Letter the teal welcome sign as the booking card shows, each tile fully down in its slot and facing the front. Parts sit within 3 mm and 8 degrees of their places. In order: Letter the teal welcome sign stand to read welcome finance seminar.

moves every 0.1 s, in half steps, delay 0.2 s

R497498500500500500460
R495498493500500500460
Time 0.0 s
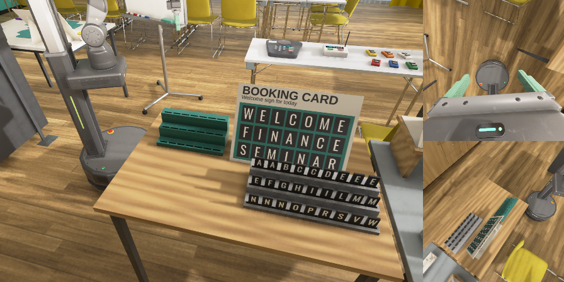C541 R453611618500600500516500401110e370513619

R491498484500500497460
R481496464501500493500
R470492444502500489500
R462490426503500484460
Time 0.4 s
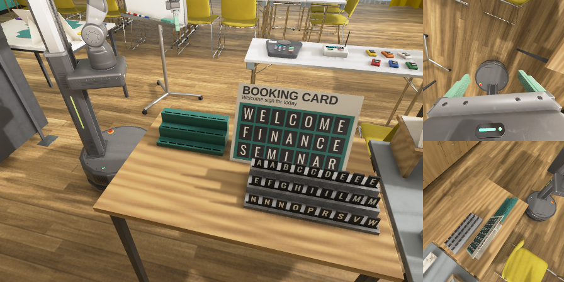C541 R451611614502600500516500401093e367512618

R457488416503500481460
R456488412503500479467
R457488413502500477500
R457488413502500477500
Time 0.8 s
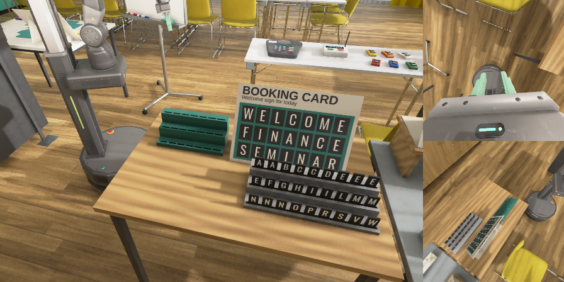C541 R443609597515599503517501401020e353510614

R457488413502500477500
R457488413503502479500
R459488414502502480500
R462488423502500483500
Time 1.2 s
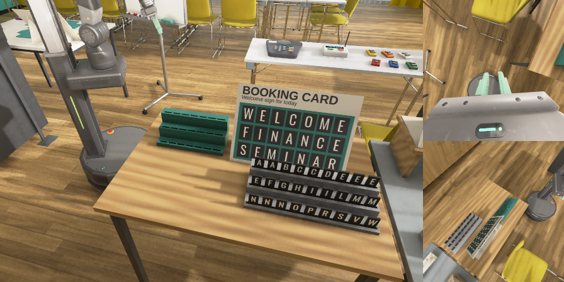C541 R434607578532595506516501401020e342509614

R468490437501500487500
R478494456
R487496472500500497500
R494498486
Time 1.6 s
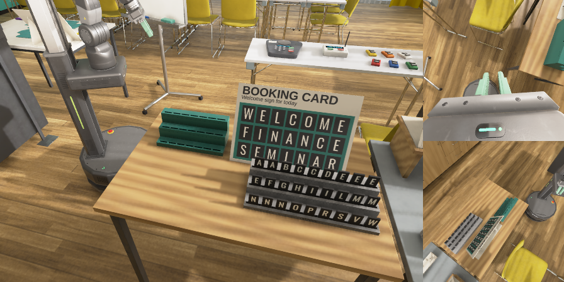C541 R427605565541591507516500401020e340509615

R497500495
hold
hold
hold
hold
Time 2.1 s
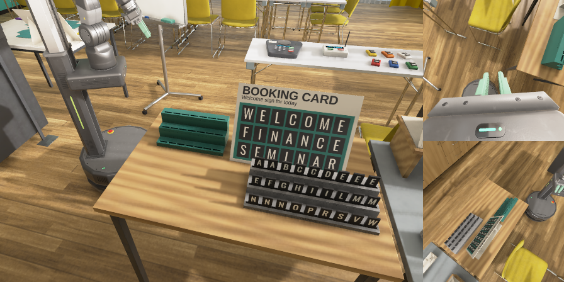C541 R426604562541591507516500401020e341509614

hold
R500498503
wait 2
R499500501
B500499500
B499497501
B497493501
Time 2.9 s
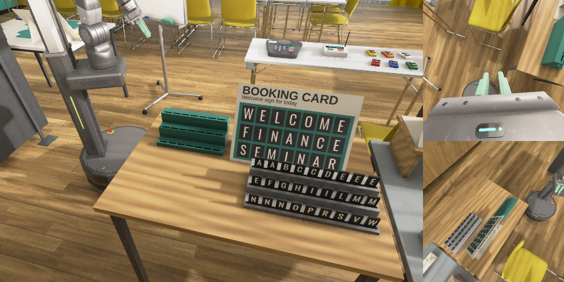C541 R426604562541591507516500401020e341509614

B496489502
B494486503
B493483504
B492480504
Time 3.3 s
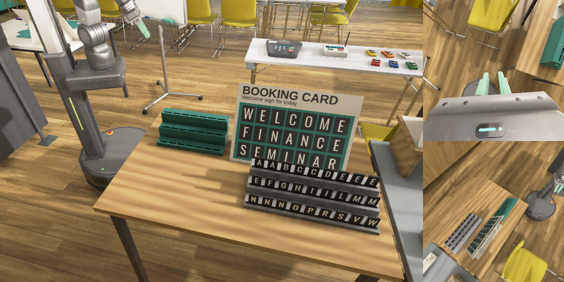C541 R426604558541591507517500401020e340509610

B491476505
B490473505
B488470506
B487467507
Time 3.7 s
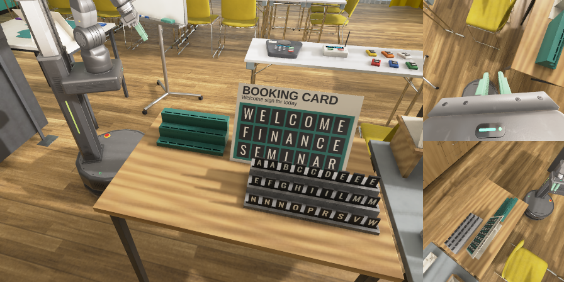C541 R424604551541591508518500402020e338509603

B486463508
B485460508
B484458508
B482455509
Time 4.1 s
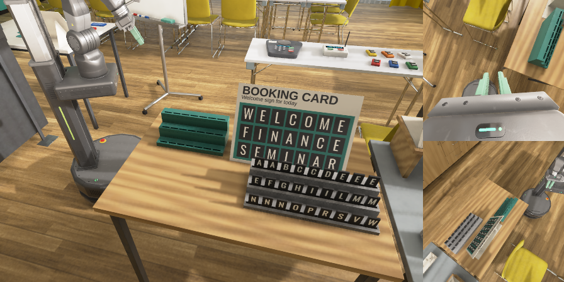C541 R422604538541591509520500402020e336509589

B481452510
B481450511
B480447511
B479445511
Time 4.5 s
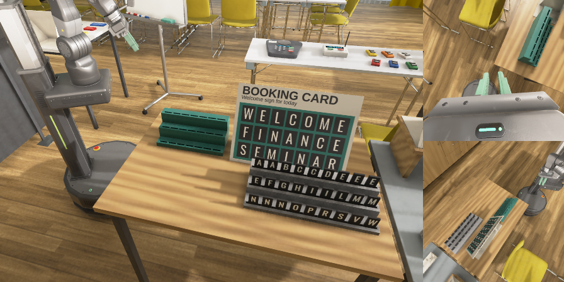C541 R420604519541591510523500403020e332509569

B478443511
B477441512
B477438513
B476436513
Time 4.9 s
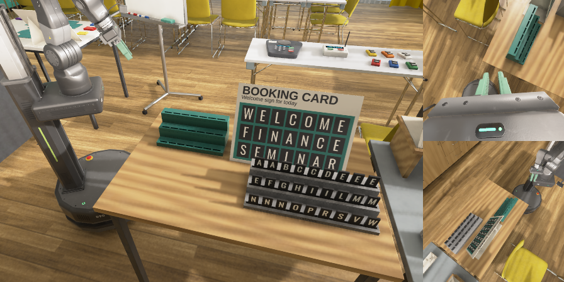C541 R418604495540591511527500404020e328509538

B475435513
B475434513
B474433514
B474431514
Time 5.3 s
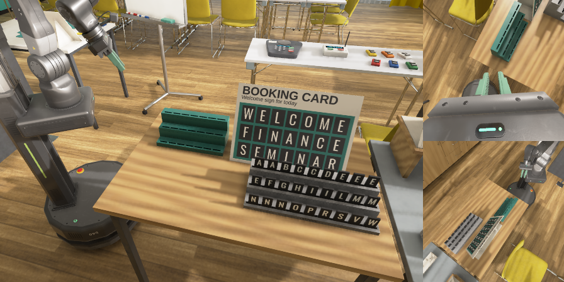C541 R417604472540591513530500405020e326509516

B474430514
B473429514
B473428515
B473428515
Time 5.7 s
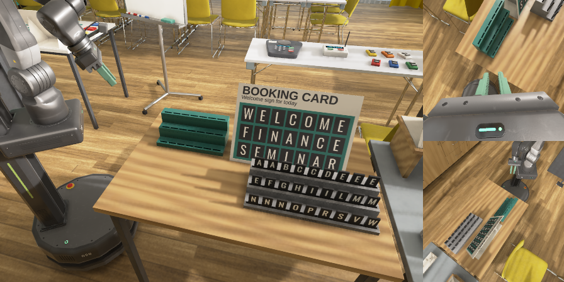C541 R417604442539591515534500406020e324509477

B473428515
B472427515
B472427515
B472428515
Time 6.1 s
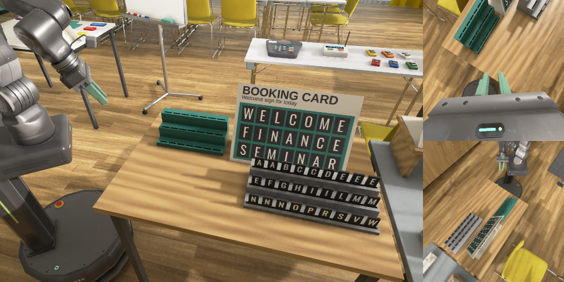C541 R418604413539591516539500408020e323509445

B473428515
B473428514
B473429514
B473430514
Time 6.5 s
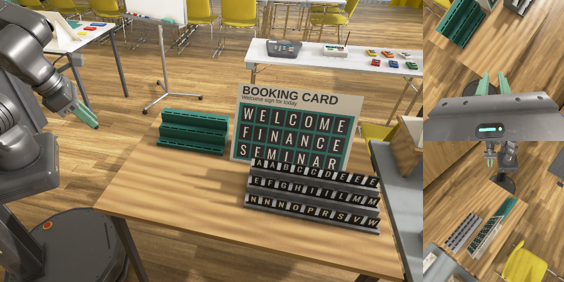C541 R421604385538591518543500410020e324509412

B474430514
B474431514
B474433514
B475435514
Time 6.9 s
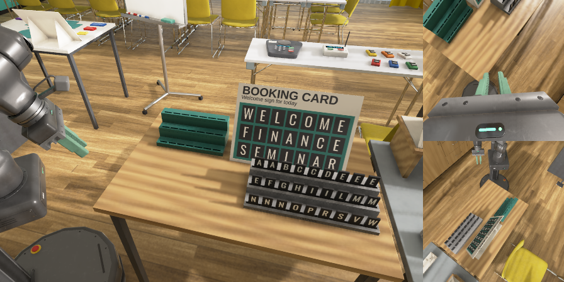C541 R424604358537591520546500411020e327509381

B476436513
B476437513
B477439512
B478442512
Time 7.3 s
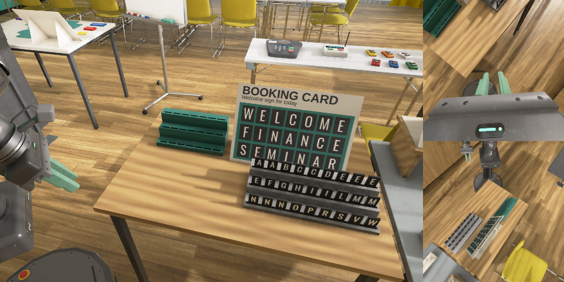C541 R429604333536591521550500413020e330509352

B479444511
B479446511
B480448511
B481451510
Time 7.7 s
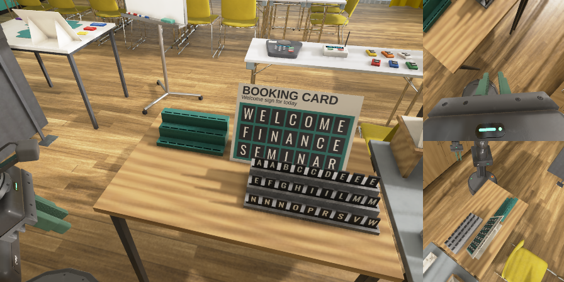C541 R433604313536591522553500415020e333509333

B482453509
B483456509
B484459509
B485462508
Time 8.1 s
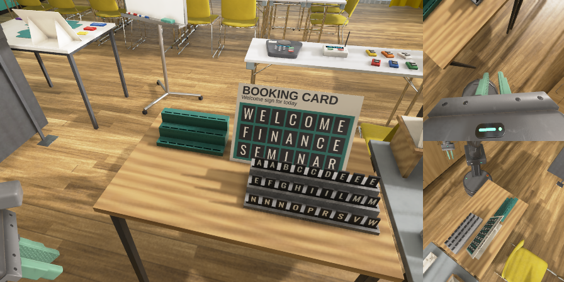C541 R437604295535591523555500416020e337509311

B487465507
B488468506
B489471506
B490475505
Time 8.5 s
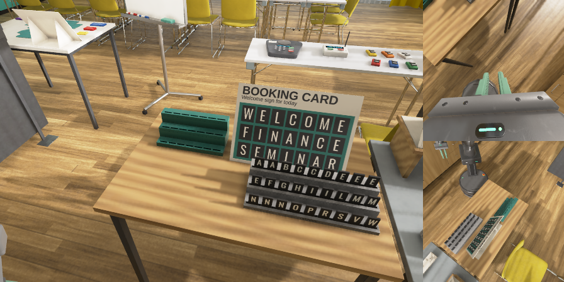C541 R441604279534591524557500418020e342509290

B491478505
B492481504
B494484503
B496488502
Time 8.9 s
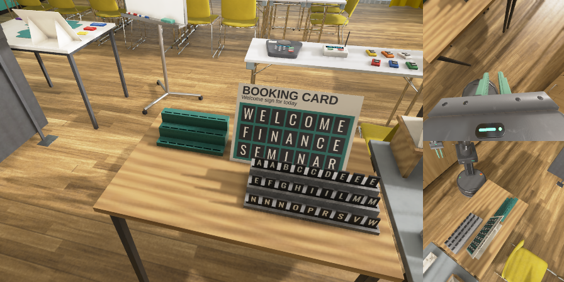C541 R444604270534591525558500419020e344509280

B497491502
B498495501
B499498501
B503497503
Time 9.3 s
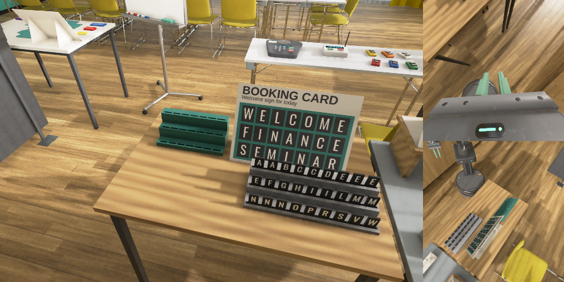C541 R445604267534591525559500419020e345509276

B508492509
B514485515
B520480520
B526475525
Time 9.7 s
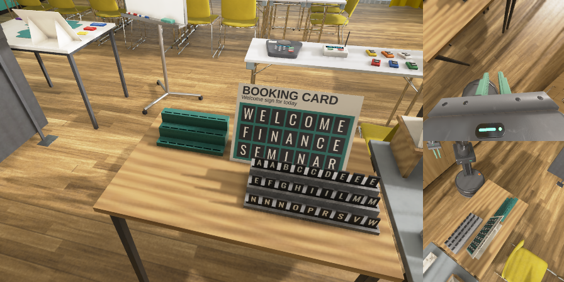C541 R449604269534591526561500421020e349509275

B531470530
B536466535
B540462540
B544459543
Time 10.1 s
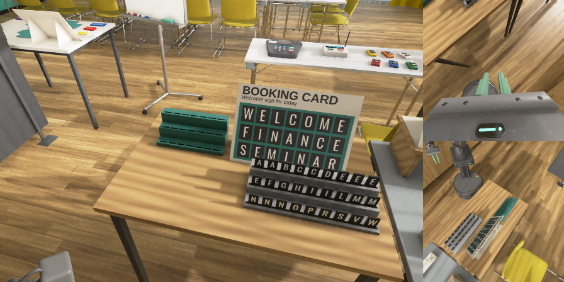C541 R463604275531591528566500425020e361509275

B547456546
B549454549
B551452551
B553451551
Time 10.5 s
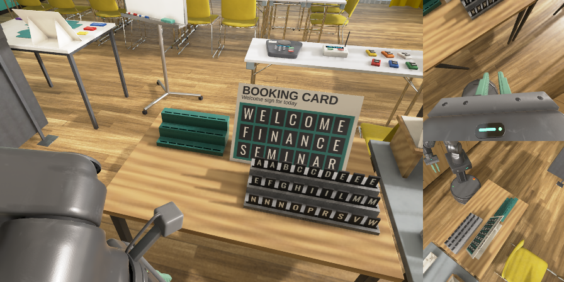C541 R491604292527591532577500436020e392509276

B553450552
B553451552
B552452551
B550453549
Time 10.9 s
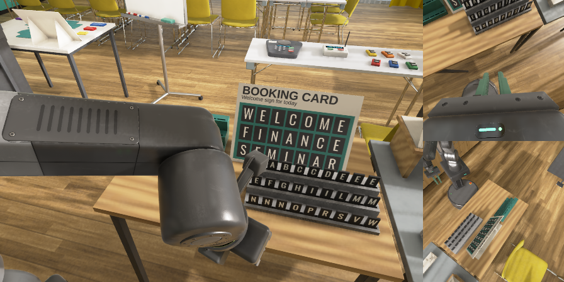C541 R516604313521591536586500449020e421509282

B548455547
B545457545
B542461542
B538464537
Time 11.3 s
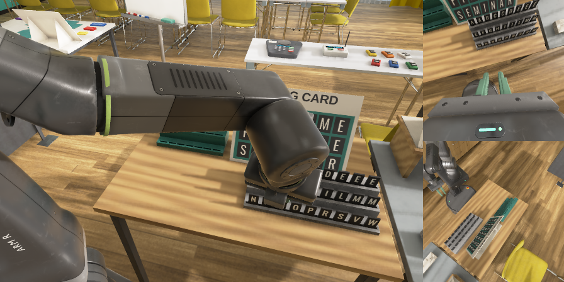C541 R536604336516591539592500461020e446509292

B533468532
B527473528
B522478523
B517483517
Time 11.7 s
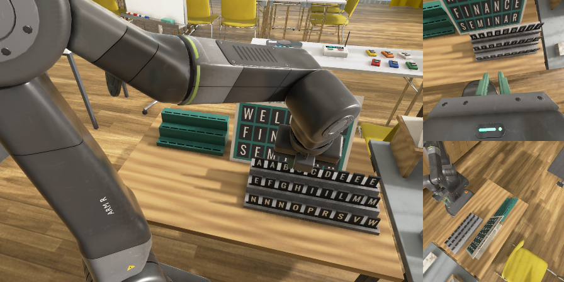C541 R548605354512591540596500471020e463509300

B512489511
B506495506
hold
hold
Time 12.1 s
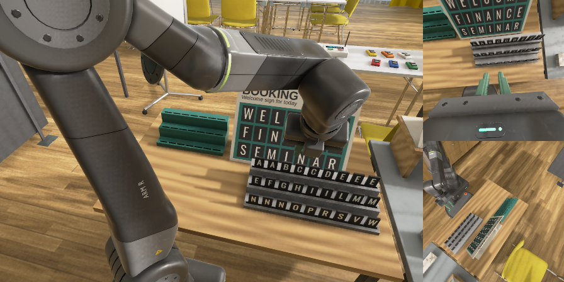C541 R552605361510591540597500474020e469509304

hold
hold
R506510503500506500500
R516524503499512501500
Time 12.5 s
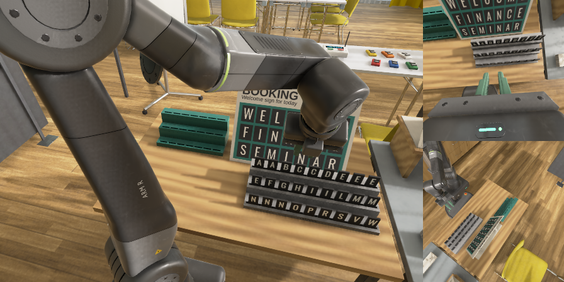C541 R551604360511591541597500474020e469509304

R526540507497522503500
R534548509497532503500
R536550508497536506500
R534548507497536506500
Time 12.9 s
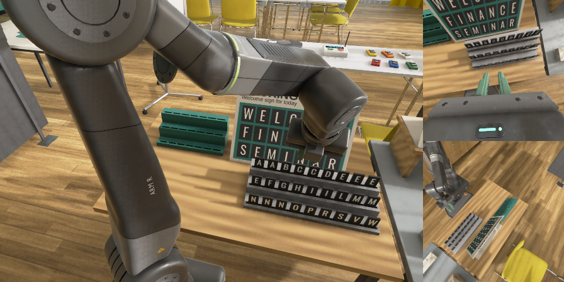C541 R556611361514591538593501463020e473509307

R532546507497536503500
R527544506497536503500
R527542506496536504500
R527540506496536504500
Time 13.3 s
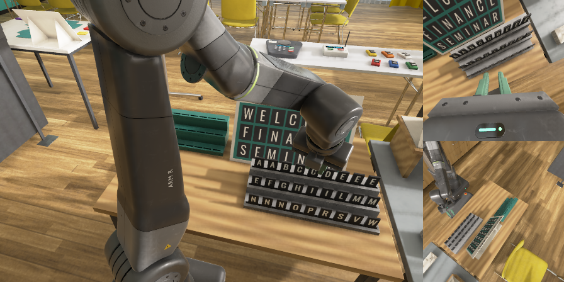C541 R564622363520593531577504437020e484511316

R527538506499536504500
R526538504499536504500
R524538503496538504500
R523538504496538504500
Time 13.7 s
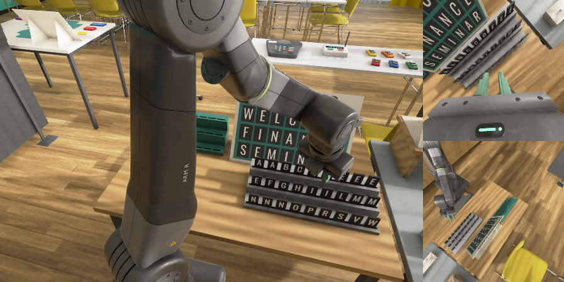C541 R570631364524594523557505418020e493513323

R523540504497536503500
R523540504499536504500
R521540503497536506500
R521540503496536504500
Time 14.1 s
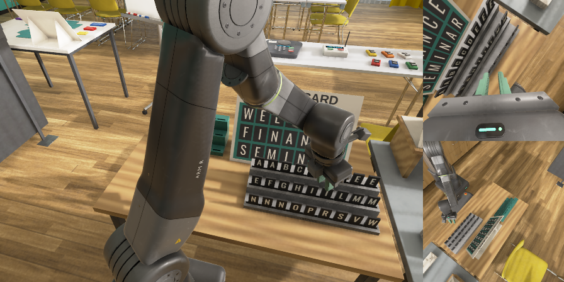C541 R575639365526596514536504407020e499516329

R521542503497536503500
R521544503497536503500
R521548503497536506500
R521552503497536506500
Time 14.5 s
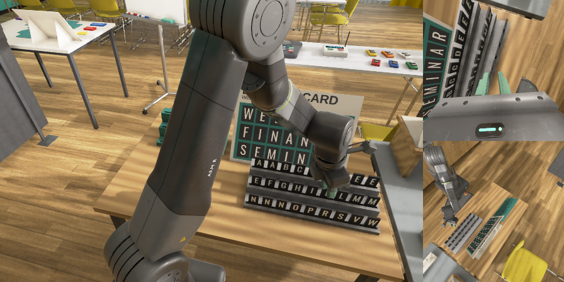C541 R580648366525597505510503401020e508522337

R519556503497534503500
R513556501497532503500
R506542500499522501500
R501526499499514501500
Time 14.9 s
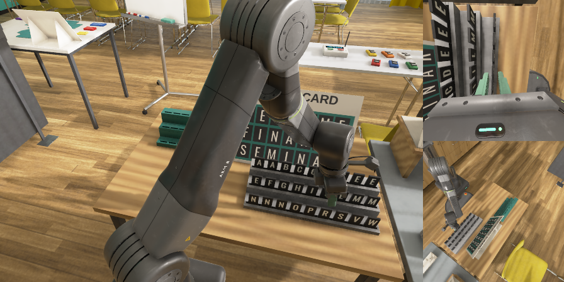C541 R585661367521598496481500402020e520532346

R499510499500506500500
hold
hold
hold
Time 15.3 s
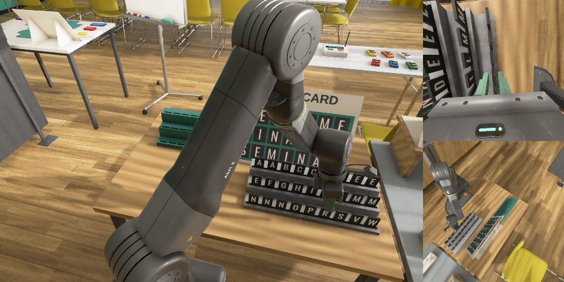C541 R585665367520598494474499403020e523534348

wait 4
R497522500
R497546500
R497550500
R497534500
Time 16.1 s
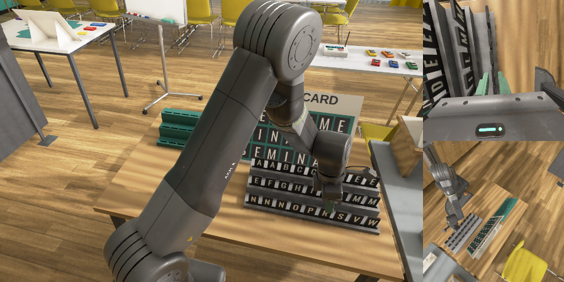C541 R585670367520598494475500403020e525537350

R497516500
hold
hold
R497498497500500500480
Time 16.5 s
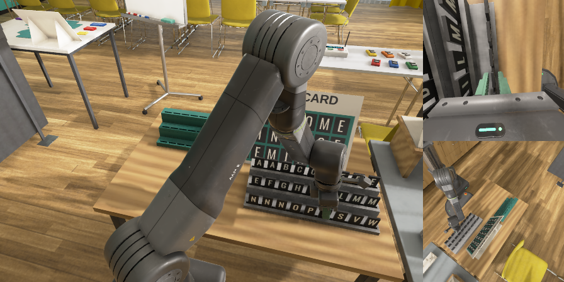C541 R585675367520598494475500403020e527540352

hold
R499498499
hold
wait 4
R499496499
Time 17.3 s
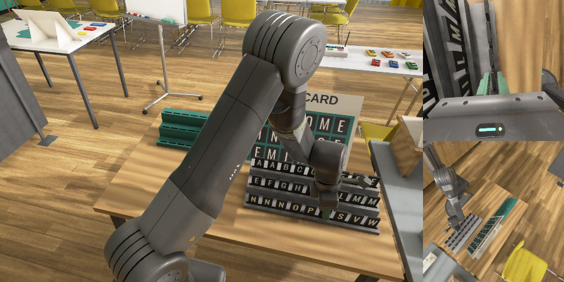C541 R585675367520598494475500403005e527540352

R499484499
R499466499
R497438500
R497414500
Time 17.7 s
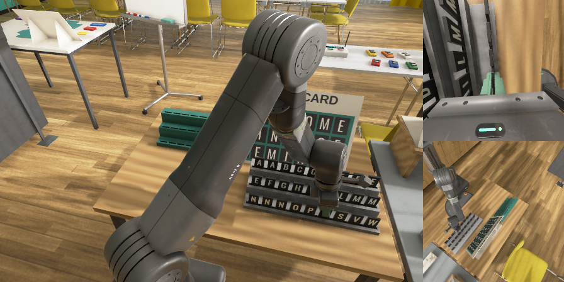C541 R585673367520598494475499403005e526538351

R492406503
R482414508
R455436524
R428456538
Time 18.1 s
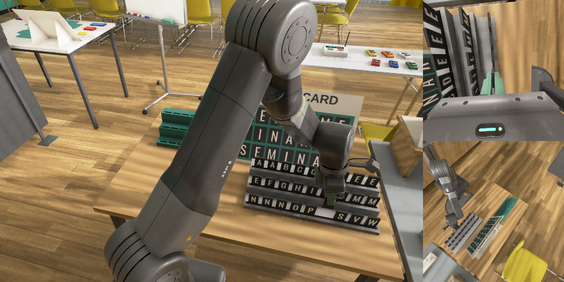C541 R584655368520598495475500403005e516528344

R409476550
R401488553
R400498555
R400502555
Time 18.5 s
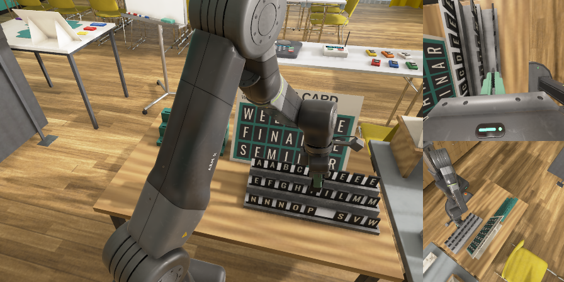C541 R572647375520598494475499403005e506524344

R401506556
R400506558
R401506559
R403506560
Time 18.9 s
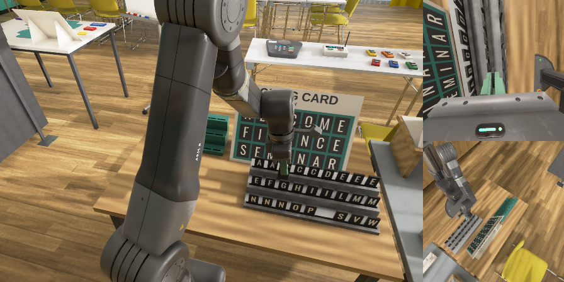C541 R548648389520598494475499403005e492521349

R406506563
R406506566
R409506569
R413506573501498501500
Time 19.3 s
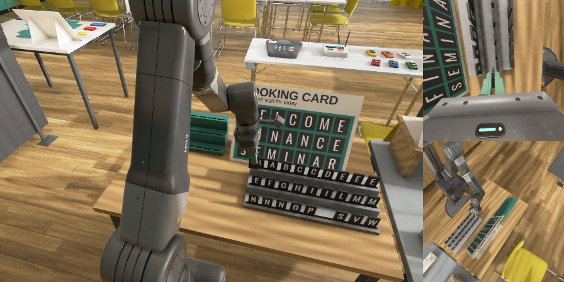C541 R528649402521598494475499403005e483523355

R419504578
R427506585
R445506594
R467508599
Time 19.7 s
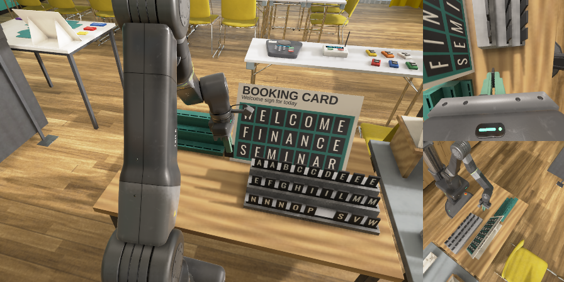C541 R509650418521598494475500403005e474527364

R485522597
R495538587
R499554558
R499560528
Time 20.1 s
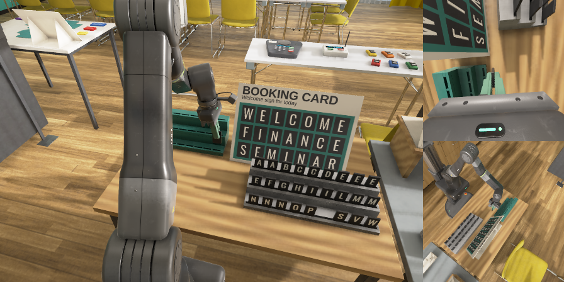C541 R503653437520598494475499403005e472534374

R500548508
R500530500
R500514497
hold
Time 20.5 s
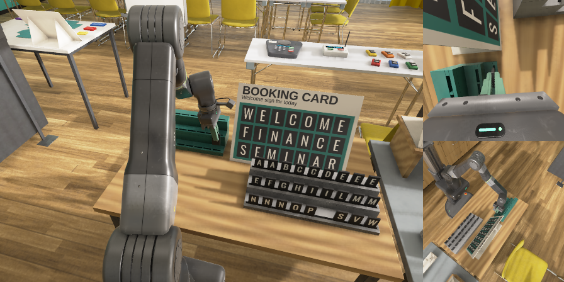C541 R503665445520598494475499403005e472544384

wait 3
R501498499
R503498497
hold
hold
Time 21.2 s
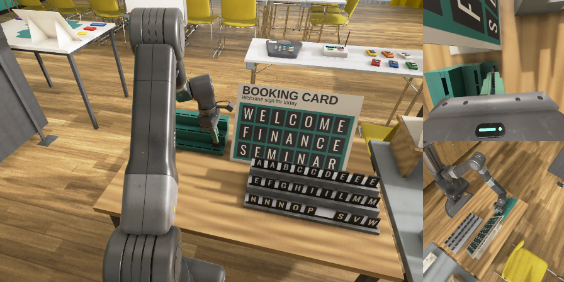C541 R503667445520598495475500403005e473545385

hold
R501502499
R501506496
R501508496
R501510496
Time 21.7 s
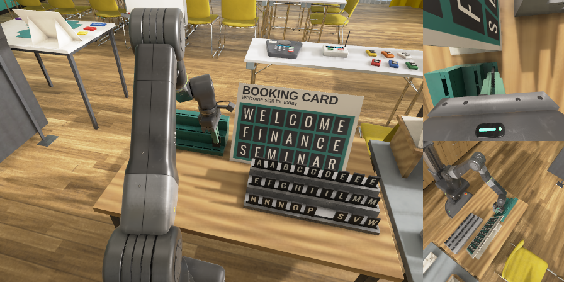C541 R503667445520598495475500403005e473545385

R500510497
R500510497
R500510497
R501510499
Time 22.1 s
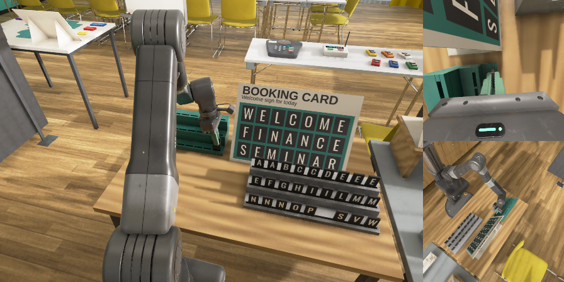C541 R503669445520598495475500403005e473546386

R501510499
R501510499
R500510497
R500510497
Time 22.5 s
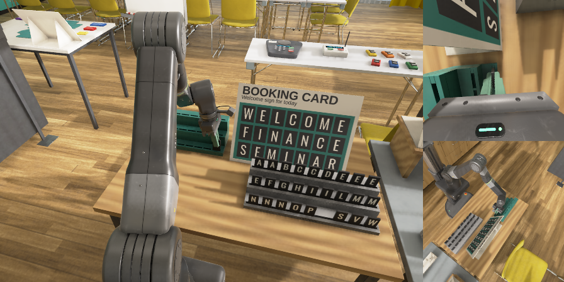C541 R503672445520598495475500403005e473548387

hold
R501502499
hold
hold
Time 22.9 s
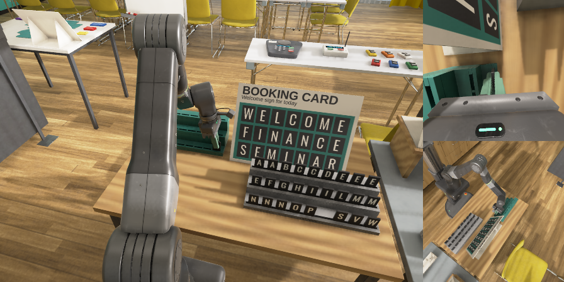C541 R503673445520598495475500403005e473548388

R501498499
hold
hold
hold
R500498497500500500515
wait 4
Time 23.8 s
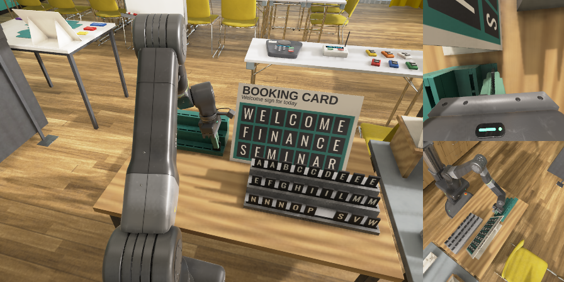C541 R503673445520598495475500403020e473548388

hold
R500496500
R501484499
R501466499
R500438497
R500416497500500503500
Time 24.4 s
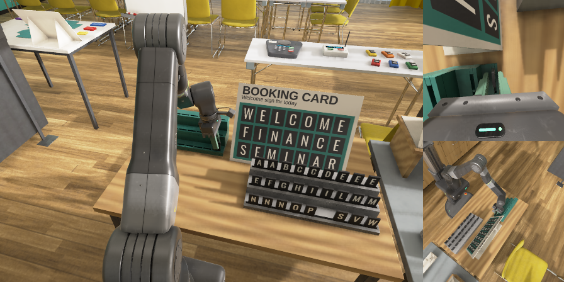C541 R503671445520598495475500403020e473546386

R500402497502500504500
R501404490502500507500
R503420473502500507500
R512444454502500507500
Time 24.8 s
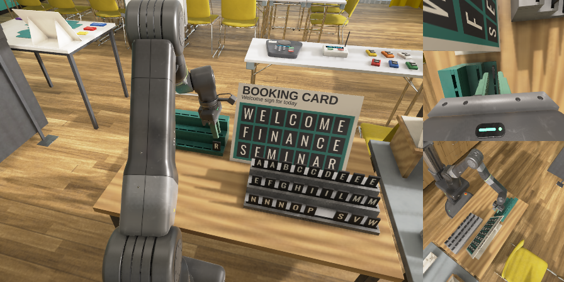C541 R503656445518598495475500403020e473539379

R526470435502500507500
R544488424500500508500
R563494424500502508500
R574494429502502510500
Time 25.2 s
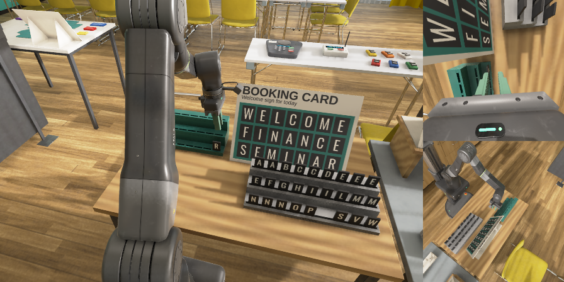C541 R506643436513599497476500403020e475529368

R580494432502500510500
R583496435503500508500
R582506439502500507500
R574516445500500506500
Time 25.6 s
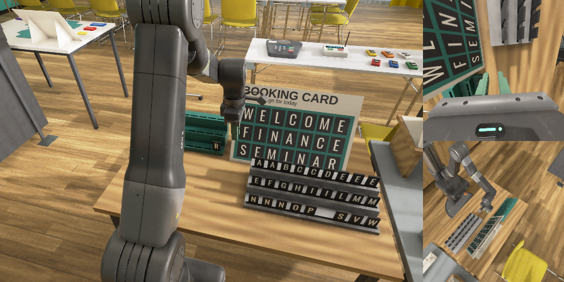C541 R523642419505600498475500403020e486524357

R556532459500500506500
R535536473
R516532485
R504520493500500500500
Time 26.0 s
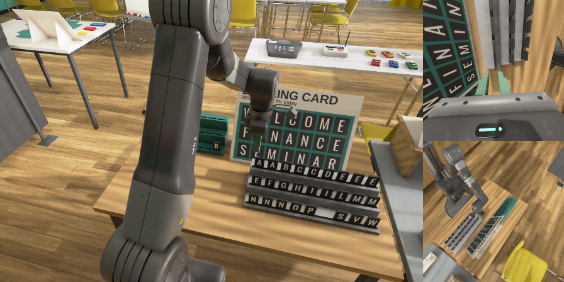C541 R537647409500600500475500403020e495526357

hold
R499500499
hold
hold
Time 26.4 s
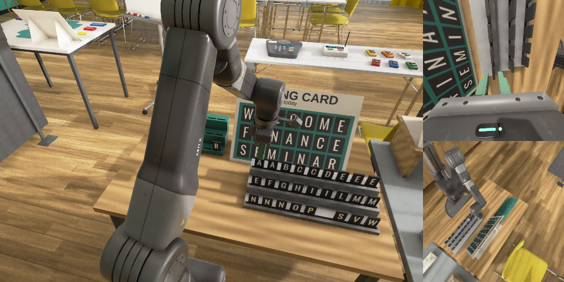C541 R539651408500600500475500403020e496527358

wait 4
R497520497
R497540497
R497542497
R497530497
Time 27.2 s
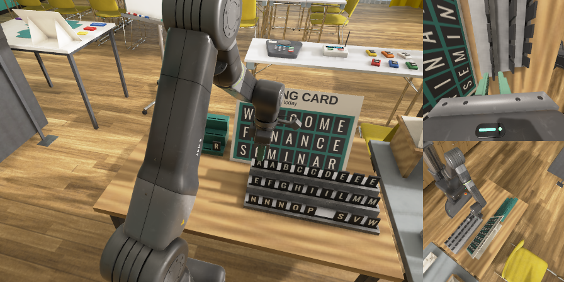C541 R538654408500600500475499403020e496528359

R497516497
hold
hold
R499498499500502500480
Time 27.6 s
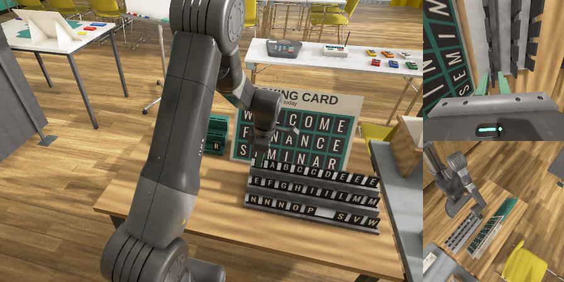C541 R538660408500600500475500403020e498531363

hold
hold
hold
R500496497
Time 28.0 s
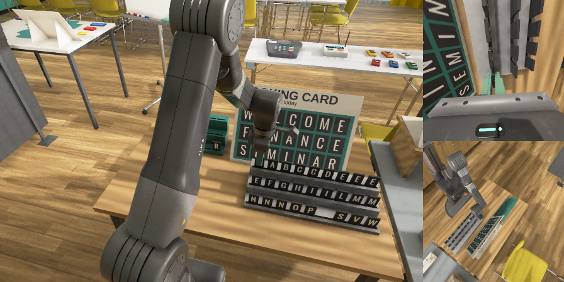C541 R538660408500600500474500403005e498531363

R500486497
R499472499
R494452500
R486436506
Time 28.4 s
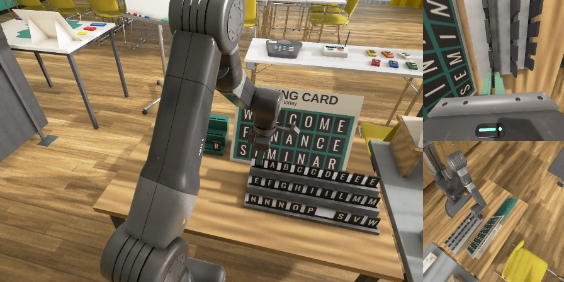C541 R538658408500600500474499403005e498530362

R462442522
R437460537500498500500
R419480548
R411496551
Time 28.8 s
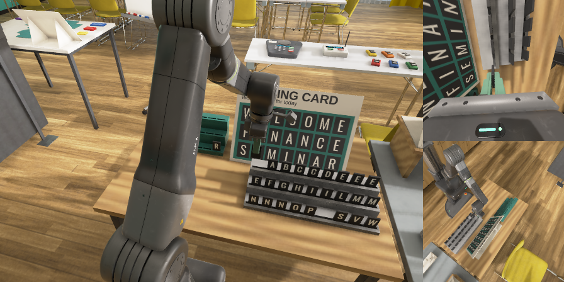C541 R531646412500600500475500403005e490525357

R408506554
R411510557
R415510561
R419512567
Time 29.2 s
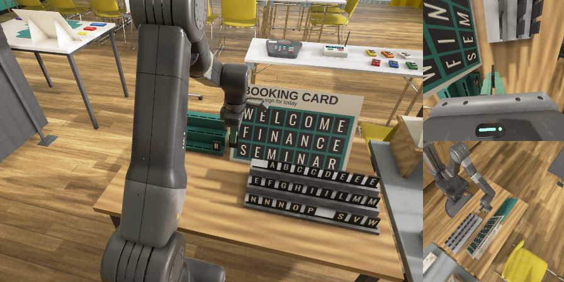C541 R514646423500600499475499403005e484526360

R430514575
R442518580
R460536569
R474556550
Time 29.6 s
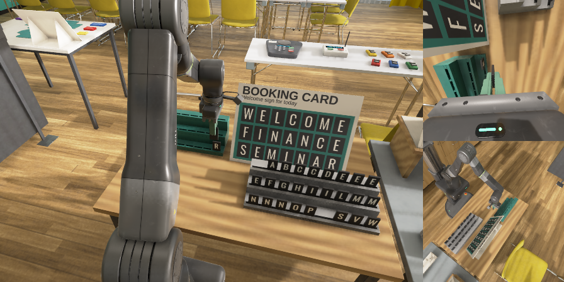C541 R498649438500600499475499403005e476531369

R487564526
R496562507
R500546497
R501528496
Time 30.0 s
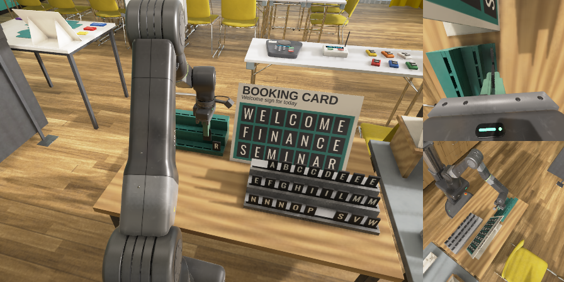C541 R493663447500600499475499403005e473542382

R500512497
R501502499
hold
hold
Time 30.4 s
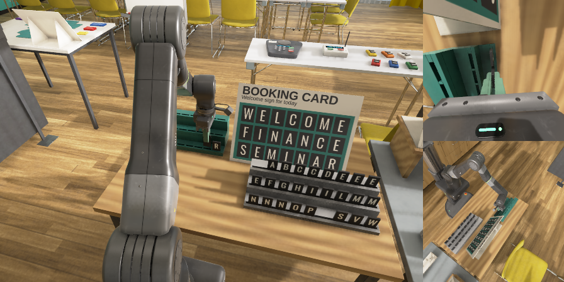C541 R493667447500600500475500403005e473544384

hold
hold
hold
R501498499
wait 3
R500502497
R500506497500498500500
R500508497
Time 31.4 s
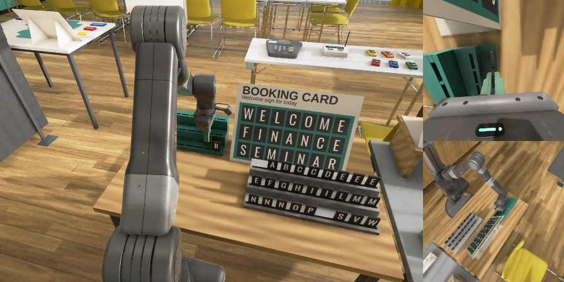C541 R493667447500600500475500403005e473544384

R500510497
R498510496
R500510497
R499510499
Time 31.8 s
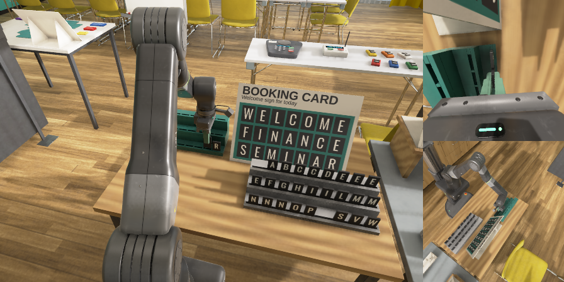C541 R493669447500600500476500403005e473545385

R499512499
R500510497
R500510497
R500510497
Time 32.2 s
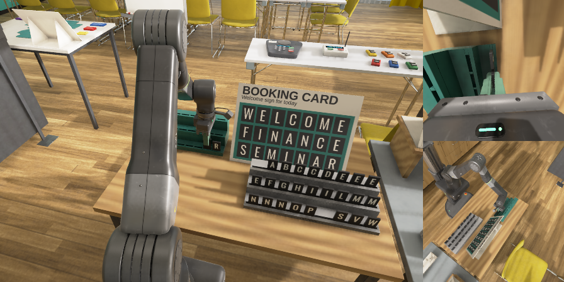C541 R493672447500600500476500403005e473546386

R500508497
R500504497
hold
hold
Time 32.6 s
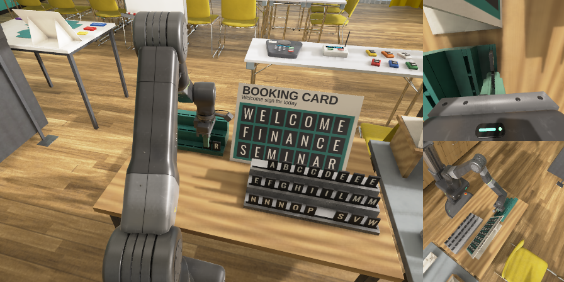C541 R493674447500600500476500403005e473547387

R500500497500500500515
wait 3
R501500499
hold
R501494499
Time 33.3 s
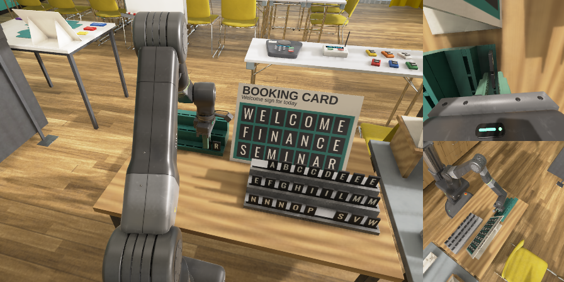C541 R493674447500600500476500403020e473547387

R500482497
R500462497
R500438497
R505426491
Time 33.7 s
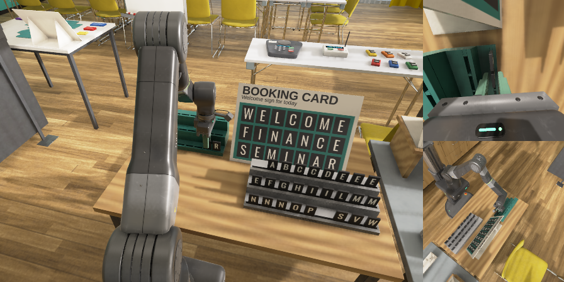C541 R493672447500600500476500403020e474546386

R518430471
R533444446
R543460425
R549476412
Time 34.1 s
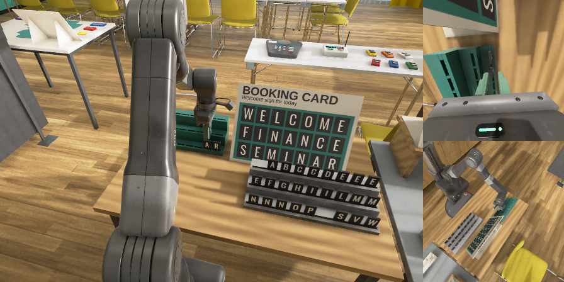C541 R496657443500600500476500403020e475536375

R553486405
R554492404500502500500
R553496405
R555498406
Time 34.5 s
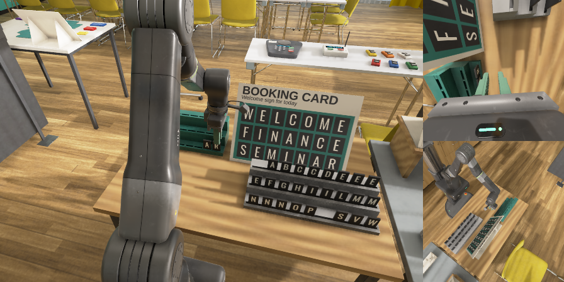C541 R505653427500600500476500403020e479529366

R555498406
R553500405
R553504405
R552510407
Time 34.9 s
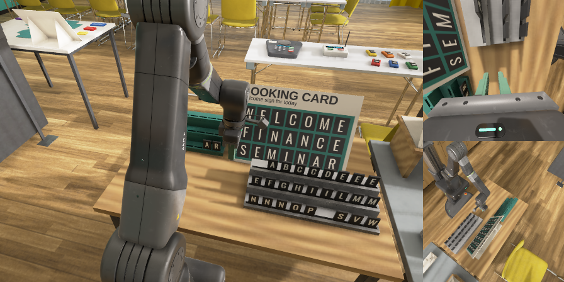C541 R518653405499600501475500403020e486522354

R549522412
R541534427
R526548453
R511550475
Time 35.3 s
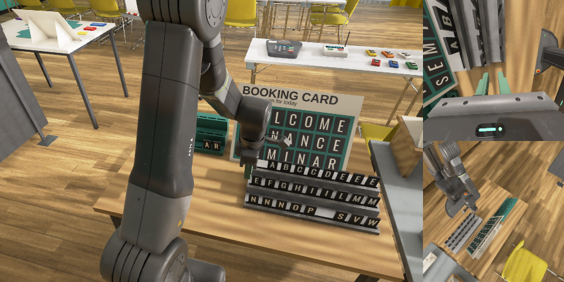C541 R528655387499600501475500403020e491521349

R502540491
R500522497
R499508499
hold
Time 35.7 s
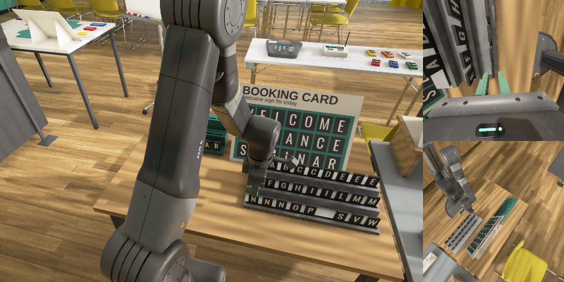C541 R532665381499600500475500403020e497525353

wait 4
R497500500
hold
hold
hold
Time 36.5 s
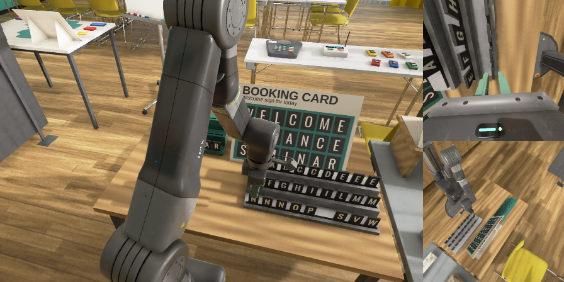C541 R531666381500600500475500403020e498526354

R499518499
R500538500
R500542500
R500530500
R500516497
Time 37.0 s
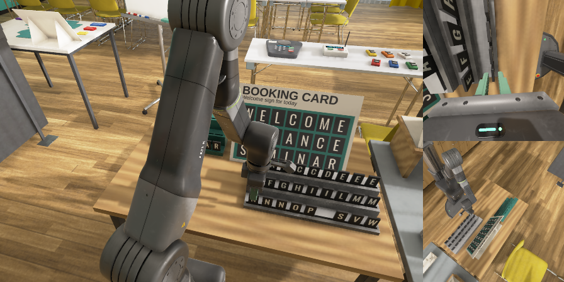C541 R531672381500600500475500403020e500529359

hold
hold
R499498499500500500480
hold
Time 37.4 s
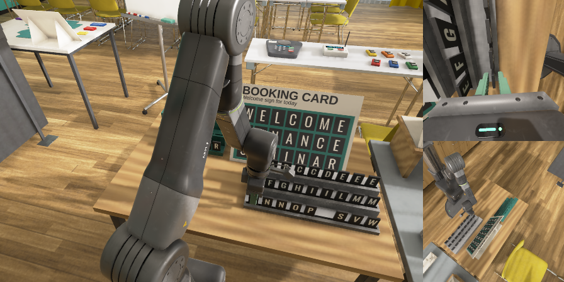C541 R532675381500600500475500403020e502531361

hold
hold
hold
hold
R499496499
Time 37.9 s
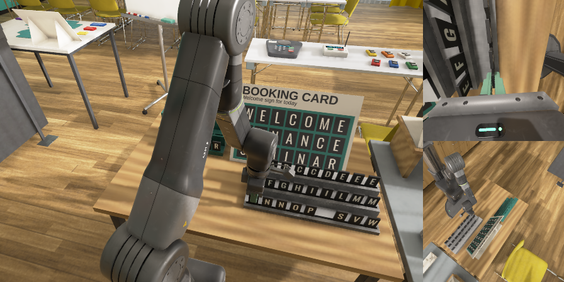C541 R532675381500600500475500403005e502531361

R499486499
R497472500
R493452502
R486436509
R466438529
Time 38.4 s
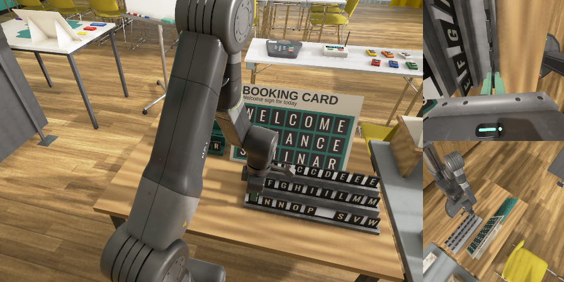C541 R532672381500600500475500403005e500529359

R444448547
R430464560
R421474566
R419484569
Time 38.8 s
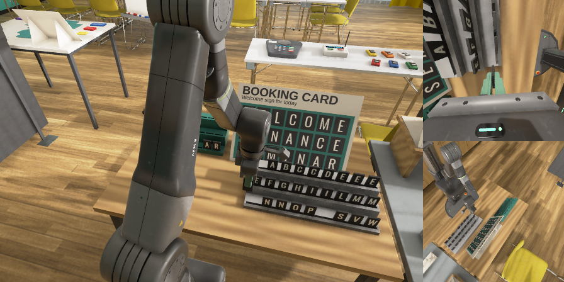C541 R523659389500600500475500403005e488522352

R420490571
R422492572
R423492573
R426492576
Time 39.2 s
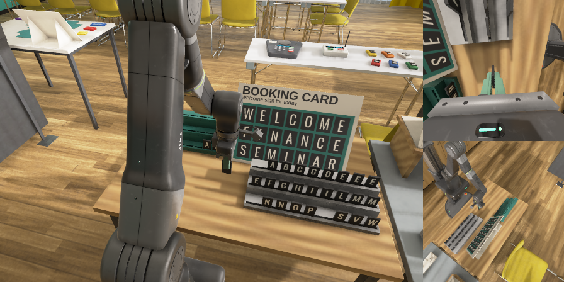C541 R508656402500600500475500403005e481522355

R430492577
R436492583
R445492588
R463494595
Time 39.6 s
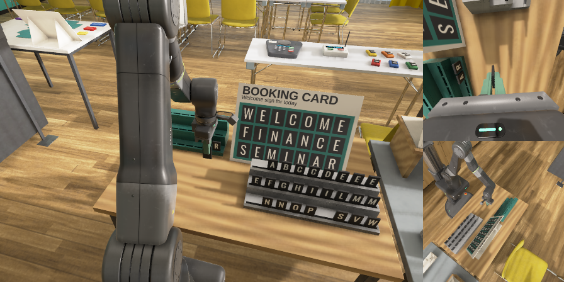C541 R491654421500600500475500403005e471527364

R480498597
R495514587
R499534569
R502550542
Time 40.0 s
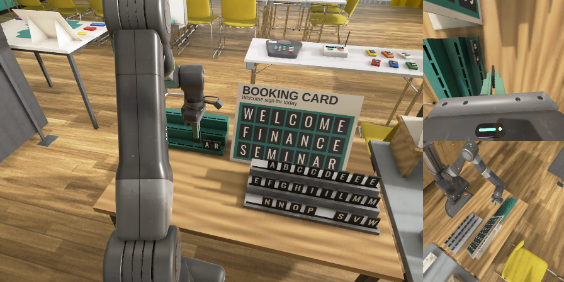C541 R484653439500600499475499403005e468533372

R502556518
R503544503
R500528497500498500500
R500512497
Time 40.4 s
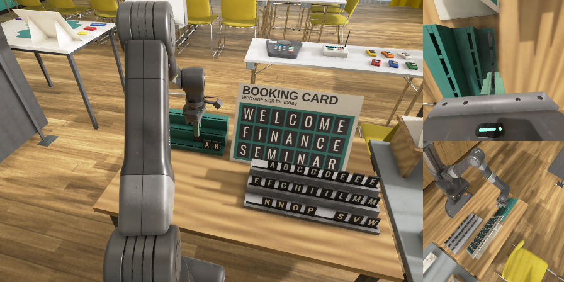C541 R484664450500600500475500403005e468543384

hold
hold
hold
hold
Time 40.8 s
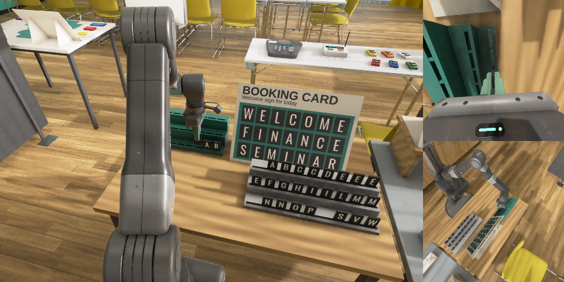C541 R484667450500600499476499403005e468544384

hold
R501498496
hold
hold
R501498499
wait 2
R501504499
R501508499
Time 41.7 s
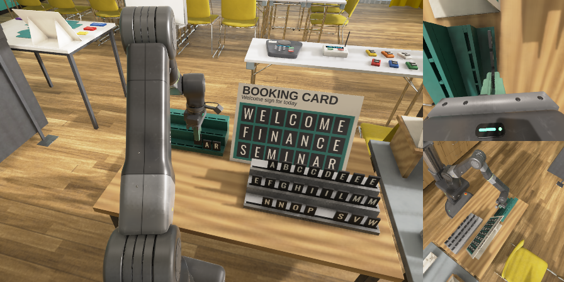C541 R484667449500600499476499403005e468544384

R501510499
R500510497
R500510497
R501510499
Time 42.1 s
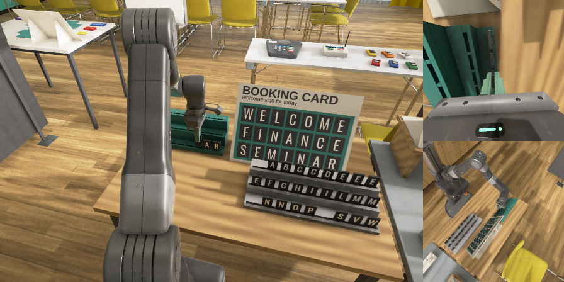C541 R484669449500600499476499403005e468545385

R501510499
R500510497
R500510497
R500510497
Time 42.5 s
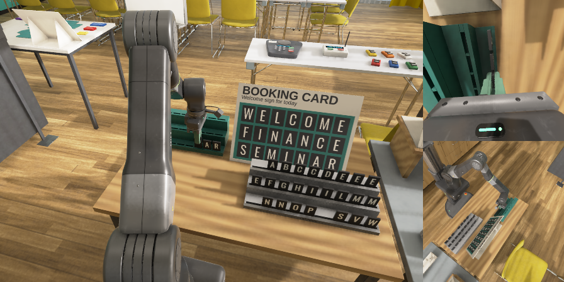C541 R484671449500600499476499403005e469546386

R501510499
hold
hold
R500500497
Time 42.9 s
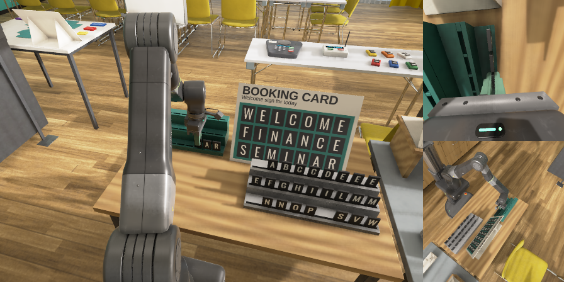C541 R484673449500600499476499403005e468548387

hold
R500500497500500500515
hold
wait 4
R500496500
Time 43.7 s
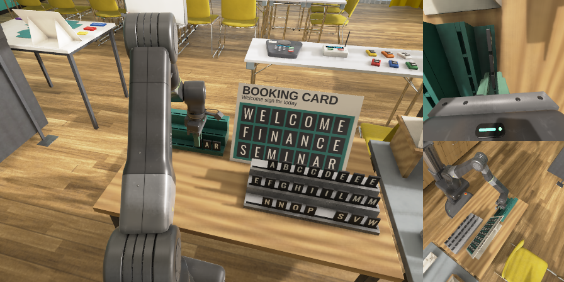C541 R484674449500600499476499403020e468548388

R500486500
R501470499
R503442497
R504422493
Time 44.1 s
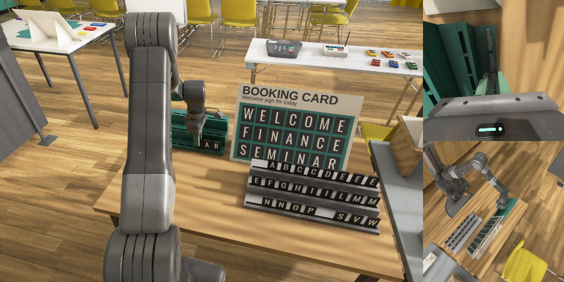C541 R484671449500600499476499403020e468546386

R516420479
R533432460
R552452439
R564474426
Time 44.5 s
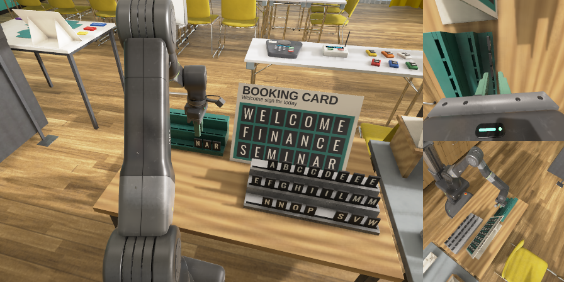C541 R488655445500600500476500403020e470537377

R575486422
R582492426
R586494432
R589494434
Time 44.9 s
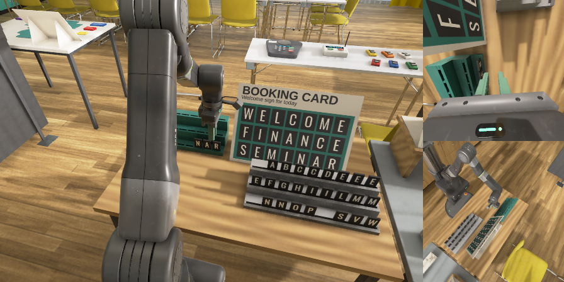C541 R503651430499600500476500403020e478529367

R590492436
R590492439
R590494439
R590492441
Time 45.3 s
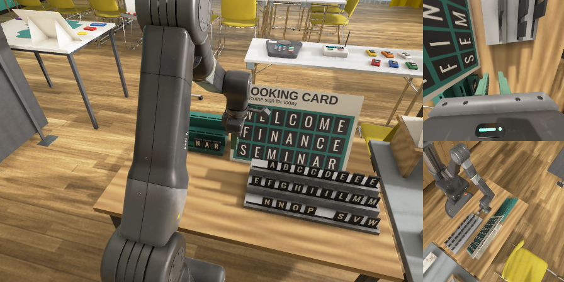C541 R520650418499600500476500403020e485527362

R592492443501502499500
R592492443
R593494441
R593494444499500499500
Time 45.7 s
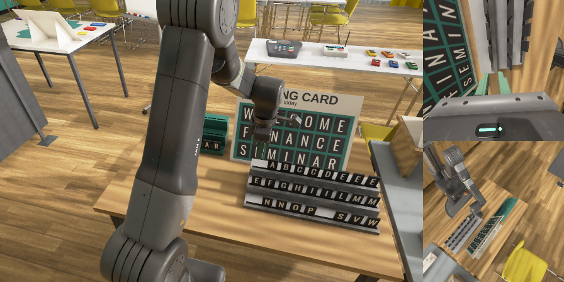C541 R540649406499600501475500403020e495526357

R593496444
R592498443
R591508444
R584520449
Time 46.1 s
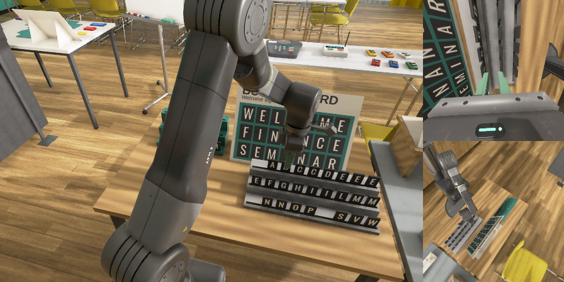C541 R563648392499600500475500403020e508528351

R563534460
R541542472
R518538486
R504524496
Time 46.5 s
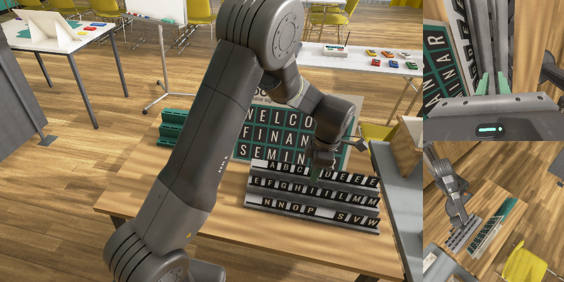C541 R577655384499600500475500403020e519533351

R496512499
hold
hold
hold
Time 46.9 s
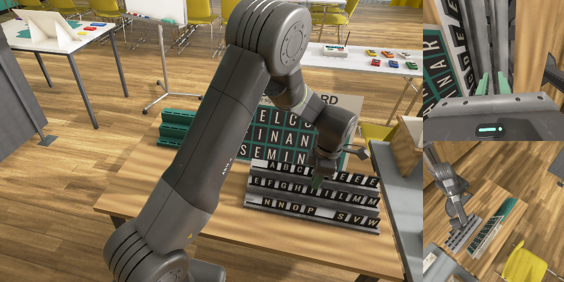C541 R578659383500600500475500403020e520535352

hold
hold
R496498499
R494498500
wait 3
R499516499
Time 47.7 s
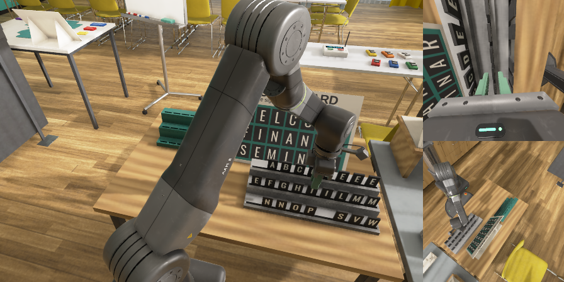C541 R577659383500600500475500403020e520535352

R497536497
R497540497
R499530499
R497516500
hold
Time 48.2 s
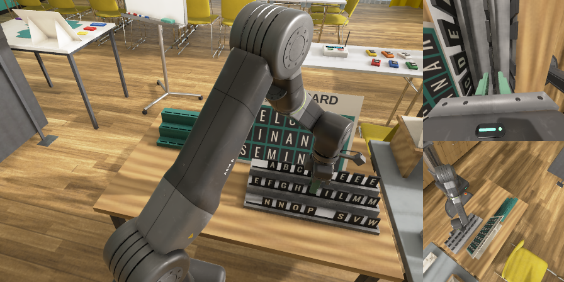C541 R578666383499600500475500403020e523538355

hold
R499496499500500500480
hold
hold
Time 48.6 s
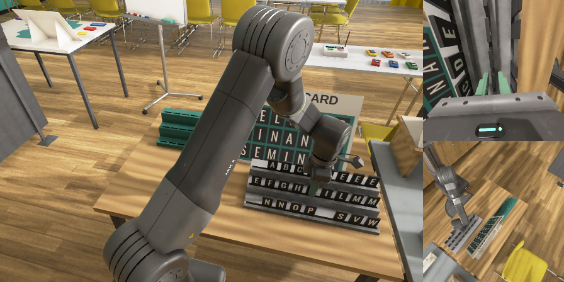C541 R577667383499600500475500403020e523539355

hold
hold
hold
R497496497
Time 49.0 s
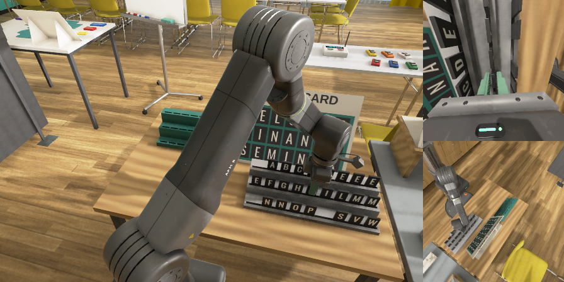C541 R577667383499600500475500403005e523539355

R497486497
R499470499
R499444499
R494424500
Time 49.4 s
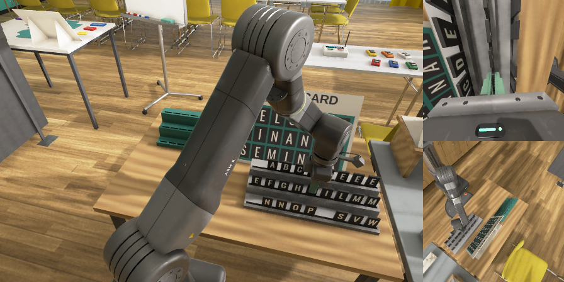C541 R577664383499600500475500403005e522537354

R482420505
R465432515
R438452527
R414468536
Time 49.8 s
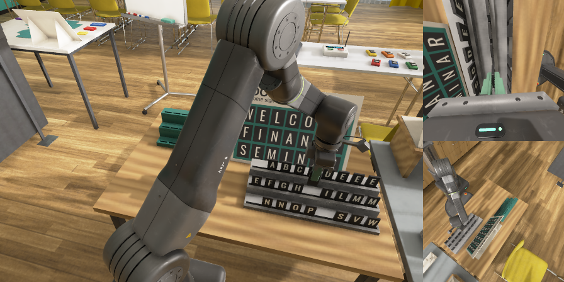C541 R575651384500600500475500403005e517531350

R402482541
R399492544
R399498544
R399500544
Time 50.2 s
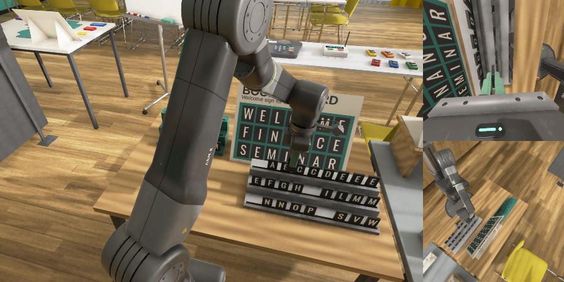C541 R555645394500600500475500403005e502524349

R399502544
R400504545
R400502545
R402502546
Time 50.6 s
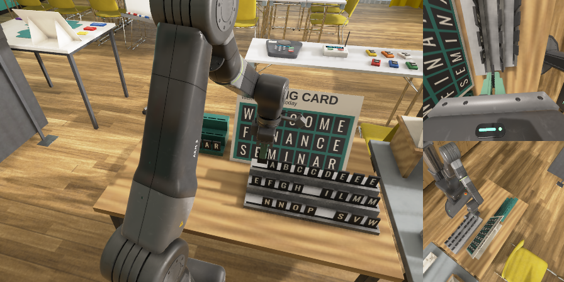C541 R536645402500600499475499403005e494523351

R404502550
R405502552
R407502553
R408502557
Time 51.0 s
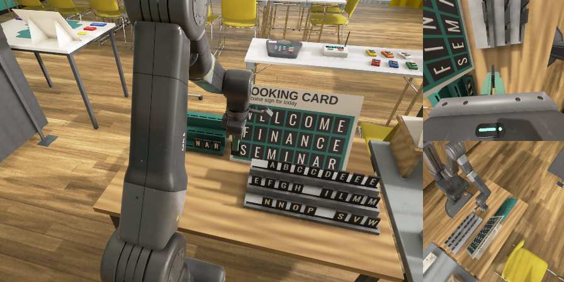C541 R515646413500600499475499403005e484522355

R410502561
R414502565
R422502572
R429504579
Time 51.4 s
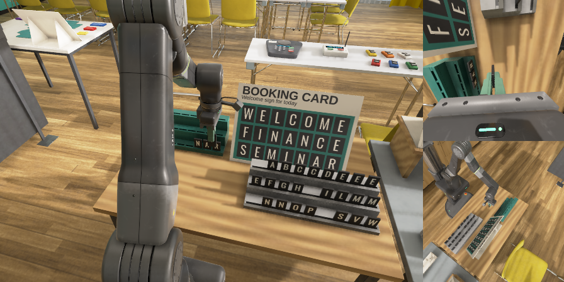C541 R494647428500600499475499403005e473526363

R435512581
R439522580
R451538566501498501500
R466554547
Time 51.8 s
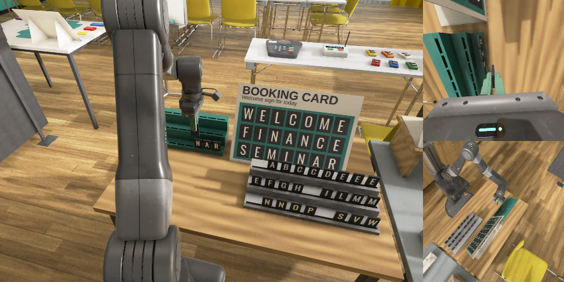C541 R479650445500600499475499403005e466534374

R484564523
R497562506
R501546499
R501530496
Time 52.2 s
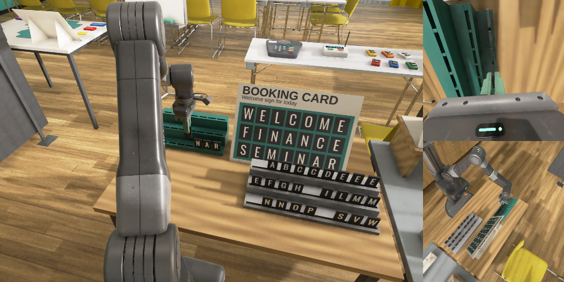C541 R474661452499600499476499403005e463541382

hold
R501502499
hold
hold
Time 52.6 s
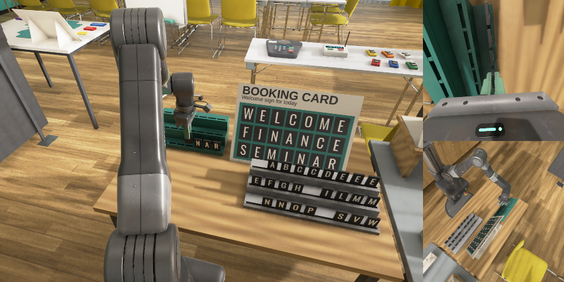C541 R474667452499600500476500403005e463545385

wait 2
R503498497
hold
R503500497
hold
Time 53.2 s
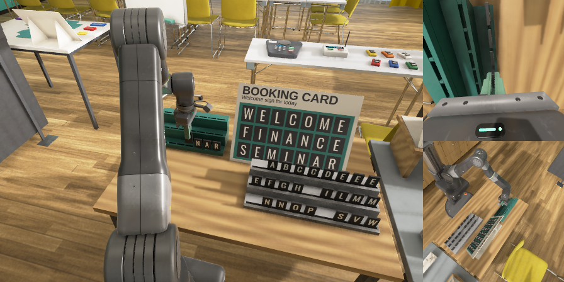C541 R475667452499600500476500403005e463545385

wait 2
R501500499
R501504499
R500508497
R500510497
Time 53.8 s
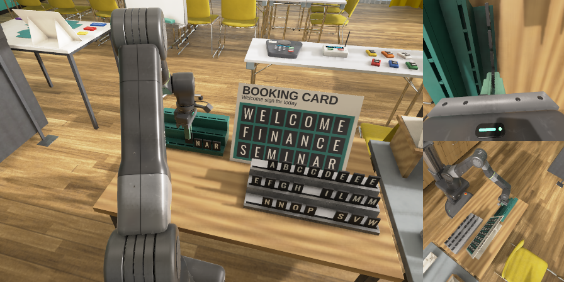C541 R475667452499600500476500403005e463545385

R500510497
R501510499
R501510499
R500510500
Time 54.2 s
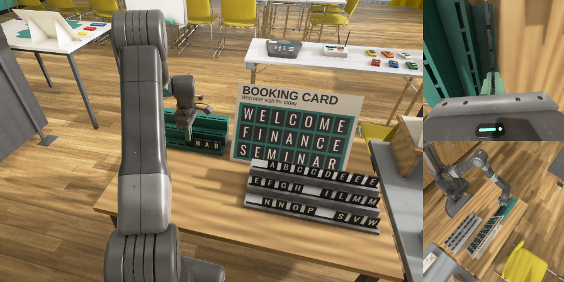C541 R475669452499600500476499403005e463546386

R499510499
R500510497
R503510497
R501508499
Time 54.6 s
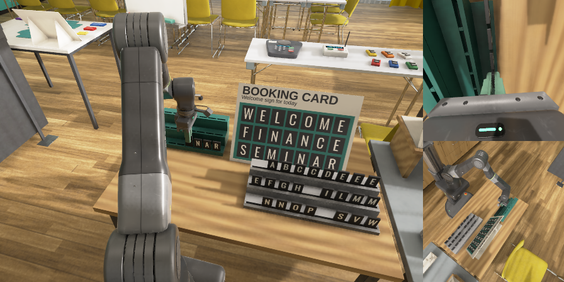C541 R475672452499600500476500403005e463548387

hold
hold
R500500497500500500515
hold
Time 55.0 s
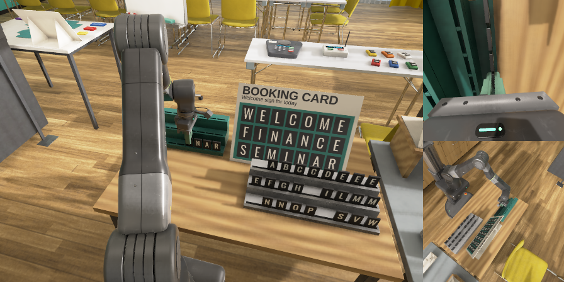C541 R475673452499600500476499403005e463549388

hold
hold
hold
hold
R501492499
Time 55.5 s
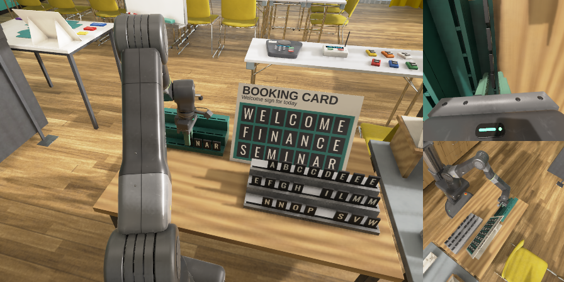C541 R475674452500600499476499403020e463549388

R501478499
R501456499
R501432499
R511420494
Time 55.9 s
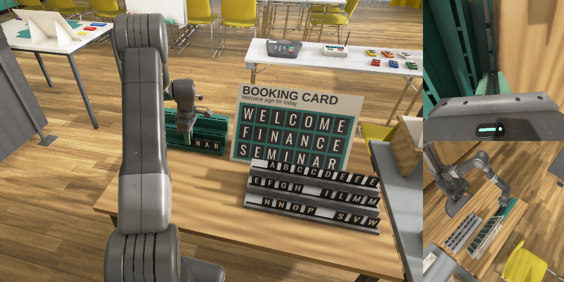C541 R475671452500600499476499403020e463546386

R529424483
R553440467
R575458455
R592472446
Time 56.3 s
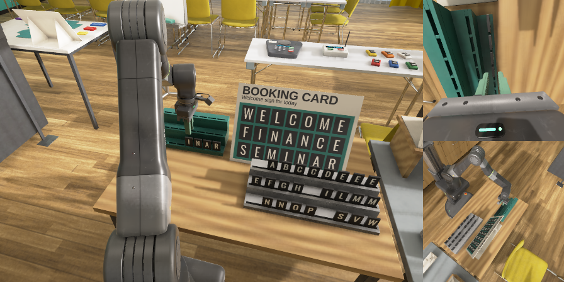C541 R479655450500600500476500403020e467537378

R597484442
R597492442
R597496442
R597494442
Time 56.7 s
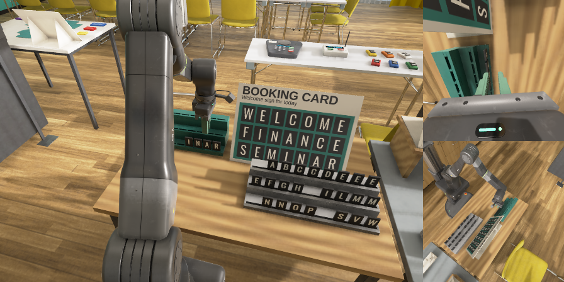C541 R496650440499600500476500403020e474533372

R597496442
R597496442
R597496442
R597496442
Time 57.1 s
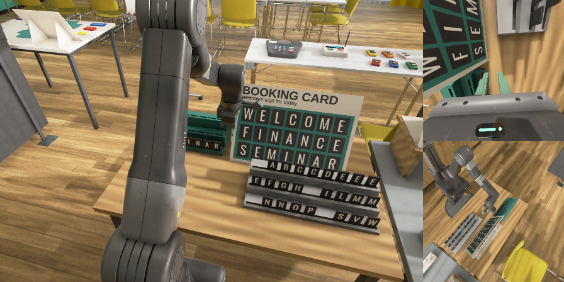C541 R519650427499600500476500403020e487529365

R597496442
R597496442
R596494444500502497500
R596496444
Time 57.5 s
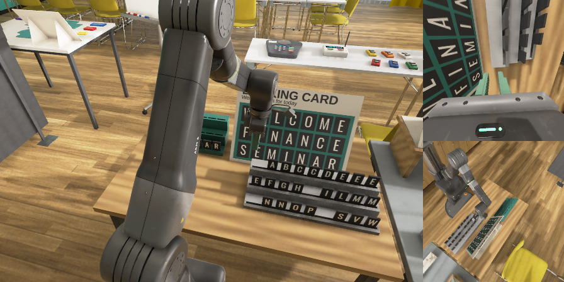C541 R538649416499600500476499403020e495529361

R595496443
R597496442500500500500
R596494444
R596496444
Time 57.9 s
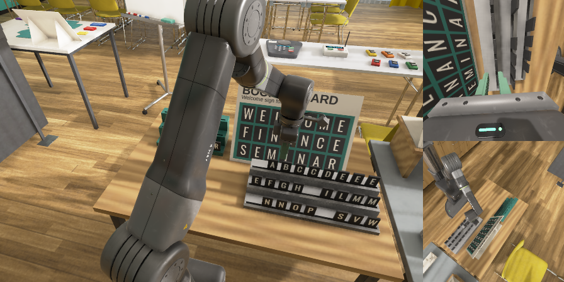C541 R561648403499600500475500403020e509531356

R595496443
R595496443
R595498443
R595504443
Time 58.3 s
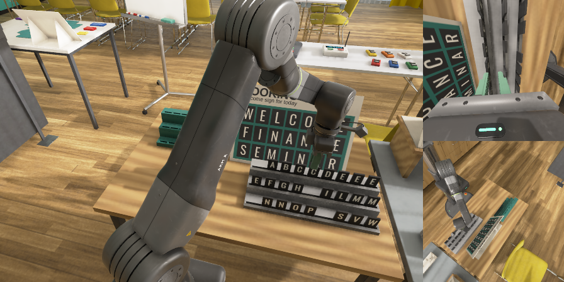C541 R583648391499600500475500403020e520534352

R593514444
R581526452
R559540464
R533542478
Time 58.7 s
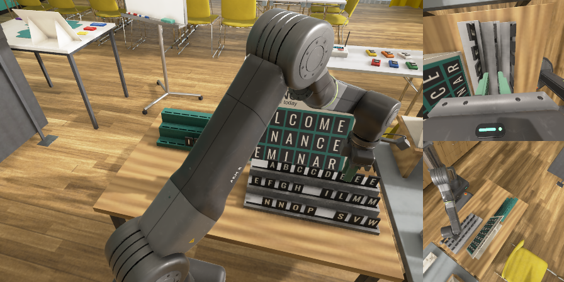C541 R601649380499600500475500403020e530540349

R512534489
R501520496
R499508499
hold
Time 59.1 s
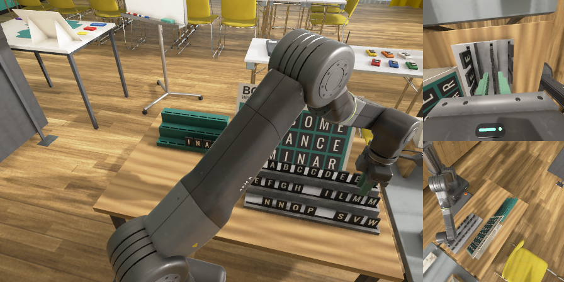C541 R610658375499600500475500403020e538547349

hold
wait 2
R494498500
hold
hold
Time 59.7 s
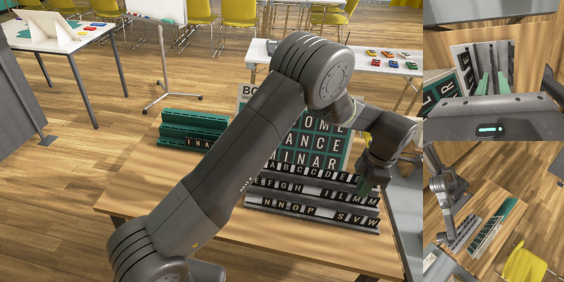C541 R610659375499600500475500403020e538547349

hold
R496516499
R496536499
R497540500
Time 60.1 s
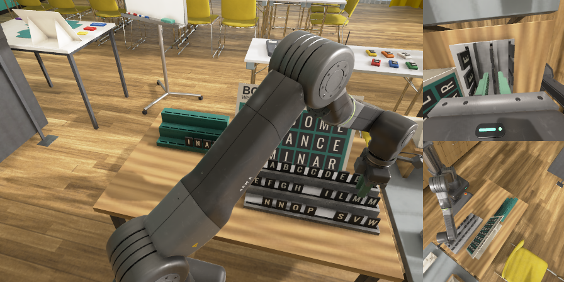C541 R609660375499600500475500403020e539547349

R499530499
R499514499
hold
R499498499
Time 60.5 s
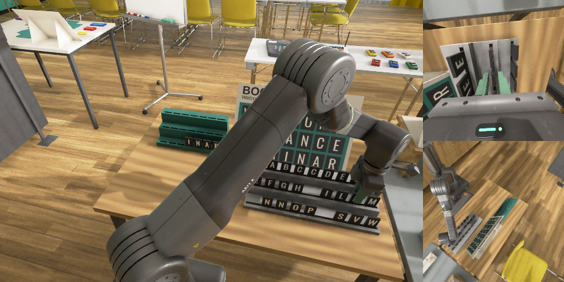C541 R609667375499600500475500403020e541551351

R499498499500500500480
hold
hold
hold
hold
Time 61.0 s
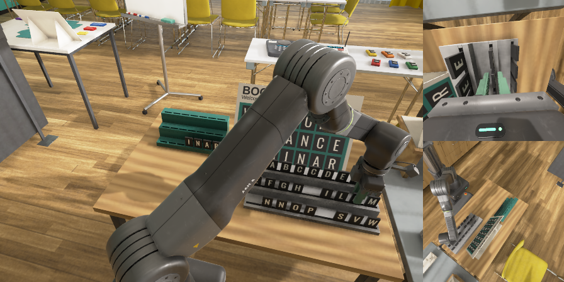C541 R609667375499600500475500403005e541551351

hold
R496490499
R496478499
R499454499
R499430499
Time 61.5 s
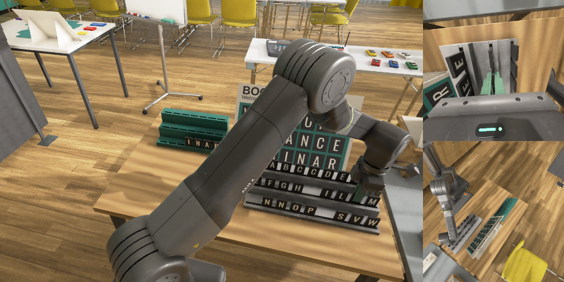C541 R609665375499600500475500403005e540550350

R487418502
R468424509
R441442517
R415460526
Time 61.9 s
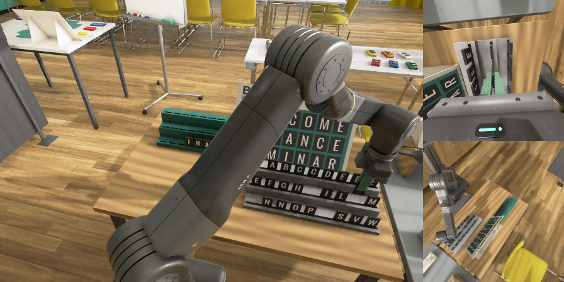C541 R608652376500600500475500403005e536544348

R400478531
R393488533
R391496534
R391500534
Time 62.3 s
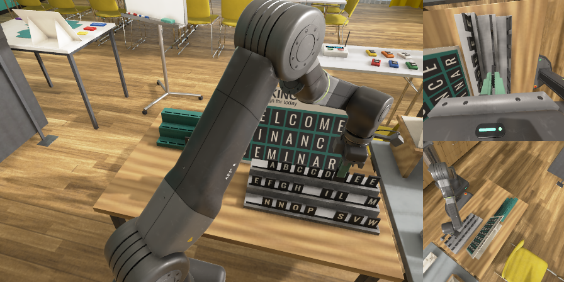C541 R587645382500600500475500403005e520532348

R391502534
R391500534
R391500534
R393500535
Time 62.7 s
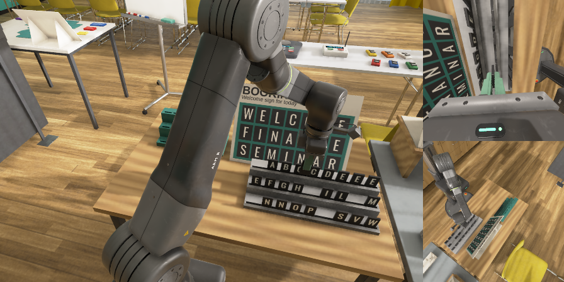C541 R564645390500600500475499403005e507526349

R392500537
R393500538
R394502540
R396502541
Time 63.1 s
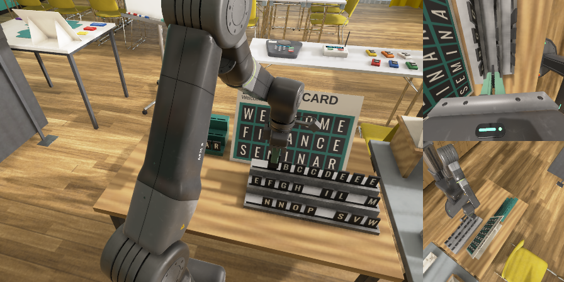C541 R544645397500600500475499403005e498523350

R395502542
R396500544
R398500545
R401502548
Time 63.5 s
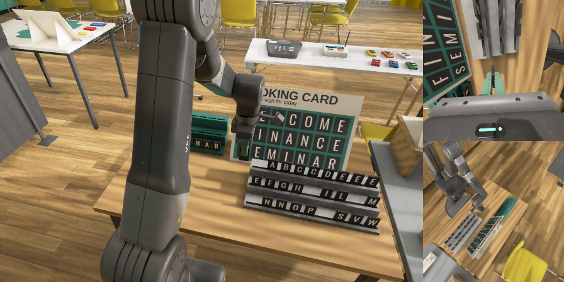C541 R522646406500600499475499403005e487522352

R401502551
R402502555
R405502560
R411502566
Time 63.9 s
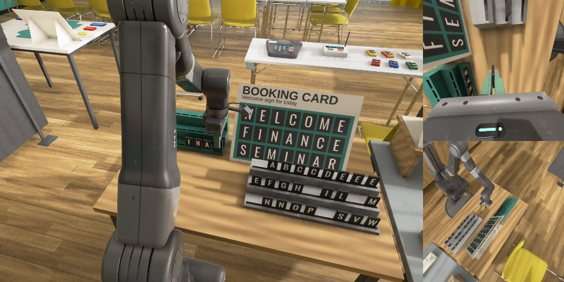C541 R498647419500600499475499403005e475523357

R418502574501498501500
R425502580
R431508586
R435514587
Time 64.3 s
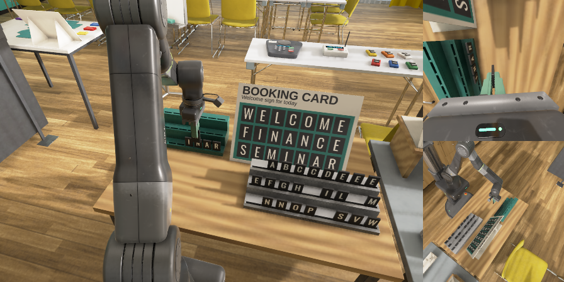C541 R482647432500600500476500403005e468526364

R442528577
R452542562
R468556541
R485564519
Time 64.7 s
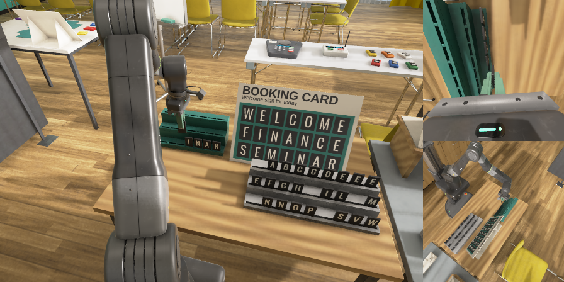C541 R467654452500600499476499403005e460539378

R499558501
R503540497
R503520497
R503508497
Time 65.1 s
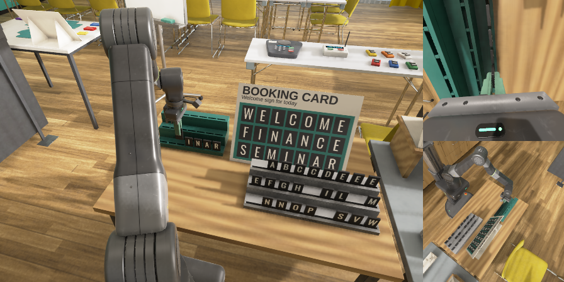C541 R465665454500600500476500403005e458545385

hold
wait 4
R503498497
hold
hold
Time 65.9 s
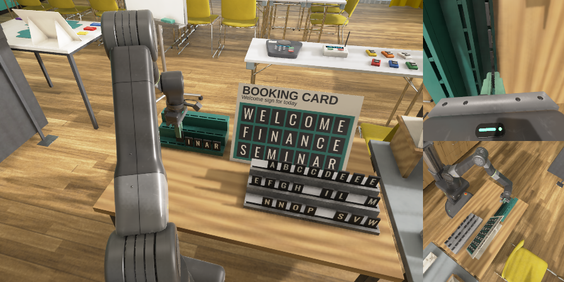C541 R465667454500600500476500403005e458546385

R501498499
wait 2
R501502499
R501508499
R499510499
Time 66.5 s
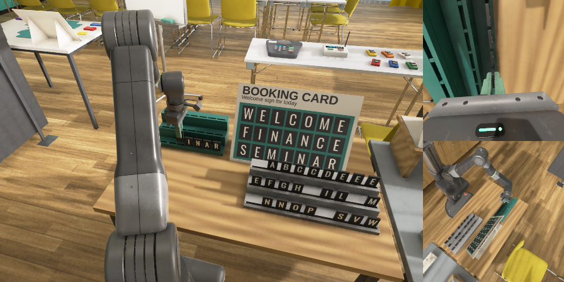C541 R466667454500600500476500403005e458546386

R499510499
R500510497
R501510499
R501510499
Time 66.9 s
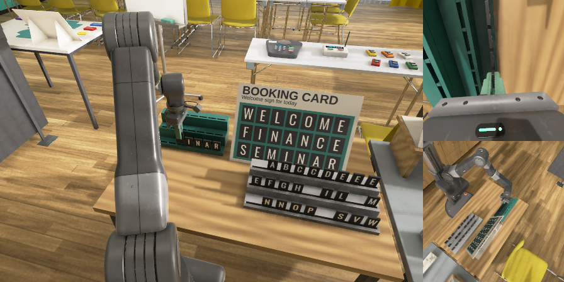C541 R465669454500600500476500403005e458547387

R501510499
R501510496
R501510499
R501510499
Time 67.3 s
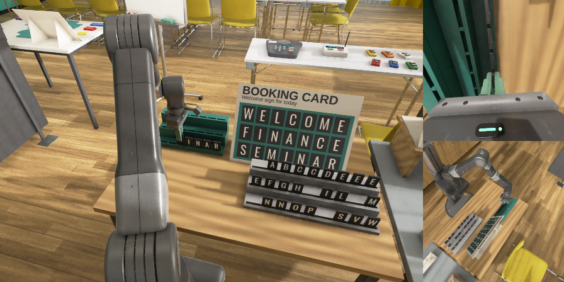C541 R466671454500600500476500403005e458549388

R501506499
hold
hold
R501500499500500500515
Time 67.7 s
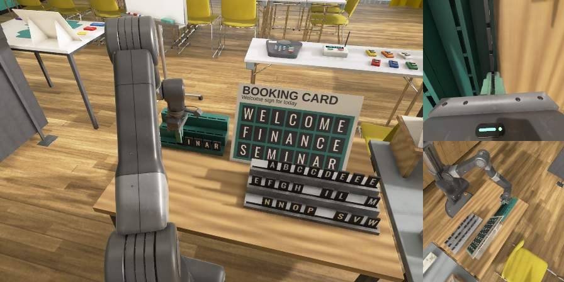C541 R466673454500600500476500403005e458550388

hold
hold
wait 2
R500500497
R500494497
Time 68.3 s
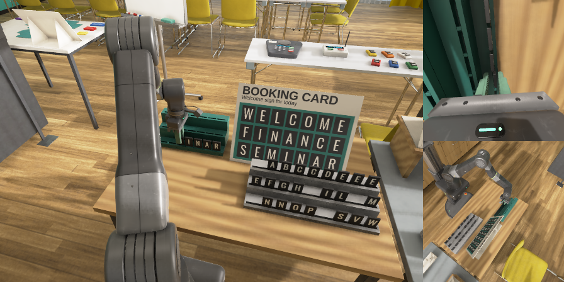C541 R466674454500600500476500403020e458550389

R500482497
R501466499
R501442499
R507426493
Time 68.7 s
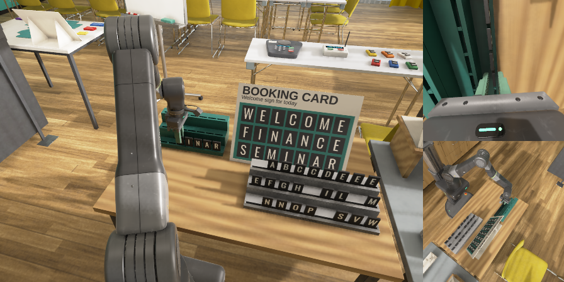C541 R466672454500600500476500403020e458549388

R524428479
R545440462
R562456446
R574470435
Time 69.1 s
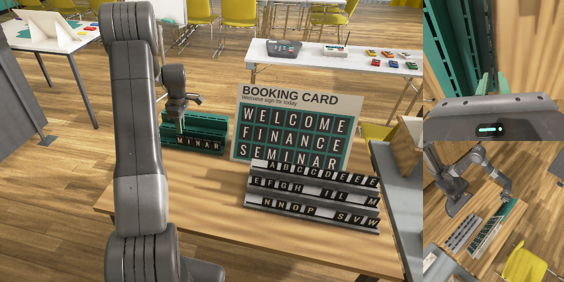C541 R470656450500600500476500403020e462539379

R580480429
R581488428
R581492428
R580494429
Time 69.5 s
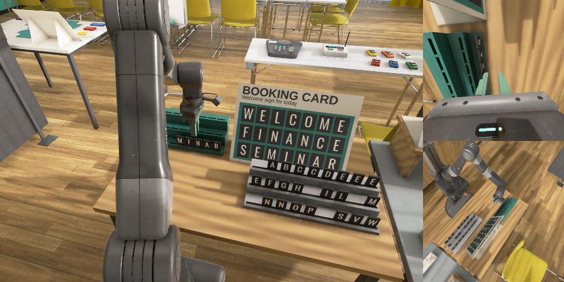C541 R487652436499600500476500403020e470531369

R580494429499502499500
R583494429
R581494428
R580494429
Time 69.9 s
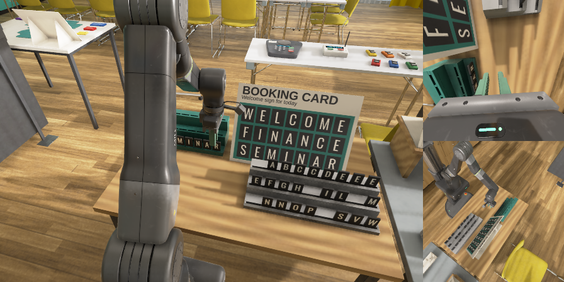C541 R502651423499600500475500403020e476527364

R580496429
R580498429
R578506431
R572516435
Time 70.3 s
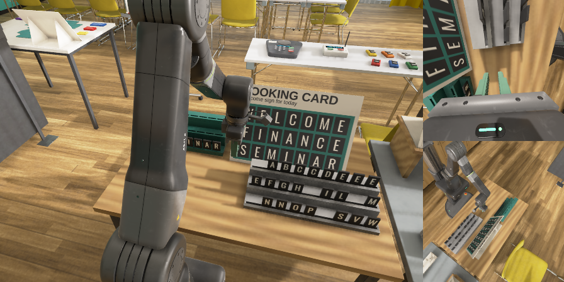C541 R520650408499600500475500403020e485523356

R557528449
R538536464
R519532482
R507520493
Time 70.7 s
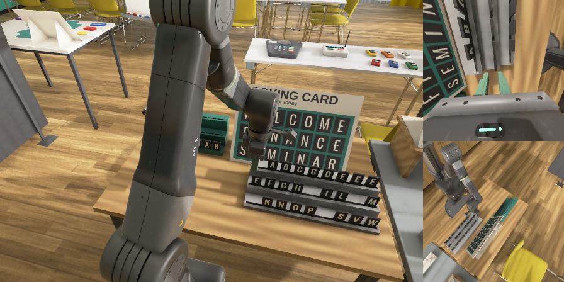C541 R534656395499600500475499403020e495524354

R500508497
hold
hold
hold
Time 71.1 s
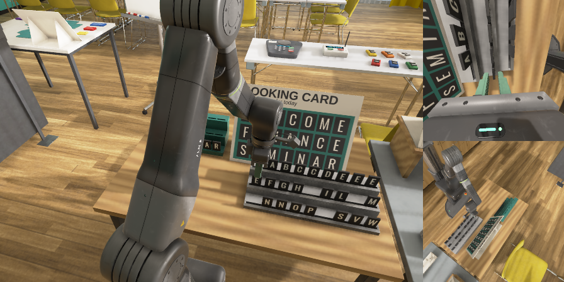C541 R535658395500600499475499403020e496526356

hold
hold
R496500499
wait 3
R500518497
R498538496
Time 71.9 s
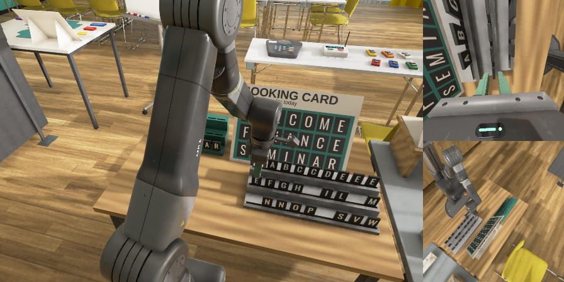C541 R535659395500600499475499403020e496526356

R498542496
R499532499
R500516500
hold
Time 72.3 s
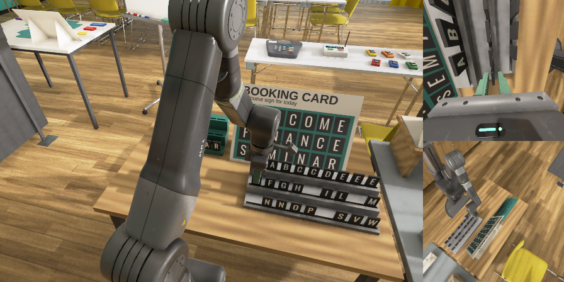C541 R535666394500600499475499403020e499530361

hold
R499498499501500499480
R499498499
hold
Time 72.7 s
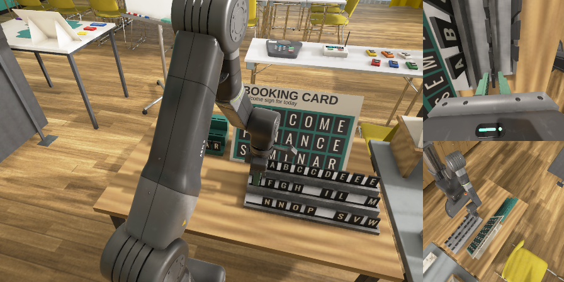C541 R535667394500600500475500403020e499530361

hold
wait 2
R499496499
R499486499
R499470499
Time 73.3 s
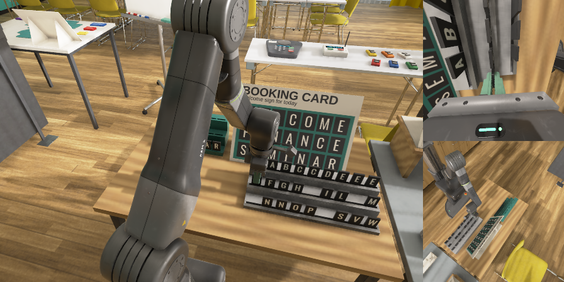C541 R535667394500600500475500403005e499530361

R493450502
R484436509
R460440529
R439452547499500501500
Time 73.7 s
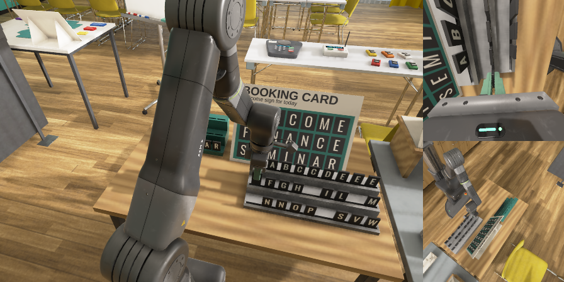C541 R535661395500600500475500403005e496527357

R422468559
R416480564
R411490566
R413494567
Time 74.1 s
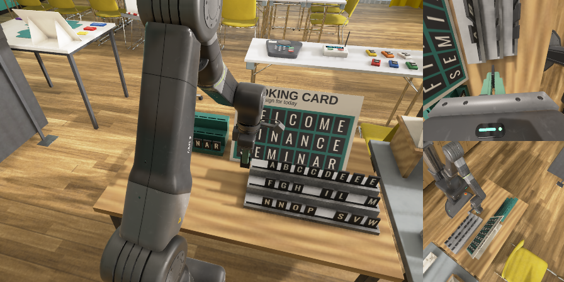C541 R523651404500600499475499403005e487523354

R413496567
R413498567
R413496567
R414496565
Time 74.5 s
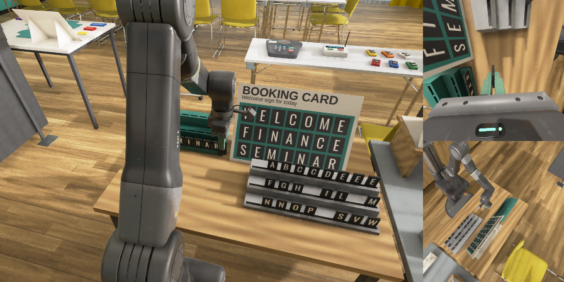C541 R502649420500600499475499403005e476525361

R414496565
R414498565
R414498565501498501500
R414500565
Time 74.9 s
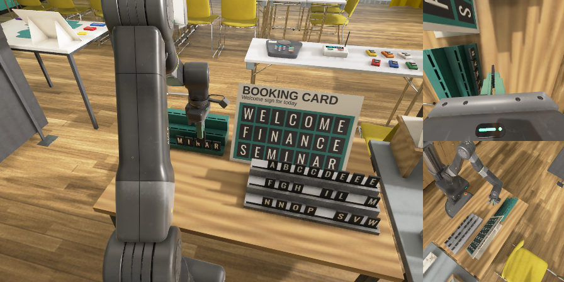C541 R484649435500600499475499403005e467530368

R414506565
R418516564
R432534552
R451548537
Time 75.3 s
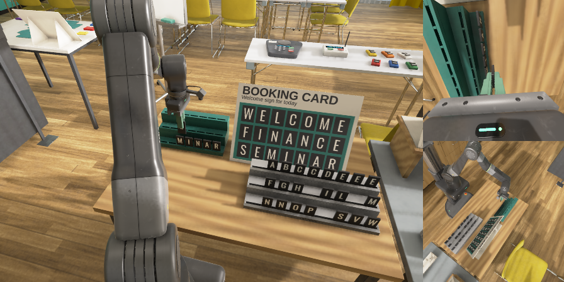C541 R465650449500600499476499403005e458537377

R475558518
R493560505
R501548499
R503530497
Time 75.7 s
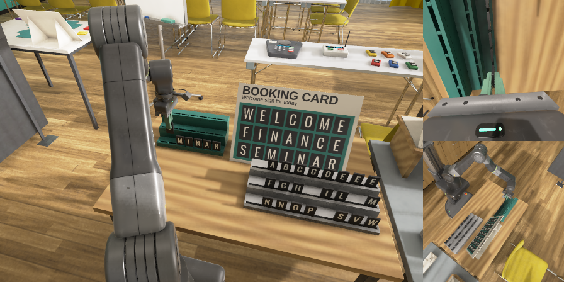C541 R456661456500600499476499403005e454546384

R500512497
hold
hold
R503498497
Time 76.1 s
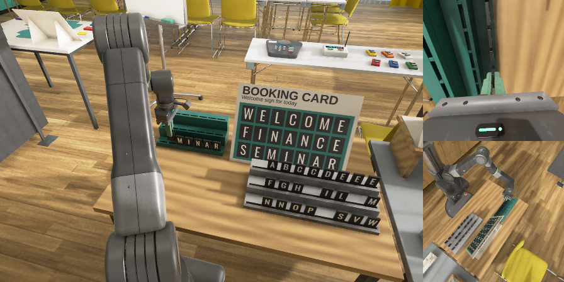C541 R456667456500600500476500403005e453548386

hold
hold
R504498498
hold
hold
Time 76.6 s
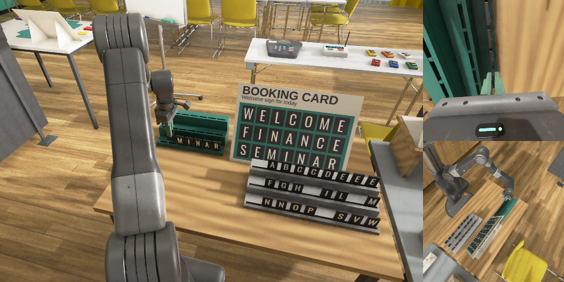C541 R456667456500600500476500403005e453548386

hold
R503500497
R503504497
R500508497
R500510497
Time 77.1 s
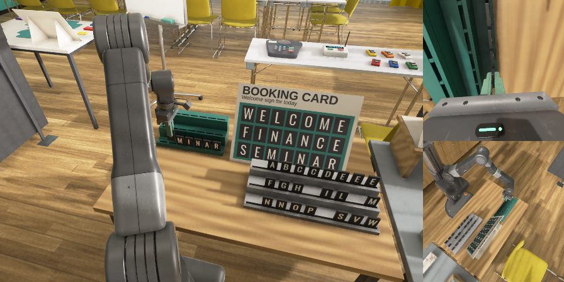C541 R457667456500600500476500403005e454548386

R500510497
R501510499
R501510499
R501510499
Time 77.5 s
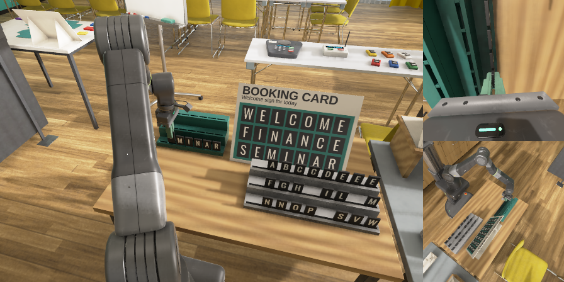C541 R457670456500600500476500403005e453549387

R500510497
R500510497
R501510499
R503508497
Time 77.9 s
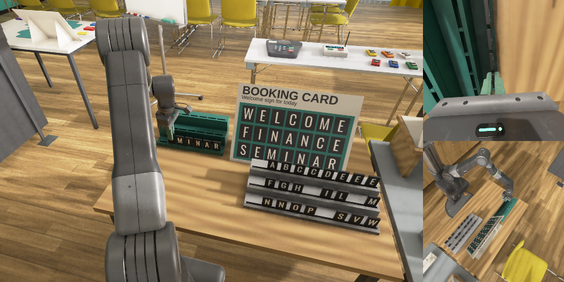C541 R456672456500600500476500403005e453551388

hold
hold
R501498499
hold
hold
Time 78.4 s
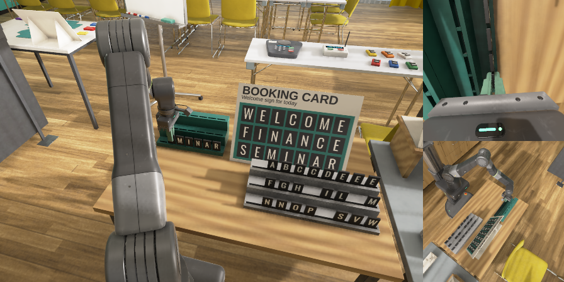C541 R457673456500600500476500403005e453551389

hold
R500498497500500500515
hold
hold
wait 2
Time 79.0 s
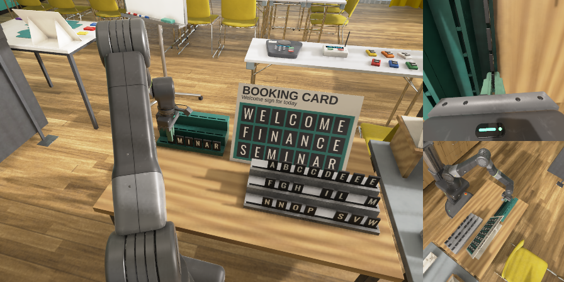C541 R456673456500600499476499403017e453551389

hold
R501494499
R503484497
R503466497
R503442497
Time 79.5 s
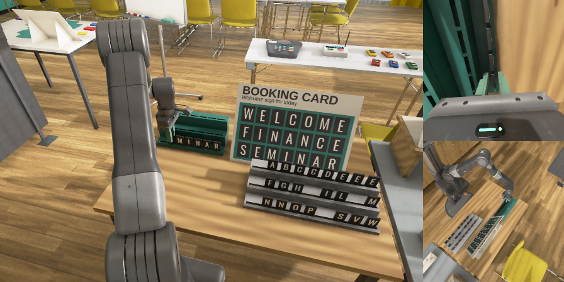C541 R456673456500600499476499403020e453551389

R508426491
R525428472
R543444450
R559462432
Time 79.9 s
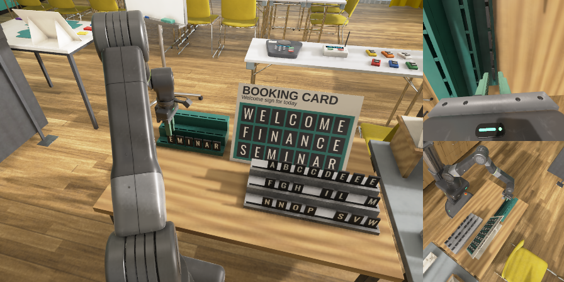C541 R457662456500600500476500403020e454545384

R571478421
R576490415
R578496417
R579500421
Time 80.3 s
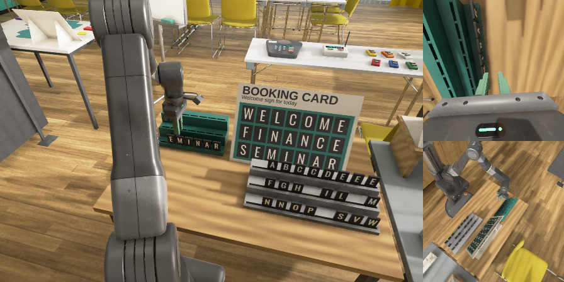C541 R471653440499600500476500403020e463532371

R582500423
R587502427
R590502430
R591500434
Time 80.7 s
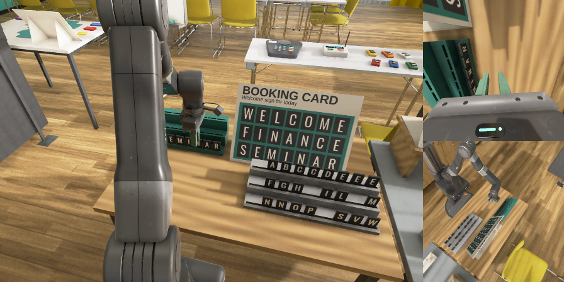C541 R486654426499600500476500403020e469527365

R592500437
R595500440
R595502440
R596502441
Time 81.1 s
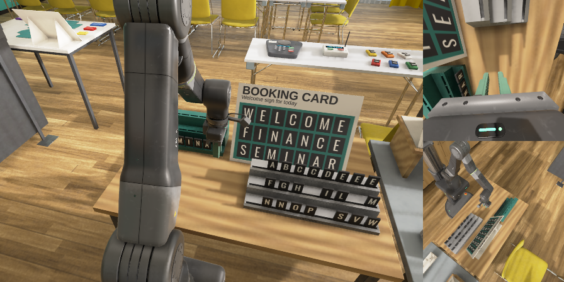C541 R508654410499600500476500403020e482524358

R596500444
R596500444500502497500
R598502445
R598502445
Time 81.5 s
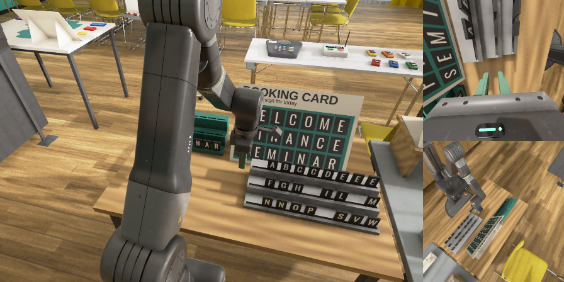C541 R528654398499600500476500403020e493524354

R598502448
R596500450
R598500448
R599500449
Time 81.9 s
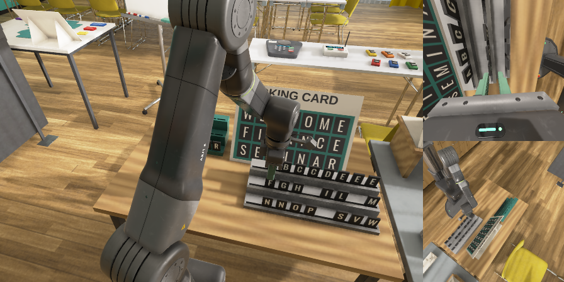C541 R550655387500600500475500403020e504526350

R599502449
R598504451
R597506452
R595512451
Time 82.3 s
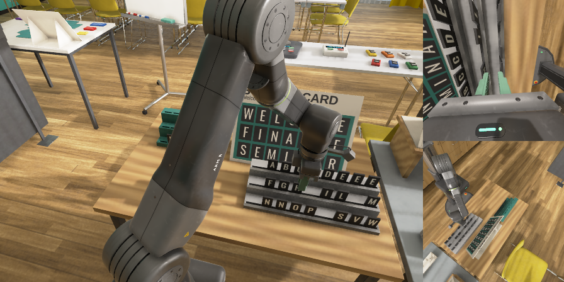C541 R571656376499600500475500403020e517530347

R588522456
R569532465
R547538475
R523532486
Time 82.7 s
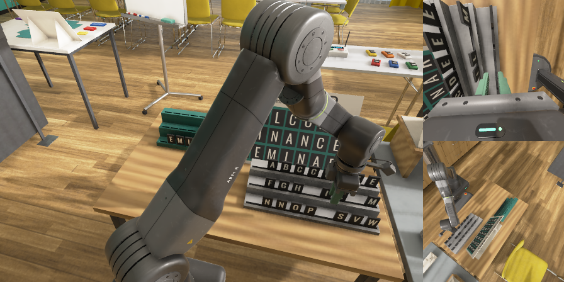C541 R591660367499600500475500403020e530537344

R508522494
hold
R497502500
hold
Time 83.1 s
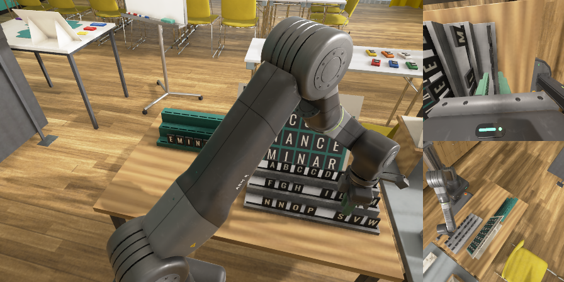C541 R596666364500600500475500403020e534541345

hold
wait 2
R496496499
R494496500
hold
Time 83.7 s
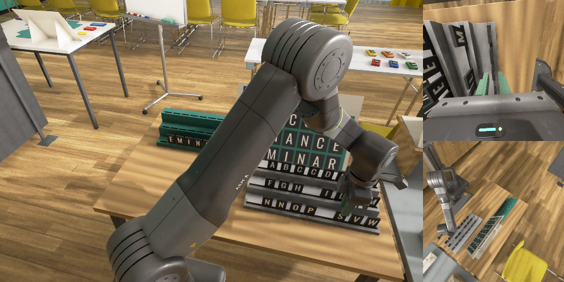C541 R596666364500600500475500403020e534541345

hold
R499502499
R499520499
R497538500
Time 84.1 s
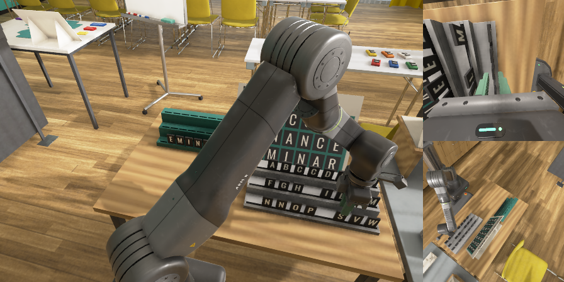C541 R595666365500600500475500403020e534541345

R496540499
R496532499
R497516497
R499504499
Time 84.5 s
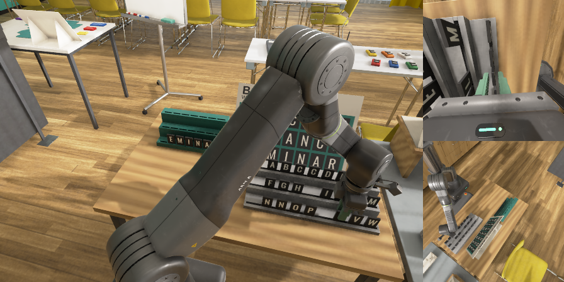C541 R595674365500600500475500403020e537545347

hold
R497498500500500500480
hold
R499498499
hold
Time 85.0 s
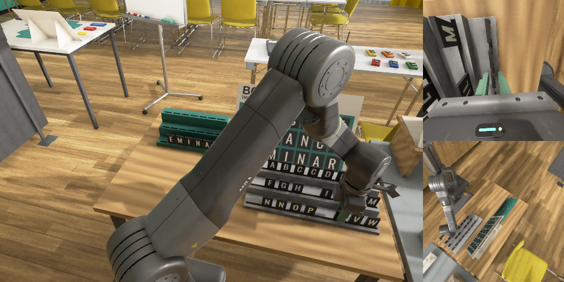C541 R595675365500600500475500403018e538546348

R499496499
R499484499
R499468499
R499440499
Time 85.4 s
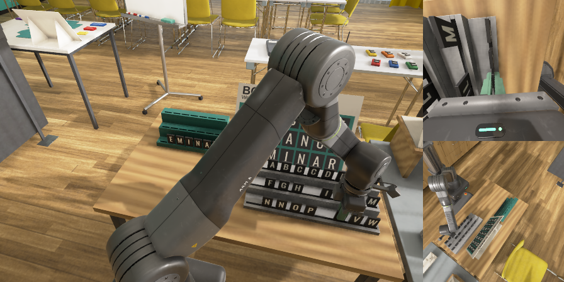C541 R595675365500600500475500403005e538546348

R494418500
R488414505
R474424514
R448442531
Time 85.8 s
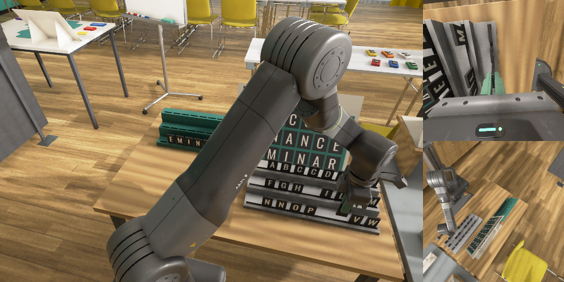C541 R595663365500600500475500403005e532539345

R423458547
R409474556
R405486557
R405494557
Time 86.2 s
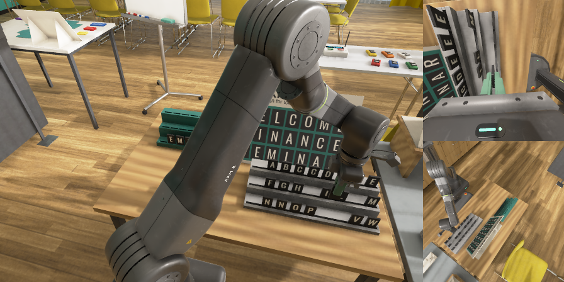C541 R583650373500600500475500403005e518529344

R405496557
R405498557
R404498559
R404496559
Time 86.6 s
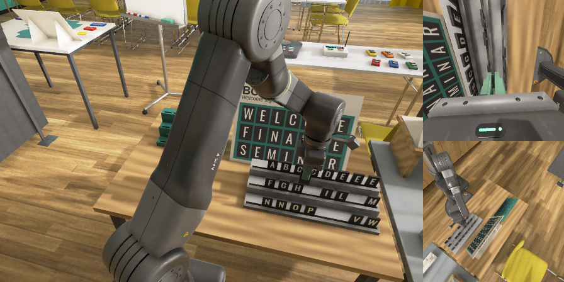C541 R563649385500600499475499403005e506526349

R404496559
R405498557
R405498557
R405498557
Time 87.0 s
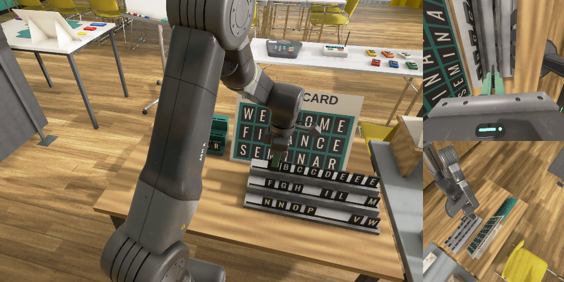C541 R545649397500600499475499403005e498524352

R405498557
R405498557
R404498559
R405498557
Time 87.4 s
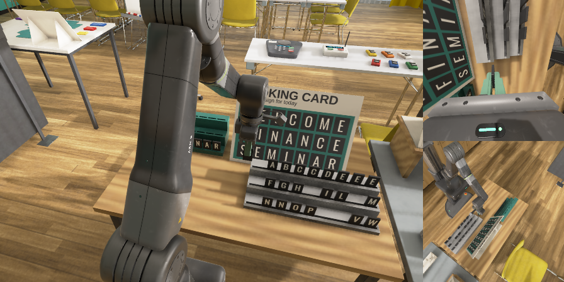C541 R525648409500600499475499403005e488524356

R405498557
R407498559
R405498557
R405498557
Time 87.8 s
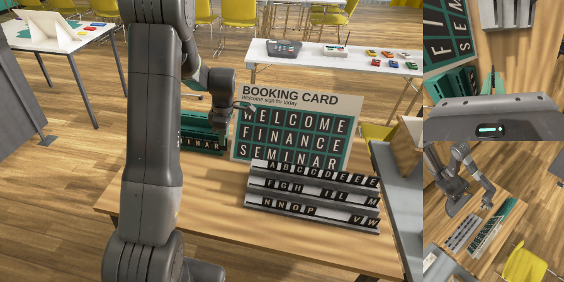C541 R502648424501600499475500403005e476526363

R407498559501498501500
R408498557
R408498557
R405498557
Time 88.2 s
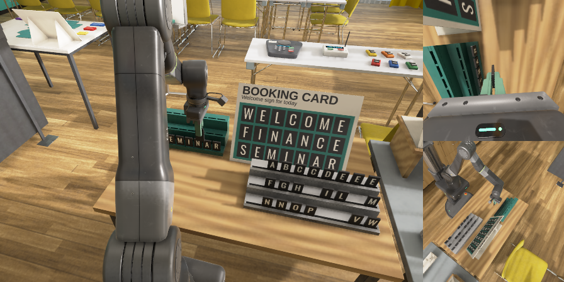C541 R482648437500600499476500403005e466530369

R405502557
R408508557
R414518554
R427534545
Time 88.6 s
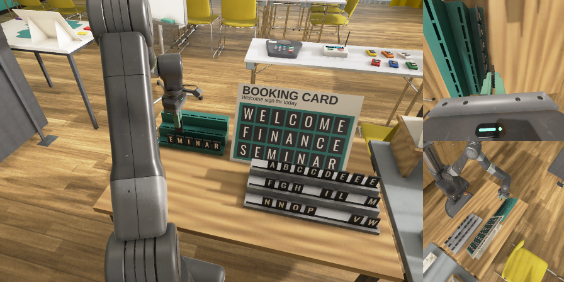C541 R462649449500600499476500403005e456537376

R444548533
R468558517
R490562505
R501550499
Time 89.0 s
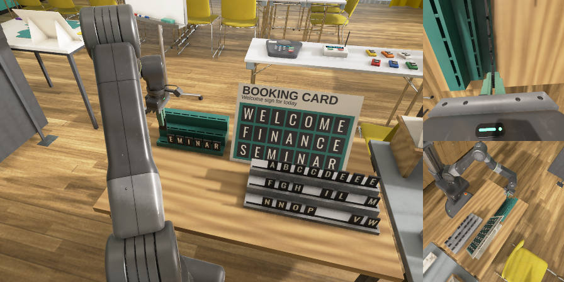C541 R447657459500600499476499403005e449546384

R503530497
hold
R501502499
hold
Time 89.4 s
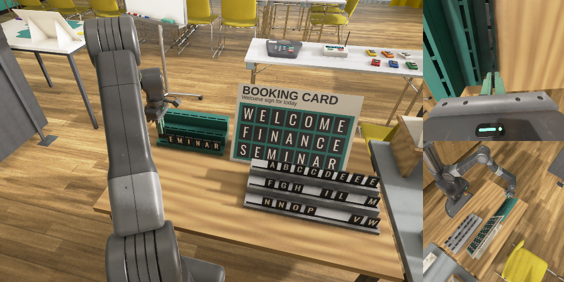C541 R447666459500600500476500403005e448549386

hold
hold
hold
R504498496
hold
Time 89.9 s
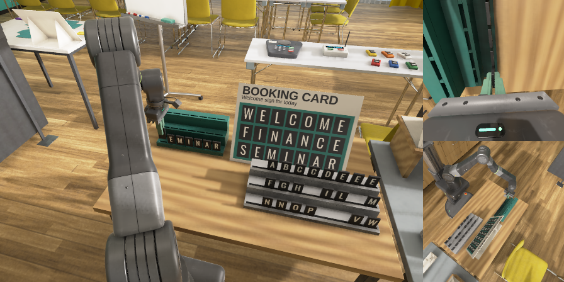C541 R447667459500600500476500403005e448550387

hold
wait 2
R501502499
R500508497
R500510497
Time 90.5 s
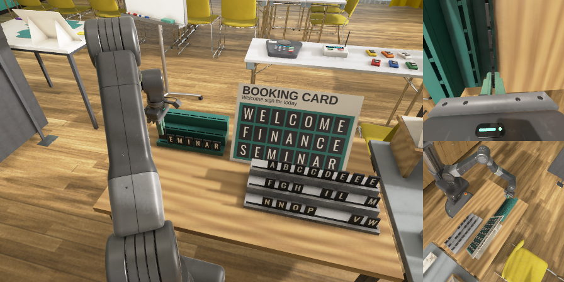C541 R447667459500600500476500403005e448550387

R500510497
R501508499
R501510499
R501510499
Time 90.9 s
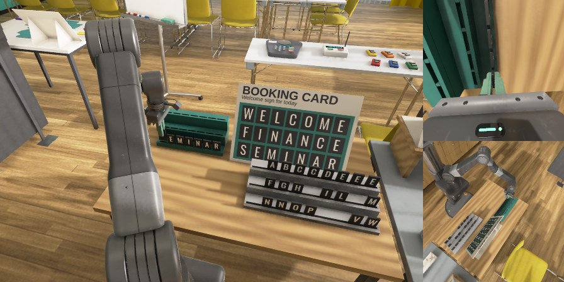C541 R447669459500600500476500403005e448551387

R500510497
R500508497
R501508499
R501510499
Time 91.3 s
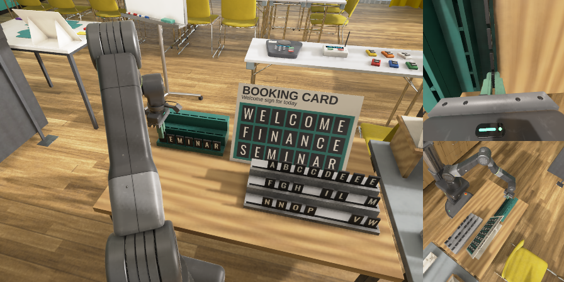C541 R447672459500600500476500403005e448552389

hold
R500502497
hold
hold
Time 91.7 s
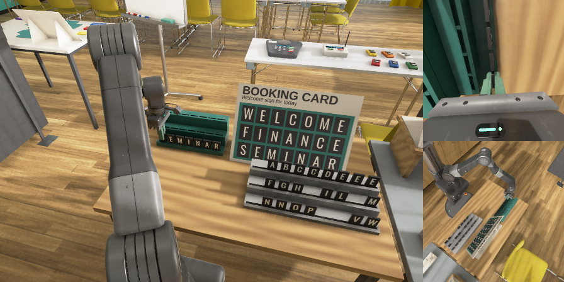C541 R447674459500600500476500403005e448553389

R501498499500500500515
hold
hold
hold
R503494497
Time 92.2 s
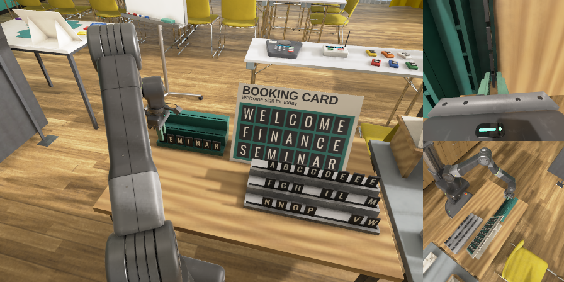C541 R447674459500600500476500403020e447553389

R503482497
R501462499
R501436499
R507418495
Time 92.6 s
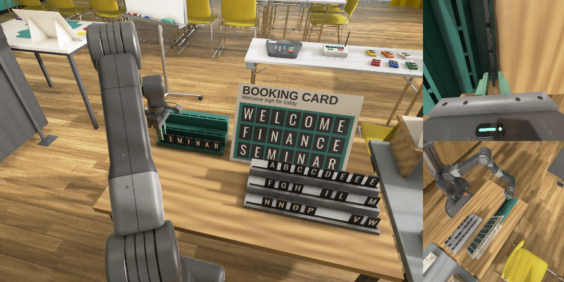C541 R447671459500600500476500403020e448553389

R526420486
R551434476499500499500
R579452466
R597468458500500497500
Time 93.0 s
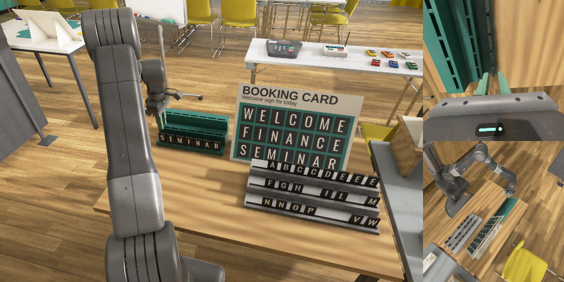C541 R452654456501600500476500403020e452542381

R604478453498500496500
R602486452498500496500
R604490453498500496500
R605492452500500494500
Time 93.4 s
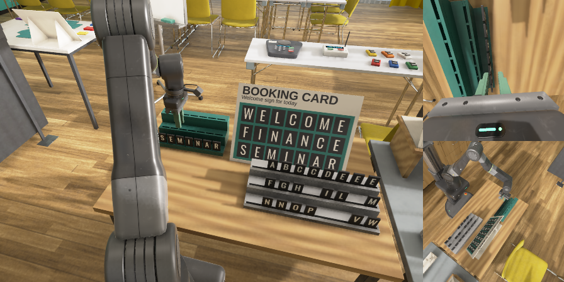C541 R471649449502600499476500403020e460536376

R605492452500500494500
R605492452498500496500
R604492453498500496500
R604494453498500496500
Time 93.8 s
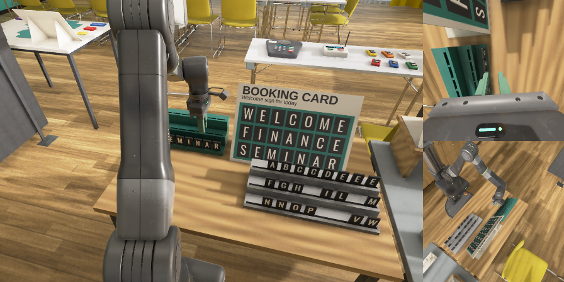C541 R493648439505600499476500403020e470531371

R604492453498502493500
R604492453
R602492452500500494500
R604492453500500494500
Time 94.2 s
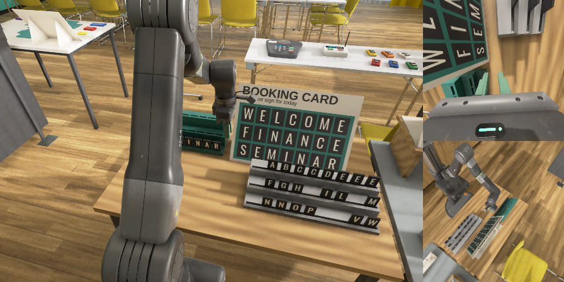C541 R515647429508600498475500403020e480529366

R604492453497500495500
R604492453497500495500
R604492453500500494500
R602492455500500494500
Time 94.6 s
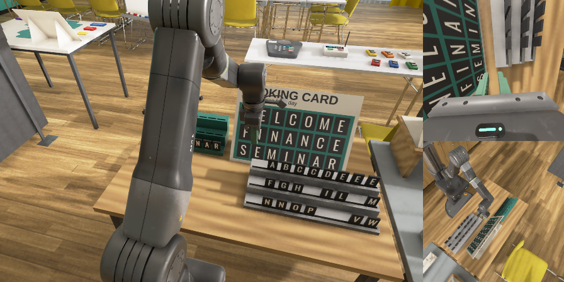C541 R541645418512599496475499403020e492528362

R601492454498500496500
R602492452498500496500
R602492452500500494500
R601492454498500493500
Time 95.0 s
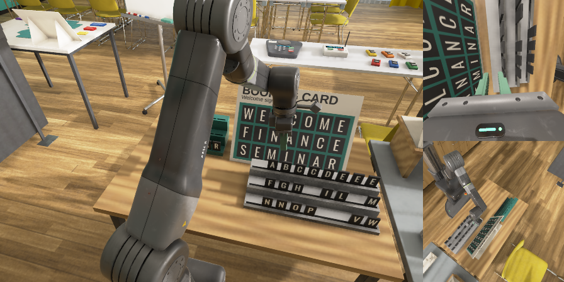C541 R560644410514599496475500403020e500529359

R602492455
R602498455498502496500
R601504454
R593514457498500496500
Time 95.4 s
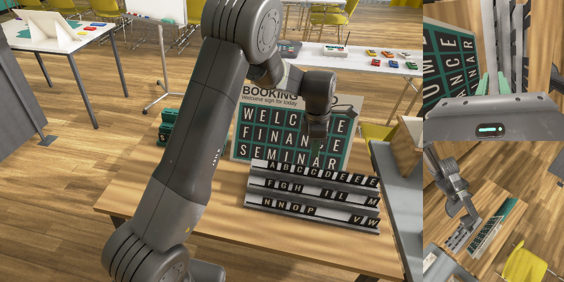C541 R585643399517598495475500403020e514533356

R575526465
R551534476500500497500
R525530487500500497500
R508520494
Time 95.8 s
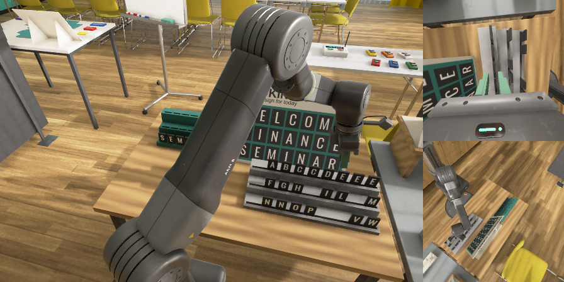C541 R602648392518598494475499403020e525540356

hold
R499502499
R497498500501500499500
hold
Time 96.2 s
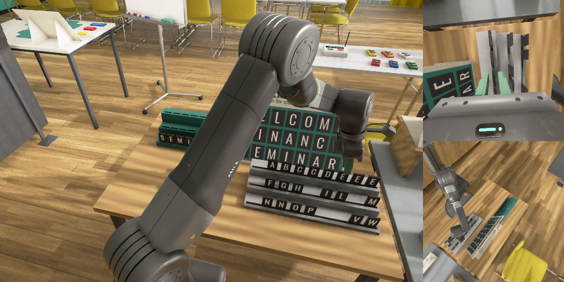C541 R603651391519598494475499403020e526541356

hold
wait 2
R496498499
R494498500
hold
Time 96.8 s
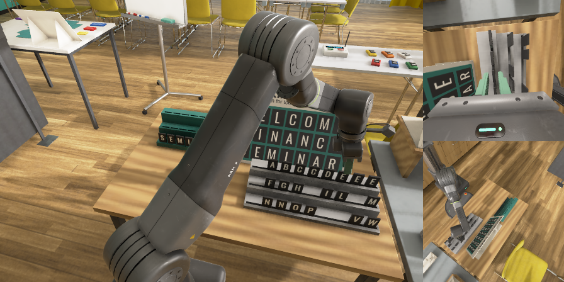C541 R603651391520598495475500403020e526541356

hold
R497518497
R497536497
R497540497
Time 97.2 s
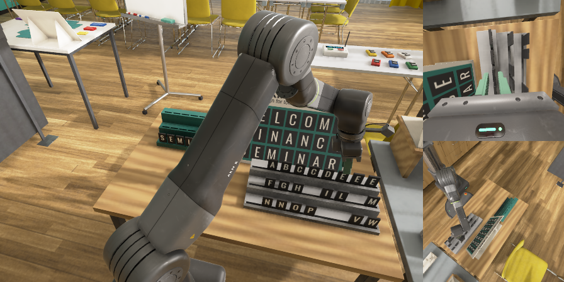C541 R603652391520598495475500403020e526541356

R499530499
R497514497
hold
R497498500
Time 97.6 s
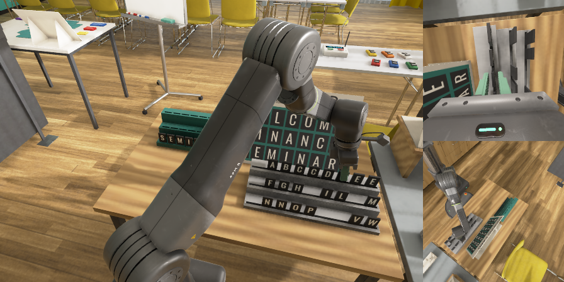C541 R603659391520598495475500403020e528545358

R497498500500500500480
hold
hold
hold
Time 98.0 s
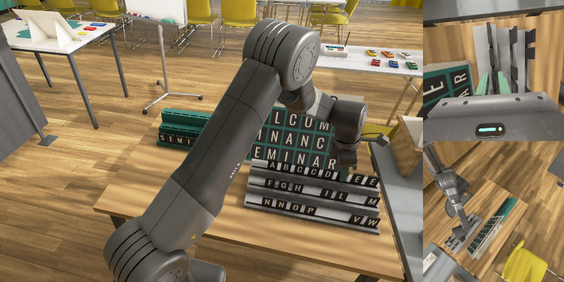C541 R603659391520598495475500403010e528545358

R499496499
R499486499
R499468499
R499440499
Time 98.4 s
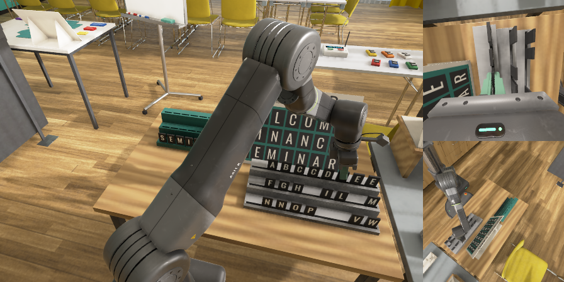C541 R603659391520598495475500403005e528544358

R494420500
R479418508
R460426521
R434442535
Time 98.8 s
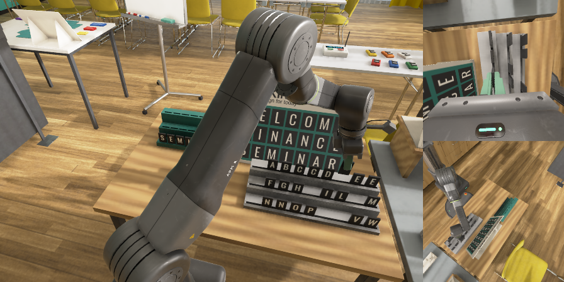C541 R601644392520598495475500403005e523538354

R415458544
R404472550
R402480552
R402484552
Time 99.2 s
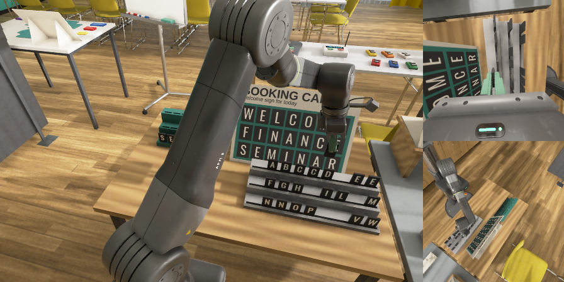C541 R585635401520598495475500403005e511531354

R401486551
R399488552
R401488553
R402488555
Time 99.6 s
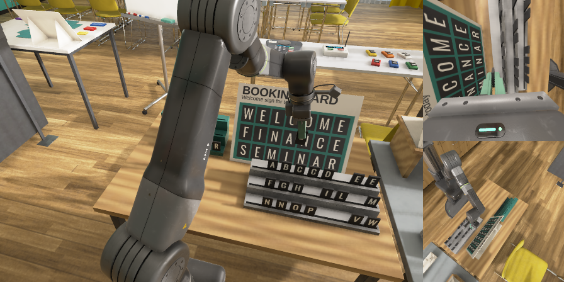C541 R564632412520598494475500403005e499527357

R404488553
R404488553
R404488556
R405488557
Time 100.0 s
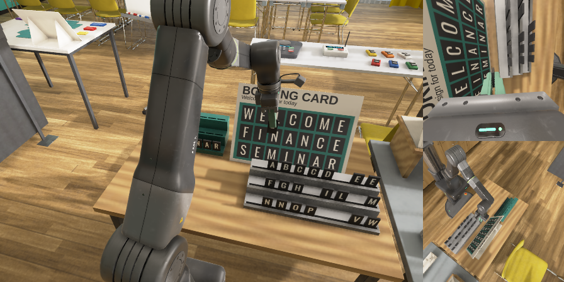C541 R546630423520598494475500403005e492526359

R407488559
R408488560
R410488564500498500500
R416492570
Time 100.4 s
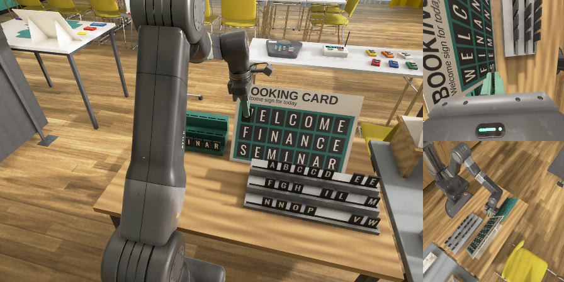C541 R526628436520598494475500403005e483527363

R427502572
R447526559
R464552543
R481580521
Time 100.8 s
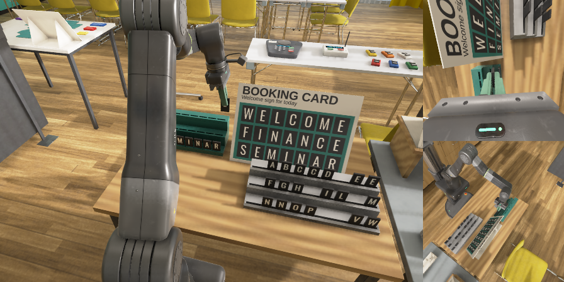C541 R508629452521598494475499403005e474534374

R493596505501500501500
R500590497
R501574499
R501550499
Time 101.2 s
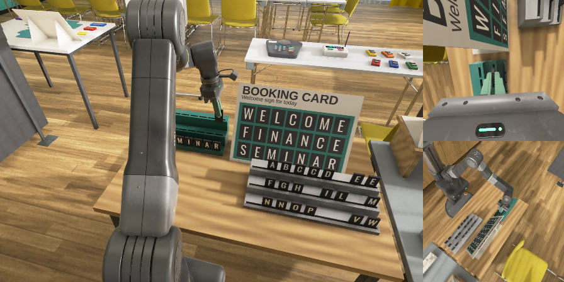C541 R505645455520598494475499403005e473540380

R500530497
R500512497
hold
hold
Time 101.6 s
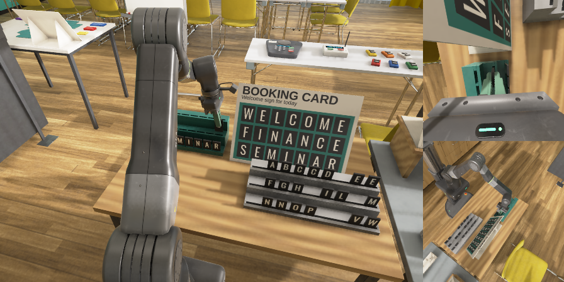C541 R505655455520598495475500403005e474545385

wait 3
R503498497
hold
hold
R500500497
hold
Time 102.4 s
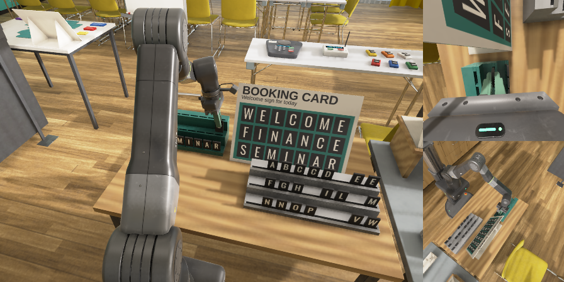C541 R506655455520598495475500403005e474545385

hold
R500502497
R500508497
R500510497
R499510499
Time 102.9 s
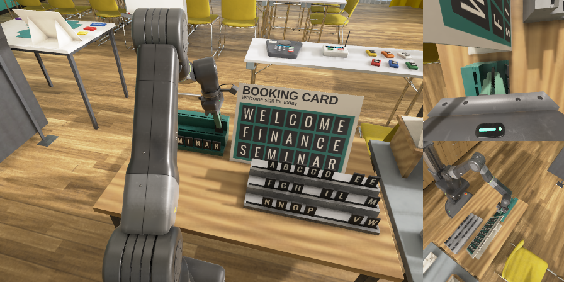C541 R506656455520598495475500403005e474545385

R499510499
R500510497
R501508499
R501508499
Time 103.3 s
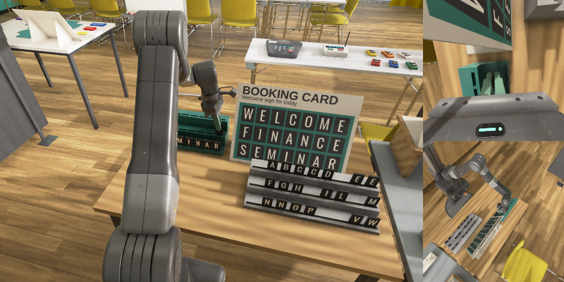C541 R506659455520598495476500403005e474546386

R501512499
R500512497
R500510497
hold
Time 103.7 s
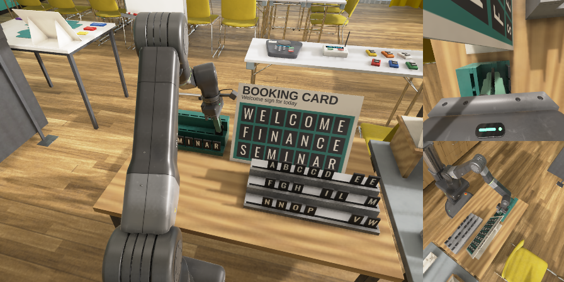C541 R506661455520598495475500403005e474547387

R501502499
hold
hold
R501498499
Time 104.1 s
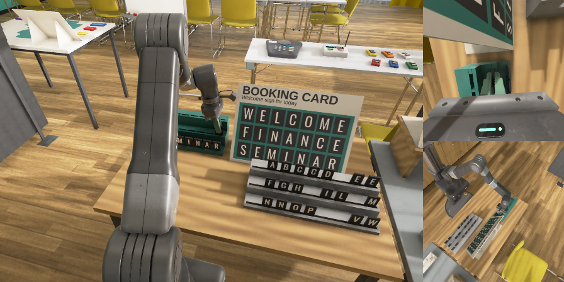C541 R506662455520598495475500403005e474548388

hold
hold
hold
R500498497500500500515
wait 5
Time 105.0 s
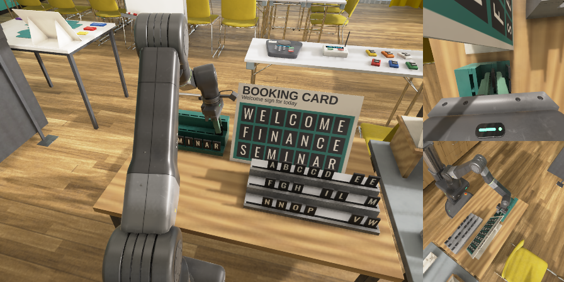C541 R506662455520598494475499403020e474548388

R500496500
R501486499
R500466497
R500436497
R500412497501500501500
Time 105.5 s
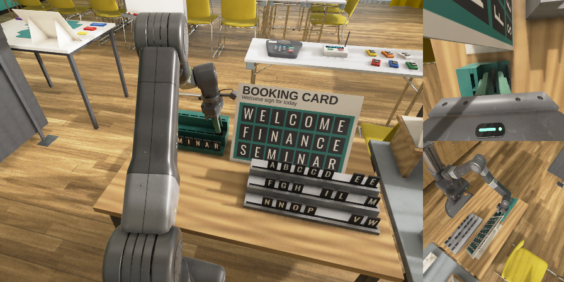C541 R506660455520598494475499403020e474547387

R500396497500500503500
R501394496502500504500
R505406488502500504500
R514426472502500504500
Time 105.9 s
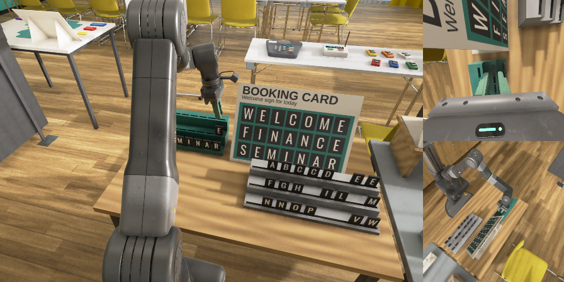C541 R506638455518598496476500403020e474538378

R527458446500500506500
R544486427500500506500
R561506420500500506500
R572516423500502506500
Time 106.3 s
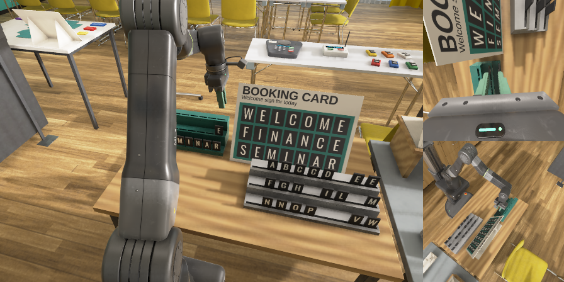C541 R510628447515599496476500403020e475532371

R580518426500502506500
R584518430502500507500
R584518433502500507500
R586516435502500504500
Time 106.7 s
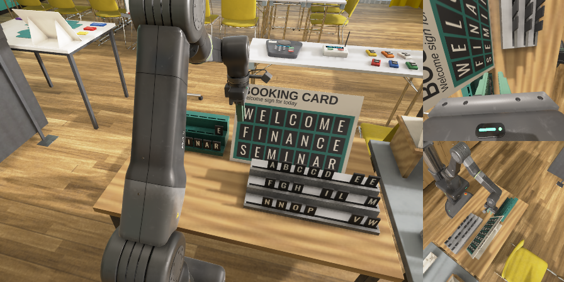C541 R528632429509600497475500403020e485526361

R587516436502500504500
R589518437500500506500
R587522436500500506500
R585524439502500504500
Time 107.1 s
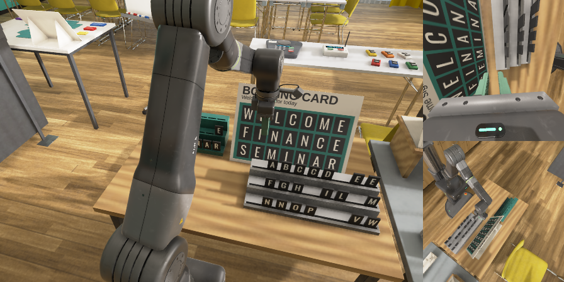C541 R547636416505600498475500403020e495526357

R583530440502502504500
R575538446502502504500
R559544459500500503500
R540544471
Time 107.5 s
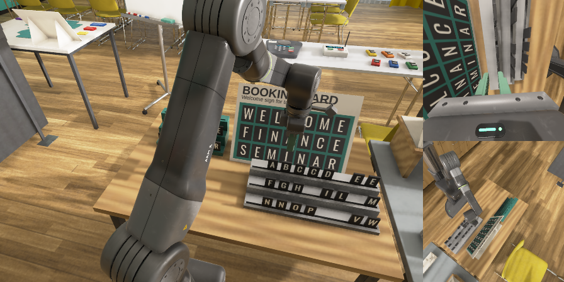C541 R565643403501600500474500403020e507530355

R519534485500500500500
R505522491
hold
hold
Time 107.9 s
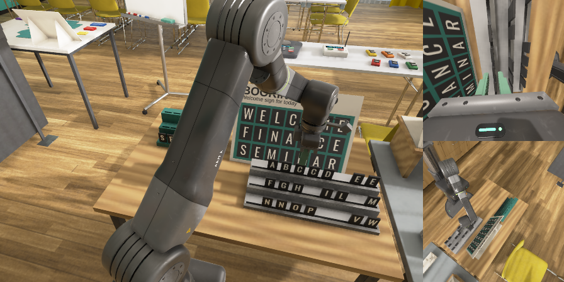C541 R571651400500600500475500403020e513533357

R497498500
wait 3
R496498499
hold
hold
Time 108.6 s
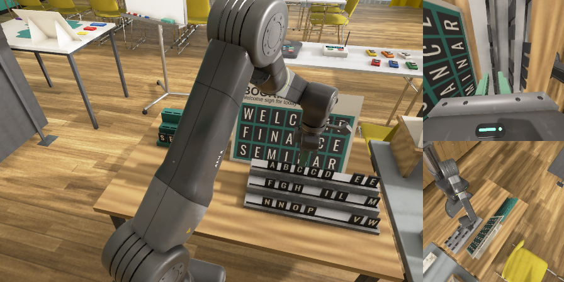C541 R571651400500600500475500403020e513533357

hold
R499518499
R499538499
R499540499
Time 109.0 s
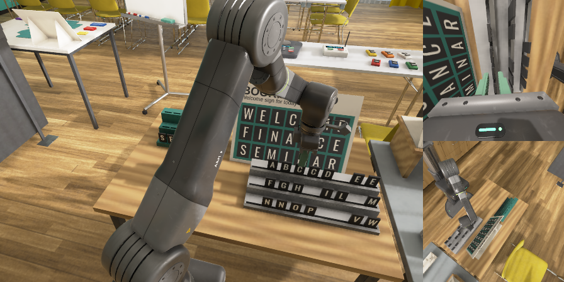C541 R570652400500600500475500403020e513534358

R497530497
R497516497
hold
hold
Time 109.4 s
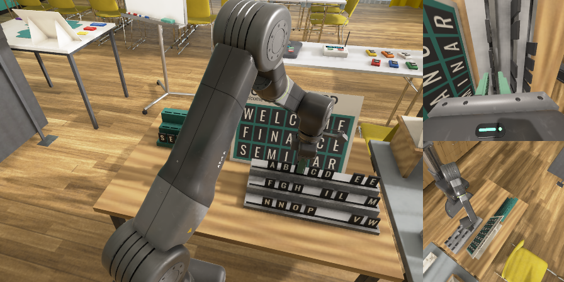C541 R570660399500600500475500403020e516537360

R497498500500500500480
hold
hold
R497498497
hold
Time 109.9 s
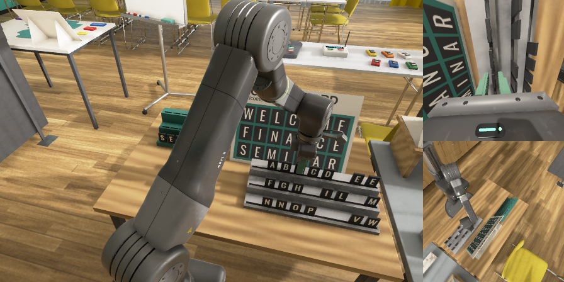C541 R570660400500600500475499403007e516537360

hold
R499496499
R499484499
R499466499
R499436499
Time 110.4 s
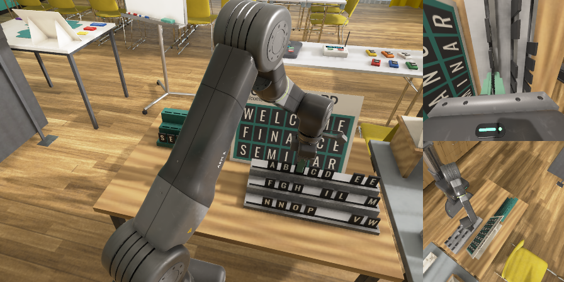C541 R570659400500600499475499403005e515537360

R497414500
R485412505
R467426513
R439448529
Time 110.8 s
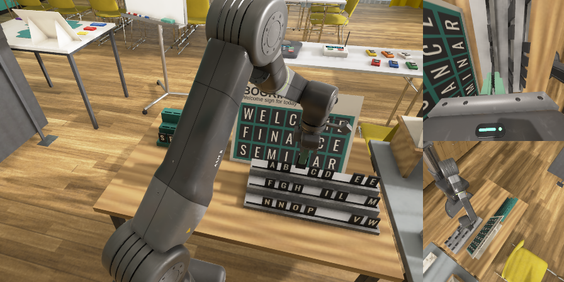C541 R570645400500600500475500403005e510530354

R413466540
R398484548
R395494548
R395500548
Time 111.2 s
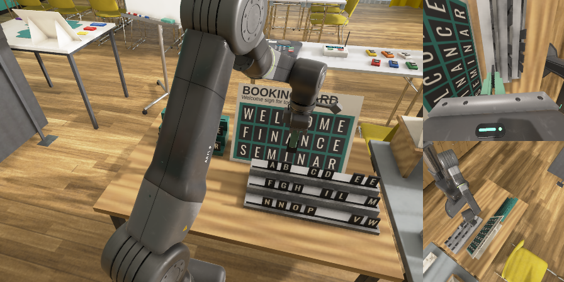C541 R556635407500600499475499403005e499525353

R396502549501498501500
R397504552
R400504555
R403504558
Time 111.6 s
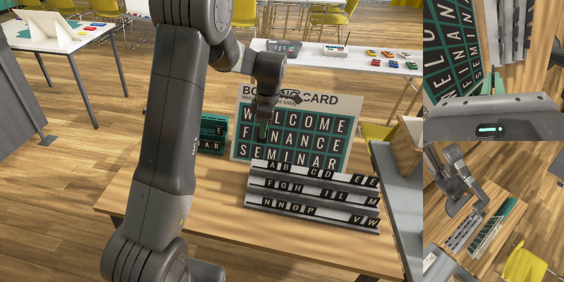C541 R534636418500600499475499403005e489524356

R403504560
R406504566
R413506573
R429506584
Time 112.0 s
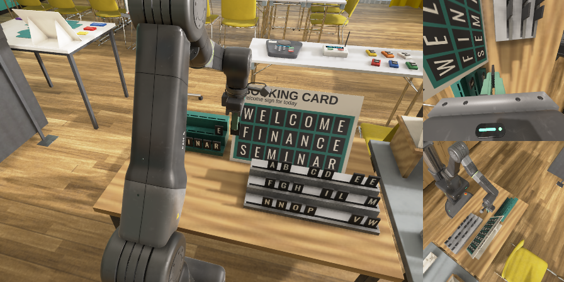C541 R513637431500600499475499403005e480526362

R444510592
R459528587
R471546571
R485562543
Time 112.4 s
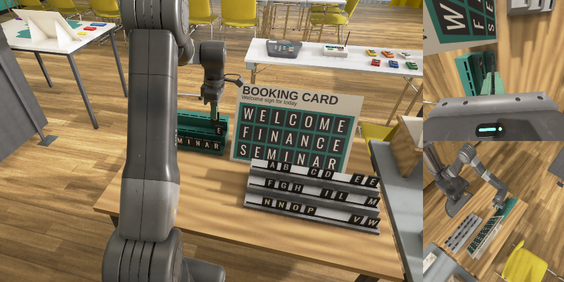C541 R500638447500600499475499403005e476532371

R494566516
R500552500
R500532497
R501514499
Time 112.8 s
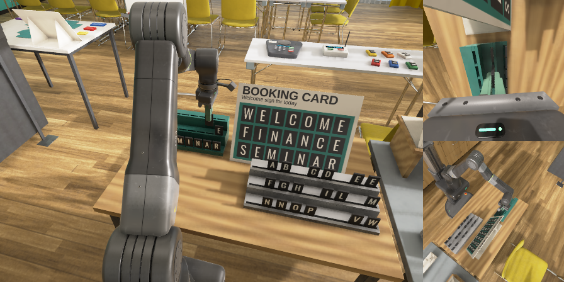C541 R495652458500600499476499403005e474543383

hold
hold
hold
R500498497
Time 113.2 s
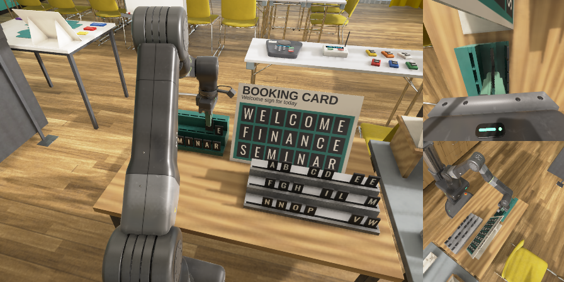C541 R496655458500600500476500403005e474544384

hold
R501498496
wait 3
R501502499
R501506499
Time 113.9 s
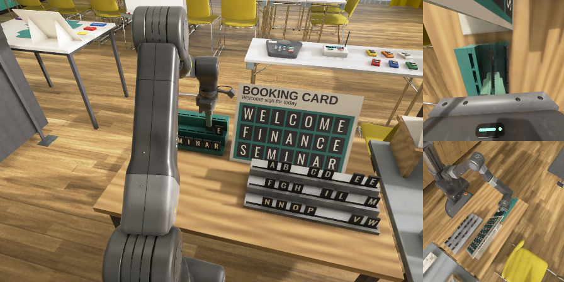C541 R496655457500600500476500403005e474544384

R500510497
R500510497
R500510497
R500510497
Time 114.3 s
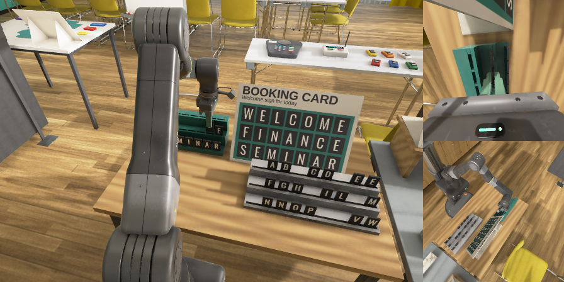C541 R496657457500600500476500403005e475545385

R499510499
R499510499
R500510497
R500510497
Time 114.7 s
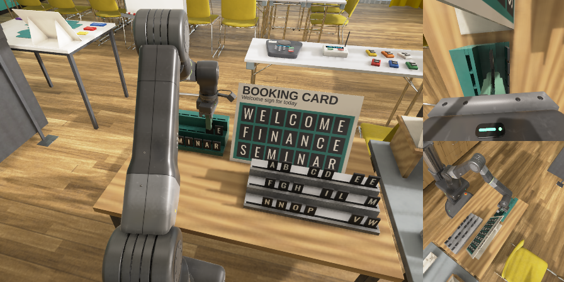C541 R496660457500600500476500403005e474546386

R500510497
R500508497
hold
hold
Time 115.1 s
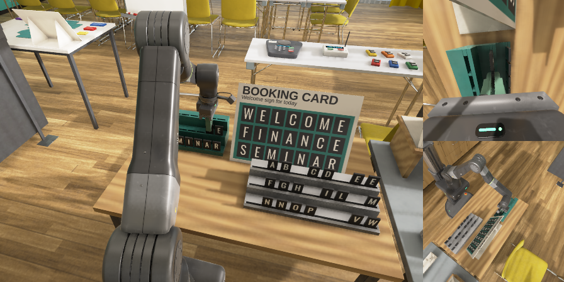C541 R496662457500600500476500403005e475547387

R500500497500500500515
hold
hold
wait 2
R501500499
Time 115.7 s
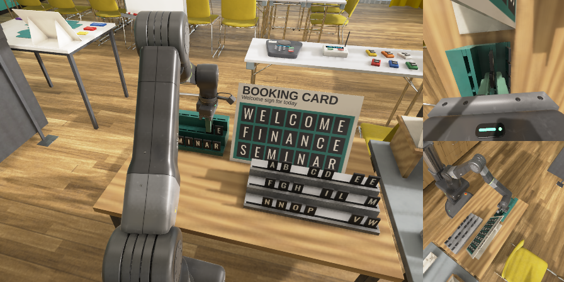C541 R496662457500600500476500403020e474547387

R501490499
R501478499
R500454497
R500426497
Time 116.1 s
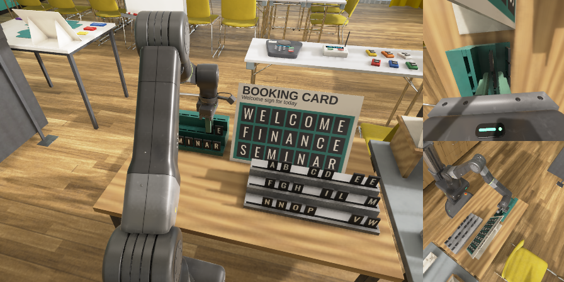C541 R496660457500600500476500403020e475546386

R502418486
R505430464
R512456438
R521482414
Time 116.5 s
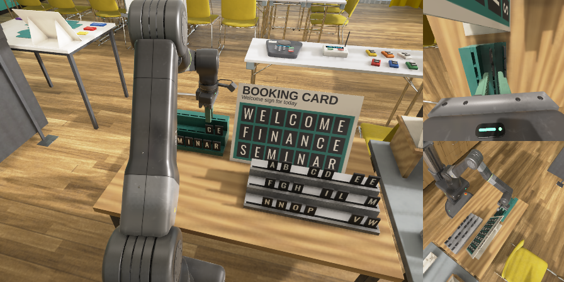C541 R496646454500600500476500403020e474538378

R534504399
R547512397
R554514401
R557514403
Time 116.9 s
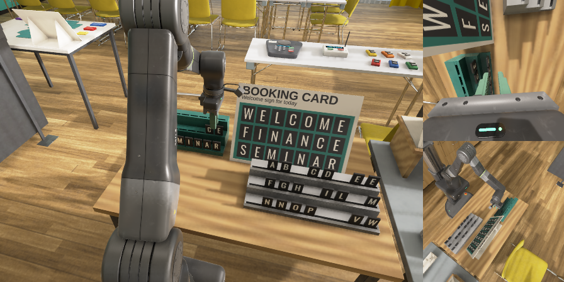C541 R503645434500600500476500403020e477529366

R561514405
R563514406
R563514406
R563514406
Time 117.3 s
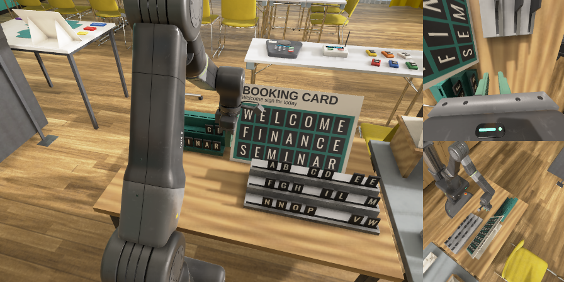C541 R514648417500600500476500403020e482525359

R564514407
R565516410499502499500
R563524412
R561532415
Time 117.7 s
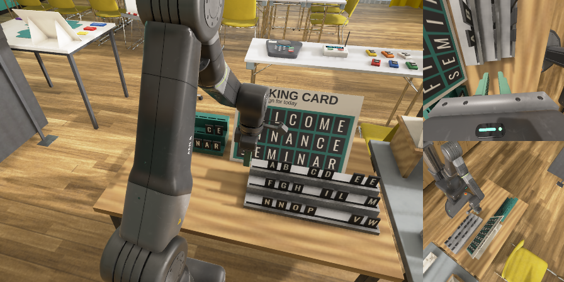C541 R528651397499600500475500403020e489522352

R551542428
R537552447
R520550469
R506536487
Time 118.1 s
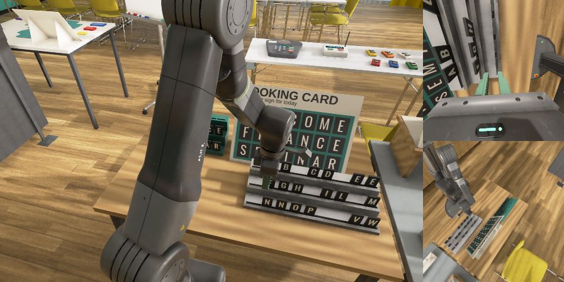C541 R540659381499600500475500403020e498523349

R500520497
hold
hold
hold
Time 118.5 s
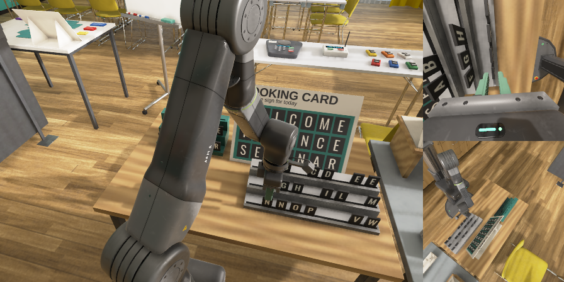C541 R542666378500600500475500403020e504527353

hold
hold
R497500500
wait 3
R500520497
R501540499
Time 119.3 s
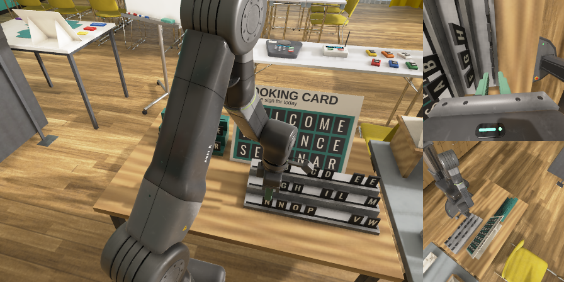C541 R542666378500600500475500403020e504527353

R501542499
R499530499
R499516499
hold
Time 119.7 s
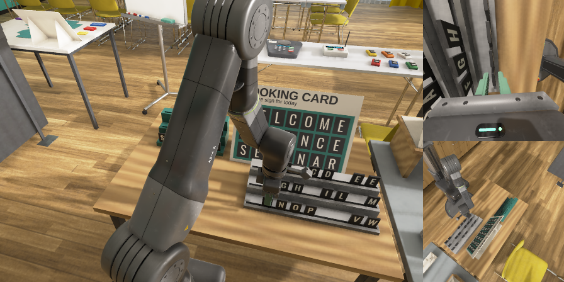C541 R542674378500600499475499403020e508532358

R499498499
R499498499500500500480
R499498499
hold
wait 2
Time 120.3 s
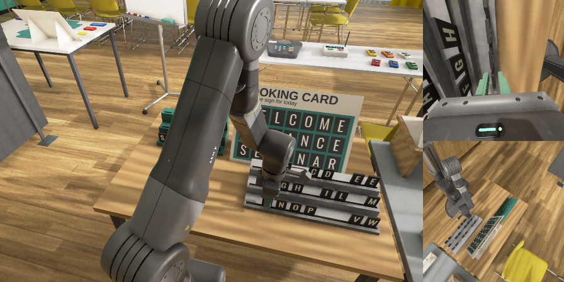C541 R542675378500600499475499403020e508532359

hold
R499496499
R499484499
R499470499
R496446502
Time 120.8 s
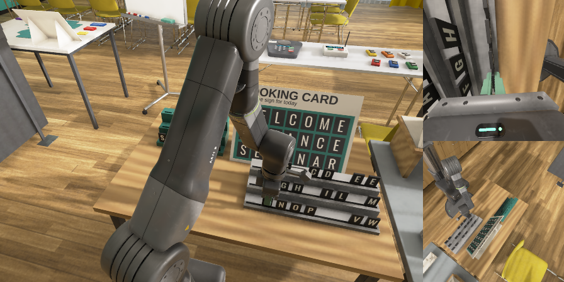C541 R542674378500600499475499403005e508532358

R490428508
R472426528
R453436552
R438450568
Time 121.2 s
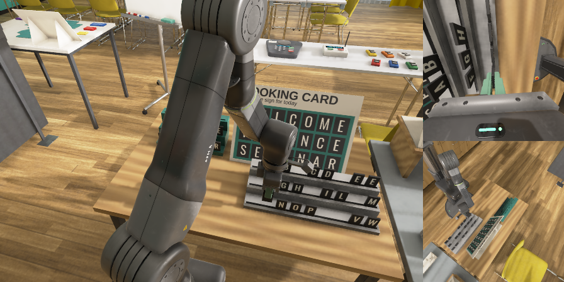C541 R541662380500600500475500403005e500524351

R432462576
R429472582
R428476583
R428480583
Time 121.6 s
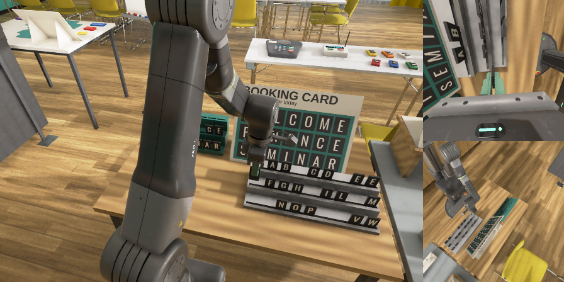C541 R528652395500600499475499403005e489522352

R428480583
R431480583501498501500
R432480584
R434480586
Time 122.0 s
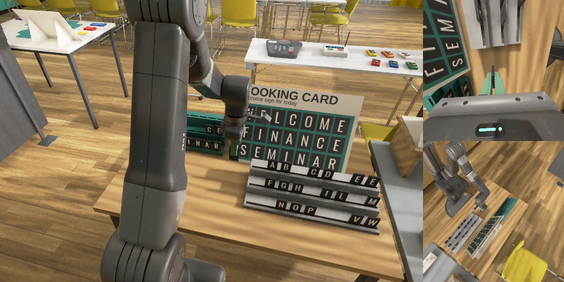C541 R515648411500600499475499403005e483523356

R435480587
R438480590
R444480592
R451482596
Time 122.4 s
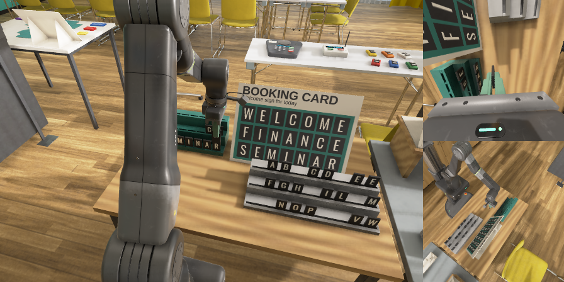C541 R499644432500600499475499403005e475528365

R458490594
R469510582
R478532563
R488552537
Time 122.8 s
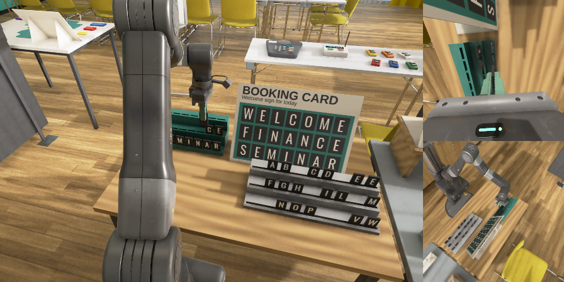C541 R489641453500600499476499403005e470537377

R494560513
R499550501
R500530497
R501512496
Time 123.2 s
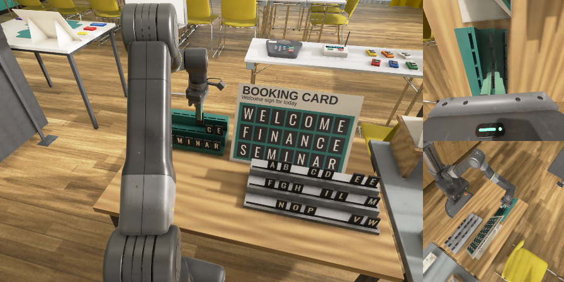C541 R486651460500600499476499403005e470543383

hold
hold
hold
hold
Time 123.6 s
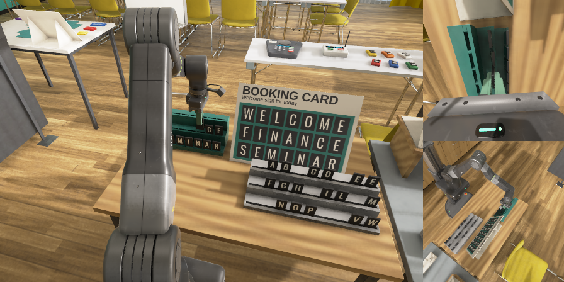C541 R487655460500600499476499403005e470545385

hold
R501498499
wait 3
R500502497
R501506496
R501510496
R500510497
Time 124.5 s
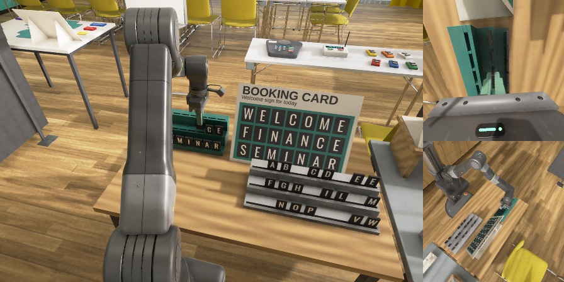C541 R487656460500600499476499403005e470545385

R500510497
R500510497
R501510499
R501510499
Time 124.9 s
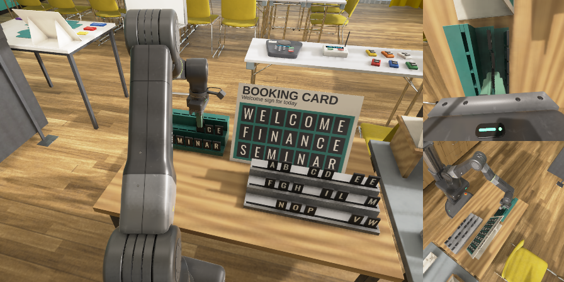C541 R487658459500600499476499403005e470546386

R501508499
R500510497
R500510497
R500508497
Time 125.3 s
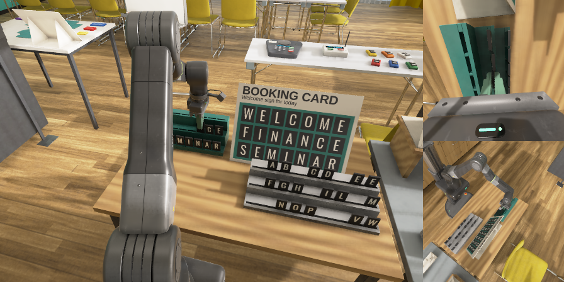C541 R487661460500600500476500403005e470547387

hold
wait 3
R500500497500500500515
hold
hold
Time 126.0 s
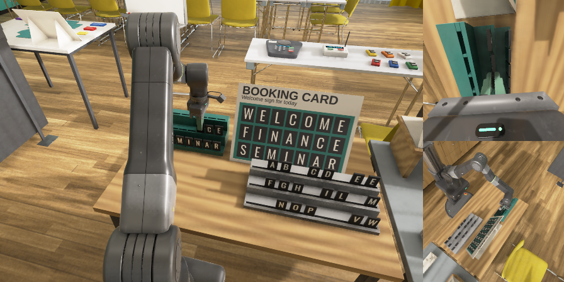C541 R487662460500600500476500403005e470547387

hold
hold
hold
R500490497
R500478497
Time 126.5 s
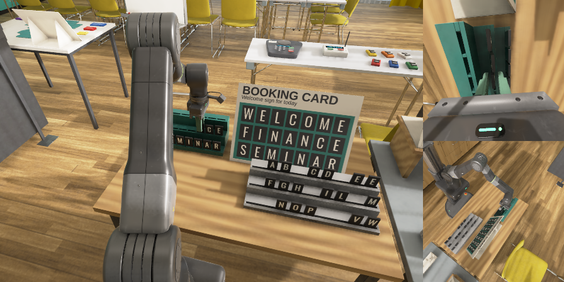C541 R487662459500600500476500403020e470548387

R501456499
R501430499
R509418487
R524426465
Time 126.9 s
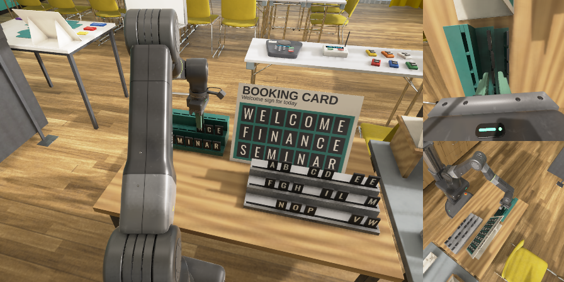C541 R487654459500600500476500403020e470544384

R541446443
R555468423
R565486413
R572496414
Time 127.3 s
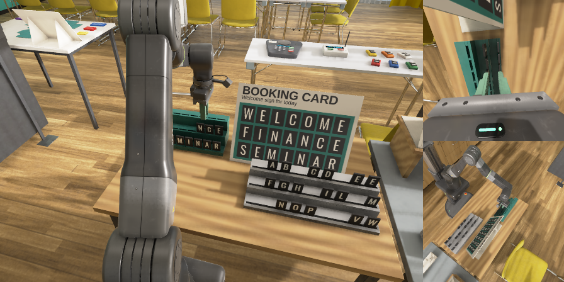C541 R495642449500600500476500403020e473533373

R578498419
R582498423
R585498426
R587498430
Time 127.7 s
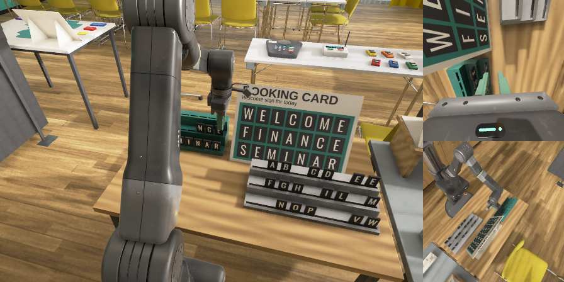C541 R509641433500600500476500403020e479528365

R590498436
R592500437
R590506439
R589514440
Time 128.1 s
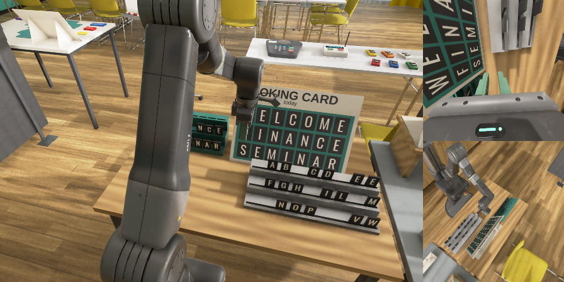C541 R528641419499600500476500403020e487525359

R578524446
R562536458
R538536472
R516530488
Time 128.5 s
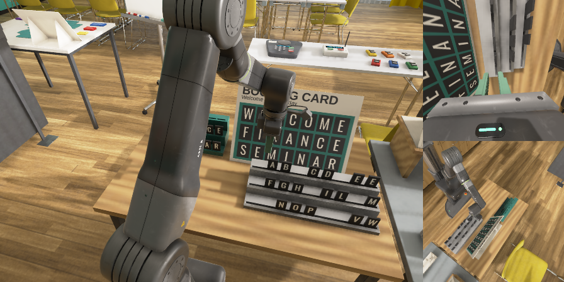C541 R547647406499600500476500403020e499527356

R503518494
hold
R499500499500502500500
hold
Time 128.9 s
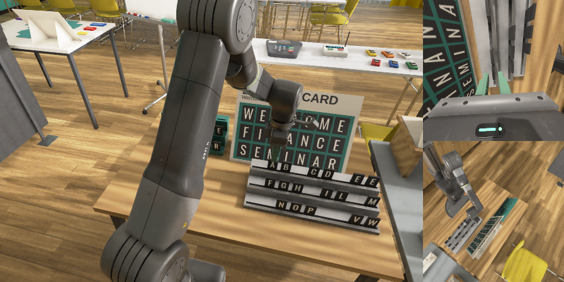C541 R550651405500600500476500403020e502529358

hold
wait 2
R496498499
hold
hold
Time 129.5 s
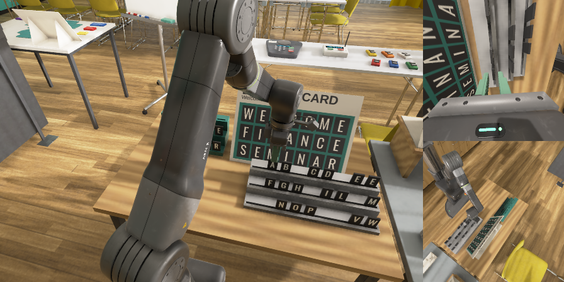C541 R550651405499600500475499403020e502529358

hold
R497518497
R496538499
R497542500
R499530499
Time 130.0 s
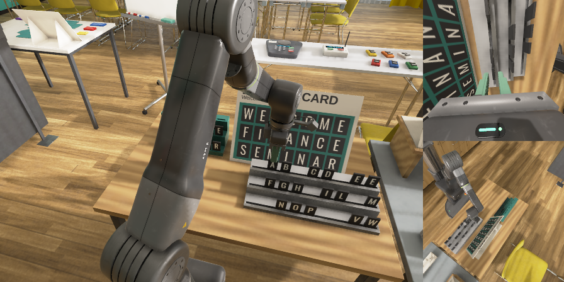C541 R549654405499600500475499403020e503531360

R498516496
hold
hold
R499498501501500499480
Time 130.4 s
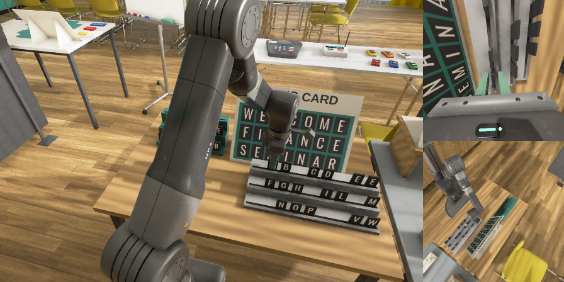C541 R549660405499600499475499403020e504532362

hold
R499498499500500500500
hold
hold
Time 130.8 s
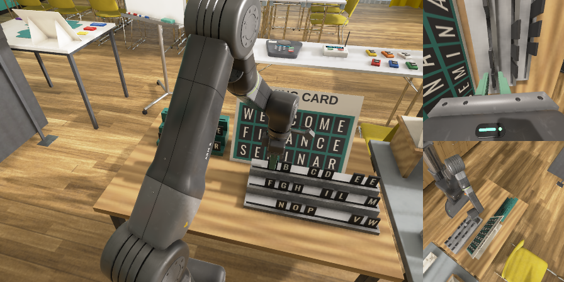C541 R549660405500600500475500403010e504532362

hold
R499496499
R499484499
R497468500
R492448503
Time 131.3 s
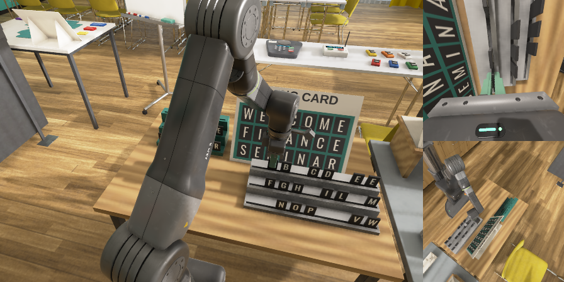C541 R549659405499600500475500403005e504532362

R482434511
R456436531
R433448550
R418464564
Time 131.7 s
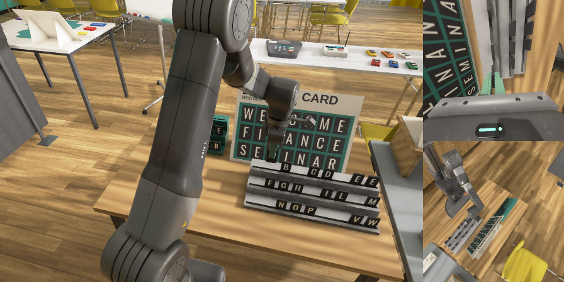C541 R545646408500600500475500403005e498527357

R414476565
R413486567
R410490567
R412490568
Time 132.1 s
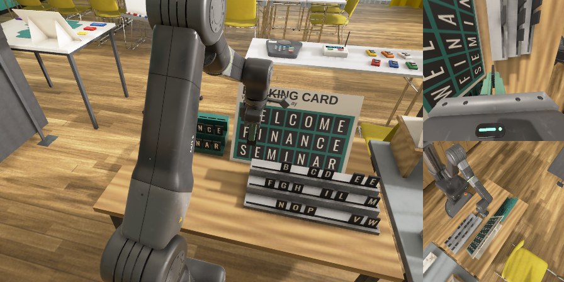C541 R527641422500600499475499403005e488526360

R412490568
R412492568
R412492568501498501500
R412492568
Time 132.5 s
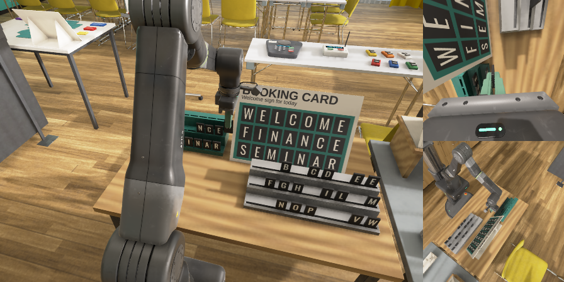C541 R511639436500600499475499403005e482528365

R413494567
R413500567
R416510564
R428528553
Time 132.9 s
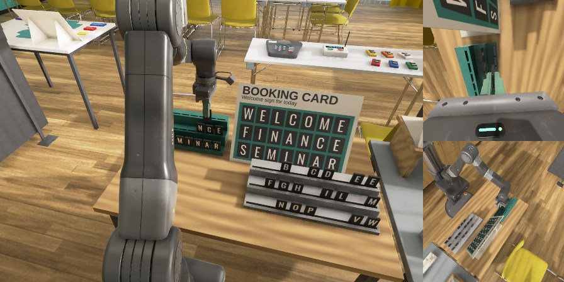C541 R492638451500600500475500403005e473532372

R446544543
R471558523
R492562506
R500550497
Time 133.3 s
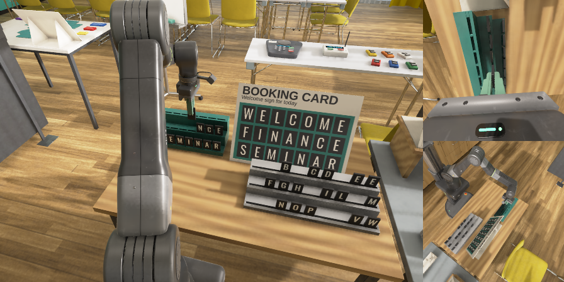C541 R477647462500600500475499403005e465542383

R500530497
R500512497
hold
hold
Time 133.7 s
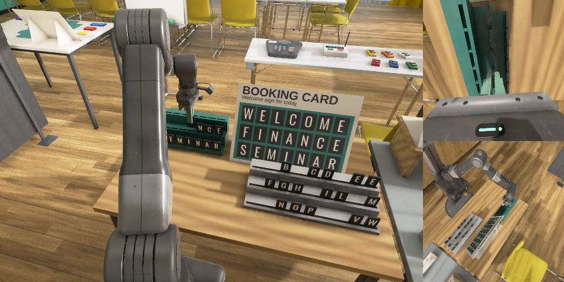C541 R477655462500600500475500403005e465545385

hold
hold
hold
R504498498
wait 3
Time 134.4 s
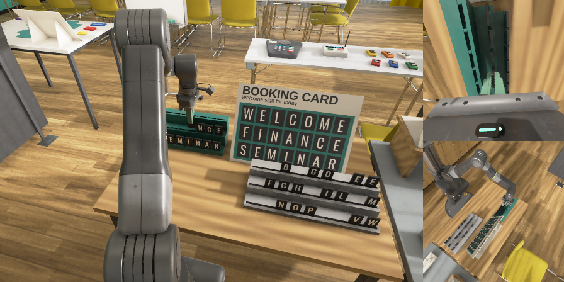C541 R478655462500600500476500403005e465545385

R500500497
R500506497
R500510497
R500510497
R500508497
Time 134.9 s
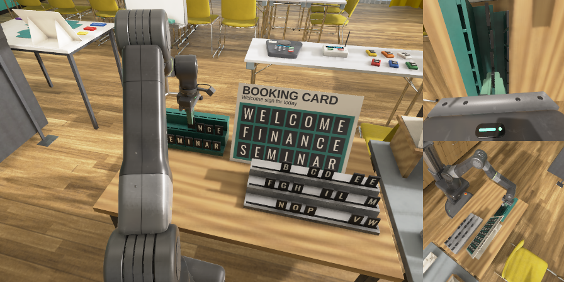C541 R477657462500600500476500403005e465546386

R500510497
R500510497
R500510497
R500510497
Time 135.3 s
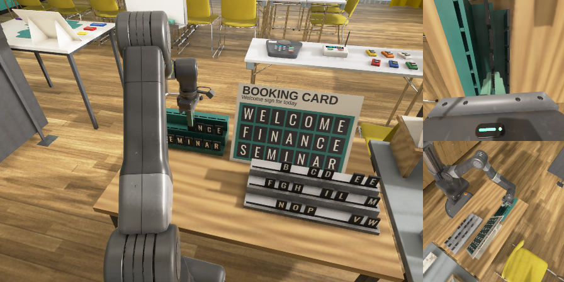C541 R477659462500600500476500403005e465547387

R500510497
R500510497
R500508497
R501504496
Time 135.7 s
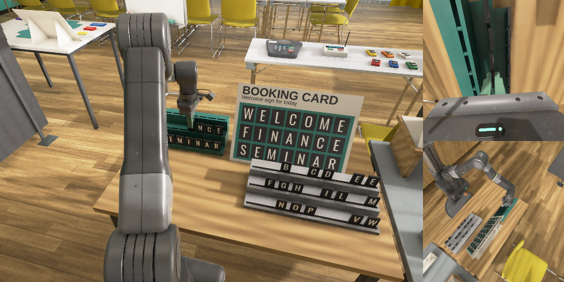C541 R477661462500600500476500403005e465548388

hold
hold
R500500497499500499515
hold
hold
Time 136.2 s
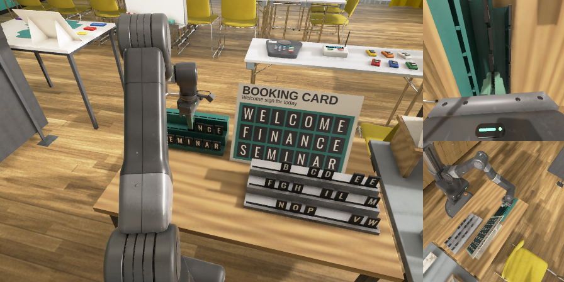C541 R477662462500600500476500403005e465548388

hold
hold
hold
R501492499
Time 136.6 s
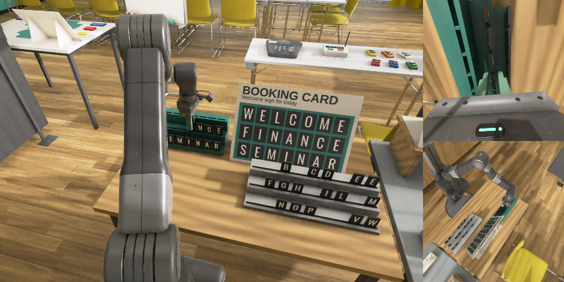C541 R477662462500600500476500403020e465549388

R501480499
R501462499
R503440497
R509428490
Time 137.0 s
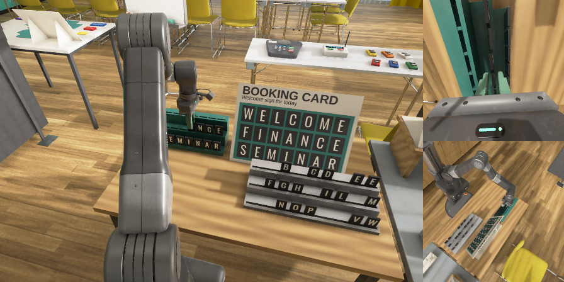C541 R477658462500600500476500403020e465547387

R524434473
R540452453
R559472432
R569486420
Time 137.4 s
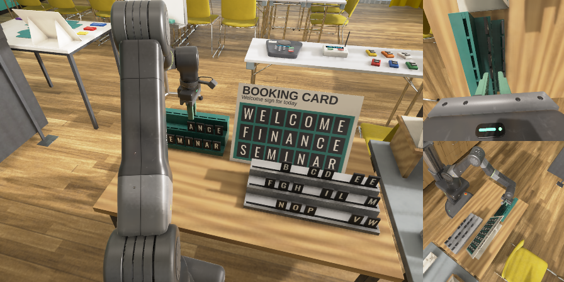C541 R480646458500600500476500403020e466541381

R573498415
R572506417
R572510417
R571510416
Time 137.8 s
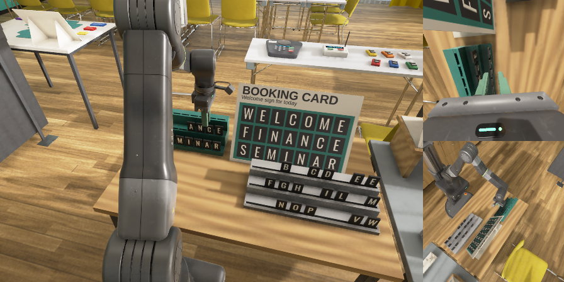C541 R497645440500600500476500403020e474530369

R571510416
R572510417
R572512417
R572510417
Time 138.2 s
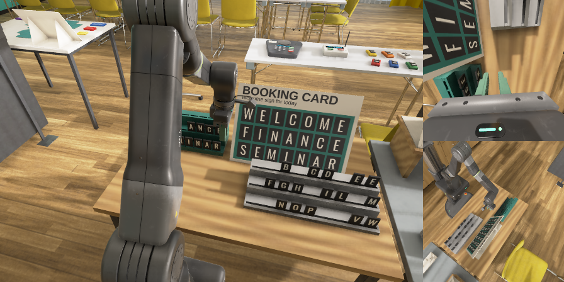C541 R512647422500600500476500403020e482526361

R571510416
R571510416
R571512416500502500500
R569512417
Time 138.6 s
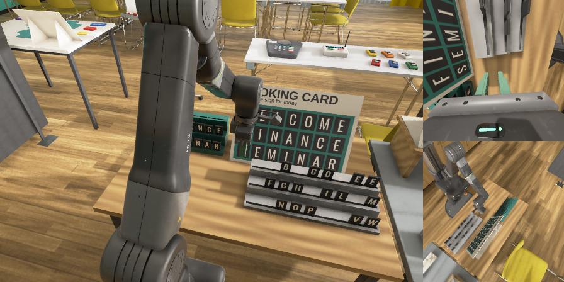C541 R528650404500600500476500403020e490523354

R571514418
R569518420
R567528423
R557538430
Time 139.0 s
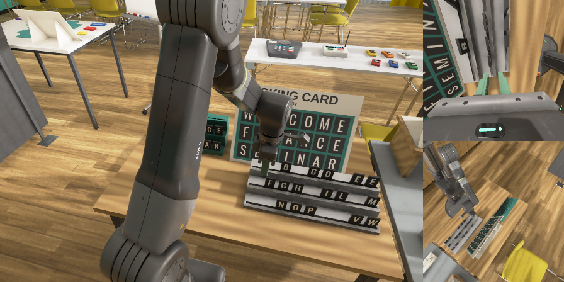C541 R543653387499600501475500403020e499523349

R541548448
R524548470
R509538487
R501522496
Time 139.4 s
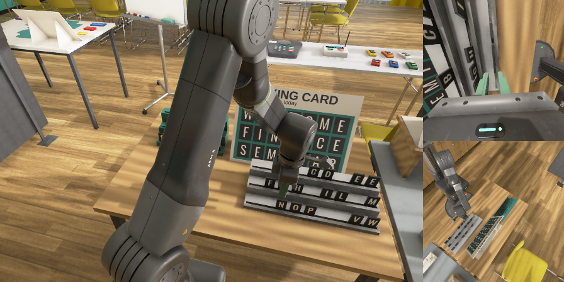C541 R552662376499600500475500403020e507526349

R497508497
hold
hold
hold
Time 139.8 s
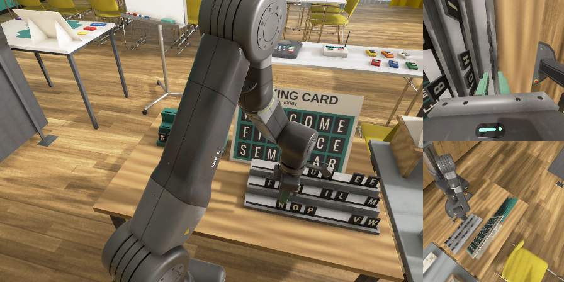C541 R553666375499600500475500403020e510529351

hold
hold
R497500500
R496500502
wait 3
R499520499
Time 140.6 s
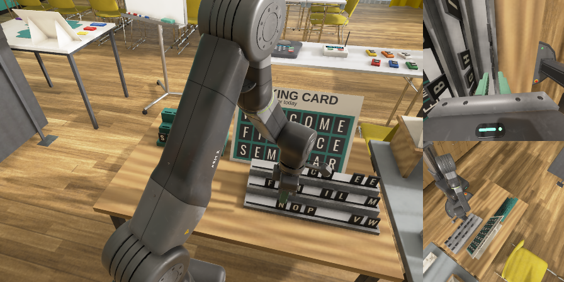C541 R553666376500600500475500403020e510529352

R499538499
R499542499
R499530499
R499516499
hold
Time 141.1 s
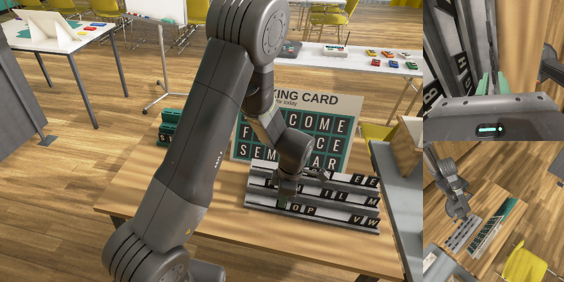C541 R553673376499600500475500403020e514533356

hold
R497498497500500500480
hold
R499498499
hold
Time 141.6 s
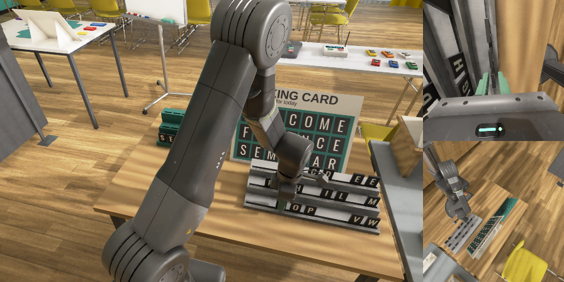C541 R553675375499600500475500403020e515534356

hold
hold
R499496499
R499484499
R497468500
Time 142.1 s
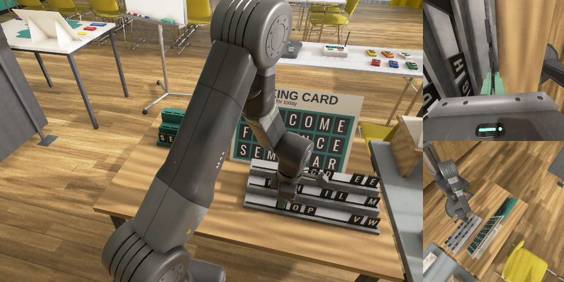C541 R553675376499600500475500403005e515534356

R492448503
R481432510
R456430528
R432440546
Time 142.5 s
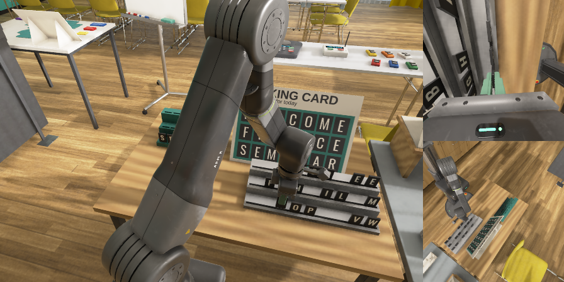C541 R552667376499600500475500403005e508528351

R417456557
R411466560
R410474561
R410478564
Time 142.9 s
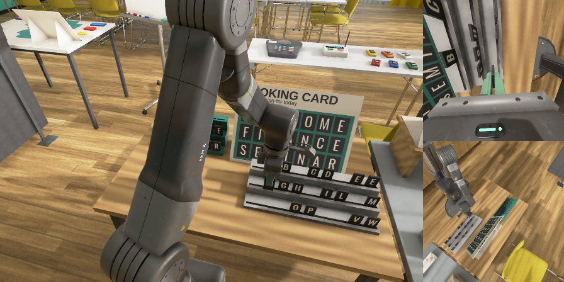C541 R538655386500600500475500403005e494522350

R410482564
R410480567
R412480568
R414480568
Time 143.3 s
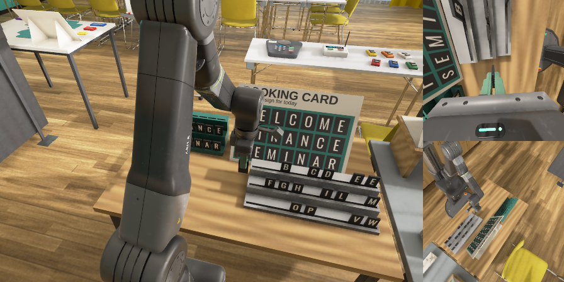C541 R519651400500600499475500403005e483521352

R417480571
R419480575
R421480576
R423480579
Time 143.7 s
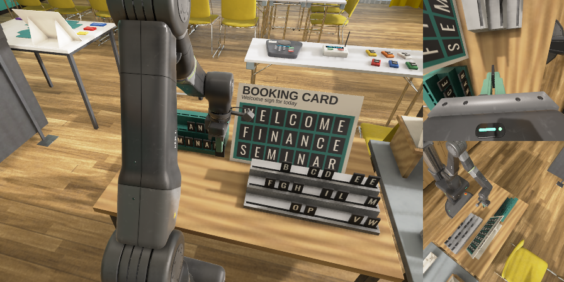C541 R500646415500600500475500403005e475522356

R429480582
R434482586
R440482591
R447482595500498500500
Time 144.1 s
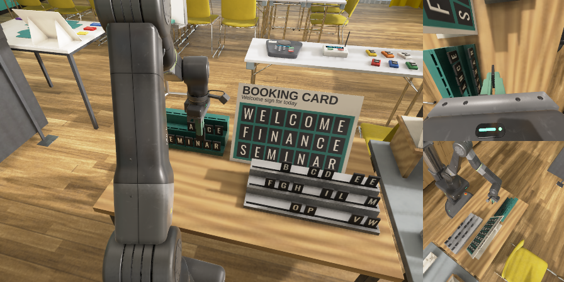C541 R485642433500600499475499403005e468527364

R451488596
R454500593
R463520577
R473540557
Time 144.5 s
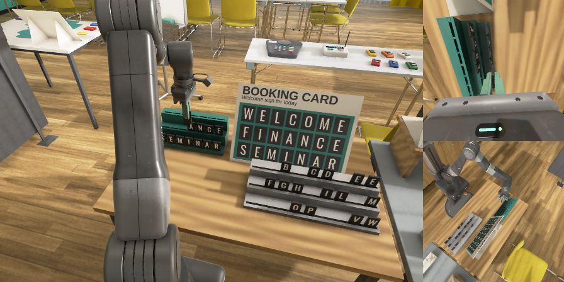C541 R474640451500600499476499403005e464533373

R485556529
R495560509
R501548499
R503530497
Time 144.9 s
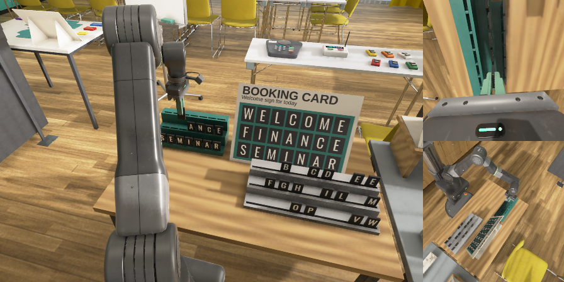C541 R468649464500600499476499403005e460545385

R501514496
hold
hold
hold
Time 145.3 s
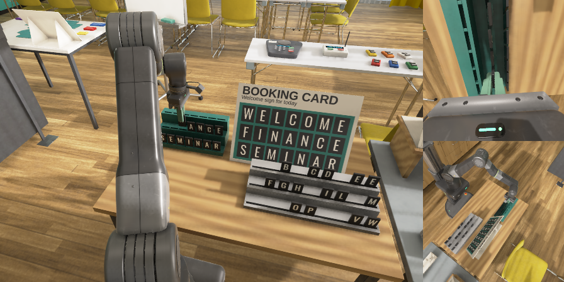C541 R468655464500600499476499403005e460547386

hold
hold
R504496498
hold
R503498497
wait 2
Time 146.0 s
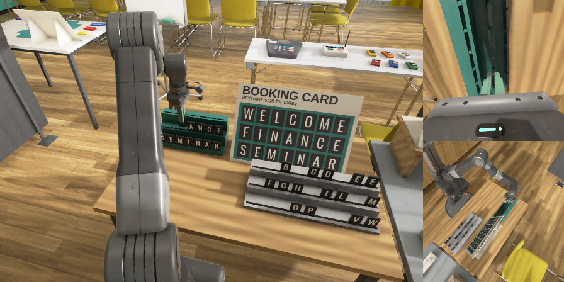C541 R468655464500600499476499403005e460547386

hold
R501502499
R500508497
R500510497
R500510497
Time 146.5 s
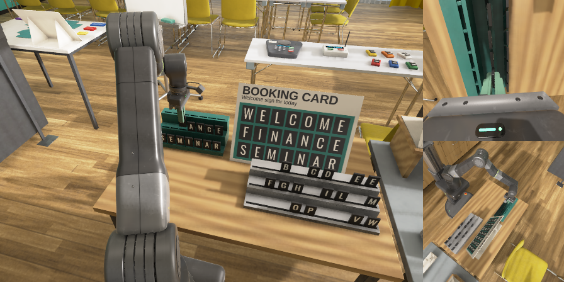C541 R468656464500600499476499403005e460547387

R500510497
R500510497
R501510499
R501510499
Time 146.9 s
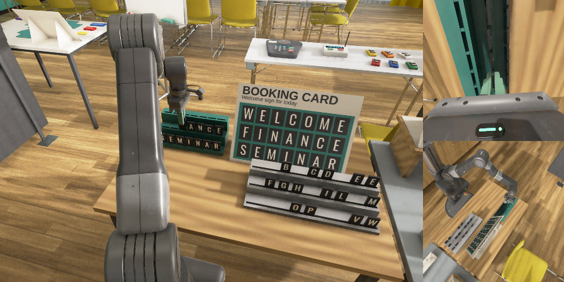C541 R468659464500600499476499403005e460548388

R501510499
R500510497
R500508497
R501506496
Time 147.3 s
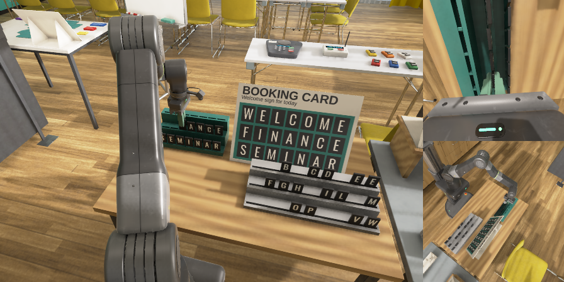C541 R468661464500600499476499403005e460550389

hold
hold
R500500497500500500515
hold
hold
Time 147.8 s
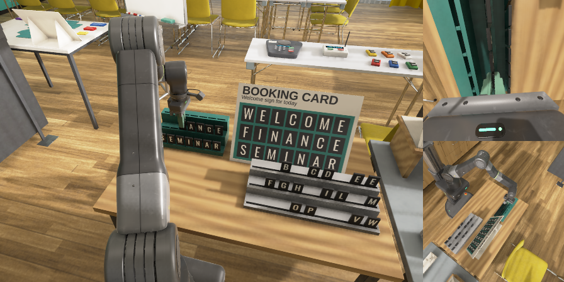C541 R468662464500600500476500403005e460550389

hold
R501498499
hold
hold
R501486499
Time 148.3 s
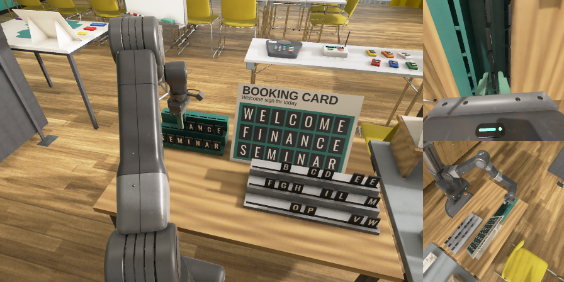C541 R468662464500600500476500403020e460550389

R501470499
R501444499
R503424497
R518420486
R538432472
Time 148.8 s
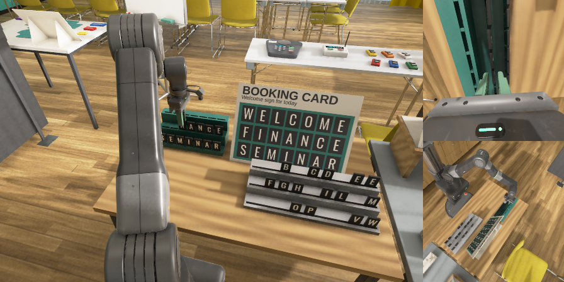C541 R468654464500600500476500403020e460545385

R563454454
R582474442
R591488434
R594498434
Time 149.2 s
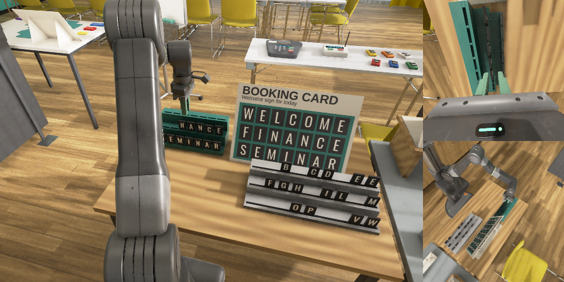C541 R478642457500600500476500403020e467536376

R594502431
R594504431
R593506433
R594508434
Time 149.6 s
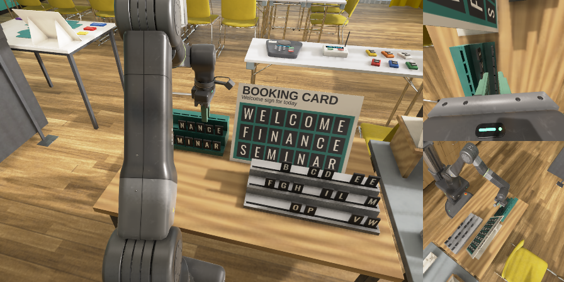C541 R495642445500600500476500403020e474532371

R594506434
R593504433
R591506434
R593506433
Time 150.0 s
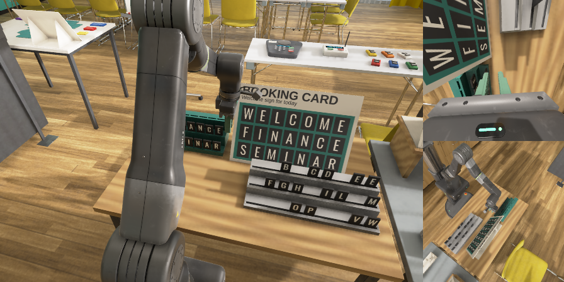C541 R518643429499600500476500403020e486528363

R593506433
R593506433
R591506434
R591506434
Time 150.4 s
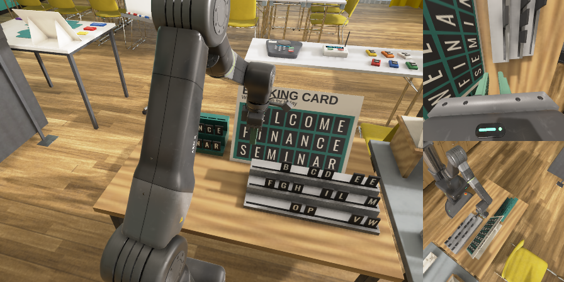C541 R538645416499600500476500403020e496527358

R591506434
R593506433
R593506433499502499500
R591508434
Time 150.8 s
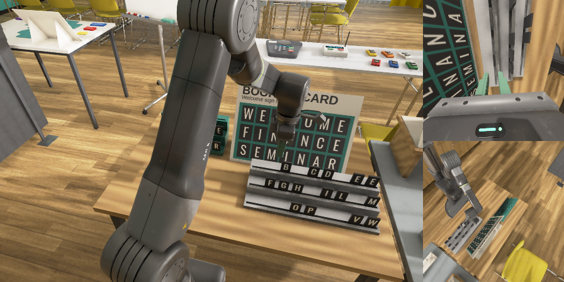C541 R558646402499600500476500403020e506529354

R590514436
R586522437
R572532447
R555540460
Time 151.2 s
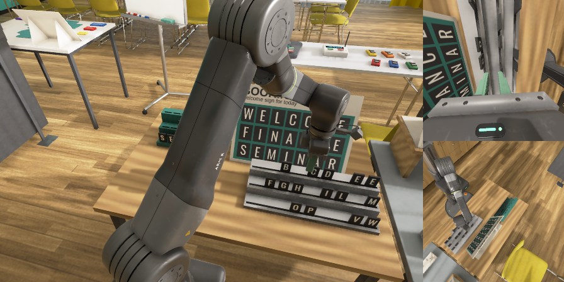C541 R578649388499600500475500403020e518533351

R530538476
R511528488
R501514496
hold
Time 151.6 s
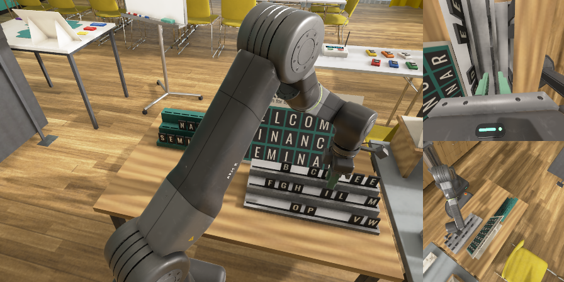C541 R589657381499600500475499403020e526538351

hold
hold
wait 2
R494498500
hold
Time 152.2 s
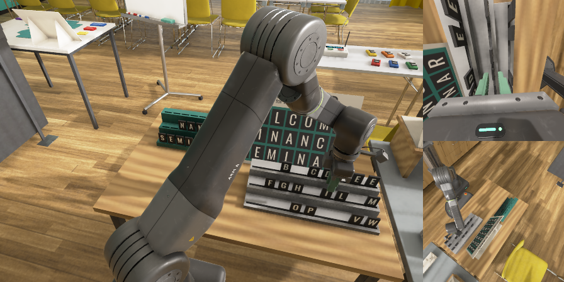C541 R589659380500600499475499403020e526538351

hold
hold
R497518500
R497538500
R497542500
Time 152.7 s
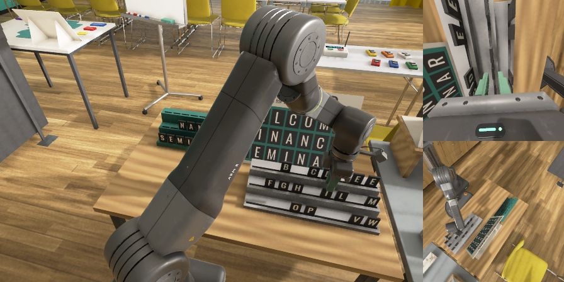C541 R588659381500600500475500403020e527539352

R497530497
R497516497
hold
hold
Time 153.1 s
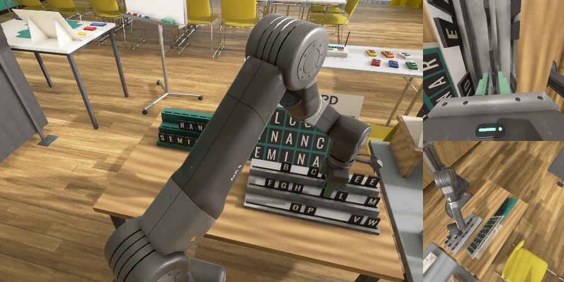C541 R588667381500600499475499403020e529542354

R499498499500500500480
hold
hold
hold
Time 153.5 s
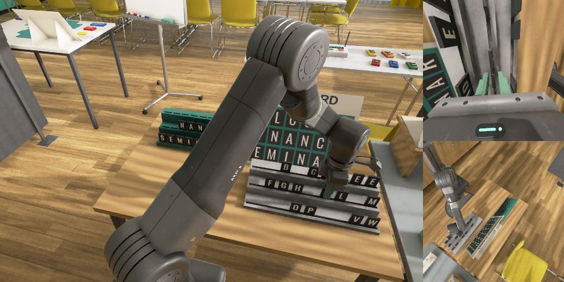C541 R588667381500600499475499403016e529542354

R497496500
R497484500
R499468499
R497442497
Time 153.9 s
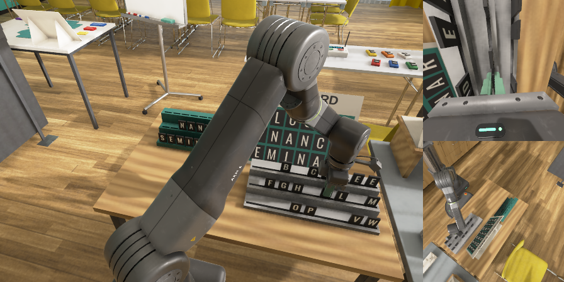C541 R588667381499600499475499403005e529542354

R492424500
R471424511
R446436524
R421454534
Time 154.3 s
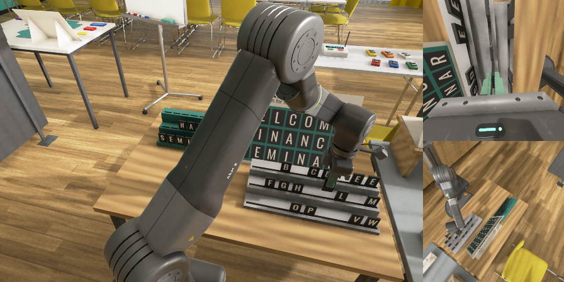C541 R586653382500600500475500403005e522535350

R406468542
R399478544
R398486545
R398490545501500501500
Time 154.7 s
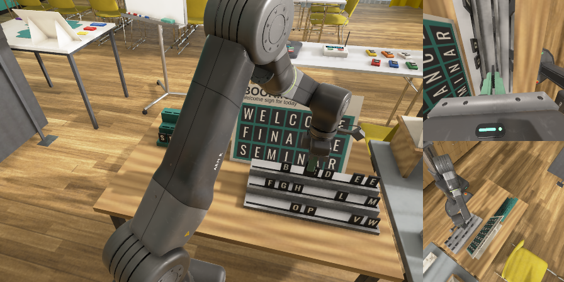C541 R567645390500600499475499403005e509527350

R396490547
R398490548
R399492549
R401492548
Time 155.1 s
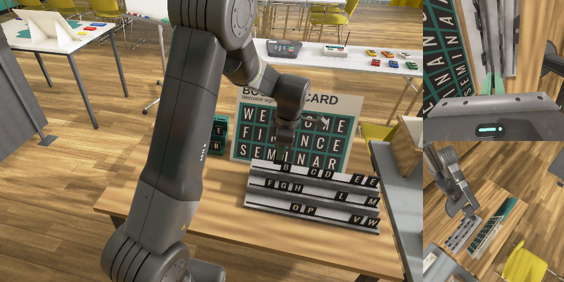C541 R546643401500600500475500403005e497524351

R401492551
R401490551
R402492552
R404492553
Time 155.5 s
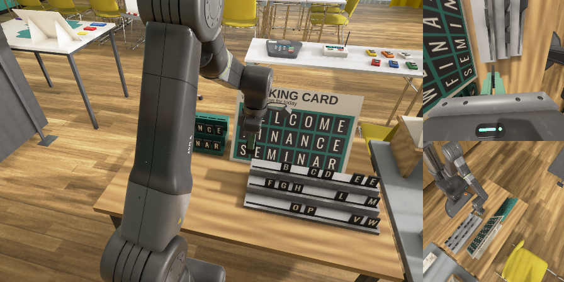C541 R527642410500600499475499403005e489522353

R405492557
R407490559
R408490560
R408492563501498501500
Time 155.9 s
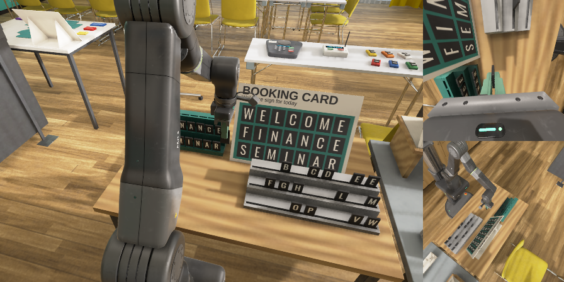C541 R504640424500600499475499403005e477523358

R411492566
R416492570
R417492571
R422492575
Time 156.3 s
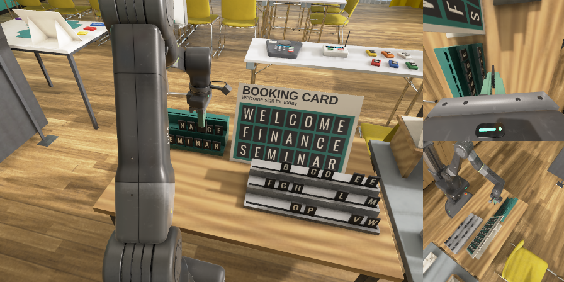C541 R485639439500600500476500403005e469527365

R423494579
R426502579
R429512576
R441530565
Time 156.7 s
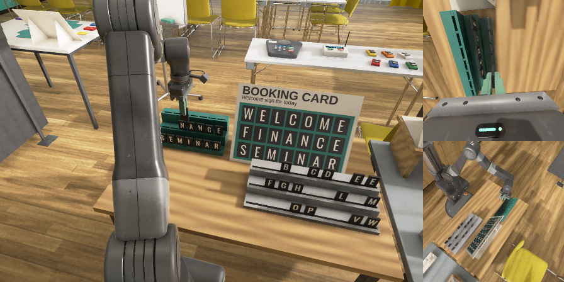C541 R469638456500600499476499403005e461535375

R454546548
R476558524
R493560507
R503548497
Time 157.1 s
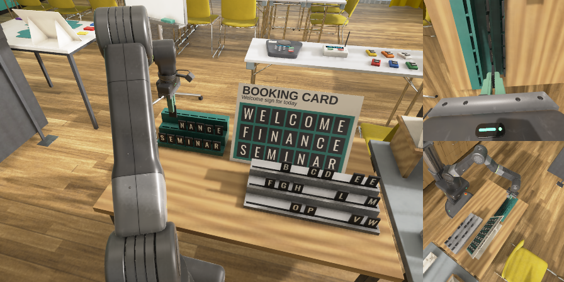C541 R459646466500600499476499403005e456544383

R503530497
R503512497
hold
hold
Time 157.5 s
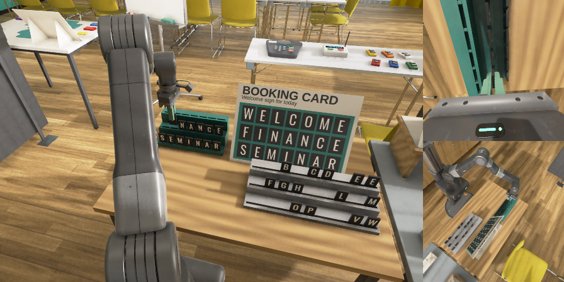C541 R459655467500600500476500403005e455549387

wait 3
R503498497
hold
R503498497
hold
hold
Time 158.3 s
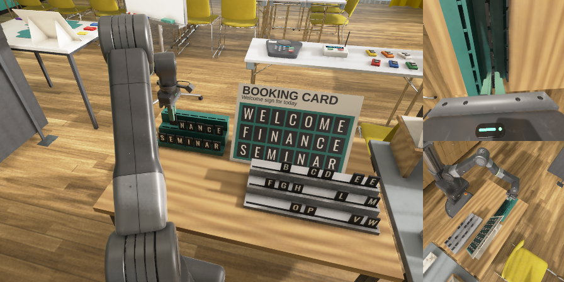C541 R459655466500600500476500403005e456548387

R501502499
R501506499
R500508497
R500510497
R500510497
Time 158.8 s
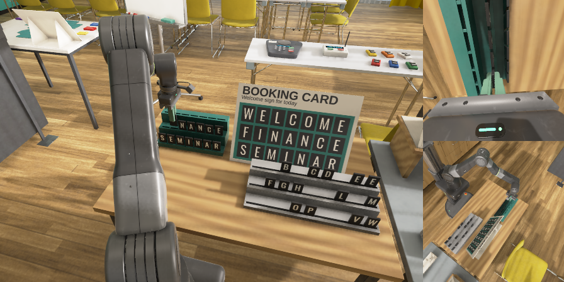C541 R459656467500600500476500403005e456549387

R501510499
R501510499
R501510499
R501510496
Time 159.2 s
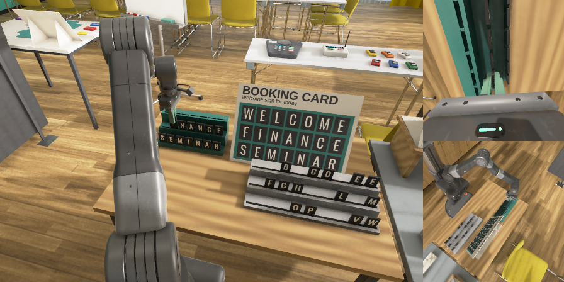C541 R459659467500600500476500403005e455550388

R501510496
R501510499
R500508497
hold
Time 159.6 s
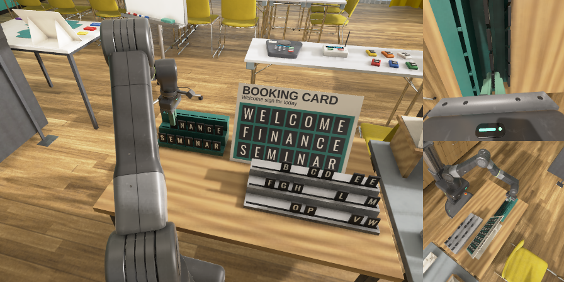C541 R459661466500600500476500403005e455551389

hold
R501498499500500500515
hold
hold
hold
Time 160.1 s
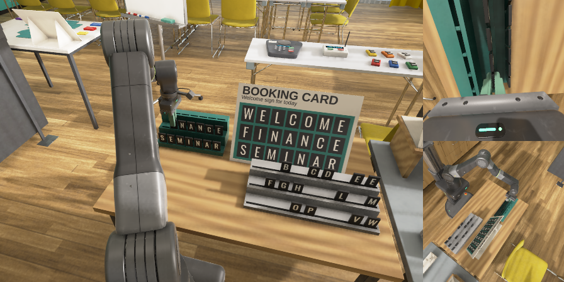C541 R459662466500600500476500403005e455552389

hold
R500490497
R500476497
R503452497
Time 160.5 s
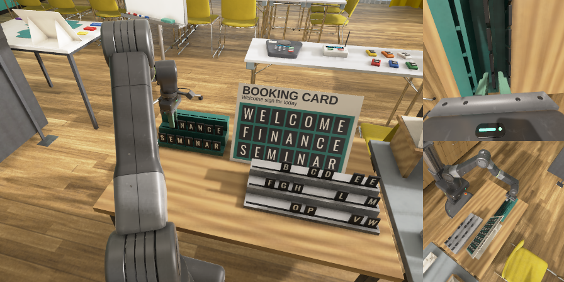C541 R459662467500600500476500403020e455552390

R503432497
R515428486
R532438470
R557456452
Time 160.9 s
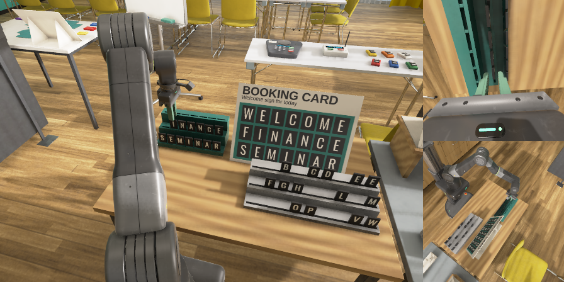C541 R460649466500600500476500403020e456545384

R572472438
R580486429
R581496428
R581502428
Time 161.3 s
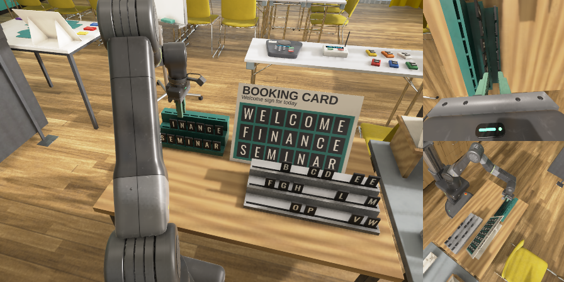C541 R474643454500600500476500403020e464535375

R583504429
R581504428
R581506428
R581506428
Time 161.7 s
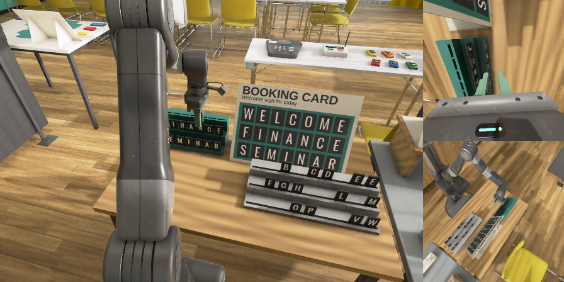C541 R491644439499600500476500403020e472529367

R581506428
R581506428
R583504429
R581504428499502499500
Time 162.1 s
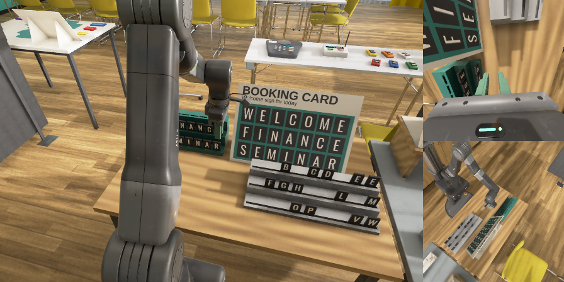C541 R509646424499600500476500403020e480525361

R581506428
R580508429
R580510429
R577514429
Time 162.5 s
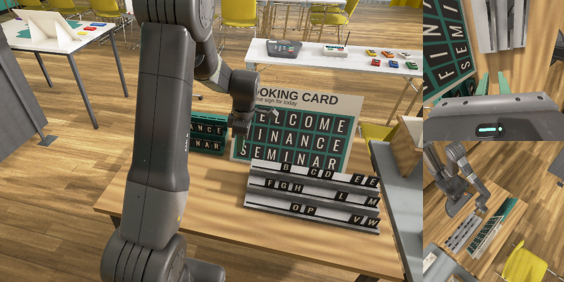C541 R524647410499600500475500403020e486524356

R576522431
R562532443
R546540458
R526536475
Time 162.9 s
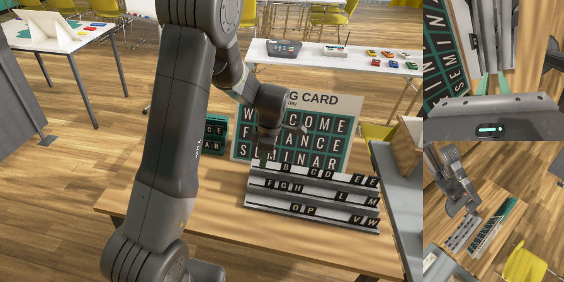C541 R542652395499600500475500403020e498524352

R511528488
R501514496
R499504499
hold
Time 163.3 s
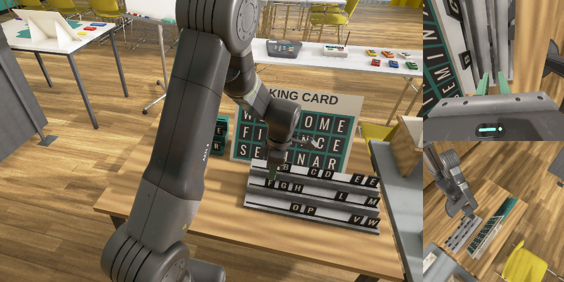C541 R546658392500600500475500403020e502527355

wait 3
R496500499
hold
hold
R497498500
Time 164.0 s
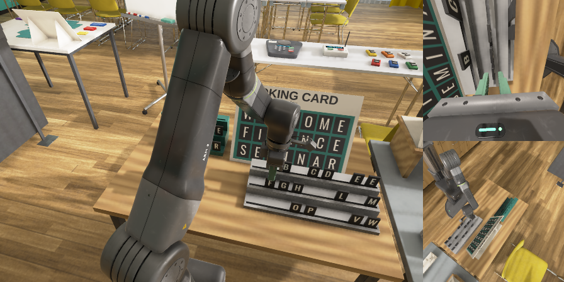C541 R546659392500600500475500403020e502527355

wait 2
R500512497
R500532497
R500540497
R499534499
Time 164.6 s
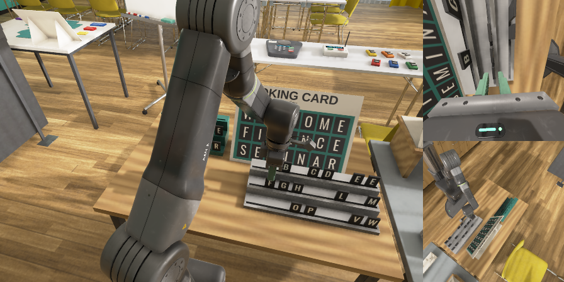C541 R546660392500600500475500403020e502528355

R499520499
R499508499
hold
R499498499500500500480
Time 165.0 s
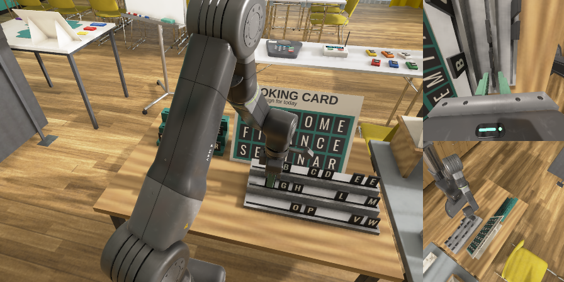C541 R546667392500600500475499403020e505532360

hold
hold
hold
hold
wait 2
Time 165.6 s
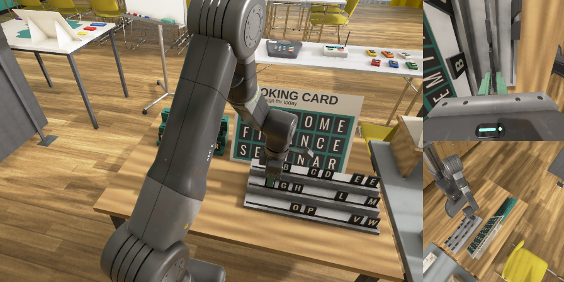C541 R546667392500600499475499403005e505532360

R499490499
R499476499
R494454500
R489436506
R467432524
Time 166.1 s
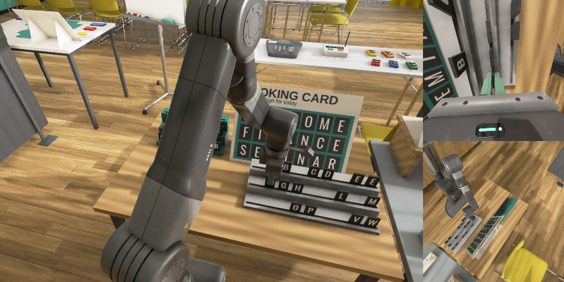C541 R546664392500600499475499403005e503529357

R443442543
R425456556
R418468564
R416478567
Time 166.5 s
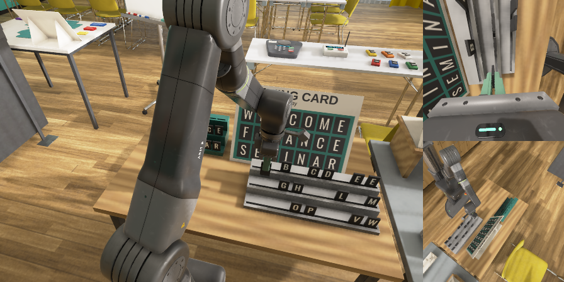C541 R537651398500600499475499403005e493524353

R414484565
R414486565
R413486567
R413486567
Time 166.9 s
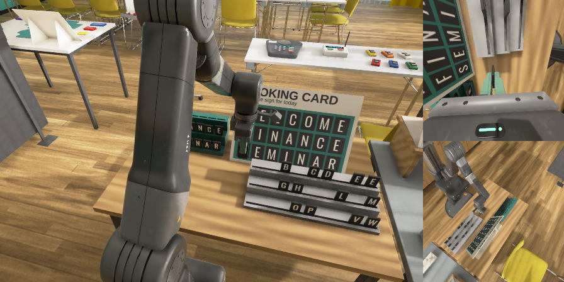C541 R522647411500600499475499403005e486523356

R414486565
R416486567
R416488567
R416488567
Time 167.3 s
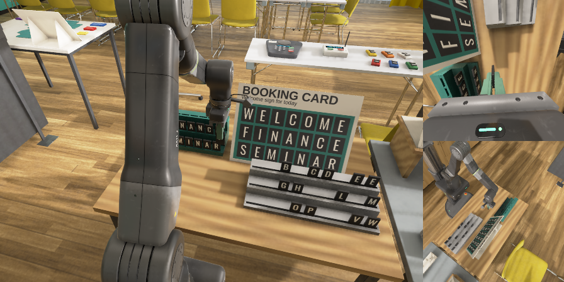C541 R501644428500600499475499403005e475526362

R414486565
R414486565
R416486567501498501500
R416488567
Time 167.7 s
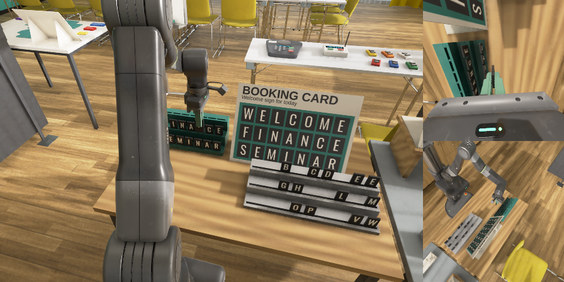C541 R483641442500600499475499403005e467530369

R416490567
R414496565
R416502564
R428518556
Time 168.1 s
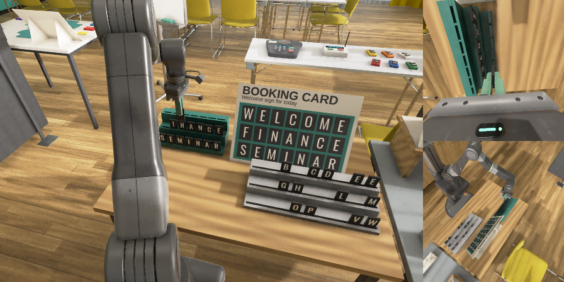C541 R467639455500600499476499403005e460535375

R446536543
R469554526
R488562508
R500552500
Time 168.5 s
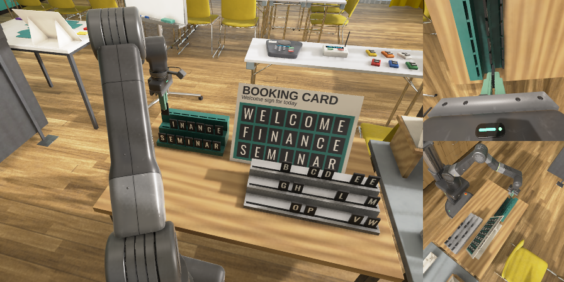C541 R451643468500600499476499403005e452545384

R503534497
R503516497
hold
hold
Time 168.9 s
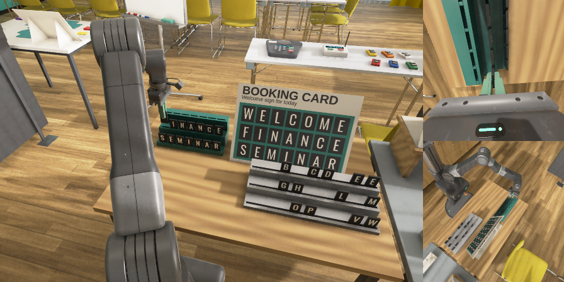C541 R449655469500600500476499403005e451551388

hold
hold
R503498497
R504498496
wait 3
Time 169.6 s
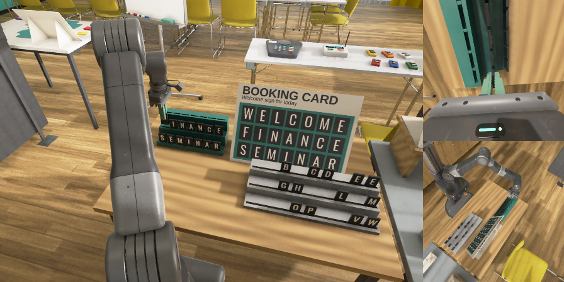C541 R450655469500600500476499403005e451551388

hold
R501504499
R501508499
R503510497
R503508497
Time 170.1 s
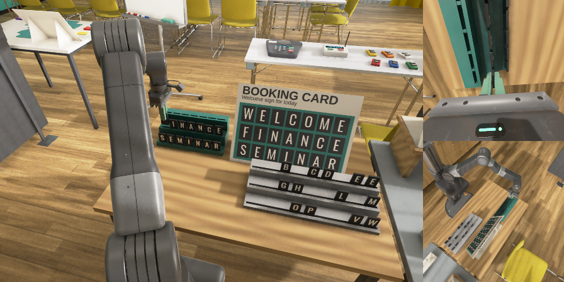C541 R450656469500600499476499403005e451551388

R501510499
R501510499
R501510499
R501508496
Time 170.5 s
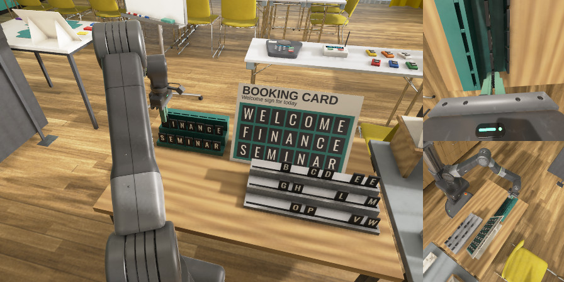C541 R450659469500600500476499403005e451552389

R501510496
R501510499
R501510499
hold
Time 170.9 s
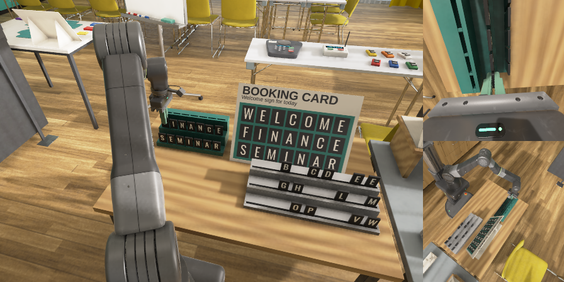C541 R450661469500600500476500403005e451553390

hold
R503500497500500500515
hold
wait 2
R500498497
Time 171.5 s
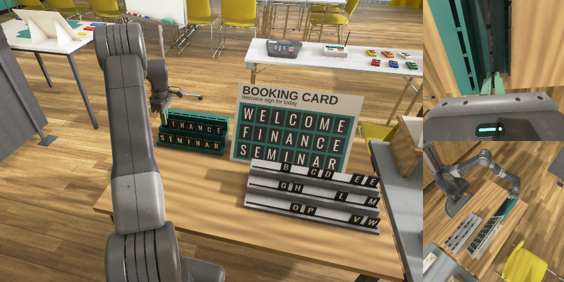C541 R450662469500600499476499403013e451554390

hold
R501494499
R501482499
R501464499
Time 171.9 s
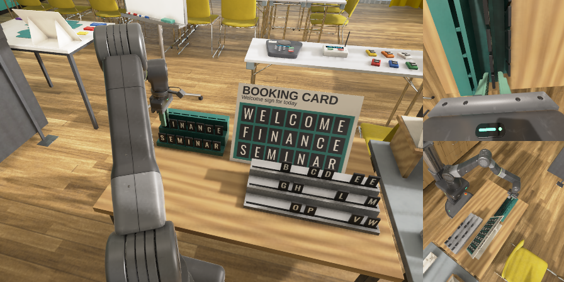C541 R450662469500600499476499403020e450554390

R501438499
R507422495
R525422487501500499500
R547436475
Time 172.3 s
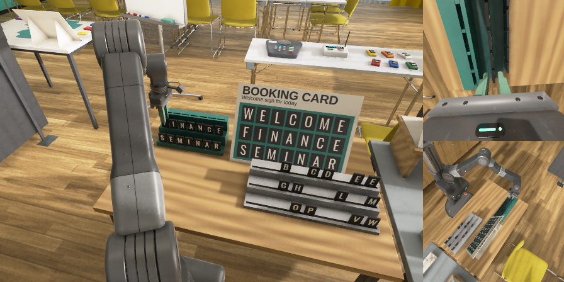C541 R450653469500600500476500403020e451549386

R574454462499500499500
R594470453497500497500
R601486448498500496500
R602494446
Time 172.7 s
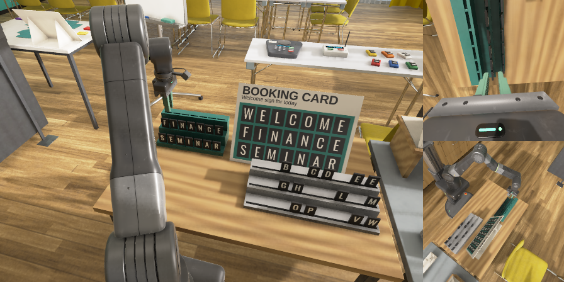C541 R462641463501600499476500403020e459540379

R603498448498500496500
R603498448498500496500
R602500446498500496500
R603498448500500494500
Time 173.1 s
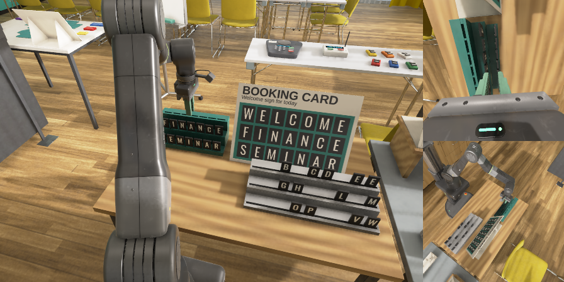C541 R481640454503600499476500403020e466535375

R603500448
R601500448498500496500
R601500448498502496500
R602500449500500494500
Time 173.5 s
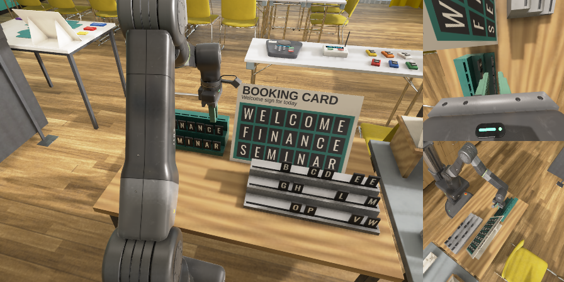C541 R506640441506600498476500403020e478530369

R602500446500500494500
R601500448498500496500
R601500448497500495500
R602500449
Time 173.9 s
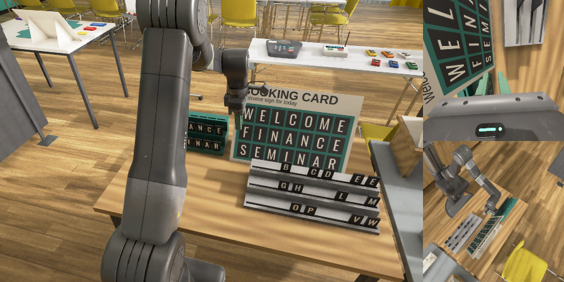C541 R528640431509600498475500403020e488529365

R601500448500500494500
R601498448500502494500
R601498448500500494500
R602500449498500496500
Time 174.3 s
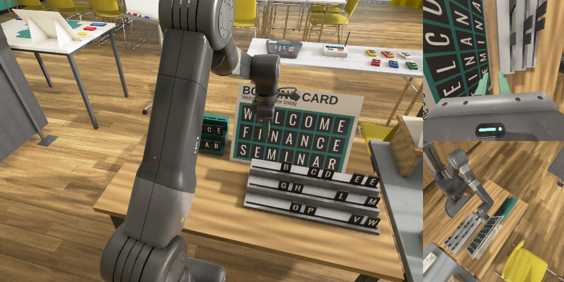C541 R547640421511599497476500403020e495529362

R601500448498500496500
R599500449500500494500
R598500448500500494500
R599498449498500496500
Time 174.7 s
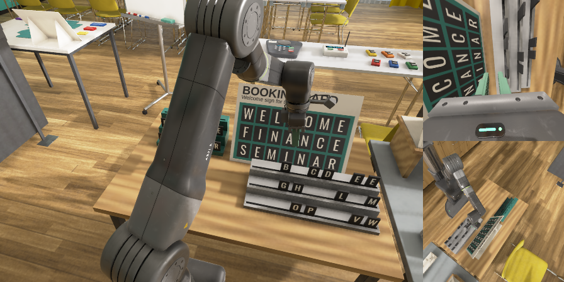C541 R572641409514599496475500403020e508532358

R601500448498500496500
R599504449498500496500
R596510450500502494500
R591520453
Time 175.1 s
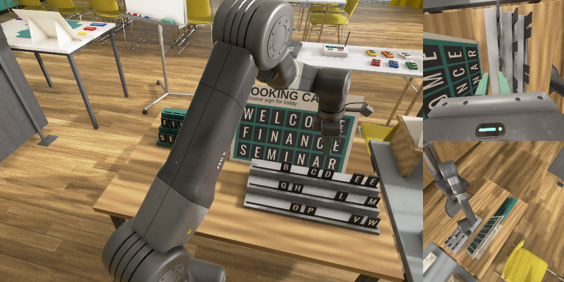C541 R591641400516599496475500403020e517535356

R573532461498500496500
R552536472
R526532486
R508522494
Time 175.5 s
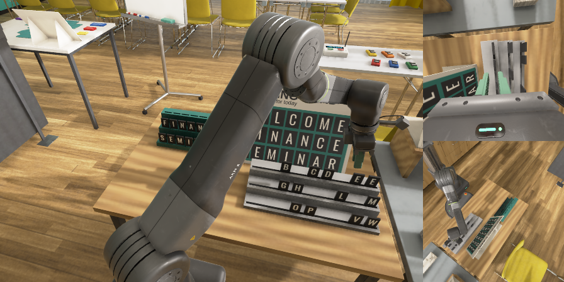C541 R612647389519598495475499403020e531544355

R499510499
R497502497
hold
hold
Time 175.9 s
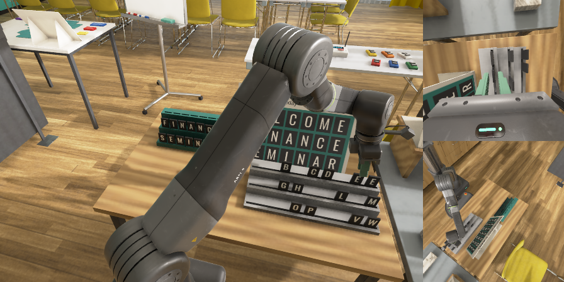C541 R614651388519598494475499403020e532546355

hold
hold
R496498502
R494498500
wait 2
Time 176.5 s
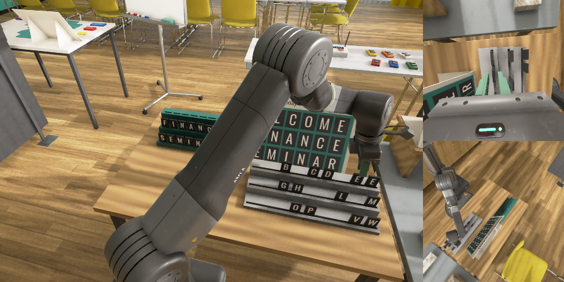C541 R614651388519598494475500403020e532546355

hold
R497518500
R494536500
R496540499
R497530497
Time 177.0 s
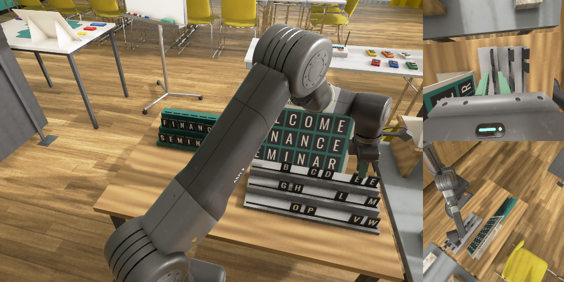C541 R614654388519598494475499403020e532546356

R499516499
hold
hold
R497498497500500500480
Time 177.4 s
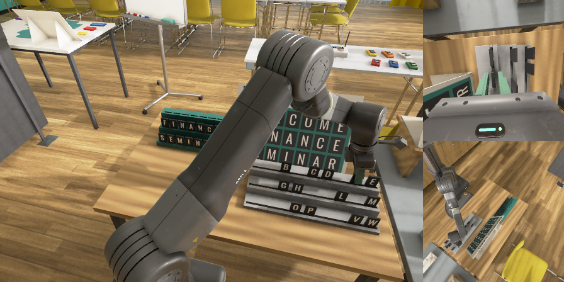C541 R614660388520598494475500403020e534549357

hold
hold
hold
hold
hold
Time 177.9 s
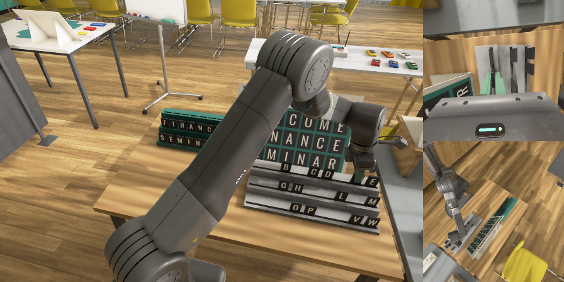C541 R613660388519598494475500403005e534549357

R497494500
R497484500
R497468500
R496446499
R487428502
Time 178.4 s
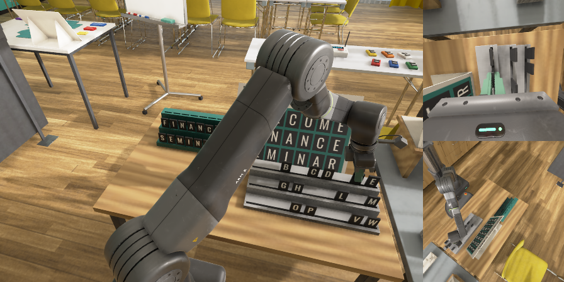C541 R613658388519598494475499403005e533548357

R463426515
R436436526
R417450536
R406462539
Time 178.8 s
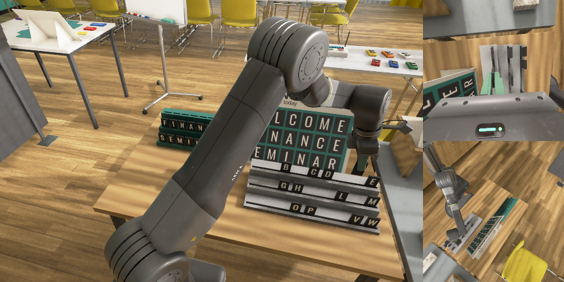C541 R610645390520598495475500403005e528542355

R402472541
R400478542
R399480544
R399482544
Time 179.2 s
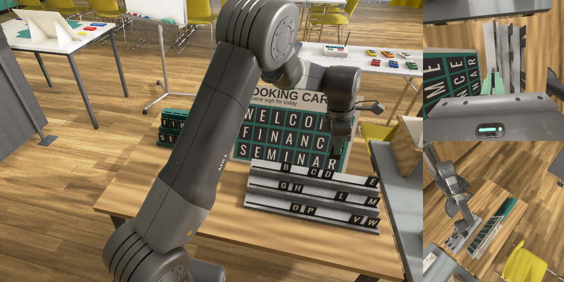C541 R591637398520598494475499403005e515533355

R400482545
R400482545
R402480546
R402482546
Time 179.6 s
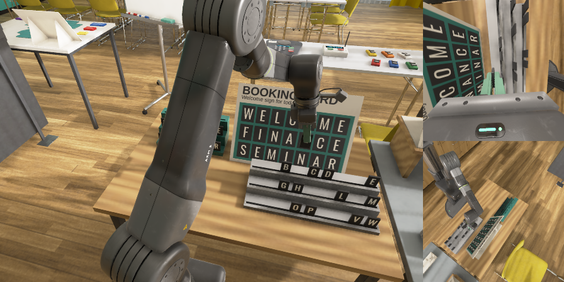C541 R568633409520598494475499403005e500527356

R402482549
R404480550
R405480552
R407482553
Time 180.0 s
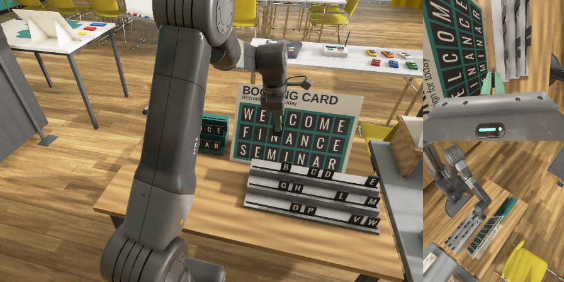C541 R547629420520598494475499403005e489525357

R408482557
R410482561
R416482567
R423482573501498501500
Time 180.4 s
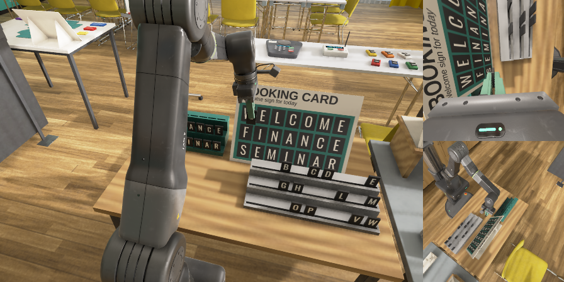C541 R527625432520598494475499403005e481526361

R441484584
R457490593
R472506594
R479524583
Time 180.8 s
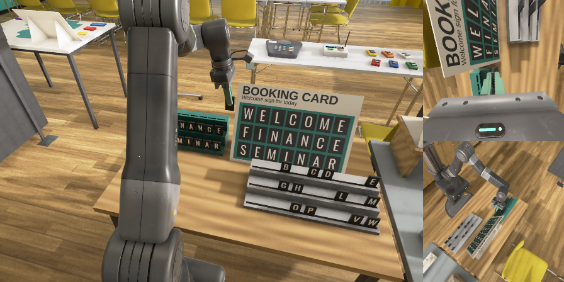C541 R512622449520598495476499403005e476533372

R487550553
R493570526
R499574507
R500568500
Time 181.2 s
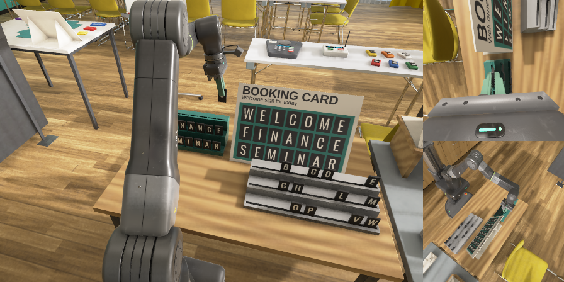C541 R508630464519598494476499403005e475543384

R500550497
R500530497
R500512497
hold
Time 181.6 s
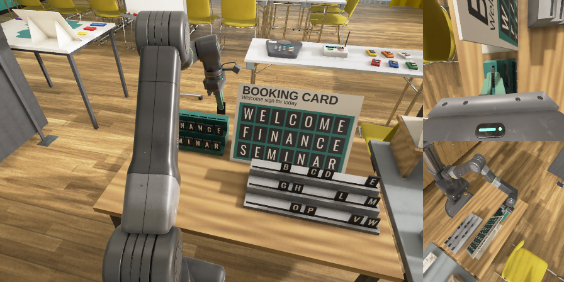C541 R508643465520598495476500403005e475547387

hold
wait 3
R503498497
hold
hold
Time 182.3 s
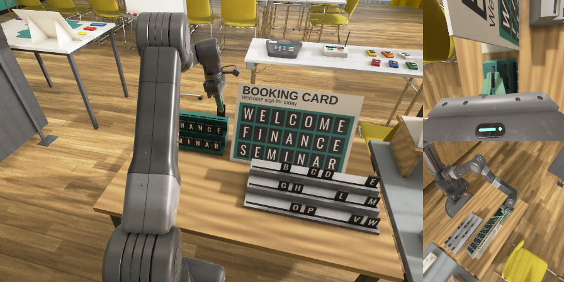C541 R508644465519598495476500403005e475547387

hold
R500500497
R500504497
R499508499
R499510499
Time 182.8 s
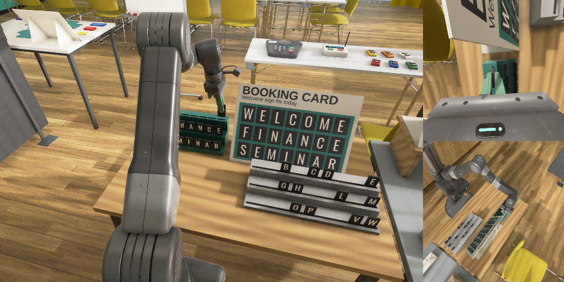C541 R508644465519598495476500403005e475547387

R499510499
R500508497
R500508497
R500510497
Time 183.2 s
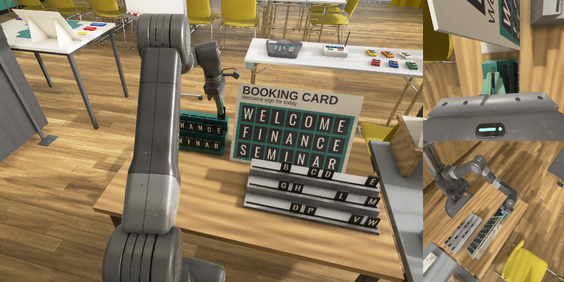C541 R508646465520598495476500403005e475548388

R499510499
R500510500
R500510497
R500510497
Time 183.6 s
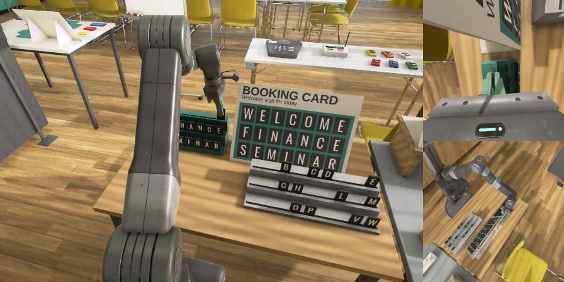C541 R508649465520598495476500403005e475549389

R500506497
hold
hold
R501500499500500500515
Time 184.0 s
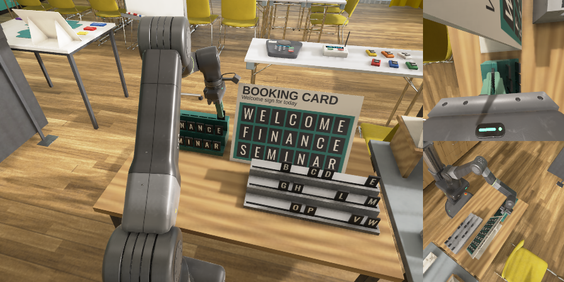C541 R508650465519598495476500403005e475550389

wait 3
R500500497
R500500497
R500494497
R500480497
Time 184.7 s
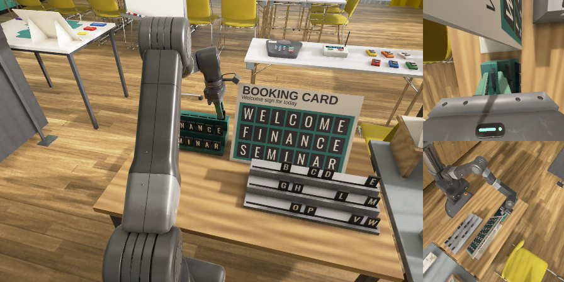C541 R508651465519598495476500403020e475550389

R500460497
R500432500
R500410497
R504408487
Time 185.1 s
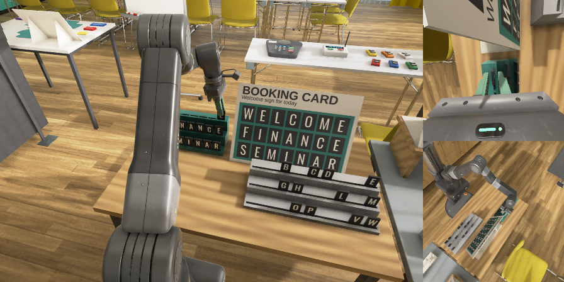C541 R508643465519598495476500403020e475547387

R507422468500500503500
R515448438
R524472411500500503500
R533494395502500504500
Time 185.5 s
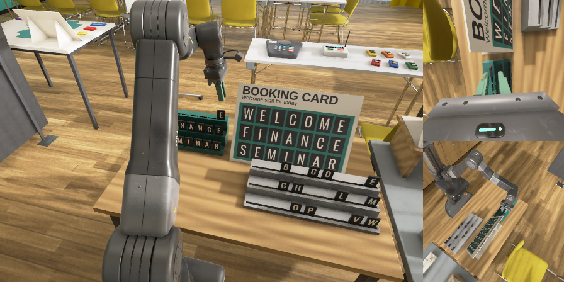C541 R510627458518598495476500403020e475537377

R543508396
R559516405500502503500
R571518416499500504500
R581520422500500506500
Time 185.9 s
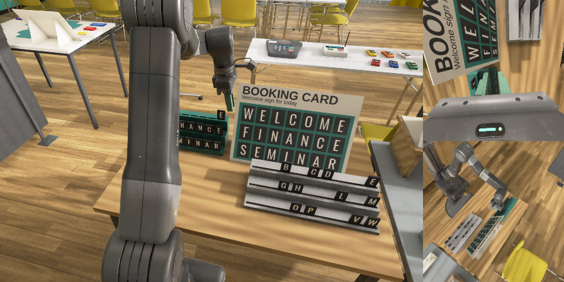C541 R519628437516599496475500403020e479527363

R585518426502500504500
R590518430502502504500
R590516433500500503500
R591518434500500503500
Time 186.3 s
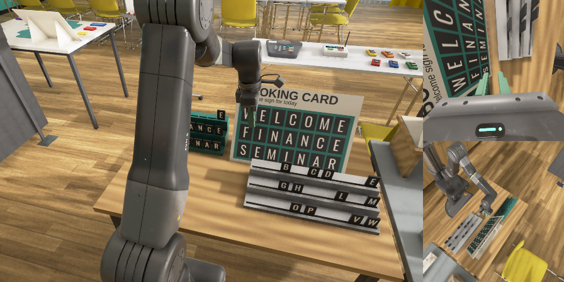C541 R534632423512599497476500403020e486525358

R592518437502500504500
R593518438502500504500
R595518440500500503500
R593518441500500503500
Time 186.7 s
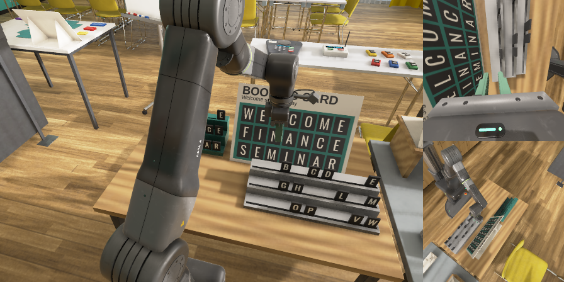C541 R557636408508600498475500403020e499526354

R595516443500500503500
R596516441500502503500
R595518443502502504500
R595518443502500504500
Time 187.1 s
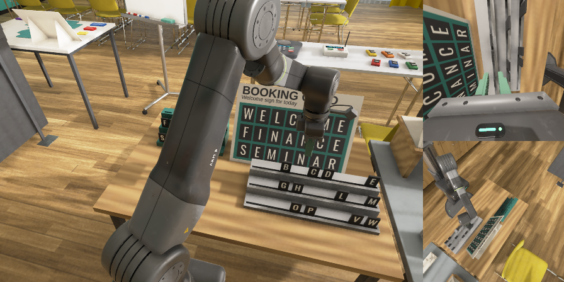C541 R578640396506600498475500403020e512530352

R596518444500500503500
R595518445500500503500
R593522447
R592528446501500501500
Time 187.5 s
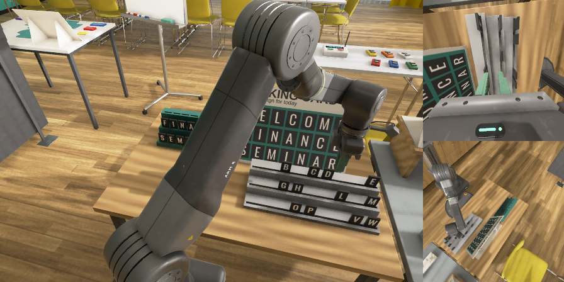C541 R596644386502600499475500403020e523535350

R585536450500500503500
R567544461
R545546474500500500500
R521536486
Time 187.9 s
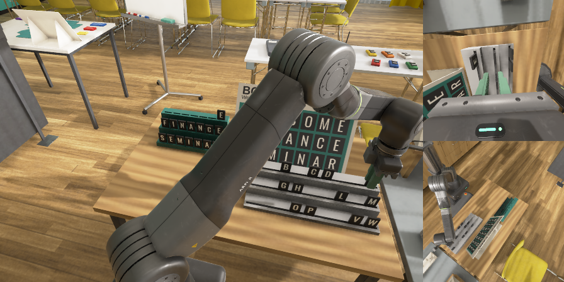C541 R617653374499600499475499403020e541549348

R507524493
hold
hold
R497498500
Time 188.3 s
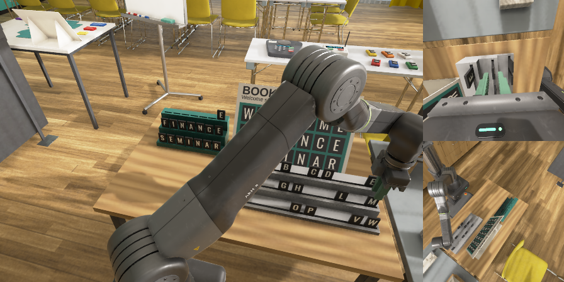C541 R620659372500600500475499403020e544553348

hold
hold
hold
R496498499
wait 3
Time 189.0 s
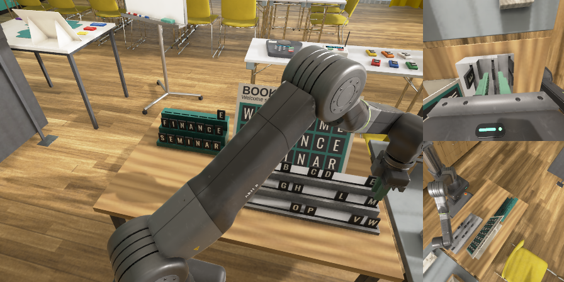C541 R620659372500600500475500403020e544553348

R497516500
R499536499
R499540499
R499530499
hold
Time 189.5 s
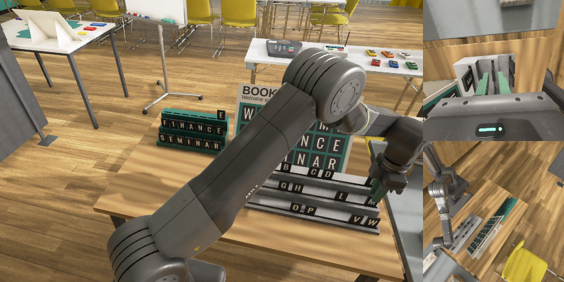C541 R620664372500600499475499403020e546556349

R499504499
R499498499
R499498499500500500480
hold
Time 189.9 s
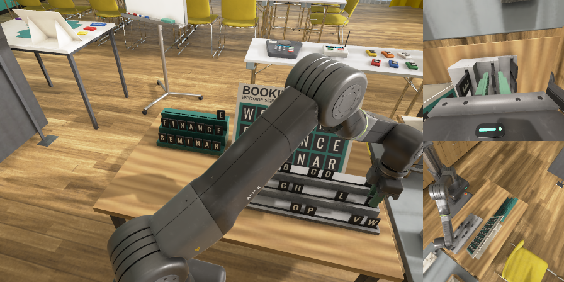C541 R620667372500600500475499403020e547557349

hold
hold
hold
hold
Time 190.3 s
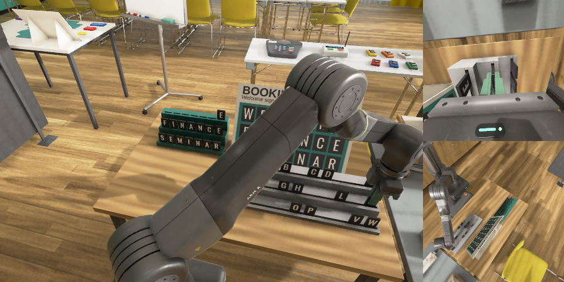C541 R620667372500600499475499403005e547557349

R497490500
R497478500
R499454499
R497428497
R488416505
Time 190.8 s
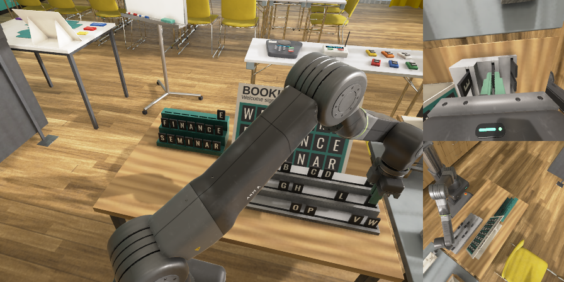C541 R620665373500600500475499403005e546556349

R470420516
R446434530
R424448542
R409464553
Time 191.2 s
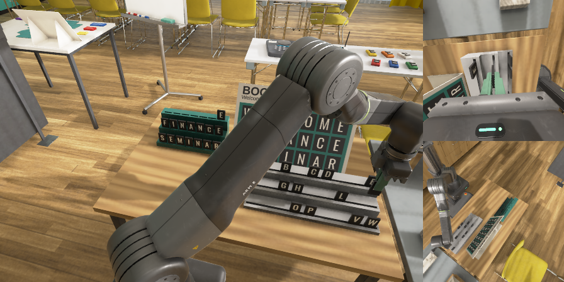C541 R617650374500600500475500403005e540548347

R404476556
R404482556
R402484555501500501500
R404486556
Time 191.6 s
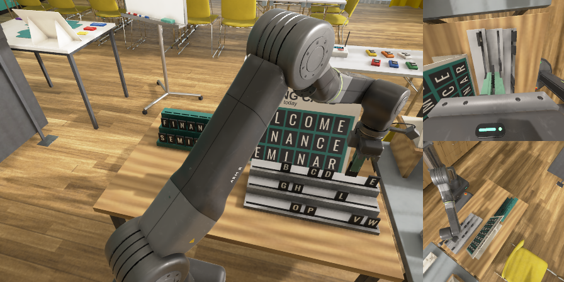C541 R600642385500600499475499403005e527538349

R404486556
R403486558
R403486558
R404486559
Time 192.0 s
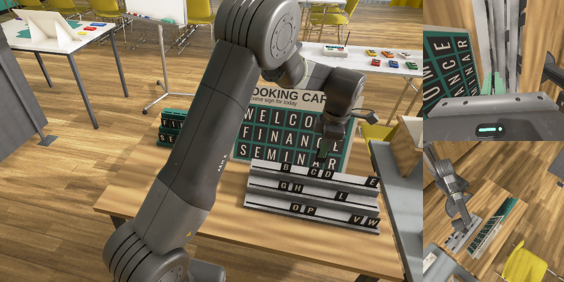C541 R577638399500600500475500403005e511530353

R404486559
R404486559
R405486560
R405486560
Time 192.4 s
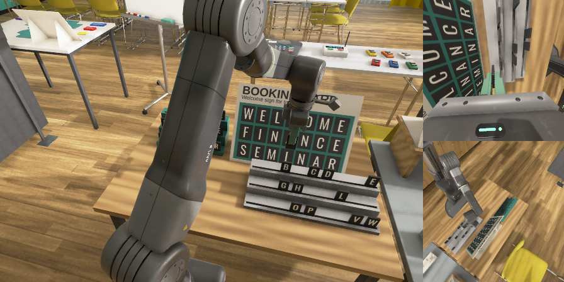C541 R559636410500600500475500403005e503528355

R405486560
R407486562
R408486563
R411488566
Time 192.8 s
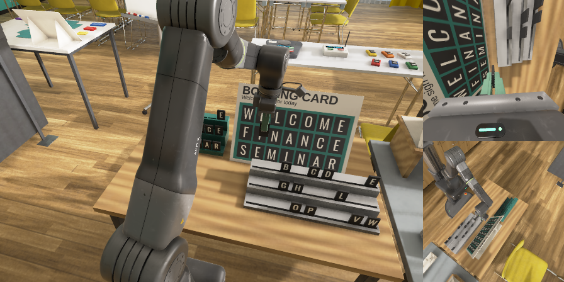C541 R537633425500600500475500403005e491527360

R413488567
R413486570
R418486574
R426490582
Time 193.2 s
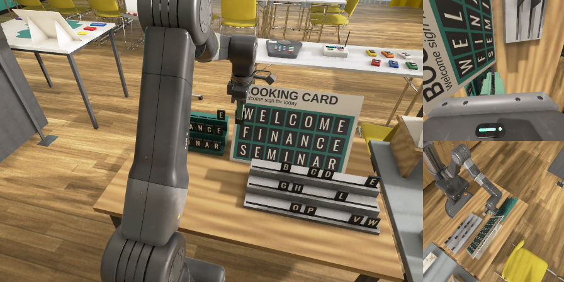C541 R520631438500600499475499403005e484528364

R438494590
R451506588501498501500
R462526576
R472546552
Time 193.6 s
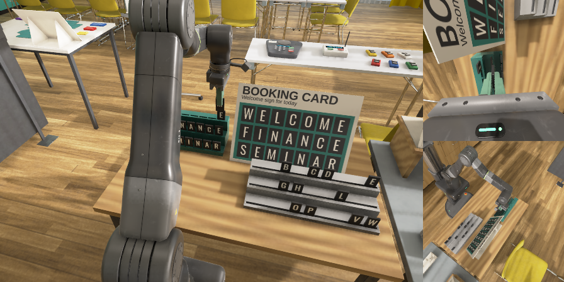C541 R503629458500600499475499403005e477538377

R486560525
R497554506
R501538499
R500522497
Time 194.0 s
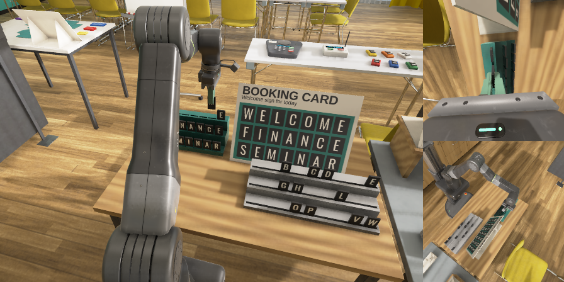C541 R498638467500600499476499403005e475545385

R500508497
hold
hold
hold
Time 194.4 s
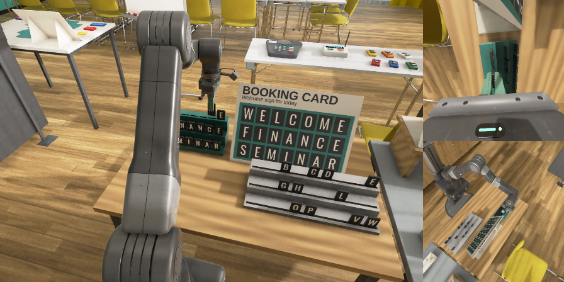C541 R498644468500600500476500403005e475546386

hold
R503498497
hold
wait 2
R501500499
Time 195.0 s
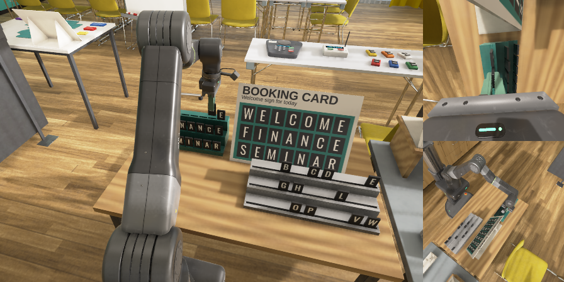C541 R498644467500600500476500403005e476546386

R500506497
R500510497
R500510497
R500510497
R500510497
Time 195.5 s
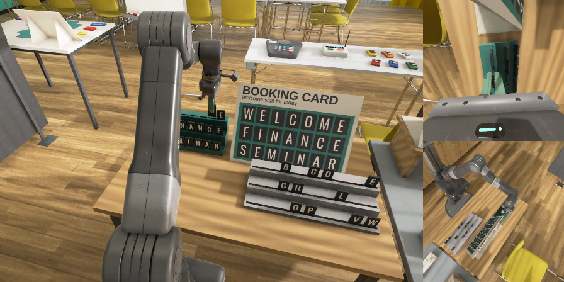C541 R498646467500600500476500403005e476547387

R500510497
R501510499
R501510499
R500510497
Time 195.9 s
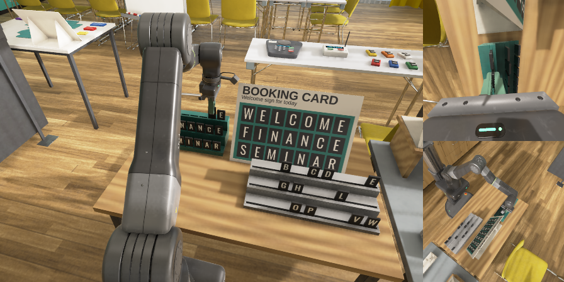C541 R498648467500600500476500403005e476548387

R500510497
R500508497
hold
hold
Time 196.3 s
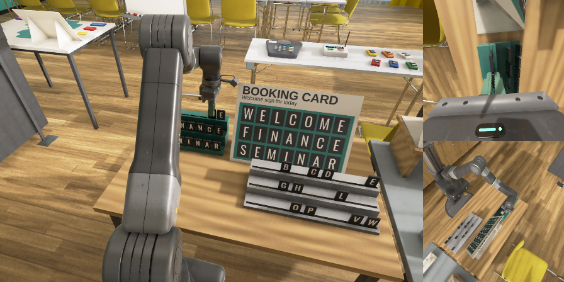C541 R498650467500600500476500403005e476549388

R500502497500500500515
hold
hold
hold
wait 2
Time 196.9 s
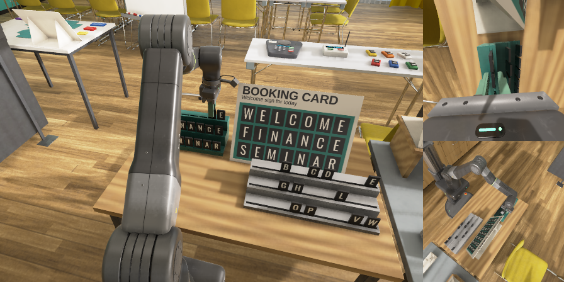C541 R498651467500600500476500403020e476549388

R500490497
R500476500
R500454500
R500428497
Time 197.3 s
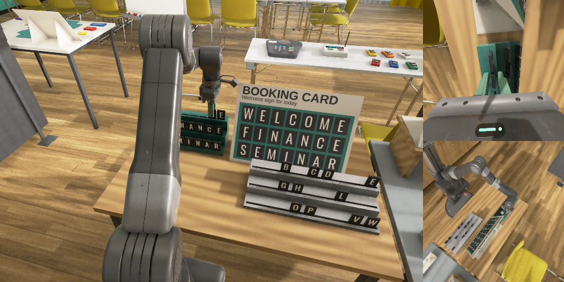C541 R498649467500600500476500403020e476548388

R501418487
R504426469
R507450442
R508478413
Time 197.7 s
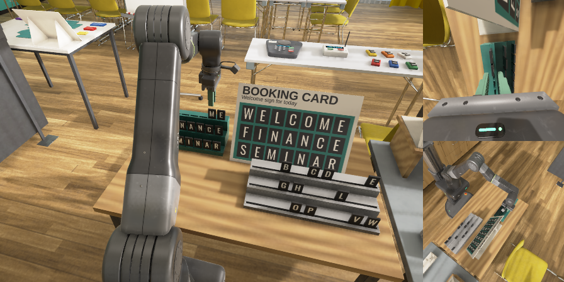C541 R499634465500600500476500403020e475541381

R517504397
R531518394
R546524398
R556526402
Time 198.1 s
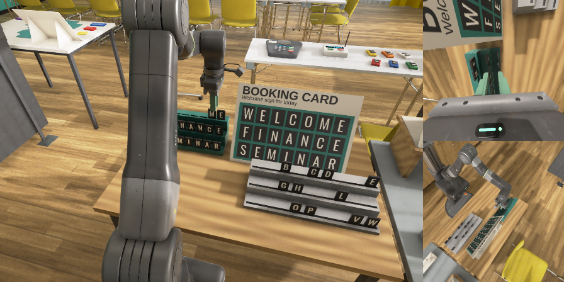C541 R503633445500600501476500403020e477530368

R563526406
R566526409
R569524411499502499500
R570524413
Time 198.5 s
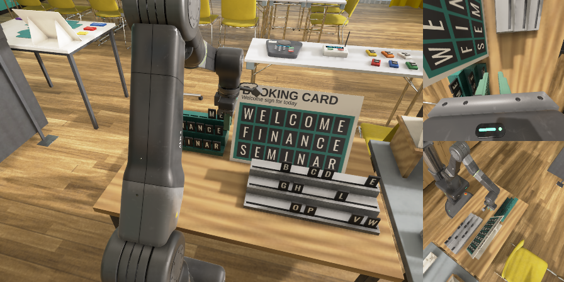C541 R516639425499600500476500403020e483524359

R572526414
R573526415
R575526417
R575524417
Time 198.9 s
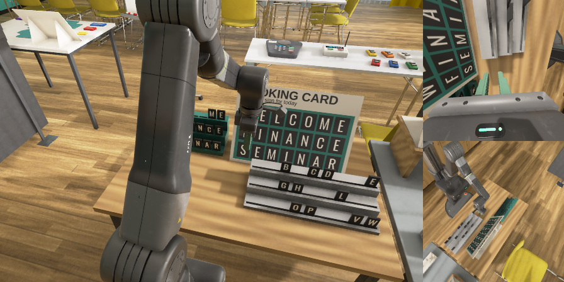C541 R529644409499600500475500403020e488523354

R576526418
R576528418
R574532421
R571538424
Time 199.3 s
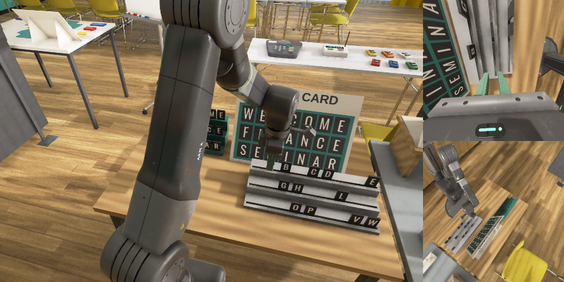C541 R548651389499600500475500403020e500524349

R564546431
R548550446
R531546466
R513536482
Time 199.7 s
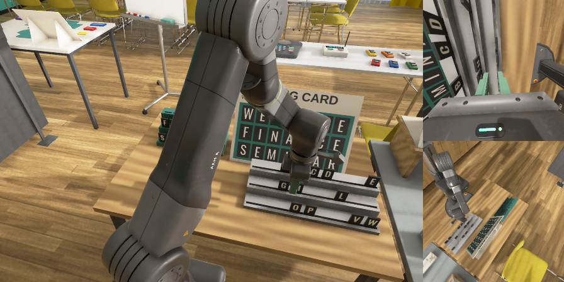C541 R561659376499600500475500403020e510527348

R504522493
hold
R499500499
hold
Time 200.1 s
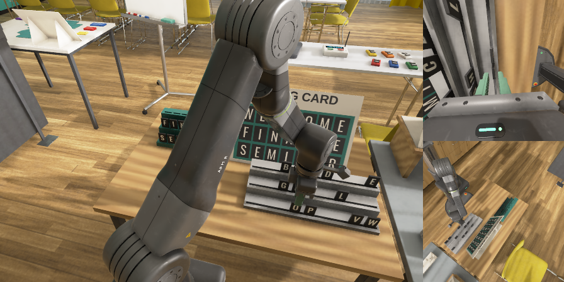C541 R564666373500600500475500403020e516531350

hold
hold
hold
R494498500
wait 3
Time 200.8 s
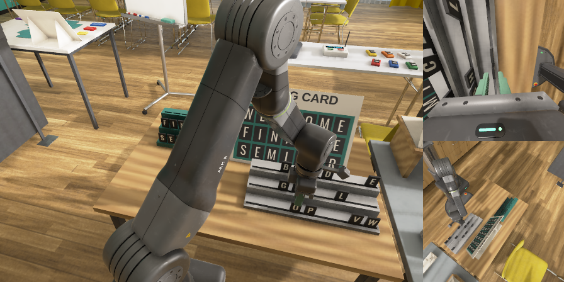C541 R563666373500600500475500403020e516531350

R499520499
R499540499
R499542499
R497530497
R497516497
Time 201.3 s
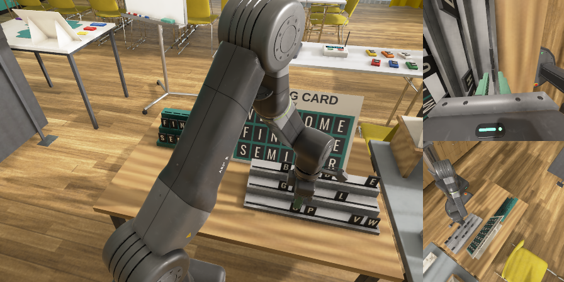C541 R563670373500600500475500403020e518534352

hold
hold
R499498499500500500480
hold
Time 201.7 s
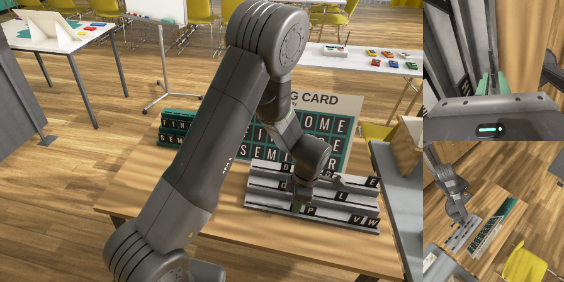C541 R563675373500600500475500403020e521536354

hold
hold
hold
hold
R499496499
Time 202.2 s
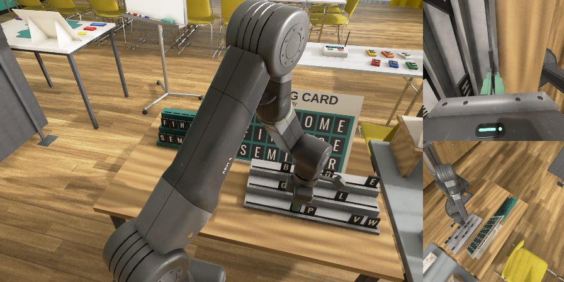C541 R563675373499600500475500403005e521536354

R499484499
R499466499
R497438500
R495418503
R480414517
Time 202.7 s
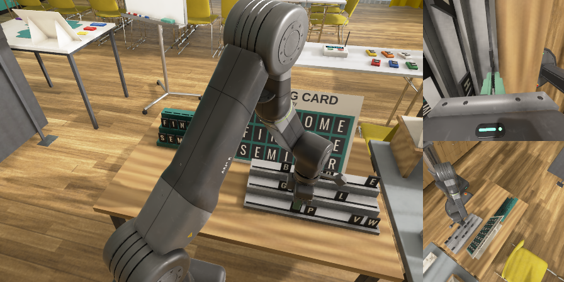C541 R564672373500600500475500403005e519534353

R465422536
R446436557
R433450572
R425464578
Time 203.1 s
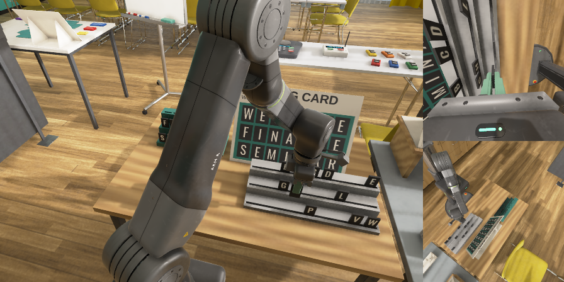C541 R559653378500600500475500403005e505524346

R423472579
R424474582
R424476582
R424476582
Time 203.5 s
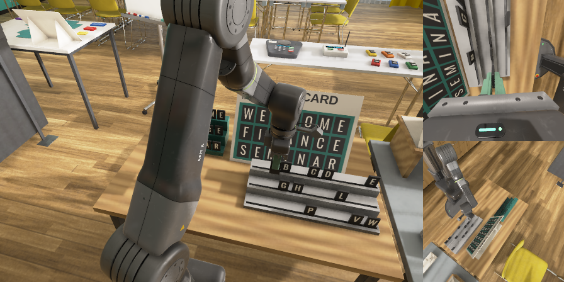C541 R545646393500600499475499403005e497522348

R425478583
R425478583
R427476585
R427476585
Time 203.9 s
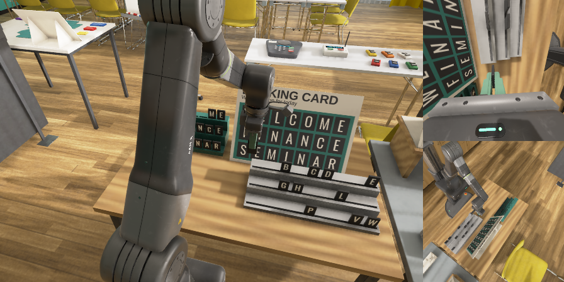C541 R527641413500600499475499403005e487523355

R429476584
R431476586
R431476586
R434478588501498501500
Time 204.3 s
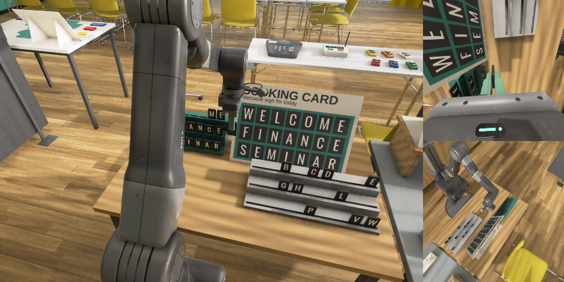C541 R512636432500600499475499403005e480526363

R437478591
R444480595
R450486595
R458506586
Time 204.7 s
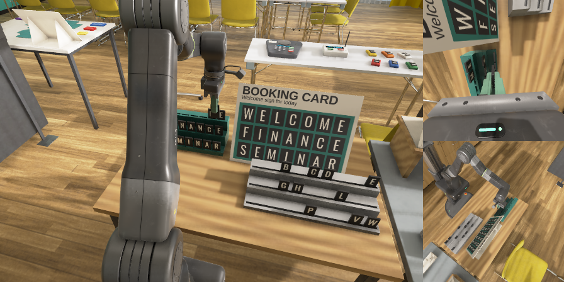C541 R499632449500600499476499403005e475531370

R467528570
R480548541
R492558515
R500548500
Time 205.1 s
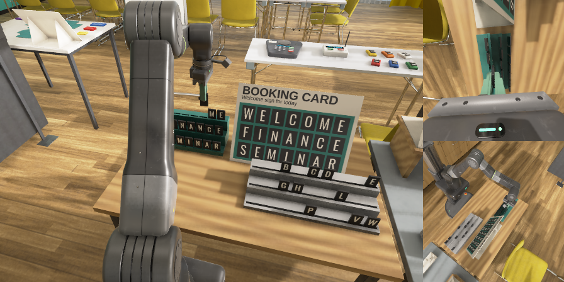C541 R490633468500600499476499403005e471542383

R501532499
R501514499
hold
hold
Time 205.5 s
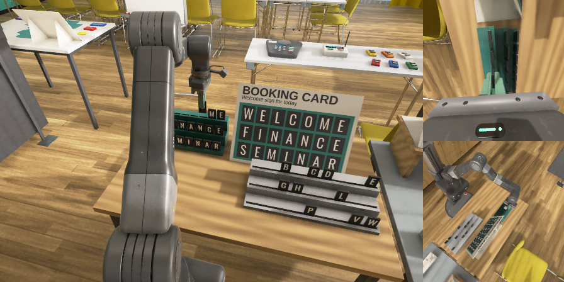C541 R489643470500600500476500403005e471547387

hold
hold
hold
R503498497
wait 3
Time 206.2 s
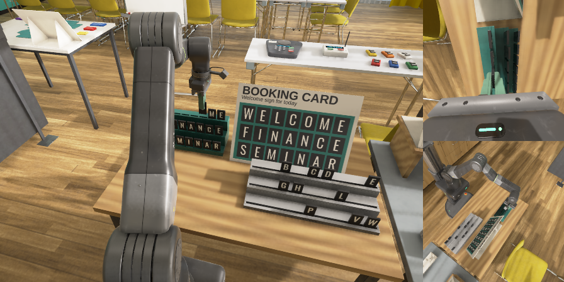C541 R489644470500600500476500403005e471547387

R500502497
R500506497
R500508497
R500510497
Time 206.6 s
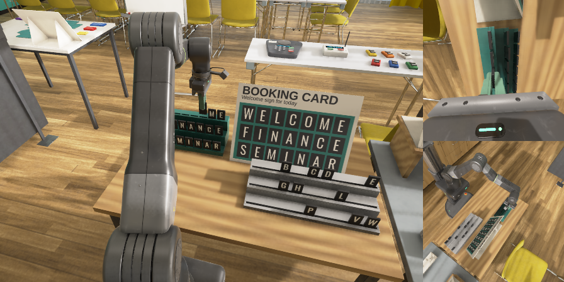C541 R489645470500600500476500403005e471547387

R500510497
R500510497
R500510497
R500510497
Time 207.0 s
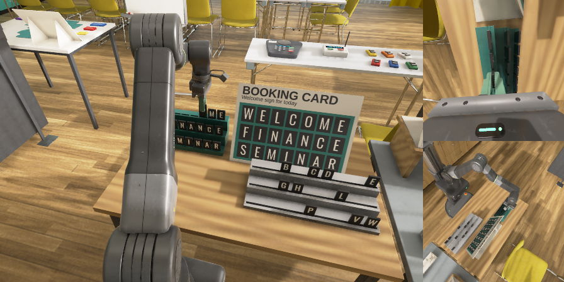C541 R489647470500600500476500403005e471548388

R500510497
R500510497
R500510497
R500508497
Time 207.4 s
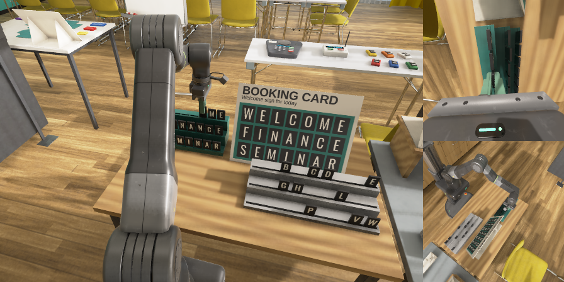C541 R489650470500600500476500403005e471549389

hold
hold
R500500497500500500515
hold
hold
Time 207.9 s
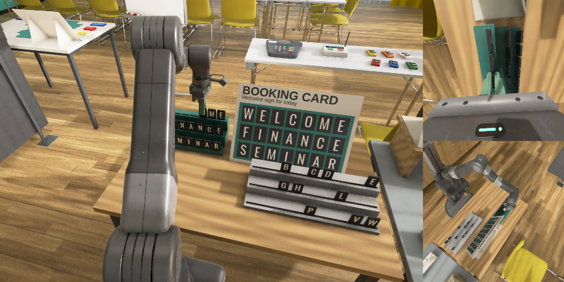C541 R489651470500600500476500403005e471550389

hold
R501496499
R501484499
R501468499
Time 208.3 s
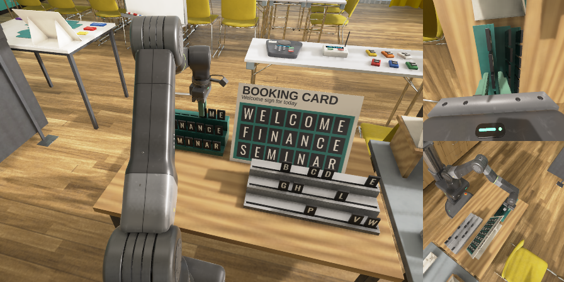C541 R489651470500600500476500403020e471550389

R500440497
R501418496
R509414487
R523426475
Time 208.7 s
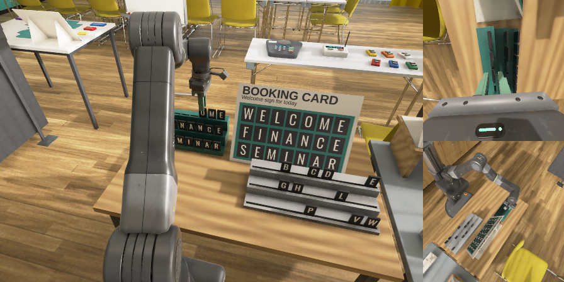C541 R489639469500600500476500403020e471545385

R541450451
R560474427
R571494416
R576506415
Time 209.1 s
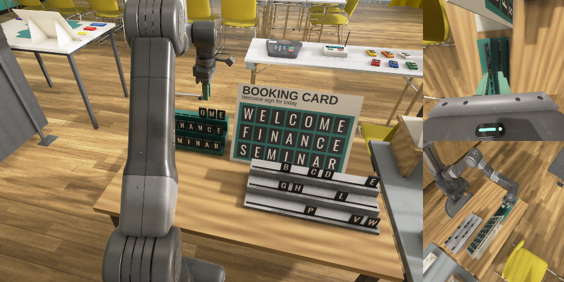C541 R497628460500600500476500403020e475536376

R581512419
R585514423
R588514426
R588512429
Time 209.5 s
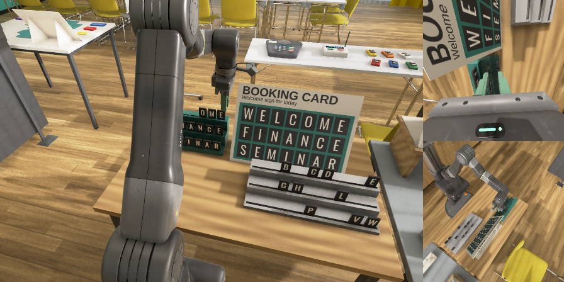C541 R515631443499600500476500403020e482530367

R590512430
R591514431499502499500
R591514434
R591514434
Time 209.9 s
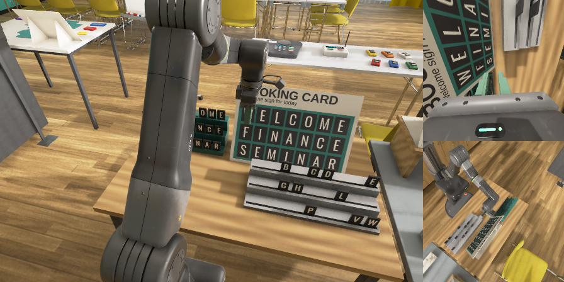C541 R532633430499600500476500403020e489528362

R591512434
R593512436
R592514437
R592516437
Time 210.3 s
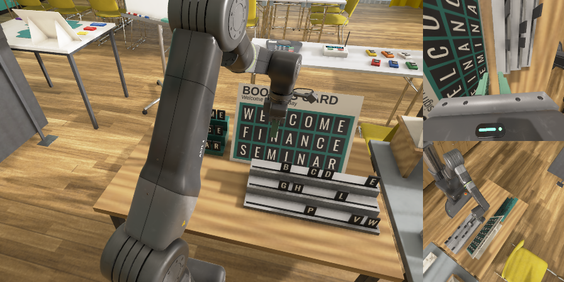C541 R554637415499600500475500403020e501528358

R590524439
R586532440
R570540452
R551544465
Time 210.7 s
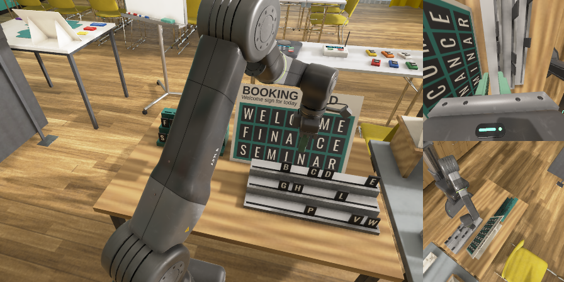C541 R574642402499600500475500403020e513532355

R527538479
R509526490
R500512497
hold
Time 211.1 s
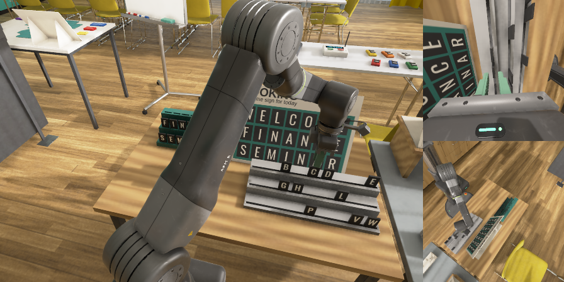C541 R581650397499600500475500403020e519536356

R499498499
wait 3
R496498499
R494498500
hold
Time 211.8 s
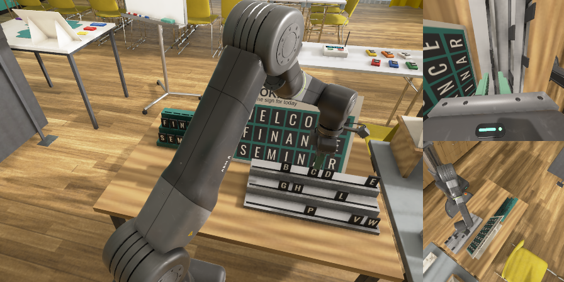C541 R581651397500600500475500403020e519537356

hold
hold
R499518499
R499536499
R497540497
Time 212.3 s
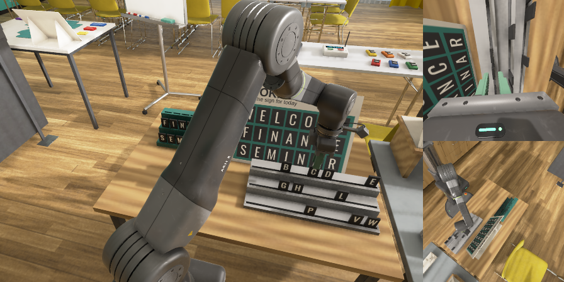C541 R581653397500600500475500403020e520537357

R497530497
R497516497
hold
hold
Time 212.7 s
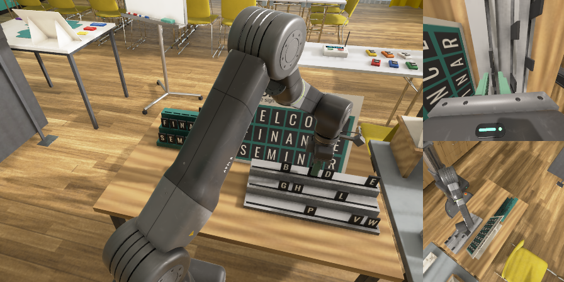C541 R581660397499600500475500403020e522540359

R497498500500500500480
hold
hold
hold
hold
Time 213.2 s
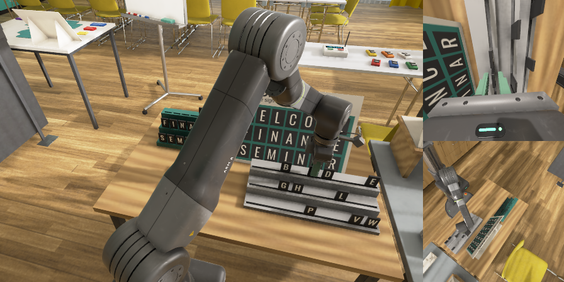C541 R581660397499600500475499403018e522540359

hold
R499496499
R499484499
R497466497
R494442500
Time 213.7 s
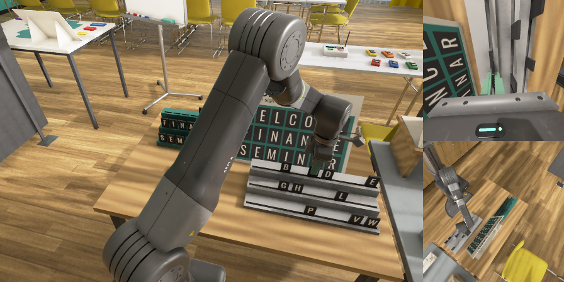C541 R581659397499600500475499403005e522540359

R486426506
R462428522
R434438537
R415454550
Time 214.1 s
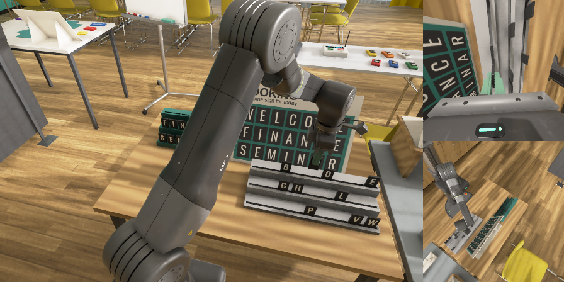C541 R579647398500600500475500403005e518535356

R408466554
R404476556
R401480556
R400484558
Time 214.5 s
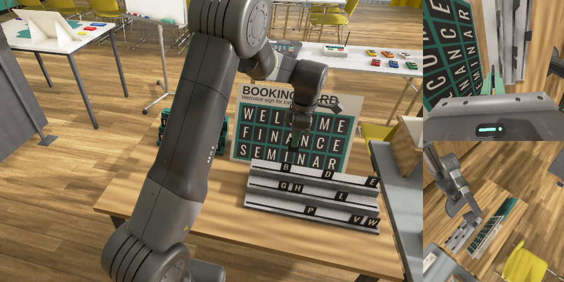C541 R559638411500600499475499403005e503529356

R401484559
R404486559
R405486560
R407484562
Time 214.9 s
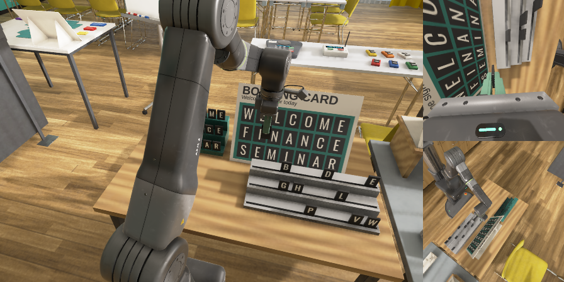C541 R540635422500600499475499403005e495527359

R406484563
R407484564
R407486564
R410484567
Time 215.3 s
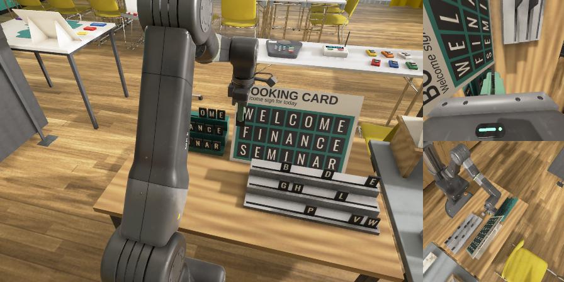C541 R518631437500600499475499403005e483528364

R412484568
R416486572
R419486575
R419492578
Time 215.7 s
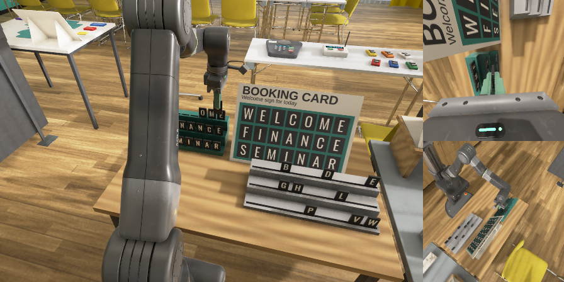C541 R501629450500600499475499403005e477531369

R423502576
R437522564501498501500
R452542548
R474558525
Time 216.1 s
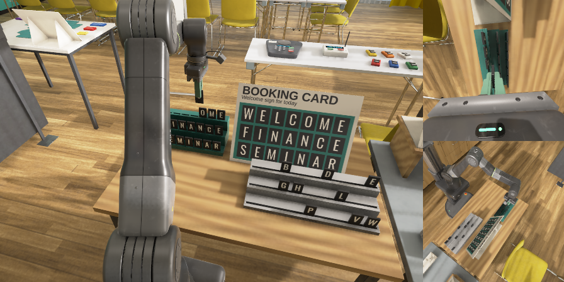C541 R485628467500600499475499403005e469539380

R490564508
R501550499
R501530496
R501514496
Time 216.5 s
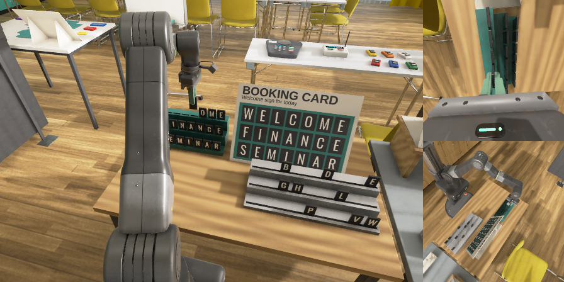C541 R480641472499600499476499403005e466547387

hold
R501498499
hold
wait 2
R503498497
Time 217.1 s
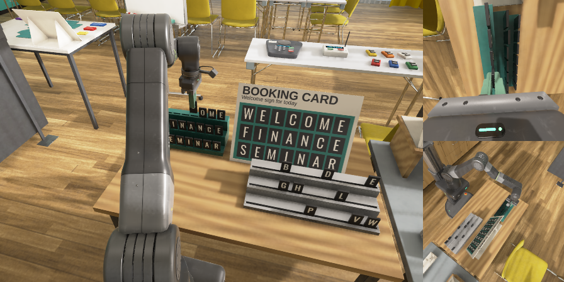C541 R480644472499600500476500403005e466548388

hold
R503498497
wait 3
R500500497
R500506497
R500510497
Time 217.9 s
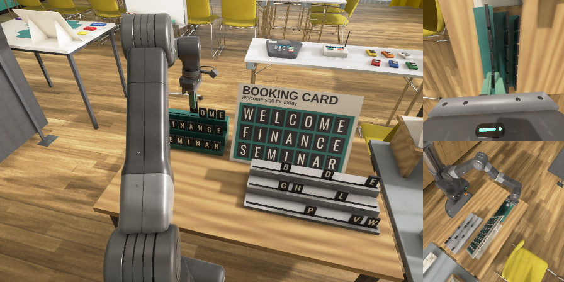C541 R480644472499600500476500403005e467548388

R500510497
R500508497
R500510497
R501510499
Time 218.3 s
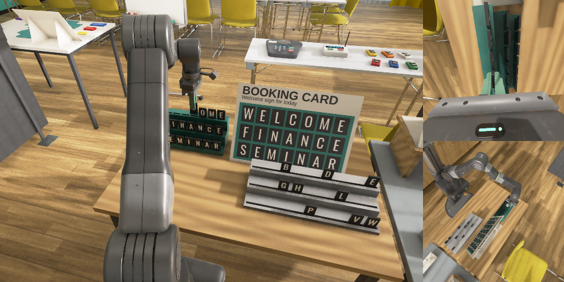C541 R480646472499600500476500403005e466549388

R501510499
R501510499
R500512497
R500510497
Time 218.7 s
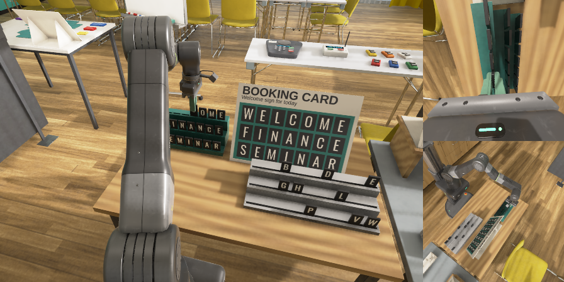C541 R480648472499600500476500403005e466550389

R500508497
hold
hold
R500500497500500500515
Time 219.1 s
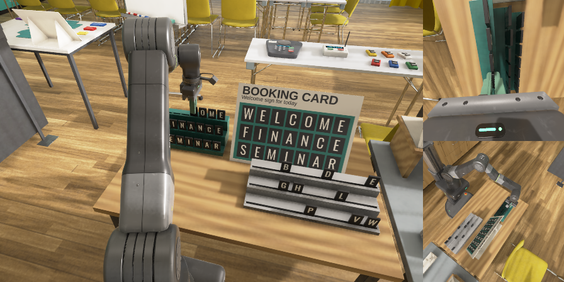C541 R480650472500600500476500403005e466551390

hold
hold
hold
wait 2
R501492499
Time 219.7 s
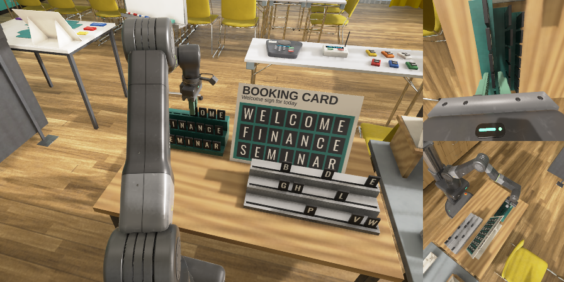C541 R480651472500600500476500403020e466551390

R501480499
R501458499
R501434496
R508426485
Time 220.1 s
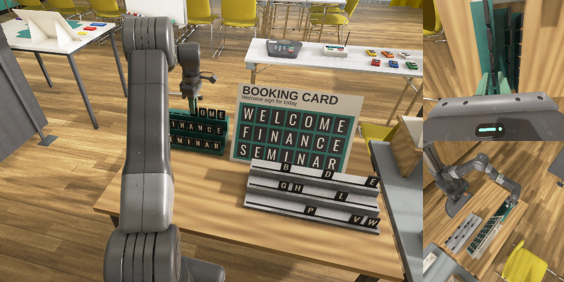C541 R480647472500600500476500403020e466549389

R522434466
R538452443
R551474422
R560492409
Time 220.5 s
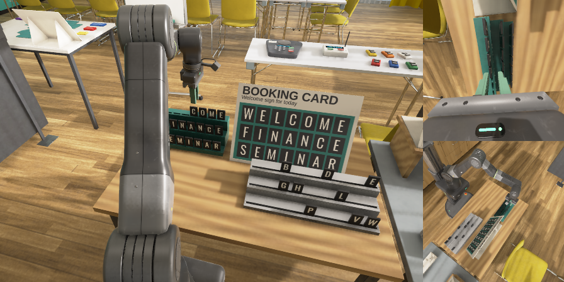C541 R484633466500600500476500403020e469540381

R564504407
R567508410
R572512417
R578512422
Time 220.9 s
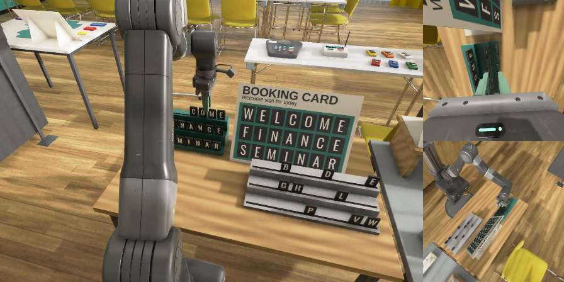C541 R498634447499600500476500403020e475530369

R582512426
R585510429
R587512430
R589512434
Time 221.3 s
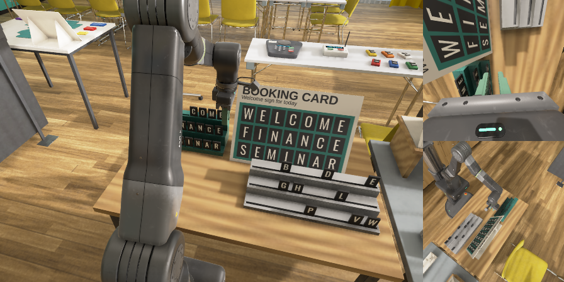C541 R515636431499600500476500403020e482526361

R590512436
R590512436499502499500
R590512436
R590512439
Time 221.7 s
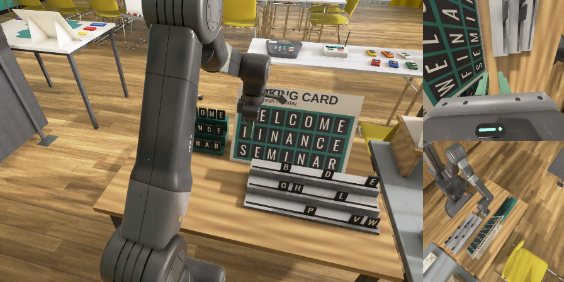C541 R534639417499600500475500403020e491525357

R592514440
R592512440
R592512440
R593512441
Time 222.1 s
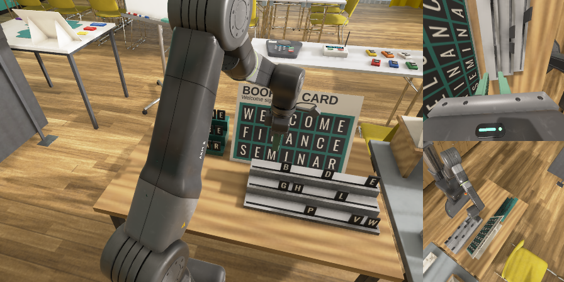C541 R554642404499600500475499403020e502527354

R593512441
R592512443
R592514443
R592518446
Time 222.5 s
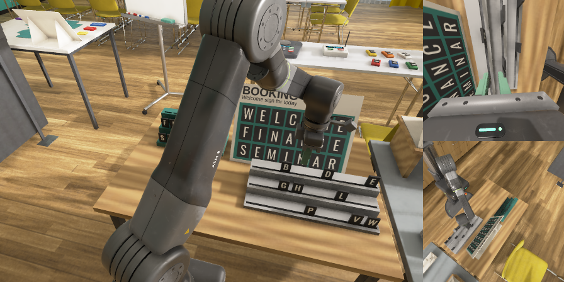C541 R575645392499600500475499403020e514530351

R589526446
R577534451
R559542461
R536540475
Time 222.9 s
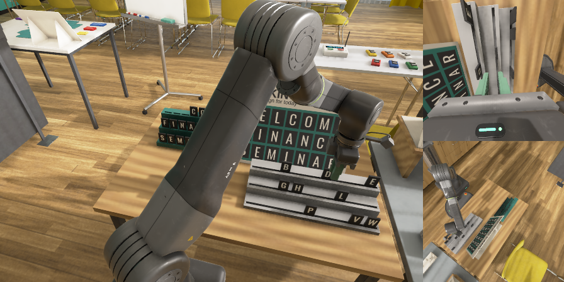C541 R592650382499600500475499403020e524535350

R516532488
R504520496
hold
hold
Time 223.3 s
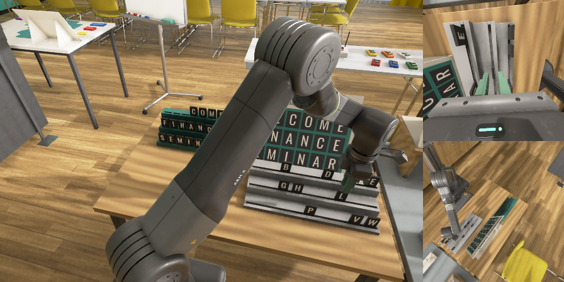C541 R599658378499600500475499403020e532542350

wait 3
R496498499
hold
R496498499
hold
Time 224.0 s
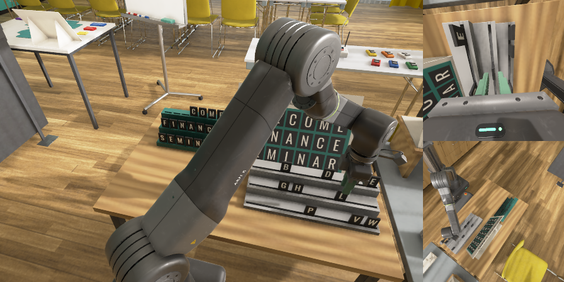C541 R599659378499600500475499403020e532542350

hold
R497518500
R499538499
R499542499
R499528499
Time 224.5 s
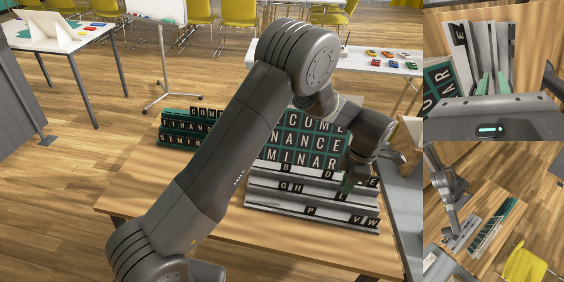C541 R599662378499600500475499403020e534544351

R497514500
hold
R499498499
R499498499501500499480
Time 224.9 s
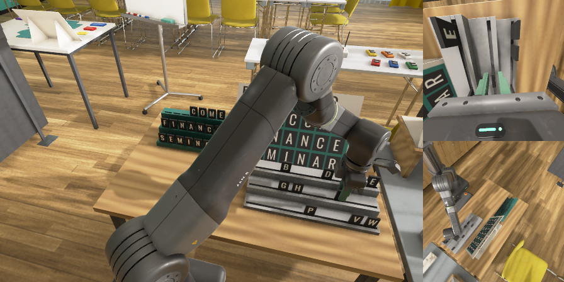C541 R599667378499600500475499403020e535546352

hold
R497498497500500500500
hold
R499498499
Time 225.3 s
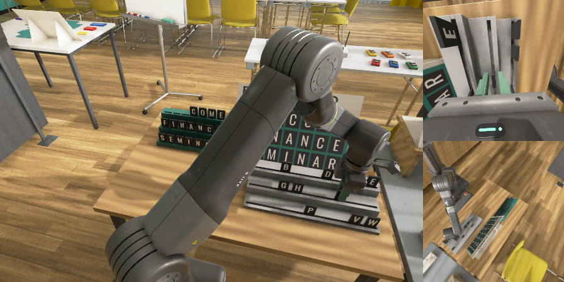C541 R599667378500600500475500403005e535546352

hold
R499496499
R499484499
R497466500
R497440500
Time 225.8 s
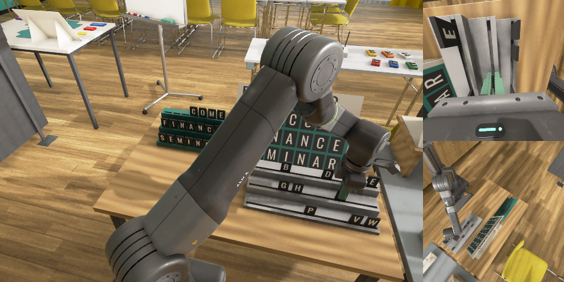C541 R599666378500600500475500403005e535546352

R492422503
R470420516
R444432533
R422448548
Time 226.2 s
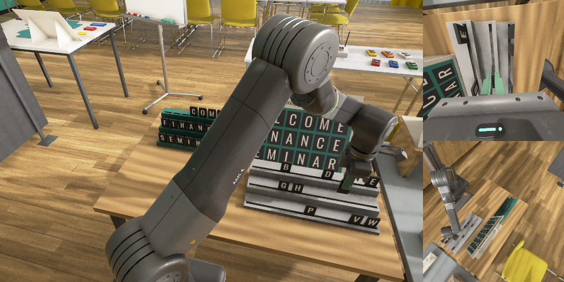C541 R596652380500600500475500403005e528538349

R412462556
R407474559
R404480559
R403482560
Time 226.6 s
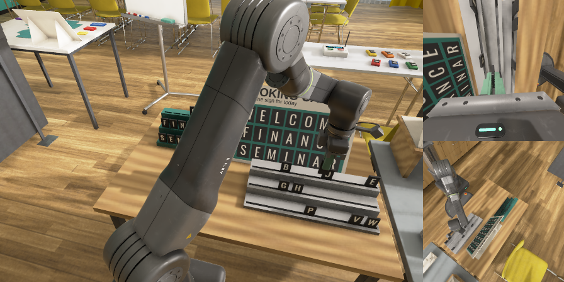C541 R581644389500600499475499403005e518532350

R403482560
R403484560
R404482562
R405484560
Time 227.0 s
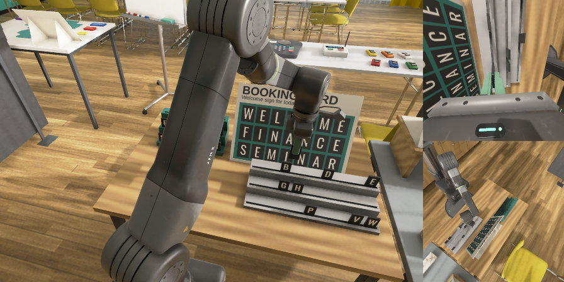C541 R559640404500600499475500403005e503527354

R404484562
R404482562
R406482563
R408484563
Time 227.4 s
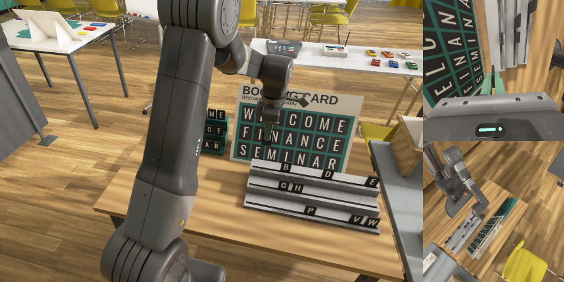C541 R541637416500600499475499403005e495526356

R407486564
R407484564
R407482564
R410482567
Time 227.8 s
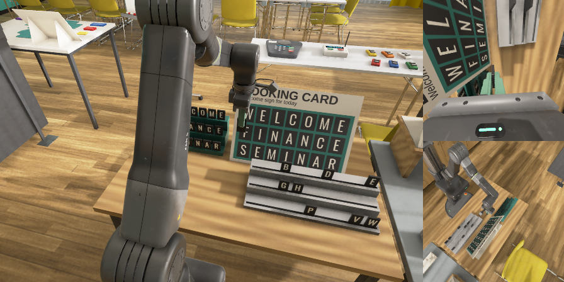C541 R519634432500600499475499403005e483526362

R410484567
R412486568
R415484571
R418486574501498501500
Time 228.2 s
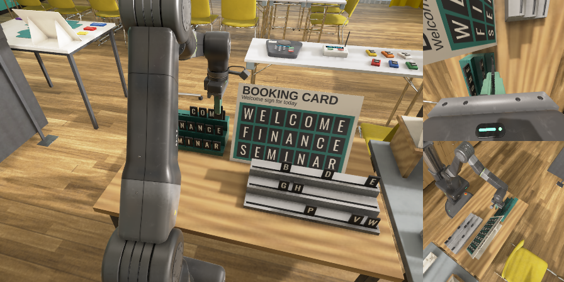C541 R499630447500600499475499403005e475530368

R419486575
R421492576
R422502575
R434522564
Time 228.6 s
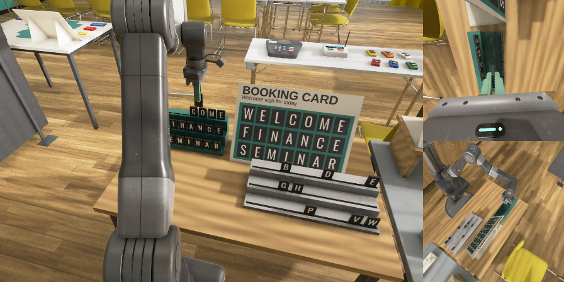C541 R484628461500600499476499403005e469535375

R449540548
R474556525
R490562508
R501548499
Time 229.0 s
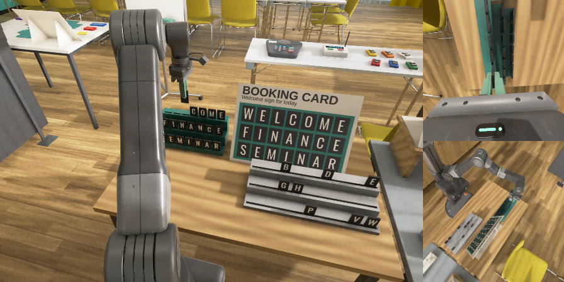C541 R471634474500600499476499403005e462546385

R501530496
R503512497
R501504499
hold
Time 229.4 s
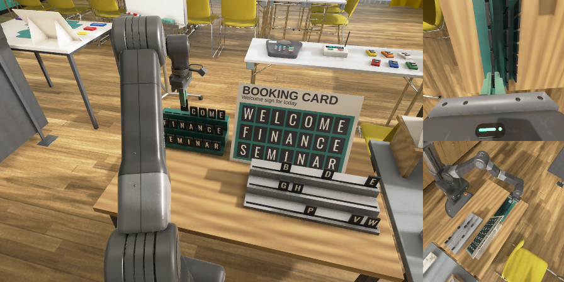C541 R470643474500600500476500403005e462550389

R500498497
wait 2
R503498497
R504498496
hold
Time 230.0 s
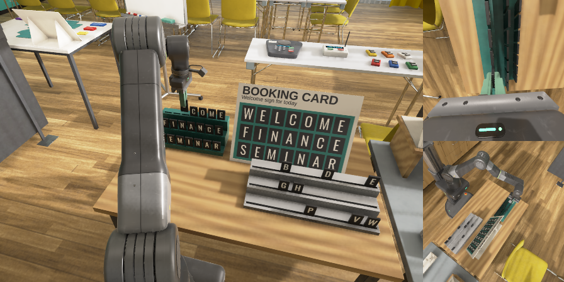C541 R470644475500600500476500403005e462550389

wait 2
R501500499
R501506499
R500510497
R500510497
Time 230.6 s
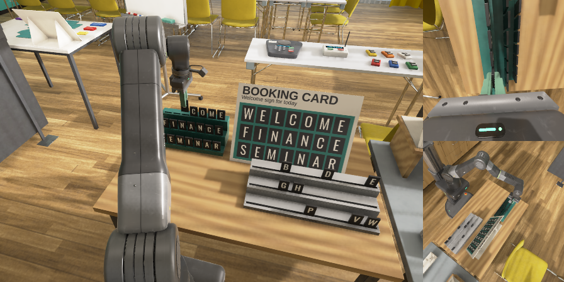C541 R471644474500600500476500403005e462550389

R500508497
R500510497
R500510497
R501510499
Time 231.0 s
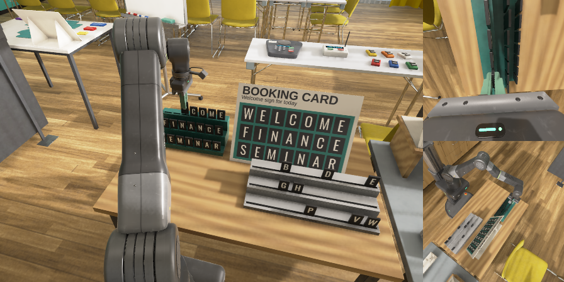C541 R471646474500600500476500403005e462551390

R501510499
R500510497
R500510497
R500508497
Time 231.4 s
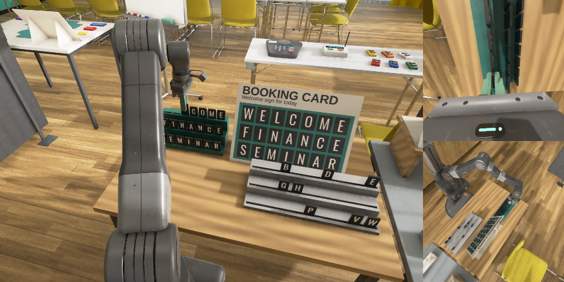C541 R471649474500600500476500403005e462552390

hold
hold
R501500499500500500515
hold
hold
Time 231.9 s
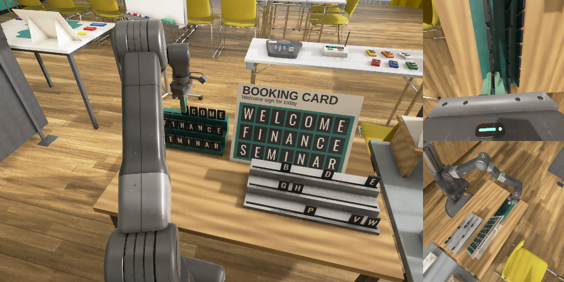C541 R471651474500600500476500403005e461552391

hold
hold
hold
R501492496
R501480496
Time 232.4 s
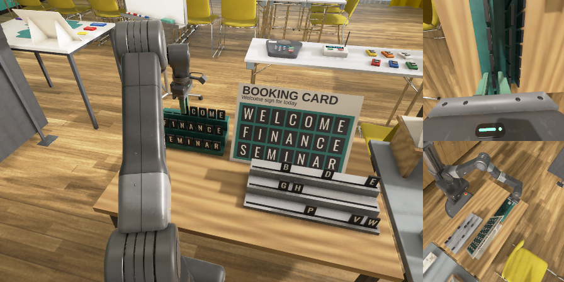C541 R471651474500600500476500403020e461552391

R501462499
R501438499
R509426490
R527430470
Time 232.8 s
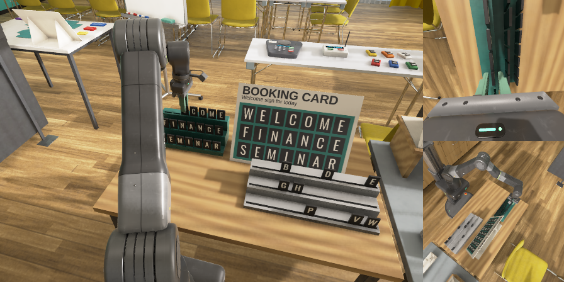C541 R471645474500600500476500403020e462549389

R547448451
R564468434
R575484425
R578494419
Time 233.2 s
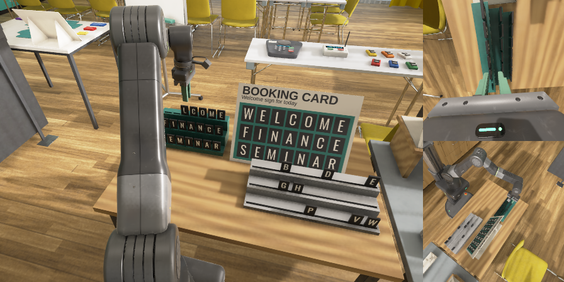C541 R478633467500600500476500403020e466539380

R579500421
R584504425
R587506430
R591506434
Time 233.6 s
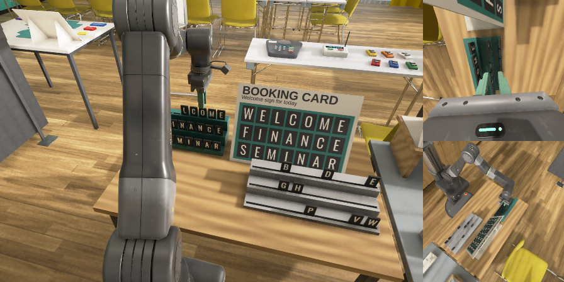C541 R492632453500600500476500403020e472532372

R593504438
R595506440
R595506443
R596506444
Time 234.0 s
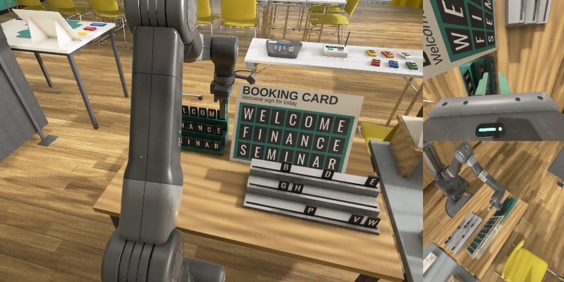C541 R511633439499600500476500403020e481528365

R596506447
R596506447
R598506448
R599504449
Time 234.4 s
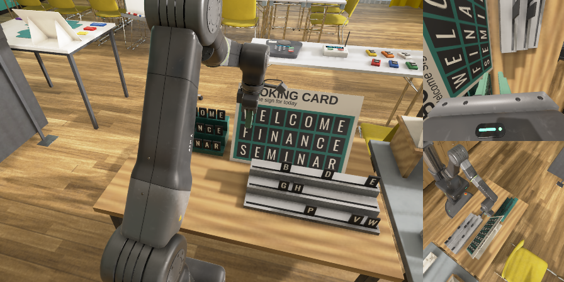C541 R535635426499600500476500403020e493527360

R598504451499502499500
R598506451
R598506451
R599506452
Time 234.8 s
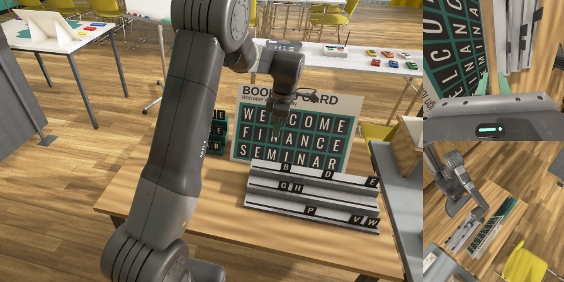C541 R556636416499600500475500403020e503530358

R598504454
R598506454
R598506454
R598506454
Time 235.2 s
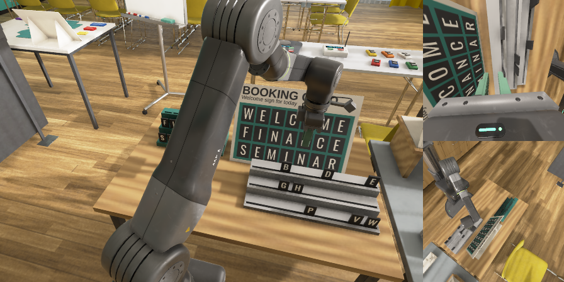C541 R578638406499600500475500403020e516534356

R600506455
R598506457
R597512455
R595518457
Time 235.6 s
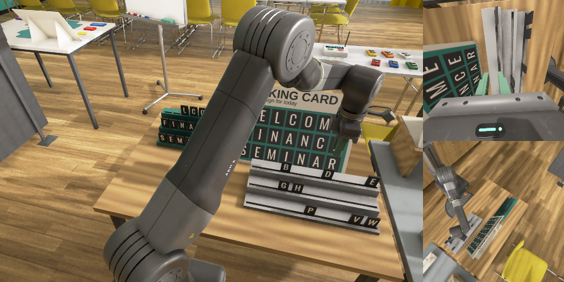C541 R597639397499600500475500403020e525540355

R586528461
R565538470
R543540479
R522530488
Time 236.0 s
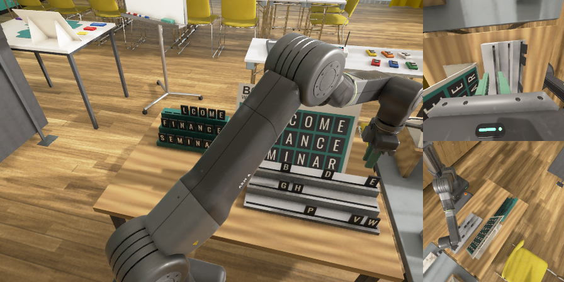C541 R617644388499600500475499403020e539551353

R507518495
R499508499
hold
hold
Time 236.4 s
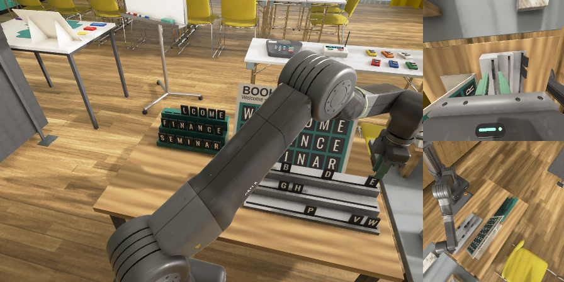C541 R624651386499600500475499403020e544557353

hold
hold
hold
R496498499
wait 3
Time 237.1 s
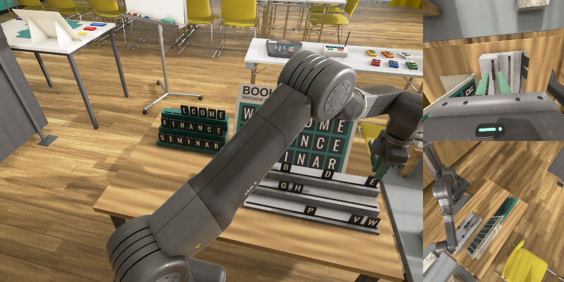C541 R624651386500600500475500403020e544557353

R497518500
R497536500
R497540500
R499530499
R497516497
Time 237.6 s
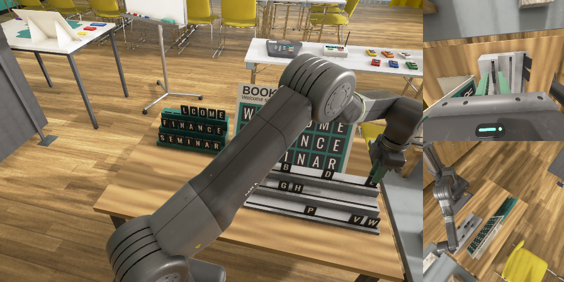C541 R624657386499600500475499403020e546560355

hold
hold
R499496499500500500480
hold
hold
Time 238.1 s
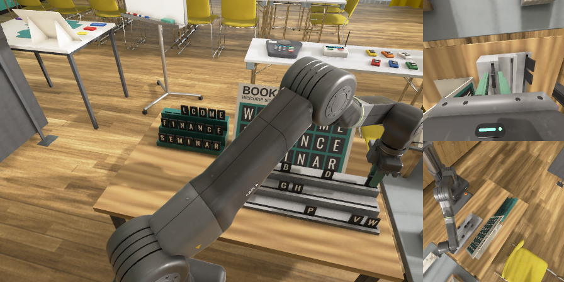C541 R623660386500600500475500403020e546560355

hold
R497496500
R497484500
R496468499
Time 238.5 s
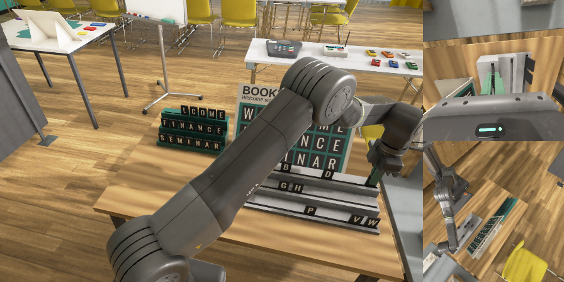C541 R624660386499600500475499403005e546560355

R490446502
R479432508
R452434521
R424446534
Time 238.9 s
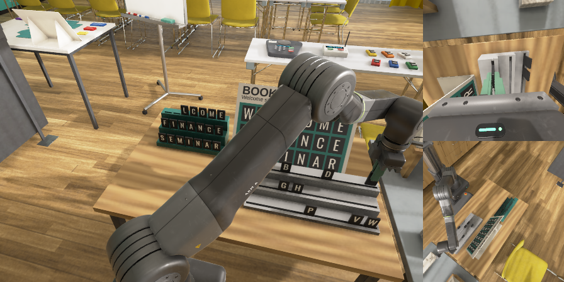C541 R622652386500600500475500403005e543555354

R407460543
R402472546
R399482546
R398486545
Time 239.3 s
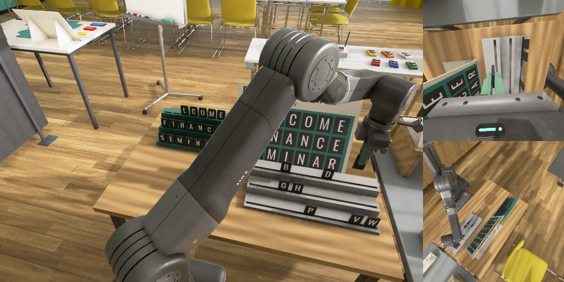C541 R609642393500600500475500403005e533546355

R399488546
R398488548
R398486548
R398486548
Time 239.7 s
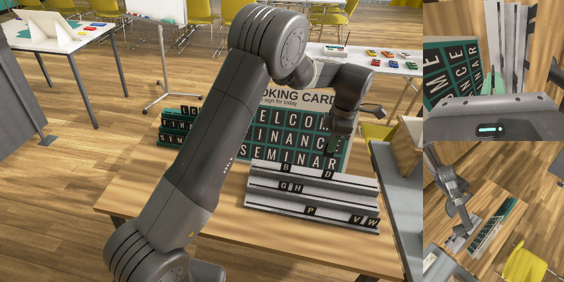C541 R585639404500600499475499403005e517536358

R398488548
R399488549
R399486549
R399486549
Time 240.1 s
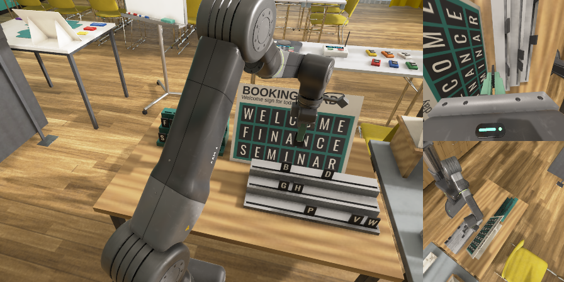C541 R564637415500600499475499403005e505531360

R399488549
R401488551
R401488551
R401488551
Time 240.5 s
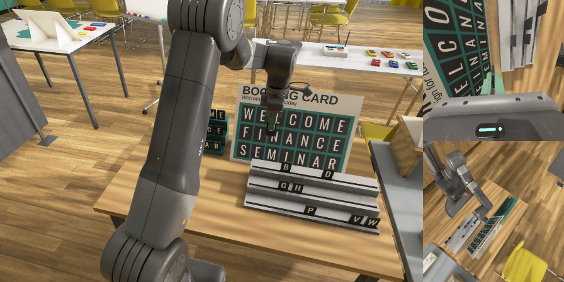C541 R542634426500600499475499403005e494529362

R401488551
R402488552
R404488553
R404488553
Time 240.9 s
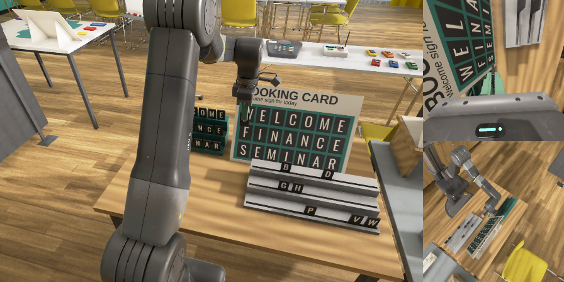C541 R524632436500600499475499403005e486529364

R402488555
R404488556
R405488557
R407488559
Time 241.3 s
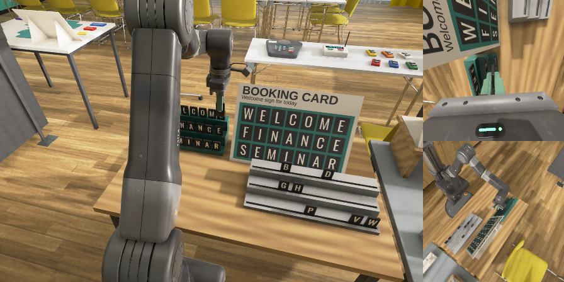C541 R501629449500600499475499403005e475532370

R408488560501498501500
R410492561
R411500563
R414508563
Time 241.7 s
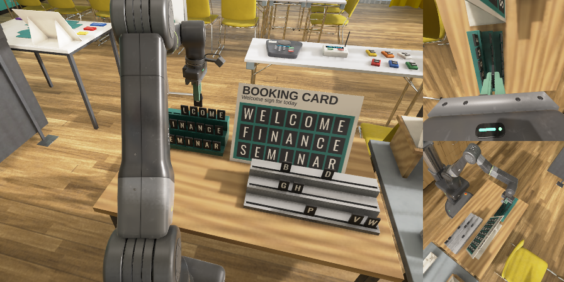C541 R481627463500600499476499403005e466538378

R428524551
R445542537
R471558520
R492562506
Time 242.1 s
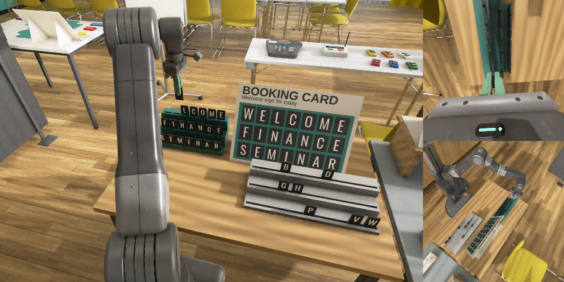C541 R464631475500600499476499403005e458548387

R501548499
R501530496
R501512496
hold
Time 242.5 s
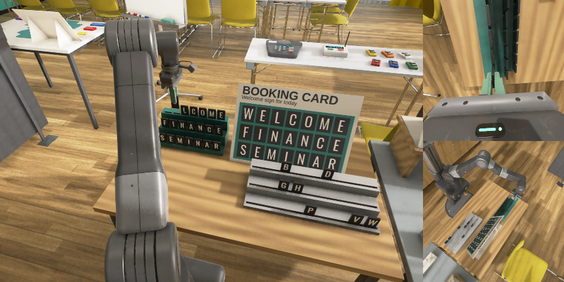C541 R461643477500600500476499403005e457552390

hold
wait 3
R504498498
R505498497
hold
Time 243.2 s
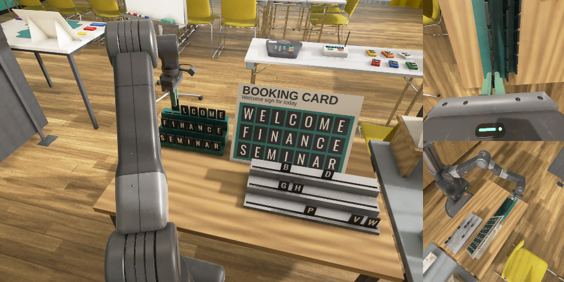C541 R461644477500600500476500403005e457552390

hold
hold
R501500499
R501504499
R501508499
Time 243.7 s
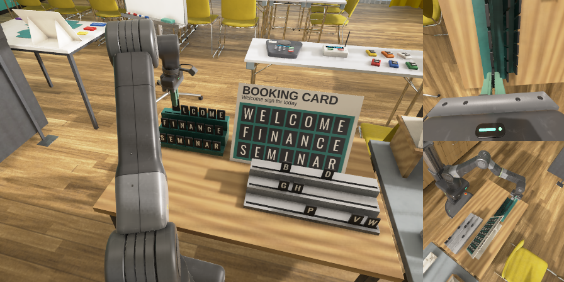C541 R462644477500600500476500403005e457552390

R500510497
R501510496
R501510496
R501510499
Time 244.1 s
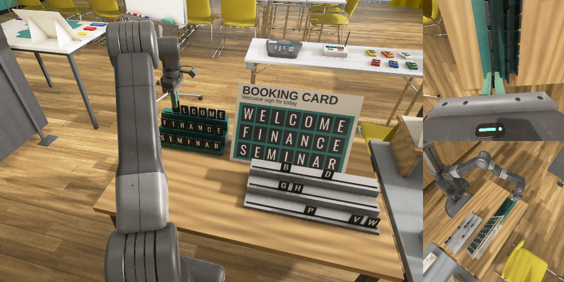C541 R462646477500600500476500403005e457553391

R501510499
R501510499
R500510497
R500510497
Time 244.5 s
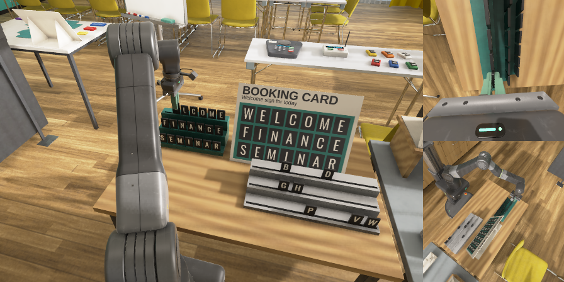C541 R462649477500600500476500403005e457554391

R501506499
R503502497
hold
hold
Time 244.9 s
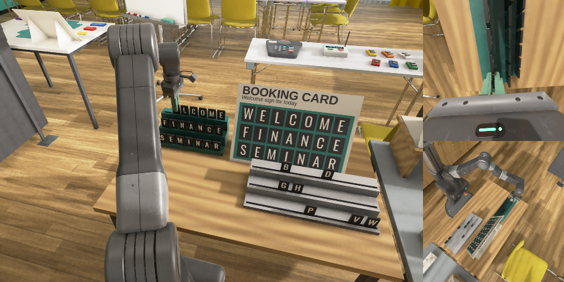C541 R462650477500600500476500403005e457554392

R500500497500500500515
hold
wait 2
R503498497
hold
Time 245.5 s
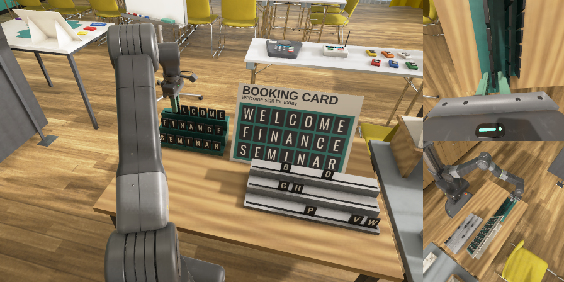C541 R461651477500600500476500403020e457554392

R501490499
R501478499
R501456499
R501430499
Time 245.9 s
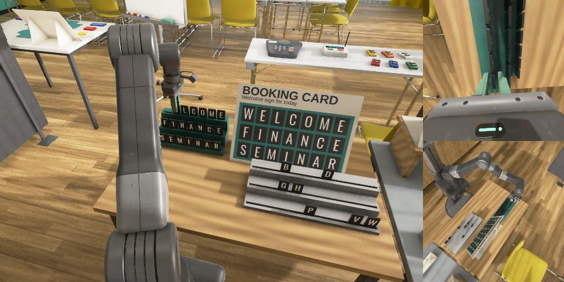C541 R462650477500600500476500403020e457554391

R509420490
R524430473
R547450454
R567472434
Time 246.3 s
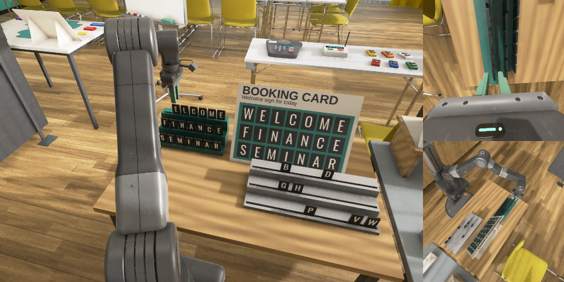C541 R463636475500600500476500403020e459547386

R579490424
R584504419
R584512419
R585514420
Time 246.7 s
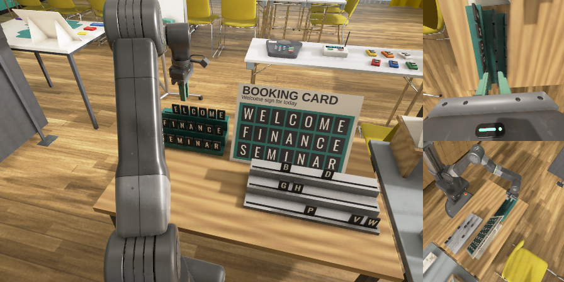C541 R477631462499600500476500403020e466536376

R586514422
R587514425
R588514426
R590514427
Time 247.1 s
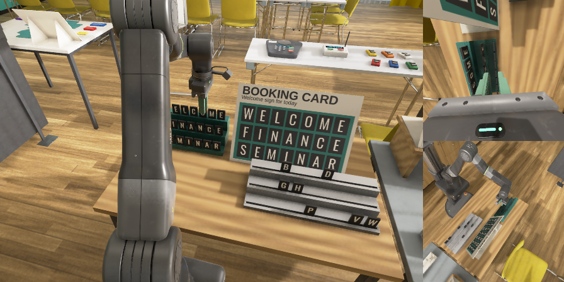C541 R493634447499600500476500403020e473530369

R590514430
R590516430
R591516431
R591514431
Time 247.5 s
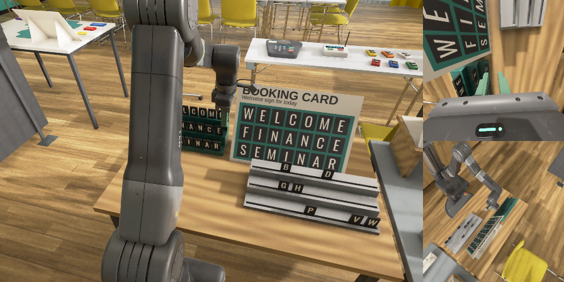C541 R515638430499600500476500403020e483526361

R591514431
R591514431
R591516431
R591516431
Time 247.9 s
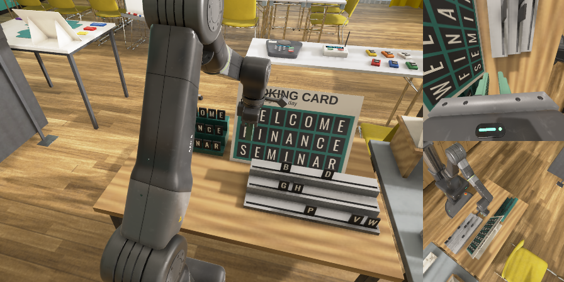C541 R532641418499600500476500403020e491525358

R593516433
R591514434
R591514434499502499500
R591514434
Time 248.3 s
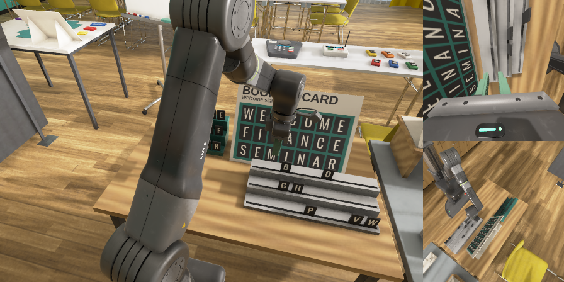C541 R552645403499600500476500403020e501527354

R591516434
R590516433
R591514434
R591514434
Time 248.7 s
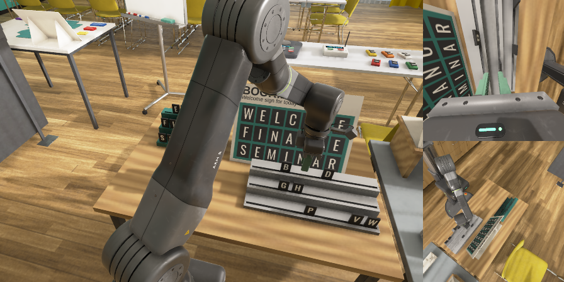C541 R575649388499600500475499403020e516531350

R593514436
R590516436
R589520437
R589528437
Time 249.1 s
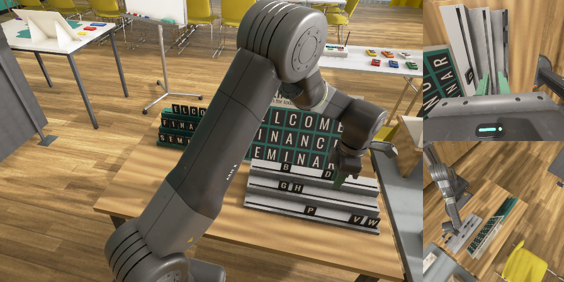C541 R595652374499600500475499403020e529537346

R579536445
R560544457
R540544471
R519534485
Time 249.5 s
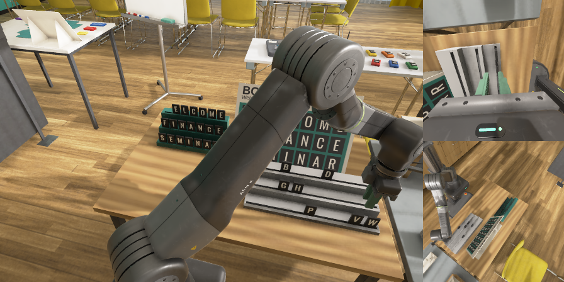C541 R613659362499600500475499403020e542547342

R504520493
R497508497
hold
hold
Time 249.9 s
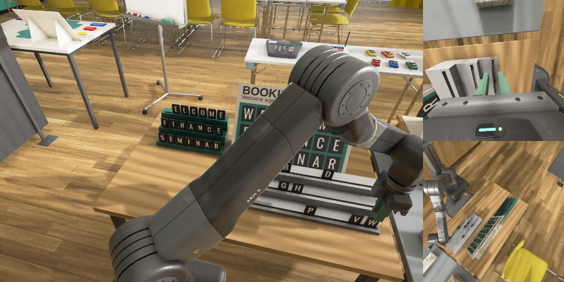C541 R617666359499600500475499403020e546551342

hold
hold
R497498500
R494498500
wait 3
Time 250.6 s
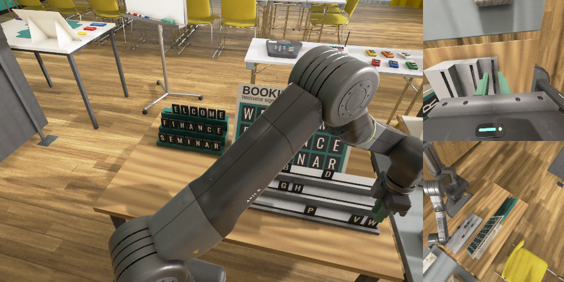C541 R617666359499600499475499403020e545551342

R499518499
R500536500
R500540500
R499530499
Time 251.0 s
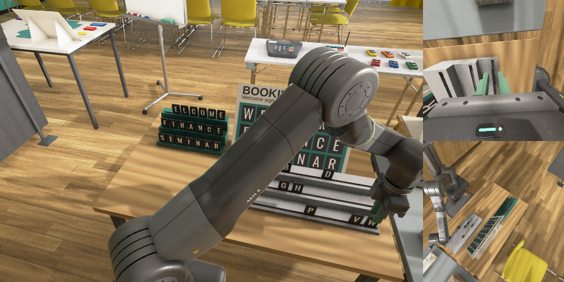C541 R617670359499600499475499403020e547553343

R496516499
hold
hold
R499498499501500499480
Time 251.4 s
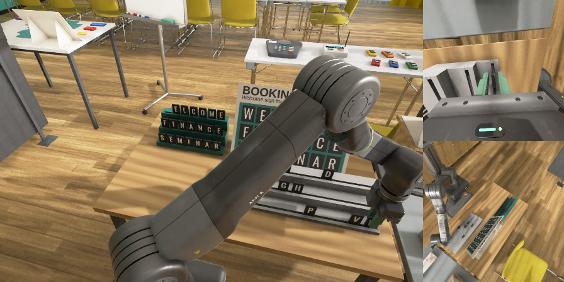C541 R617675359499600499475499403020e548555344

hold
hold
hold
hold
hold
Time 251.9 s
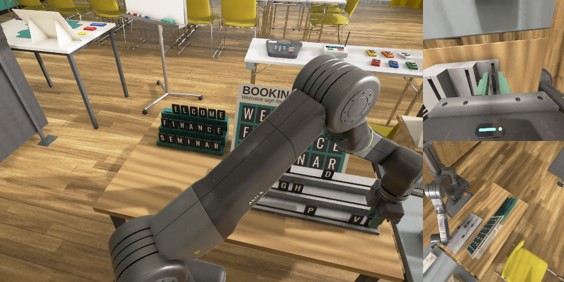C541 R617675359500600500475500403018e548555344

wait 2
R499484499
R499466499
R499436499
R496414502
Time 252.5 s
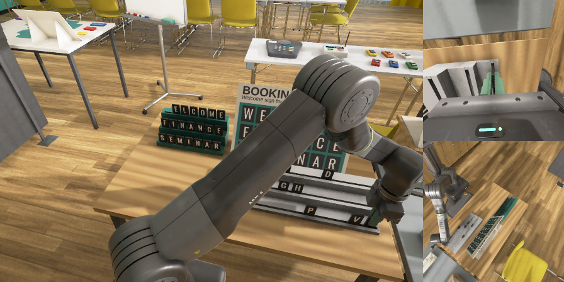C541 R617673359500600500475500403005e547553343

R485410508
R470420519
R447436535
R426450552
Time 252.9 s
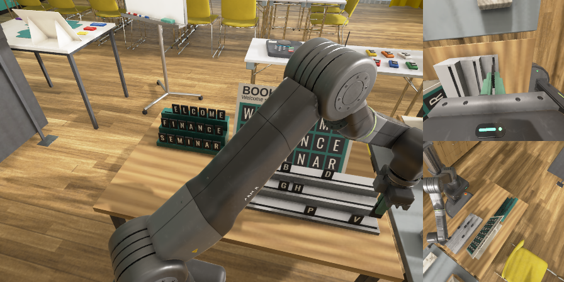C541 R616658360500600500475500403005e542546341

R411466563
R407474564
R407482564
R407484564
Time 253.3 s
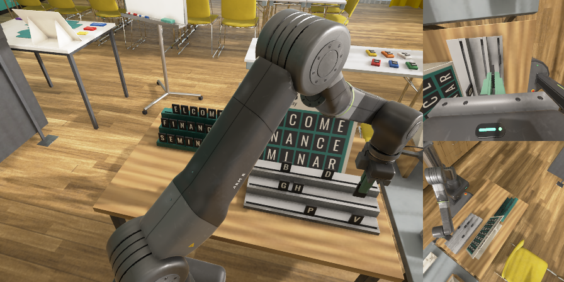C541 R599647372500600500475500403005e526534345

R407486564
R407484564
R407484564
R409484566
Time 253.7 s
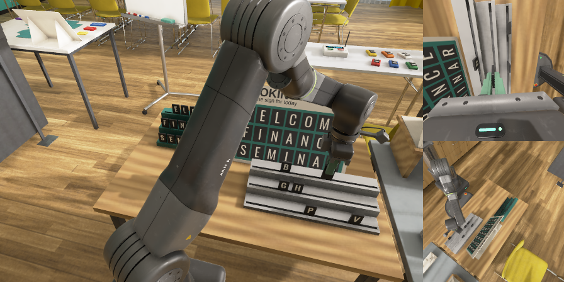C541 R582644384500600500475500403005e517530348

R407486564
R407484564
R407484564
R407484564
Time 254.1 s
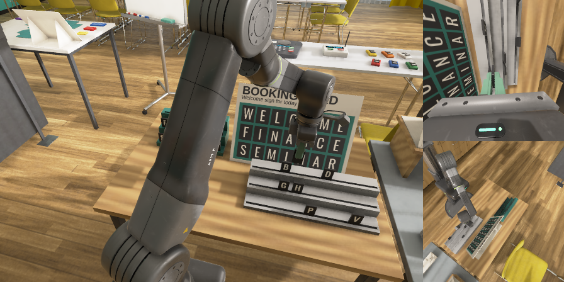C541 R560641400500600500475500403005e503526352

R407486564
R407486564
R407486564
R407486564
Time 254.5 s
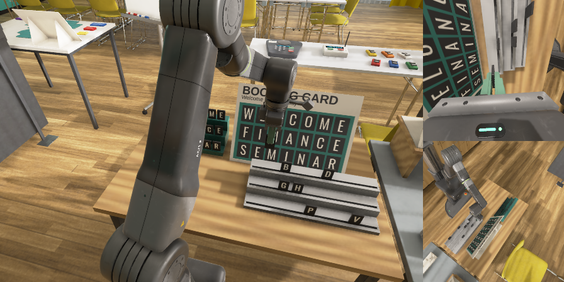C541 R543638413500600500475500403005e495525355

R409486566
R409484566
R408486563
R408486563
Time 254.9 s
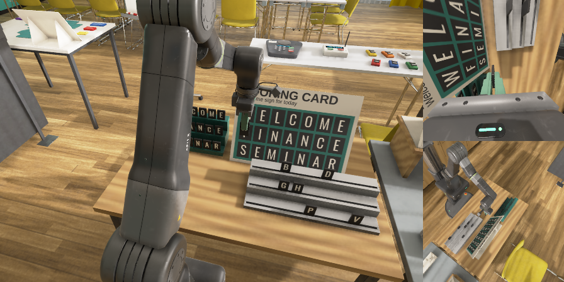C541 R523635427500600500475500403005e486526360

R409484566
R409486566
R410486564
R408486563
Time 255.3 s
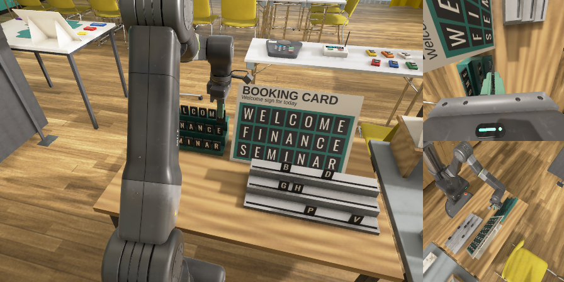C541 R501632443500600500475500403005e475529367

R408484563
R410486564500498503500
R410486564
R410490564
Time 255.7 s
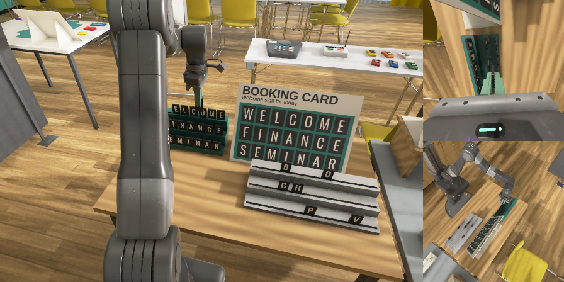C541 R482629457500600500475500403005e466535375

R408494563
R411504563
R425522554
R444540538
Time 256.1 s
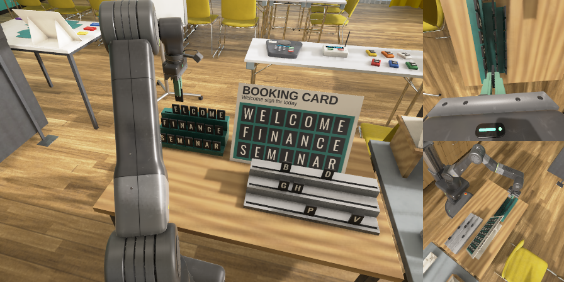C541 R462628472500600499476499403005e457545384

R471556520
R490562505
R501550499
R503530497
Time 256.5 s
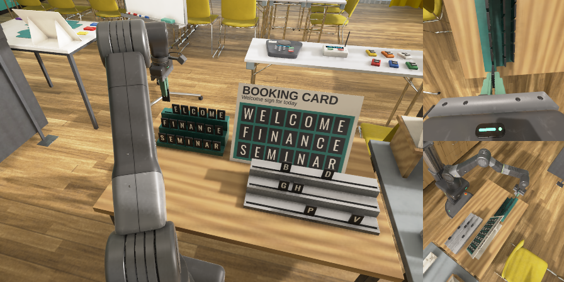C541 R452636479500600499476499403005e453552390

R501512499
hold
hold
hold
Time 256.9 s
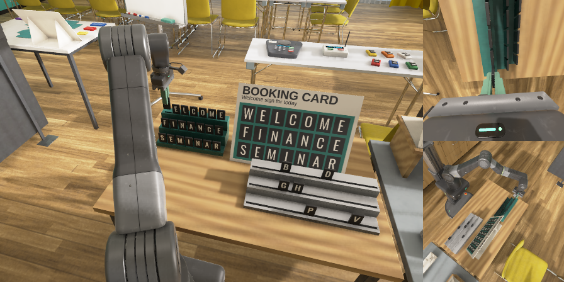C541 R452644479499600500476499403005e452555391

hold
R503498497
R504498496
hold
R504498496
R503498497
hold
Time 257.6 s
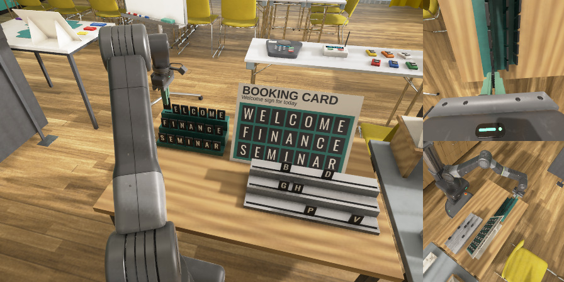C541 R452644479499600500476499403005e453555391

hold
R501502499
R501506499
R503510497
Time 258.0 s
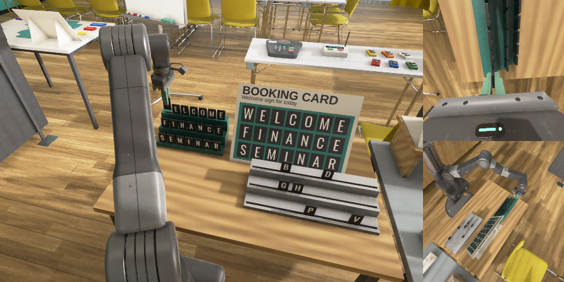C541 R452644479499600500476499403005e453555391

R501510496
R500510497
R501510499
R501510499
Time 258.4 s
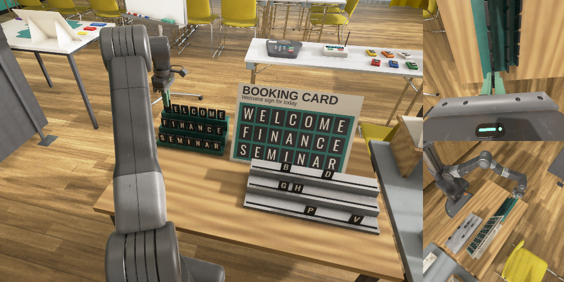C541 R452646479499600500476499403005e453555392

R503508497
R501508496
R501510496
R500510497
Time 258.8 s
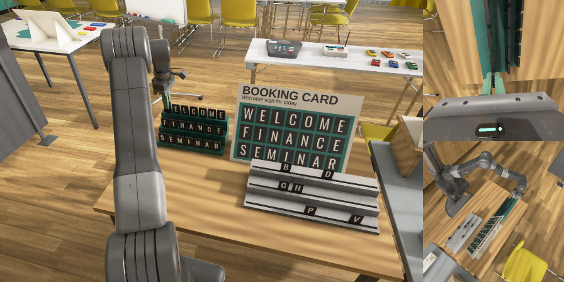C541 R452649479499600500476499403005e452556392

R501506499
hold
hold
R503500497501500499515
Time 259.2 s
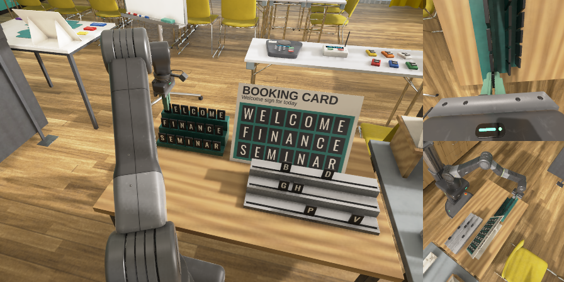C541 R452650479499600499476499403005e452557393

hold
R501498496500500500500
hold
R501498499
R501498499
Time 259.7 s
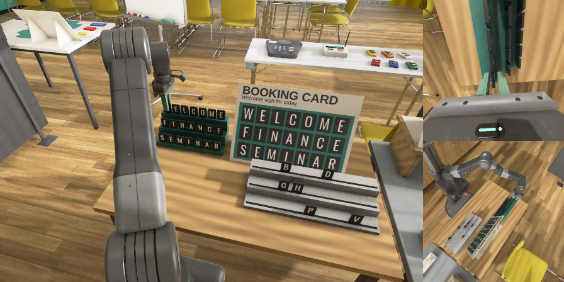C541 R452651479500600500476500403020e452557393

R501492499
R500478497
R500456497
R501428499
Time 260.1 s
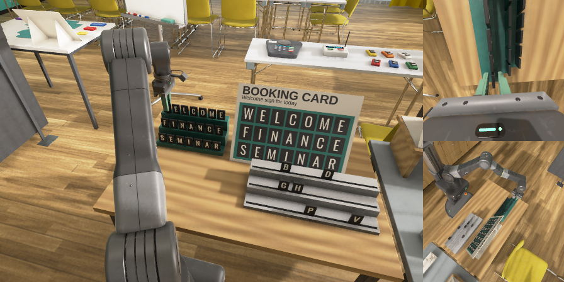C541 R452650479500600500476500403020e452556392

R504414487
R507414463
R509424436
R511436413
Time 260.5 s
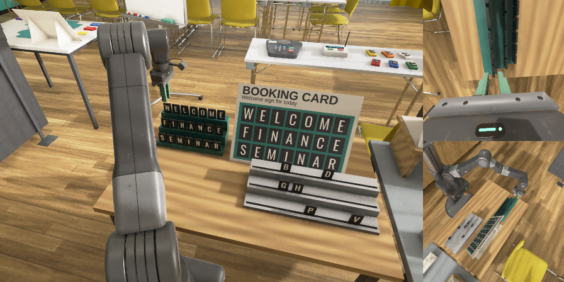C541 R453635477500600500476500403020e453548386

R513448399
R516458393
R517464391
R515468390
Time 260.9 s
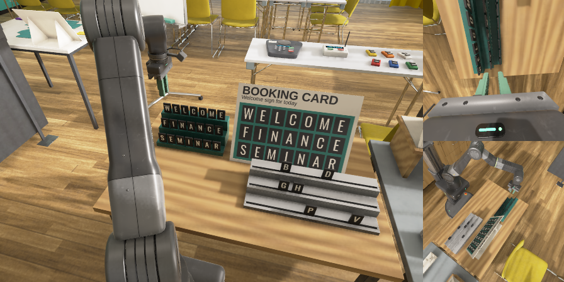C541 R455622459500600500476500403020e456531368

R513468390
R513468390
R513470399
R511476413
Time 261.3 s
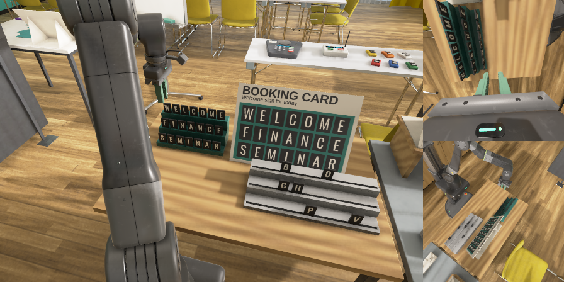C541 R458617439500600500476500403020e459521353

R509482433
R506486454
R504492474
hold
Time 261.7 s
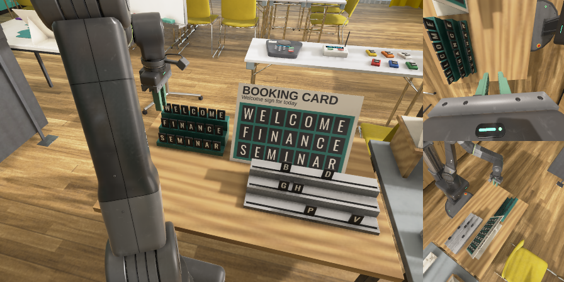C541 R460611419500600500476500403020e462513334

hold
hold
hold
hold
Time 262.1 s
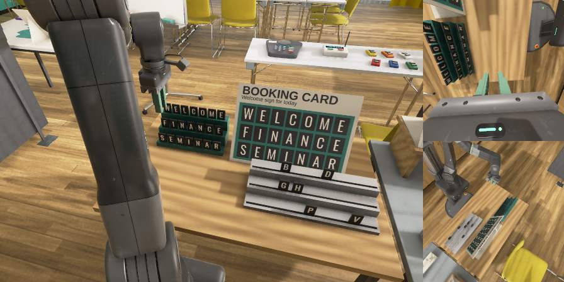C541 R460611417500600500476500403020e462513333

hold
R499500499
hold
hold
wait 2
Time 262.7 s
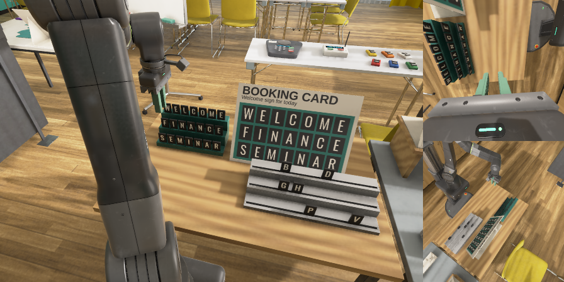C541 R460611417500600500476500403020e462513333

hold
hold
hold
hold
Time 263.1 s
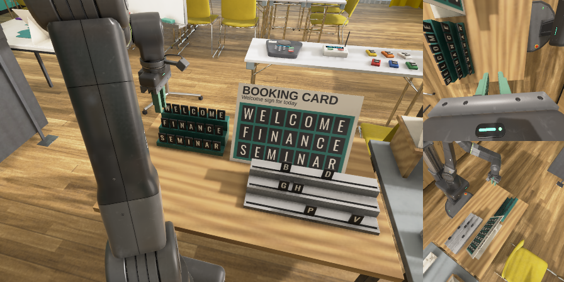C541 R460611417500600500476500403020e462513333

hold
hold
hold
hold
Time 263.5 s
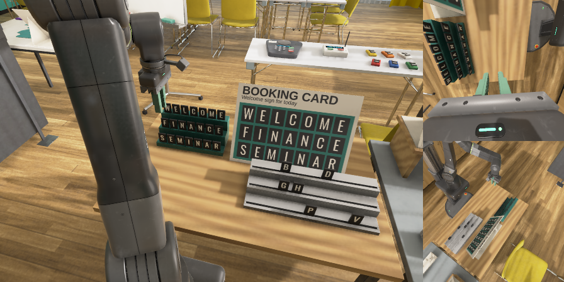C541 R460611417500600500476500403020e462513333

done
